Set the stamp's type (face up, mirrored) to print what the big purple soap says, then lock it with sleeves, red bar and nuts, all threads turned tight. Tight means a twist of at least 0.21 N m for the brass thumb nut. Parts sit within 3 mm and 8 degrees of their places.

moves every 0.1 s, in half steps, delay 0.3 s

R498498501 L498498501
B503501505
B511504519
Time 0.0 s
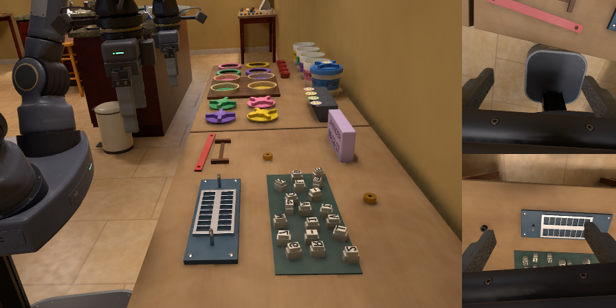C526 R458554401500600500489500599110e385480376 L458565504500600500511500401110e388480528

B521508538
B530511554
B536513564
B537514565
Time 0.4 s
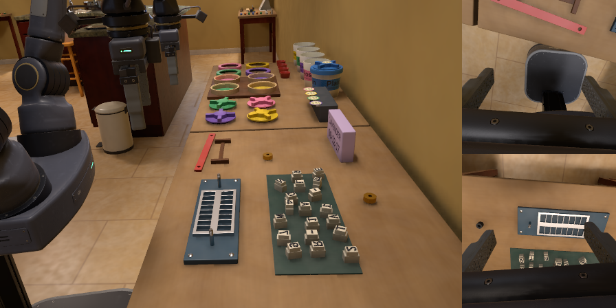C526 R461554405500600500486500599110e388480377 L459564508500600500514500401110e389480530

B534513562
B528511551
B519507536
B508503516
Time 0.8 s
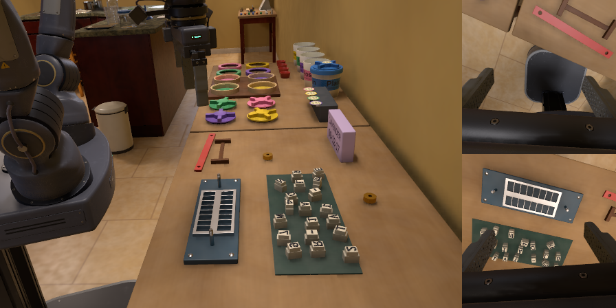C526 R483554432500600500469500595110e414480390 L462565533500600500531500405110e388480540

L496498495
hold
hold
hold
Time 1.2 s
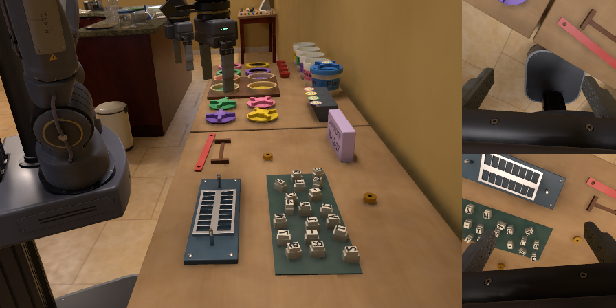C526 R490554446500600500461500592110e428480400 L460565545500600500540500408110e386480547

hold
hold
hold
R509508501500492500460 L485500512
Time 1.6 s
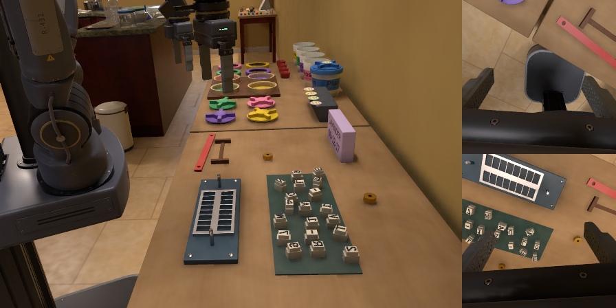C526 R490554446500600500461500592110e428480400 L460565544500600500539500408110e386480547

R524520502500480500460 L468500529
R549542501500462500460 L439498554
R571560502500446500500 L415498576
R593578504500432500460 L397498591
R604586504501422497460 L394500594
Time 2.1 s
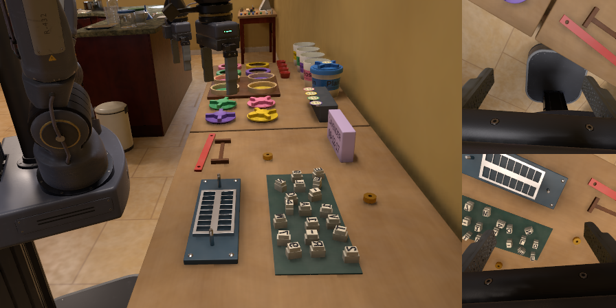C526 R492556446500600500455500589109e430480401 L458565547500600500539500408110e384480547

R610590504501418497460 L397500591
R610592502501418497500 L402498587
R597592503499426498500 L426498566
R580592503499440498500 L451498541
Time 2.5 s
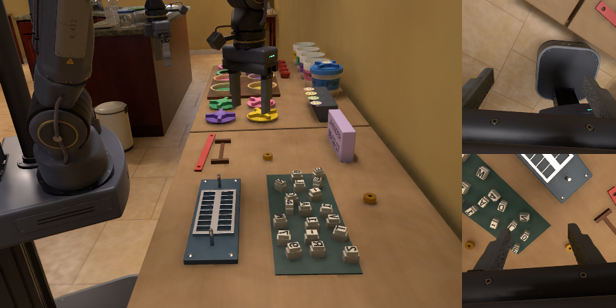C526 R510570446499600500421499561069e449485406 L439565564500600500539500408110e367479546

R554592501501458497500 L477500519
R532592501501476497500
R513580500501490497500 L497498499
R503572501
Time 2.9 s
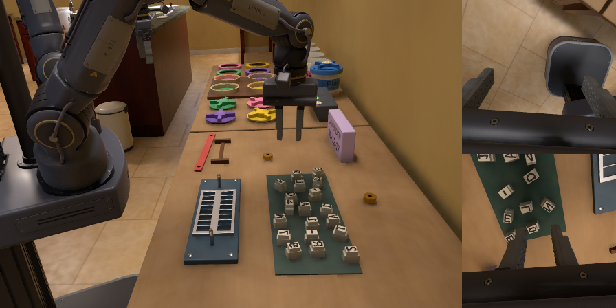C526 R530589447499600500401499514030e470498410 L423565578500600500539500408110e358480543

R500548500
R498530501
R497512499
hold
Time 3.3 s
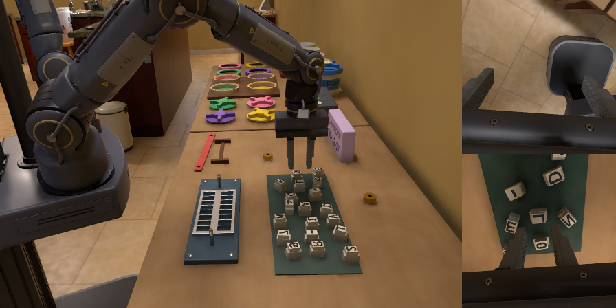C526 R534607447500600500400500503030e478506411 L422565578500600500539500408110e358480543

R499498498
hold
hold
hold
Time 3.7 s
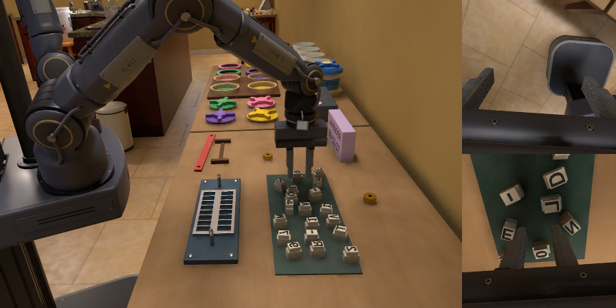C526 R534611447500600500400500503030e480508411 L422565578500600500539500408110e358480543

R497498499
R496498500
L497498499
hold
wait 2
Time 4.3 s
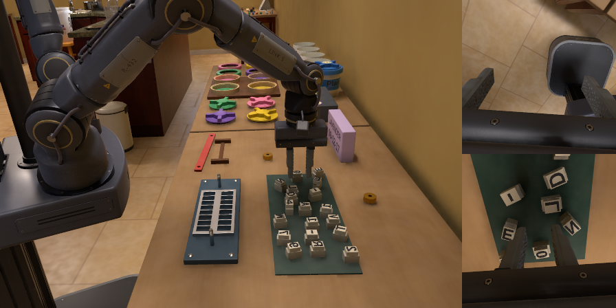C526 R534611447500600500400500503030e480508411 L423565578500600500539500408110e358480543

R495498493500498500500
R490498484500496500500
R482498475500492500500
R478498470500492500500
R479498472500492500500
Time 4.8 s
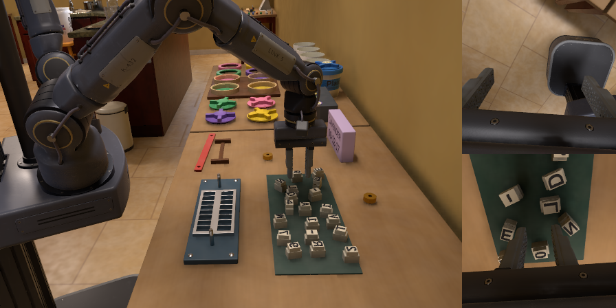C526 R533611447500600500400500502030e480508411 L422565578500600500539500408110e358480543

R483498478500494500500
hold
R497500497
hold
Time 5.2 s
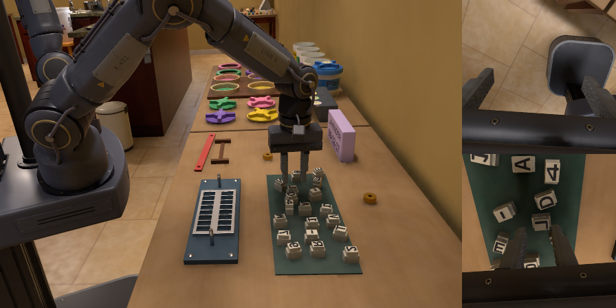C526 R530611441500600500400500497030e477505407 L422565578500600500539500408110e358480543

hold
R498508501
R498516501
R498522501
R497520499500500500480
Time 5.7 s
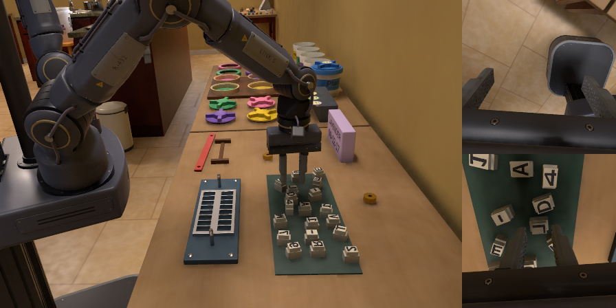C526 R529611440500600500400500496030e476505407 L422565578500600500539500408110e358480543

R497514499
hold
hold
hold
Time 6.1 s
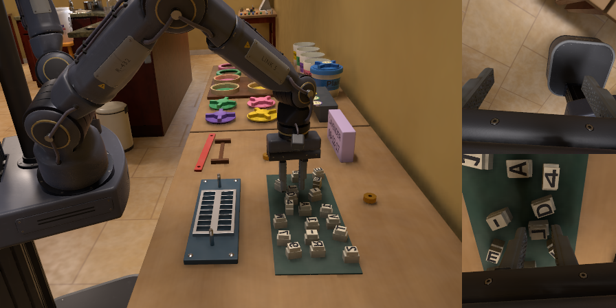C526 R529615440500600500400500496030e478507407 L422565578500600500539500408110e358480543

hold
R500496500
R500484500
R497470499
R492450495
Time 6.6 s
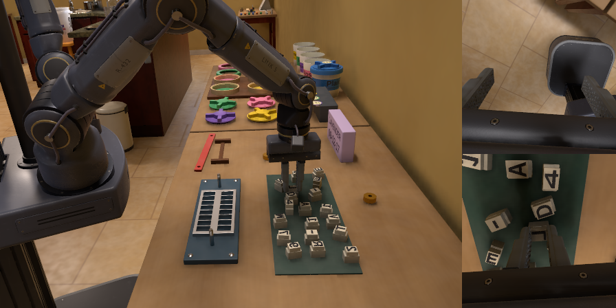C526 R529616440500600500400500496019e478507407 L422565578500600500539500408110e358480543

R480438486e465468481
R457448465500502500500
R432468442498504501500
R410484424500504500500
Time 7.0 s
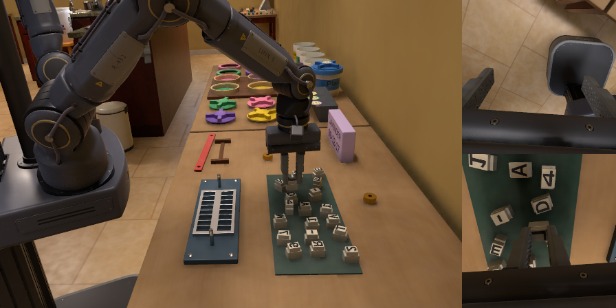C526 R528609440500600500400500496019e476504406 L422565578500600500539500408110e358480543

R399494418500504500500
R395498413501506502500
R398500414501506502500
R411502426
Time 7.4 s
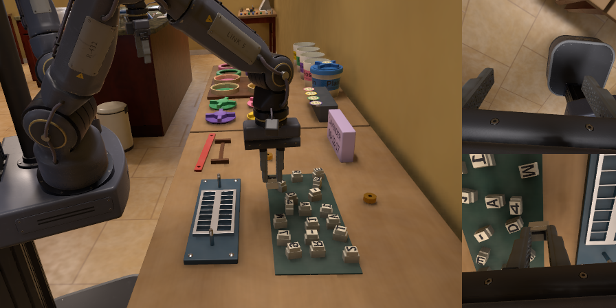C526 R514603427501600500400501498019e463495400 L422565578500600500539500408110e358480543

R427508442498504501500
R455522465 L498500501
R479534484
R493534494
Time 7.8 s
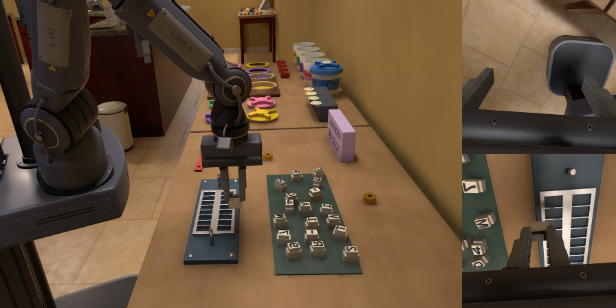C526 R495603411500600501400500501019e446487395 L422565578500600500539500408110e358480543

R499524496
R498512501
hold
hold
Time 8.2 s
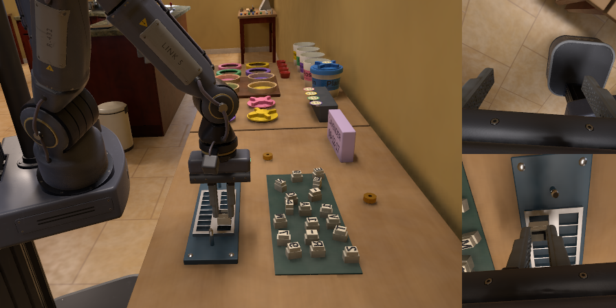C526 R491609408500600500400500503019e446487394 L422565578500600500539500408110e358480543

hold
R499498496
R497500492
R498502494502502499500
R499504496
R500512500500500500500
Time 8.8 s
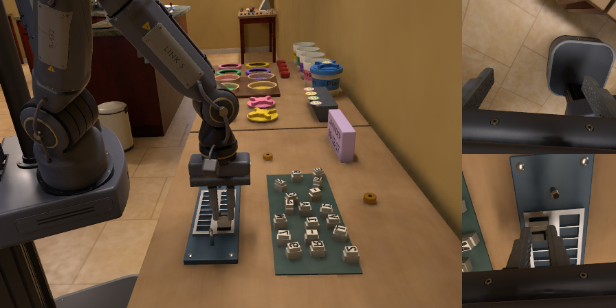C526 R491610408500600500400500503019e447488394 L422565578500600500539500408110e358480543

R498518501
hold
hold
hold
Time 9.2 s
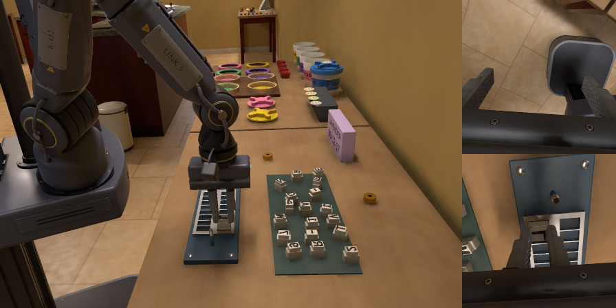C526 R491612407500600500400500503019e448489393 L422565578500600500539500408110e358480543

R497500499500500500511
hold
hold
hold
hold
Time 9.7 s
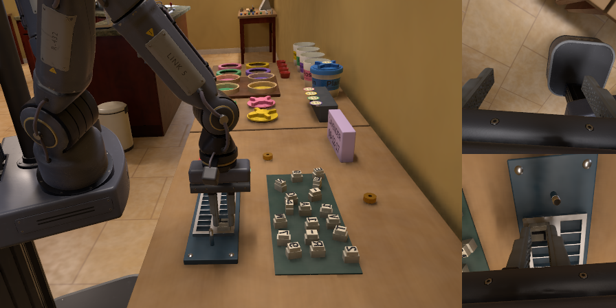C526 R491613407500600500400500503019e450490393 L422565578500600500539500408110e358480543

hold
R500492500
R500480500
R513472501
R537468501
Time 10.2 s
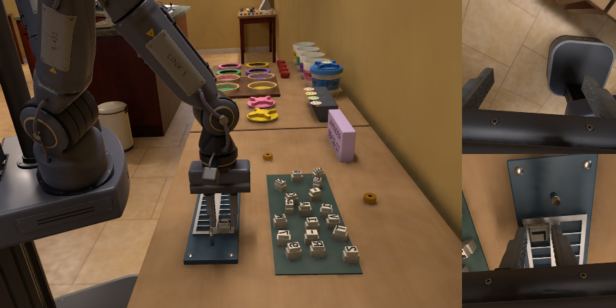C526 R490614407500600500400500503030e450490393 L422565578500600500539500408110e358480543

R573476503
R608486505500502500500
R632496507
R641500506
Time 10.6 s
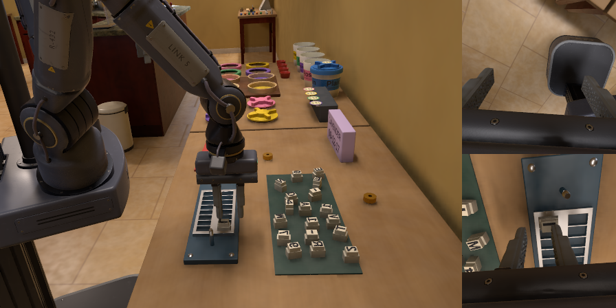C526 R496608407500600500400500503030e448489394 L422565578500600500539500408110e358480543

R641504506
R639510506499502498500
R615514506
R578516503
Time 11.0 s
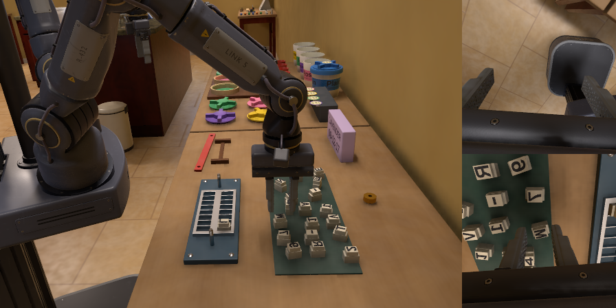C526 R523607409499600500400499504030e462497394 L423565578500600500539500408110e358480543

R545512500
R517506500
R502500499
hold
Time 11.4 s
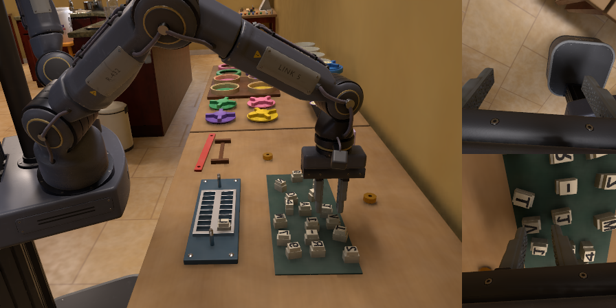C526 R544611410499600500400499505030e477511397 L423565578500600500539500408110e358480543

hold
R500508500
R500516500502498499500
R499520498
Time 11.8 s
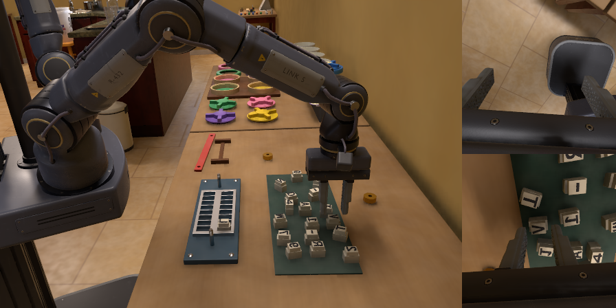C526 R545611410500600500400500505030e479513397 L422565578500600500539500408110e358480543

R497518499500498500481e505514492
R498512501
hold
hold
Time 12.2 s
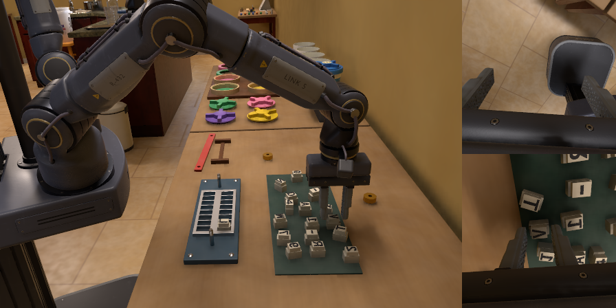C526 R545615410500600500400500504030e480514397 L422565578500600500539500408110e358480543

hold
hold
R497496499
R497484499
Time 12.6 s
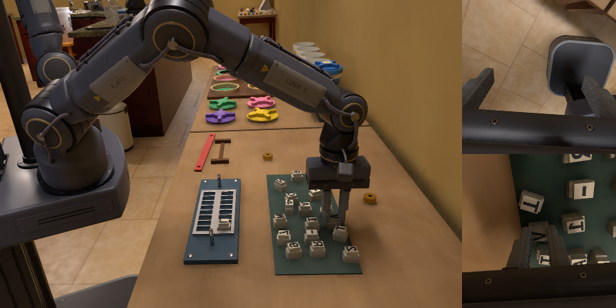C526 R545616410500600500400500504019e480516396 L422565578500600500539500408110e358480543

R497468499
R488448502
R472436504
R437446508
R404470512
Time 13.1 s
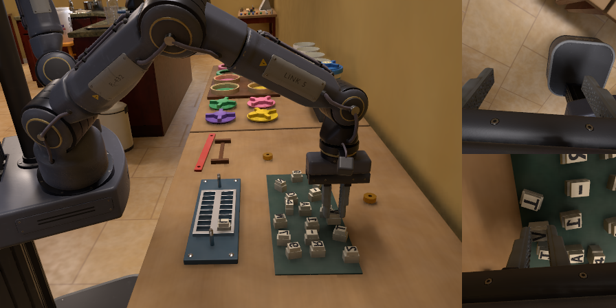C526 R545612410500600500400500504019e479514396 L422565578500600500539500408110e358480543

R376488516
R363494516
R355498517
R359500518
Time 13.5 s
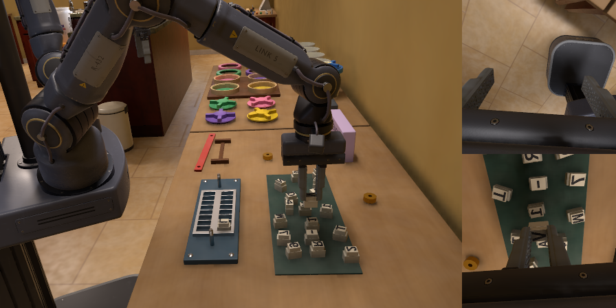C526 R531603412501600500400501504019e469503395 L422565578500600500539500408110e358480543

R376504516
R398508512
R437520508
R467532504
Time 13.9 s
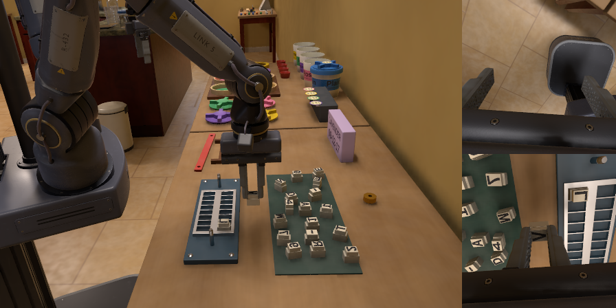C526 R502603415501600500400501504019e452490395 L422565578500600500539500408110e358480543

R490534502
R497526499
R497514499
hold
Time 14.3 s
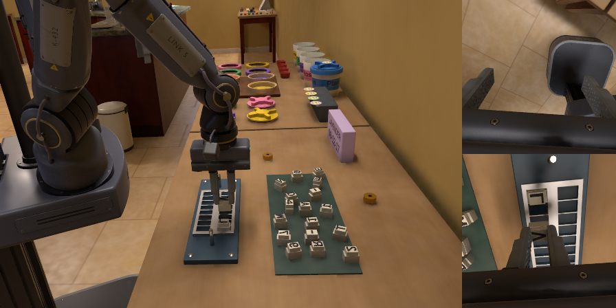C526 R491608417500600500400500504019e447487396 L422565578500600500539500408110e358480543

hold
R500498500
hold
R500500500
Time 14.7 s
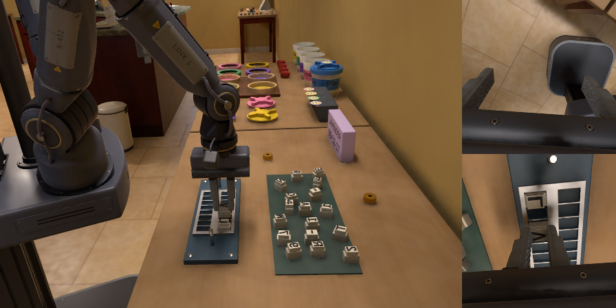C526 R491611416500600500400500504019e450489396 L422565578500600500539500408110e358480543

R500504500
R497512499
R497518499
hold
R500504500
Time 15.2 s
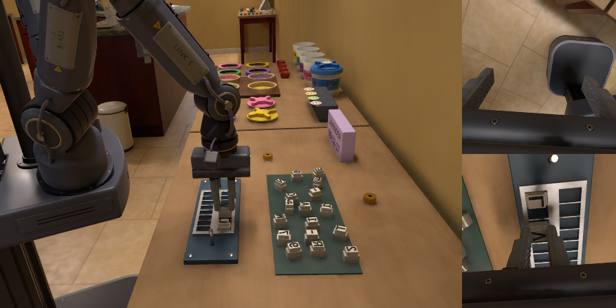C526 R491611417500600500400500504019e450489396 L422565578500600500539500408110e358480543

hold
hold
R497500499500498500511
hold
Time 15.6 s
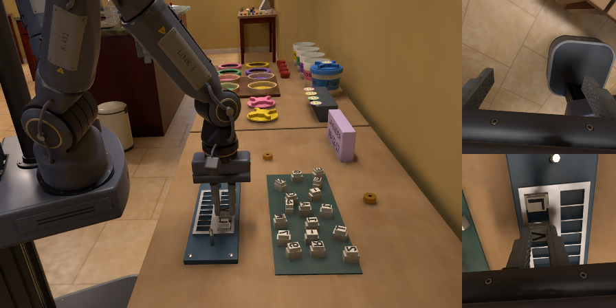C526 R491614417500600500400500504019e453490396 L422565578500600500539500408110e358480543

hold
hold
hold
hold
R498496501
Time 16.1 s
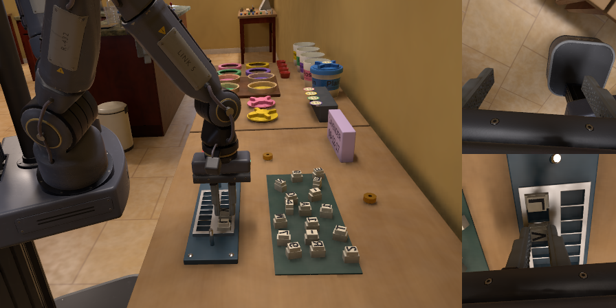C526 R491614417500600500400500503027e453490396 L422565578500600500539500408110e358480543

R498488501
R501478502
R512470508
R527468522499496498500
R554478542499492498500
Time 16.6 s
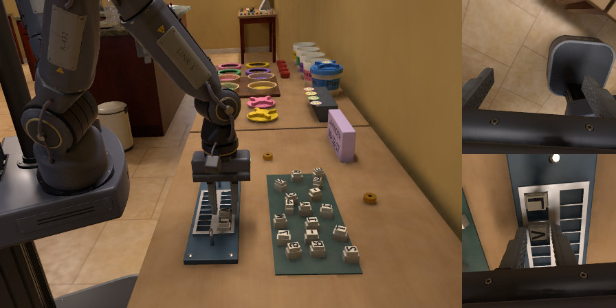C526 R491612417500600500400500503030e452490396 L422565578500600500539500408110e358480543

R577490559500488500500
R595498572500486500500
R600498574502486499500
R604498579502486499500
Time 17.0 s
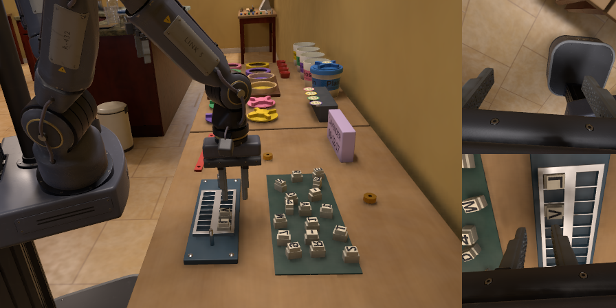C526 R499607423500600500400500499030e452489397 L422565578500600500539500408110e358480543

R604498579500484500500
R601498578499484498500e573560541
R601500578499486498500
R598508575501486497500
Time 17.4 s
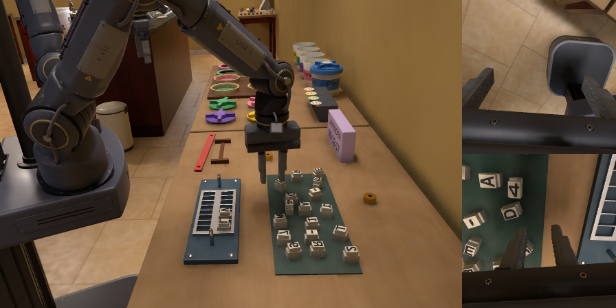C526 R520607438500600500401500489030e468498403 L422565578500600500539500408110e358480543

R586514566501488497500
R563516549501490497500
R541514530
R519508512500498500500
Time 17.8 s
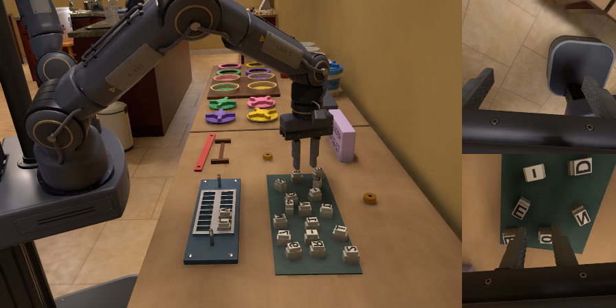C526 R540608454500600500402500478030e482511413 L422565579500600500539500408110e358480543

hold
hold
hold
R497508499
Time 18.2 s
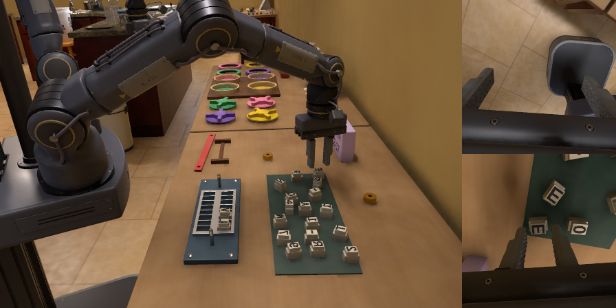C526 R548611460500600500403500475030e489520420 L422565578500600500539500408110e358480543

R498516501499502498500
R498522501
R500520500500502500481
R499512498
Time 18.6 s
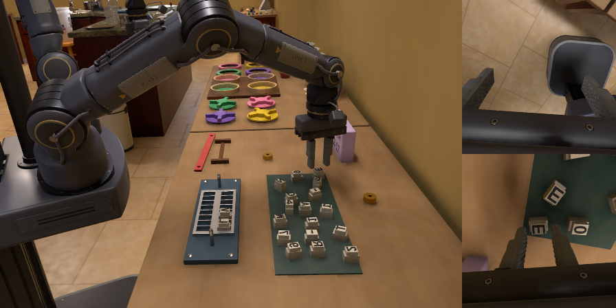C526 R548612460500600500403500475030e489520420 L422565578500600500539500408110e358480543

hold
hold
hold
hold
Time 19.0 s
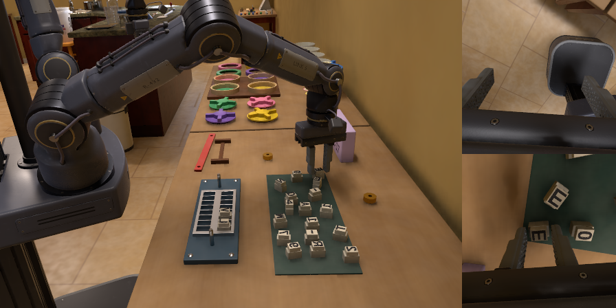C526 R548616460500600500403500476030e490522421 L422565579500600500539500408110e358480543

R497496499
R497484499
R497468499
R492448495
R477436485500502500500
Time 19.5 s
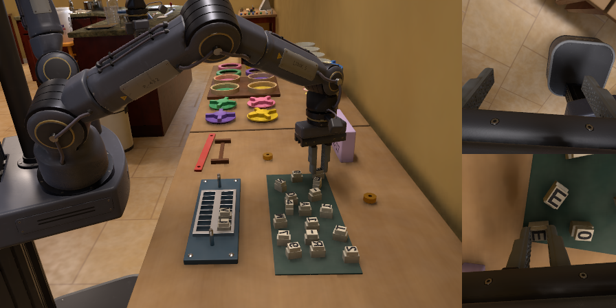C526 R548616460500600500403500476019e490522421 L422565579500600500539500408110e358480543

R449448466500506500500
R420470444500512500500
R397488429500514500500
R386496423500516500500
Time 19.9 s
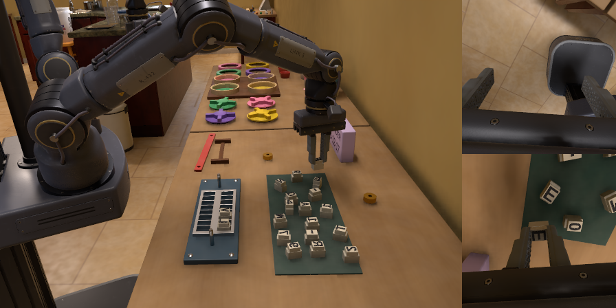C526 R546606459500600500403500477019e486516419 L422565579500600500539500408110e358480543

R381498420501516502500
R381500420501516502500
R378500419501516502500
R381500420501516502500
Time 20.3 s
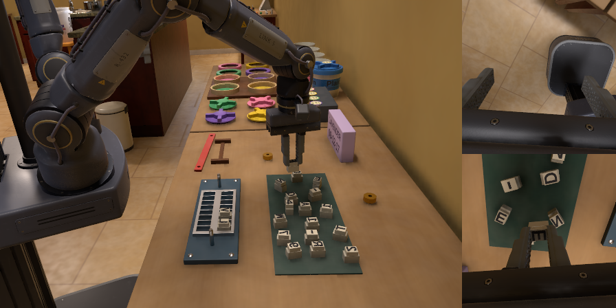C526 R527603446501600500401501486019e473501407 L422565578500600500539500408110e358480543

R396502432499514503500
R415508444498510501500
R449522466500506500500
R473534480
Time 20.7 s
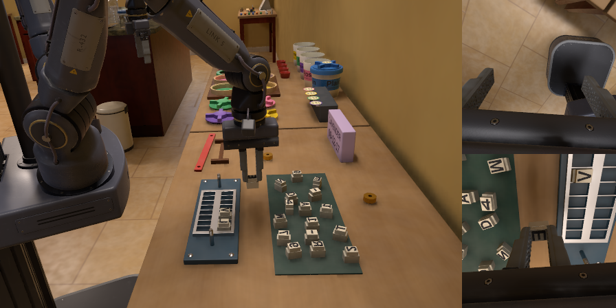C526 R503603429501600500400501498019e455490399 L422565578500600500539500408110e358480543

R492534495
R497526499
R498512501
hold
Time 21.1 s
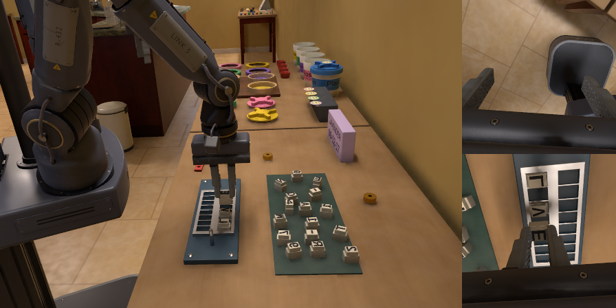C526 R491607421501600500400501503019e448487397 L422565578500600500539500408110e358480543

hold
hold
R500502500500502500500
R500506500
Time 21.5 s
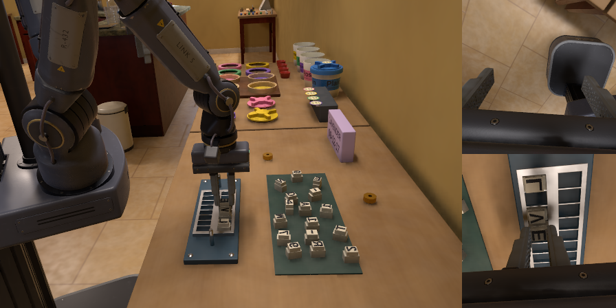C526 R491611421500600500400500503019e451489397 L422565578500600500539500408110e358480543

R500512500
R498516501
R498512501
hold
hold
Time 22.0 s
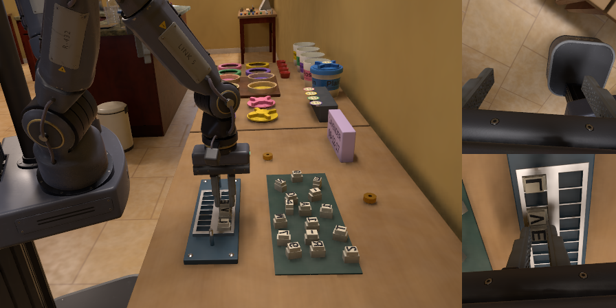C526 R491612421500600500400500504019e452489397 L422565578500600500539500408110e358480543

R497500499500500500511
hold
hold
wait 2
R500500500
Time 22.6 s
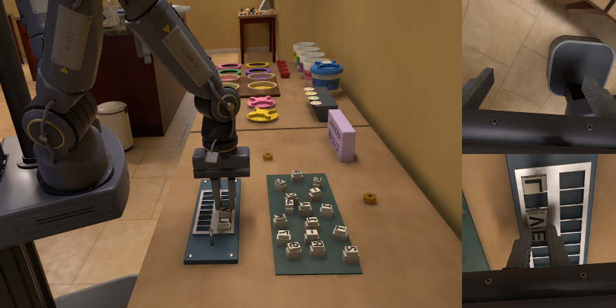C526 R491613421500600500400500504019e454490398 L422565579500600500539500408110e358480543

R500494500
R500486500
R504474505500504500500
R516468513500512500500
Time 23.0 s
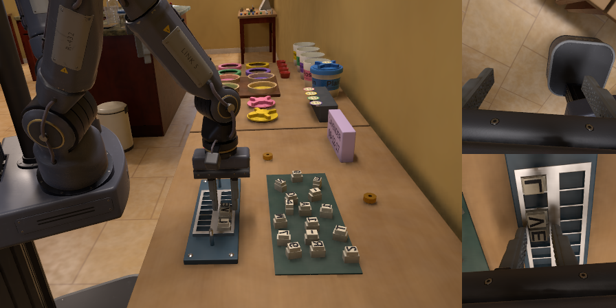C526 R491614421500600500400500504030e454490398 L422565578500600500539500408110e358480543

R536472529500528500500
R559484549500544500500e538516516
R578494567500558500500
R590500576500566500500
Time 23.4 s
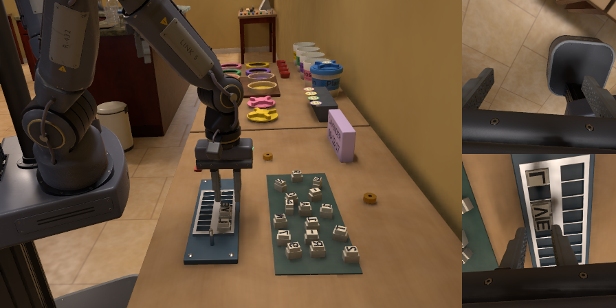C526 R493609423500600500400500510030e452489398 L422565578500600500539500408110e358480543

R589504574500566500500
R584512571499564498500
R566516557499550498500
R546516538501534497500
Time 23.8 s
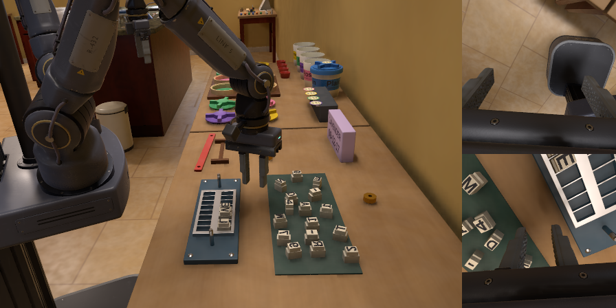C526 R510608437500600500413500549030e462493404 L422565578500600500539500408110e358480543

R524510519502520499500
R508506505
hold
hold
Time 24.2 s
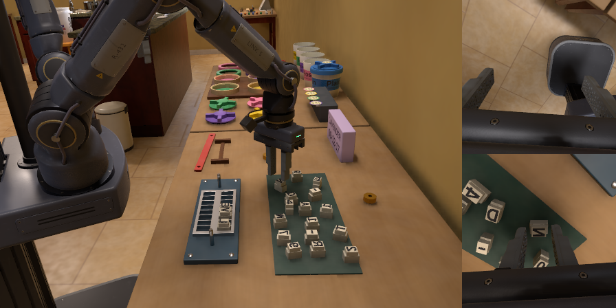C526 R523611448500600500433500574030e473500414 L422565579500600500539500408110e358480543

hold
R498506501500504500500
R498516501500510500500
R498520501
R497518499499502498481
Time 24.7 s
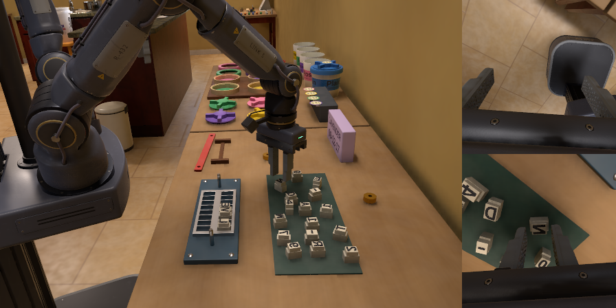C526 R523611448500600500435500576030e474501415 L422565578500600500539500408110e358480543

R499512498
R497504499500500500500
hold
hold
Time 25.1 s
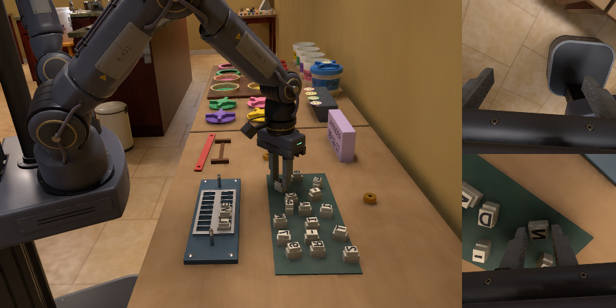C526 R523616448500600500438500578030e476503416 L422565579500600500539500408110e358480543

hold
R499496498
R499484498
R497470499
R490450495500494500500
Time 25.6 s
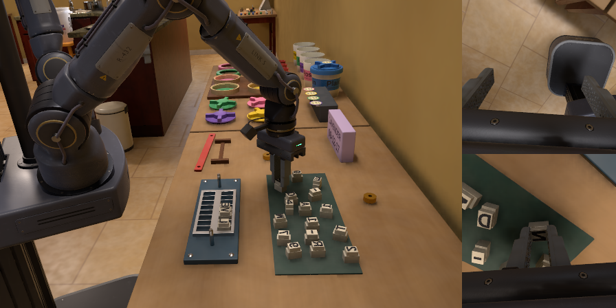C526 R523616448500600500438500578019e476503416 L422565579500600500539500408110e358480543

R478438487500484500500
R451448467500462500500
R422470446500442500500
R397486429500424500500
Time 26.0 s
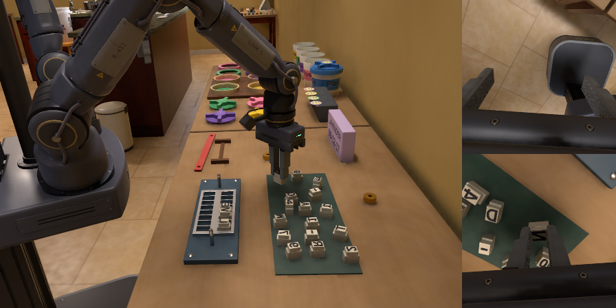C526 R522608447500600500436500576019e473500415 L422565579500600500539500408110e358480543

R391496423500416500500
R400502432501422502500
R417508443499436503500
R449522466498460501500
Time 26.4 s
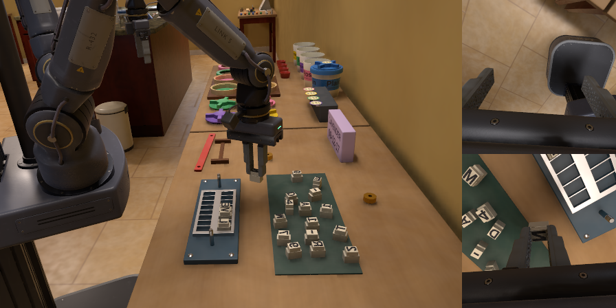C526 R506603436501600500410501543019e460491405 L422565578500600500539500408110e358480543

R474534482500480500500
R492534495
R497526499500498500500
R498512501
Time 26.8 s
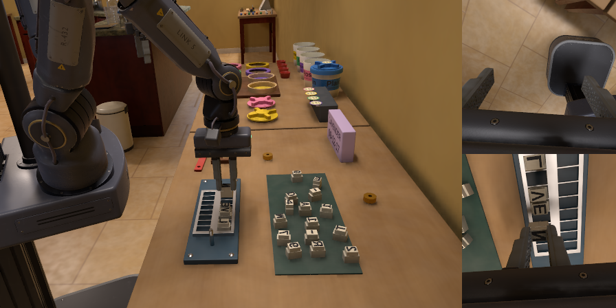C526 R492606426500600500400500505019e449487399 L422565578500600500539500408110e358480543

hold
hold
R499500498500502500500
R499504498
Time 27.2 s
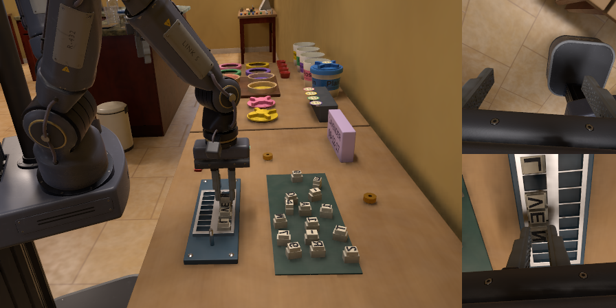C526 R491611426500600500400500503019e453489399 L422565579500600500539500408110e358480543

R500512500
R498518501
hold
R497504499
hold
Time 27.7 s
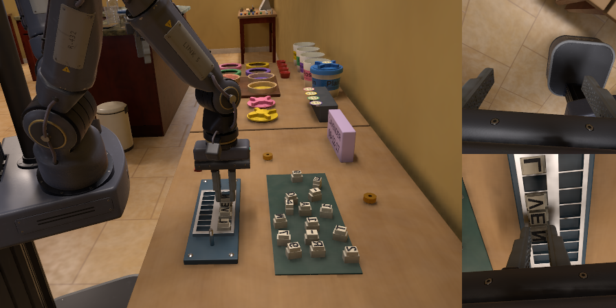C526 R491612426500600500400500504019e454490399 L422565578500600500539500408110e358480543

hold
R497500499500500500511
hold
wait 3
R500498500
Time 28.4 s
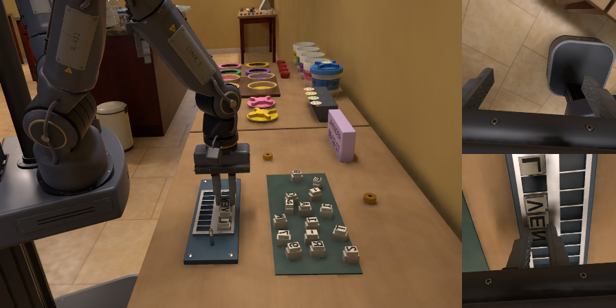C526 R491614426500600500400500504019e456490399 L422565579500600500539500408110e358480543

R500492500
R500482500
R511472502500498500500
R532468505500492500500
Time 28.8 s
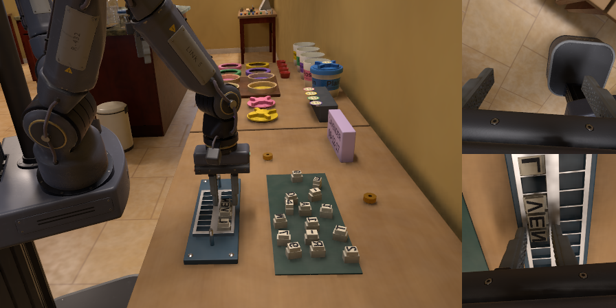C526 R491614426500600500400500504030e456490399 L422565578500600500539500408110e358480543

R564474511500484500500
R597486515500474500500
R621500521500468500500e574550498
R623512523500468500500
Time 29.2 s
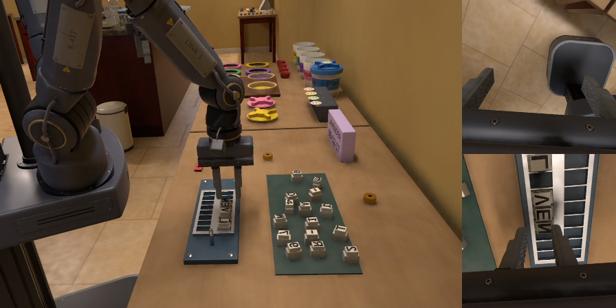C526 R494609427500600500400500501030e454489399 L422565578500600500539500408110e358480543

R605516519499472498500
R573518512501480497500
R539512507501490497500
R513506501
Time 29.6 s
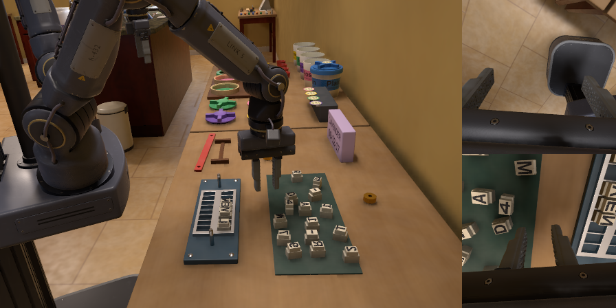C526 R517608431499600500402499481030e467498399 L423565578500600500539500408110e358480543

hold
hold
hold
R500506500500498500500
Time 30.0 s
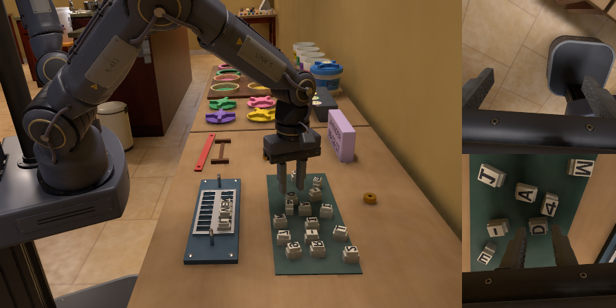C526 R527611432500600500404500472030e474505401 L422565578500600500539500408110e358480543

R499516503
R498522501
R498520501500500500481
hold
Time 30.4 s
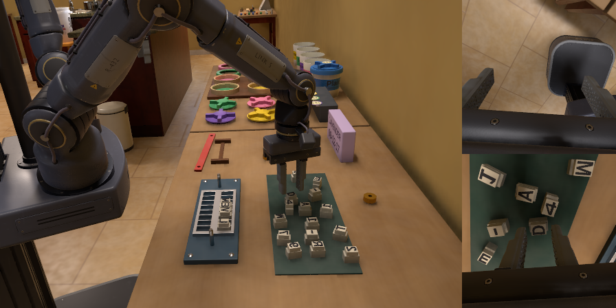C526 R527612432500600500404500472030e474505401 L422565578500600500539500408110e358480543

hold
R497498499
hold
hold
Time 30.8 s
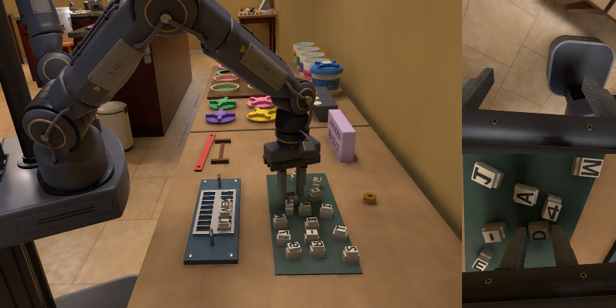C526 R527616433500600500404500471030e476507401 L422565578500600500539500408110e358480543

hold
R500486500
R497472499
R496450500500506500500
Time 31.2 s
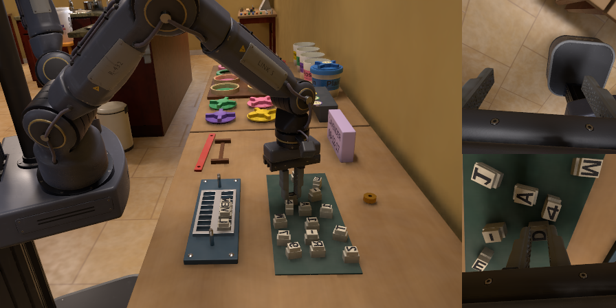C526 R527616433500600500404500472019e476507401 L422565578500600500539500408110e358480543

R492440501500518500500
R485446499500542500500
R474466499500568500500
R463484499500594500500
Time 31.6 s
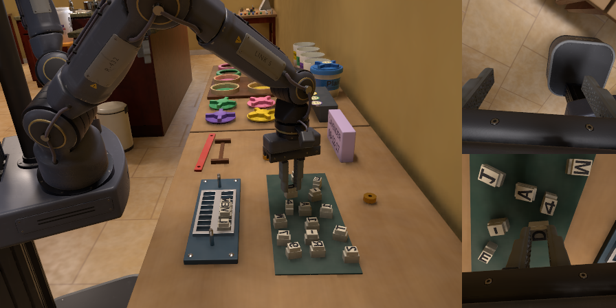C526 R527609432500600500403500474019e473504401 L422565578500600500539500408110e358480543

R459494498500608500500
R456498497500614500500
R458498496500614500500
R457498499500616500500
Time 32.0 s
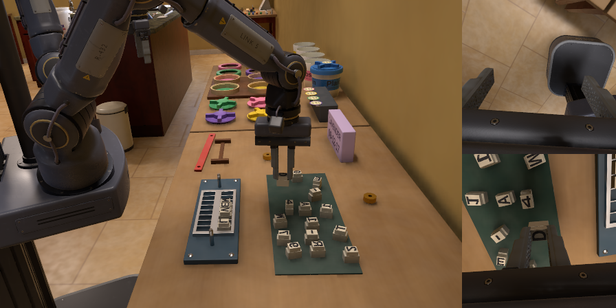C526 R522603432500600500404500526019e467497403 L422565578500600500539500408110e358480543

R457498499500616500500
R456498497500616500500
R456500497500616500500
R458500496500614500500
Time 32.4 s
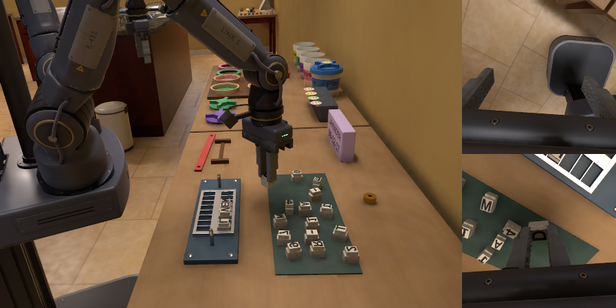C526 R513603432500600500452500588019e462492407 L422565578500600500539500408110e358480543

R456498497500616500500
R457498499502614499500
R457500499502614499500e474486505
R458500496500612500500
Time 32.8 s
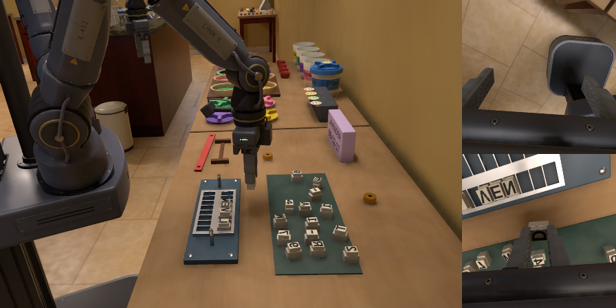C526 R505603431500600499532501595019e456487410 L422565579500600500539500408110e358480543

R458500496500612500500
R465502498500596500500
R471508498500574500500
R482522498500544500500
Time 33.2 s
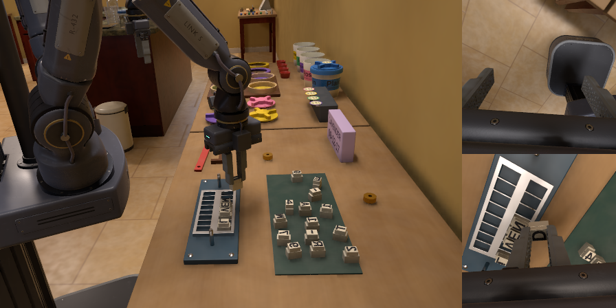C526 R496603431500600500591500543019e451484412 L422565578500600500539500408110e358480543

R491534499500520500500
R497534499
R499524498
hold
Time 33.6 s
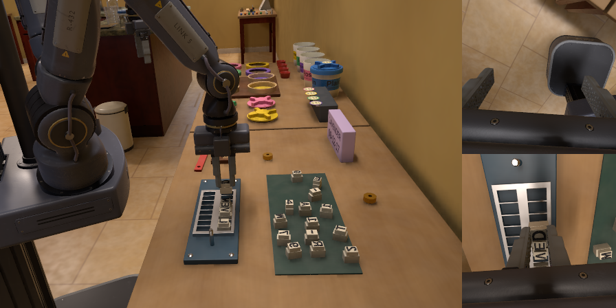C526 R491606431500600500600500498019e449483414 L422565579500600500539500408110e358480543

R497504499
hold
hold
R498500501500502500500
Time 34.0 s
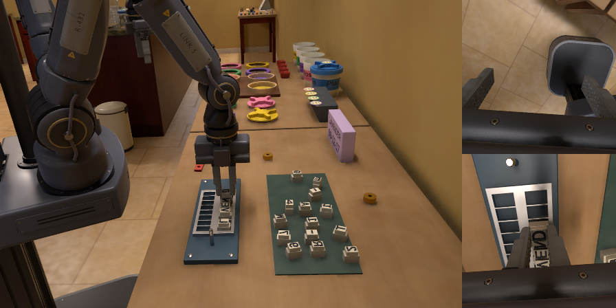C526 R491610431500600500600500497019e453485417 L422565579500600500539500408110e358480543

R498504501
R499512498
R499516498
R497512499
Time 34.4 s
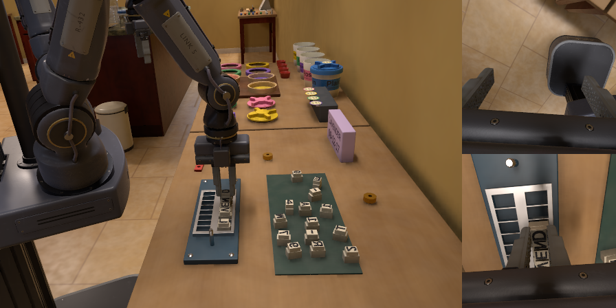C526 R491611431500600500600500496019e454485417 L422565579500600500539500408110e358480543

hold
R497500499
hold
R500500500500500500511
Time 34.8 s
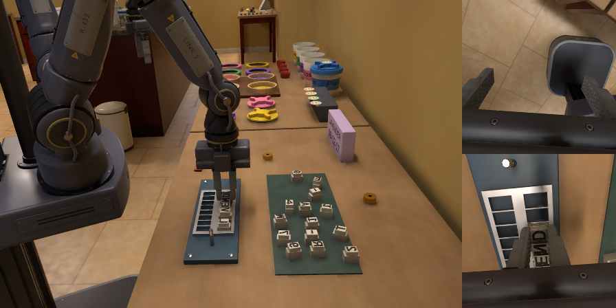C526 R491613431500600500600500496019e456486418 L422565579500600500539500408110e358480543

hold
hold
hold
hold
hold
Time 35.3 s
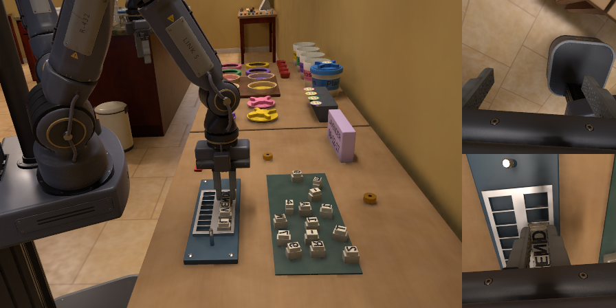C526 R491613431500600500600500496019e456486418 L422565579500600500539500408110e358480543

R497498499
R497490499
R502480499
R514470503502492499500
R534468511502480499500
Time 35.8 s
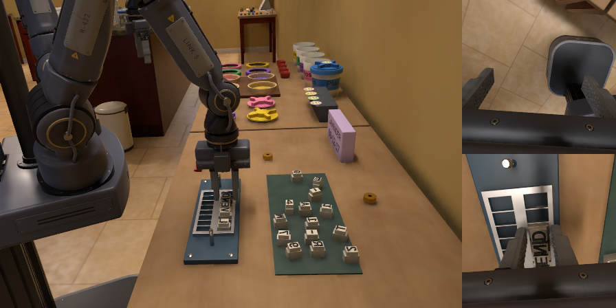C526 R491614431500600500600500496030e456486418 L422565579500600500539500408110e358480543

R563478520500462500500
R590490529500444500500
R606498533500434500500
R616500538500426500500
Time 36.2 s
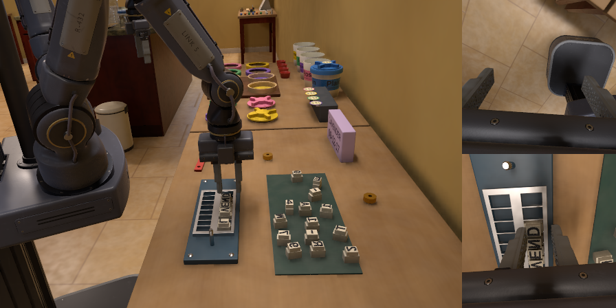C526 R494608432500600500600500502030e453485417 L422565578500600500539500408110e358480543

R618500537500426500500
R618500537499426498500e571562508
R613508535501430497500
R599514532501438497500
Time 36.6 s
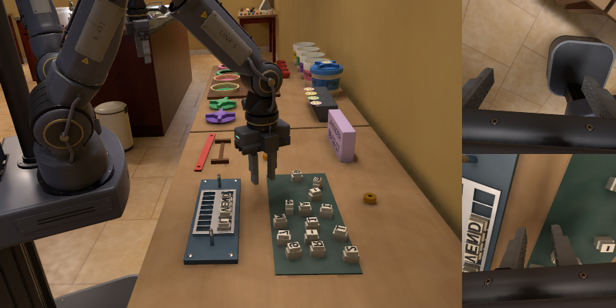C526 R515607439500600500589500545030e465492419 L422565579500600500539500408110e358480543

R575518524500454500500
R546514515499472498500
R522508507501486497500
hold
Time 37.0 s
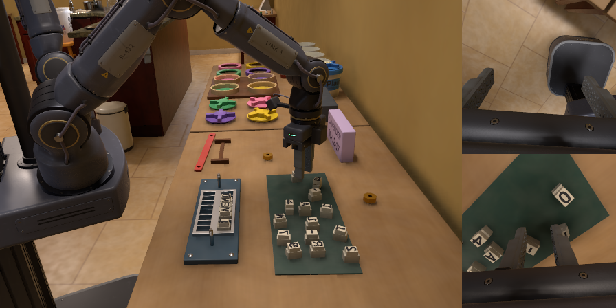C526 R538609446500600500557500582030e479505422 L422565578500600500539500408110e358480543

hold
hold
R499506498500496500500
R499516498500492500500
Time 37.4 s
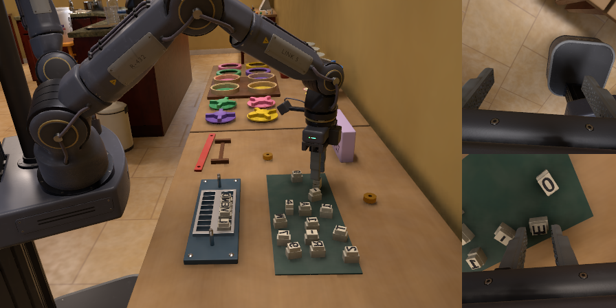C526 R545611448500600500545500589030e483511423 L422565578500600500539500408110e358480543

R500522500
R498520501500498500481
hold
R499502498
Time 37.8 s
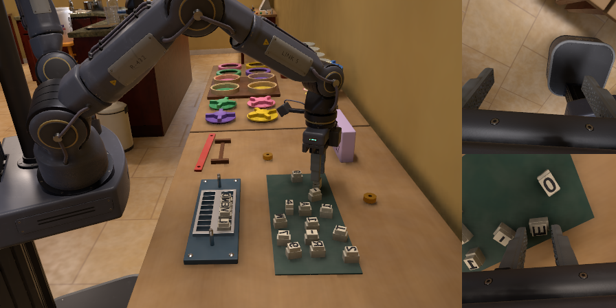C526 R545613448500600500543500590030e484512423 L422565579500600500539500408110e358480543

hold
hold
hold
R497496499
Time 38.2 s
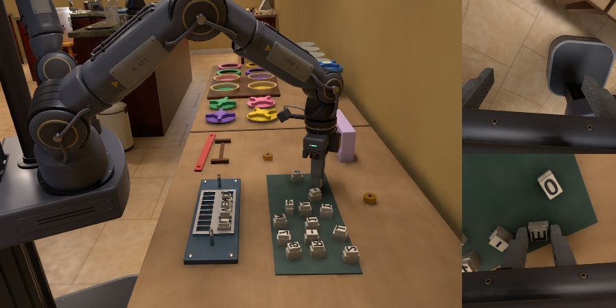C526 R545616448500600500542500591020e485513423 L422565579500600500539500408110e358480543

R497484499
R496468500
R489448498500506500500
R473438495500516500500
R439448486500538500500
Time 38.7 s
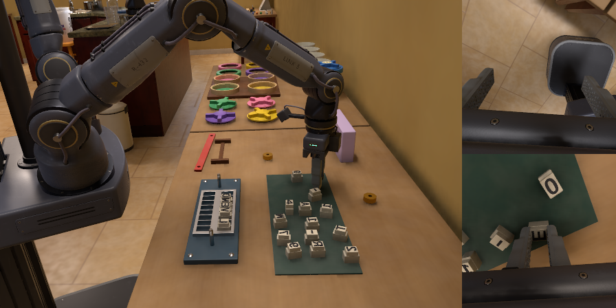C526 R545615448500600500542500591019e484512423 L422565578500600500539500408110e358480543

R404468478500558500500
R378486470500574500500
R367496468500582500500
R360500468499588503500
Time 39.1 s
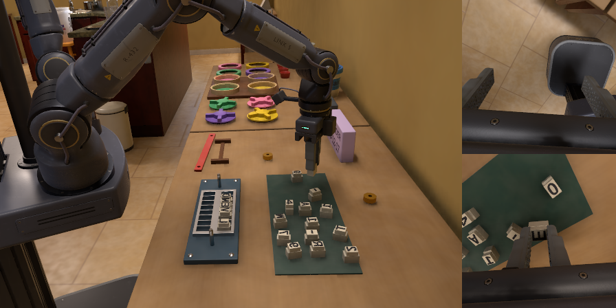C526 R539604447500600500553499585019e478504422 L422565578500600500539500408110e358480543

R360500468499586503500
R376502471501578502500
R397508476501564502500
R437522485501540502500
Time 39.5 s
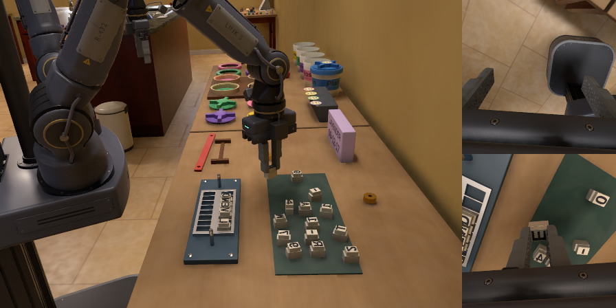C526 R513603441501600500590499543019e461489419 L422565578500600500539500408110e358480543

R469532492500518500500
R490534495500506500500
R497526499
R498514501
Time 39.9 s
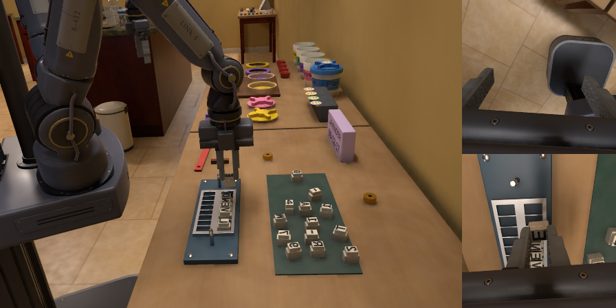C526 R493605436500600500600500499019e450483417 L422565578500600500539500408110e358480543

hold
hold
R499498498
hold
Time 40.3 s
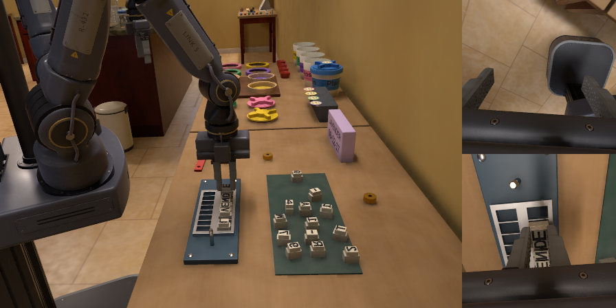C526 R491611436500600500600500496019e454485419 L422565579500600500539500408110e358480543

R499502498
R499506496e507504495
R499512496e513508500
R499516498e517508505
R497512499e513506506
Re505502502
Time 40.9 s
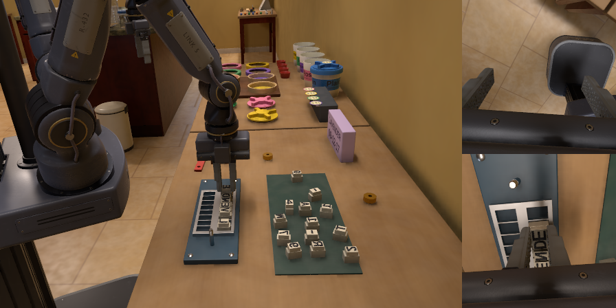C526 R492611435500600500600500496019e455485419 L422565579500600500539500408110e358480543

R497500499
hold
R499500498500500500511
hold
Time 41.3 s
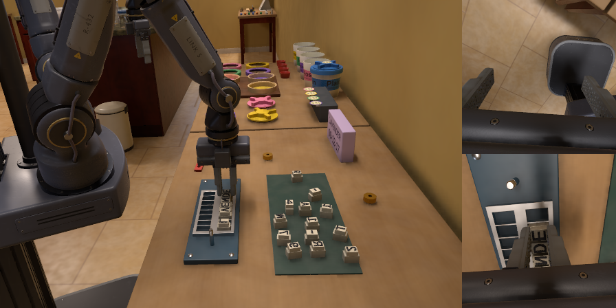C526 R491613435500600500600500496019e457486419 L422565579500600500539500408110e358480543

hold
hold
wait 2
R498496501
R498488501
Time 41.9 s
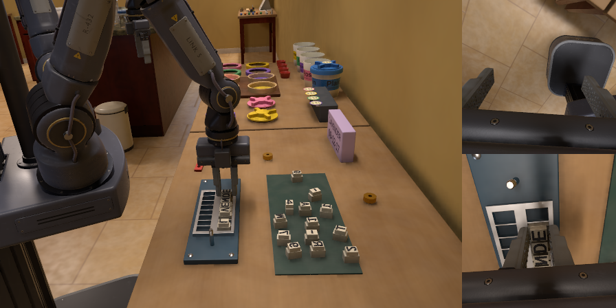C526 R492614435500600500600500496030e457486419 L422565579500600500539500408110e358480543

R501478497
R513470483
R528468466
R551480441498498501500
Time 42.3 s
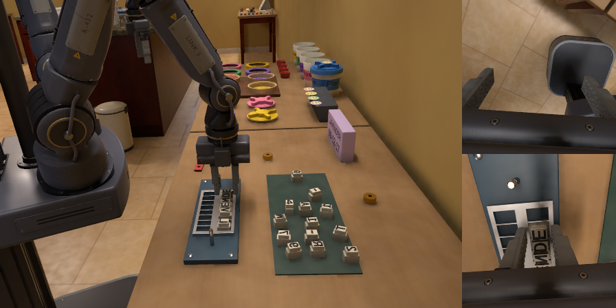C526 R491612435500600500600500497030e456486419 L422565579500600500539500408110e358480543

R571492421498496501500
R582500406500496500500
R587498402500496500500
R590498397500496500500
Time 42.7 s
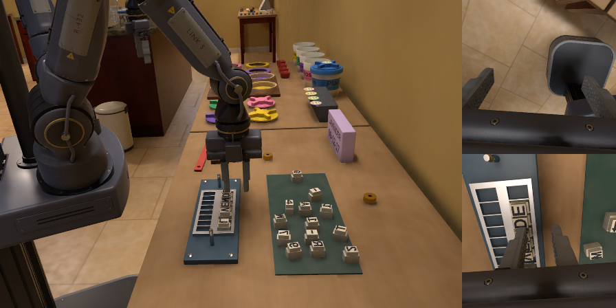C526 R499607427500600500600500497030e454485415 L422565579500600500539500408110e358480543

R589500399499496498500
R584508403499496498500
R577514410499496498500
R556518437
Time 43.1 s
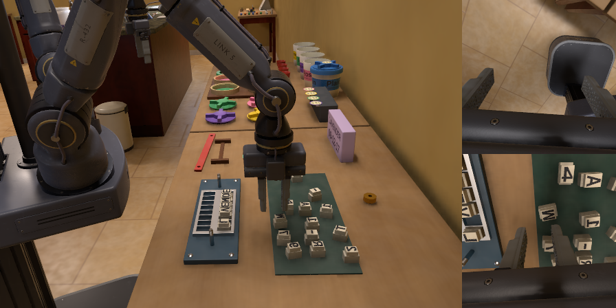C526 R518607407499600500600501500030e462491409 L422565578500600500539500408110e358480543

R536514459499498498500
R515508482
Re503508490
hold
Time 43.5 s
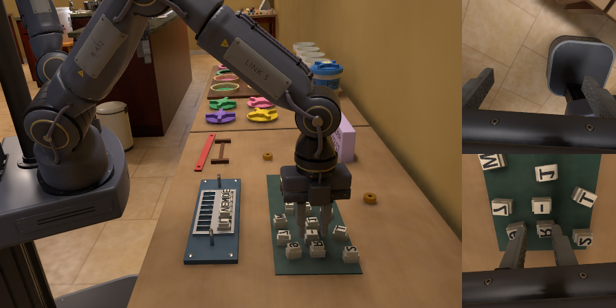C526 R532611391500600500600500502030e472501404 L423565578500600500539500408110e358480543

hold
R501506502500502500500
R501516502500504500500
R500522500500504500500
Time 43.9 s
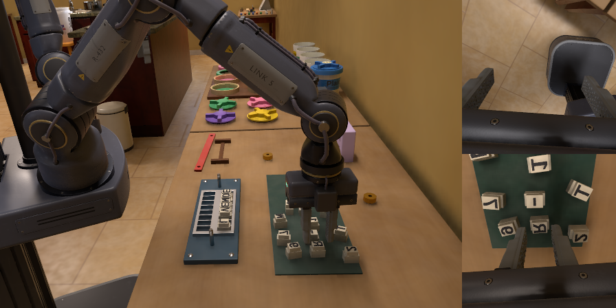C526 R533611389500600500600500503030e473504402 L422565578500600500539500408110e358480543

R497520499500502500481
hold
hold
R498498501
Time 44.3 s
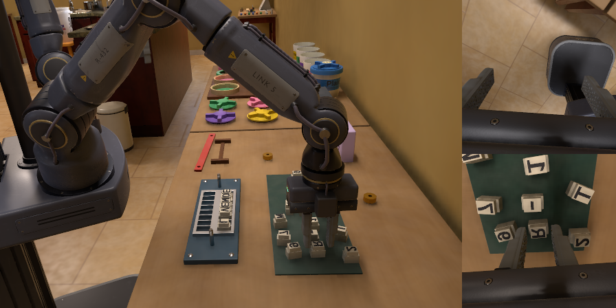C526 R534615389500600500600500501030e475505402 L422565578500600500539500408110e358480543

hold
hold
R498496501
R498486501
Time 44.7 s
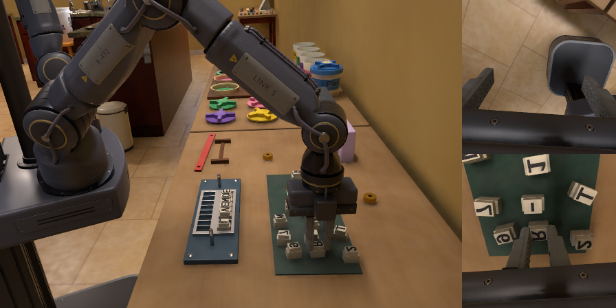C526 R533616389500600500600500501019e475506402 L422565578500600500539500408110e358480543

R498470501
R492450507
R484438519
R463446544500502500500
R442466568
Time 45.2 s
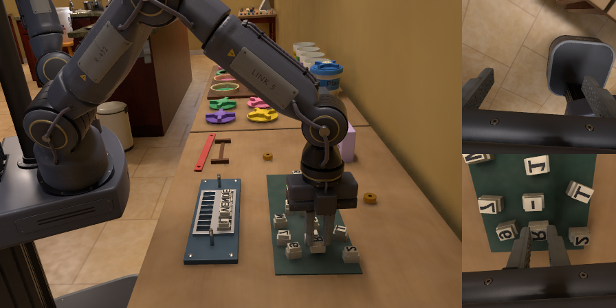C526 R533612389500600500600500501019e474505402 L422565578500600500539500408110e358480543

R426486589500502500500
R418496601
R412498607500502500500
R411498605500504500500
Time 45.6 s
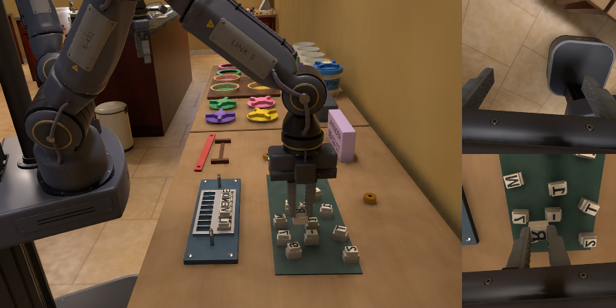C526 R525603400500600500600500500019e466495406 L422565578500600500539500408110e358480543

R410498610
R413500605501502502500
R423502592501502502500
R439508572
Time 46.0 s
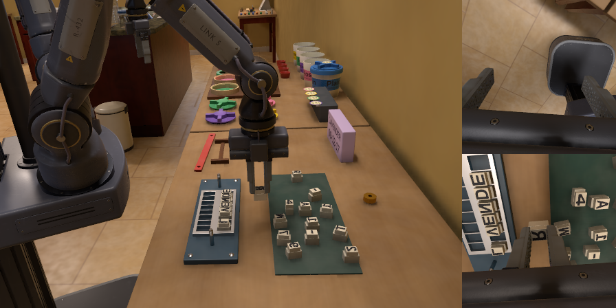C526 R507603422501600499600499498019e456487412 L422565578500600500539500408110e358480543

R461522544
R482534520e525510514
R493534505502502499500
R497526499
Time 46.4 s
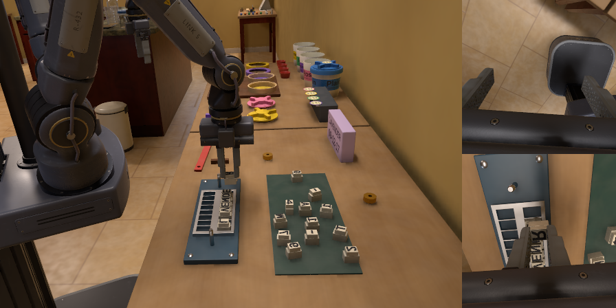C526 R493604439500600499600500497019e450483417 L422565579500600500539500408110e358480543

hold
hold
R500498500
hold
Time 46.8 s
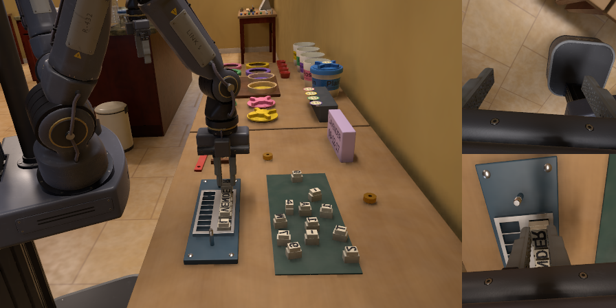C526 R492610440500600500600500496019e455485420 L422565579500600500539500408110e358480543

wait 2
R499502496
R499506496500498500500
R499514496
R499518498
R497512499
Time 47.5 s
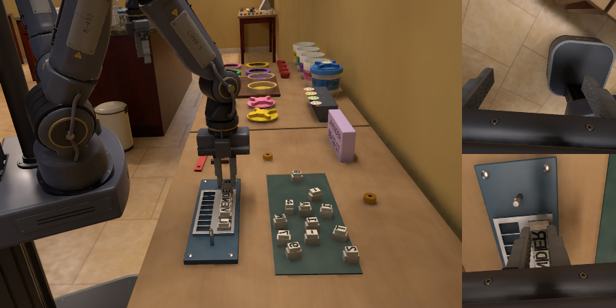C526 R492611440500600500600500496019e455485420 L422565579500600500539500408110e358480543

hold
hold
R500500500500500500511
hold
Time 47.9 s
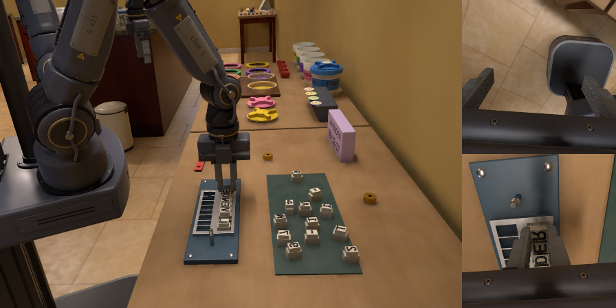C526 R492613440500600500600500497019e458487421 L422565579500600500539500408110e358480543

hold
R497500499
hold
hold
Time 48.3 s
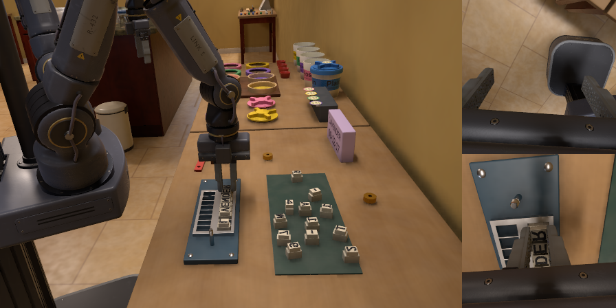C526 R492613440500600500600500497019e458487421 L422565579500600500539500408110e358480543

R499498498
R499488498
R503478501
R515470507
R535468515500498500500
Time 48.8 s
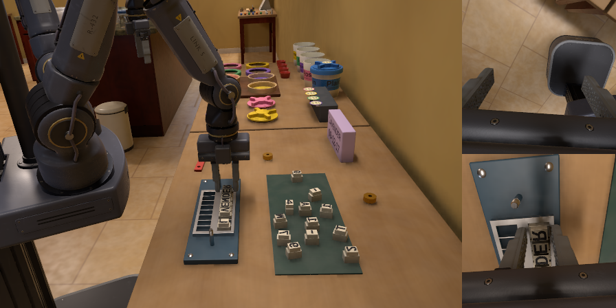C526 R492614440500600500600500497030e458487421 L422565579500600500539500408110e358480543

R567478526500494500500
R593492538500492500500
R613500546500492500500
R616500549500492500500
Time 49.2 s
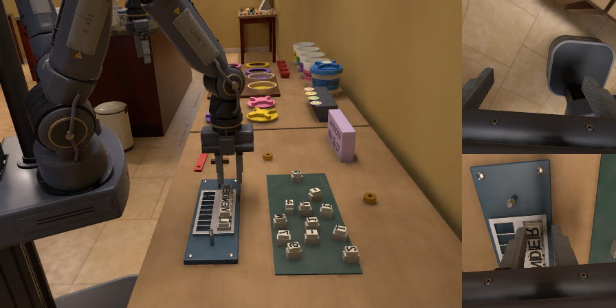C526 R495608441500600500600500497030e456486420 L422565579500600500539500408110e358480543

R613506546502492499500
R601514542502492499500
R578518531e551552522
R550516520499496498500e535538513
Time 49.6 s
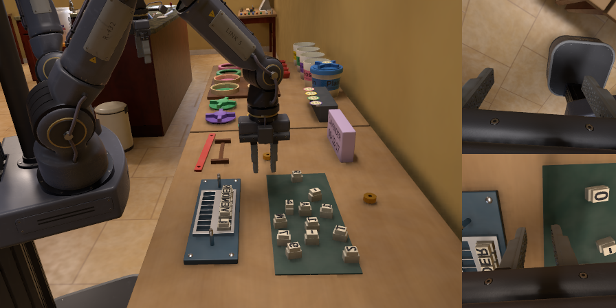C526 R517607451500600500600500503030e467493427 L422565579500600500539500408110e358480543

R522508507
R505502502
hold
hold
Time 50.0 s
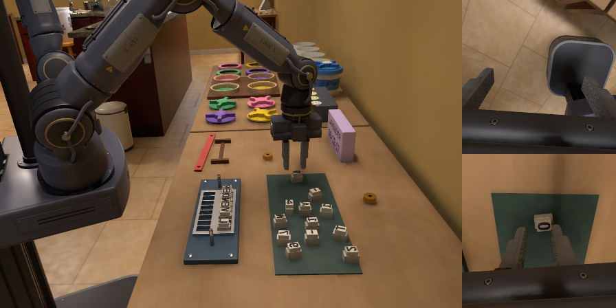C526 R534611457499600500600501507030e477504432 L422565579500600500539500408110e358480543

R497508499
R497516499
R497522499500498500500
R499520498502498499481
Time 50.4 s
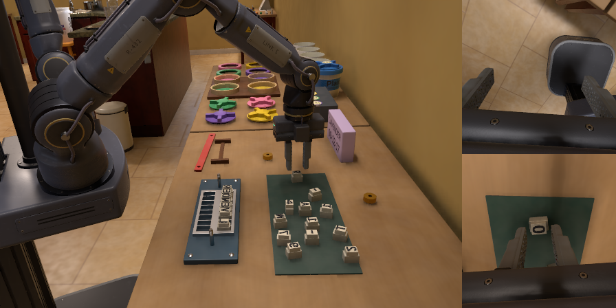C526 R534611458500600500600500508030e478504433 L422565579500600500539500408110e358480543

R499512498
hold
hold
hold
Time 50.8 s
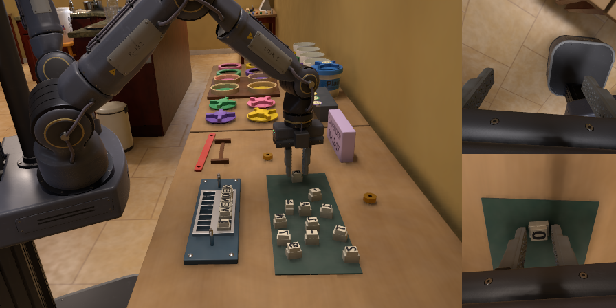C526 R534616458500600500600500508030e480506433 L422565579500600500539500408110e358480543

hold
R498496501
R498486501
R497472499
R493452494
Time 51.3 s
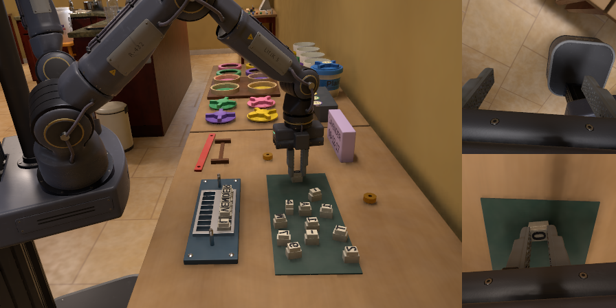C526 R534616458500600500600500508019e480506433 L422565579500600500539500408110e358480543

R484440485
R464446466500502500500
R441464445498504501500
R419482425498506501500
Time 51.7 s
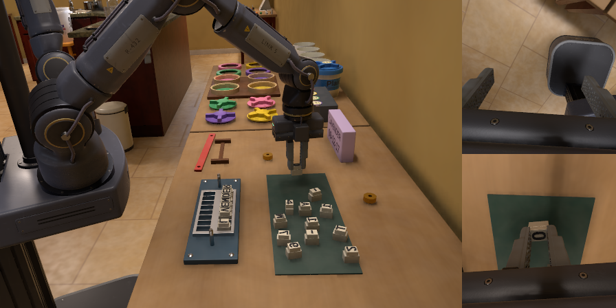C526 R534609457500600501600500508019e478504432 L422565579500600500539500408110e358480543

R407492415500506500500
R403498410500506500500
R403500410501506502500
R400500409499506503500
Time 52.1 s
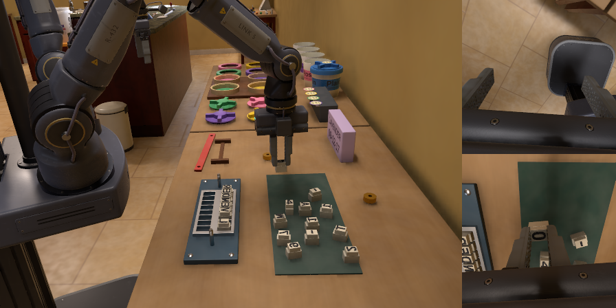C526 R521603445500600500600500505019e468494425 L422565579500600500539500408110e358480543

R398500408498506501500
R402498413500506500500
R407500415501506502500
R422504427501506502500
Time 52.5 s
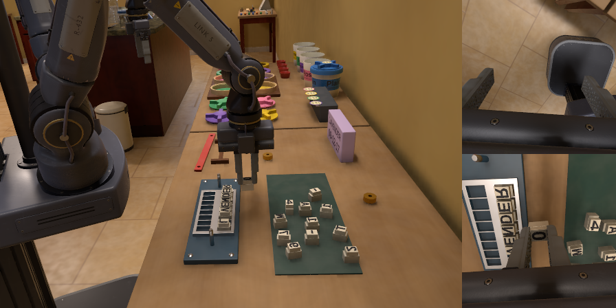C526 R501603427500600500600500501019e454485413 L422565578500600500539500408110e358480543

R439510446
R462522467498502501500
R484532485
R496534495
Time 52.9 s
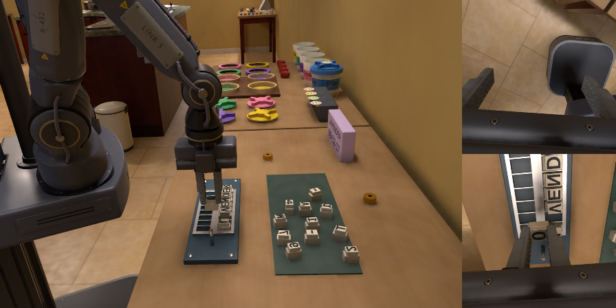C526 R483603410500600501600500497019e439481404 L422565578500600500539500408110e358480543

R499524498
R498512501
hold
hold
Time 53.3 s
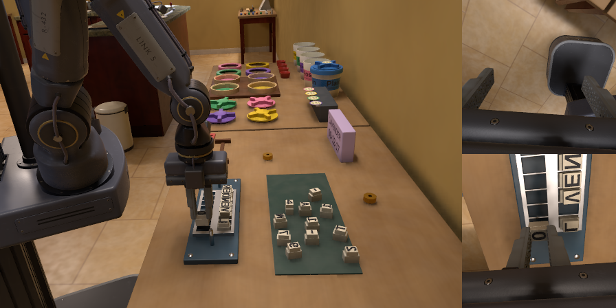C526 R480610407500600500600500497019e442482404 L422565578500600500539500408110e358480543

hold
R499502498
R499504498
R499512498
R499516498
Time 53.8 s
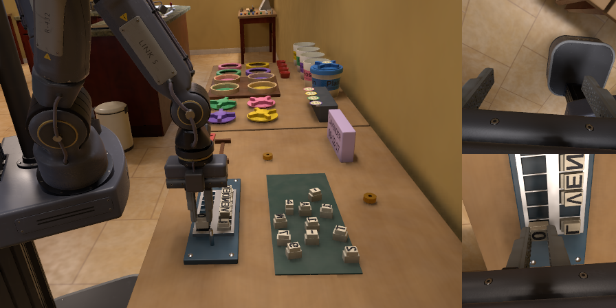C526 R480611408500600500600500497019e444483404 L422565578500600500539500408110e358480543

R497514499
hold
R498500501
hold
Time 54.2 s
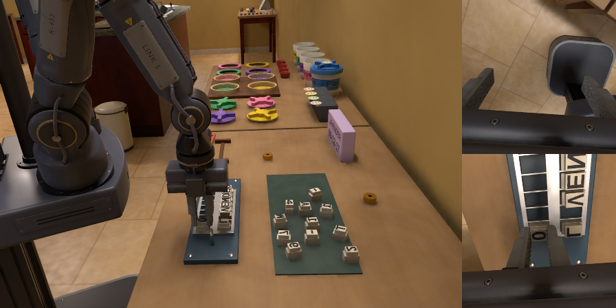C526 R480613407500600500600500497019e446484405 L422565578500600500539500408110e358480543

R500498500500502500511
hold
hold
hold
R497498499
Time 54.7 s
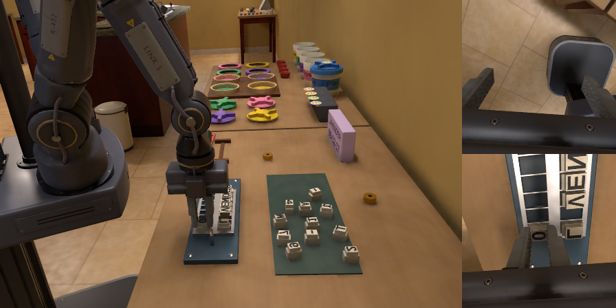C526 R480614407500600500600500496019e447484405 L422565578500600500539500408110e358480543

R497490499
R501478497
R516470492501496497500
R535470485502494499500
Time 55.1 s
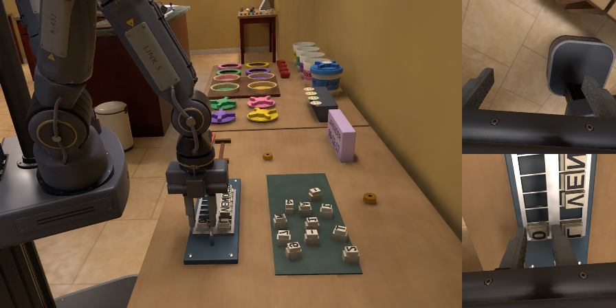C526 R480613407500600500600500496030e447484405 L422565578500600500539500408110e358480543

R566480471500490500500
R594490459500488500500
R614498450500484500500
R618502446500484500500e571542489
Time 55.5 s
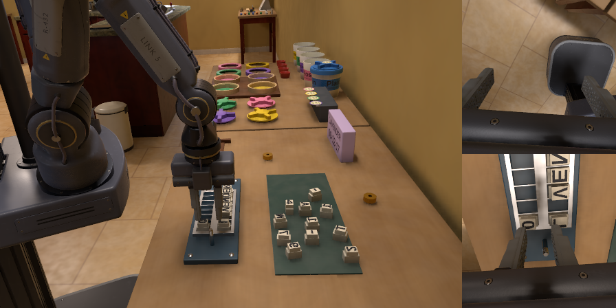C526 R485608405500600501600500498030e443483404 L422565578500600500539500408110e358480543

R612508450499484498500
R599514455499486498500
R575516466499488498500
R549516478
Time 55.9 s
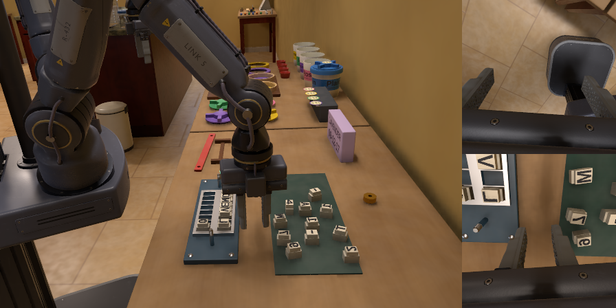C526 R508608395500600500600500509030e455489403 L422565578500600500539500408110e358480543

R520508491499498498500
hold
hold
R498498501
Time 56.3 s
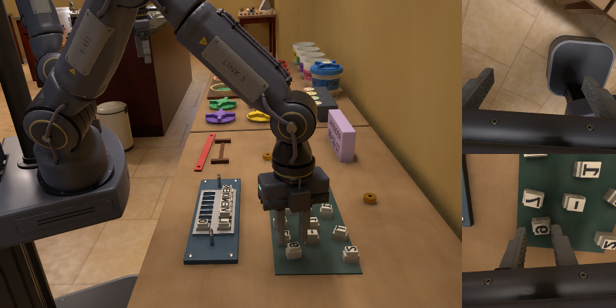C526 R522611389500600500599500516030e467498401 L422565578500600500539500408110e358480543

R500500500
R500508500500498500500
R498516501
R498520501
R498518501500500500481
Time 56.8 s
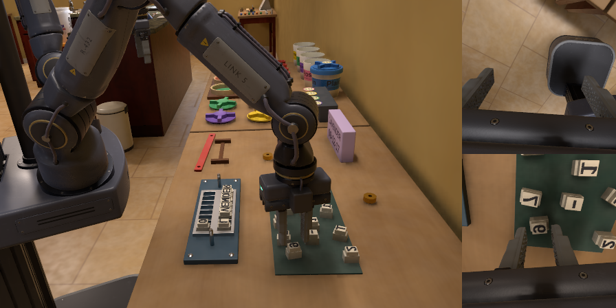C526 R523611389500600500599500516030e467498401 L422565578500600500539500408110e358480543

R497512499
hold
hold
R498496501
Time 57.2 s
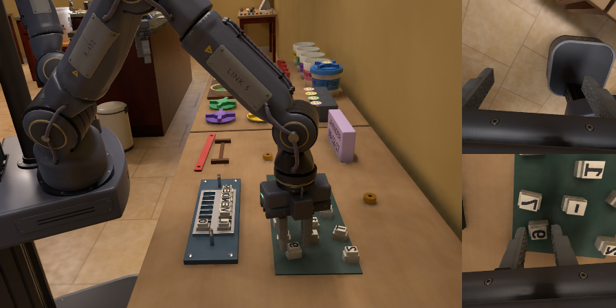C526 R523615389500600500599500517030e469500401 L422565578500600500539500408110e358480543

R498486501
R498470501
R492450503
R480438509500502500500
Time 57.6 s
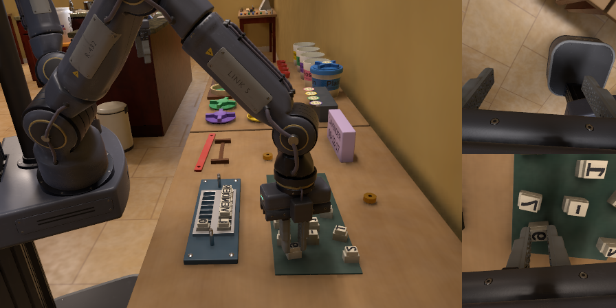C526 R523616389500600500599500517019e470500401 L422565578500600500539500408110e358480543

R454448526500506500500
R427464540500510500500
R402484553500514500500
R388494561501516502500
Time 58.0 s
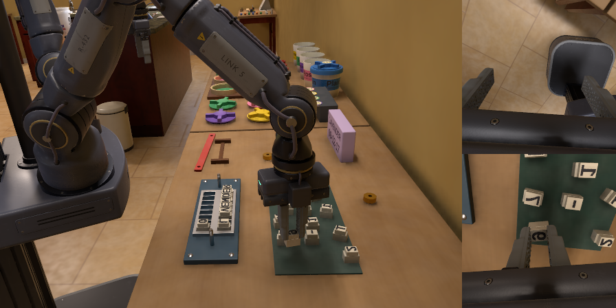C526 R521607390500600500599500517019e464496402 L422565578500600500539500408110e358480543

R379498564501518502500
R384500562500516500500
R402504553500514500500
R422510542501512502500
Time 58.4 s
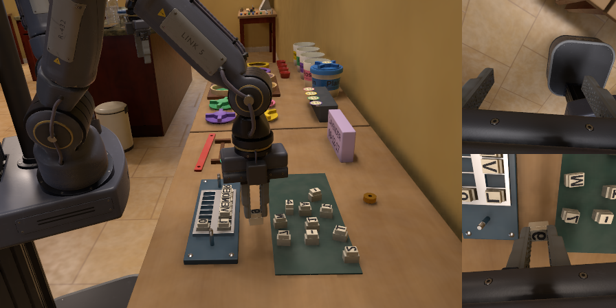C526 R503603400500600500600500508019e450486404 L422565578500600500539500408110e358480543

R455522523
R478534510
R492532503
R498524501
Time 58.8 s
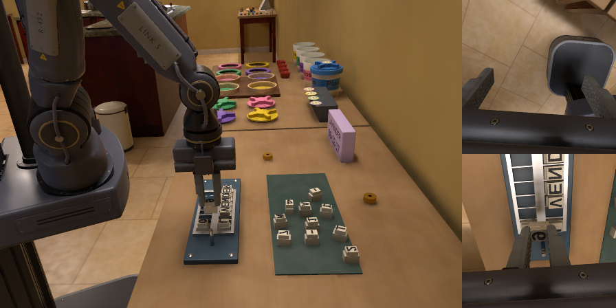C526 R483604411500600500600500497019e438481403 L422565579500600500539500408110e358480543

R500512500
hold
hold
hold
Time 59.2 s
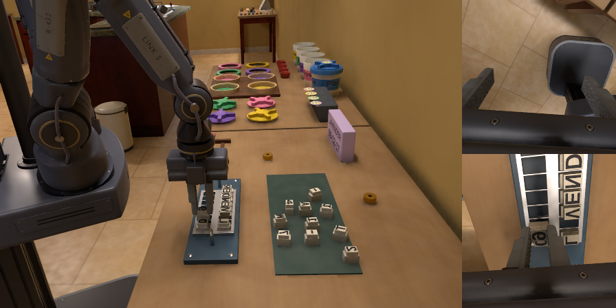C526 R480610412500600500600500496019e443483405 L422565578500600500539500408110e358480543

R499500498
R499504498499502498500
R499512498
R497518499
R497514499
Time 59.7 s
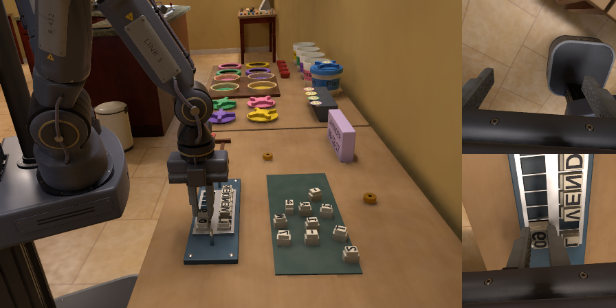C526 R480611412500600500600500496019e444483405 L422565578500600500539500408110e358480543

hold
hold
R498498501500500500511
hold
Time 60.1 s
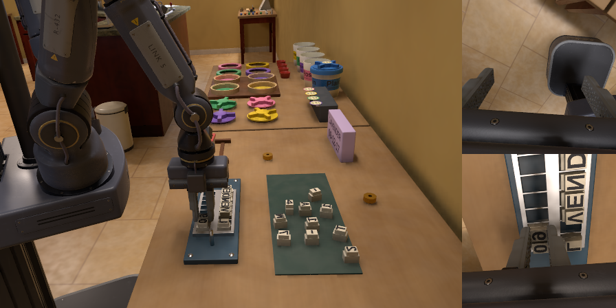C526 R480614412500600500600500496019e448484406 L422565578500600500539500408110e358480543

hold
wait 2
R499500498
R499498498
R499488498
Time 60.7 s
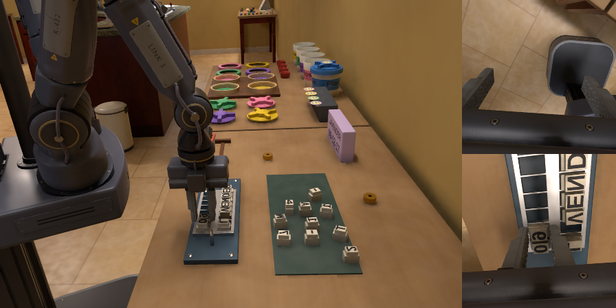C526 R480614412500600500600500496030e447484406 L422565578500600500539500408110e358480543

R503476501
R520470508500496500500
R542470516500492500500
R577480529500486500500
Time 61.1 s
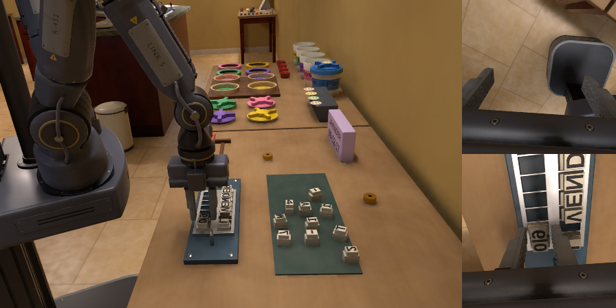C526 R480612412500600500600500496030e447484406 L422565578500600500539500408110e358480543

R607490542500482500500e565524519
R624498548500480500500
R626500547502480499500
R629500550502478499500
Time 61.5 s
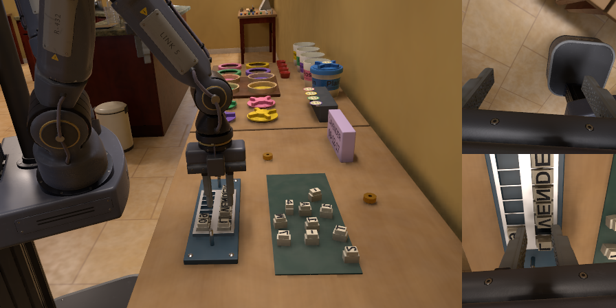C526 R492607417500600500600500503030e447483407 L422565578500600500539500408110e358480543

R627500549500478500500
R626506547500478500500
R617514544501480497500
R586518532501486497500
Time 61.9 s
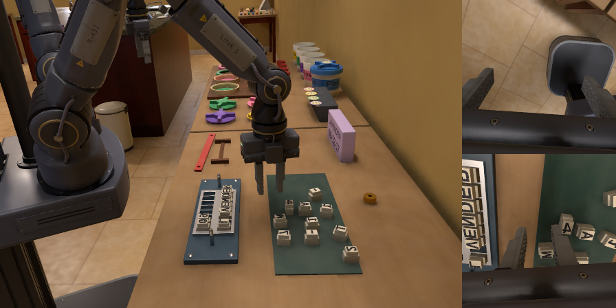C526 R518607427500600500598500518030e463491413 L422565578500600500539500408110e358480543

R554516520499492498500
R526508507499496498500
hold
hold
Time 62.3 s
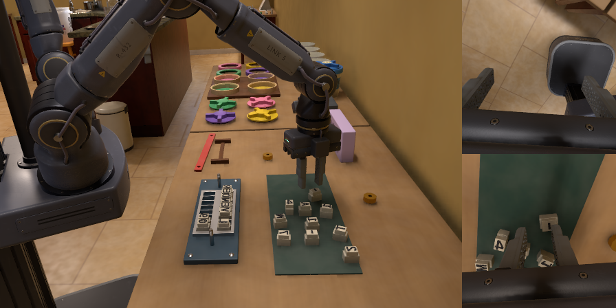C526 R539610435499600500596501530030e478504419 L423565579500600500539500408110e358480543

hold
hold
R498508501
R498516501
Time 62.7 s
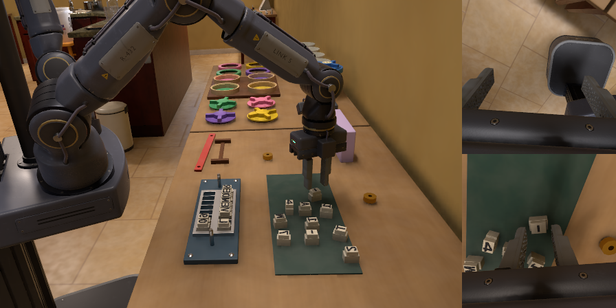C526 R541611436500600500595500531030e480506421 L422565578500600500539500408110e358480543

R497522499
R497520499500498500481
R497514499
hold
hold
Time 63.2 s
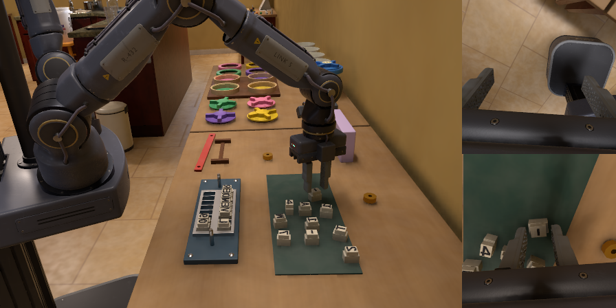C526 R541614436500600500595500531030e481507421 L422565579500600500539500408110e358480543

hold
hold
R498496501
R498484501
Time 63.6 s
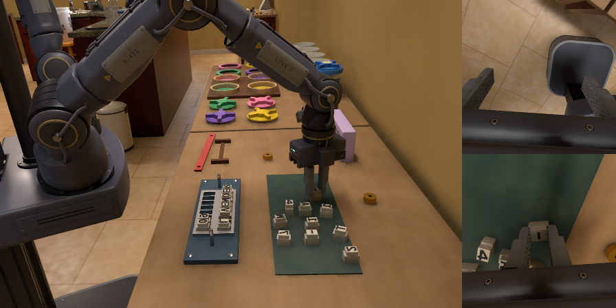C526 R541616436500600500595500532019e482508421 L422565578500600500539500408110e358480543

R497470499
R490450497500502500500
R478440493500504500500
R449448483500510500500
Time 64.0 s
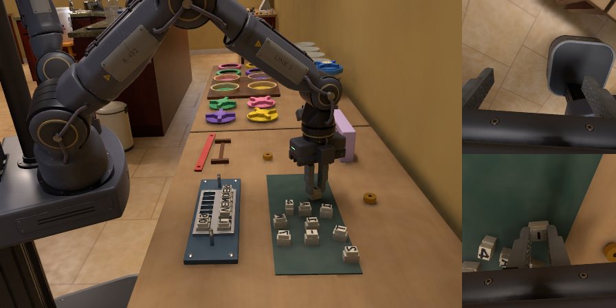C526 R541614436500600500595500532019e481508421 L422565578500600500539500408110e358480543

R418466475500514500500e440446471
R389484466500518500500
R375494463500520500500
R365498458500522500500
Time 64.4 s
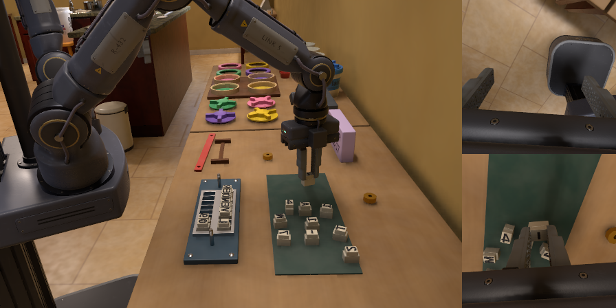C526 R534604434500600500596500527019e475500419 L422565579500600500539500408110e358480543

R368498459501522502500
R368500459501522502500
R372502460501520502500
R389504466501518502500
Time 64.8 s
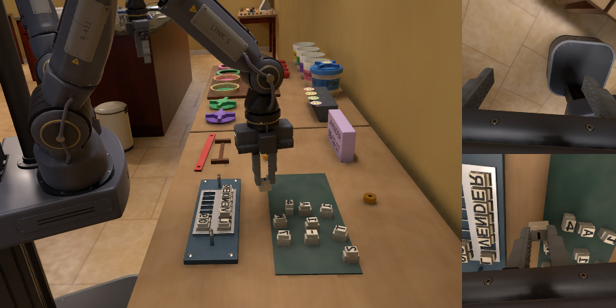C526 R509603426501600500599499513019e458489412 L422565578500600500539500408110e358480543

R413510472499514503500
R448522485498508501500
R474532493500504500500
R490532497
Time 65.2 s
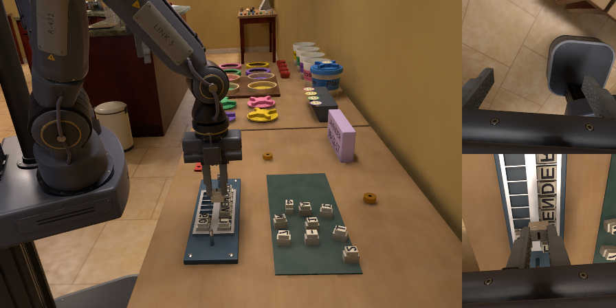C526 R485603418500600501600500499019e442482406 L422565578500600500539500408110e358480543

R497526499
R500514500
hold
hold
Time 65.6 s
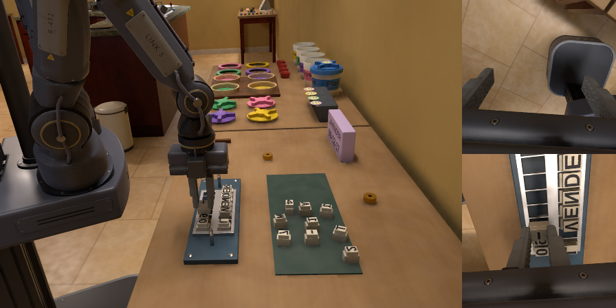C526 R480609417500600500600500496019e443482406 L422565579500600500539500408110e358480543

hold
R499500498
R499504498
R499512498
R497516499
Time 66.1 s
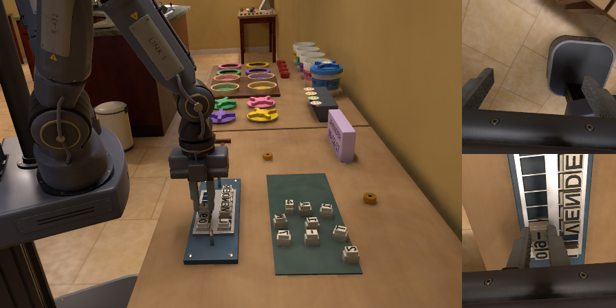C526 R480611417500600500600500496019e445483406 L422565578500600500539500408110e358480543

R497512499
R497506499
hold
hold
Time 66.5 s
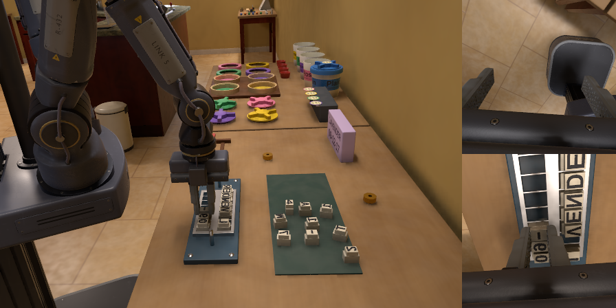C526 R480613417500600500600500496019e447484407 L422565578500600500539500408110e358480543

R498498501500500500511
hold
hold
hold
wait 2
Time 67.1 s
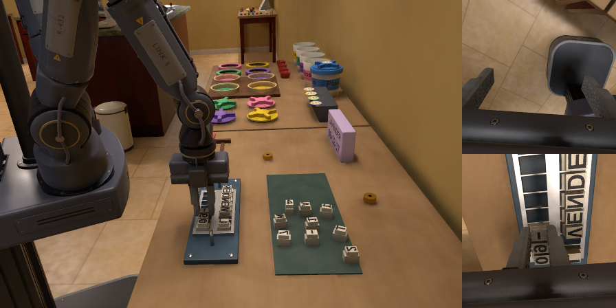C526 R480614417500600500600500496019e448484407 L422565578500600500539500408110e358480543

R499498498
R499488498
R504476499
R524468495
R552470491500498500500
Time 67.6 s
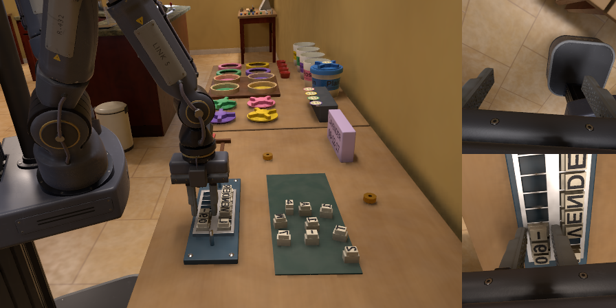C526 R480613417500600500600500496030e448484407 L422565578500600500539500408110e358480543

R590482484498494501500
R620494479498492501500
R636500475500492500500
R642500473502492499500e581548500
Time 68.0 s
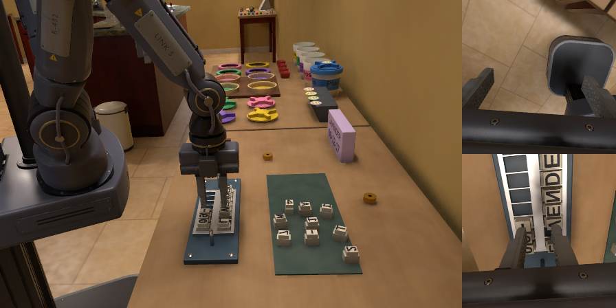C526 R488608416500600500600500497030e445483406 L422565578500600500539500408110e358480543

R636506475499492498500e580556498
R626512477499494498500
R598518483499494498500
R562516488
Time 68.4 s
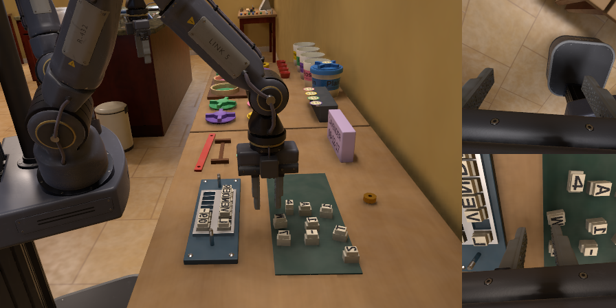C526 R516607411499600500600501503030e460491408 L423565579500600500539500408110e358480543

R528510496
R508502499
hold
hold
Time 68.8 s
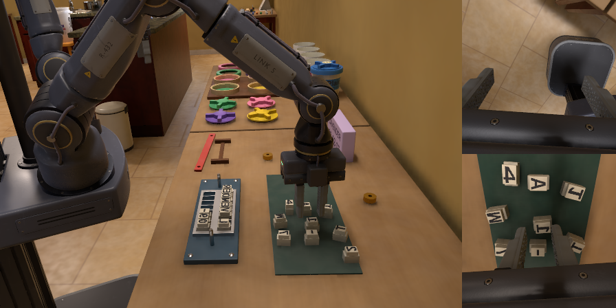C526 R534611408500600500600501506030e473502408 L422565578500600500539500408110e358480543

R498506501
R498516501
R498520501
R497520499500500500481
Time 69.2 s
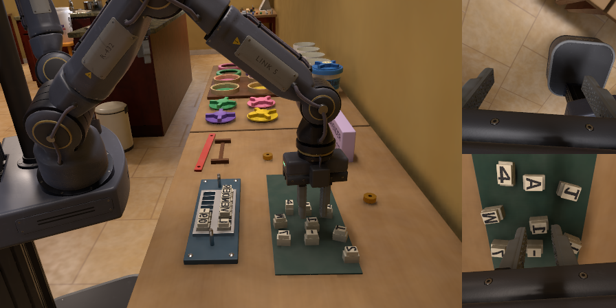C526 R534611408500600500600500506030e474502408 L422565578500600500539500408110e358480543

R497512499
hold
hold
hold
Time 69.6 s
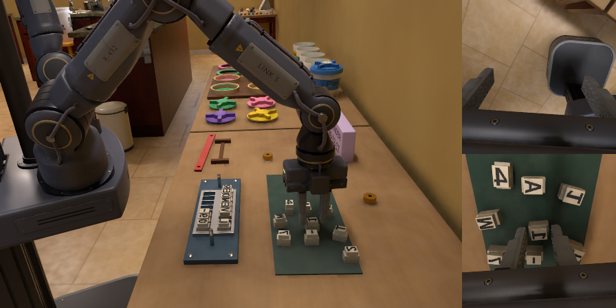C526 R534616408500600500600500506030e476504409 L422565578500600500539500408110e358480543

hold
hold
hold
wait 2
R500496500
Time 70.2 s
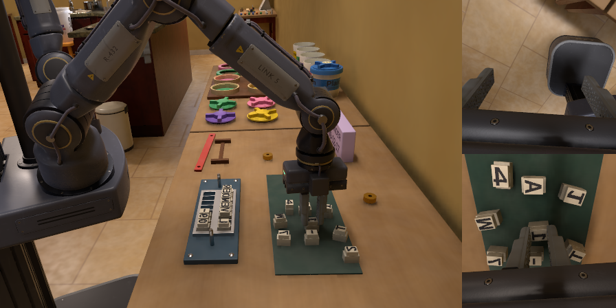C526 R534616408500600500600500506019e476504409 L422565578500600500539500408110e358480543

R500484500
R496468501
R486448503
R470438507
R439448514500504500500
R405470525500506500500
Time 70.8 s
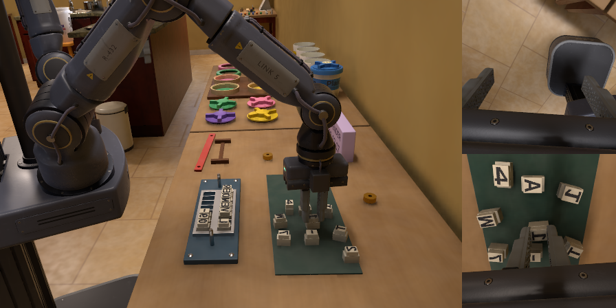C526 R534613408500600500600500506019e475503409 L422565578500600500539500408110e358480543

R378486532500508500500
R366494535500506500500
R357498536501508502500
R359500535501508502500
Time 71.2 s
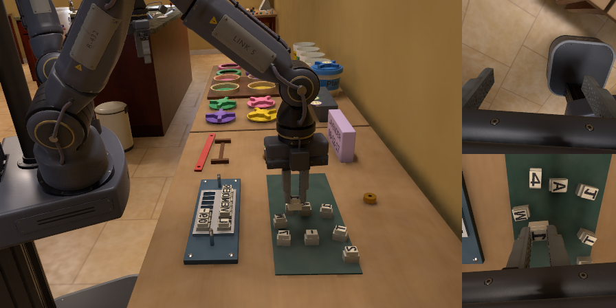C526 R523603411500600500600500504019e464493408 L422565578500600500539500408110e358480543

R375504531501506502500
R400508524501504502500
R437522515501504502500
R469532507
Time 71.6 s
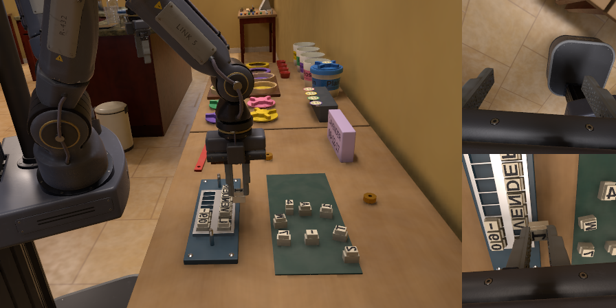C526 R495603418501600500600499499019e446483407 L422565578500600500539500408110e358480543

R488534502
R497526499
R499516498
hold
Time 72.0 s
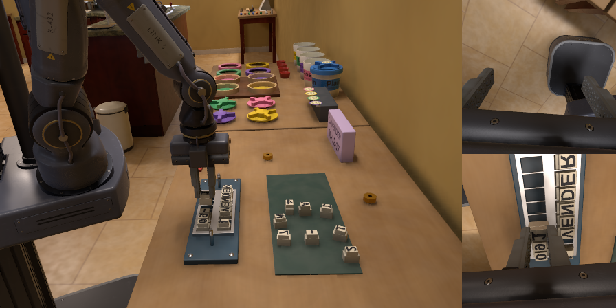C526 R481607422500600500600500496019e442482407 L422565578500600500539500408110e358480543

hold
hold
R497500499
R497504499
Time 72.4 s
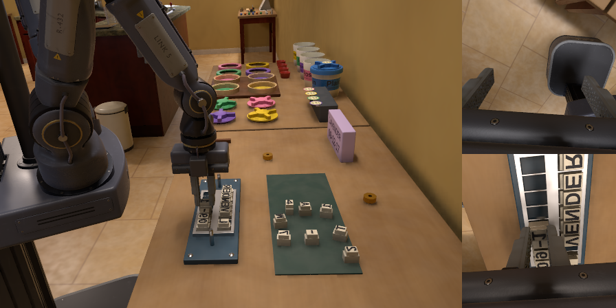C526 R480611422500600500600500496019e446483408 L422565579500600500539500408110e358480543

R497512499
R499518498
hold
hold
hold
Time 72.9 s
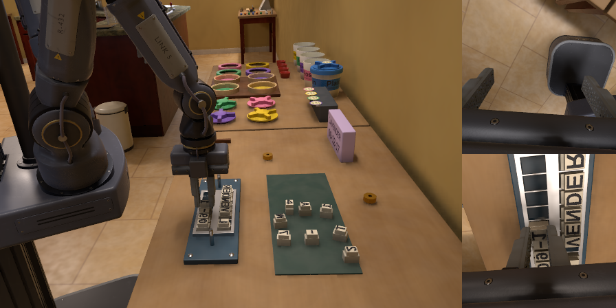C526 R480612422500600500600500496019e447483409 L422565578500600500539500408110e358480543

R497500499499500498511
hold
R498500501500500500500
hold
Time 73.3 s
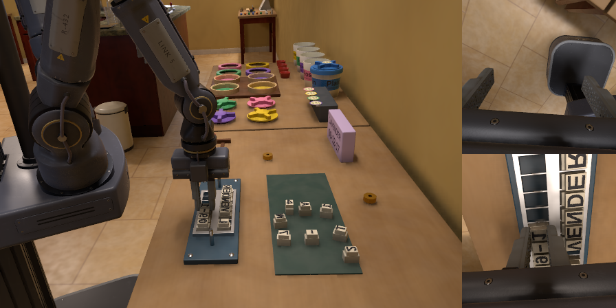C526 R480613421500600500600500496019e449484409 L422565578500600500539500408110e358480543

hold
hold
R497496499
R499488498
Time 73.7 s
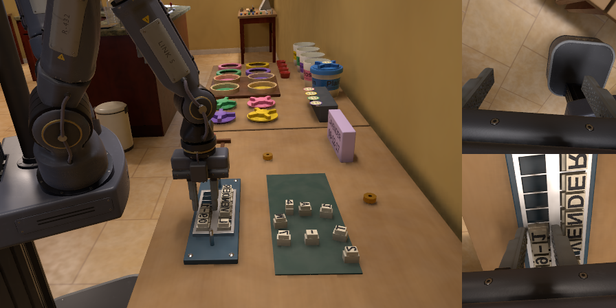C526 R480614422500600500600500496030e449484410 L422565579500600500539500408110e358480543

R501478497
R517470489
R535468479
R566478461
R593492446
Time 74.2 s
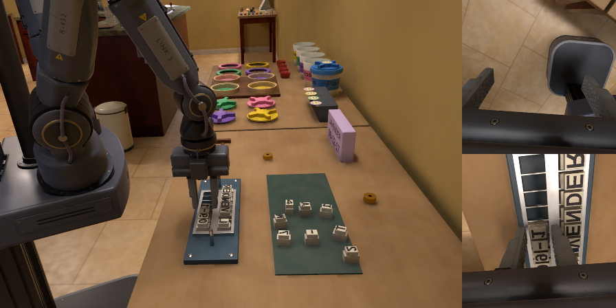C526 R481611421500600500600500496030e447483409 L422565579500600500539500408110e358480543

R611500438e560532489
R616500434500498500500
R617498431
R614498434
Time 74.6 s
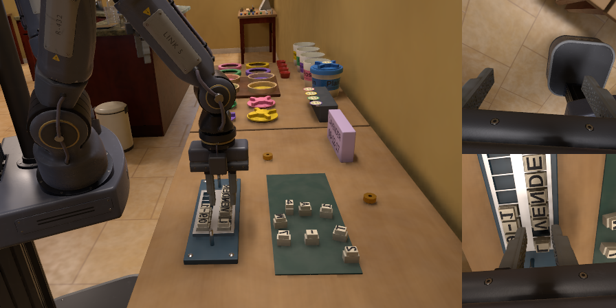C526 R493607415500600500600500496030e449484407 L422565579500600500539500408110e358480543

R616498434
R616500434
R611506438
R603514443
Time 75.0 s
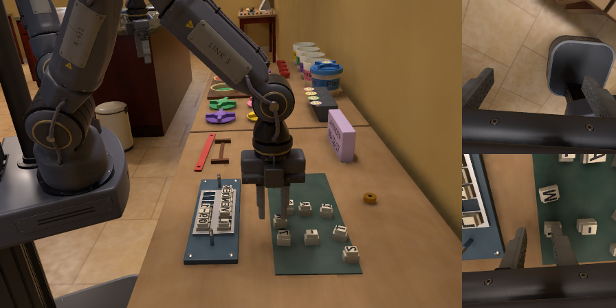C526 R517607401499600500600501497030e462493404 L422565578500600500539500408110e358480543

R578516456
R547514472499498498500
R523506487
R507502495
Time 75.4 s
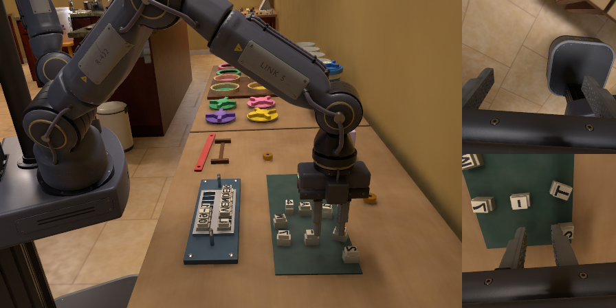C526 R540609388499600500600501497030e476508402 L422565578500600500539500408110e358480543

hold
hold
R501506502
R501516502
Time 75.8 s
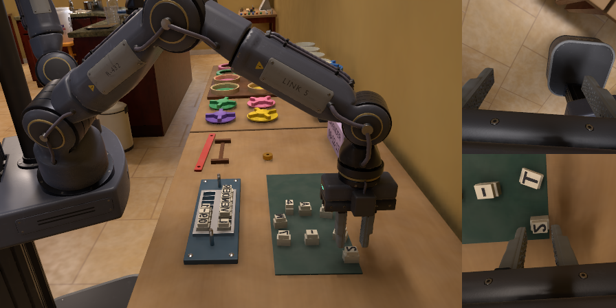C526 R547611385500600500600500498030e481514400 L422565578500600500539500408110e358480543

R501522502
R498520501499500498481
hold
R497502499
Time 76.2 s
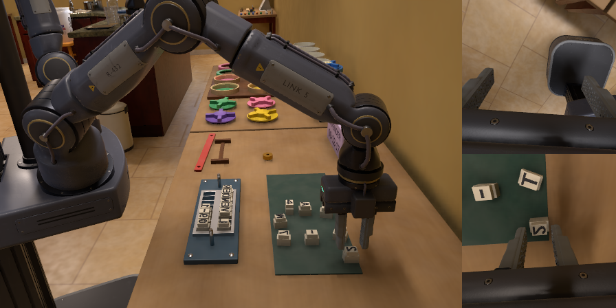C526 R547613385500600500600500498030e481515401 L422565578500600500539500408110e358480543

hold
R498496501
R498484501
R496470501
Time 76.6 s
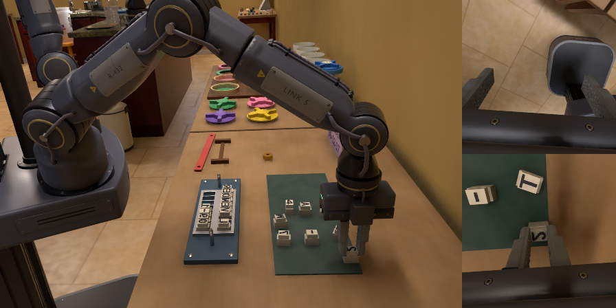C526 R547616385500600500600500498019e482516401 L422565578500600500539500408110e358480543

R491450503
R479438512
R453446530
R426464547501502502500
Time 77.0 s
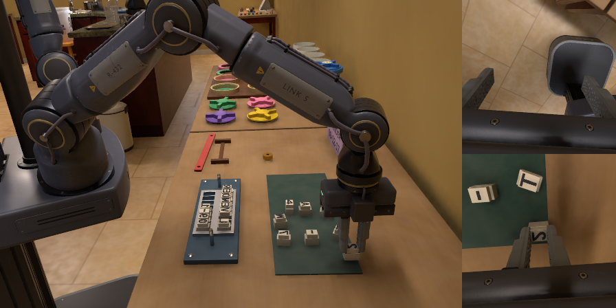C526 R547613385501600500600499498019e481514401 L422565578500600500539500408110e358480543

R401484562
R389494569e431432509
R380498574
R378500575
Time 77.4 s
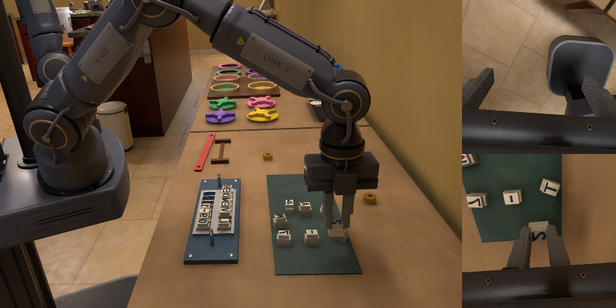C526 R539603390501600500600499497019e473503403 L422565578500600500539500408110e358480543

R380500574
R382500573
R381500571500502500500
R383500571
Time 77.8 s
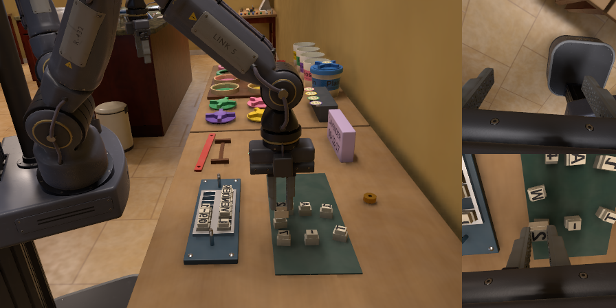C526 R515603405501600500600499497019e458490405 L422565578500600500539500408110e358480543

R401504560
R420510549
R453522528
R479532512
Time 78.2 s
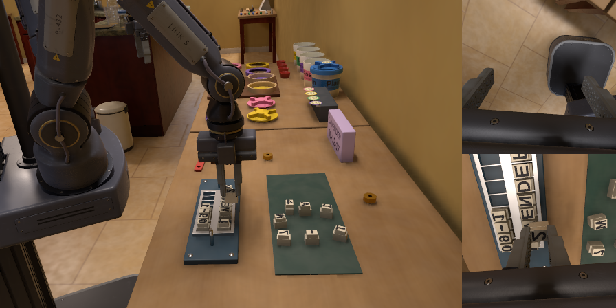C526 R492603419501600500600499496019e445483406 L422565578500600500539500408110e358480543

R492534503
R497526499
R497512499
hold
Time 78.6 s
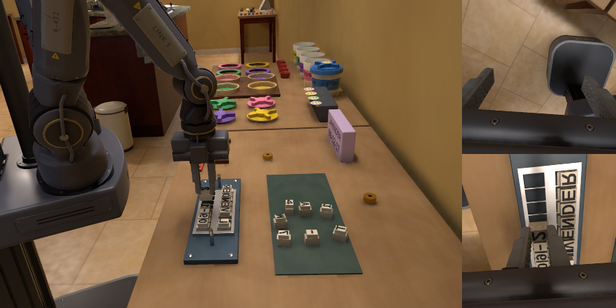C526 R481607426501600500600499496019e444482408 L422565579500600500539500408110e358480543

hold
hold
R500502500
R502504499
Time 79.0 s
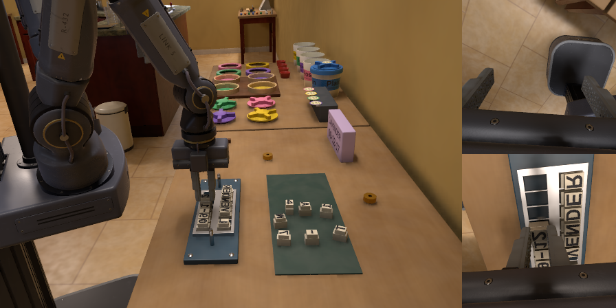C526 R480611427500600500600500496019e447483410 L422565579500600500539500408110e358480543

R501512497
R499518498
R497514499
hold
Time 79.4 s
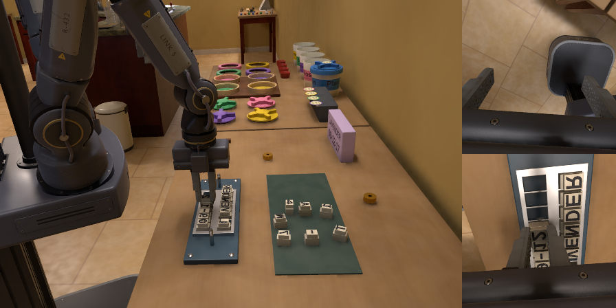C526 R481611427500600500600499496019e448483410 L422565579500600500539500408110e358480543

R497500499
hold
R497500499500500500511
hold
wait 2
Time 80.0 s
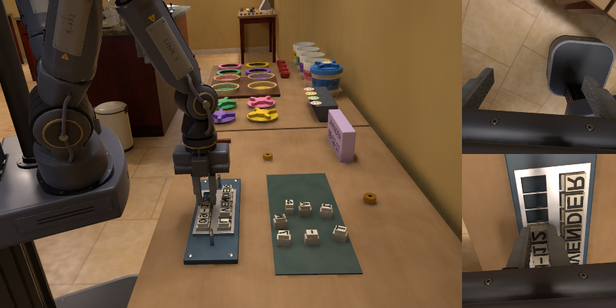C526 R481613427501600500600499496019e451484411 L422565579500600500539500408110e358480543

hold
R499488498
R501478497
R514470493
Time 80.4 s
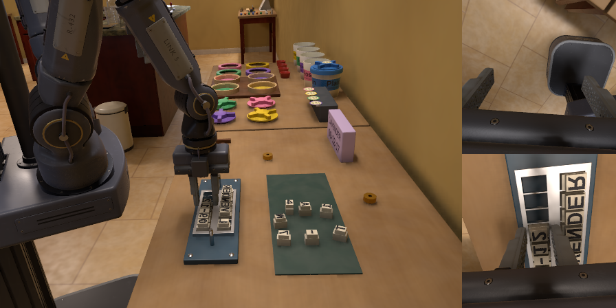C526 R481614426500600500600500496030e451484411 L422565579500600500539500408110e358480543

R532470482
R562478465
R586490449
R602498441
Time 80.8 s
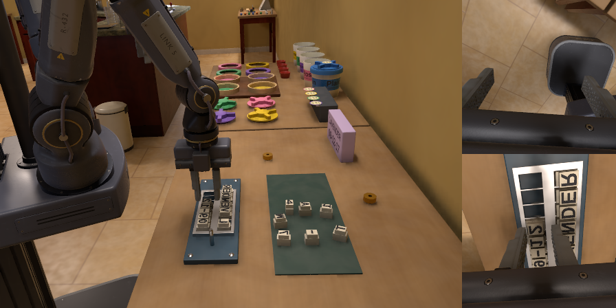C526 R483609425500600500600499496030e447483409 L422565579500600500539500408110e358480543

R611500438500498500500e556536486
R613500437
R614500434
R606506440
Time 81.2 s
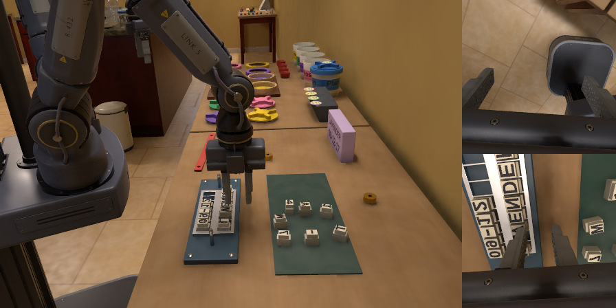C526 R501607415500600500600500496030e452486407 L422565579500600500539500408110e358480543

R595514446
R572518458
R543514473
R521508488
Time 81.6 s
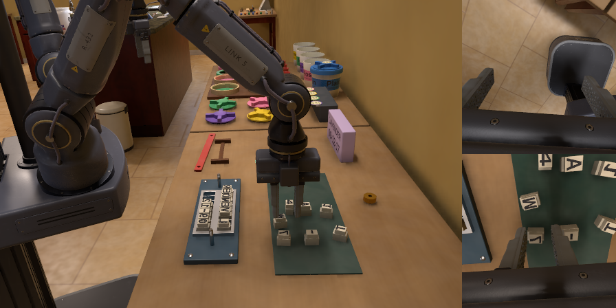C526 R524608403500600500600500497030e465495405 L422565578500600500539500408110e358480543

hold
hold
hold
R498506501
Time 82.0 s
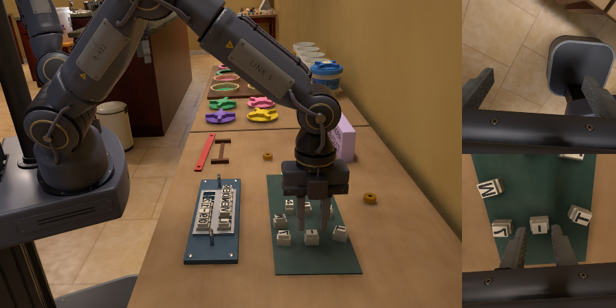C526 R532611398500600500600500497030e472502403 L422565578500600500539500408110e358480543

R500516500
R498522501
R498520501500502500481
hold
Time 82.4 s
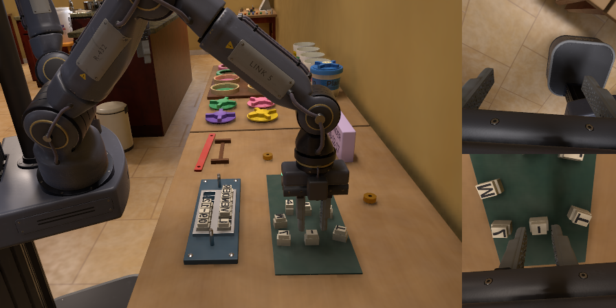C526 R532612398500600500600500497030e473502403 L422565578500600500539500408110e358480543

R499502498
hold
hold
hold
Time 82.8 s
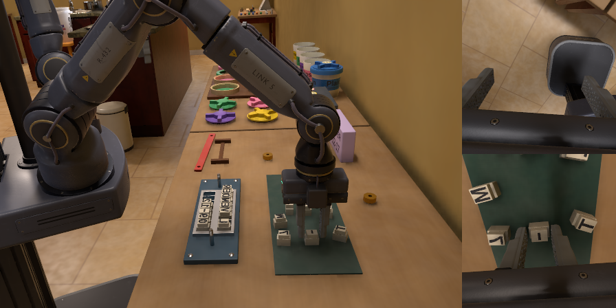C526 R532616398500600500600500496022e474504404 L422565578500600500539500408110e358480543

R498496501
R498486501
R496472501
R491452503
R483440511
R458446526
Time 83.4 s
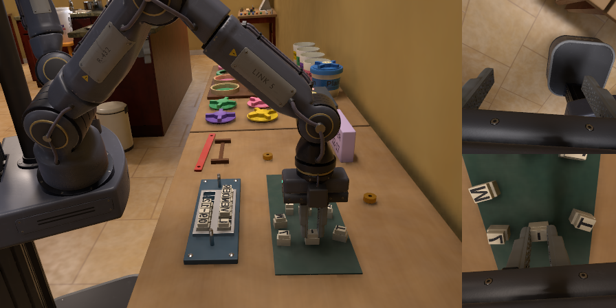C526 R533615398500600500600500496019e474504404 L422565578500600500539500408110e358480543

R430464543
R407482560
R393492567
R384498573
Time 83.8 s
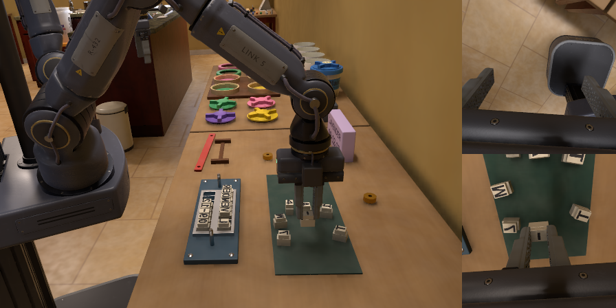C526 R529605401500600500600500496019e467497405 L422565578500600500539500408110e358480543

R383500575
R384500573
R388500571
R404504559
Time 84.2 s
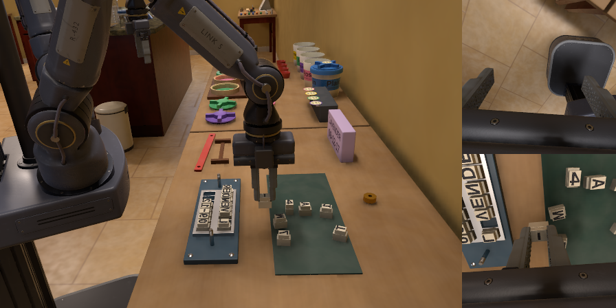C526 R508603414501600500600499496019e454487407 L422565578500600500539500408110e358480543

R429510543
R458522526e507502502
R481532511e528508507
R494534502e534510511
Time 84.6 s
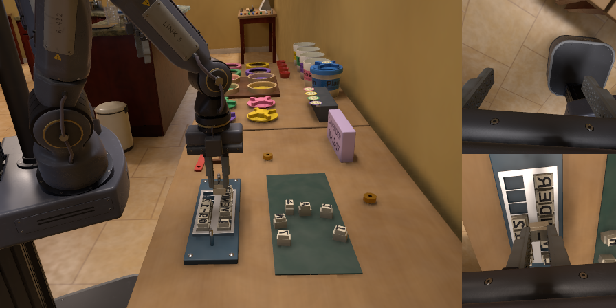C526 R486603428501600499600499496019e443482408 L422565579500600500539500408110e358480543

R500524500e524508513
Re513504506
R497502499
hold
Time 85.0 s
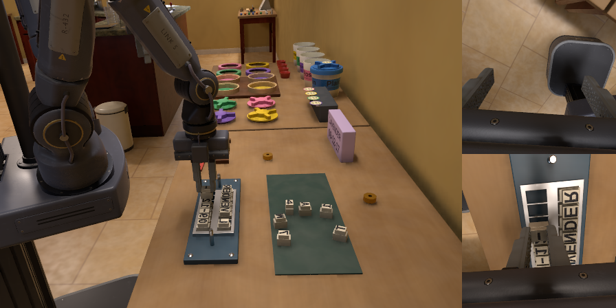C526 R481609431500600500600500496019e447483409 L422565579500600500539500408110e358480543

hold
R499502498
R499506498
R499512498
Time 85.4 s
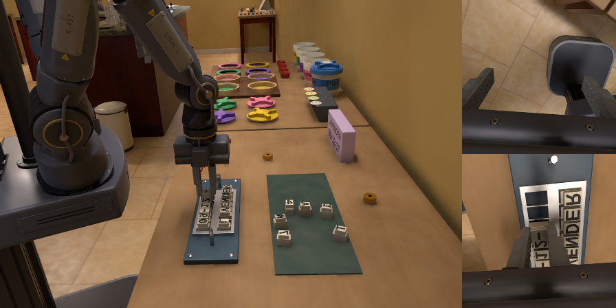C526 R481610431500600500600500496019e449483410 L422565579500600500539500408110e358480543

R497516499
R498512501
hold
hold
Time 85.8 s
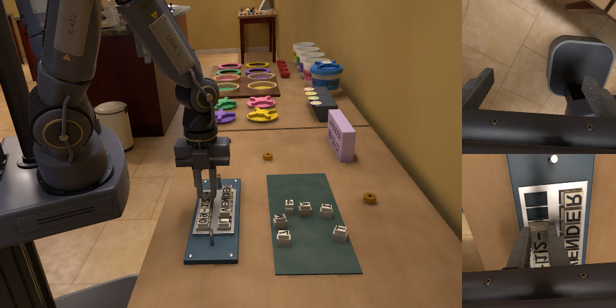C526 R481612431500600500600500496019e450484411 L422565579500600500539500408110e358480543

R497500499
hold
R497500499500500500511
hold
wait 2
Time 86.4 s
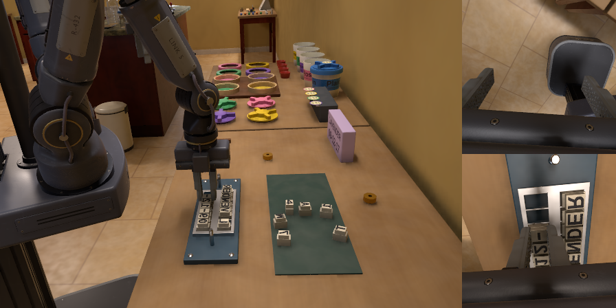C526 R481613431500600500600500496019e452485412 L422565579500600500539500408110e358480543

R499496498
R499488498
R504478499
R519470495502502499500
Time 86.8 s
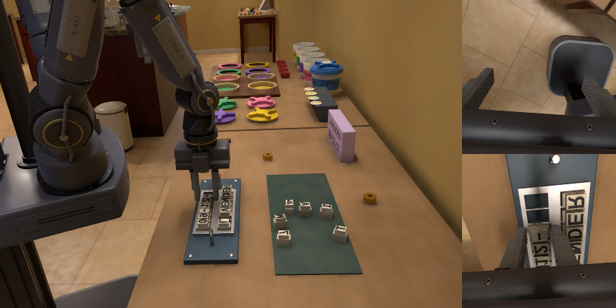C526 R481614431500600500600500496030e452485412 L422565579500600500539500408110e358480543

R543470490502504499500
R579480484500508500500
R609492479500512500500
R629498474500514500500
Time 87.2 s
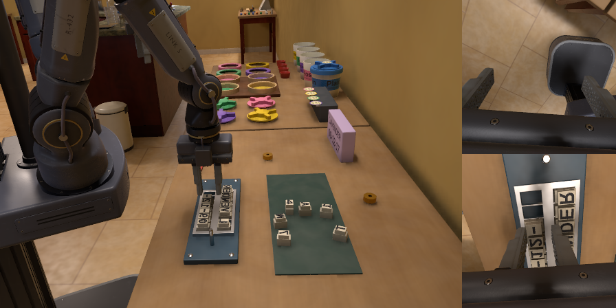C526 R484609431500600500600500495030e449484410 L422565579500600500539500408110e358480543

R635500472500514500500
R635500474500514500500
R631500475499514498500
R629506474499514498500
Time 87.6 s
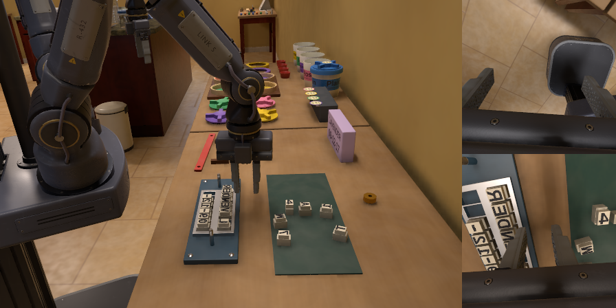C526 R506607426500600500599500487030e457487411 L422565579500600500539500408110e358480543

R617512476499512498500
R587516483499508498500
R553516489499506498500
R525508493
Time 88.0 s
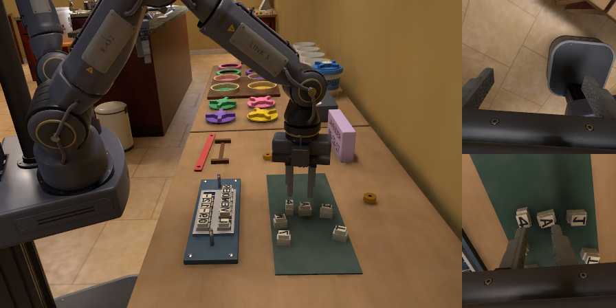C526 R533608421499600500597501477030e472498413 L422565578500600500539500408110e358480543

R508502497
hold
hold
R500506500
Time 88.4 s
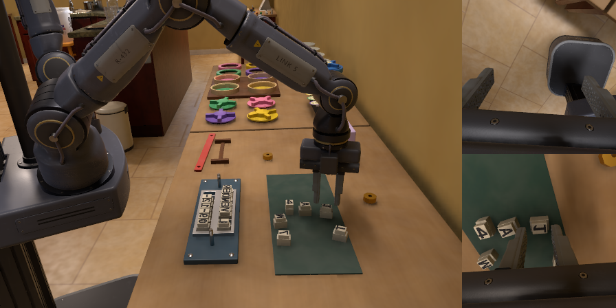C526 R544611419500600500596500474030e480507414 L422565578500600500539500408110e358480543

R500516500
R498522501
R498518501500500500481
R497510499
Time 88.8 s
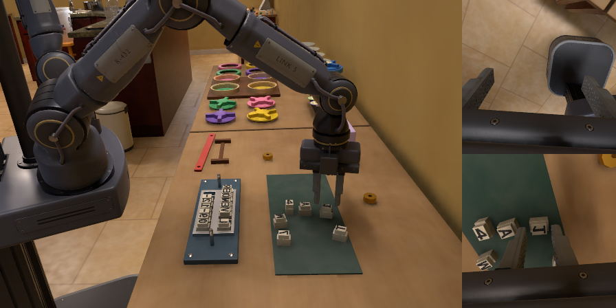C526 R544612419500600500596500474030e480508415 L422565578500600500539500408110e358480543

hold
hold
hold
hold
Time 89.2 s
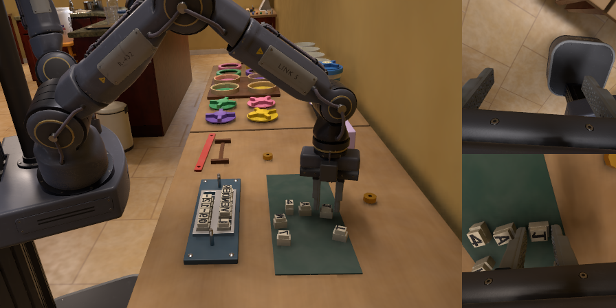C526 R544616419500600500596500474026e482510415 L422565578500600500539500408110e358480543

hold
R498486501e495496491
R498472501
R494452500500494500500
R488440502500484500500
R472448506500460500500
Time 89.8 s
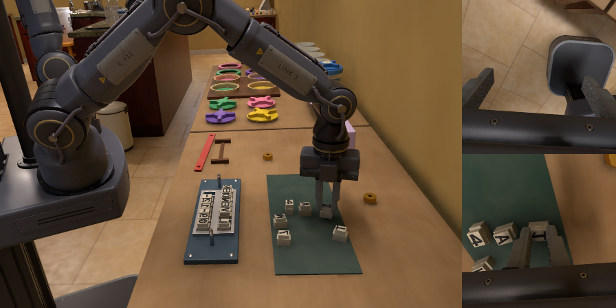C526 R544615419500600500596500474019e481509414 L422565578500600500539500408110e358480543

R457464511500436500500
R440480516500410500500
R430492517500396500500
R426498519500390500500
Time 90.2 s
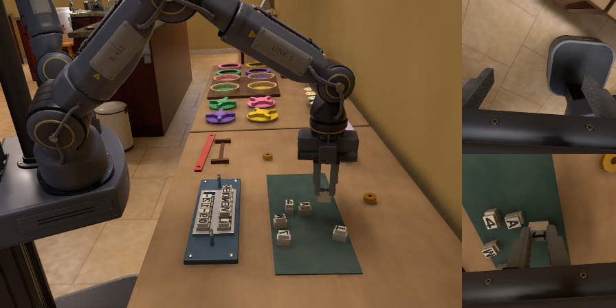C526 R542605420500600500599500486019e476503412 L422565578500600500539500408110e358480543

R426500519501388502500
R426500519501386502500
R426498519500386500500
R426498519500388500500e464484473
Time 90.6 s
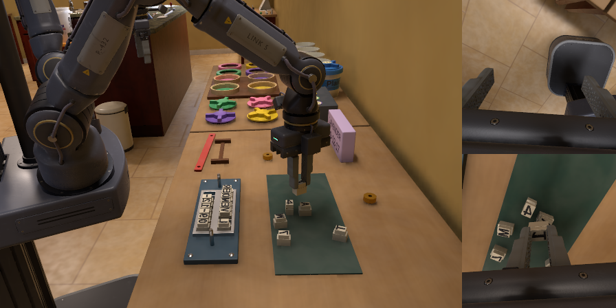C526 R528603423501600500585500553019e468496408 L422565578500600500539500408110e358480543

R426498519500388500500
R426500519501388502500
R426498519500388500500
R424498520500386500500
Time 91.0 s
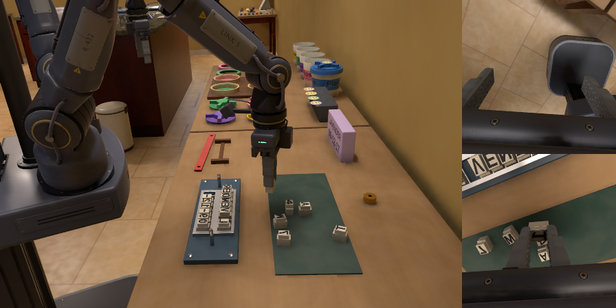C526 R513603427501600500520500598019e460492403 L422565578500600500539500408110e358480543

R426498519500388500500
R426500519500388500500
R430500517500394500500
R442504515500410500500
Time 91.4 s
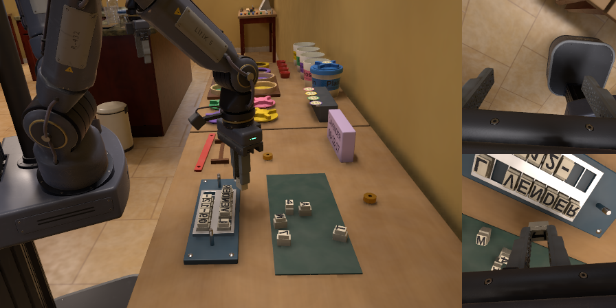C526 R498603431501600500443500582019e453489399 L422565578500600500539500408110e358480543

R455510510500430500500
R472524506500460500500
R486532503500482500500
R496532501
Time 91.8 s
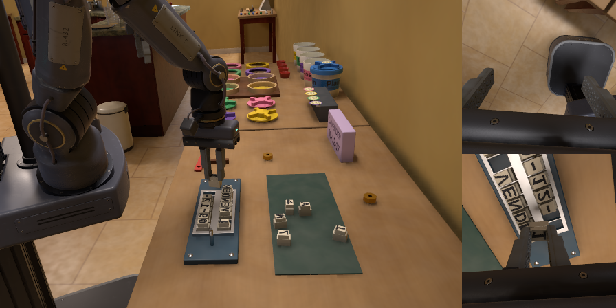C526 R484603435501600500403501523019e447486398 L422565579500600500539500408110e358480543

R500522500
R499512498
hold
hold
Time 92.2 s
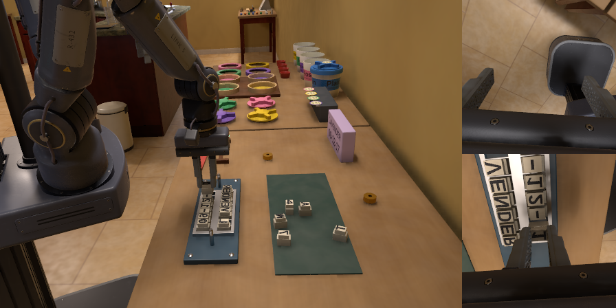C526 R481609436500600500400500503019e451488398 L422565579500600500539500408110e358480543

hold
R497500499
R499504498
R499512498
R497518499
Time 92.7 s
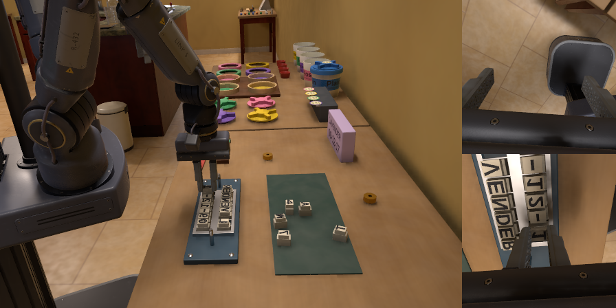C526 R481611436500600500400500503019e453489398 L422565579500600500539500408110e358480543

R497514499
hold
R500500500500500500500
hold
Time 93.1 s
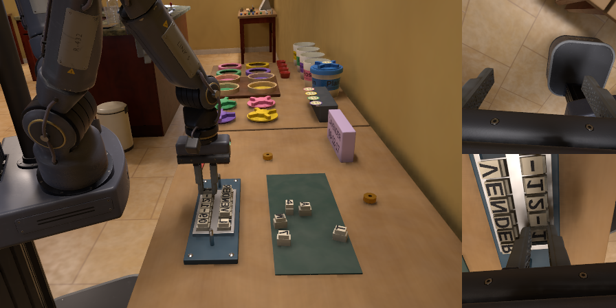C526 R481613436500600500400500503019e455490399 L422565579500600500539500408110e358480543

R498500501500500500511
hold
hold
hold
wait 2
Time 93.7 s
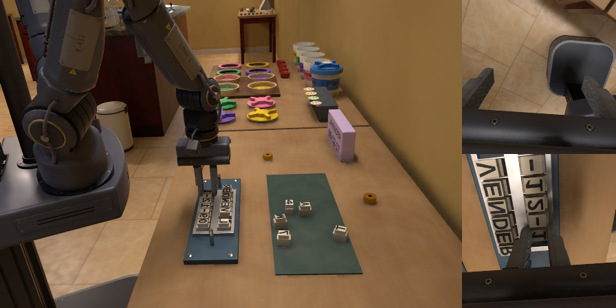C526 R481613436500600500400500504019e456491399 L422565578500600500539500408110e358480543

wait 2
R499496498
R499486498
R502476495
R516470481
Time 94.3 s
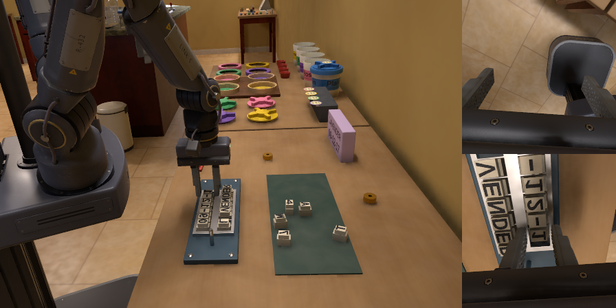C526 R481614436500600500400500504030e456491399 L422565579500600500539500408110e358480543

R535470462500502500500
R564480436500506500500e490506472
R584492416500506500500
R597500400500506500500
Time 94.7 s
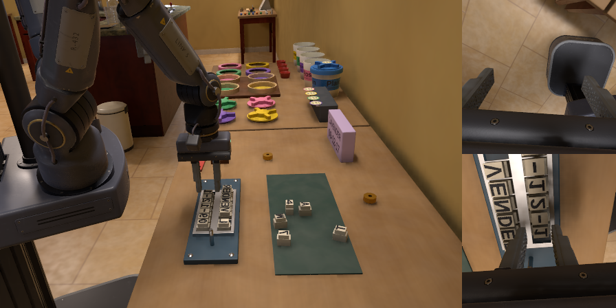C526 R482610435500600500400500503030e452489398 L422565579500600500539500408110e358480543

R599502399500506500500
R598506402500506500500
R588512410497506499500
R568518430497506499500
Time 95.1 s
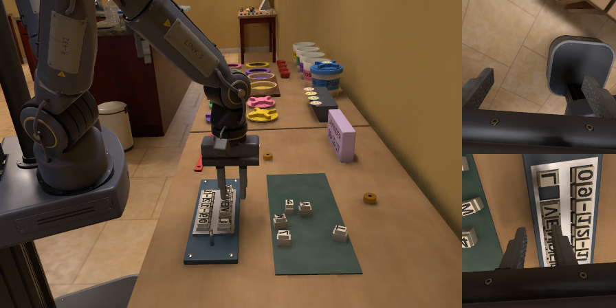C526 R498607419500600501400500507030e452491392 L422565578500600500539500408110e358480543

R543518454
R518510480
R504502494
hold
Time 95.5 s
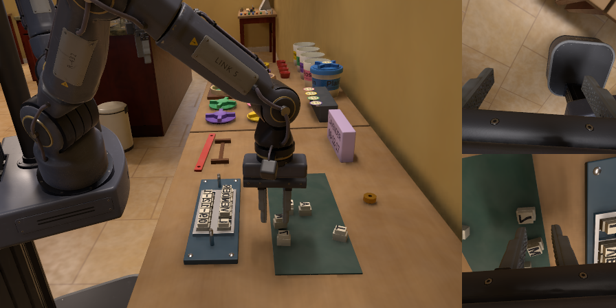C526 R517610401499600500401499512030e460500386 L423565578500600500539500408110e358480543

hold
R498508501
R498516501500502500500
R498522501
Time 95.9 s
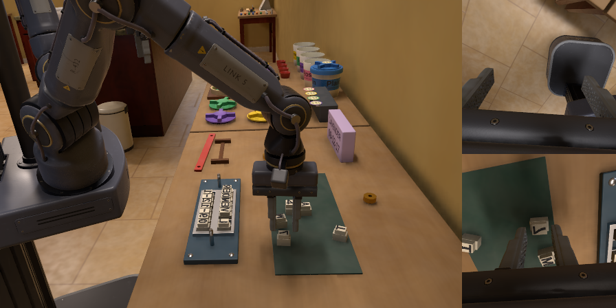C526 R519611398500600500401500512030e461502385 L422565578500600500539500408110e358480543

R498518501500500500481
R498512501
hold
hold
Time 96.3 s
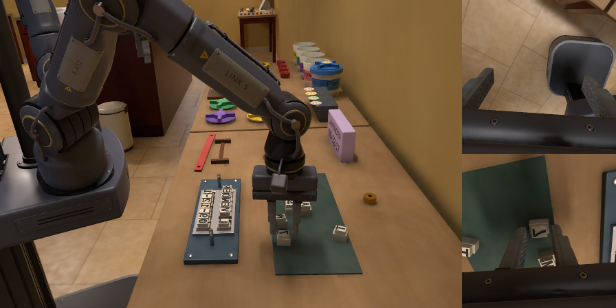C526 R519614398500600500401500513030e463503385 L422565578500600500539500408110e358480543

hold
hold
R498496501
R498484501
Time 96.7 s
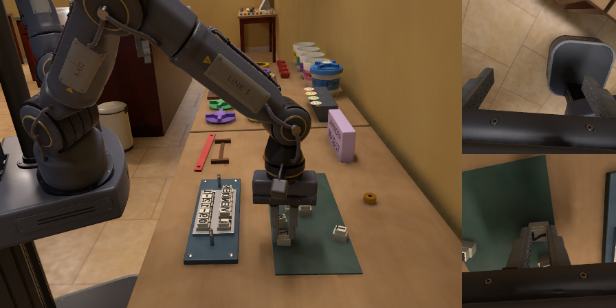C526 R519616399500600500401500513019e464504385 L422565578500600500539500408110e358480543

R496466501
R490446508
R478438521
R456448548500498500500
R433470574500494500500
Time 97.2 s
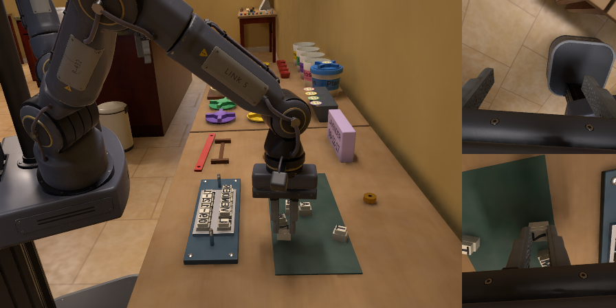C526 R519612399500600500401500513019e462502386 L422565578500600500539500408110e358480543

R414488596500494500500
R406496603500494500500
R401500607500492500500e474476522
R401500607503492501500
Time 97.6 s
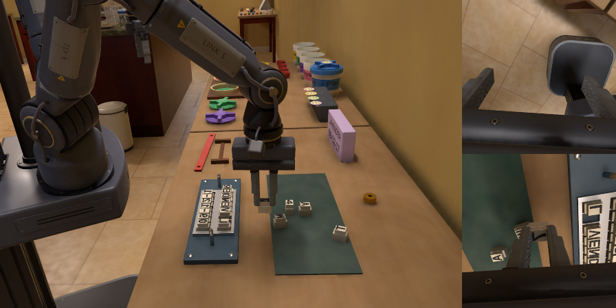C526 R509603410500600500401500510019e454494390 L422565578500600500539500408110e358480543

R411502595503494501500
R427506578501494502500
R454520549
R477534525
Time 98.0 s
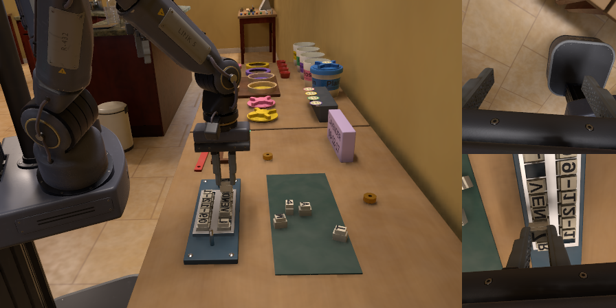C526 R489603432500600500400500505019e449488395 L422565578500600500539500408110e358480543

R492536507
R498526501
R497512499
R497504499
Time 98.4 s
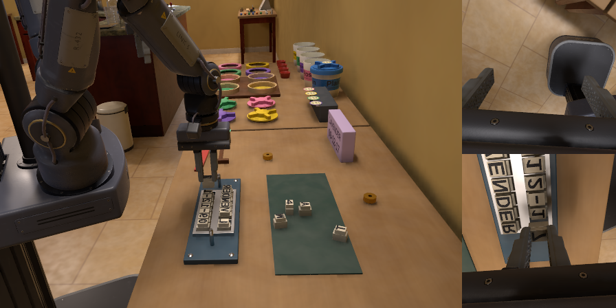C526 R481608441500600500400500503019e452489399 L422565579500600500539500408110e358480543

hold
hold
R499500498
R499504498
R499512498
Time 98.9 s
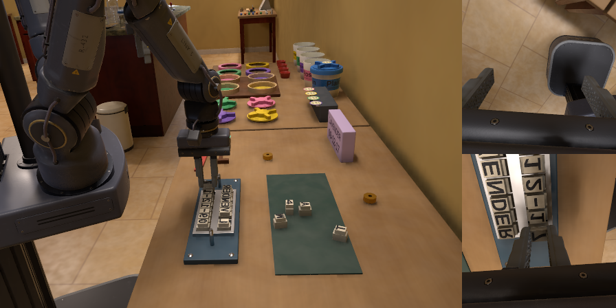C526 R481611441500600500400500503019e456491399 L422565579500600500539500408110e358480543

R498518501
R498512501
hold
hold
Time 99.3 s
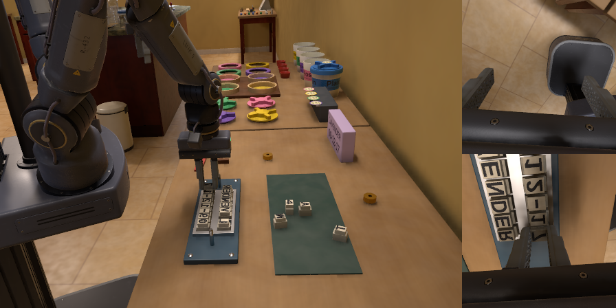C526 R481612441500600500400500503019e457491400 L422565579500600500539500408110e358480543

R497500499502500499511
hold
hold
hold
R499496498
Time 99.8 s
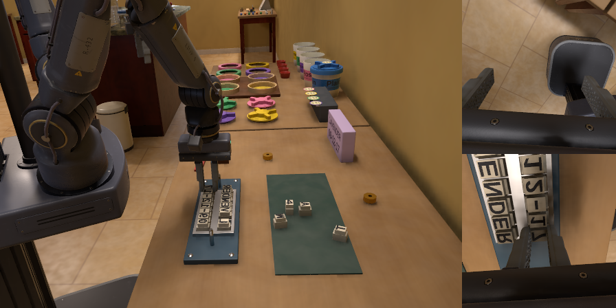C526 R481614441500600500400500503019e458492400 L422565579500600500539500408110e358480543

R499486498
R503476497499500498496
R524470491
R551470481
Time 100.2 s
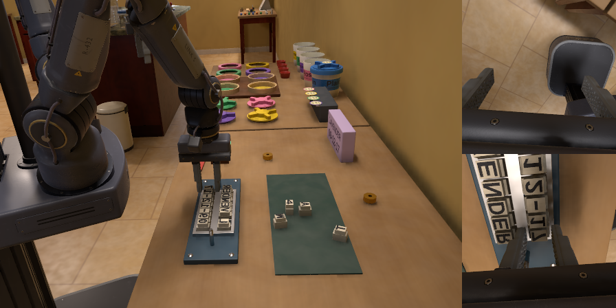C526 R481613441500600501400500503030e458492400 L422565579500600500539500408110e358480543

R588480467500502500500
R616492457
R631500452500502500500
R639502449500502500500
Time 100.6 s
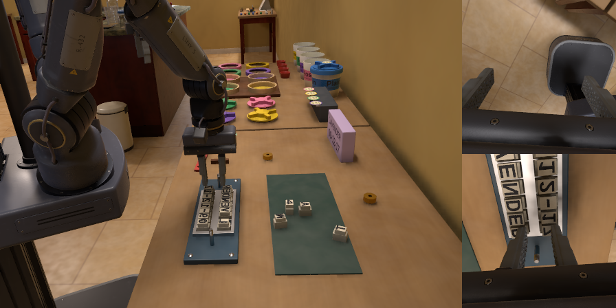C526 R486608439500600500400500503026e455490398 L422565579500600500539500408110e358480543

R631506452500504500500e560558482
R622512455
R589516465
R560518478
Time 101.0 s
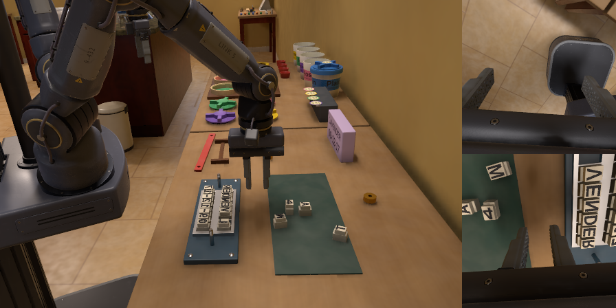C526 R512607430500600500400500505026e464498395 L422565578500600500539500408110e358480543

R528510490
hold
R498498501
hold
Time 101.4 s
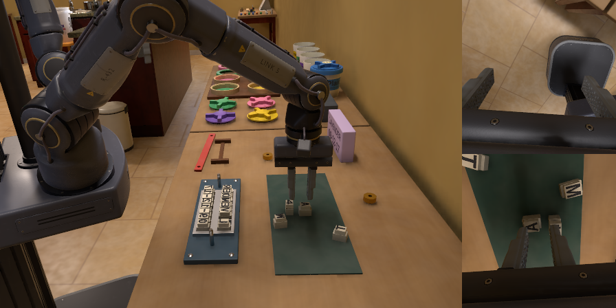C526 R532611422499600501400499506026e474509393 L423565578500600500539500408110e358480543

hold
hold
R498508501499498498500
R498516501499496498500
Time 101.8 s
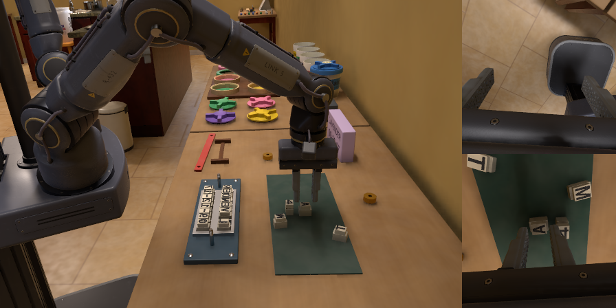C526 R533611422500600500400500506026e474510393 L422565578500600500539500408110e358480543

R498520501500496500500
R498518501500498500485
R499512498
hold
hold
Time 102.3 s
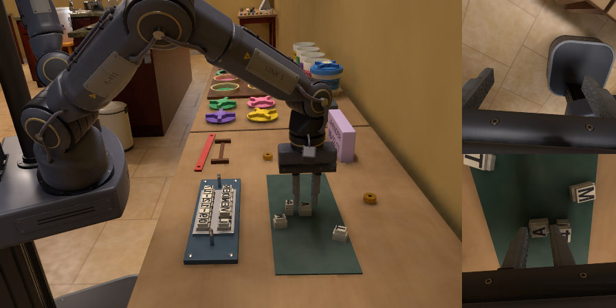C526 R533614422500600500400500504026e475511393 L422565578500600500539500408110e358480543

R498498501
hold
R498496501
R498486501
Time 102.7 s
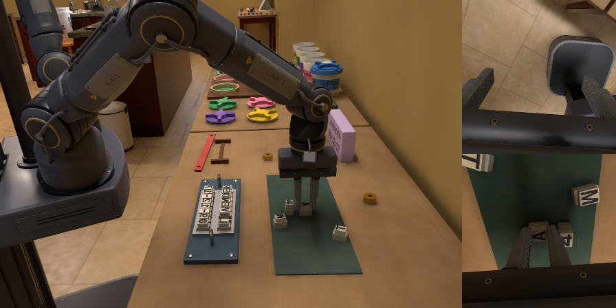C526 R533616422500600500400500504019e476512393 L422565578500600500539500408110e358480543

R498472501
R493454498
R482442496
R455446489
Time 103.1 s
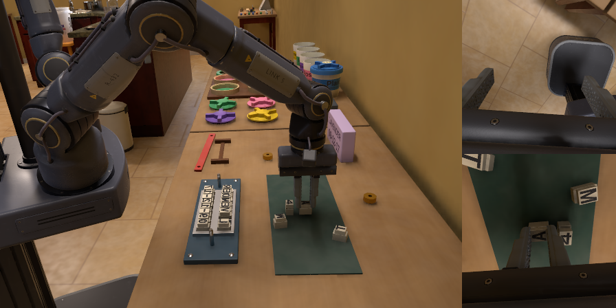C526 R533614422500600500400500504019e476511393 L422565578500600500539500408110e358480543

R427462482
R399480475
R383492473
R374498470
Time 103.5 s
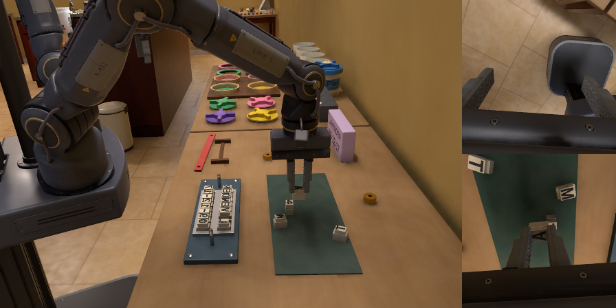C526 R528604421501600500400501504019e469504393 L422565578500600500539500408110e358480543

R378500470
R399506475
R425512483
R458524490
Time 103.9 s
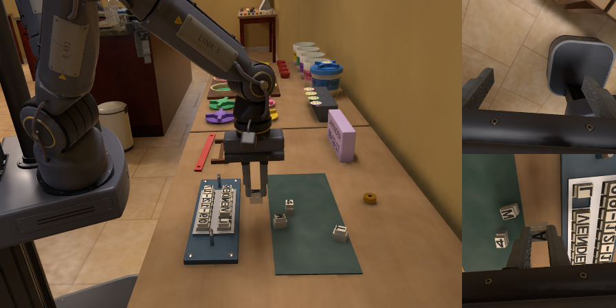C526 R504603415501600500400501504019e453493391 L422565578500600500539500408110e358480543

R481534494
R495532498
R498522501
R498510501
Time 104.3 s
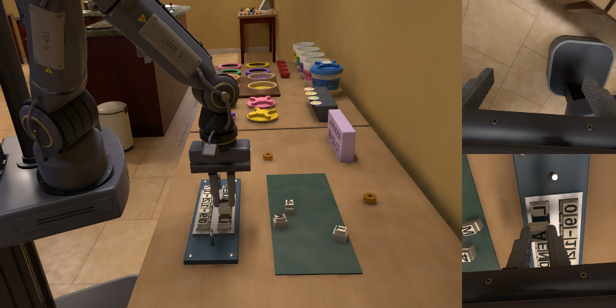C526 R491606412501600500400501504019e444488391 L422565579500600500539500408110e358480543

hold
hold
R498500501500498500500
R498504501e504506492
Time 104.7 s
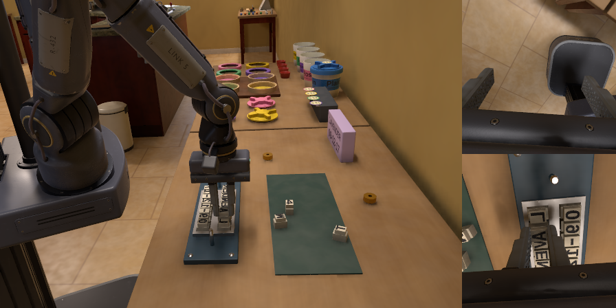C526 R491611412500600500400500504019e448490390 L422565578500600500539500408110e358480543

R498512501
R497516499
R497512499
hold
hold
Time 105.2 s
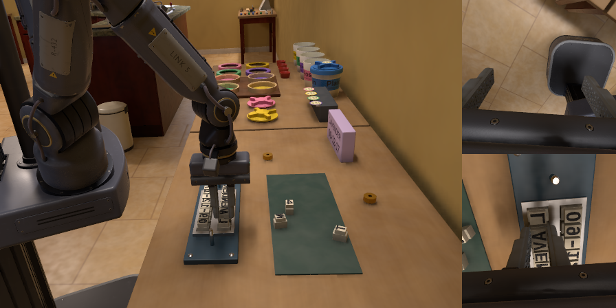C526 R491612412500600500400500503019e449491389 L422565578500600500539500408110e358480543

hold
R498500501500500500511
hold
hold
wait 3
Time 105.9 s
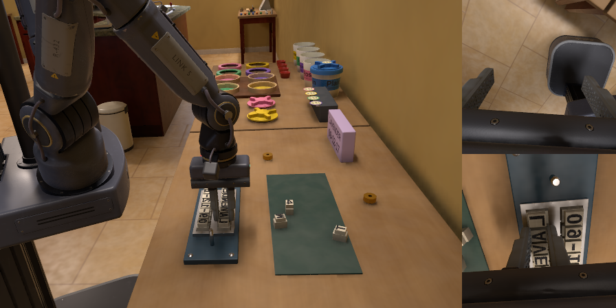C526 R491614412500600500400500503019e450492389 L422565578500600500539500408110e358480543

R499492498
R499482498
R500468496
R502460493
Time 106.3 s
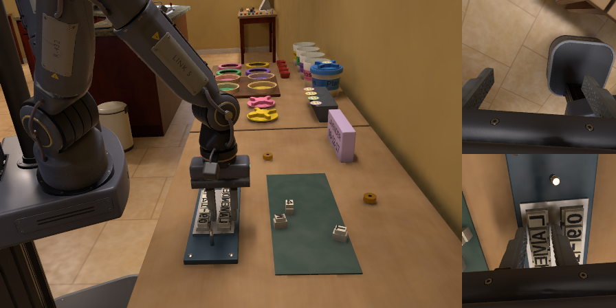C526 R491614412500600500400500503030e450492389 L422565578500600500539500408110e358480543

R512464474500500500504
R525478446
R542492416
R552498393
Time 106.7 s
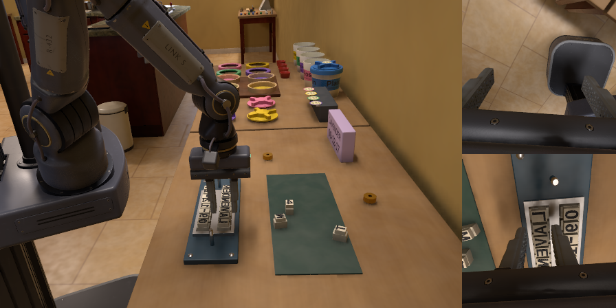C526 R491607411500600500400500503030e446489390 L422565578500600500539500408110e358480543

R557500383
R559500378
R559500376
R561498375e525550452
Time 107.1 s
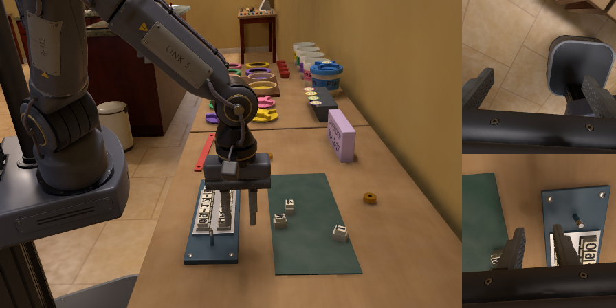C526 R500606393500600500400500503034e445491387 L422565578500600500539500408110e358480543

R559502382
R557506383
R549518401
R534532430
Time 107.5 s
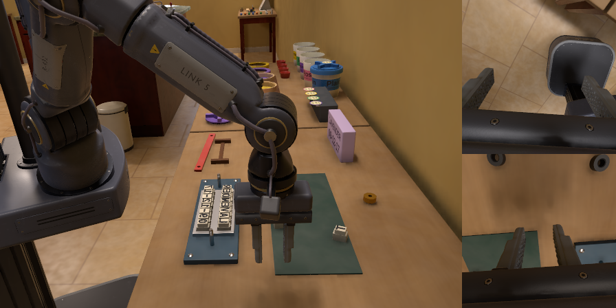C526 R513606368500600501400500503034e450499379 L422565578500600500539500408110e358480543

R520536461
R506528483
R501516497
R498506501
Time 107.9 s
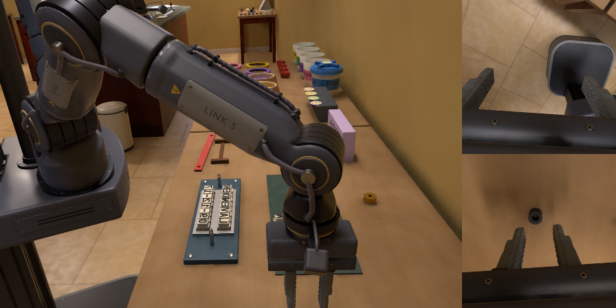C526 R522611350500600501400500503034e457512370 L423565578500600500539500408110e358480543

hold
hold
hold
hold
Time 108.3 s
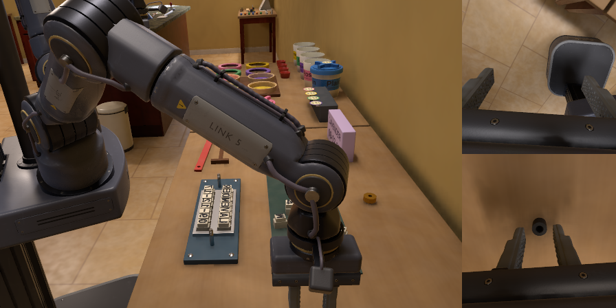C526 R523614348500600500400500503034e459515369 L422565578500600500539500408110e358480543

hold
R499496503
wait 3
R496506500
R496516500
R497520499
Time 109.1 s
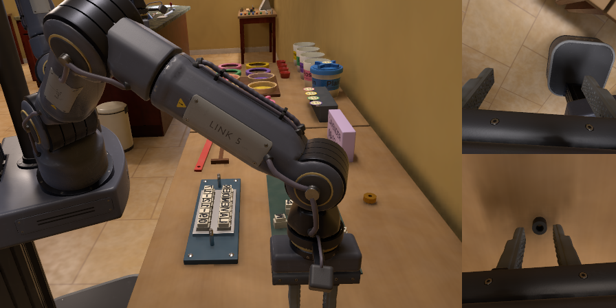C526 R523614349500600500400500503034e459515369 L422565578500600500539500408110e358480543

R500518500500500500478
R498510501
hold
hold
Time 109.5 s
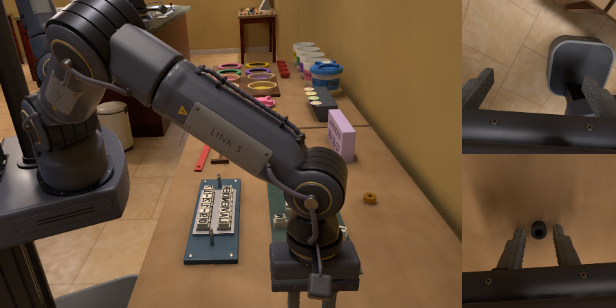C526 R523617348500600500400500503034e459516369 L422565578500600500539500408110e358480543

hold
R498498501
hold
hold
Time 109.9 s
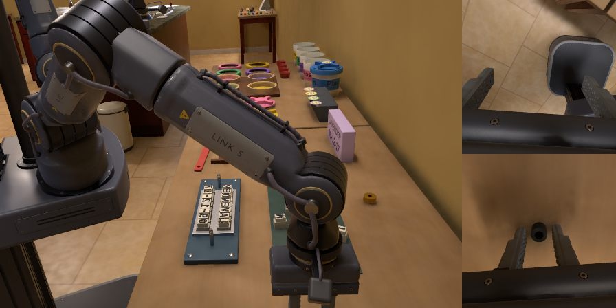C526 R523618349500600500400500503024e460517368 L422565578500600500539500408110e358480543

R498496501
R498484501500500500504
R497466503
R493442515
R486428533
R476436562
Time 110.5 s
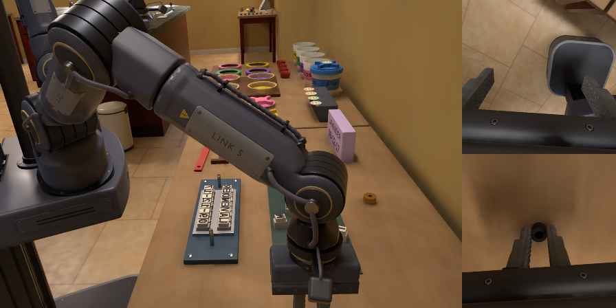C526 R523617349500600500400500503019e460517369 L423565578500600500539500408110e358480543

R467456591
R461478613
R456492623
R453498626
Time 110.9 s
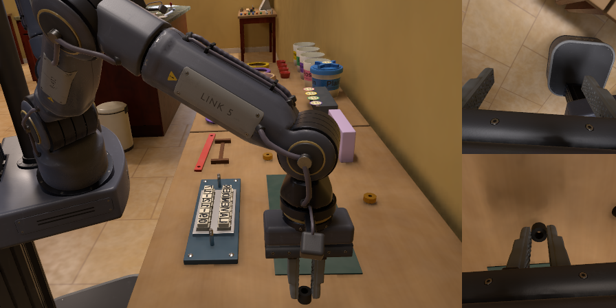C526 R520605355500600500400500503019e455507373 L422565578500600500539500408110e358480543

R455498625e480466533
R455498625e485472529
R454500624
R453498628
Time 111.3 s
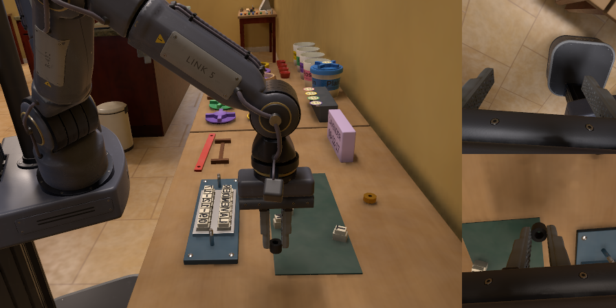C526 R512603379500600500400500503019e450496382 L422565578500600500539500408110e358480543

R453498626
R455498625
R455500625
R455500625
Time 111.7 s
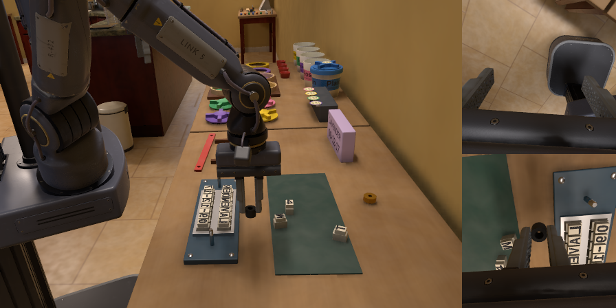C526 R503603405500600500400500503019e448491389 L422565578500600500539500408110e358480543

R455500625
R460498611
R467498589e533510526
R478502557
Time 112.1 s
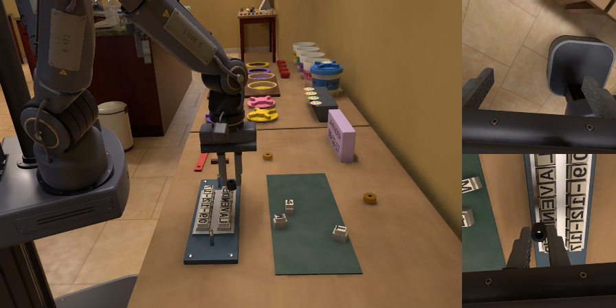C526 R494603431500600500400500503019e451489395 L422565578500600500539500408110e358480543

R489508528
R495512510
R498510501
R499506498
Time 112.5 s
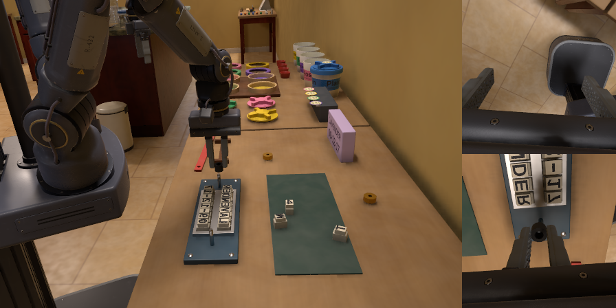C526 R487603450500600500400500503019e457491401 L422565579500600500539500408110e358480543

hold
R497500499
hold
hold
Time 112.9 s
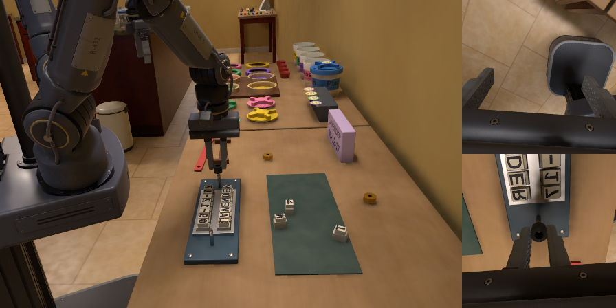C526 R487605451500600500400500503019e459492402 L422565579500600500539500408110e358480543

R499500498
R501504497
R499510498
R499518498
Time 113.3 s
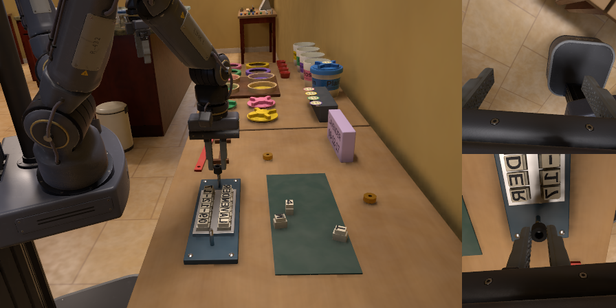C526 R486605451500600500400500503019e459492402 L422565579500600500539500408110e358480543

R497532499
R497542499
R498538501
R500526500
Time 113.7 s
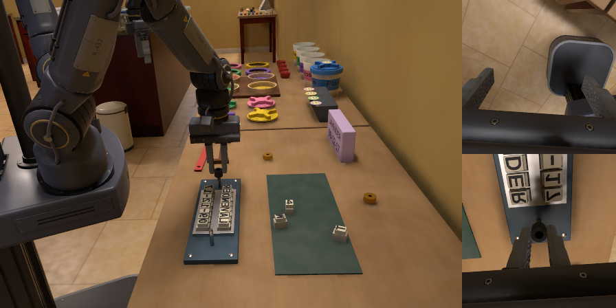C526 R487608451500600500400500503019e461493402 L422565579500600500539500408110e358480543

hold
R497502499
hold
hold
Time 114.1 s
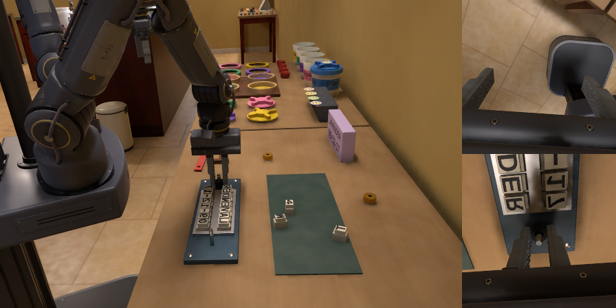C526 R487615451500600500400500503019e467496404 L422565579500600500539500408110e358480543

hold
hold
R499500498
hold
hold
R499500498500500500510
R499500498500500500509
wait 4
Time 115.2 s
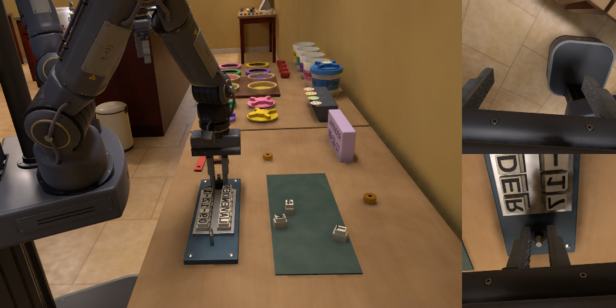C526 R487615451500600500400500503019e467497404 L422565579500600500539500408110e358480543

R497494499
R497482499
R499468498
R499454496
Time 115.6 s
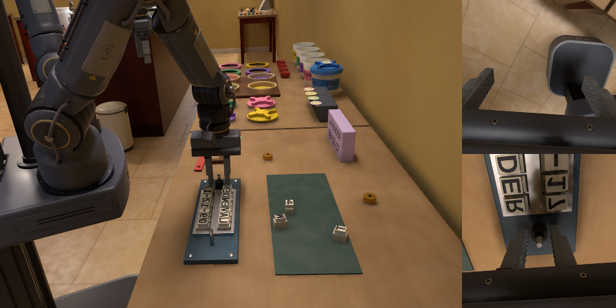C526 R487615451500600500400500503028e467497404 L422565579500600500539500408110e358480543

R499458479500500500506
R499472451
R502488418
R502496389
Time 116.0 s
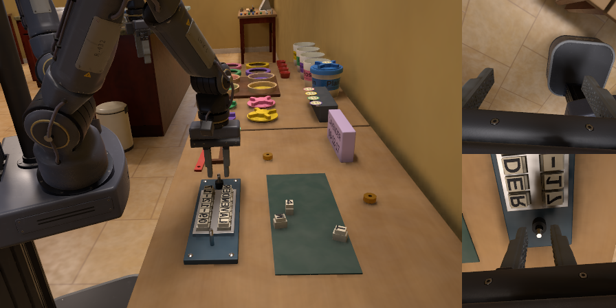C526 R487608450500600500400500503028e462494403 L422565579500600500539500408110e358480543

R502498371
R501498363
R501500359
R502500361
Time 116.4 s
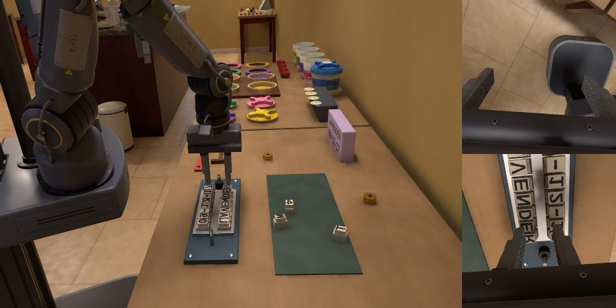C526 R487606432500600500400500503034e452489396 L422565578500600500539500408110e358480543

R503498363
R501498365
R501498363
R501498365
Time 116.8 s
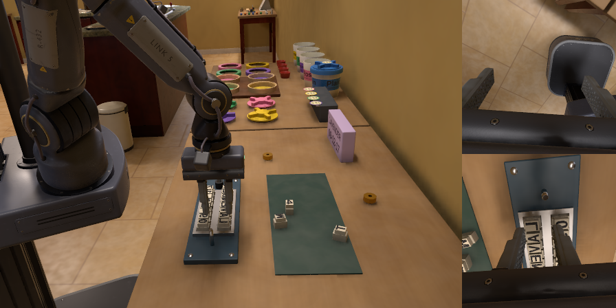C526 R488606404500600501400500503034e441487391 L422565578500600500539500408110e358480543

R501502365e497520463
R502508371
R501520387
R500532419
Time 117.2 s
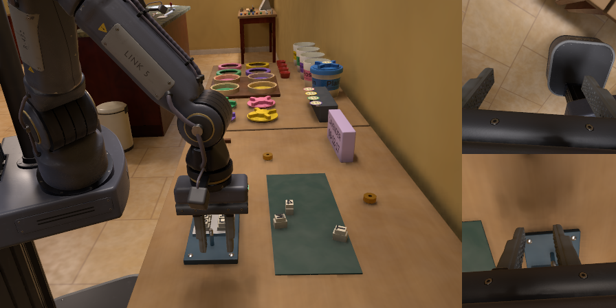C526 R489606376500600500400500503034e438488387 L422565578500600500539500408110e358480543

R500536455
R499530481
R499518496
hold
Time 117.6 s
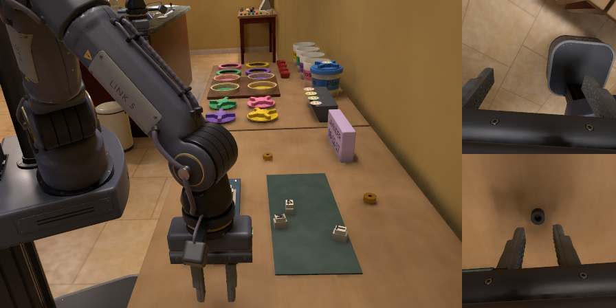C526 R489611355500600501400500503034e440494378 L422565578500600500539500408110e358480543

hold
hold
hold
hold
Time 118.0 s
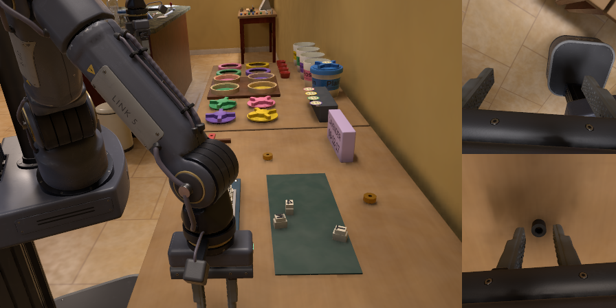C526 R489614354500600500400500503034e442497375 L422565578500600500539500408110e358480543

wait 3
R499508503
R500516504
R499520503
R498516501500500500478
R498510501
R498504501
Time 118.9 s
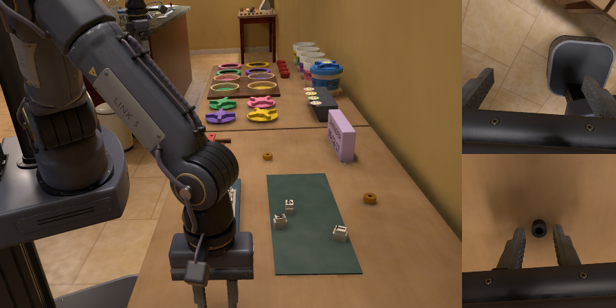C526 R489616354500600500400500503034e443498375 L422565578500600500539500408110e358480543

hold
hold
hold
R498496501
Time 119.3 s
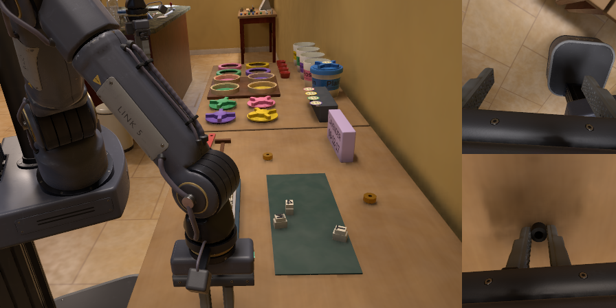C526 R489618354500600500400500503019e444499374 L422565578500600500539500408110e358480543

R498484501499500498504
R499466503
R497442516500500500500
R494428536
R493436573
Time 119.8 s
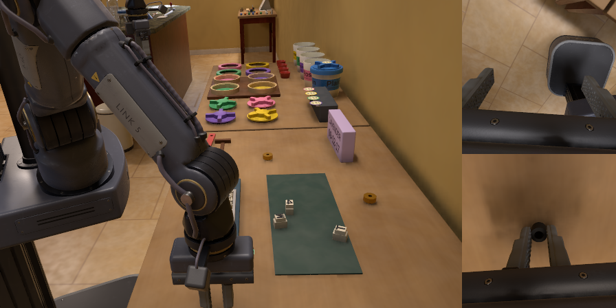C526 R489617354500600500400500503019e443499374 L422565578500600500539500408110e358480543

R488458605
R486482624
R486494629
R487500622
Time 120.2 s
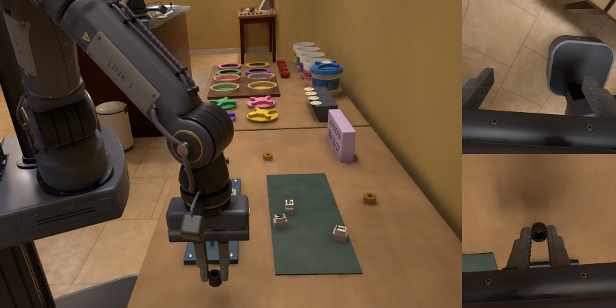C526 R488604365500600500400500503019e438490382 L422565578500600500539500408110e358480543

R489500602
R491504567
R496506536
R498510511
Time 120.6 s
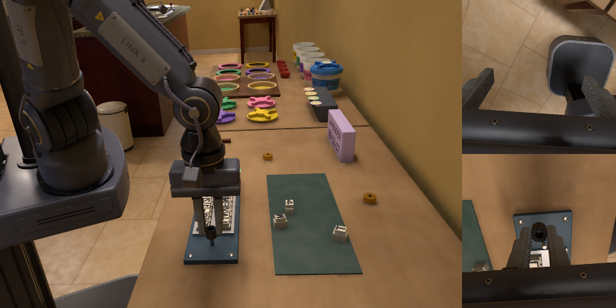C526 R486603390500600499400500503019e435485391 L422565578500600500539500408110e358480543

R499510503
R498508501
hold
hold
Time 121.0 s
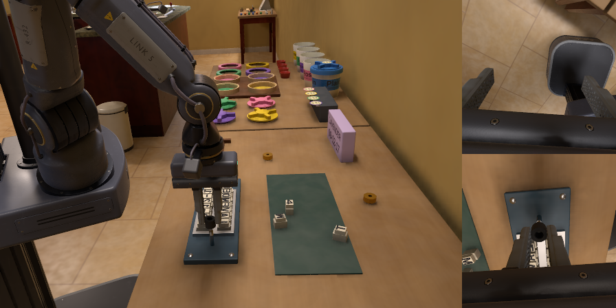C526 R485605397500600500400500503019e436485392 L422565578500600500539500408110e358480543

hold
R499498498
hold
R497500499
R498504501
R498510501
R500518500
R497532499
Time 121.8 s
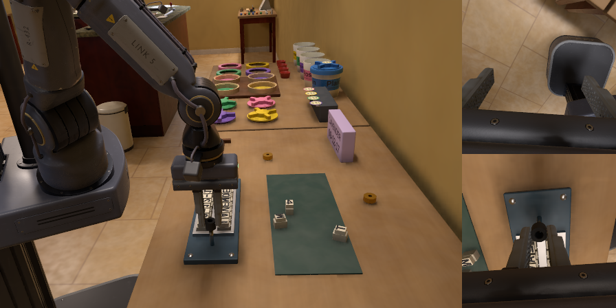C526 R485606397500600500400500503019e437485391 L422565578500600500539500408110e358480543

R497542499
R498536501
R500526500
R500512500e508510488
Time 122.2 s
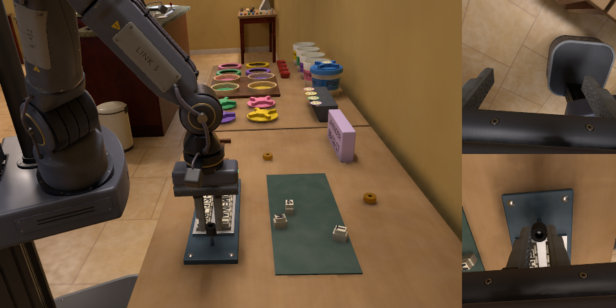C526 R485610397500600500400500503019e440487389 L422565578500600500539500408110e358480543

hold
hold
hold
R498500501500500500510
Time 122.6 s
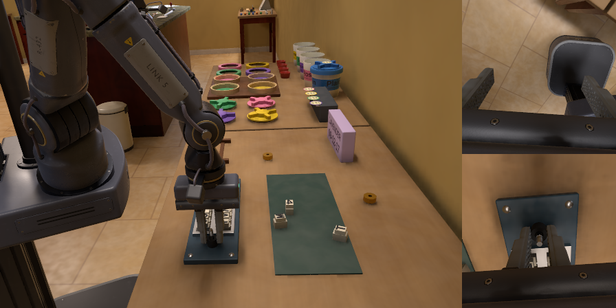C526 R485616397500600500400500503019e445491386 L422565578500600500539500408110e358480543

R498500501500500500509
hold
hold
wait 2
R497492499
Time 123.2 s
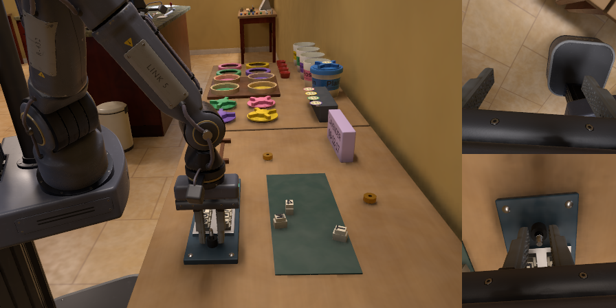C526 R485616397500600500400500503028e444491386 L422565578500600500539500408110e358480543

R497482499
R498466501
R499454503
R498456518500500500506
R497470544
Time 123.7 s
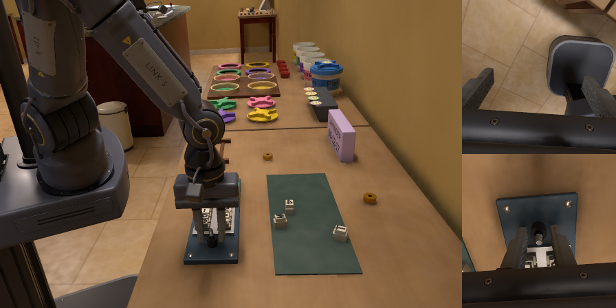C526 R485614397500600500400500503028e443490387 L422565578500600500539500408110e358480543

R494488577500502500500
R493496609
R492498629500502500500
R490500634500502500500
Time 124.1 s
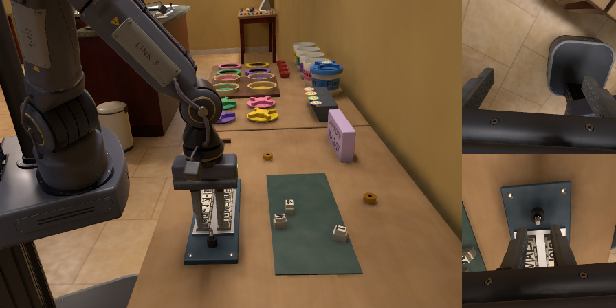C526 R485606401500600500400500503028e438486391 L422565578500600500539500408110e358480543

R489500638
R492500633502504499500
R492498633e575526541
R492498633502504499500
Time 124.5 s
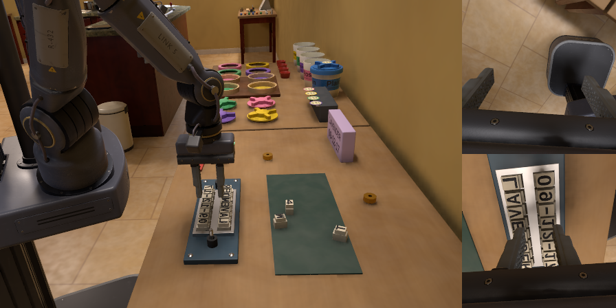C526 R483606426500600499400500504034e445487394 L422565578500600500539500408110e358480543

R491500638
R491500638
R490500636500504500500
R489498632
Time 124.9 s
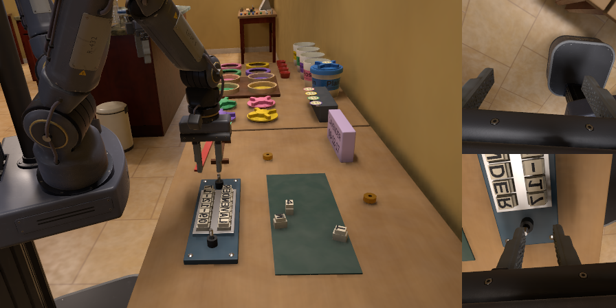C526 R482606453500600500400500506034e460492402 L422565578500600500539500408110e358480543

R491498638
R490498636502502499500e535540600
R491500638
R490500636502502499500
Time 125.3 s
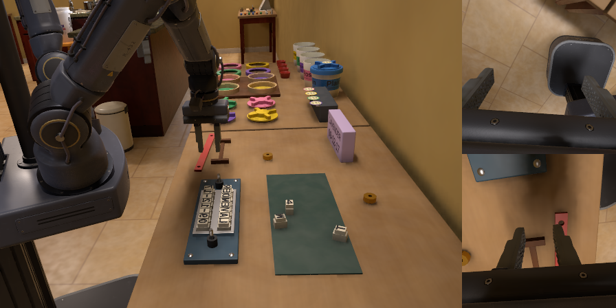C526 R480606481500600499400500508034e472498422 L422565579500600500539500408110e358480543

R491504627502502499500
R492512616502502499500
R495524589502502499500
R498538558
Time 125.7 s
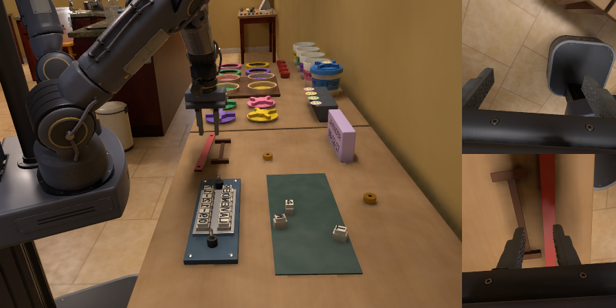C526 R478606510500600499400500509034e478506444 L422565579500600500539500408110e358480543

R499540526 L499498496
R501532508
R500518500
hold
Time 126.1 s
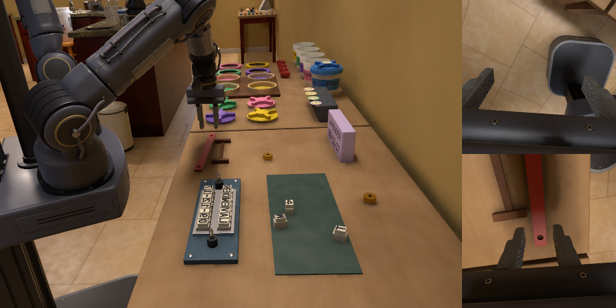C526 R477611529500600499401500511034e477515461 L422565579500600500539500408110e358480543

hold
hold
hold
R499498496
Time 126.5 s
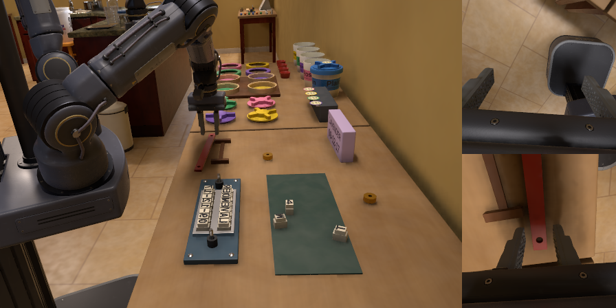C526 R477616531500600500401500511034e478518463 L422565579500600500539500408110e358480543

R500498494
hold
hold
hold
R499508498
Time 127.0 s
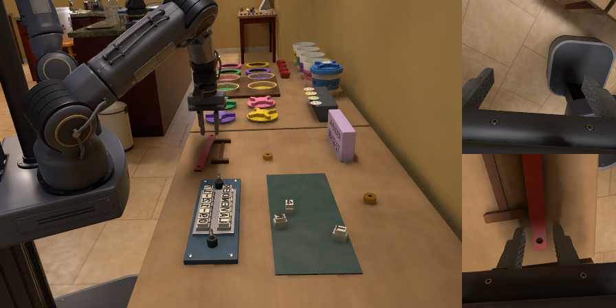C526 R477616530500600500401500511034e478517463 L422565579500600500539500408110e358480543

R499516498
R499522498e510518503
R499520498500500500476
R499514496
R499504498
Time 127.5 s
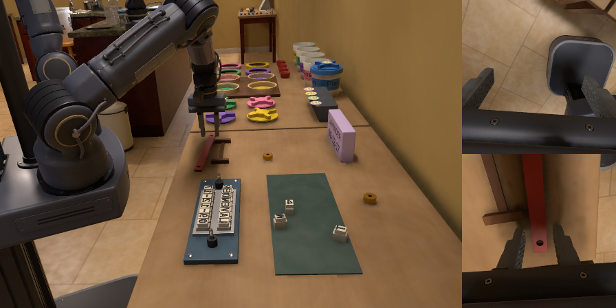C526 R477618530500600500401500511034e478518463 L422565579500600500539500408110e358480543

hold
hold
hold
hold
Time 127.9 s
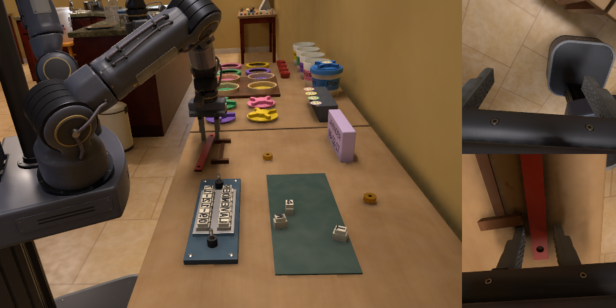C526 R477621530500600500401500511034e479521464 L422565579500600500539500408110e358480543

hold
R499496498
R499484498
R499466498
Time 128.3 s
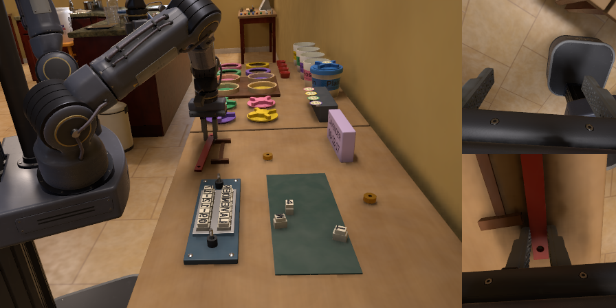C526 R477621530500600500401500511020e479521464 L422565579500600500539500408110e358480543

R499440496
R499426492
R501434474
R503458450
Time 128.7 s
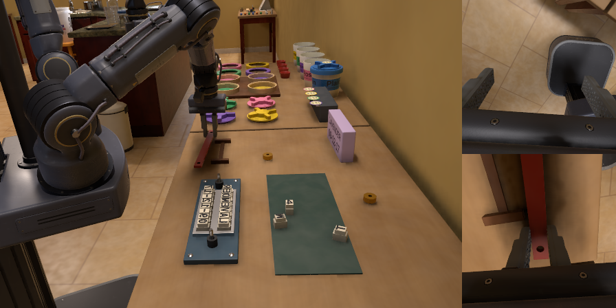C526 R477616530500600500401500511020e479519463 L422565579500600500539500408110e358480543

R509478416
R512490389498498501500
R514498371498496501500e504466396
R513498367500496500500e498468390
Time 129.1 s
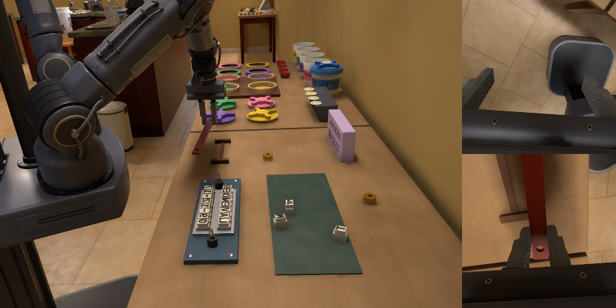C526 R478605524501600500401501511020e477511456 L422565579500600500539500408110e358480543

R513498363500496500500
R512498365498496501500
R513498363
R513498363498496501500
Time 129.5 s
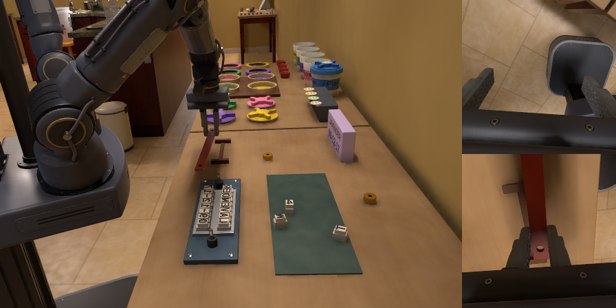C526 R481605498501600501400501508020e477503435 L422565579500600500539500408110e358480543

R512498365
R513498367498496501500
R511498385
R509500403498498501500
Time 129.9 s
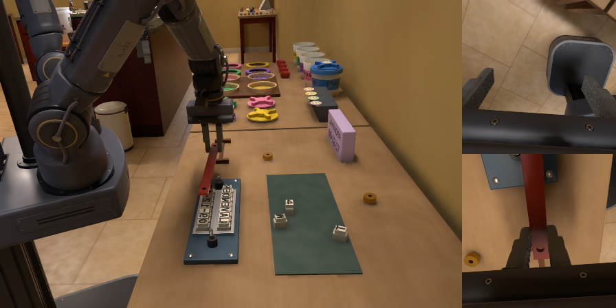C526 R484604470500600500400500505020e470497414 L422565578500600500539500408110e358480543

R505504438
R503508467
R500512487
R499512496
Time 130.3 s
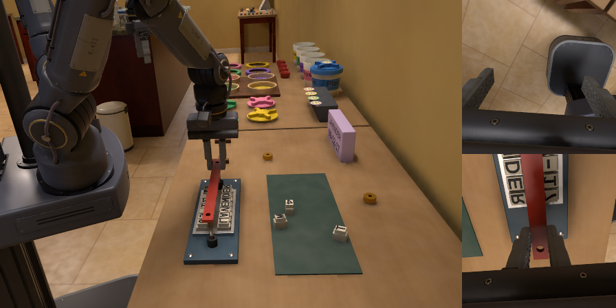C526 R486605448500600500400500504020e459492400 L422565578500600500539500408110e358480543

hold
hold
hold
hold
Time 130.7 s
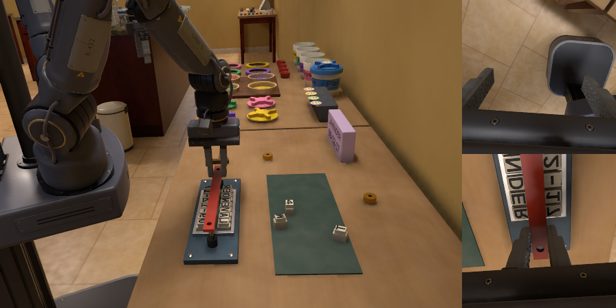C526 R487607446500600500400500504020e458492399 L422565578500600500539500408110e358480543

R500500500
R498500501
hold
hold
hold
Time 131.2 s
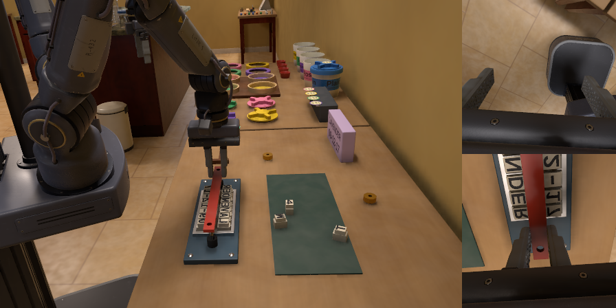C526 R487607446500600500400500504020e459492399 L422565578500600500539500408110e358480543

R499500498500498500500
R499502498
R499506498e506508493
R499508498
R499512498
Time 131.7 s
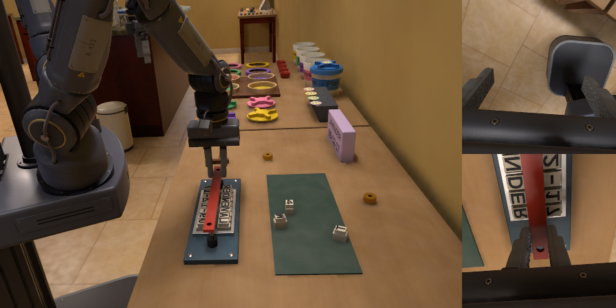C526 R486607446500600500400500503020e459492399 L422565578500600500539500408110e358480543

R497516499
R498518501
R497514499
R499510498
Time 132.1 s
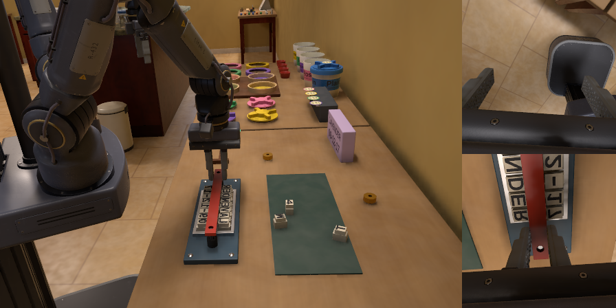C526 R487609446500600500400500503020e461494398 L422565578500600500539500408110e358480543

R497506499499498498500
R500504500
R498502501500500500500
hold
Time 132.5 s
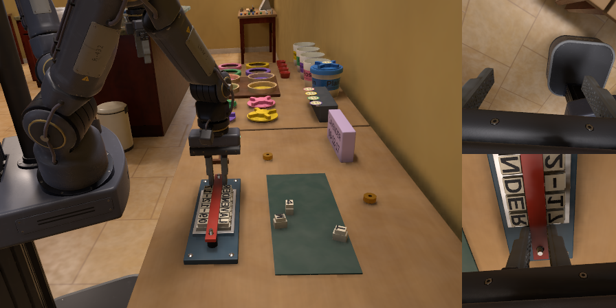C526 R487613446500600500400500503020e463496399 L422565578500600500539500408110e358480543

R497502499500502500500
hold
R499502498500500500500
hold
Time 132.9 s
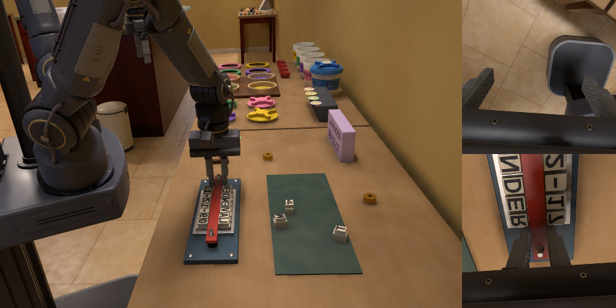C526 R487614446500600500400500503020e464496399 L422565578500600500539500408110e358480543

hold
R499498498
hold
hold
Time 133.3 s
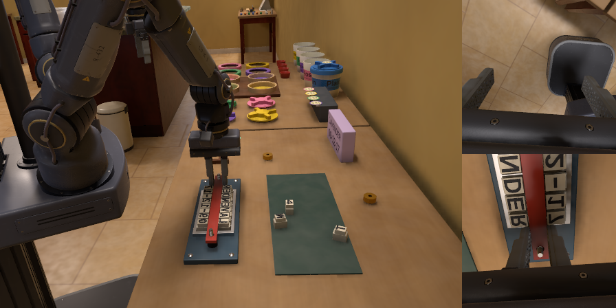C526 R487614446500600500400500503020e464496399 L422565578500600500539500408110e358480543

hold
R498500501500500500511
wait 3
R497498499
R497490499
R497480499
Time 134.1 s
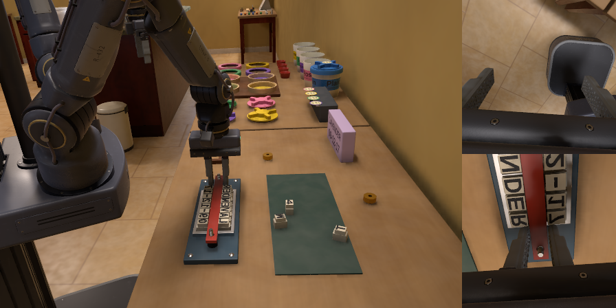C526 R487614446500600500400500503030e464496399 L422565578500600500539500408110e358480543

R504468499
R512460498500498500511
R535468491500496500500
R566484488500494500500
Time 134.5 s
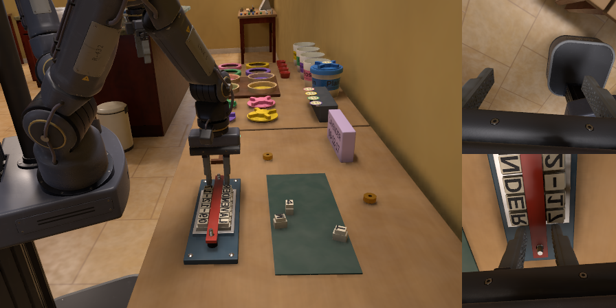C526 R486612446500600500400500503031e462495399 L422565578500600500539500408110e358480543

R598496483500494500500
R623498480500492500500
R630500478500492500500
R634500476499490498500
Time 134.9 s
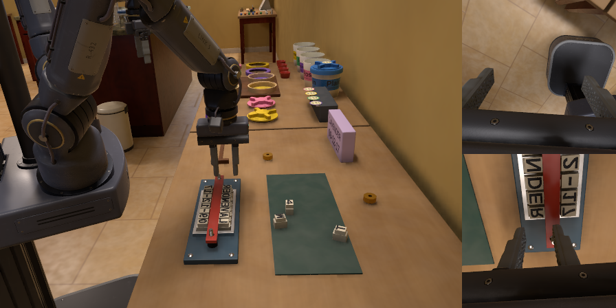C526 R494606445500600500400500501040e460494398 L422565578500600500539500408110e358480543

R632498477499490498500e559564499
R635498478501490497500
R635500478499492498500
R637500477499492498500
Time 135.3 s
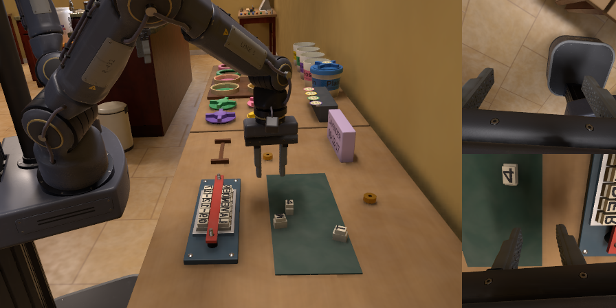C526 R520606440499600500400499495042e471504397 L422565578500600500539500408110e358480543

R627502481499492498500
R615508483499492498500
R595518486499492498500
R571532489
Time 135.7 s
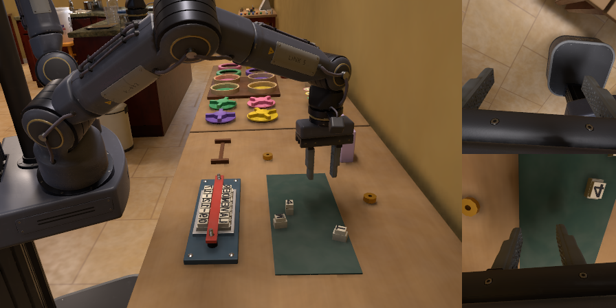C526 R548606436499600500401499488042e484519400 L422565578500600500539500408110e358480543

R544538492
R518532498499498498500
R504518500
hold
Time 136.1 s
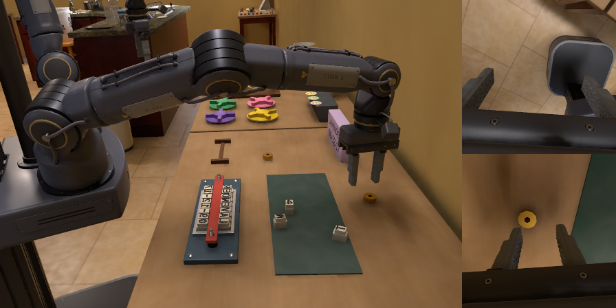C526 R568610433499600500401499483042e494537411 L422565578500600500539500408110e357480543

hold
hold
R497506499
R499516498499498498500
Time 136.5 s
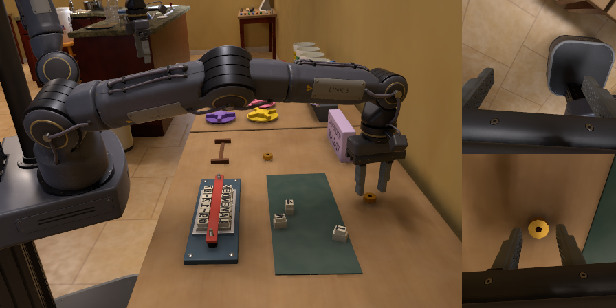C526 R571615432500600500402500482042e496542414 L422565578500600500539500408110e357480543

R500522500
R498522501500498500474
hold
R497504499
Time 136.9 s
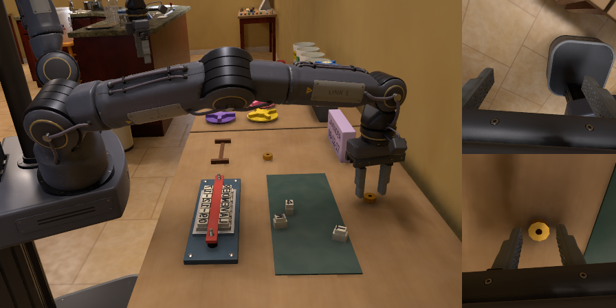C526 R571617432500600500402500482042e496543414 L422565578500600500539500408110e358480543

hold
hold
hold
R498494501
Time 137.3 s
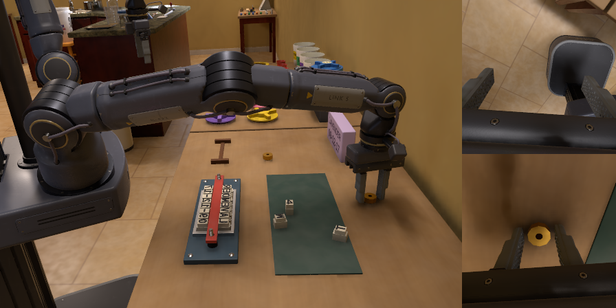C526 R571619432500600500402500481031e496545414 L422565578500600500539500408110e358480543

R498480501
R496462500
R480438492500498500500
R460426485500494500500
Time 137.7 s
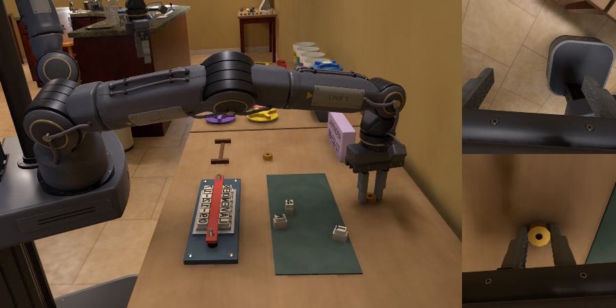C526 R571619432500600500402500481027e496545414 L422565578500600500539500408110e358480543

R433438474500488500500e457416429
R407462466500482500500
R387482459500480500500
R372492453501478502500
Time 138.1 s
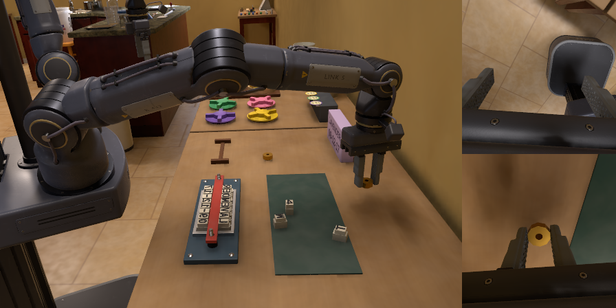C526 R566607431501600500402500478027e493535409 L422565578500600500539500408110e357480543

R365498452501476502500
R365500452501474502500
R366500454501476502500e409438455
R362500451501476502500
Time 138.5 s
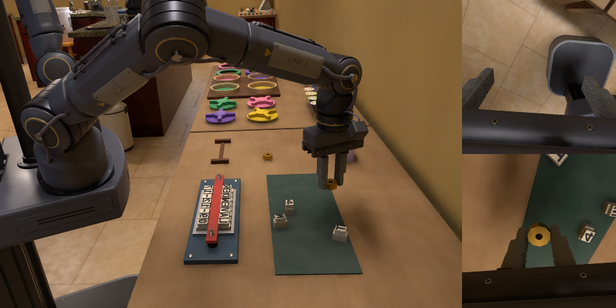C526 R543604422501600499407500464027e479517393 L422565578500600500539500408110e358480543

R367498451501476502500
R364498450501474502500
R369498452500476500500
R375498455500476500500
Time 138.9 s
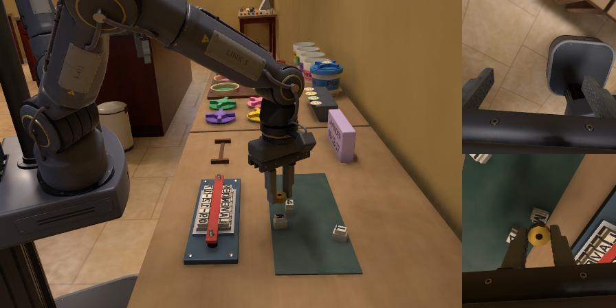C526 R515604412501600500414500449027e460502383 L422565578500600500539500408110e358480543

R400500465501482502500
R428502473501488502500
R463504486500494500500
R485506495500496500500
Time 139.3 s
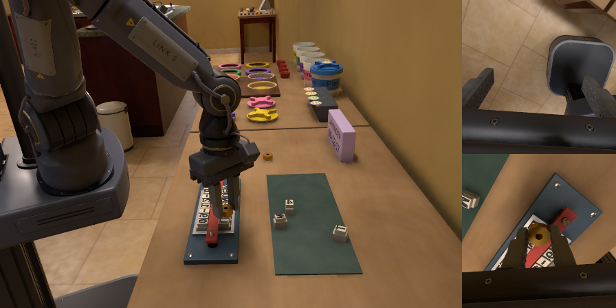C526 R489604402501600500424500435027e440489385 L422565578500600500539500408110e358480543

hold
hold
hold
R505502492
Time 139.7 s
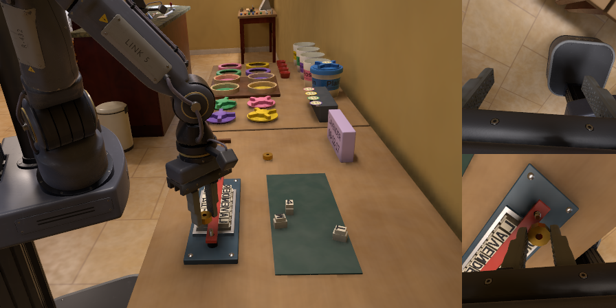C526 R482605399500600500427500432027e434486389 L422565578500600500539500408110e358480543

R512504485
R512506485
R507504491
R503504497
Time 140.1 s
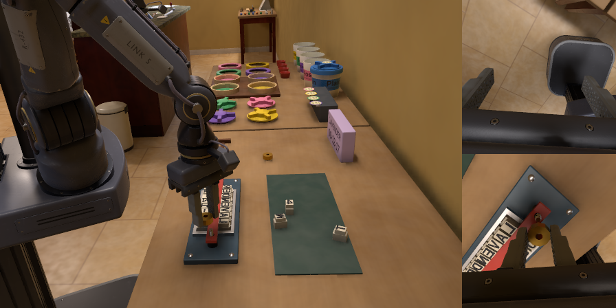C526 R483606398500600500427500432027e434486388 L422565578500600500539500408110e358480543

R501504497
R500508500
R498508501
R498506501
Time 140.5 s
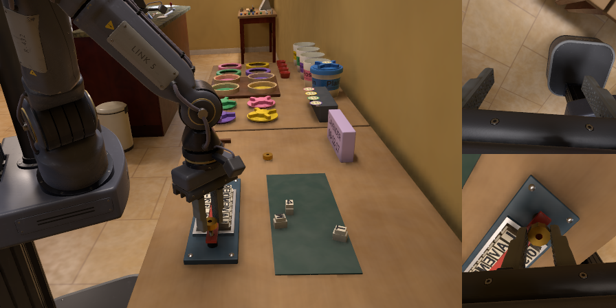C526 R485607397500600500427500432027e436488386 L422565578500600500539500408110e358480543

hold
hold
hold
R497504499
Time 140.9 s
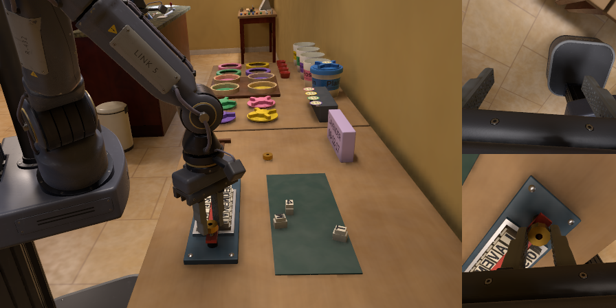C526 R485608397500600500427500432027e437489385 L422565578500600500539500408110e358480543

R497510499500508500500
R498510501500550500500
R498504501500594500500
R498500501500618500500e505498507
R498500501500626500500
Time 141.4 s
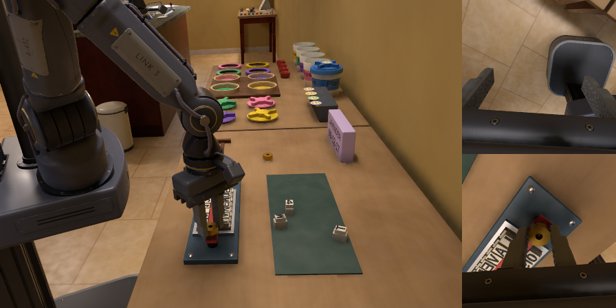C526 R485610397500600500424500435027e438489384 L422565578500600500539500408110e358480543

R498500501500628500500
R498500501500628500500
R500500500500626500500
R500500500500624500500
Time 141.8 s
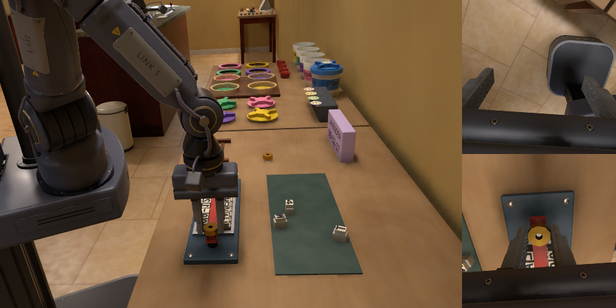C526 R485610397500600500401500512027e439489386 L422565578500600500539500408110e358480543

R500500500500626500500
R500500500500624500500
R500500500499624498500
R500500500499624498500
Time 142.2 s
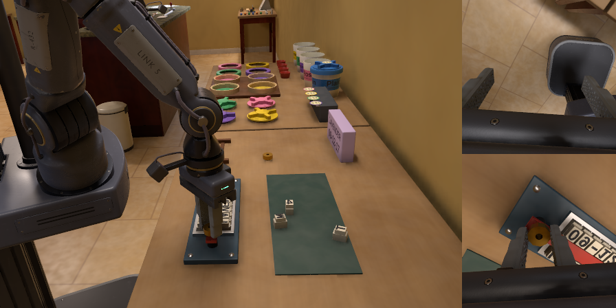C526 R485610397500600500447500585027e440488389 L422565578500600500539500408110e358480543

R499500498500626500500e501500504
R499500498500624500500
R499500498500624500500
R499500498499626498500
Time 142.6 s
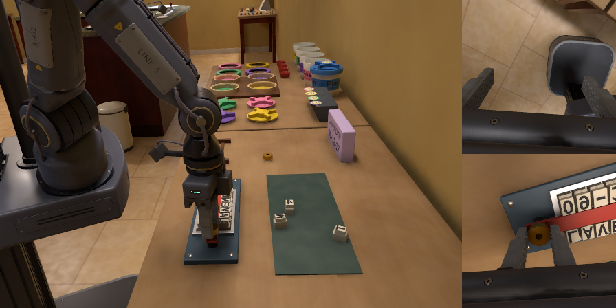C526 R485610397500600500533500594027e441487392 L422565578500600500539500408110e358480543

R499500498499628498500
R499500498500624500500
R499500498500626500500
R499500498499624498500
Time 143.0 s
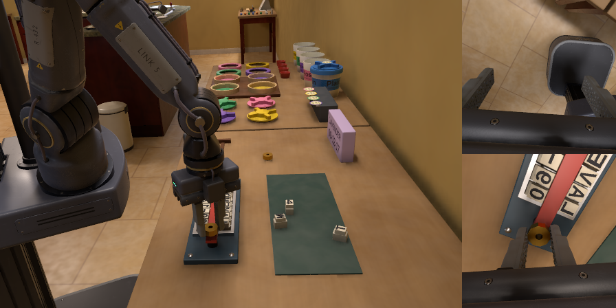C526 R485610397500600500594500535027e441486393 L422565578500600500539500408110e358480543

R499500498499626498500
R499502498500618500510
R499502498500576500509
hold
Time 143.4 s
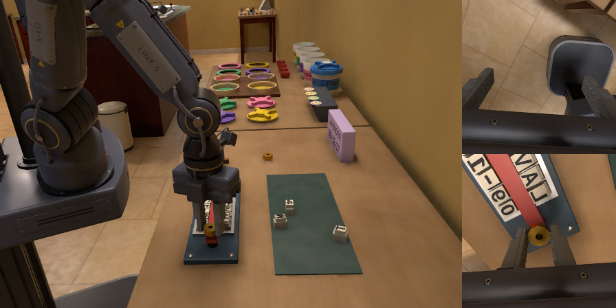C526 R485610397500600500586500449027e442486396 L422565578500600500539500408110e358480543

hold
R497500499499500498500
hold
R498498501500492500500
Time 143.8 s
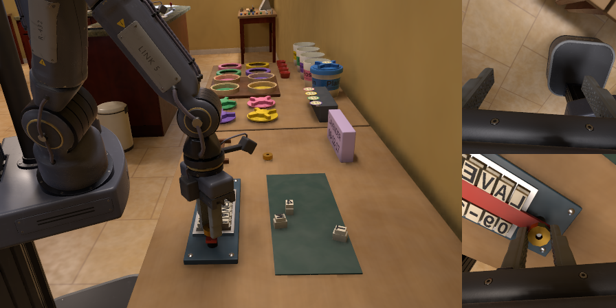C526 R485610397500600500556500417031e443485397 L422565578500600500539500408110e358480543

R500500500500450500500
R498500501500404500500e496504484
R497500499500376500500
R497498499500372500500
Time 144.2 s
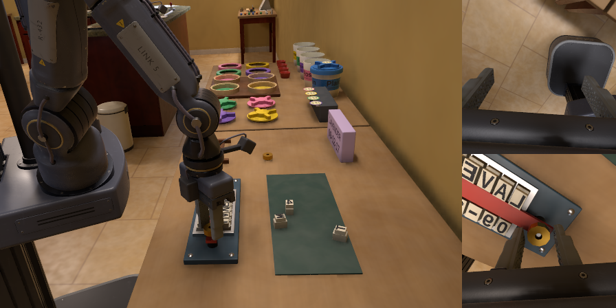C526 R485610397500600500559500419036e443485397 L422565578500600500539500408110e358480543

R498498501500372500500
R498498501500372500500
R500500500500374500500
R500500500500374500500
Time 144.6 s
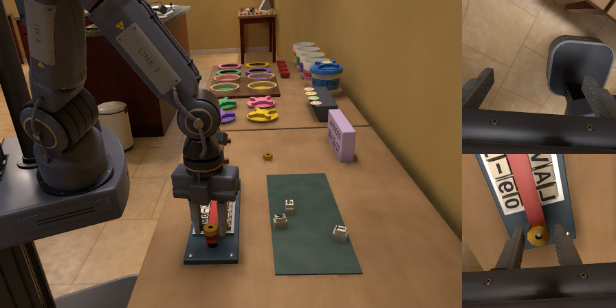C526 R485610397500600500600500491036e442486394 L422565578500600500539500408110e358480543

R497498499500372500500
R497498499500372500500
R498498501500374500500
R500500500500374500500e494506483
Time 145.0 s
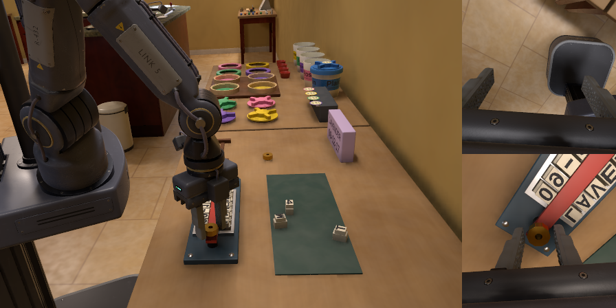C526 R485610397500600500569500572036e442486393 L422565578500600500539500408110e358480543

R498500501500372500500
R497500499500376500500
R498498501500376500500
R500498500499372498500
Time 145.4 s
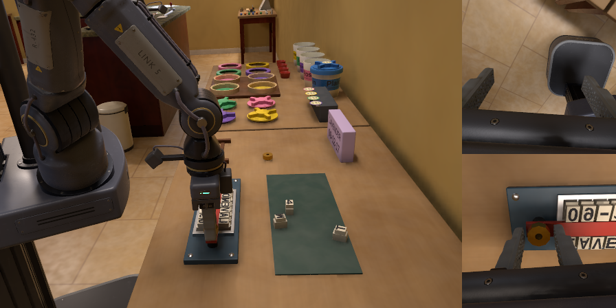C526 R485610397500600500486500599036e441487390 L422565578500600500539500408110e358480543

R500500500499372498500
R497500499500372500500
R497500499500376500500e495508481
R497498499500372500500
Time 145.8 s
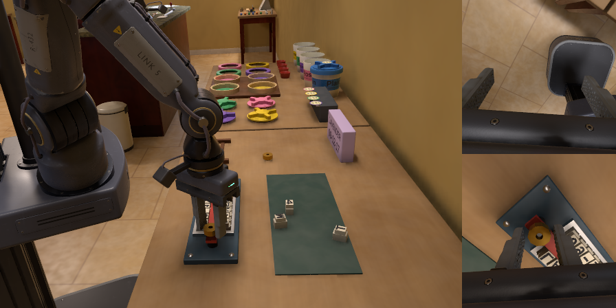C526 R485610397501600500414500551036e440488388 L422565578500600500539500408110e358480543

R497498499500374500500
R498498501500378500500
R500500500500422500500
R500500500499468498500
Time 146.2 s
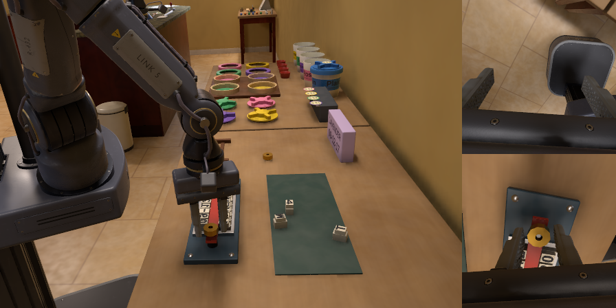C526 R485610397500600500406500465036e439489385 L422565578500600500539500408110e358480543

hold
hold
R498498501500502500479
hold
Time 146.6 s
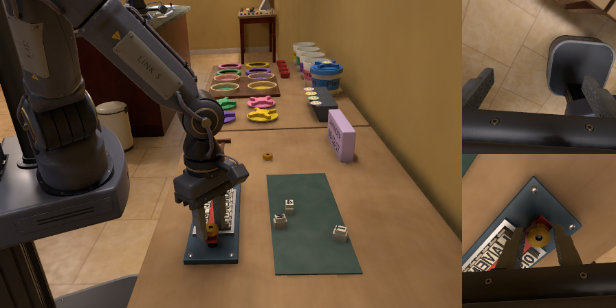C526 R485610397500600500432500427036e438490383 L422565578500600500539500408110e358480543

hold
hold
hold
hold
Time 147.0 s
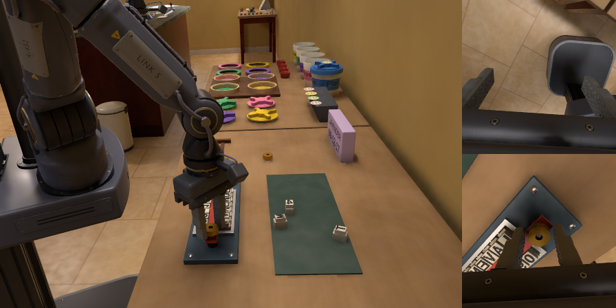C526 R485610397500600500431500427036e438490383 L422565578500600500539500408110e358480543

R497500499500508500500
R497500499500548500500
R498500501500594500500
R498500501500618500500
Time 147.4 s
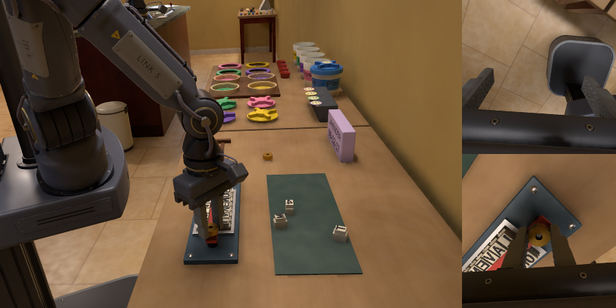C526 R485610397500600500431500427027e438490383 L422565578500600500539500408110e358480543

R498500501500624500500
R498500501500624500500
R498500501502626499500e503498508
R500500500502626499500
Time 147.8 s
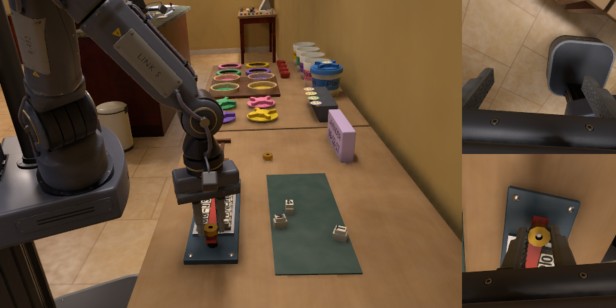C526 R485610397500600500401500484027e439489385 L422565578500600500539500408110e358480543

R500500500500626500500
R500500500500626500500
R500500500500626500500
R500500500500626500500
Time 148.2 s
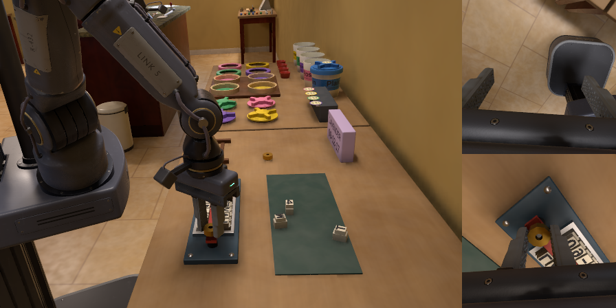C526 R485610397500600500425500567027e440488388 L422565578500600500539500408110e358480543

R500500500500624500500
R499500498499628498500
R499500498499628498500e500498506
R499500498500628500500
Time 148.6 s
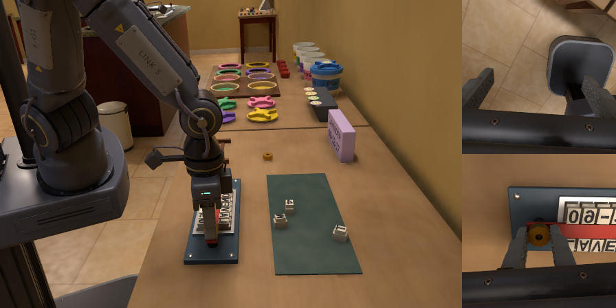C526 R485610397500600500504500600027e441487390 L422565578500600500539500408110e358480543

R499500498500628500500
R499500498500628500500
R499500498499628498500
R499500498499624498500
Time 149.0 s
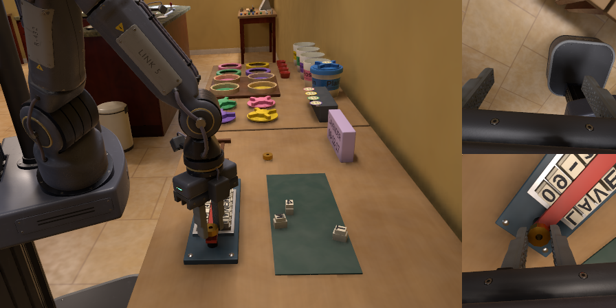C526 R485610397500600500581500559027e442487392 L422565578500600500539500408110e358480543

R499500498500624500500
R499500498500624500500
R499500498500620500510
R499500498500578500509
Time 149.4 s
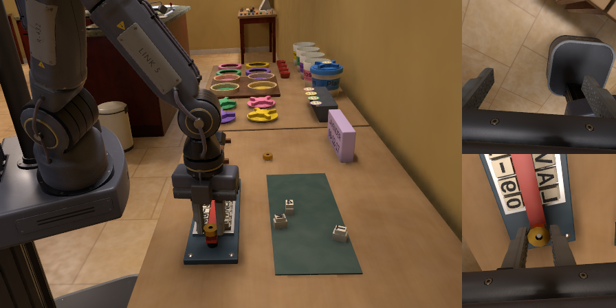C526 R485610397500600500597500474027e443486395 L422565578500600500539500408110e358480543

R497500499500530500500
hold
hold
hold
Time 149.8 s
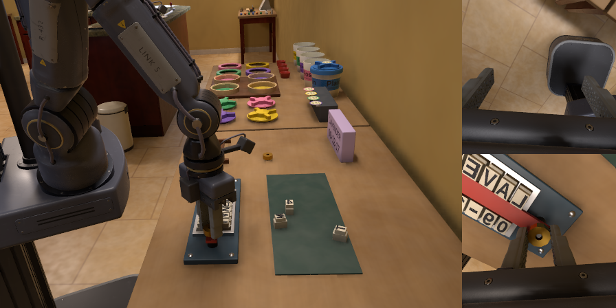C526 R485610397500600500559500419028e444485397 L422565578500600500539500408110e358480543

R498498501500492500500
R500498500500450500500e496502489
R500498500500404500500
R497500499500380500500
R497500499499374498500
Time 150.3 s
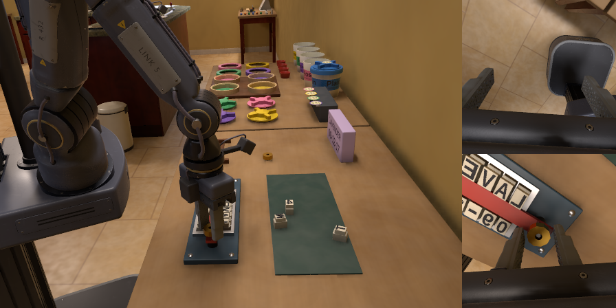C526 R485611397500600500560500420036e444485397 L422565578500600500539500408110e358480543

R497498499500372500500
R498498501500372500500
R500498500500372500500
R498500501500372500500
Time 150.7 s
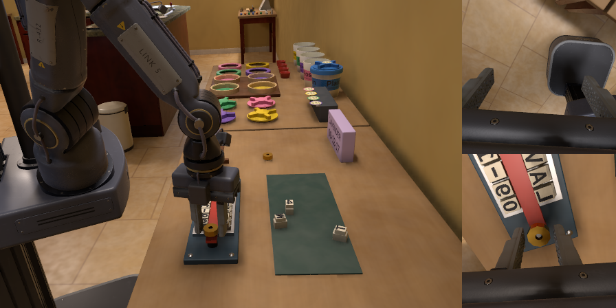C526 R485611397500600500599500483036e443486395 L422565578500600500539500408110e358480543

R497500499500374500500
R497500499500374500500e494506483
R499498498500372500500
R500498500500372500500
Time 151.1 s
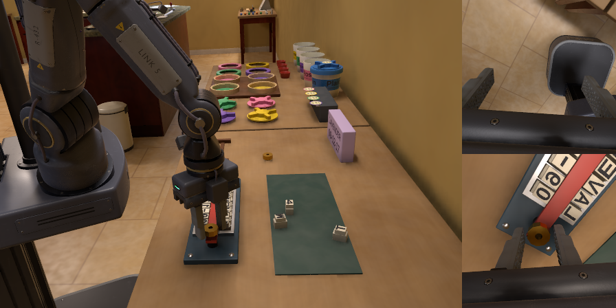C526 R485610397500600500574500567036e442486393 L422565578500600500539500408110e358480543

R498498501500374500500
R498500501500372500500
R498500501500370500500
R500500500500372500500
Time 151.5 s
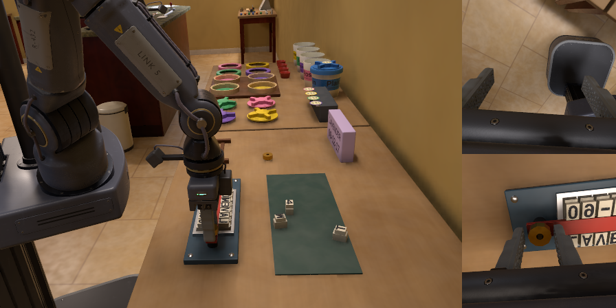C526 R485610397500600500494500600036e441487390 L422565578500600500539500408110e358480543

R497498499500374500500e494506483
R497498499499372498500
R497498499499374498500
R500500500500372500500
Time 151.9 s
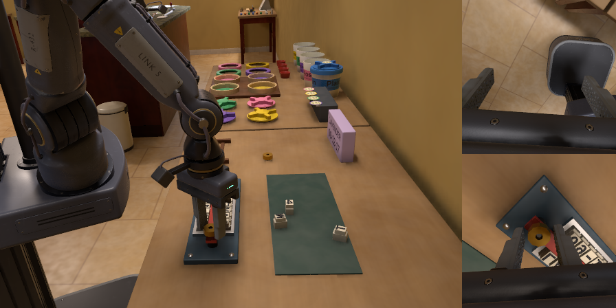C526 R485611397500600500418500557036e440488388 L422565578500600500539500408110e358480543

R498500501500374500500
R498500501500380500500
R497498499500422500500
R499498498500470500500
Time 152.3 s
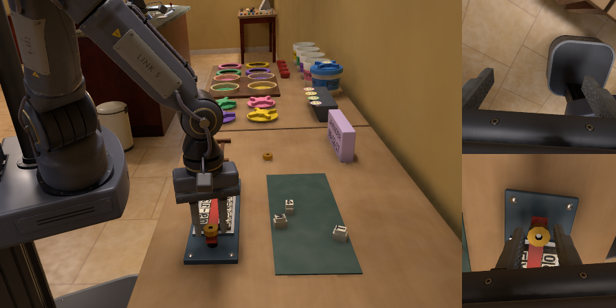C526 R485610397500600500404500472036e439489385 L422565578500600500539500408110e358480543

hold
hold
R498500501499500498479
hold
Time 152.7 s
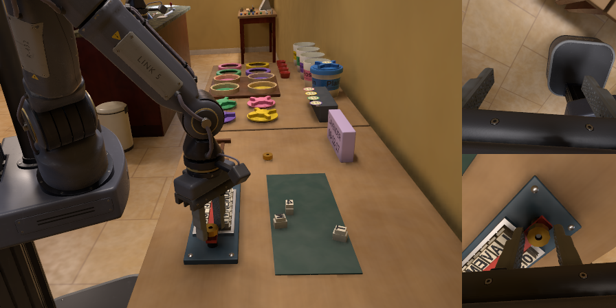C526 R485610397500600500435500424036e438490383 L422565578500600500539500408110e358480543

R498498501500500500500
hold
R498498501500508500500
R498498501500550500500e500500500
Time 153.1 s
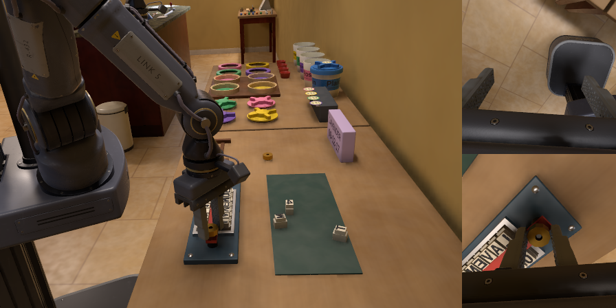C526 R485611397501600500435500424027e438490383 L422565578500600500539500408110e358480543

R498498501500596500500
R498498501500622500500
R498498501500626500500
R498498501500628500500
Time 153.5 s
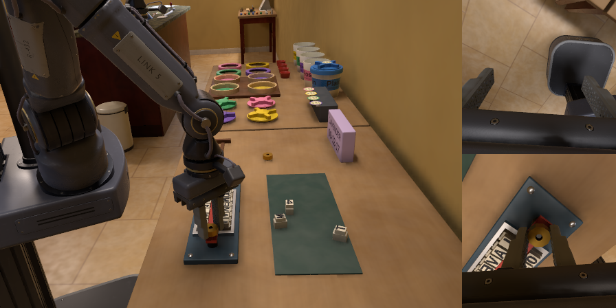C526 R485611397500600500419500441026e438490383 L422565578500600500539500408110e358480543

R498498501500626500500
R500498500502626499500
R499498498502628499500
R499498498500628500500
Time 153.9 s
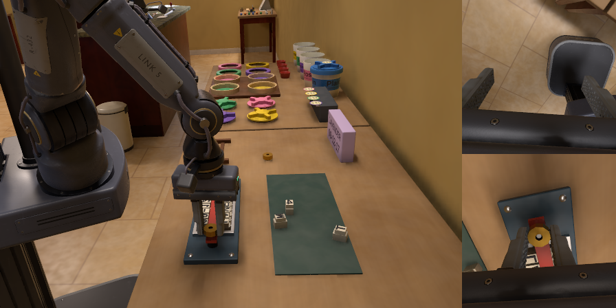C526 R485611397500600500403500525026e440489386 L422565578500600500539500408110e358480543

R499498498500630500500
R499498498500628500500e502498506
R499498498500628500500
R499498498500628500500
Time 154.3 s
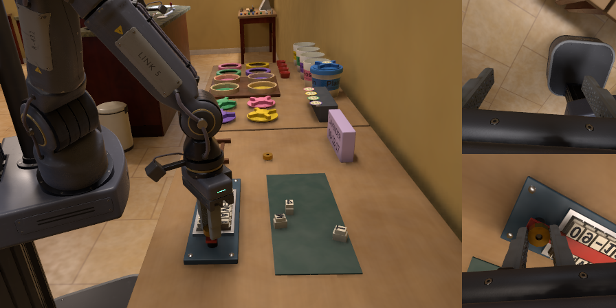C526 R485611397500600500459500591026e441488389 L422565578500600500539500408110e358480543

R499498498500628500500
R499498498500626500500
R499498498500628500500
R499498498500626500500
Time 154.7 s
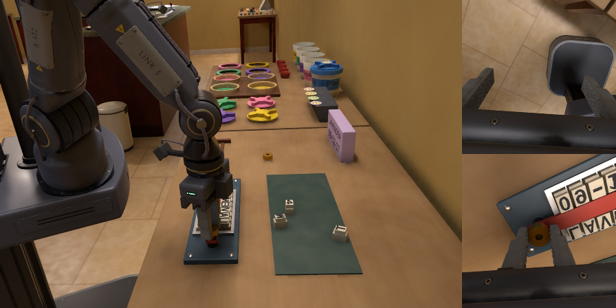C526 R485611397500600500546500589026e442487391 L422565578500600500539500408110e358480543

R499498498500628500500
R499498498500626500500
R499498498500626500500e502498506
R499498498500626500500
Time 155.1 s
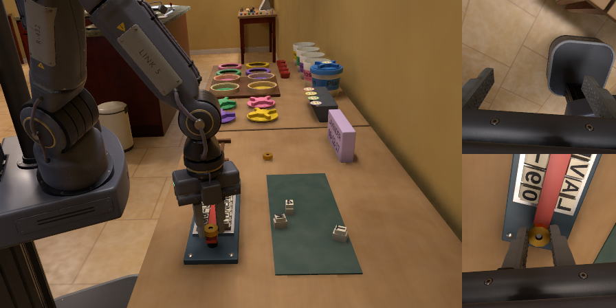C526 R485611397500600500598500518026e443486394 L422565578500600500539500408110e358480543

R499498498500620500510
R499498498500578500500
R499498498500534500500
hold
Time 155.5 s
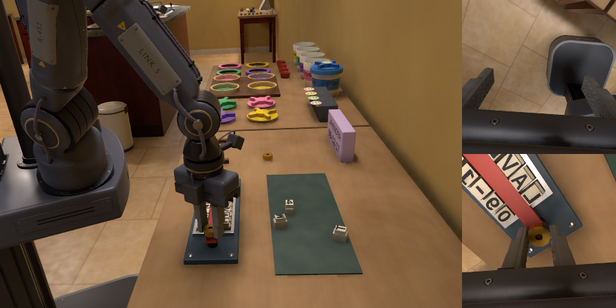C526 R485611397500600500577500436026e443486395 L422565578500600500539500408110e358480543

hold
hold
R498500501500490500500
R498500501500448500500
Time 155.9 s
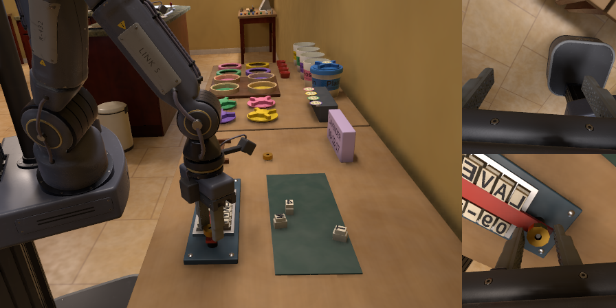C526 R485611397500600500558500419036e444485397 L422565578500600500539500408110e358480543

R498500501500404500500
R497498499500378500500
R498498501500372500500
R498498501500376500500
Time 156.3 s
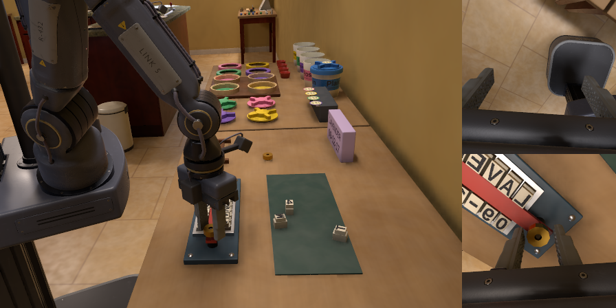C526 R485611397500600500575500434036e444486396 L422565578500600500539500408110e358480543

R498500501500374500500
R497500499500372500500
R497498499500372500500e492504484
R498498501500374500500
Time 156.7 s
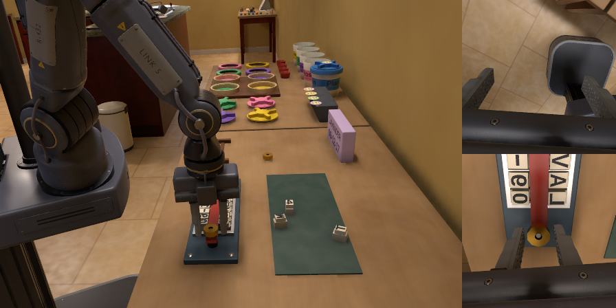C526 R485611397500600500599500517036e443486394 L422565578500600500539500408110e358480543

R498498501500376500500
R498500501500374500500
R498500501500372500500
R497500499500372500500
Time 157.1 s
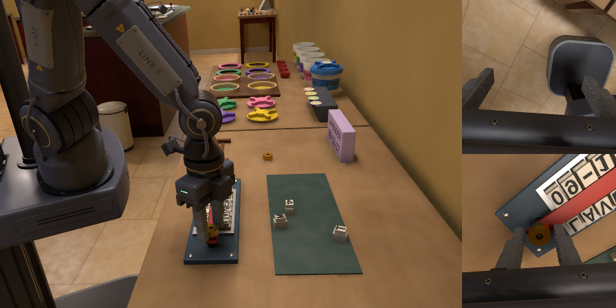C526 R485611397500600500548500588036e442487392 L422565578500600500539500408110e358480543

R499498498500374500500
R500498500500372500500e494506483
R500498500500370500500
R497500499500376500500
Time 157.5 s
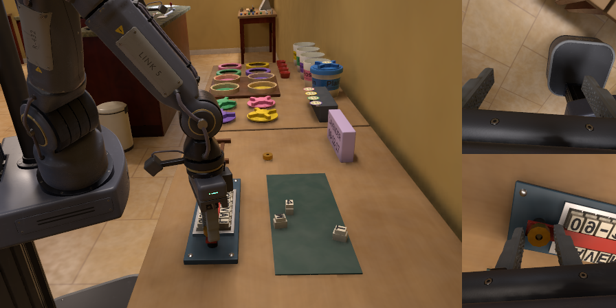C526 R485611397500600500462500592036e441488390 L422565578500600500539500408110e358480543

R497500499500374500500
R498498501500374500500
R498498501500372500500
R500498500500372500500e491508482
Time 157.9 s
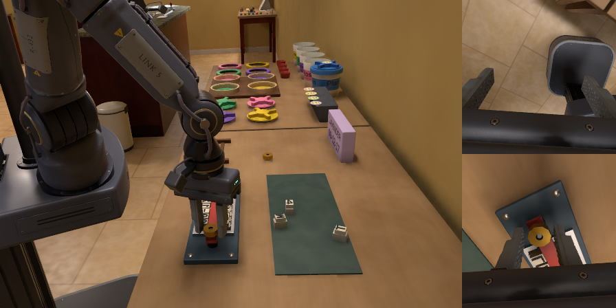C526 R485611397500600500404500528036e440489387 L422565578500600500539500408110e358480543

R497500499500380500500
R499500498500426500500
R498498501502470499500
hold
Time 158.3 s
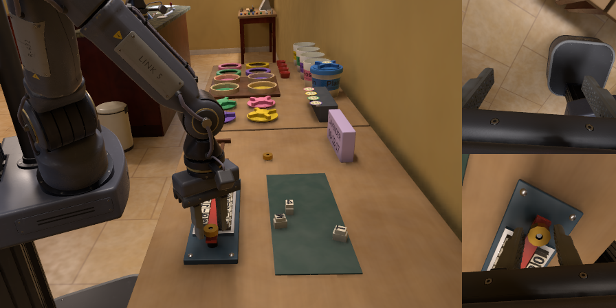C526 R485611397500600500419500441036e439490384 L422565578500600500539500408110e358480543

hold
R500500500499502498479
hold
hold
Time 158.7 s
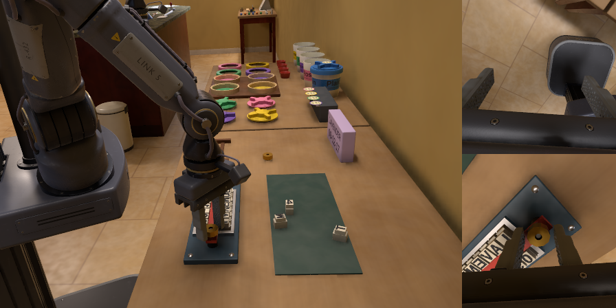C526 R485611397500600500435500424036e438491382 L422565578500600500539500408110e358480543

hold
hold
hold
R498498501500508500500
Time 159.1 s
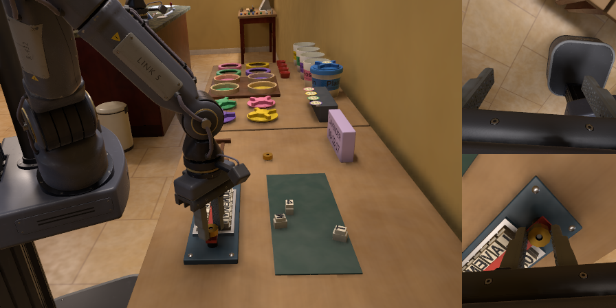C526 R485611397501600500435500424027e438491382 L422565578500600500539500408110e358480543

R498498501500546500500
R498498501500590500500
R498498501500614500500
R498498501500618500500
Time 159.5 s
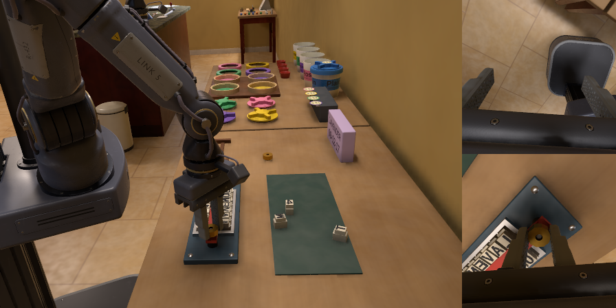C526 R485611397501600500431500428026e438491383 L422565578500600500539500408110e358480543

R498498501500618500500
R498498501500618500500
R498498501502620499500
R500498500502620499500e504498505
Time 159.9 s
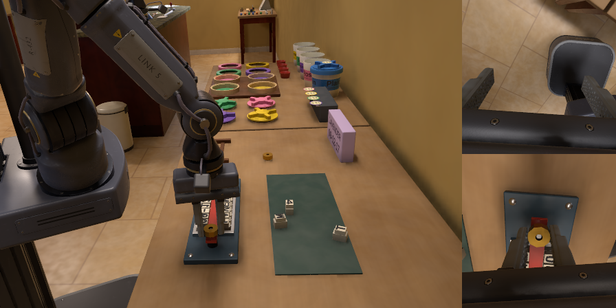C526 R485611397500600500400500497026e439489386 L422565578500600500539500408110e358480543

R500498500502618499500
R500498500500616500500
R500498500500618500500
R500498500500620500500
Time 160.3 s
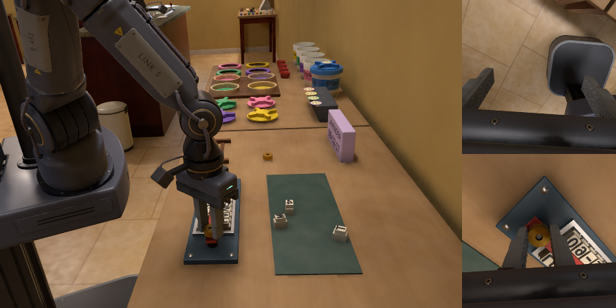C526 R485611397500600500431500573026e440488388 L422565578500600500539500408110e358480543

R500498500500620500500
R500498500500620500500
R499498498500618500500
R499498498500616500500
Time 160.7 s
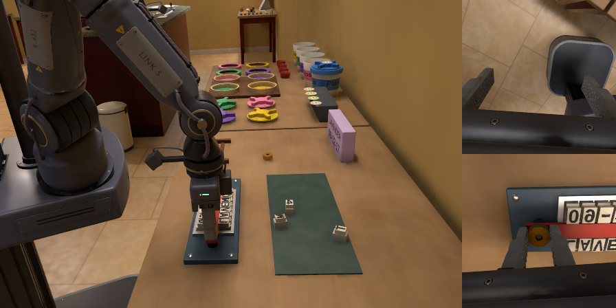C526 R485611397500600500508500600026e441487390 L422565578500600500539500408110e358480543

R499498498499588498500
R499498498499560498500
R499498498500542500500e497500497
R499498498500538500500
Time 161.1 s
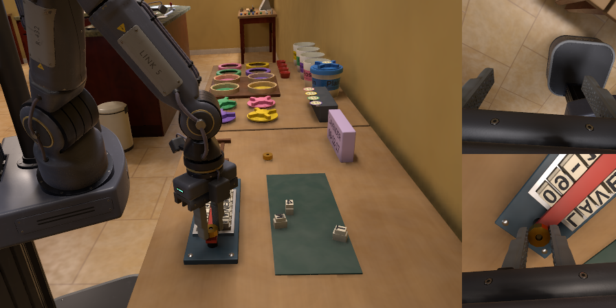C526 R485611397500600500578500563026e442487393 L422565578500600500539500408110e358480543

R499498498500538500500
R499498498500540500500
R499498498500538500500
R499498498500538500500
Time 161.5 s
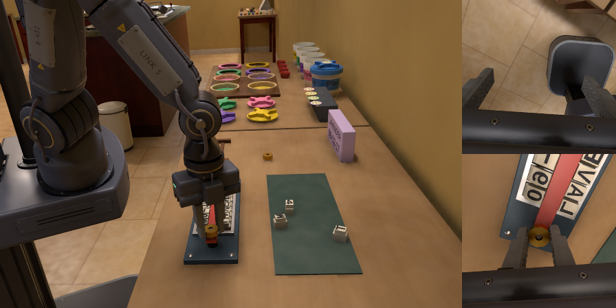C526 R485611397500600500593500536026e442487393 L422565578500600500539500408110e358480543

R499498498500538500500
R499498498500540500500
R499498498500542500500
R499498498500540500500
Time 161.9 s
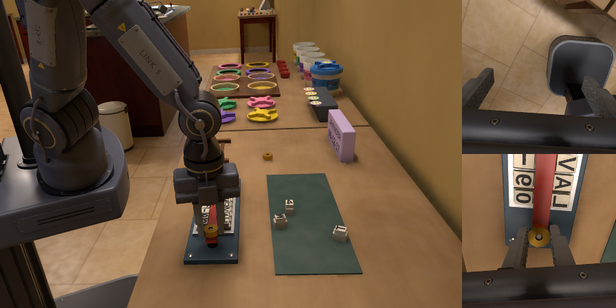C526 R485611397500600500600500510026e443486394 L422565578500600500539500408110e358480543

R498500501500486500500
hold
hold
hold
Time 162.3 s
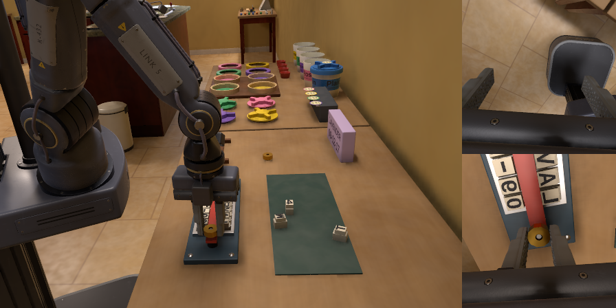C526 R485611397500600500599500485026e443486394 L422565578500600500539500408110e358480543

hold
R497498499500498500511
hold
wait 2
R500494500
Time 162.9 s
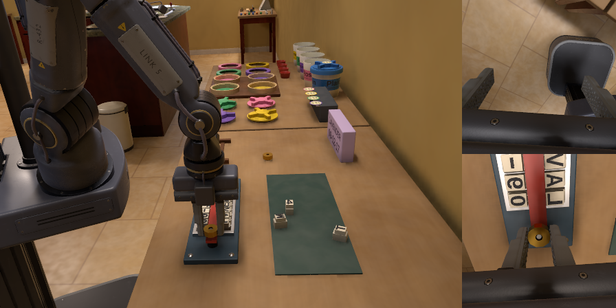C526 R485611397500600500600500498026e443486394 L422565578500600500539500408110e358480543

R500484500
R502476510500490500504
R507474525500474500500
R518480553500448500500
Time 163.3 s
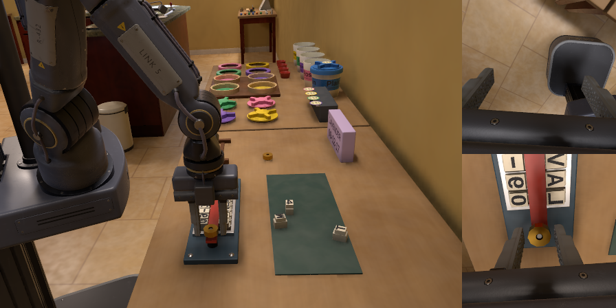C526 R485611397500600500600500499037e443486394 L422565578500600500539500408110e358480543

R529488583500418500500
R537496606500394500500
R538500616500384500500
R540500620502380499500
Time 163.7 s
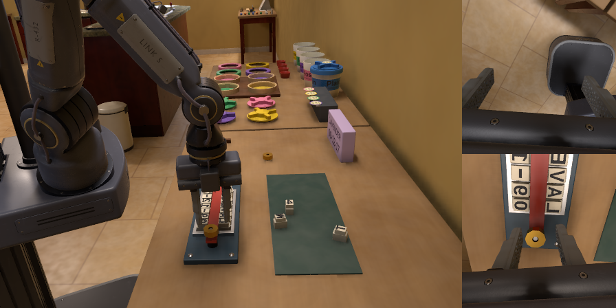C526 R487606402500600500599500517041e441485396 L422565578500600500539500408110e358480543

R541500621502380499500e568532511
R541500621502380499500e574540515
R542498619500380500500e577544523
R542498619500380500500
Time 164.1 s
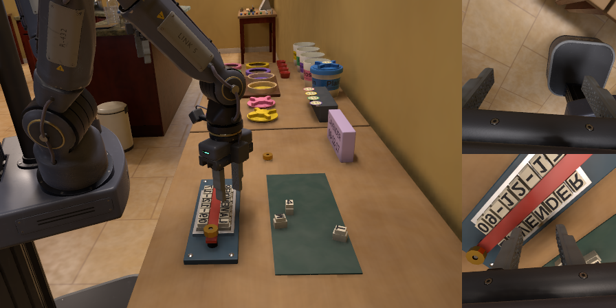C526 R495606425500600500557500582041e451488398 L422565578500600500539500408110e358480543

R541498621502378499500
R540500620502380499500
R540498620502378499500
R541502617500382500500e569568560
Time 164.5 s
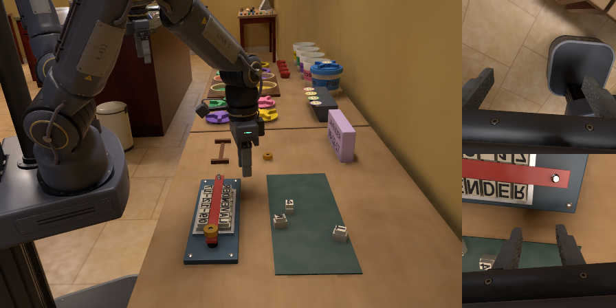C526 R504606450500600500474500597041e467497403 L422565578500600500539500408110e358480543

R540506615499384498500e565574566
R533518601501398497500
R524532576502422499500
R514540544502452499500
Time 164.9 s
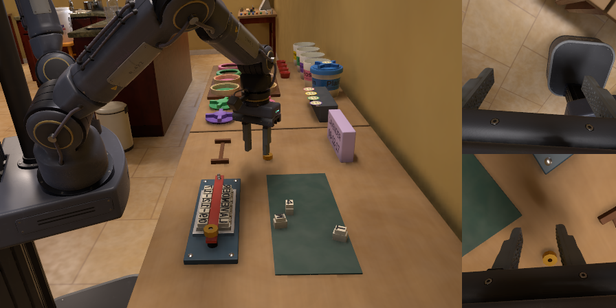C526 R512606475499600500410499544041e481509414 L422565578500600500539500408110e358480543

R507534519
R501518502501496497500
R499508498
R499502498500500500500
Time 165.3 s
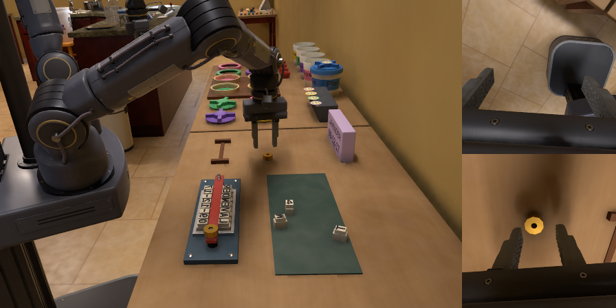C526 R517612492499600500401499488041e490522425 L422565579500600500539500408110e357480543

hold
hold
R499500498500502500500
R502502495500504500500
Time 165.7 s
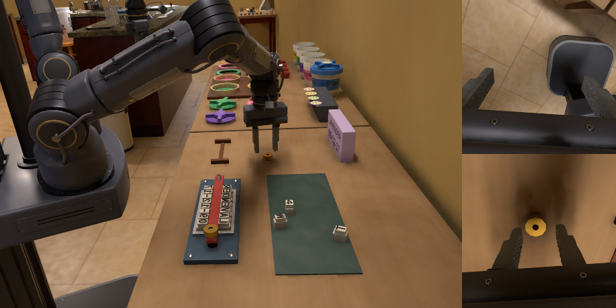C526 R518615492500600500401500486041e491523426 L422565578500600500539500408110e357480543

R504506494500504500500
R505508496500504500500
R501516497
R499522498500502500474
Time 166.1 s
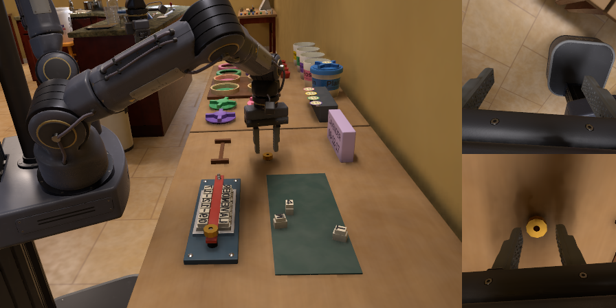C526 R519615492500600500401500488041e491524426 L422565579500600500539500408110e358480543

R497516499
R499506498
hold
hold
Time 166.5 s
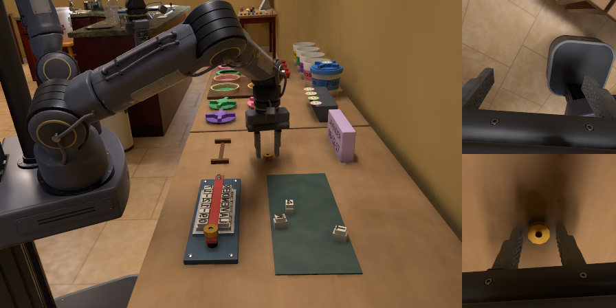C526 R519619491499600500401499489041e491525427 L422565579500600500539500408110e358480543

hold
R497496499
R497482499
R497462497502496499500
R486436484500484500500
R468424465500468500500e476456453
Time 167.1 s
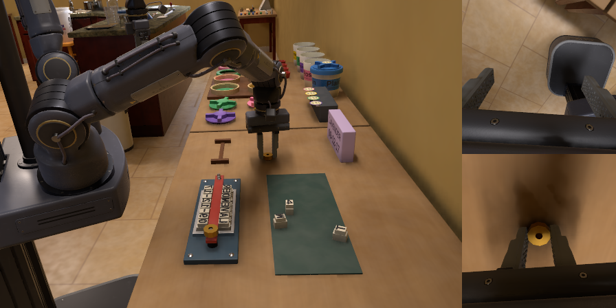C526 R519619491500600500401500489027e492526427 L422565579500600500539500408110e358480543

R445440437500440500500e468454424
R422464409500416500500e460456404
R407486393500400500500e451460397
R403494393500396500500e444464399
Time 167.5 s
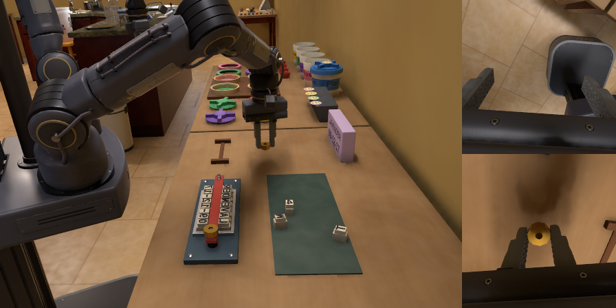C526 R516608488500600500402500478027e488519422 L422565579500600500539500408110e358480543

R403500393498396501500e438468406
R409500399499402503500
R429502422501424502500
R450502446501446502500
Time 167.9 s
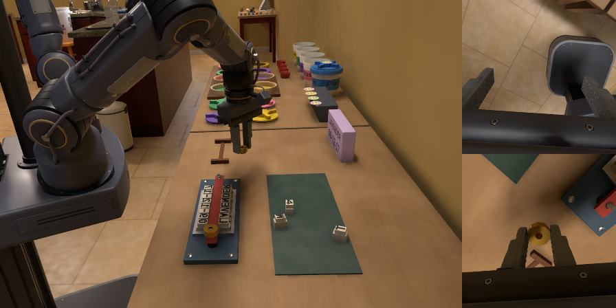C526 R499604469501600500436501423027e478510401 L422565578500600500539500408110e358480543

R475504473500472500500
R492506490
R497504499
hold
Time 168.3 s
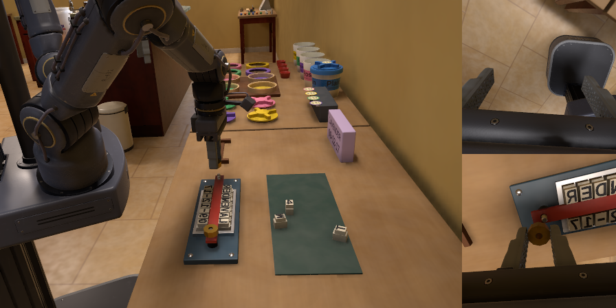C526 R484604452500600500486500401027e466505388 L422565578500600500539500408110e358480543

hold
hold
R510502498
R518504498
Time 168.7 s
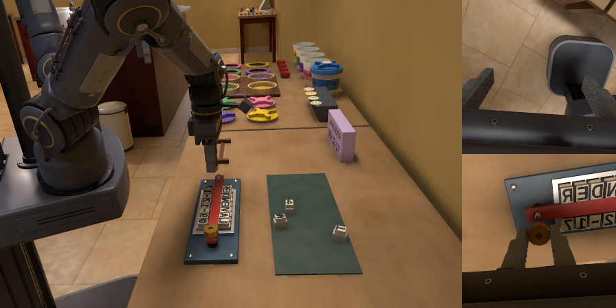C526 R483605451500600500491500400027e466505387 L422565578500600500539500408110e358480543

R518504498
R510504498
R504504499
R500506500
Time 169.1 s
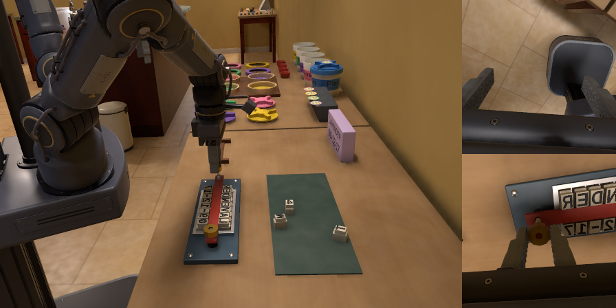C526 R486606451500600500491500400027e467506387 L422565578500600500539500408110e358480543

R498508501
R497508499
R497504499
hold
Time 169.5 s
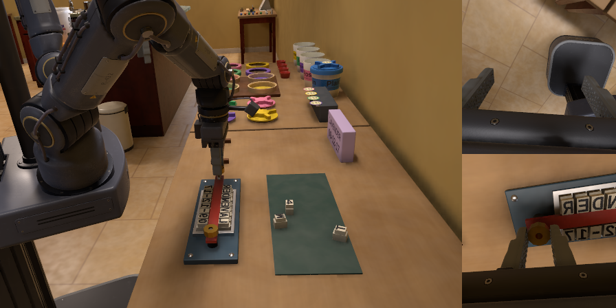C526 R487607451500600500491500400027e468507387 L422565578500600500539500408110e358480543

hold
hold
R499506498
R499510498500508500500
R498508501500546500500
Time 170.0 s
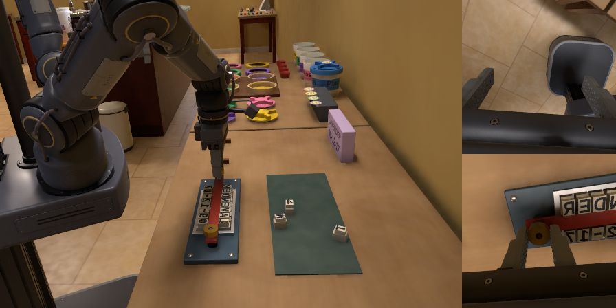C526 R487608451500600500491500400027e469507387 L422565578500600500539500408110e358480543

R497502499498588501500e497488514
R499500498500610500500
R499500498500616500500
R499500498498618501500
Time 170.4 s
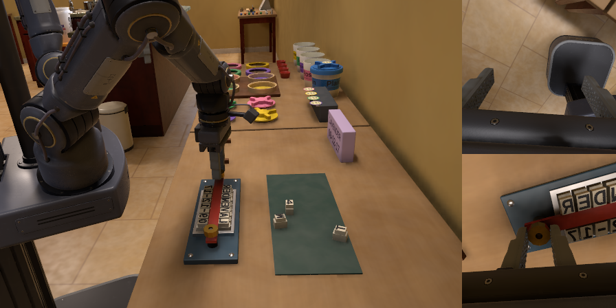C526 R487609451500600500470500405027e469507388 L422565578500600500539500408110e358480543

R499500498498618501500e495480521
R500500500500618500500
R500500500500618500500
R500500500500618500500
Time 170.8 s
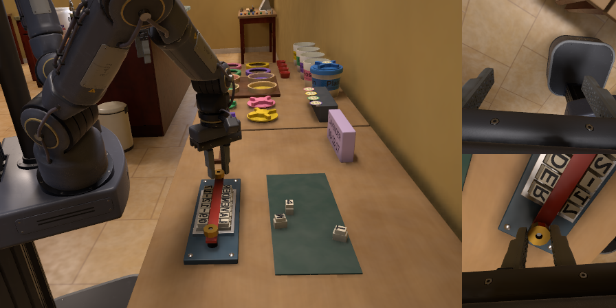C526 R487609451500600500410500456027e467503392 L422565578500600500539500408110e358480543

R500500500500618500500e492486520
R499500498500616500500
R499500498500614500500
R499500498500616500500
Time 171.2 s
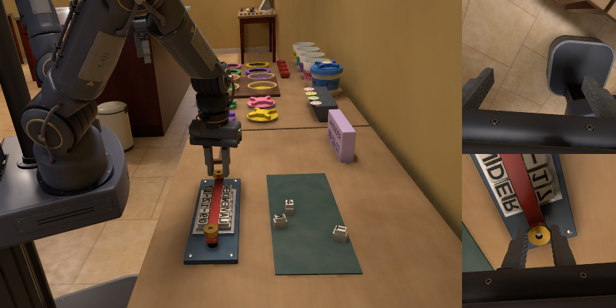C526 R487610451500600500407500537027e465499397 L422565578500600500539500408110e358480543

R499500498500618500500
R499500498500618500500e494488519
R499500498500616500500
R501500497500616500500
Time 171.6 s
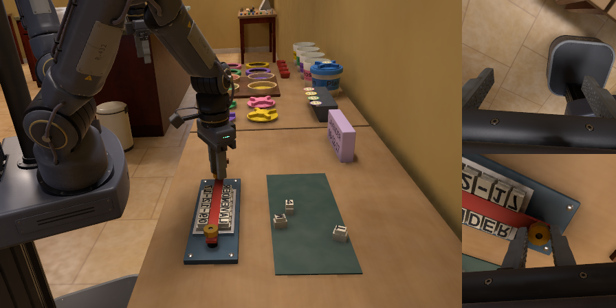C526 R487610451500600500464500593027e463495401 L422565578500600500539500408110e358480543

R499500498500616500500
R501500497500618500500e494490519
R499500498500618500500
R499500498499618498500
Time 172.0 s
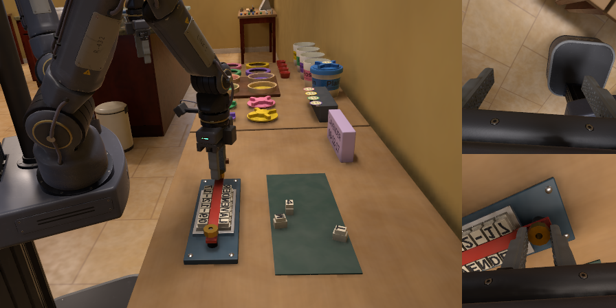C526 R487610451500600500544500590027e462492405 L422565579500600500539500408110e358480543

R499500498497610499510
R499500498500572500509
hold
R499500498500504500500
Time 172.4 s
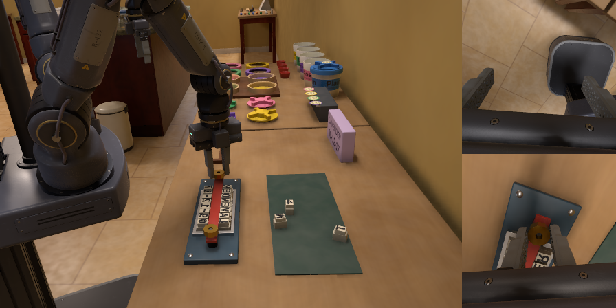C526 R487610451500600500596500529027e460490410 L422565579500600500539500408110e358480543

hold
hold
hold
hold
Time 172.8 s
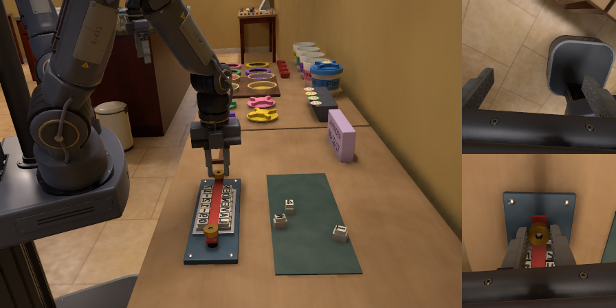C526 R487610451500600500600500507027e459489412 L422565578500600500539500408110e358480543

R497498499500492500500
R497498499500450500500e505508485
R497500499500404500500
R499500498500378500500
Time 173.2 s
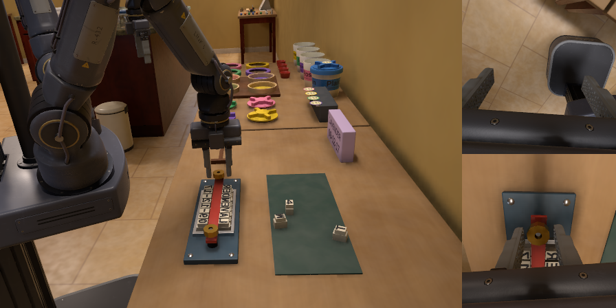C526 R487610451500600500600500508036e459489412 L422565578500600500539500408110e358480543

R500500500500376500500
R500498500500372500500e512516474
R498498501500374500500
R497500499500374500500
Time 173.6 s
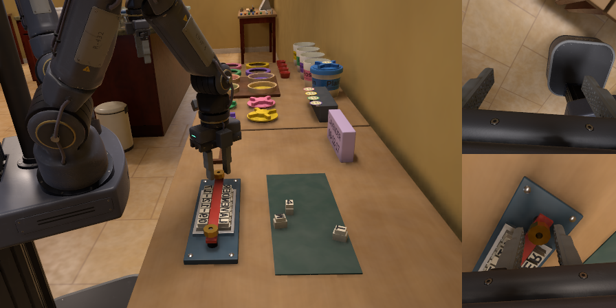C526 R487610451500600500574500568036e461491408 L422565578500600500539500408110e358480543

R497500499500372500500
R499500498500374500500e509518473
R498498501500374500500
R498498501500374500500
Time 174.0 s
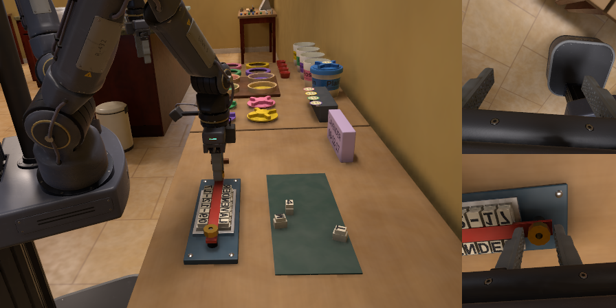C526 R487610451500600500493500600036e463494404 L422565578500600500539500408110e358480543

R499498498500374500500
R499500498500372500500e514522474
R499500498500372500500
R498500501500374500500
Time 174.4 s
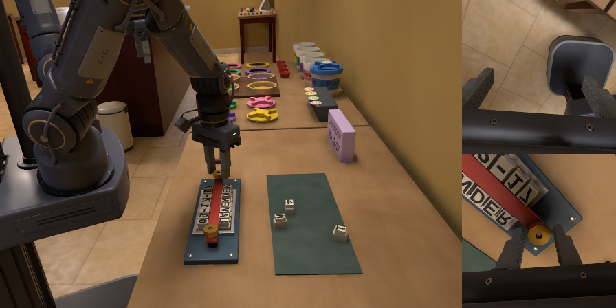C526 R487610451500600500418500557036e464497399 L422565578500600500539500408110e358480543

R498500501500374500500e513526476
R498498501500372500500
R499498498500374500500
R497498499500372500500e511526477
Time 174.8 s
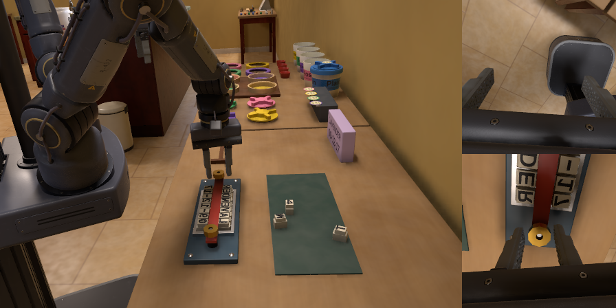C526 R487610451500600500404500471036e467501394 L422565578500600500539500408110e358480543

R497500499500374500500
R497500499500374500500
R500500500500380500500e511530479
R500498500500422500500
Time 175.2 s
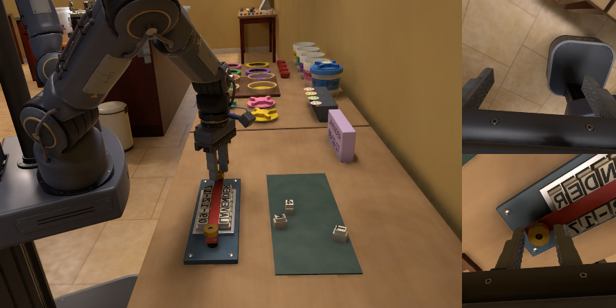C526 R487610451500600500462500407036e469506389 L422565578500600500539500408110e358480543

R499500498500468500500
R497498499
hold
R498498501500500500479
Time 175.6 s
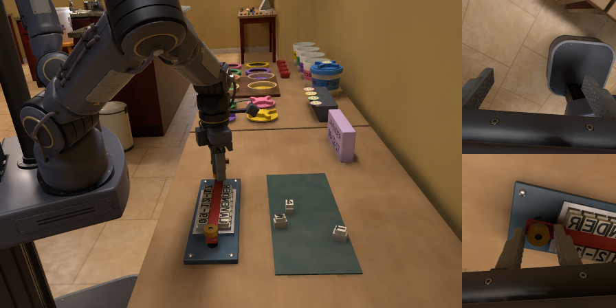C526 R487610451500600500529500404036e471512385 L422565578500600500539500408110e358480543

hold
hold
hold
hold
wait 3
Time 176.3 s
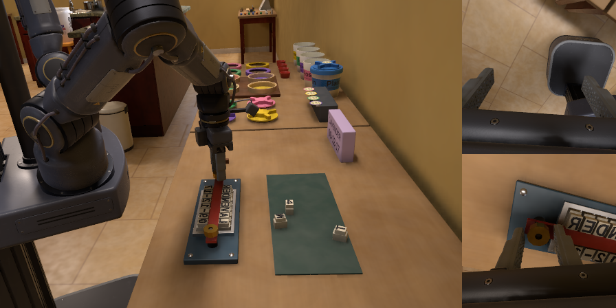C526 R487610451500600500530500405036e471512385 L422565578500600500539500408110e358480543

R499500498500508500500
R499500498500550500500
R499500498500596500500
R499500498500622500500e490474519
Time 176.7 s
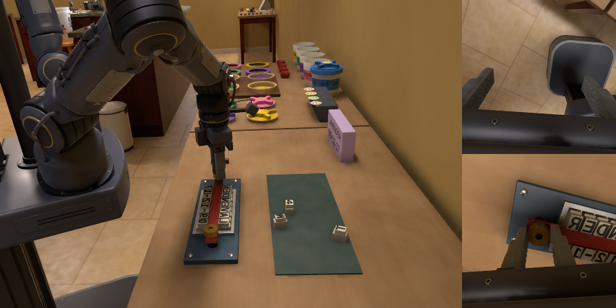C526 R487610451500600500530500405027e471512385 L422565578500600500539500408110e358480543

R499500498499626498500
R499500498499626498500
R499500498500624500500e491476521
R499500498500624500500
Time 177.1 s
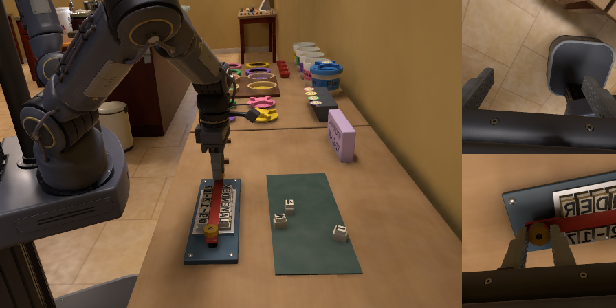C526 R487610451499600500476500403027e470508388 L422565578500600500539500408110e358480543

R499500498500624500500
R499500498500626500500e491480522
R499500498500626500500
R500500500498626501500
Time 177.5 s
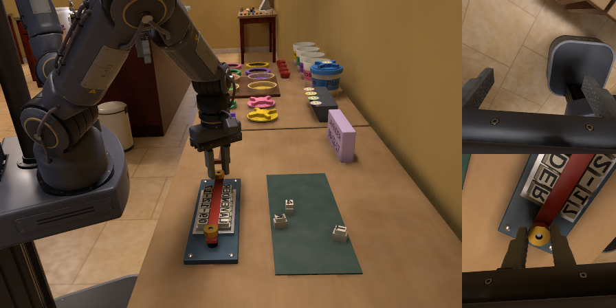C526 R487610451500600500409500459027e467503392 L422565578500600500539500408110e358480543

R500500500498626501500e492484524
R500500500500624500500
R500500500499626498500
R499500498499626498500
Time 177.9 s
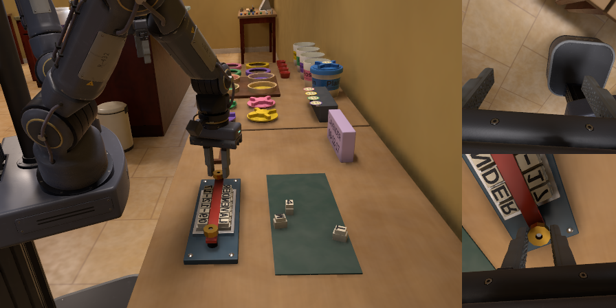C526 R487610451500600500411500545027e465498397 L422565578500600500539500408110e358480543

R499500498499628498500e492486520
R499500498500624500500
R499500498500628500500
R499500498500628500500
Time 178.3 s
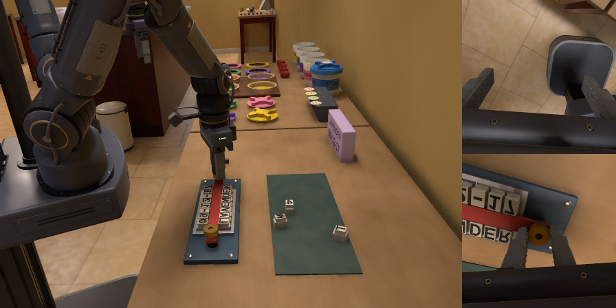C526 R487610451500600500479500598027e463495402 L422565578500600500539500408110e358480543

R499500498500626500500
R499500498500626500500
R499500498498616501510e494490519
R499500498498576501509
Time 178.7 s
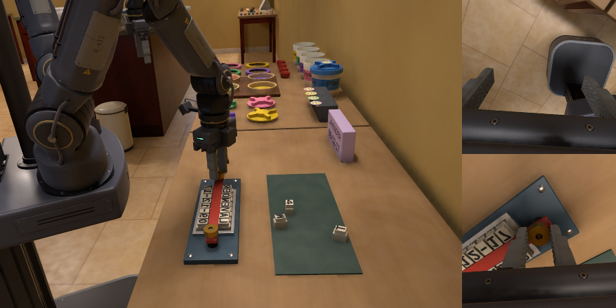C526 R487610451500600500562500578027e461492407 L422565579500600500539500408110e358480543

R499500498500532500500
R499500498499506498500
hold
R497498499
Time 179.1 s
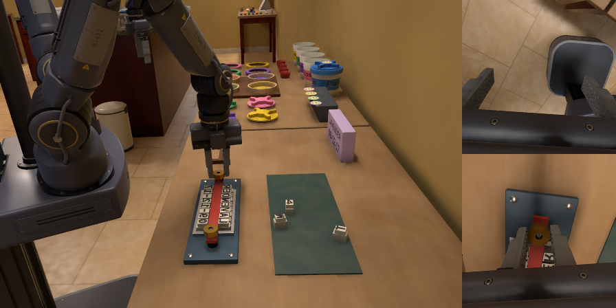C526 R487610451500600500599500514027e460490411 L422565579500600500539500408110e358480543

R497498499500490500500
R497498499500450500500
R499500498500404500500
R500500500500380500500
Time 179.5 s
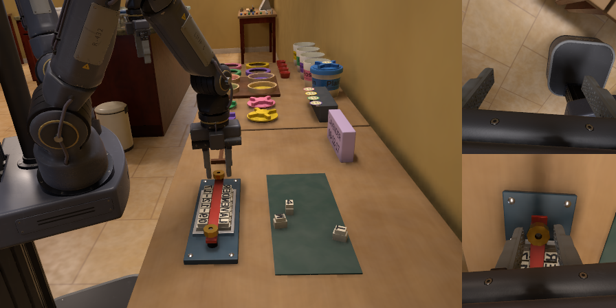C526 R487610451500600500599500511036e460490411 L422565578500600500539500408110e358480543

R500498500500372500500e513516472
R498498501500372500500
R497500499500372500500
R497500499500372500500
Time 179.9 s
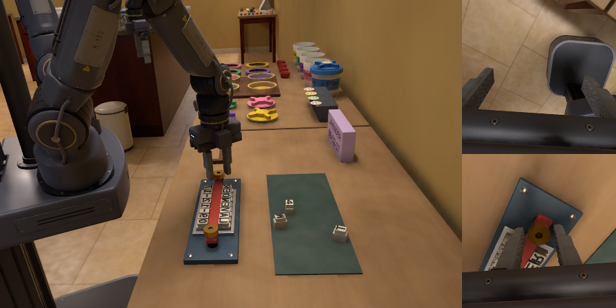C526 R487610451500600500579500562036e461491408 L422565578500600500539500408110e358480543

R499498498500374500500
R499498498500372500500e512520474
R498500501500372500500
R498500501500372500500
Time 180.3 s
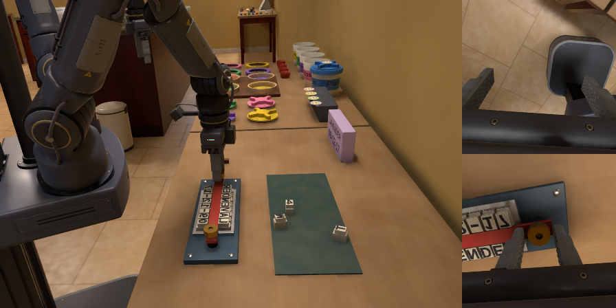C526 R487610451500600500501500600036e463494403 L422565578500600500539500408110e358480543

R500498500500374500500e511520477
R499498498500374500500
R499500498500372500500
R497500499500374500500e513524476
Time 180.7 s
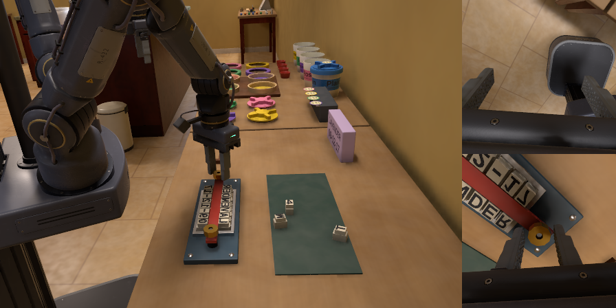C526 R487610451500600500422500562036e465497398 L422565578500600500539500408110e358480543

R498500501500372500500
R497498499500376500500
R497498499500372500500e511526477
R497500499500374500500
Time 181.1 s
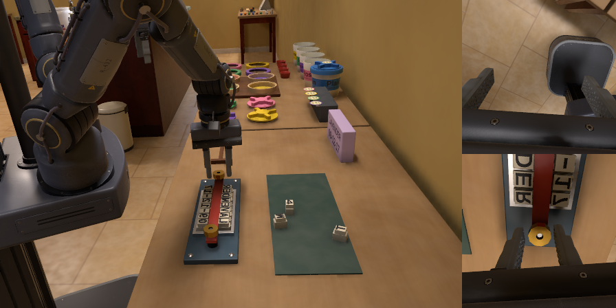C526 R487610451500600500403500477036e467502393 L422565578500600500539500408110e358480543

R499500498502374499500
R500498500502372499500e511530477
R498498501500380500500
R498500501500420500500
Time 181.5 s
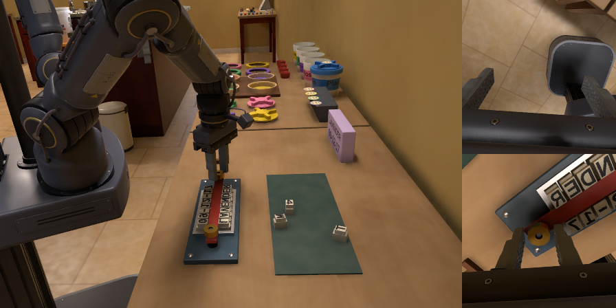C526 R487610451499600500456499410036e469507389 L422565578500600500539500408110e358480543

hold
hold
hold
R499498498499500498479
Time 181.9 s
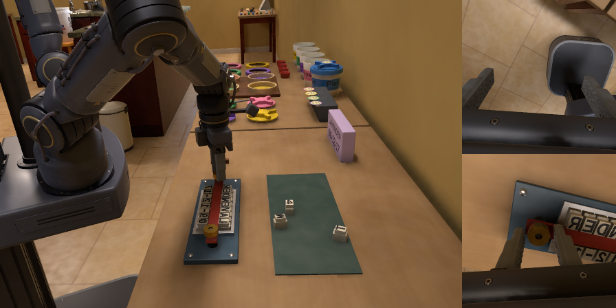C526 R487610451500600500532500405036e471512385 L422565578500600500539500408110e358480543

hold
R497498499500500500500
hold
hold
R499500498
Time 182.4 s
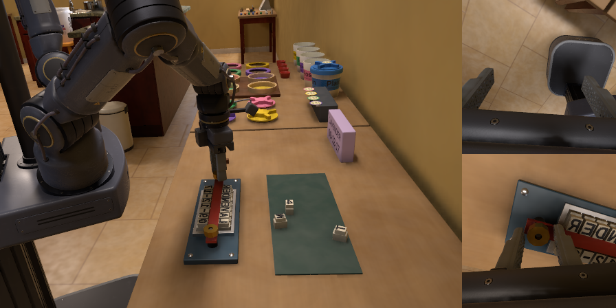C526 R487610451500600500534500406036e471512385 L422565578500600500539500408110e358480543

R499500498500528500500
R499500498500574500500e495486510
R499500498500612500500
R499500498500626500500
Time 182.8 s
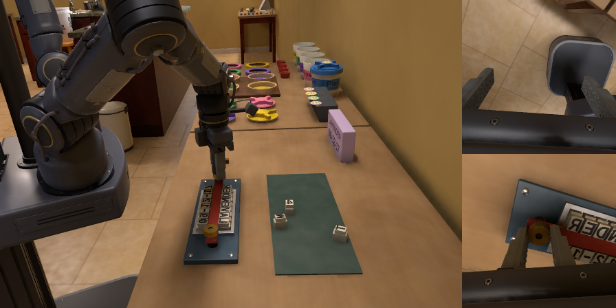C526 R487610451500600500534500406027e471512385 L422565578500600500539500408110e358480543

R499500498499628498500e491474521
R499500498499626498500
R499500498500628500500
R499500498500628500500
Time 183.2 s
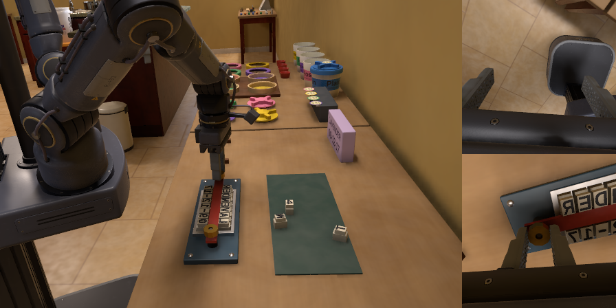C526 R487610451500600500468500405026e469508388 L422565578500600500539500408110e358480543

R499500498500630500500e491480522
R499500498500628500500
R500500500500628500500
R500500500498628501500
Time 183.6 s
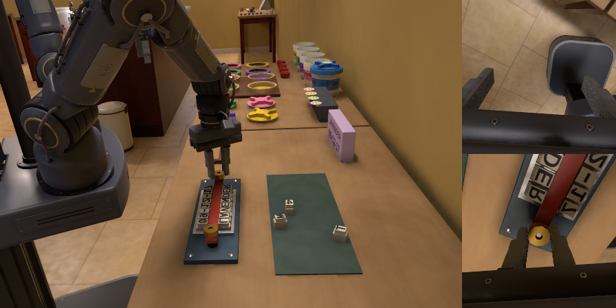C526 R487610451500600500406500466026e467502393 L422565578500600500539500408110e358480543

R500500500500626500500e491484522
R500500500500626500500
R499500498500626500500
R499500498500626500500
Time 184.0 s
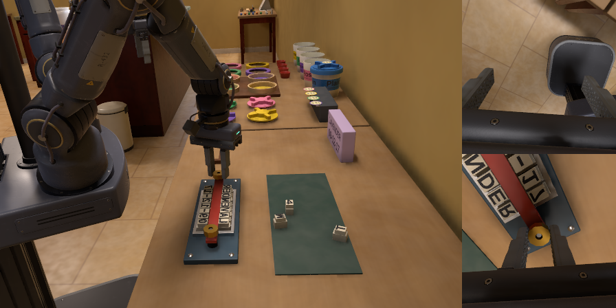C526 R487610451500600500415500553026e465498398 L422565578500600500539500408110e358480543

R499500498500626500500e492486520
R499500498500628500500
R499500498500628500500
R501500497500626500500
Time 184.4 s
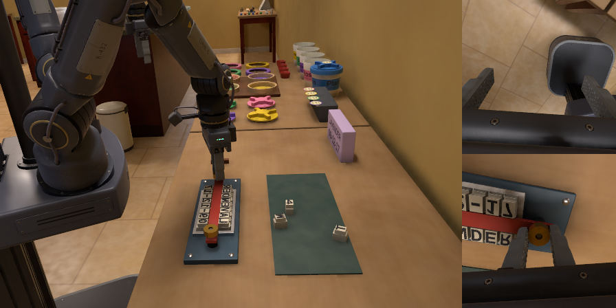C526 R487610451500600500488500599026e463495403 L422565578500600500539500408110e358480543

R501500497500626500500e493488522
R499500498497626499500
R499500498497600499510
R499500498500554500500
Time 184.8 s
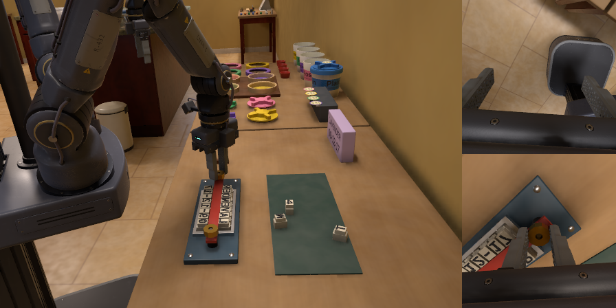C526 R487610451500600500571500571026e461492407 L422565579500600500539500408110e358480543

R499500498500514500500
hold
hold
R497498499
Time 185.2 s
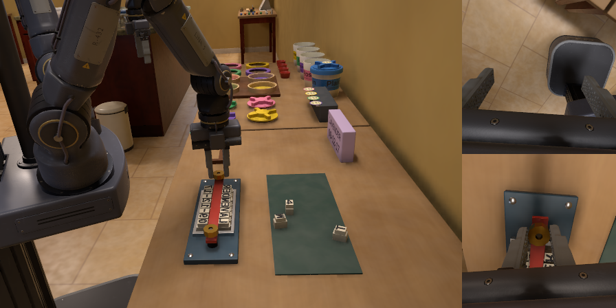C526 R487610451500600500599500512026e460490411 L422565579500600500539500408110e358480543

R497498499500472500500
R497498499500426500500
R499500498500388500500e509514473
R499500498500374500500
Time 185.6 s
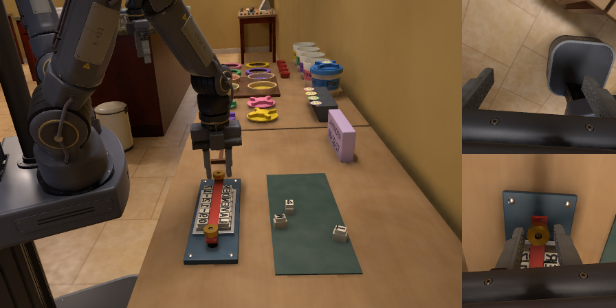C526 R487610451500600500599500511036e460490411 L422565578500600500539500408110e358480543

R499500498500372500500
R498498501500374500500
R498498501500372500500e511516472
R499498498500374500500
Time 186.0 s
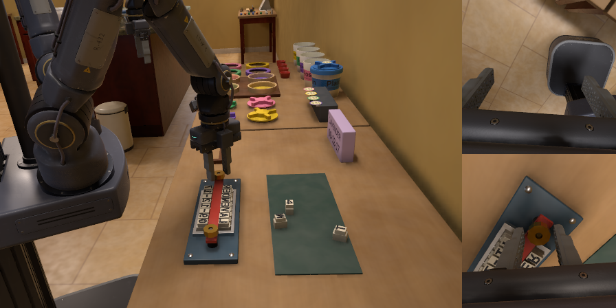C526 R487610451500600500571500571036e461492407 L422565578500600500539500408110e358480543

R499500498500374500500
R498500501500372500500
R498500501500376500500e512520474
R499498498500374500500
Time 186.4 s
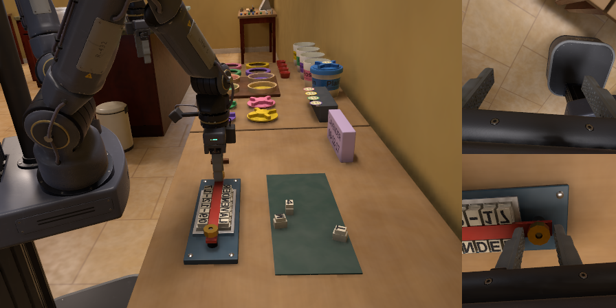C526 R487610451500600500490500599036e463495402 L422565578500600500539500408110e358480543

R499500498500372500500
R497500499500372500500
R497500499500372500500e513524476
R497498499500372500500
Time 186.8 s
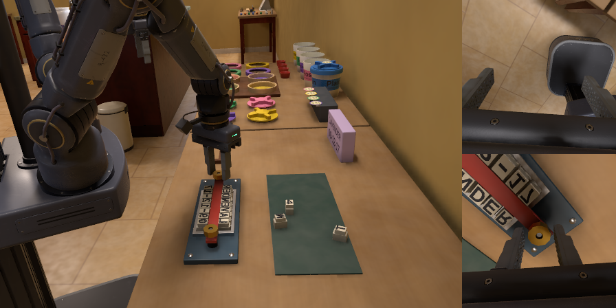C526 R487610451500600500416500554036e465498397 L422565578500600500539500408110e358480543

R500498500500374500500
R500498500500372500500e513528476
R498500501500374500500
R497500499500372500500
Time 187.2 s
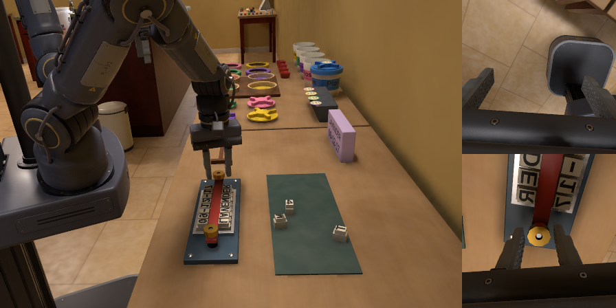C526 R487610451500600500405500468036e467503393 L422565578500600500539500408110e358480543

R497500499500374500500e511528477
R497498499500372500500
R499498498500398500500
R500498500500448500500
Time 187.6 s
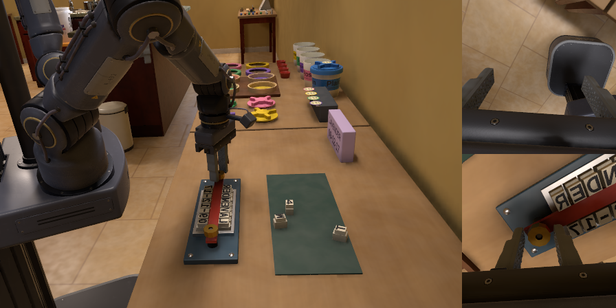C526 R487610451500600500466500406036e470508388 L422565578500600500539500408110e358480543

R498500501
hold
R497500499
hold
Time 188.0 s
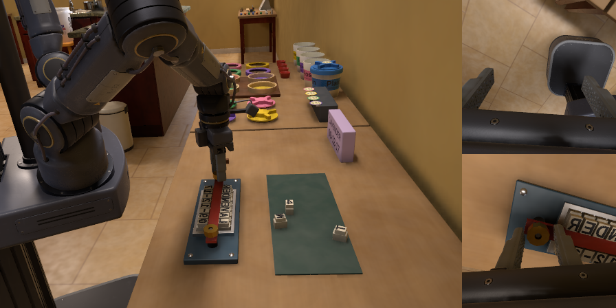C526 R487610451500600499533500406036e471512385 L422565578500600500539500408110e358480543

R499498498502502499479
hold
R498498501500500500500
hold
hold
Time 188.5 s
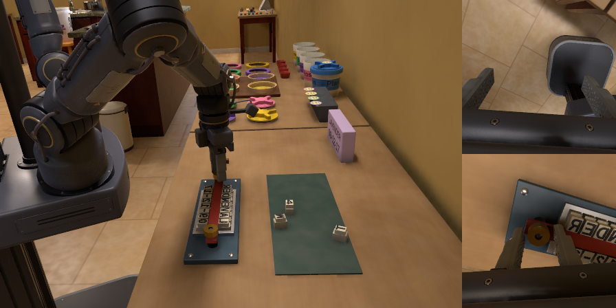C526 R487610451500600500533500406036e471512385 L422565578500600500539500408110e358480543

hold
hold
hold
R499500498500508500500
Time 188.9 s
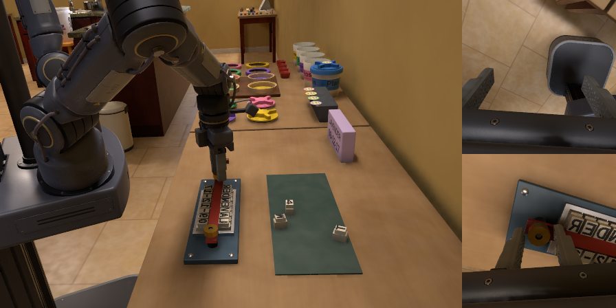C526 R487610451500600500533500406036e471512385 L422565578500600500539500408110e358480543

R499500498500546500500e497494503
R499500498500588500500
R499500498500612500500
R499500498500618500500e492474520
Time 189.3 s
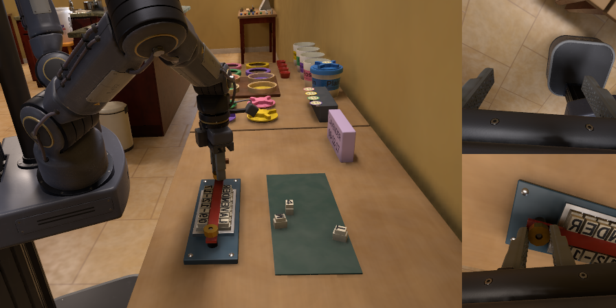C526 R487610451500600500532500405026e471512385 L422565578500600500539500408110e358480543

R499500498500620500500
R499500498500616500500
R499500498500618500500e491480521
R499500498498618501500
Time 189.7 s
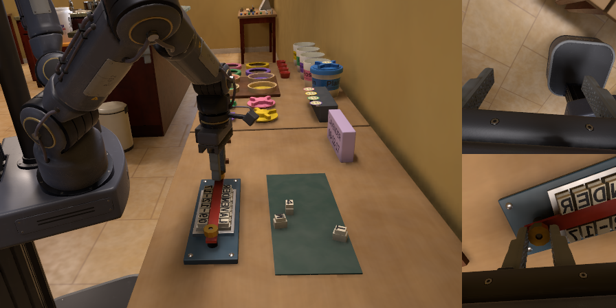C526 R487610451500600500462500408026e470508388 L422565578500600500539500408110e358480543

R499500498498620501500
R500500500498618501500e493480522
R500500500500620500500
R500500500500618500500
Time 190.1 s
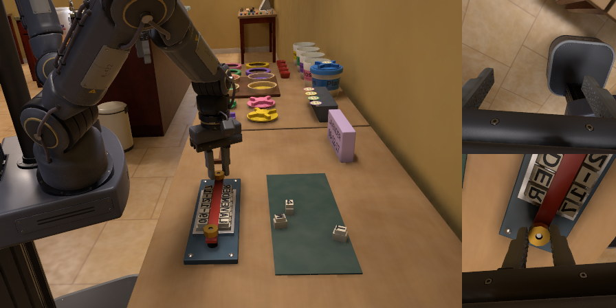C526 R487610451500600500406500466026e468503392 L422565578500600500539500408110e358480543

R500500500500620500500e493482522
R500500500500618500500
R500500500500616500500
R500500500500616500500e492486520
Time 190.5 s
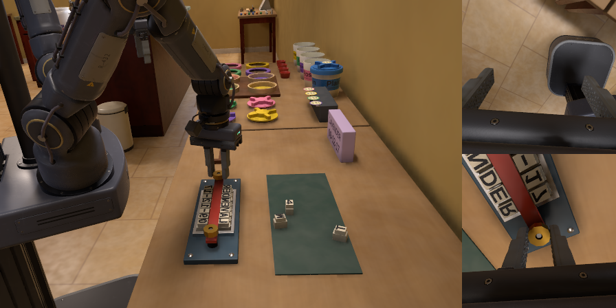C526 R487610451500600500412500547026e466499397 L422565578500600500539500408110e358480543

R499500498500610500500
R501500497500604500500
R501500497498580501500
R501500497498554501500
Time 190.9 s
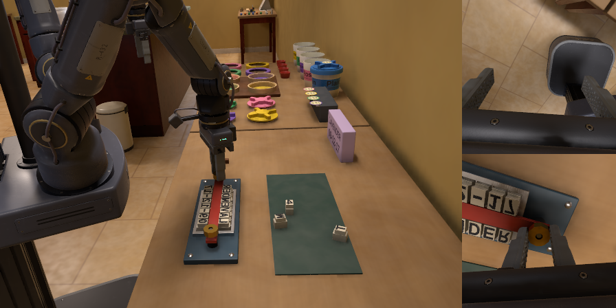C526 R487610451500600500475500597026e464495402 L422565578500600500539500408110e358480543

R501500497499542498500
R501500497499538498500
R501500497499540498500e500500504
R501500497500540500500
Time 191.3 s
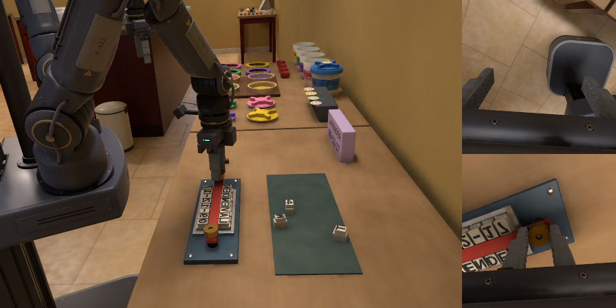C526 R487610451499600500533500594026e463493405 L422565579500600500539500408110e358480543

R501500497500538500500
R501500497500538500500
R501500497499540498500
R501500497497538499500
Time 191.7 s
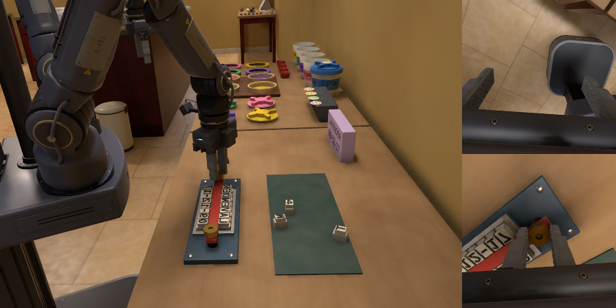C526 R487610451500600500558500581026e462493406 L422565579500600500539500408110e358480543

R501500497498530501500
R499500498500496500500
hold
hold
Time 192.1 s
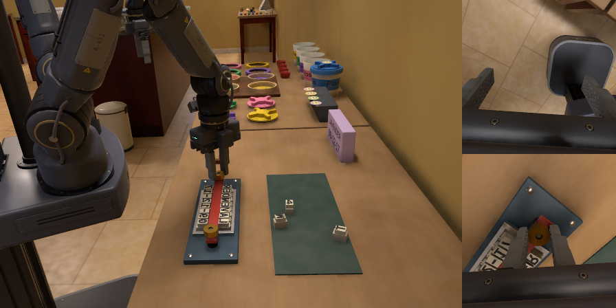C526 R487610451500600500577500563026e461492408 L422565579500600500539500408110e358480543

hold
hold
R498498501500498500511
hold
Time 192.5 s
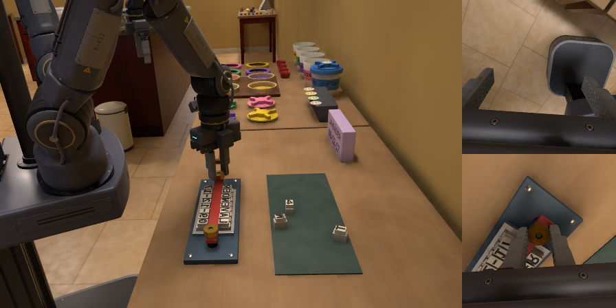C526 R487611451500600500577500564026e461491408 L422565578500600500539500408110e358480543

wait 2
R497500499
hold
R499498498
R499488498
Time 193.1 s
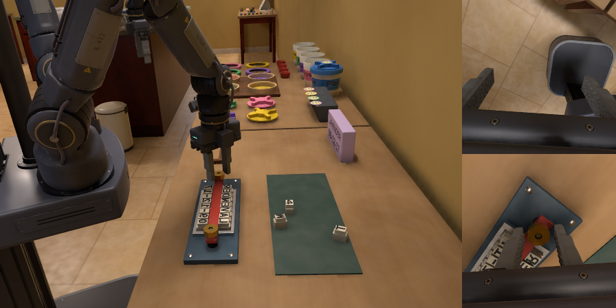C526 R487610451500600500576500564037e461491408 L422565578500600500539500408110e358480543

R499474496
R499450485
R501428468
R504408441
R505400415
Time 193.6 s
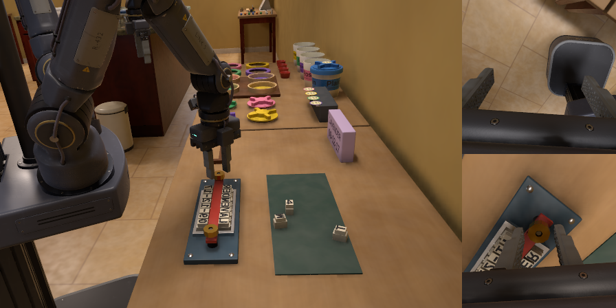C526 R487608451500600500576500565037e460490407 L422565578500600500539500408110e358480543

R505406404
R505418404
R502446425
R502470448
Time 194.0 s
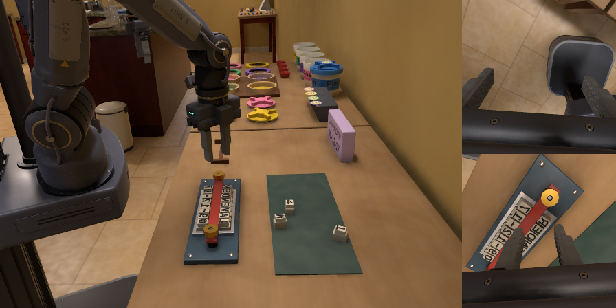C526 R488591440500600500576500565037e441483400 L422565578500600500539500408110e358480543

R501488474
hold
hold
hold
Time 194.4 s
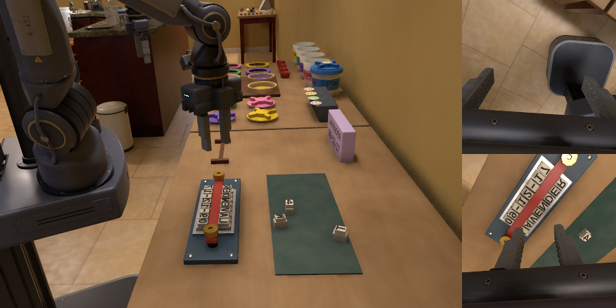C526 R489579424500600501576500565037e426480399 L422565578500600500539500408110e358480543

hold
hold
hold
hold
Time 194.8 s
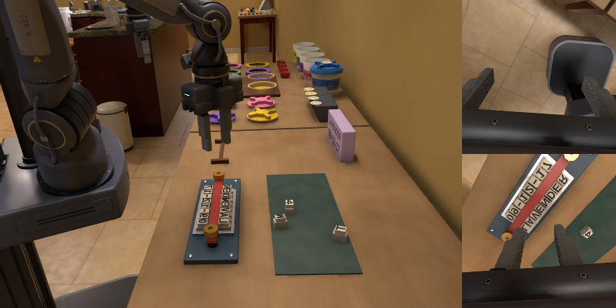C526 R489578423500600500576500565037e426480399 L422565578500600500539500408110e358480543

hold
hold
hold
hold
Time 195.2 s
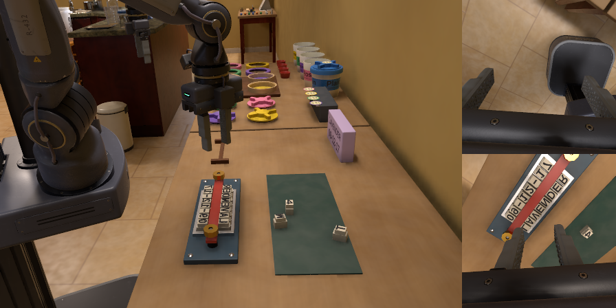C526 R489578423500600500576500565037e426480399 L422565578500600500539500408110e358480543

done
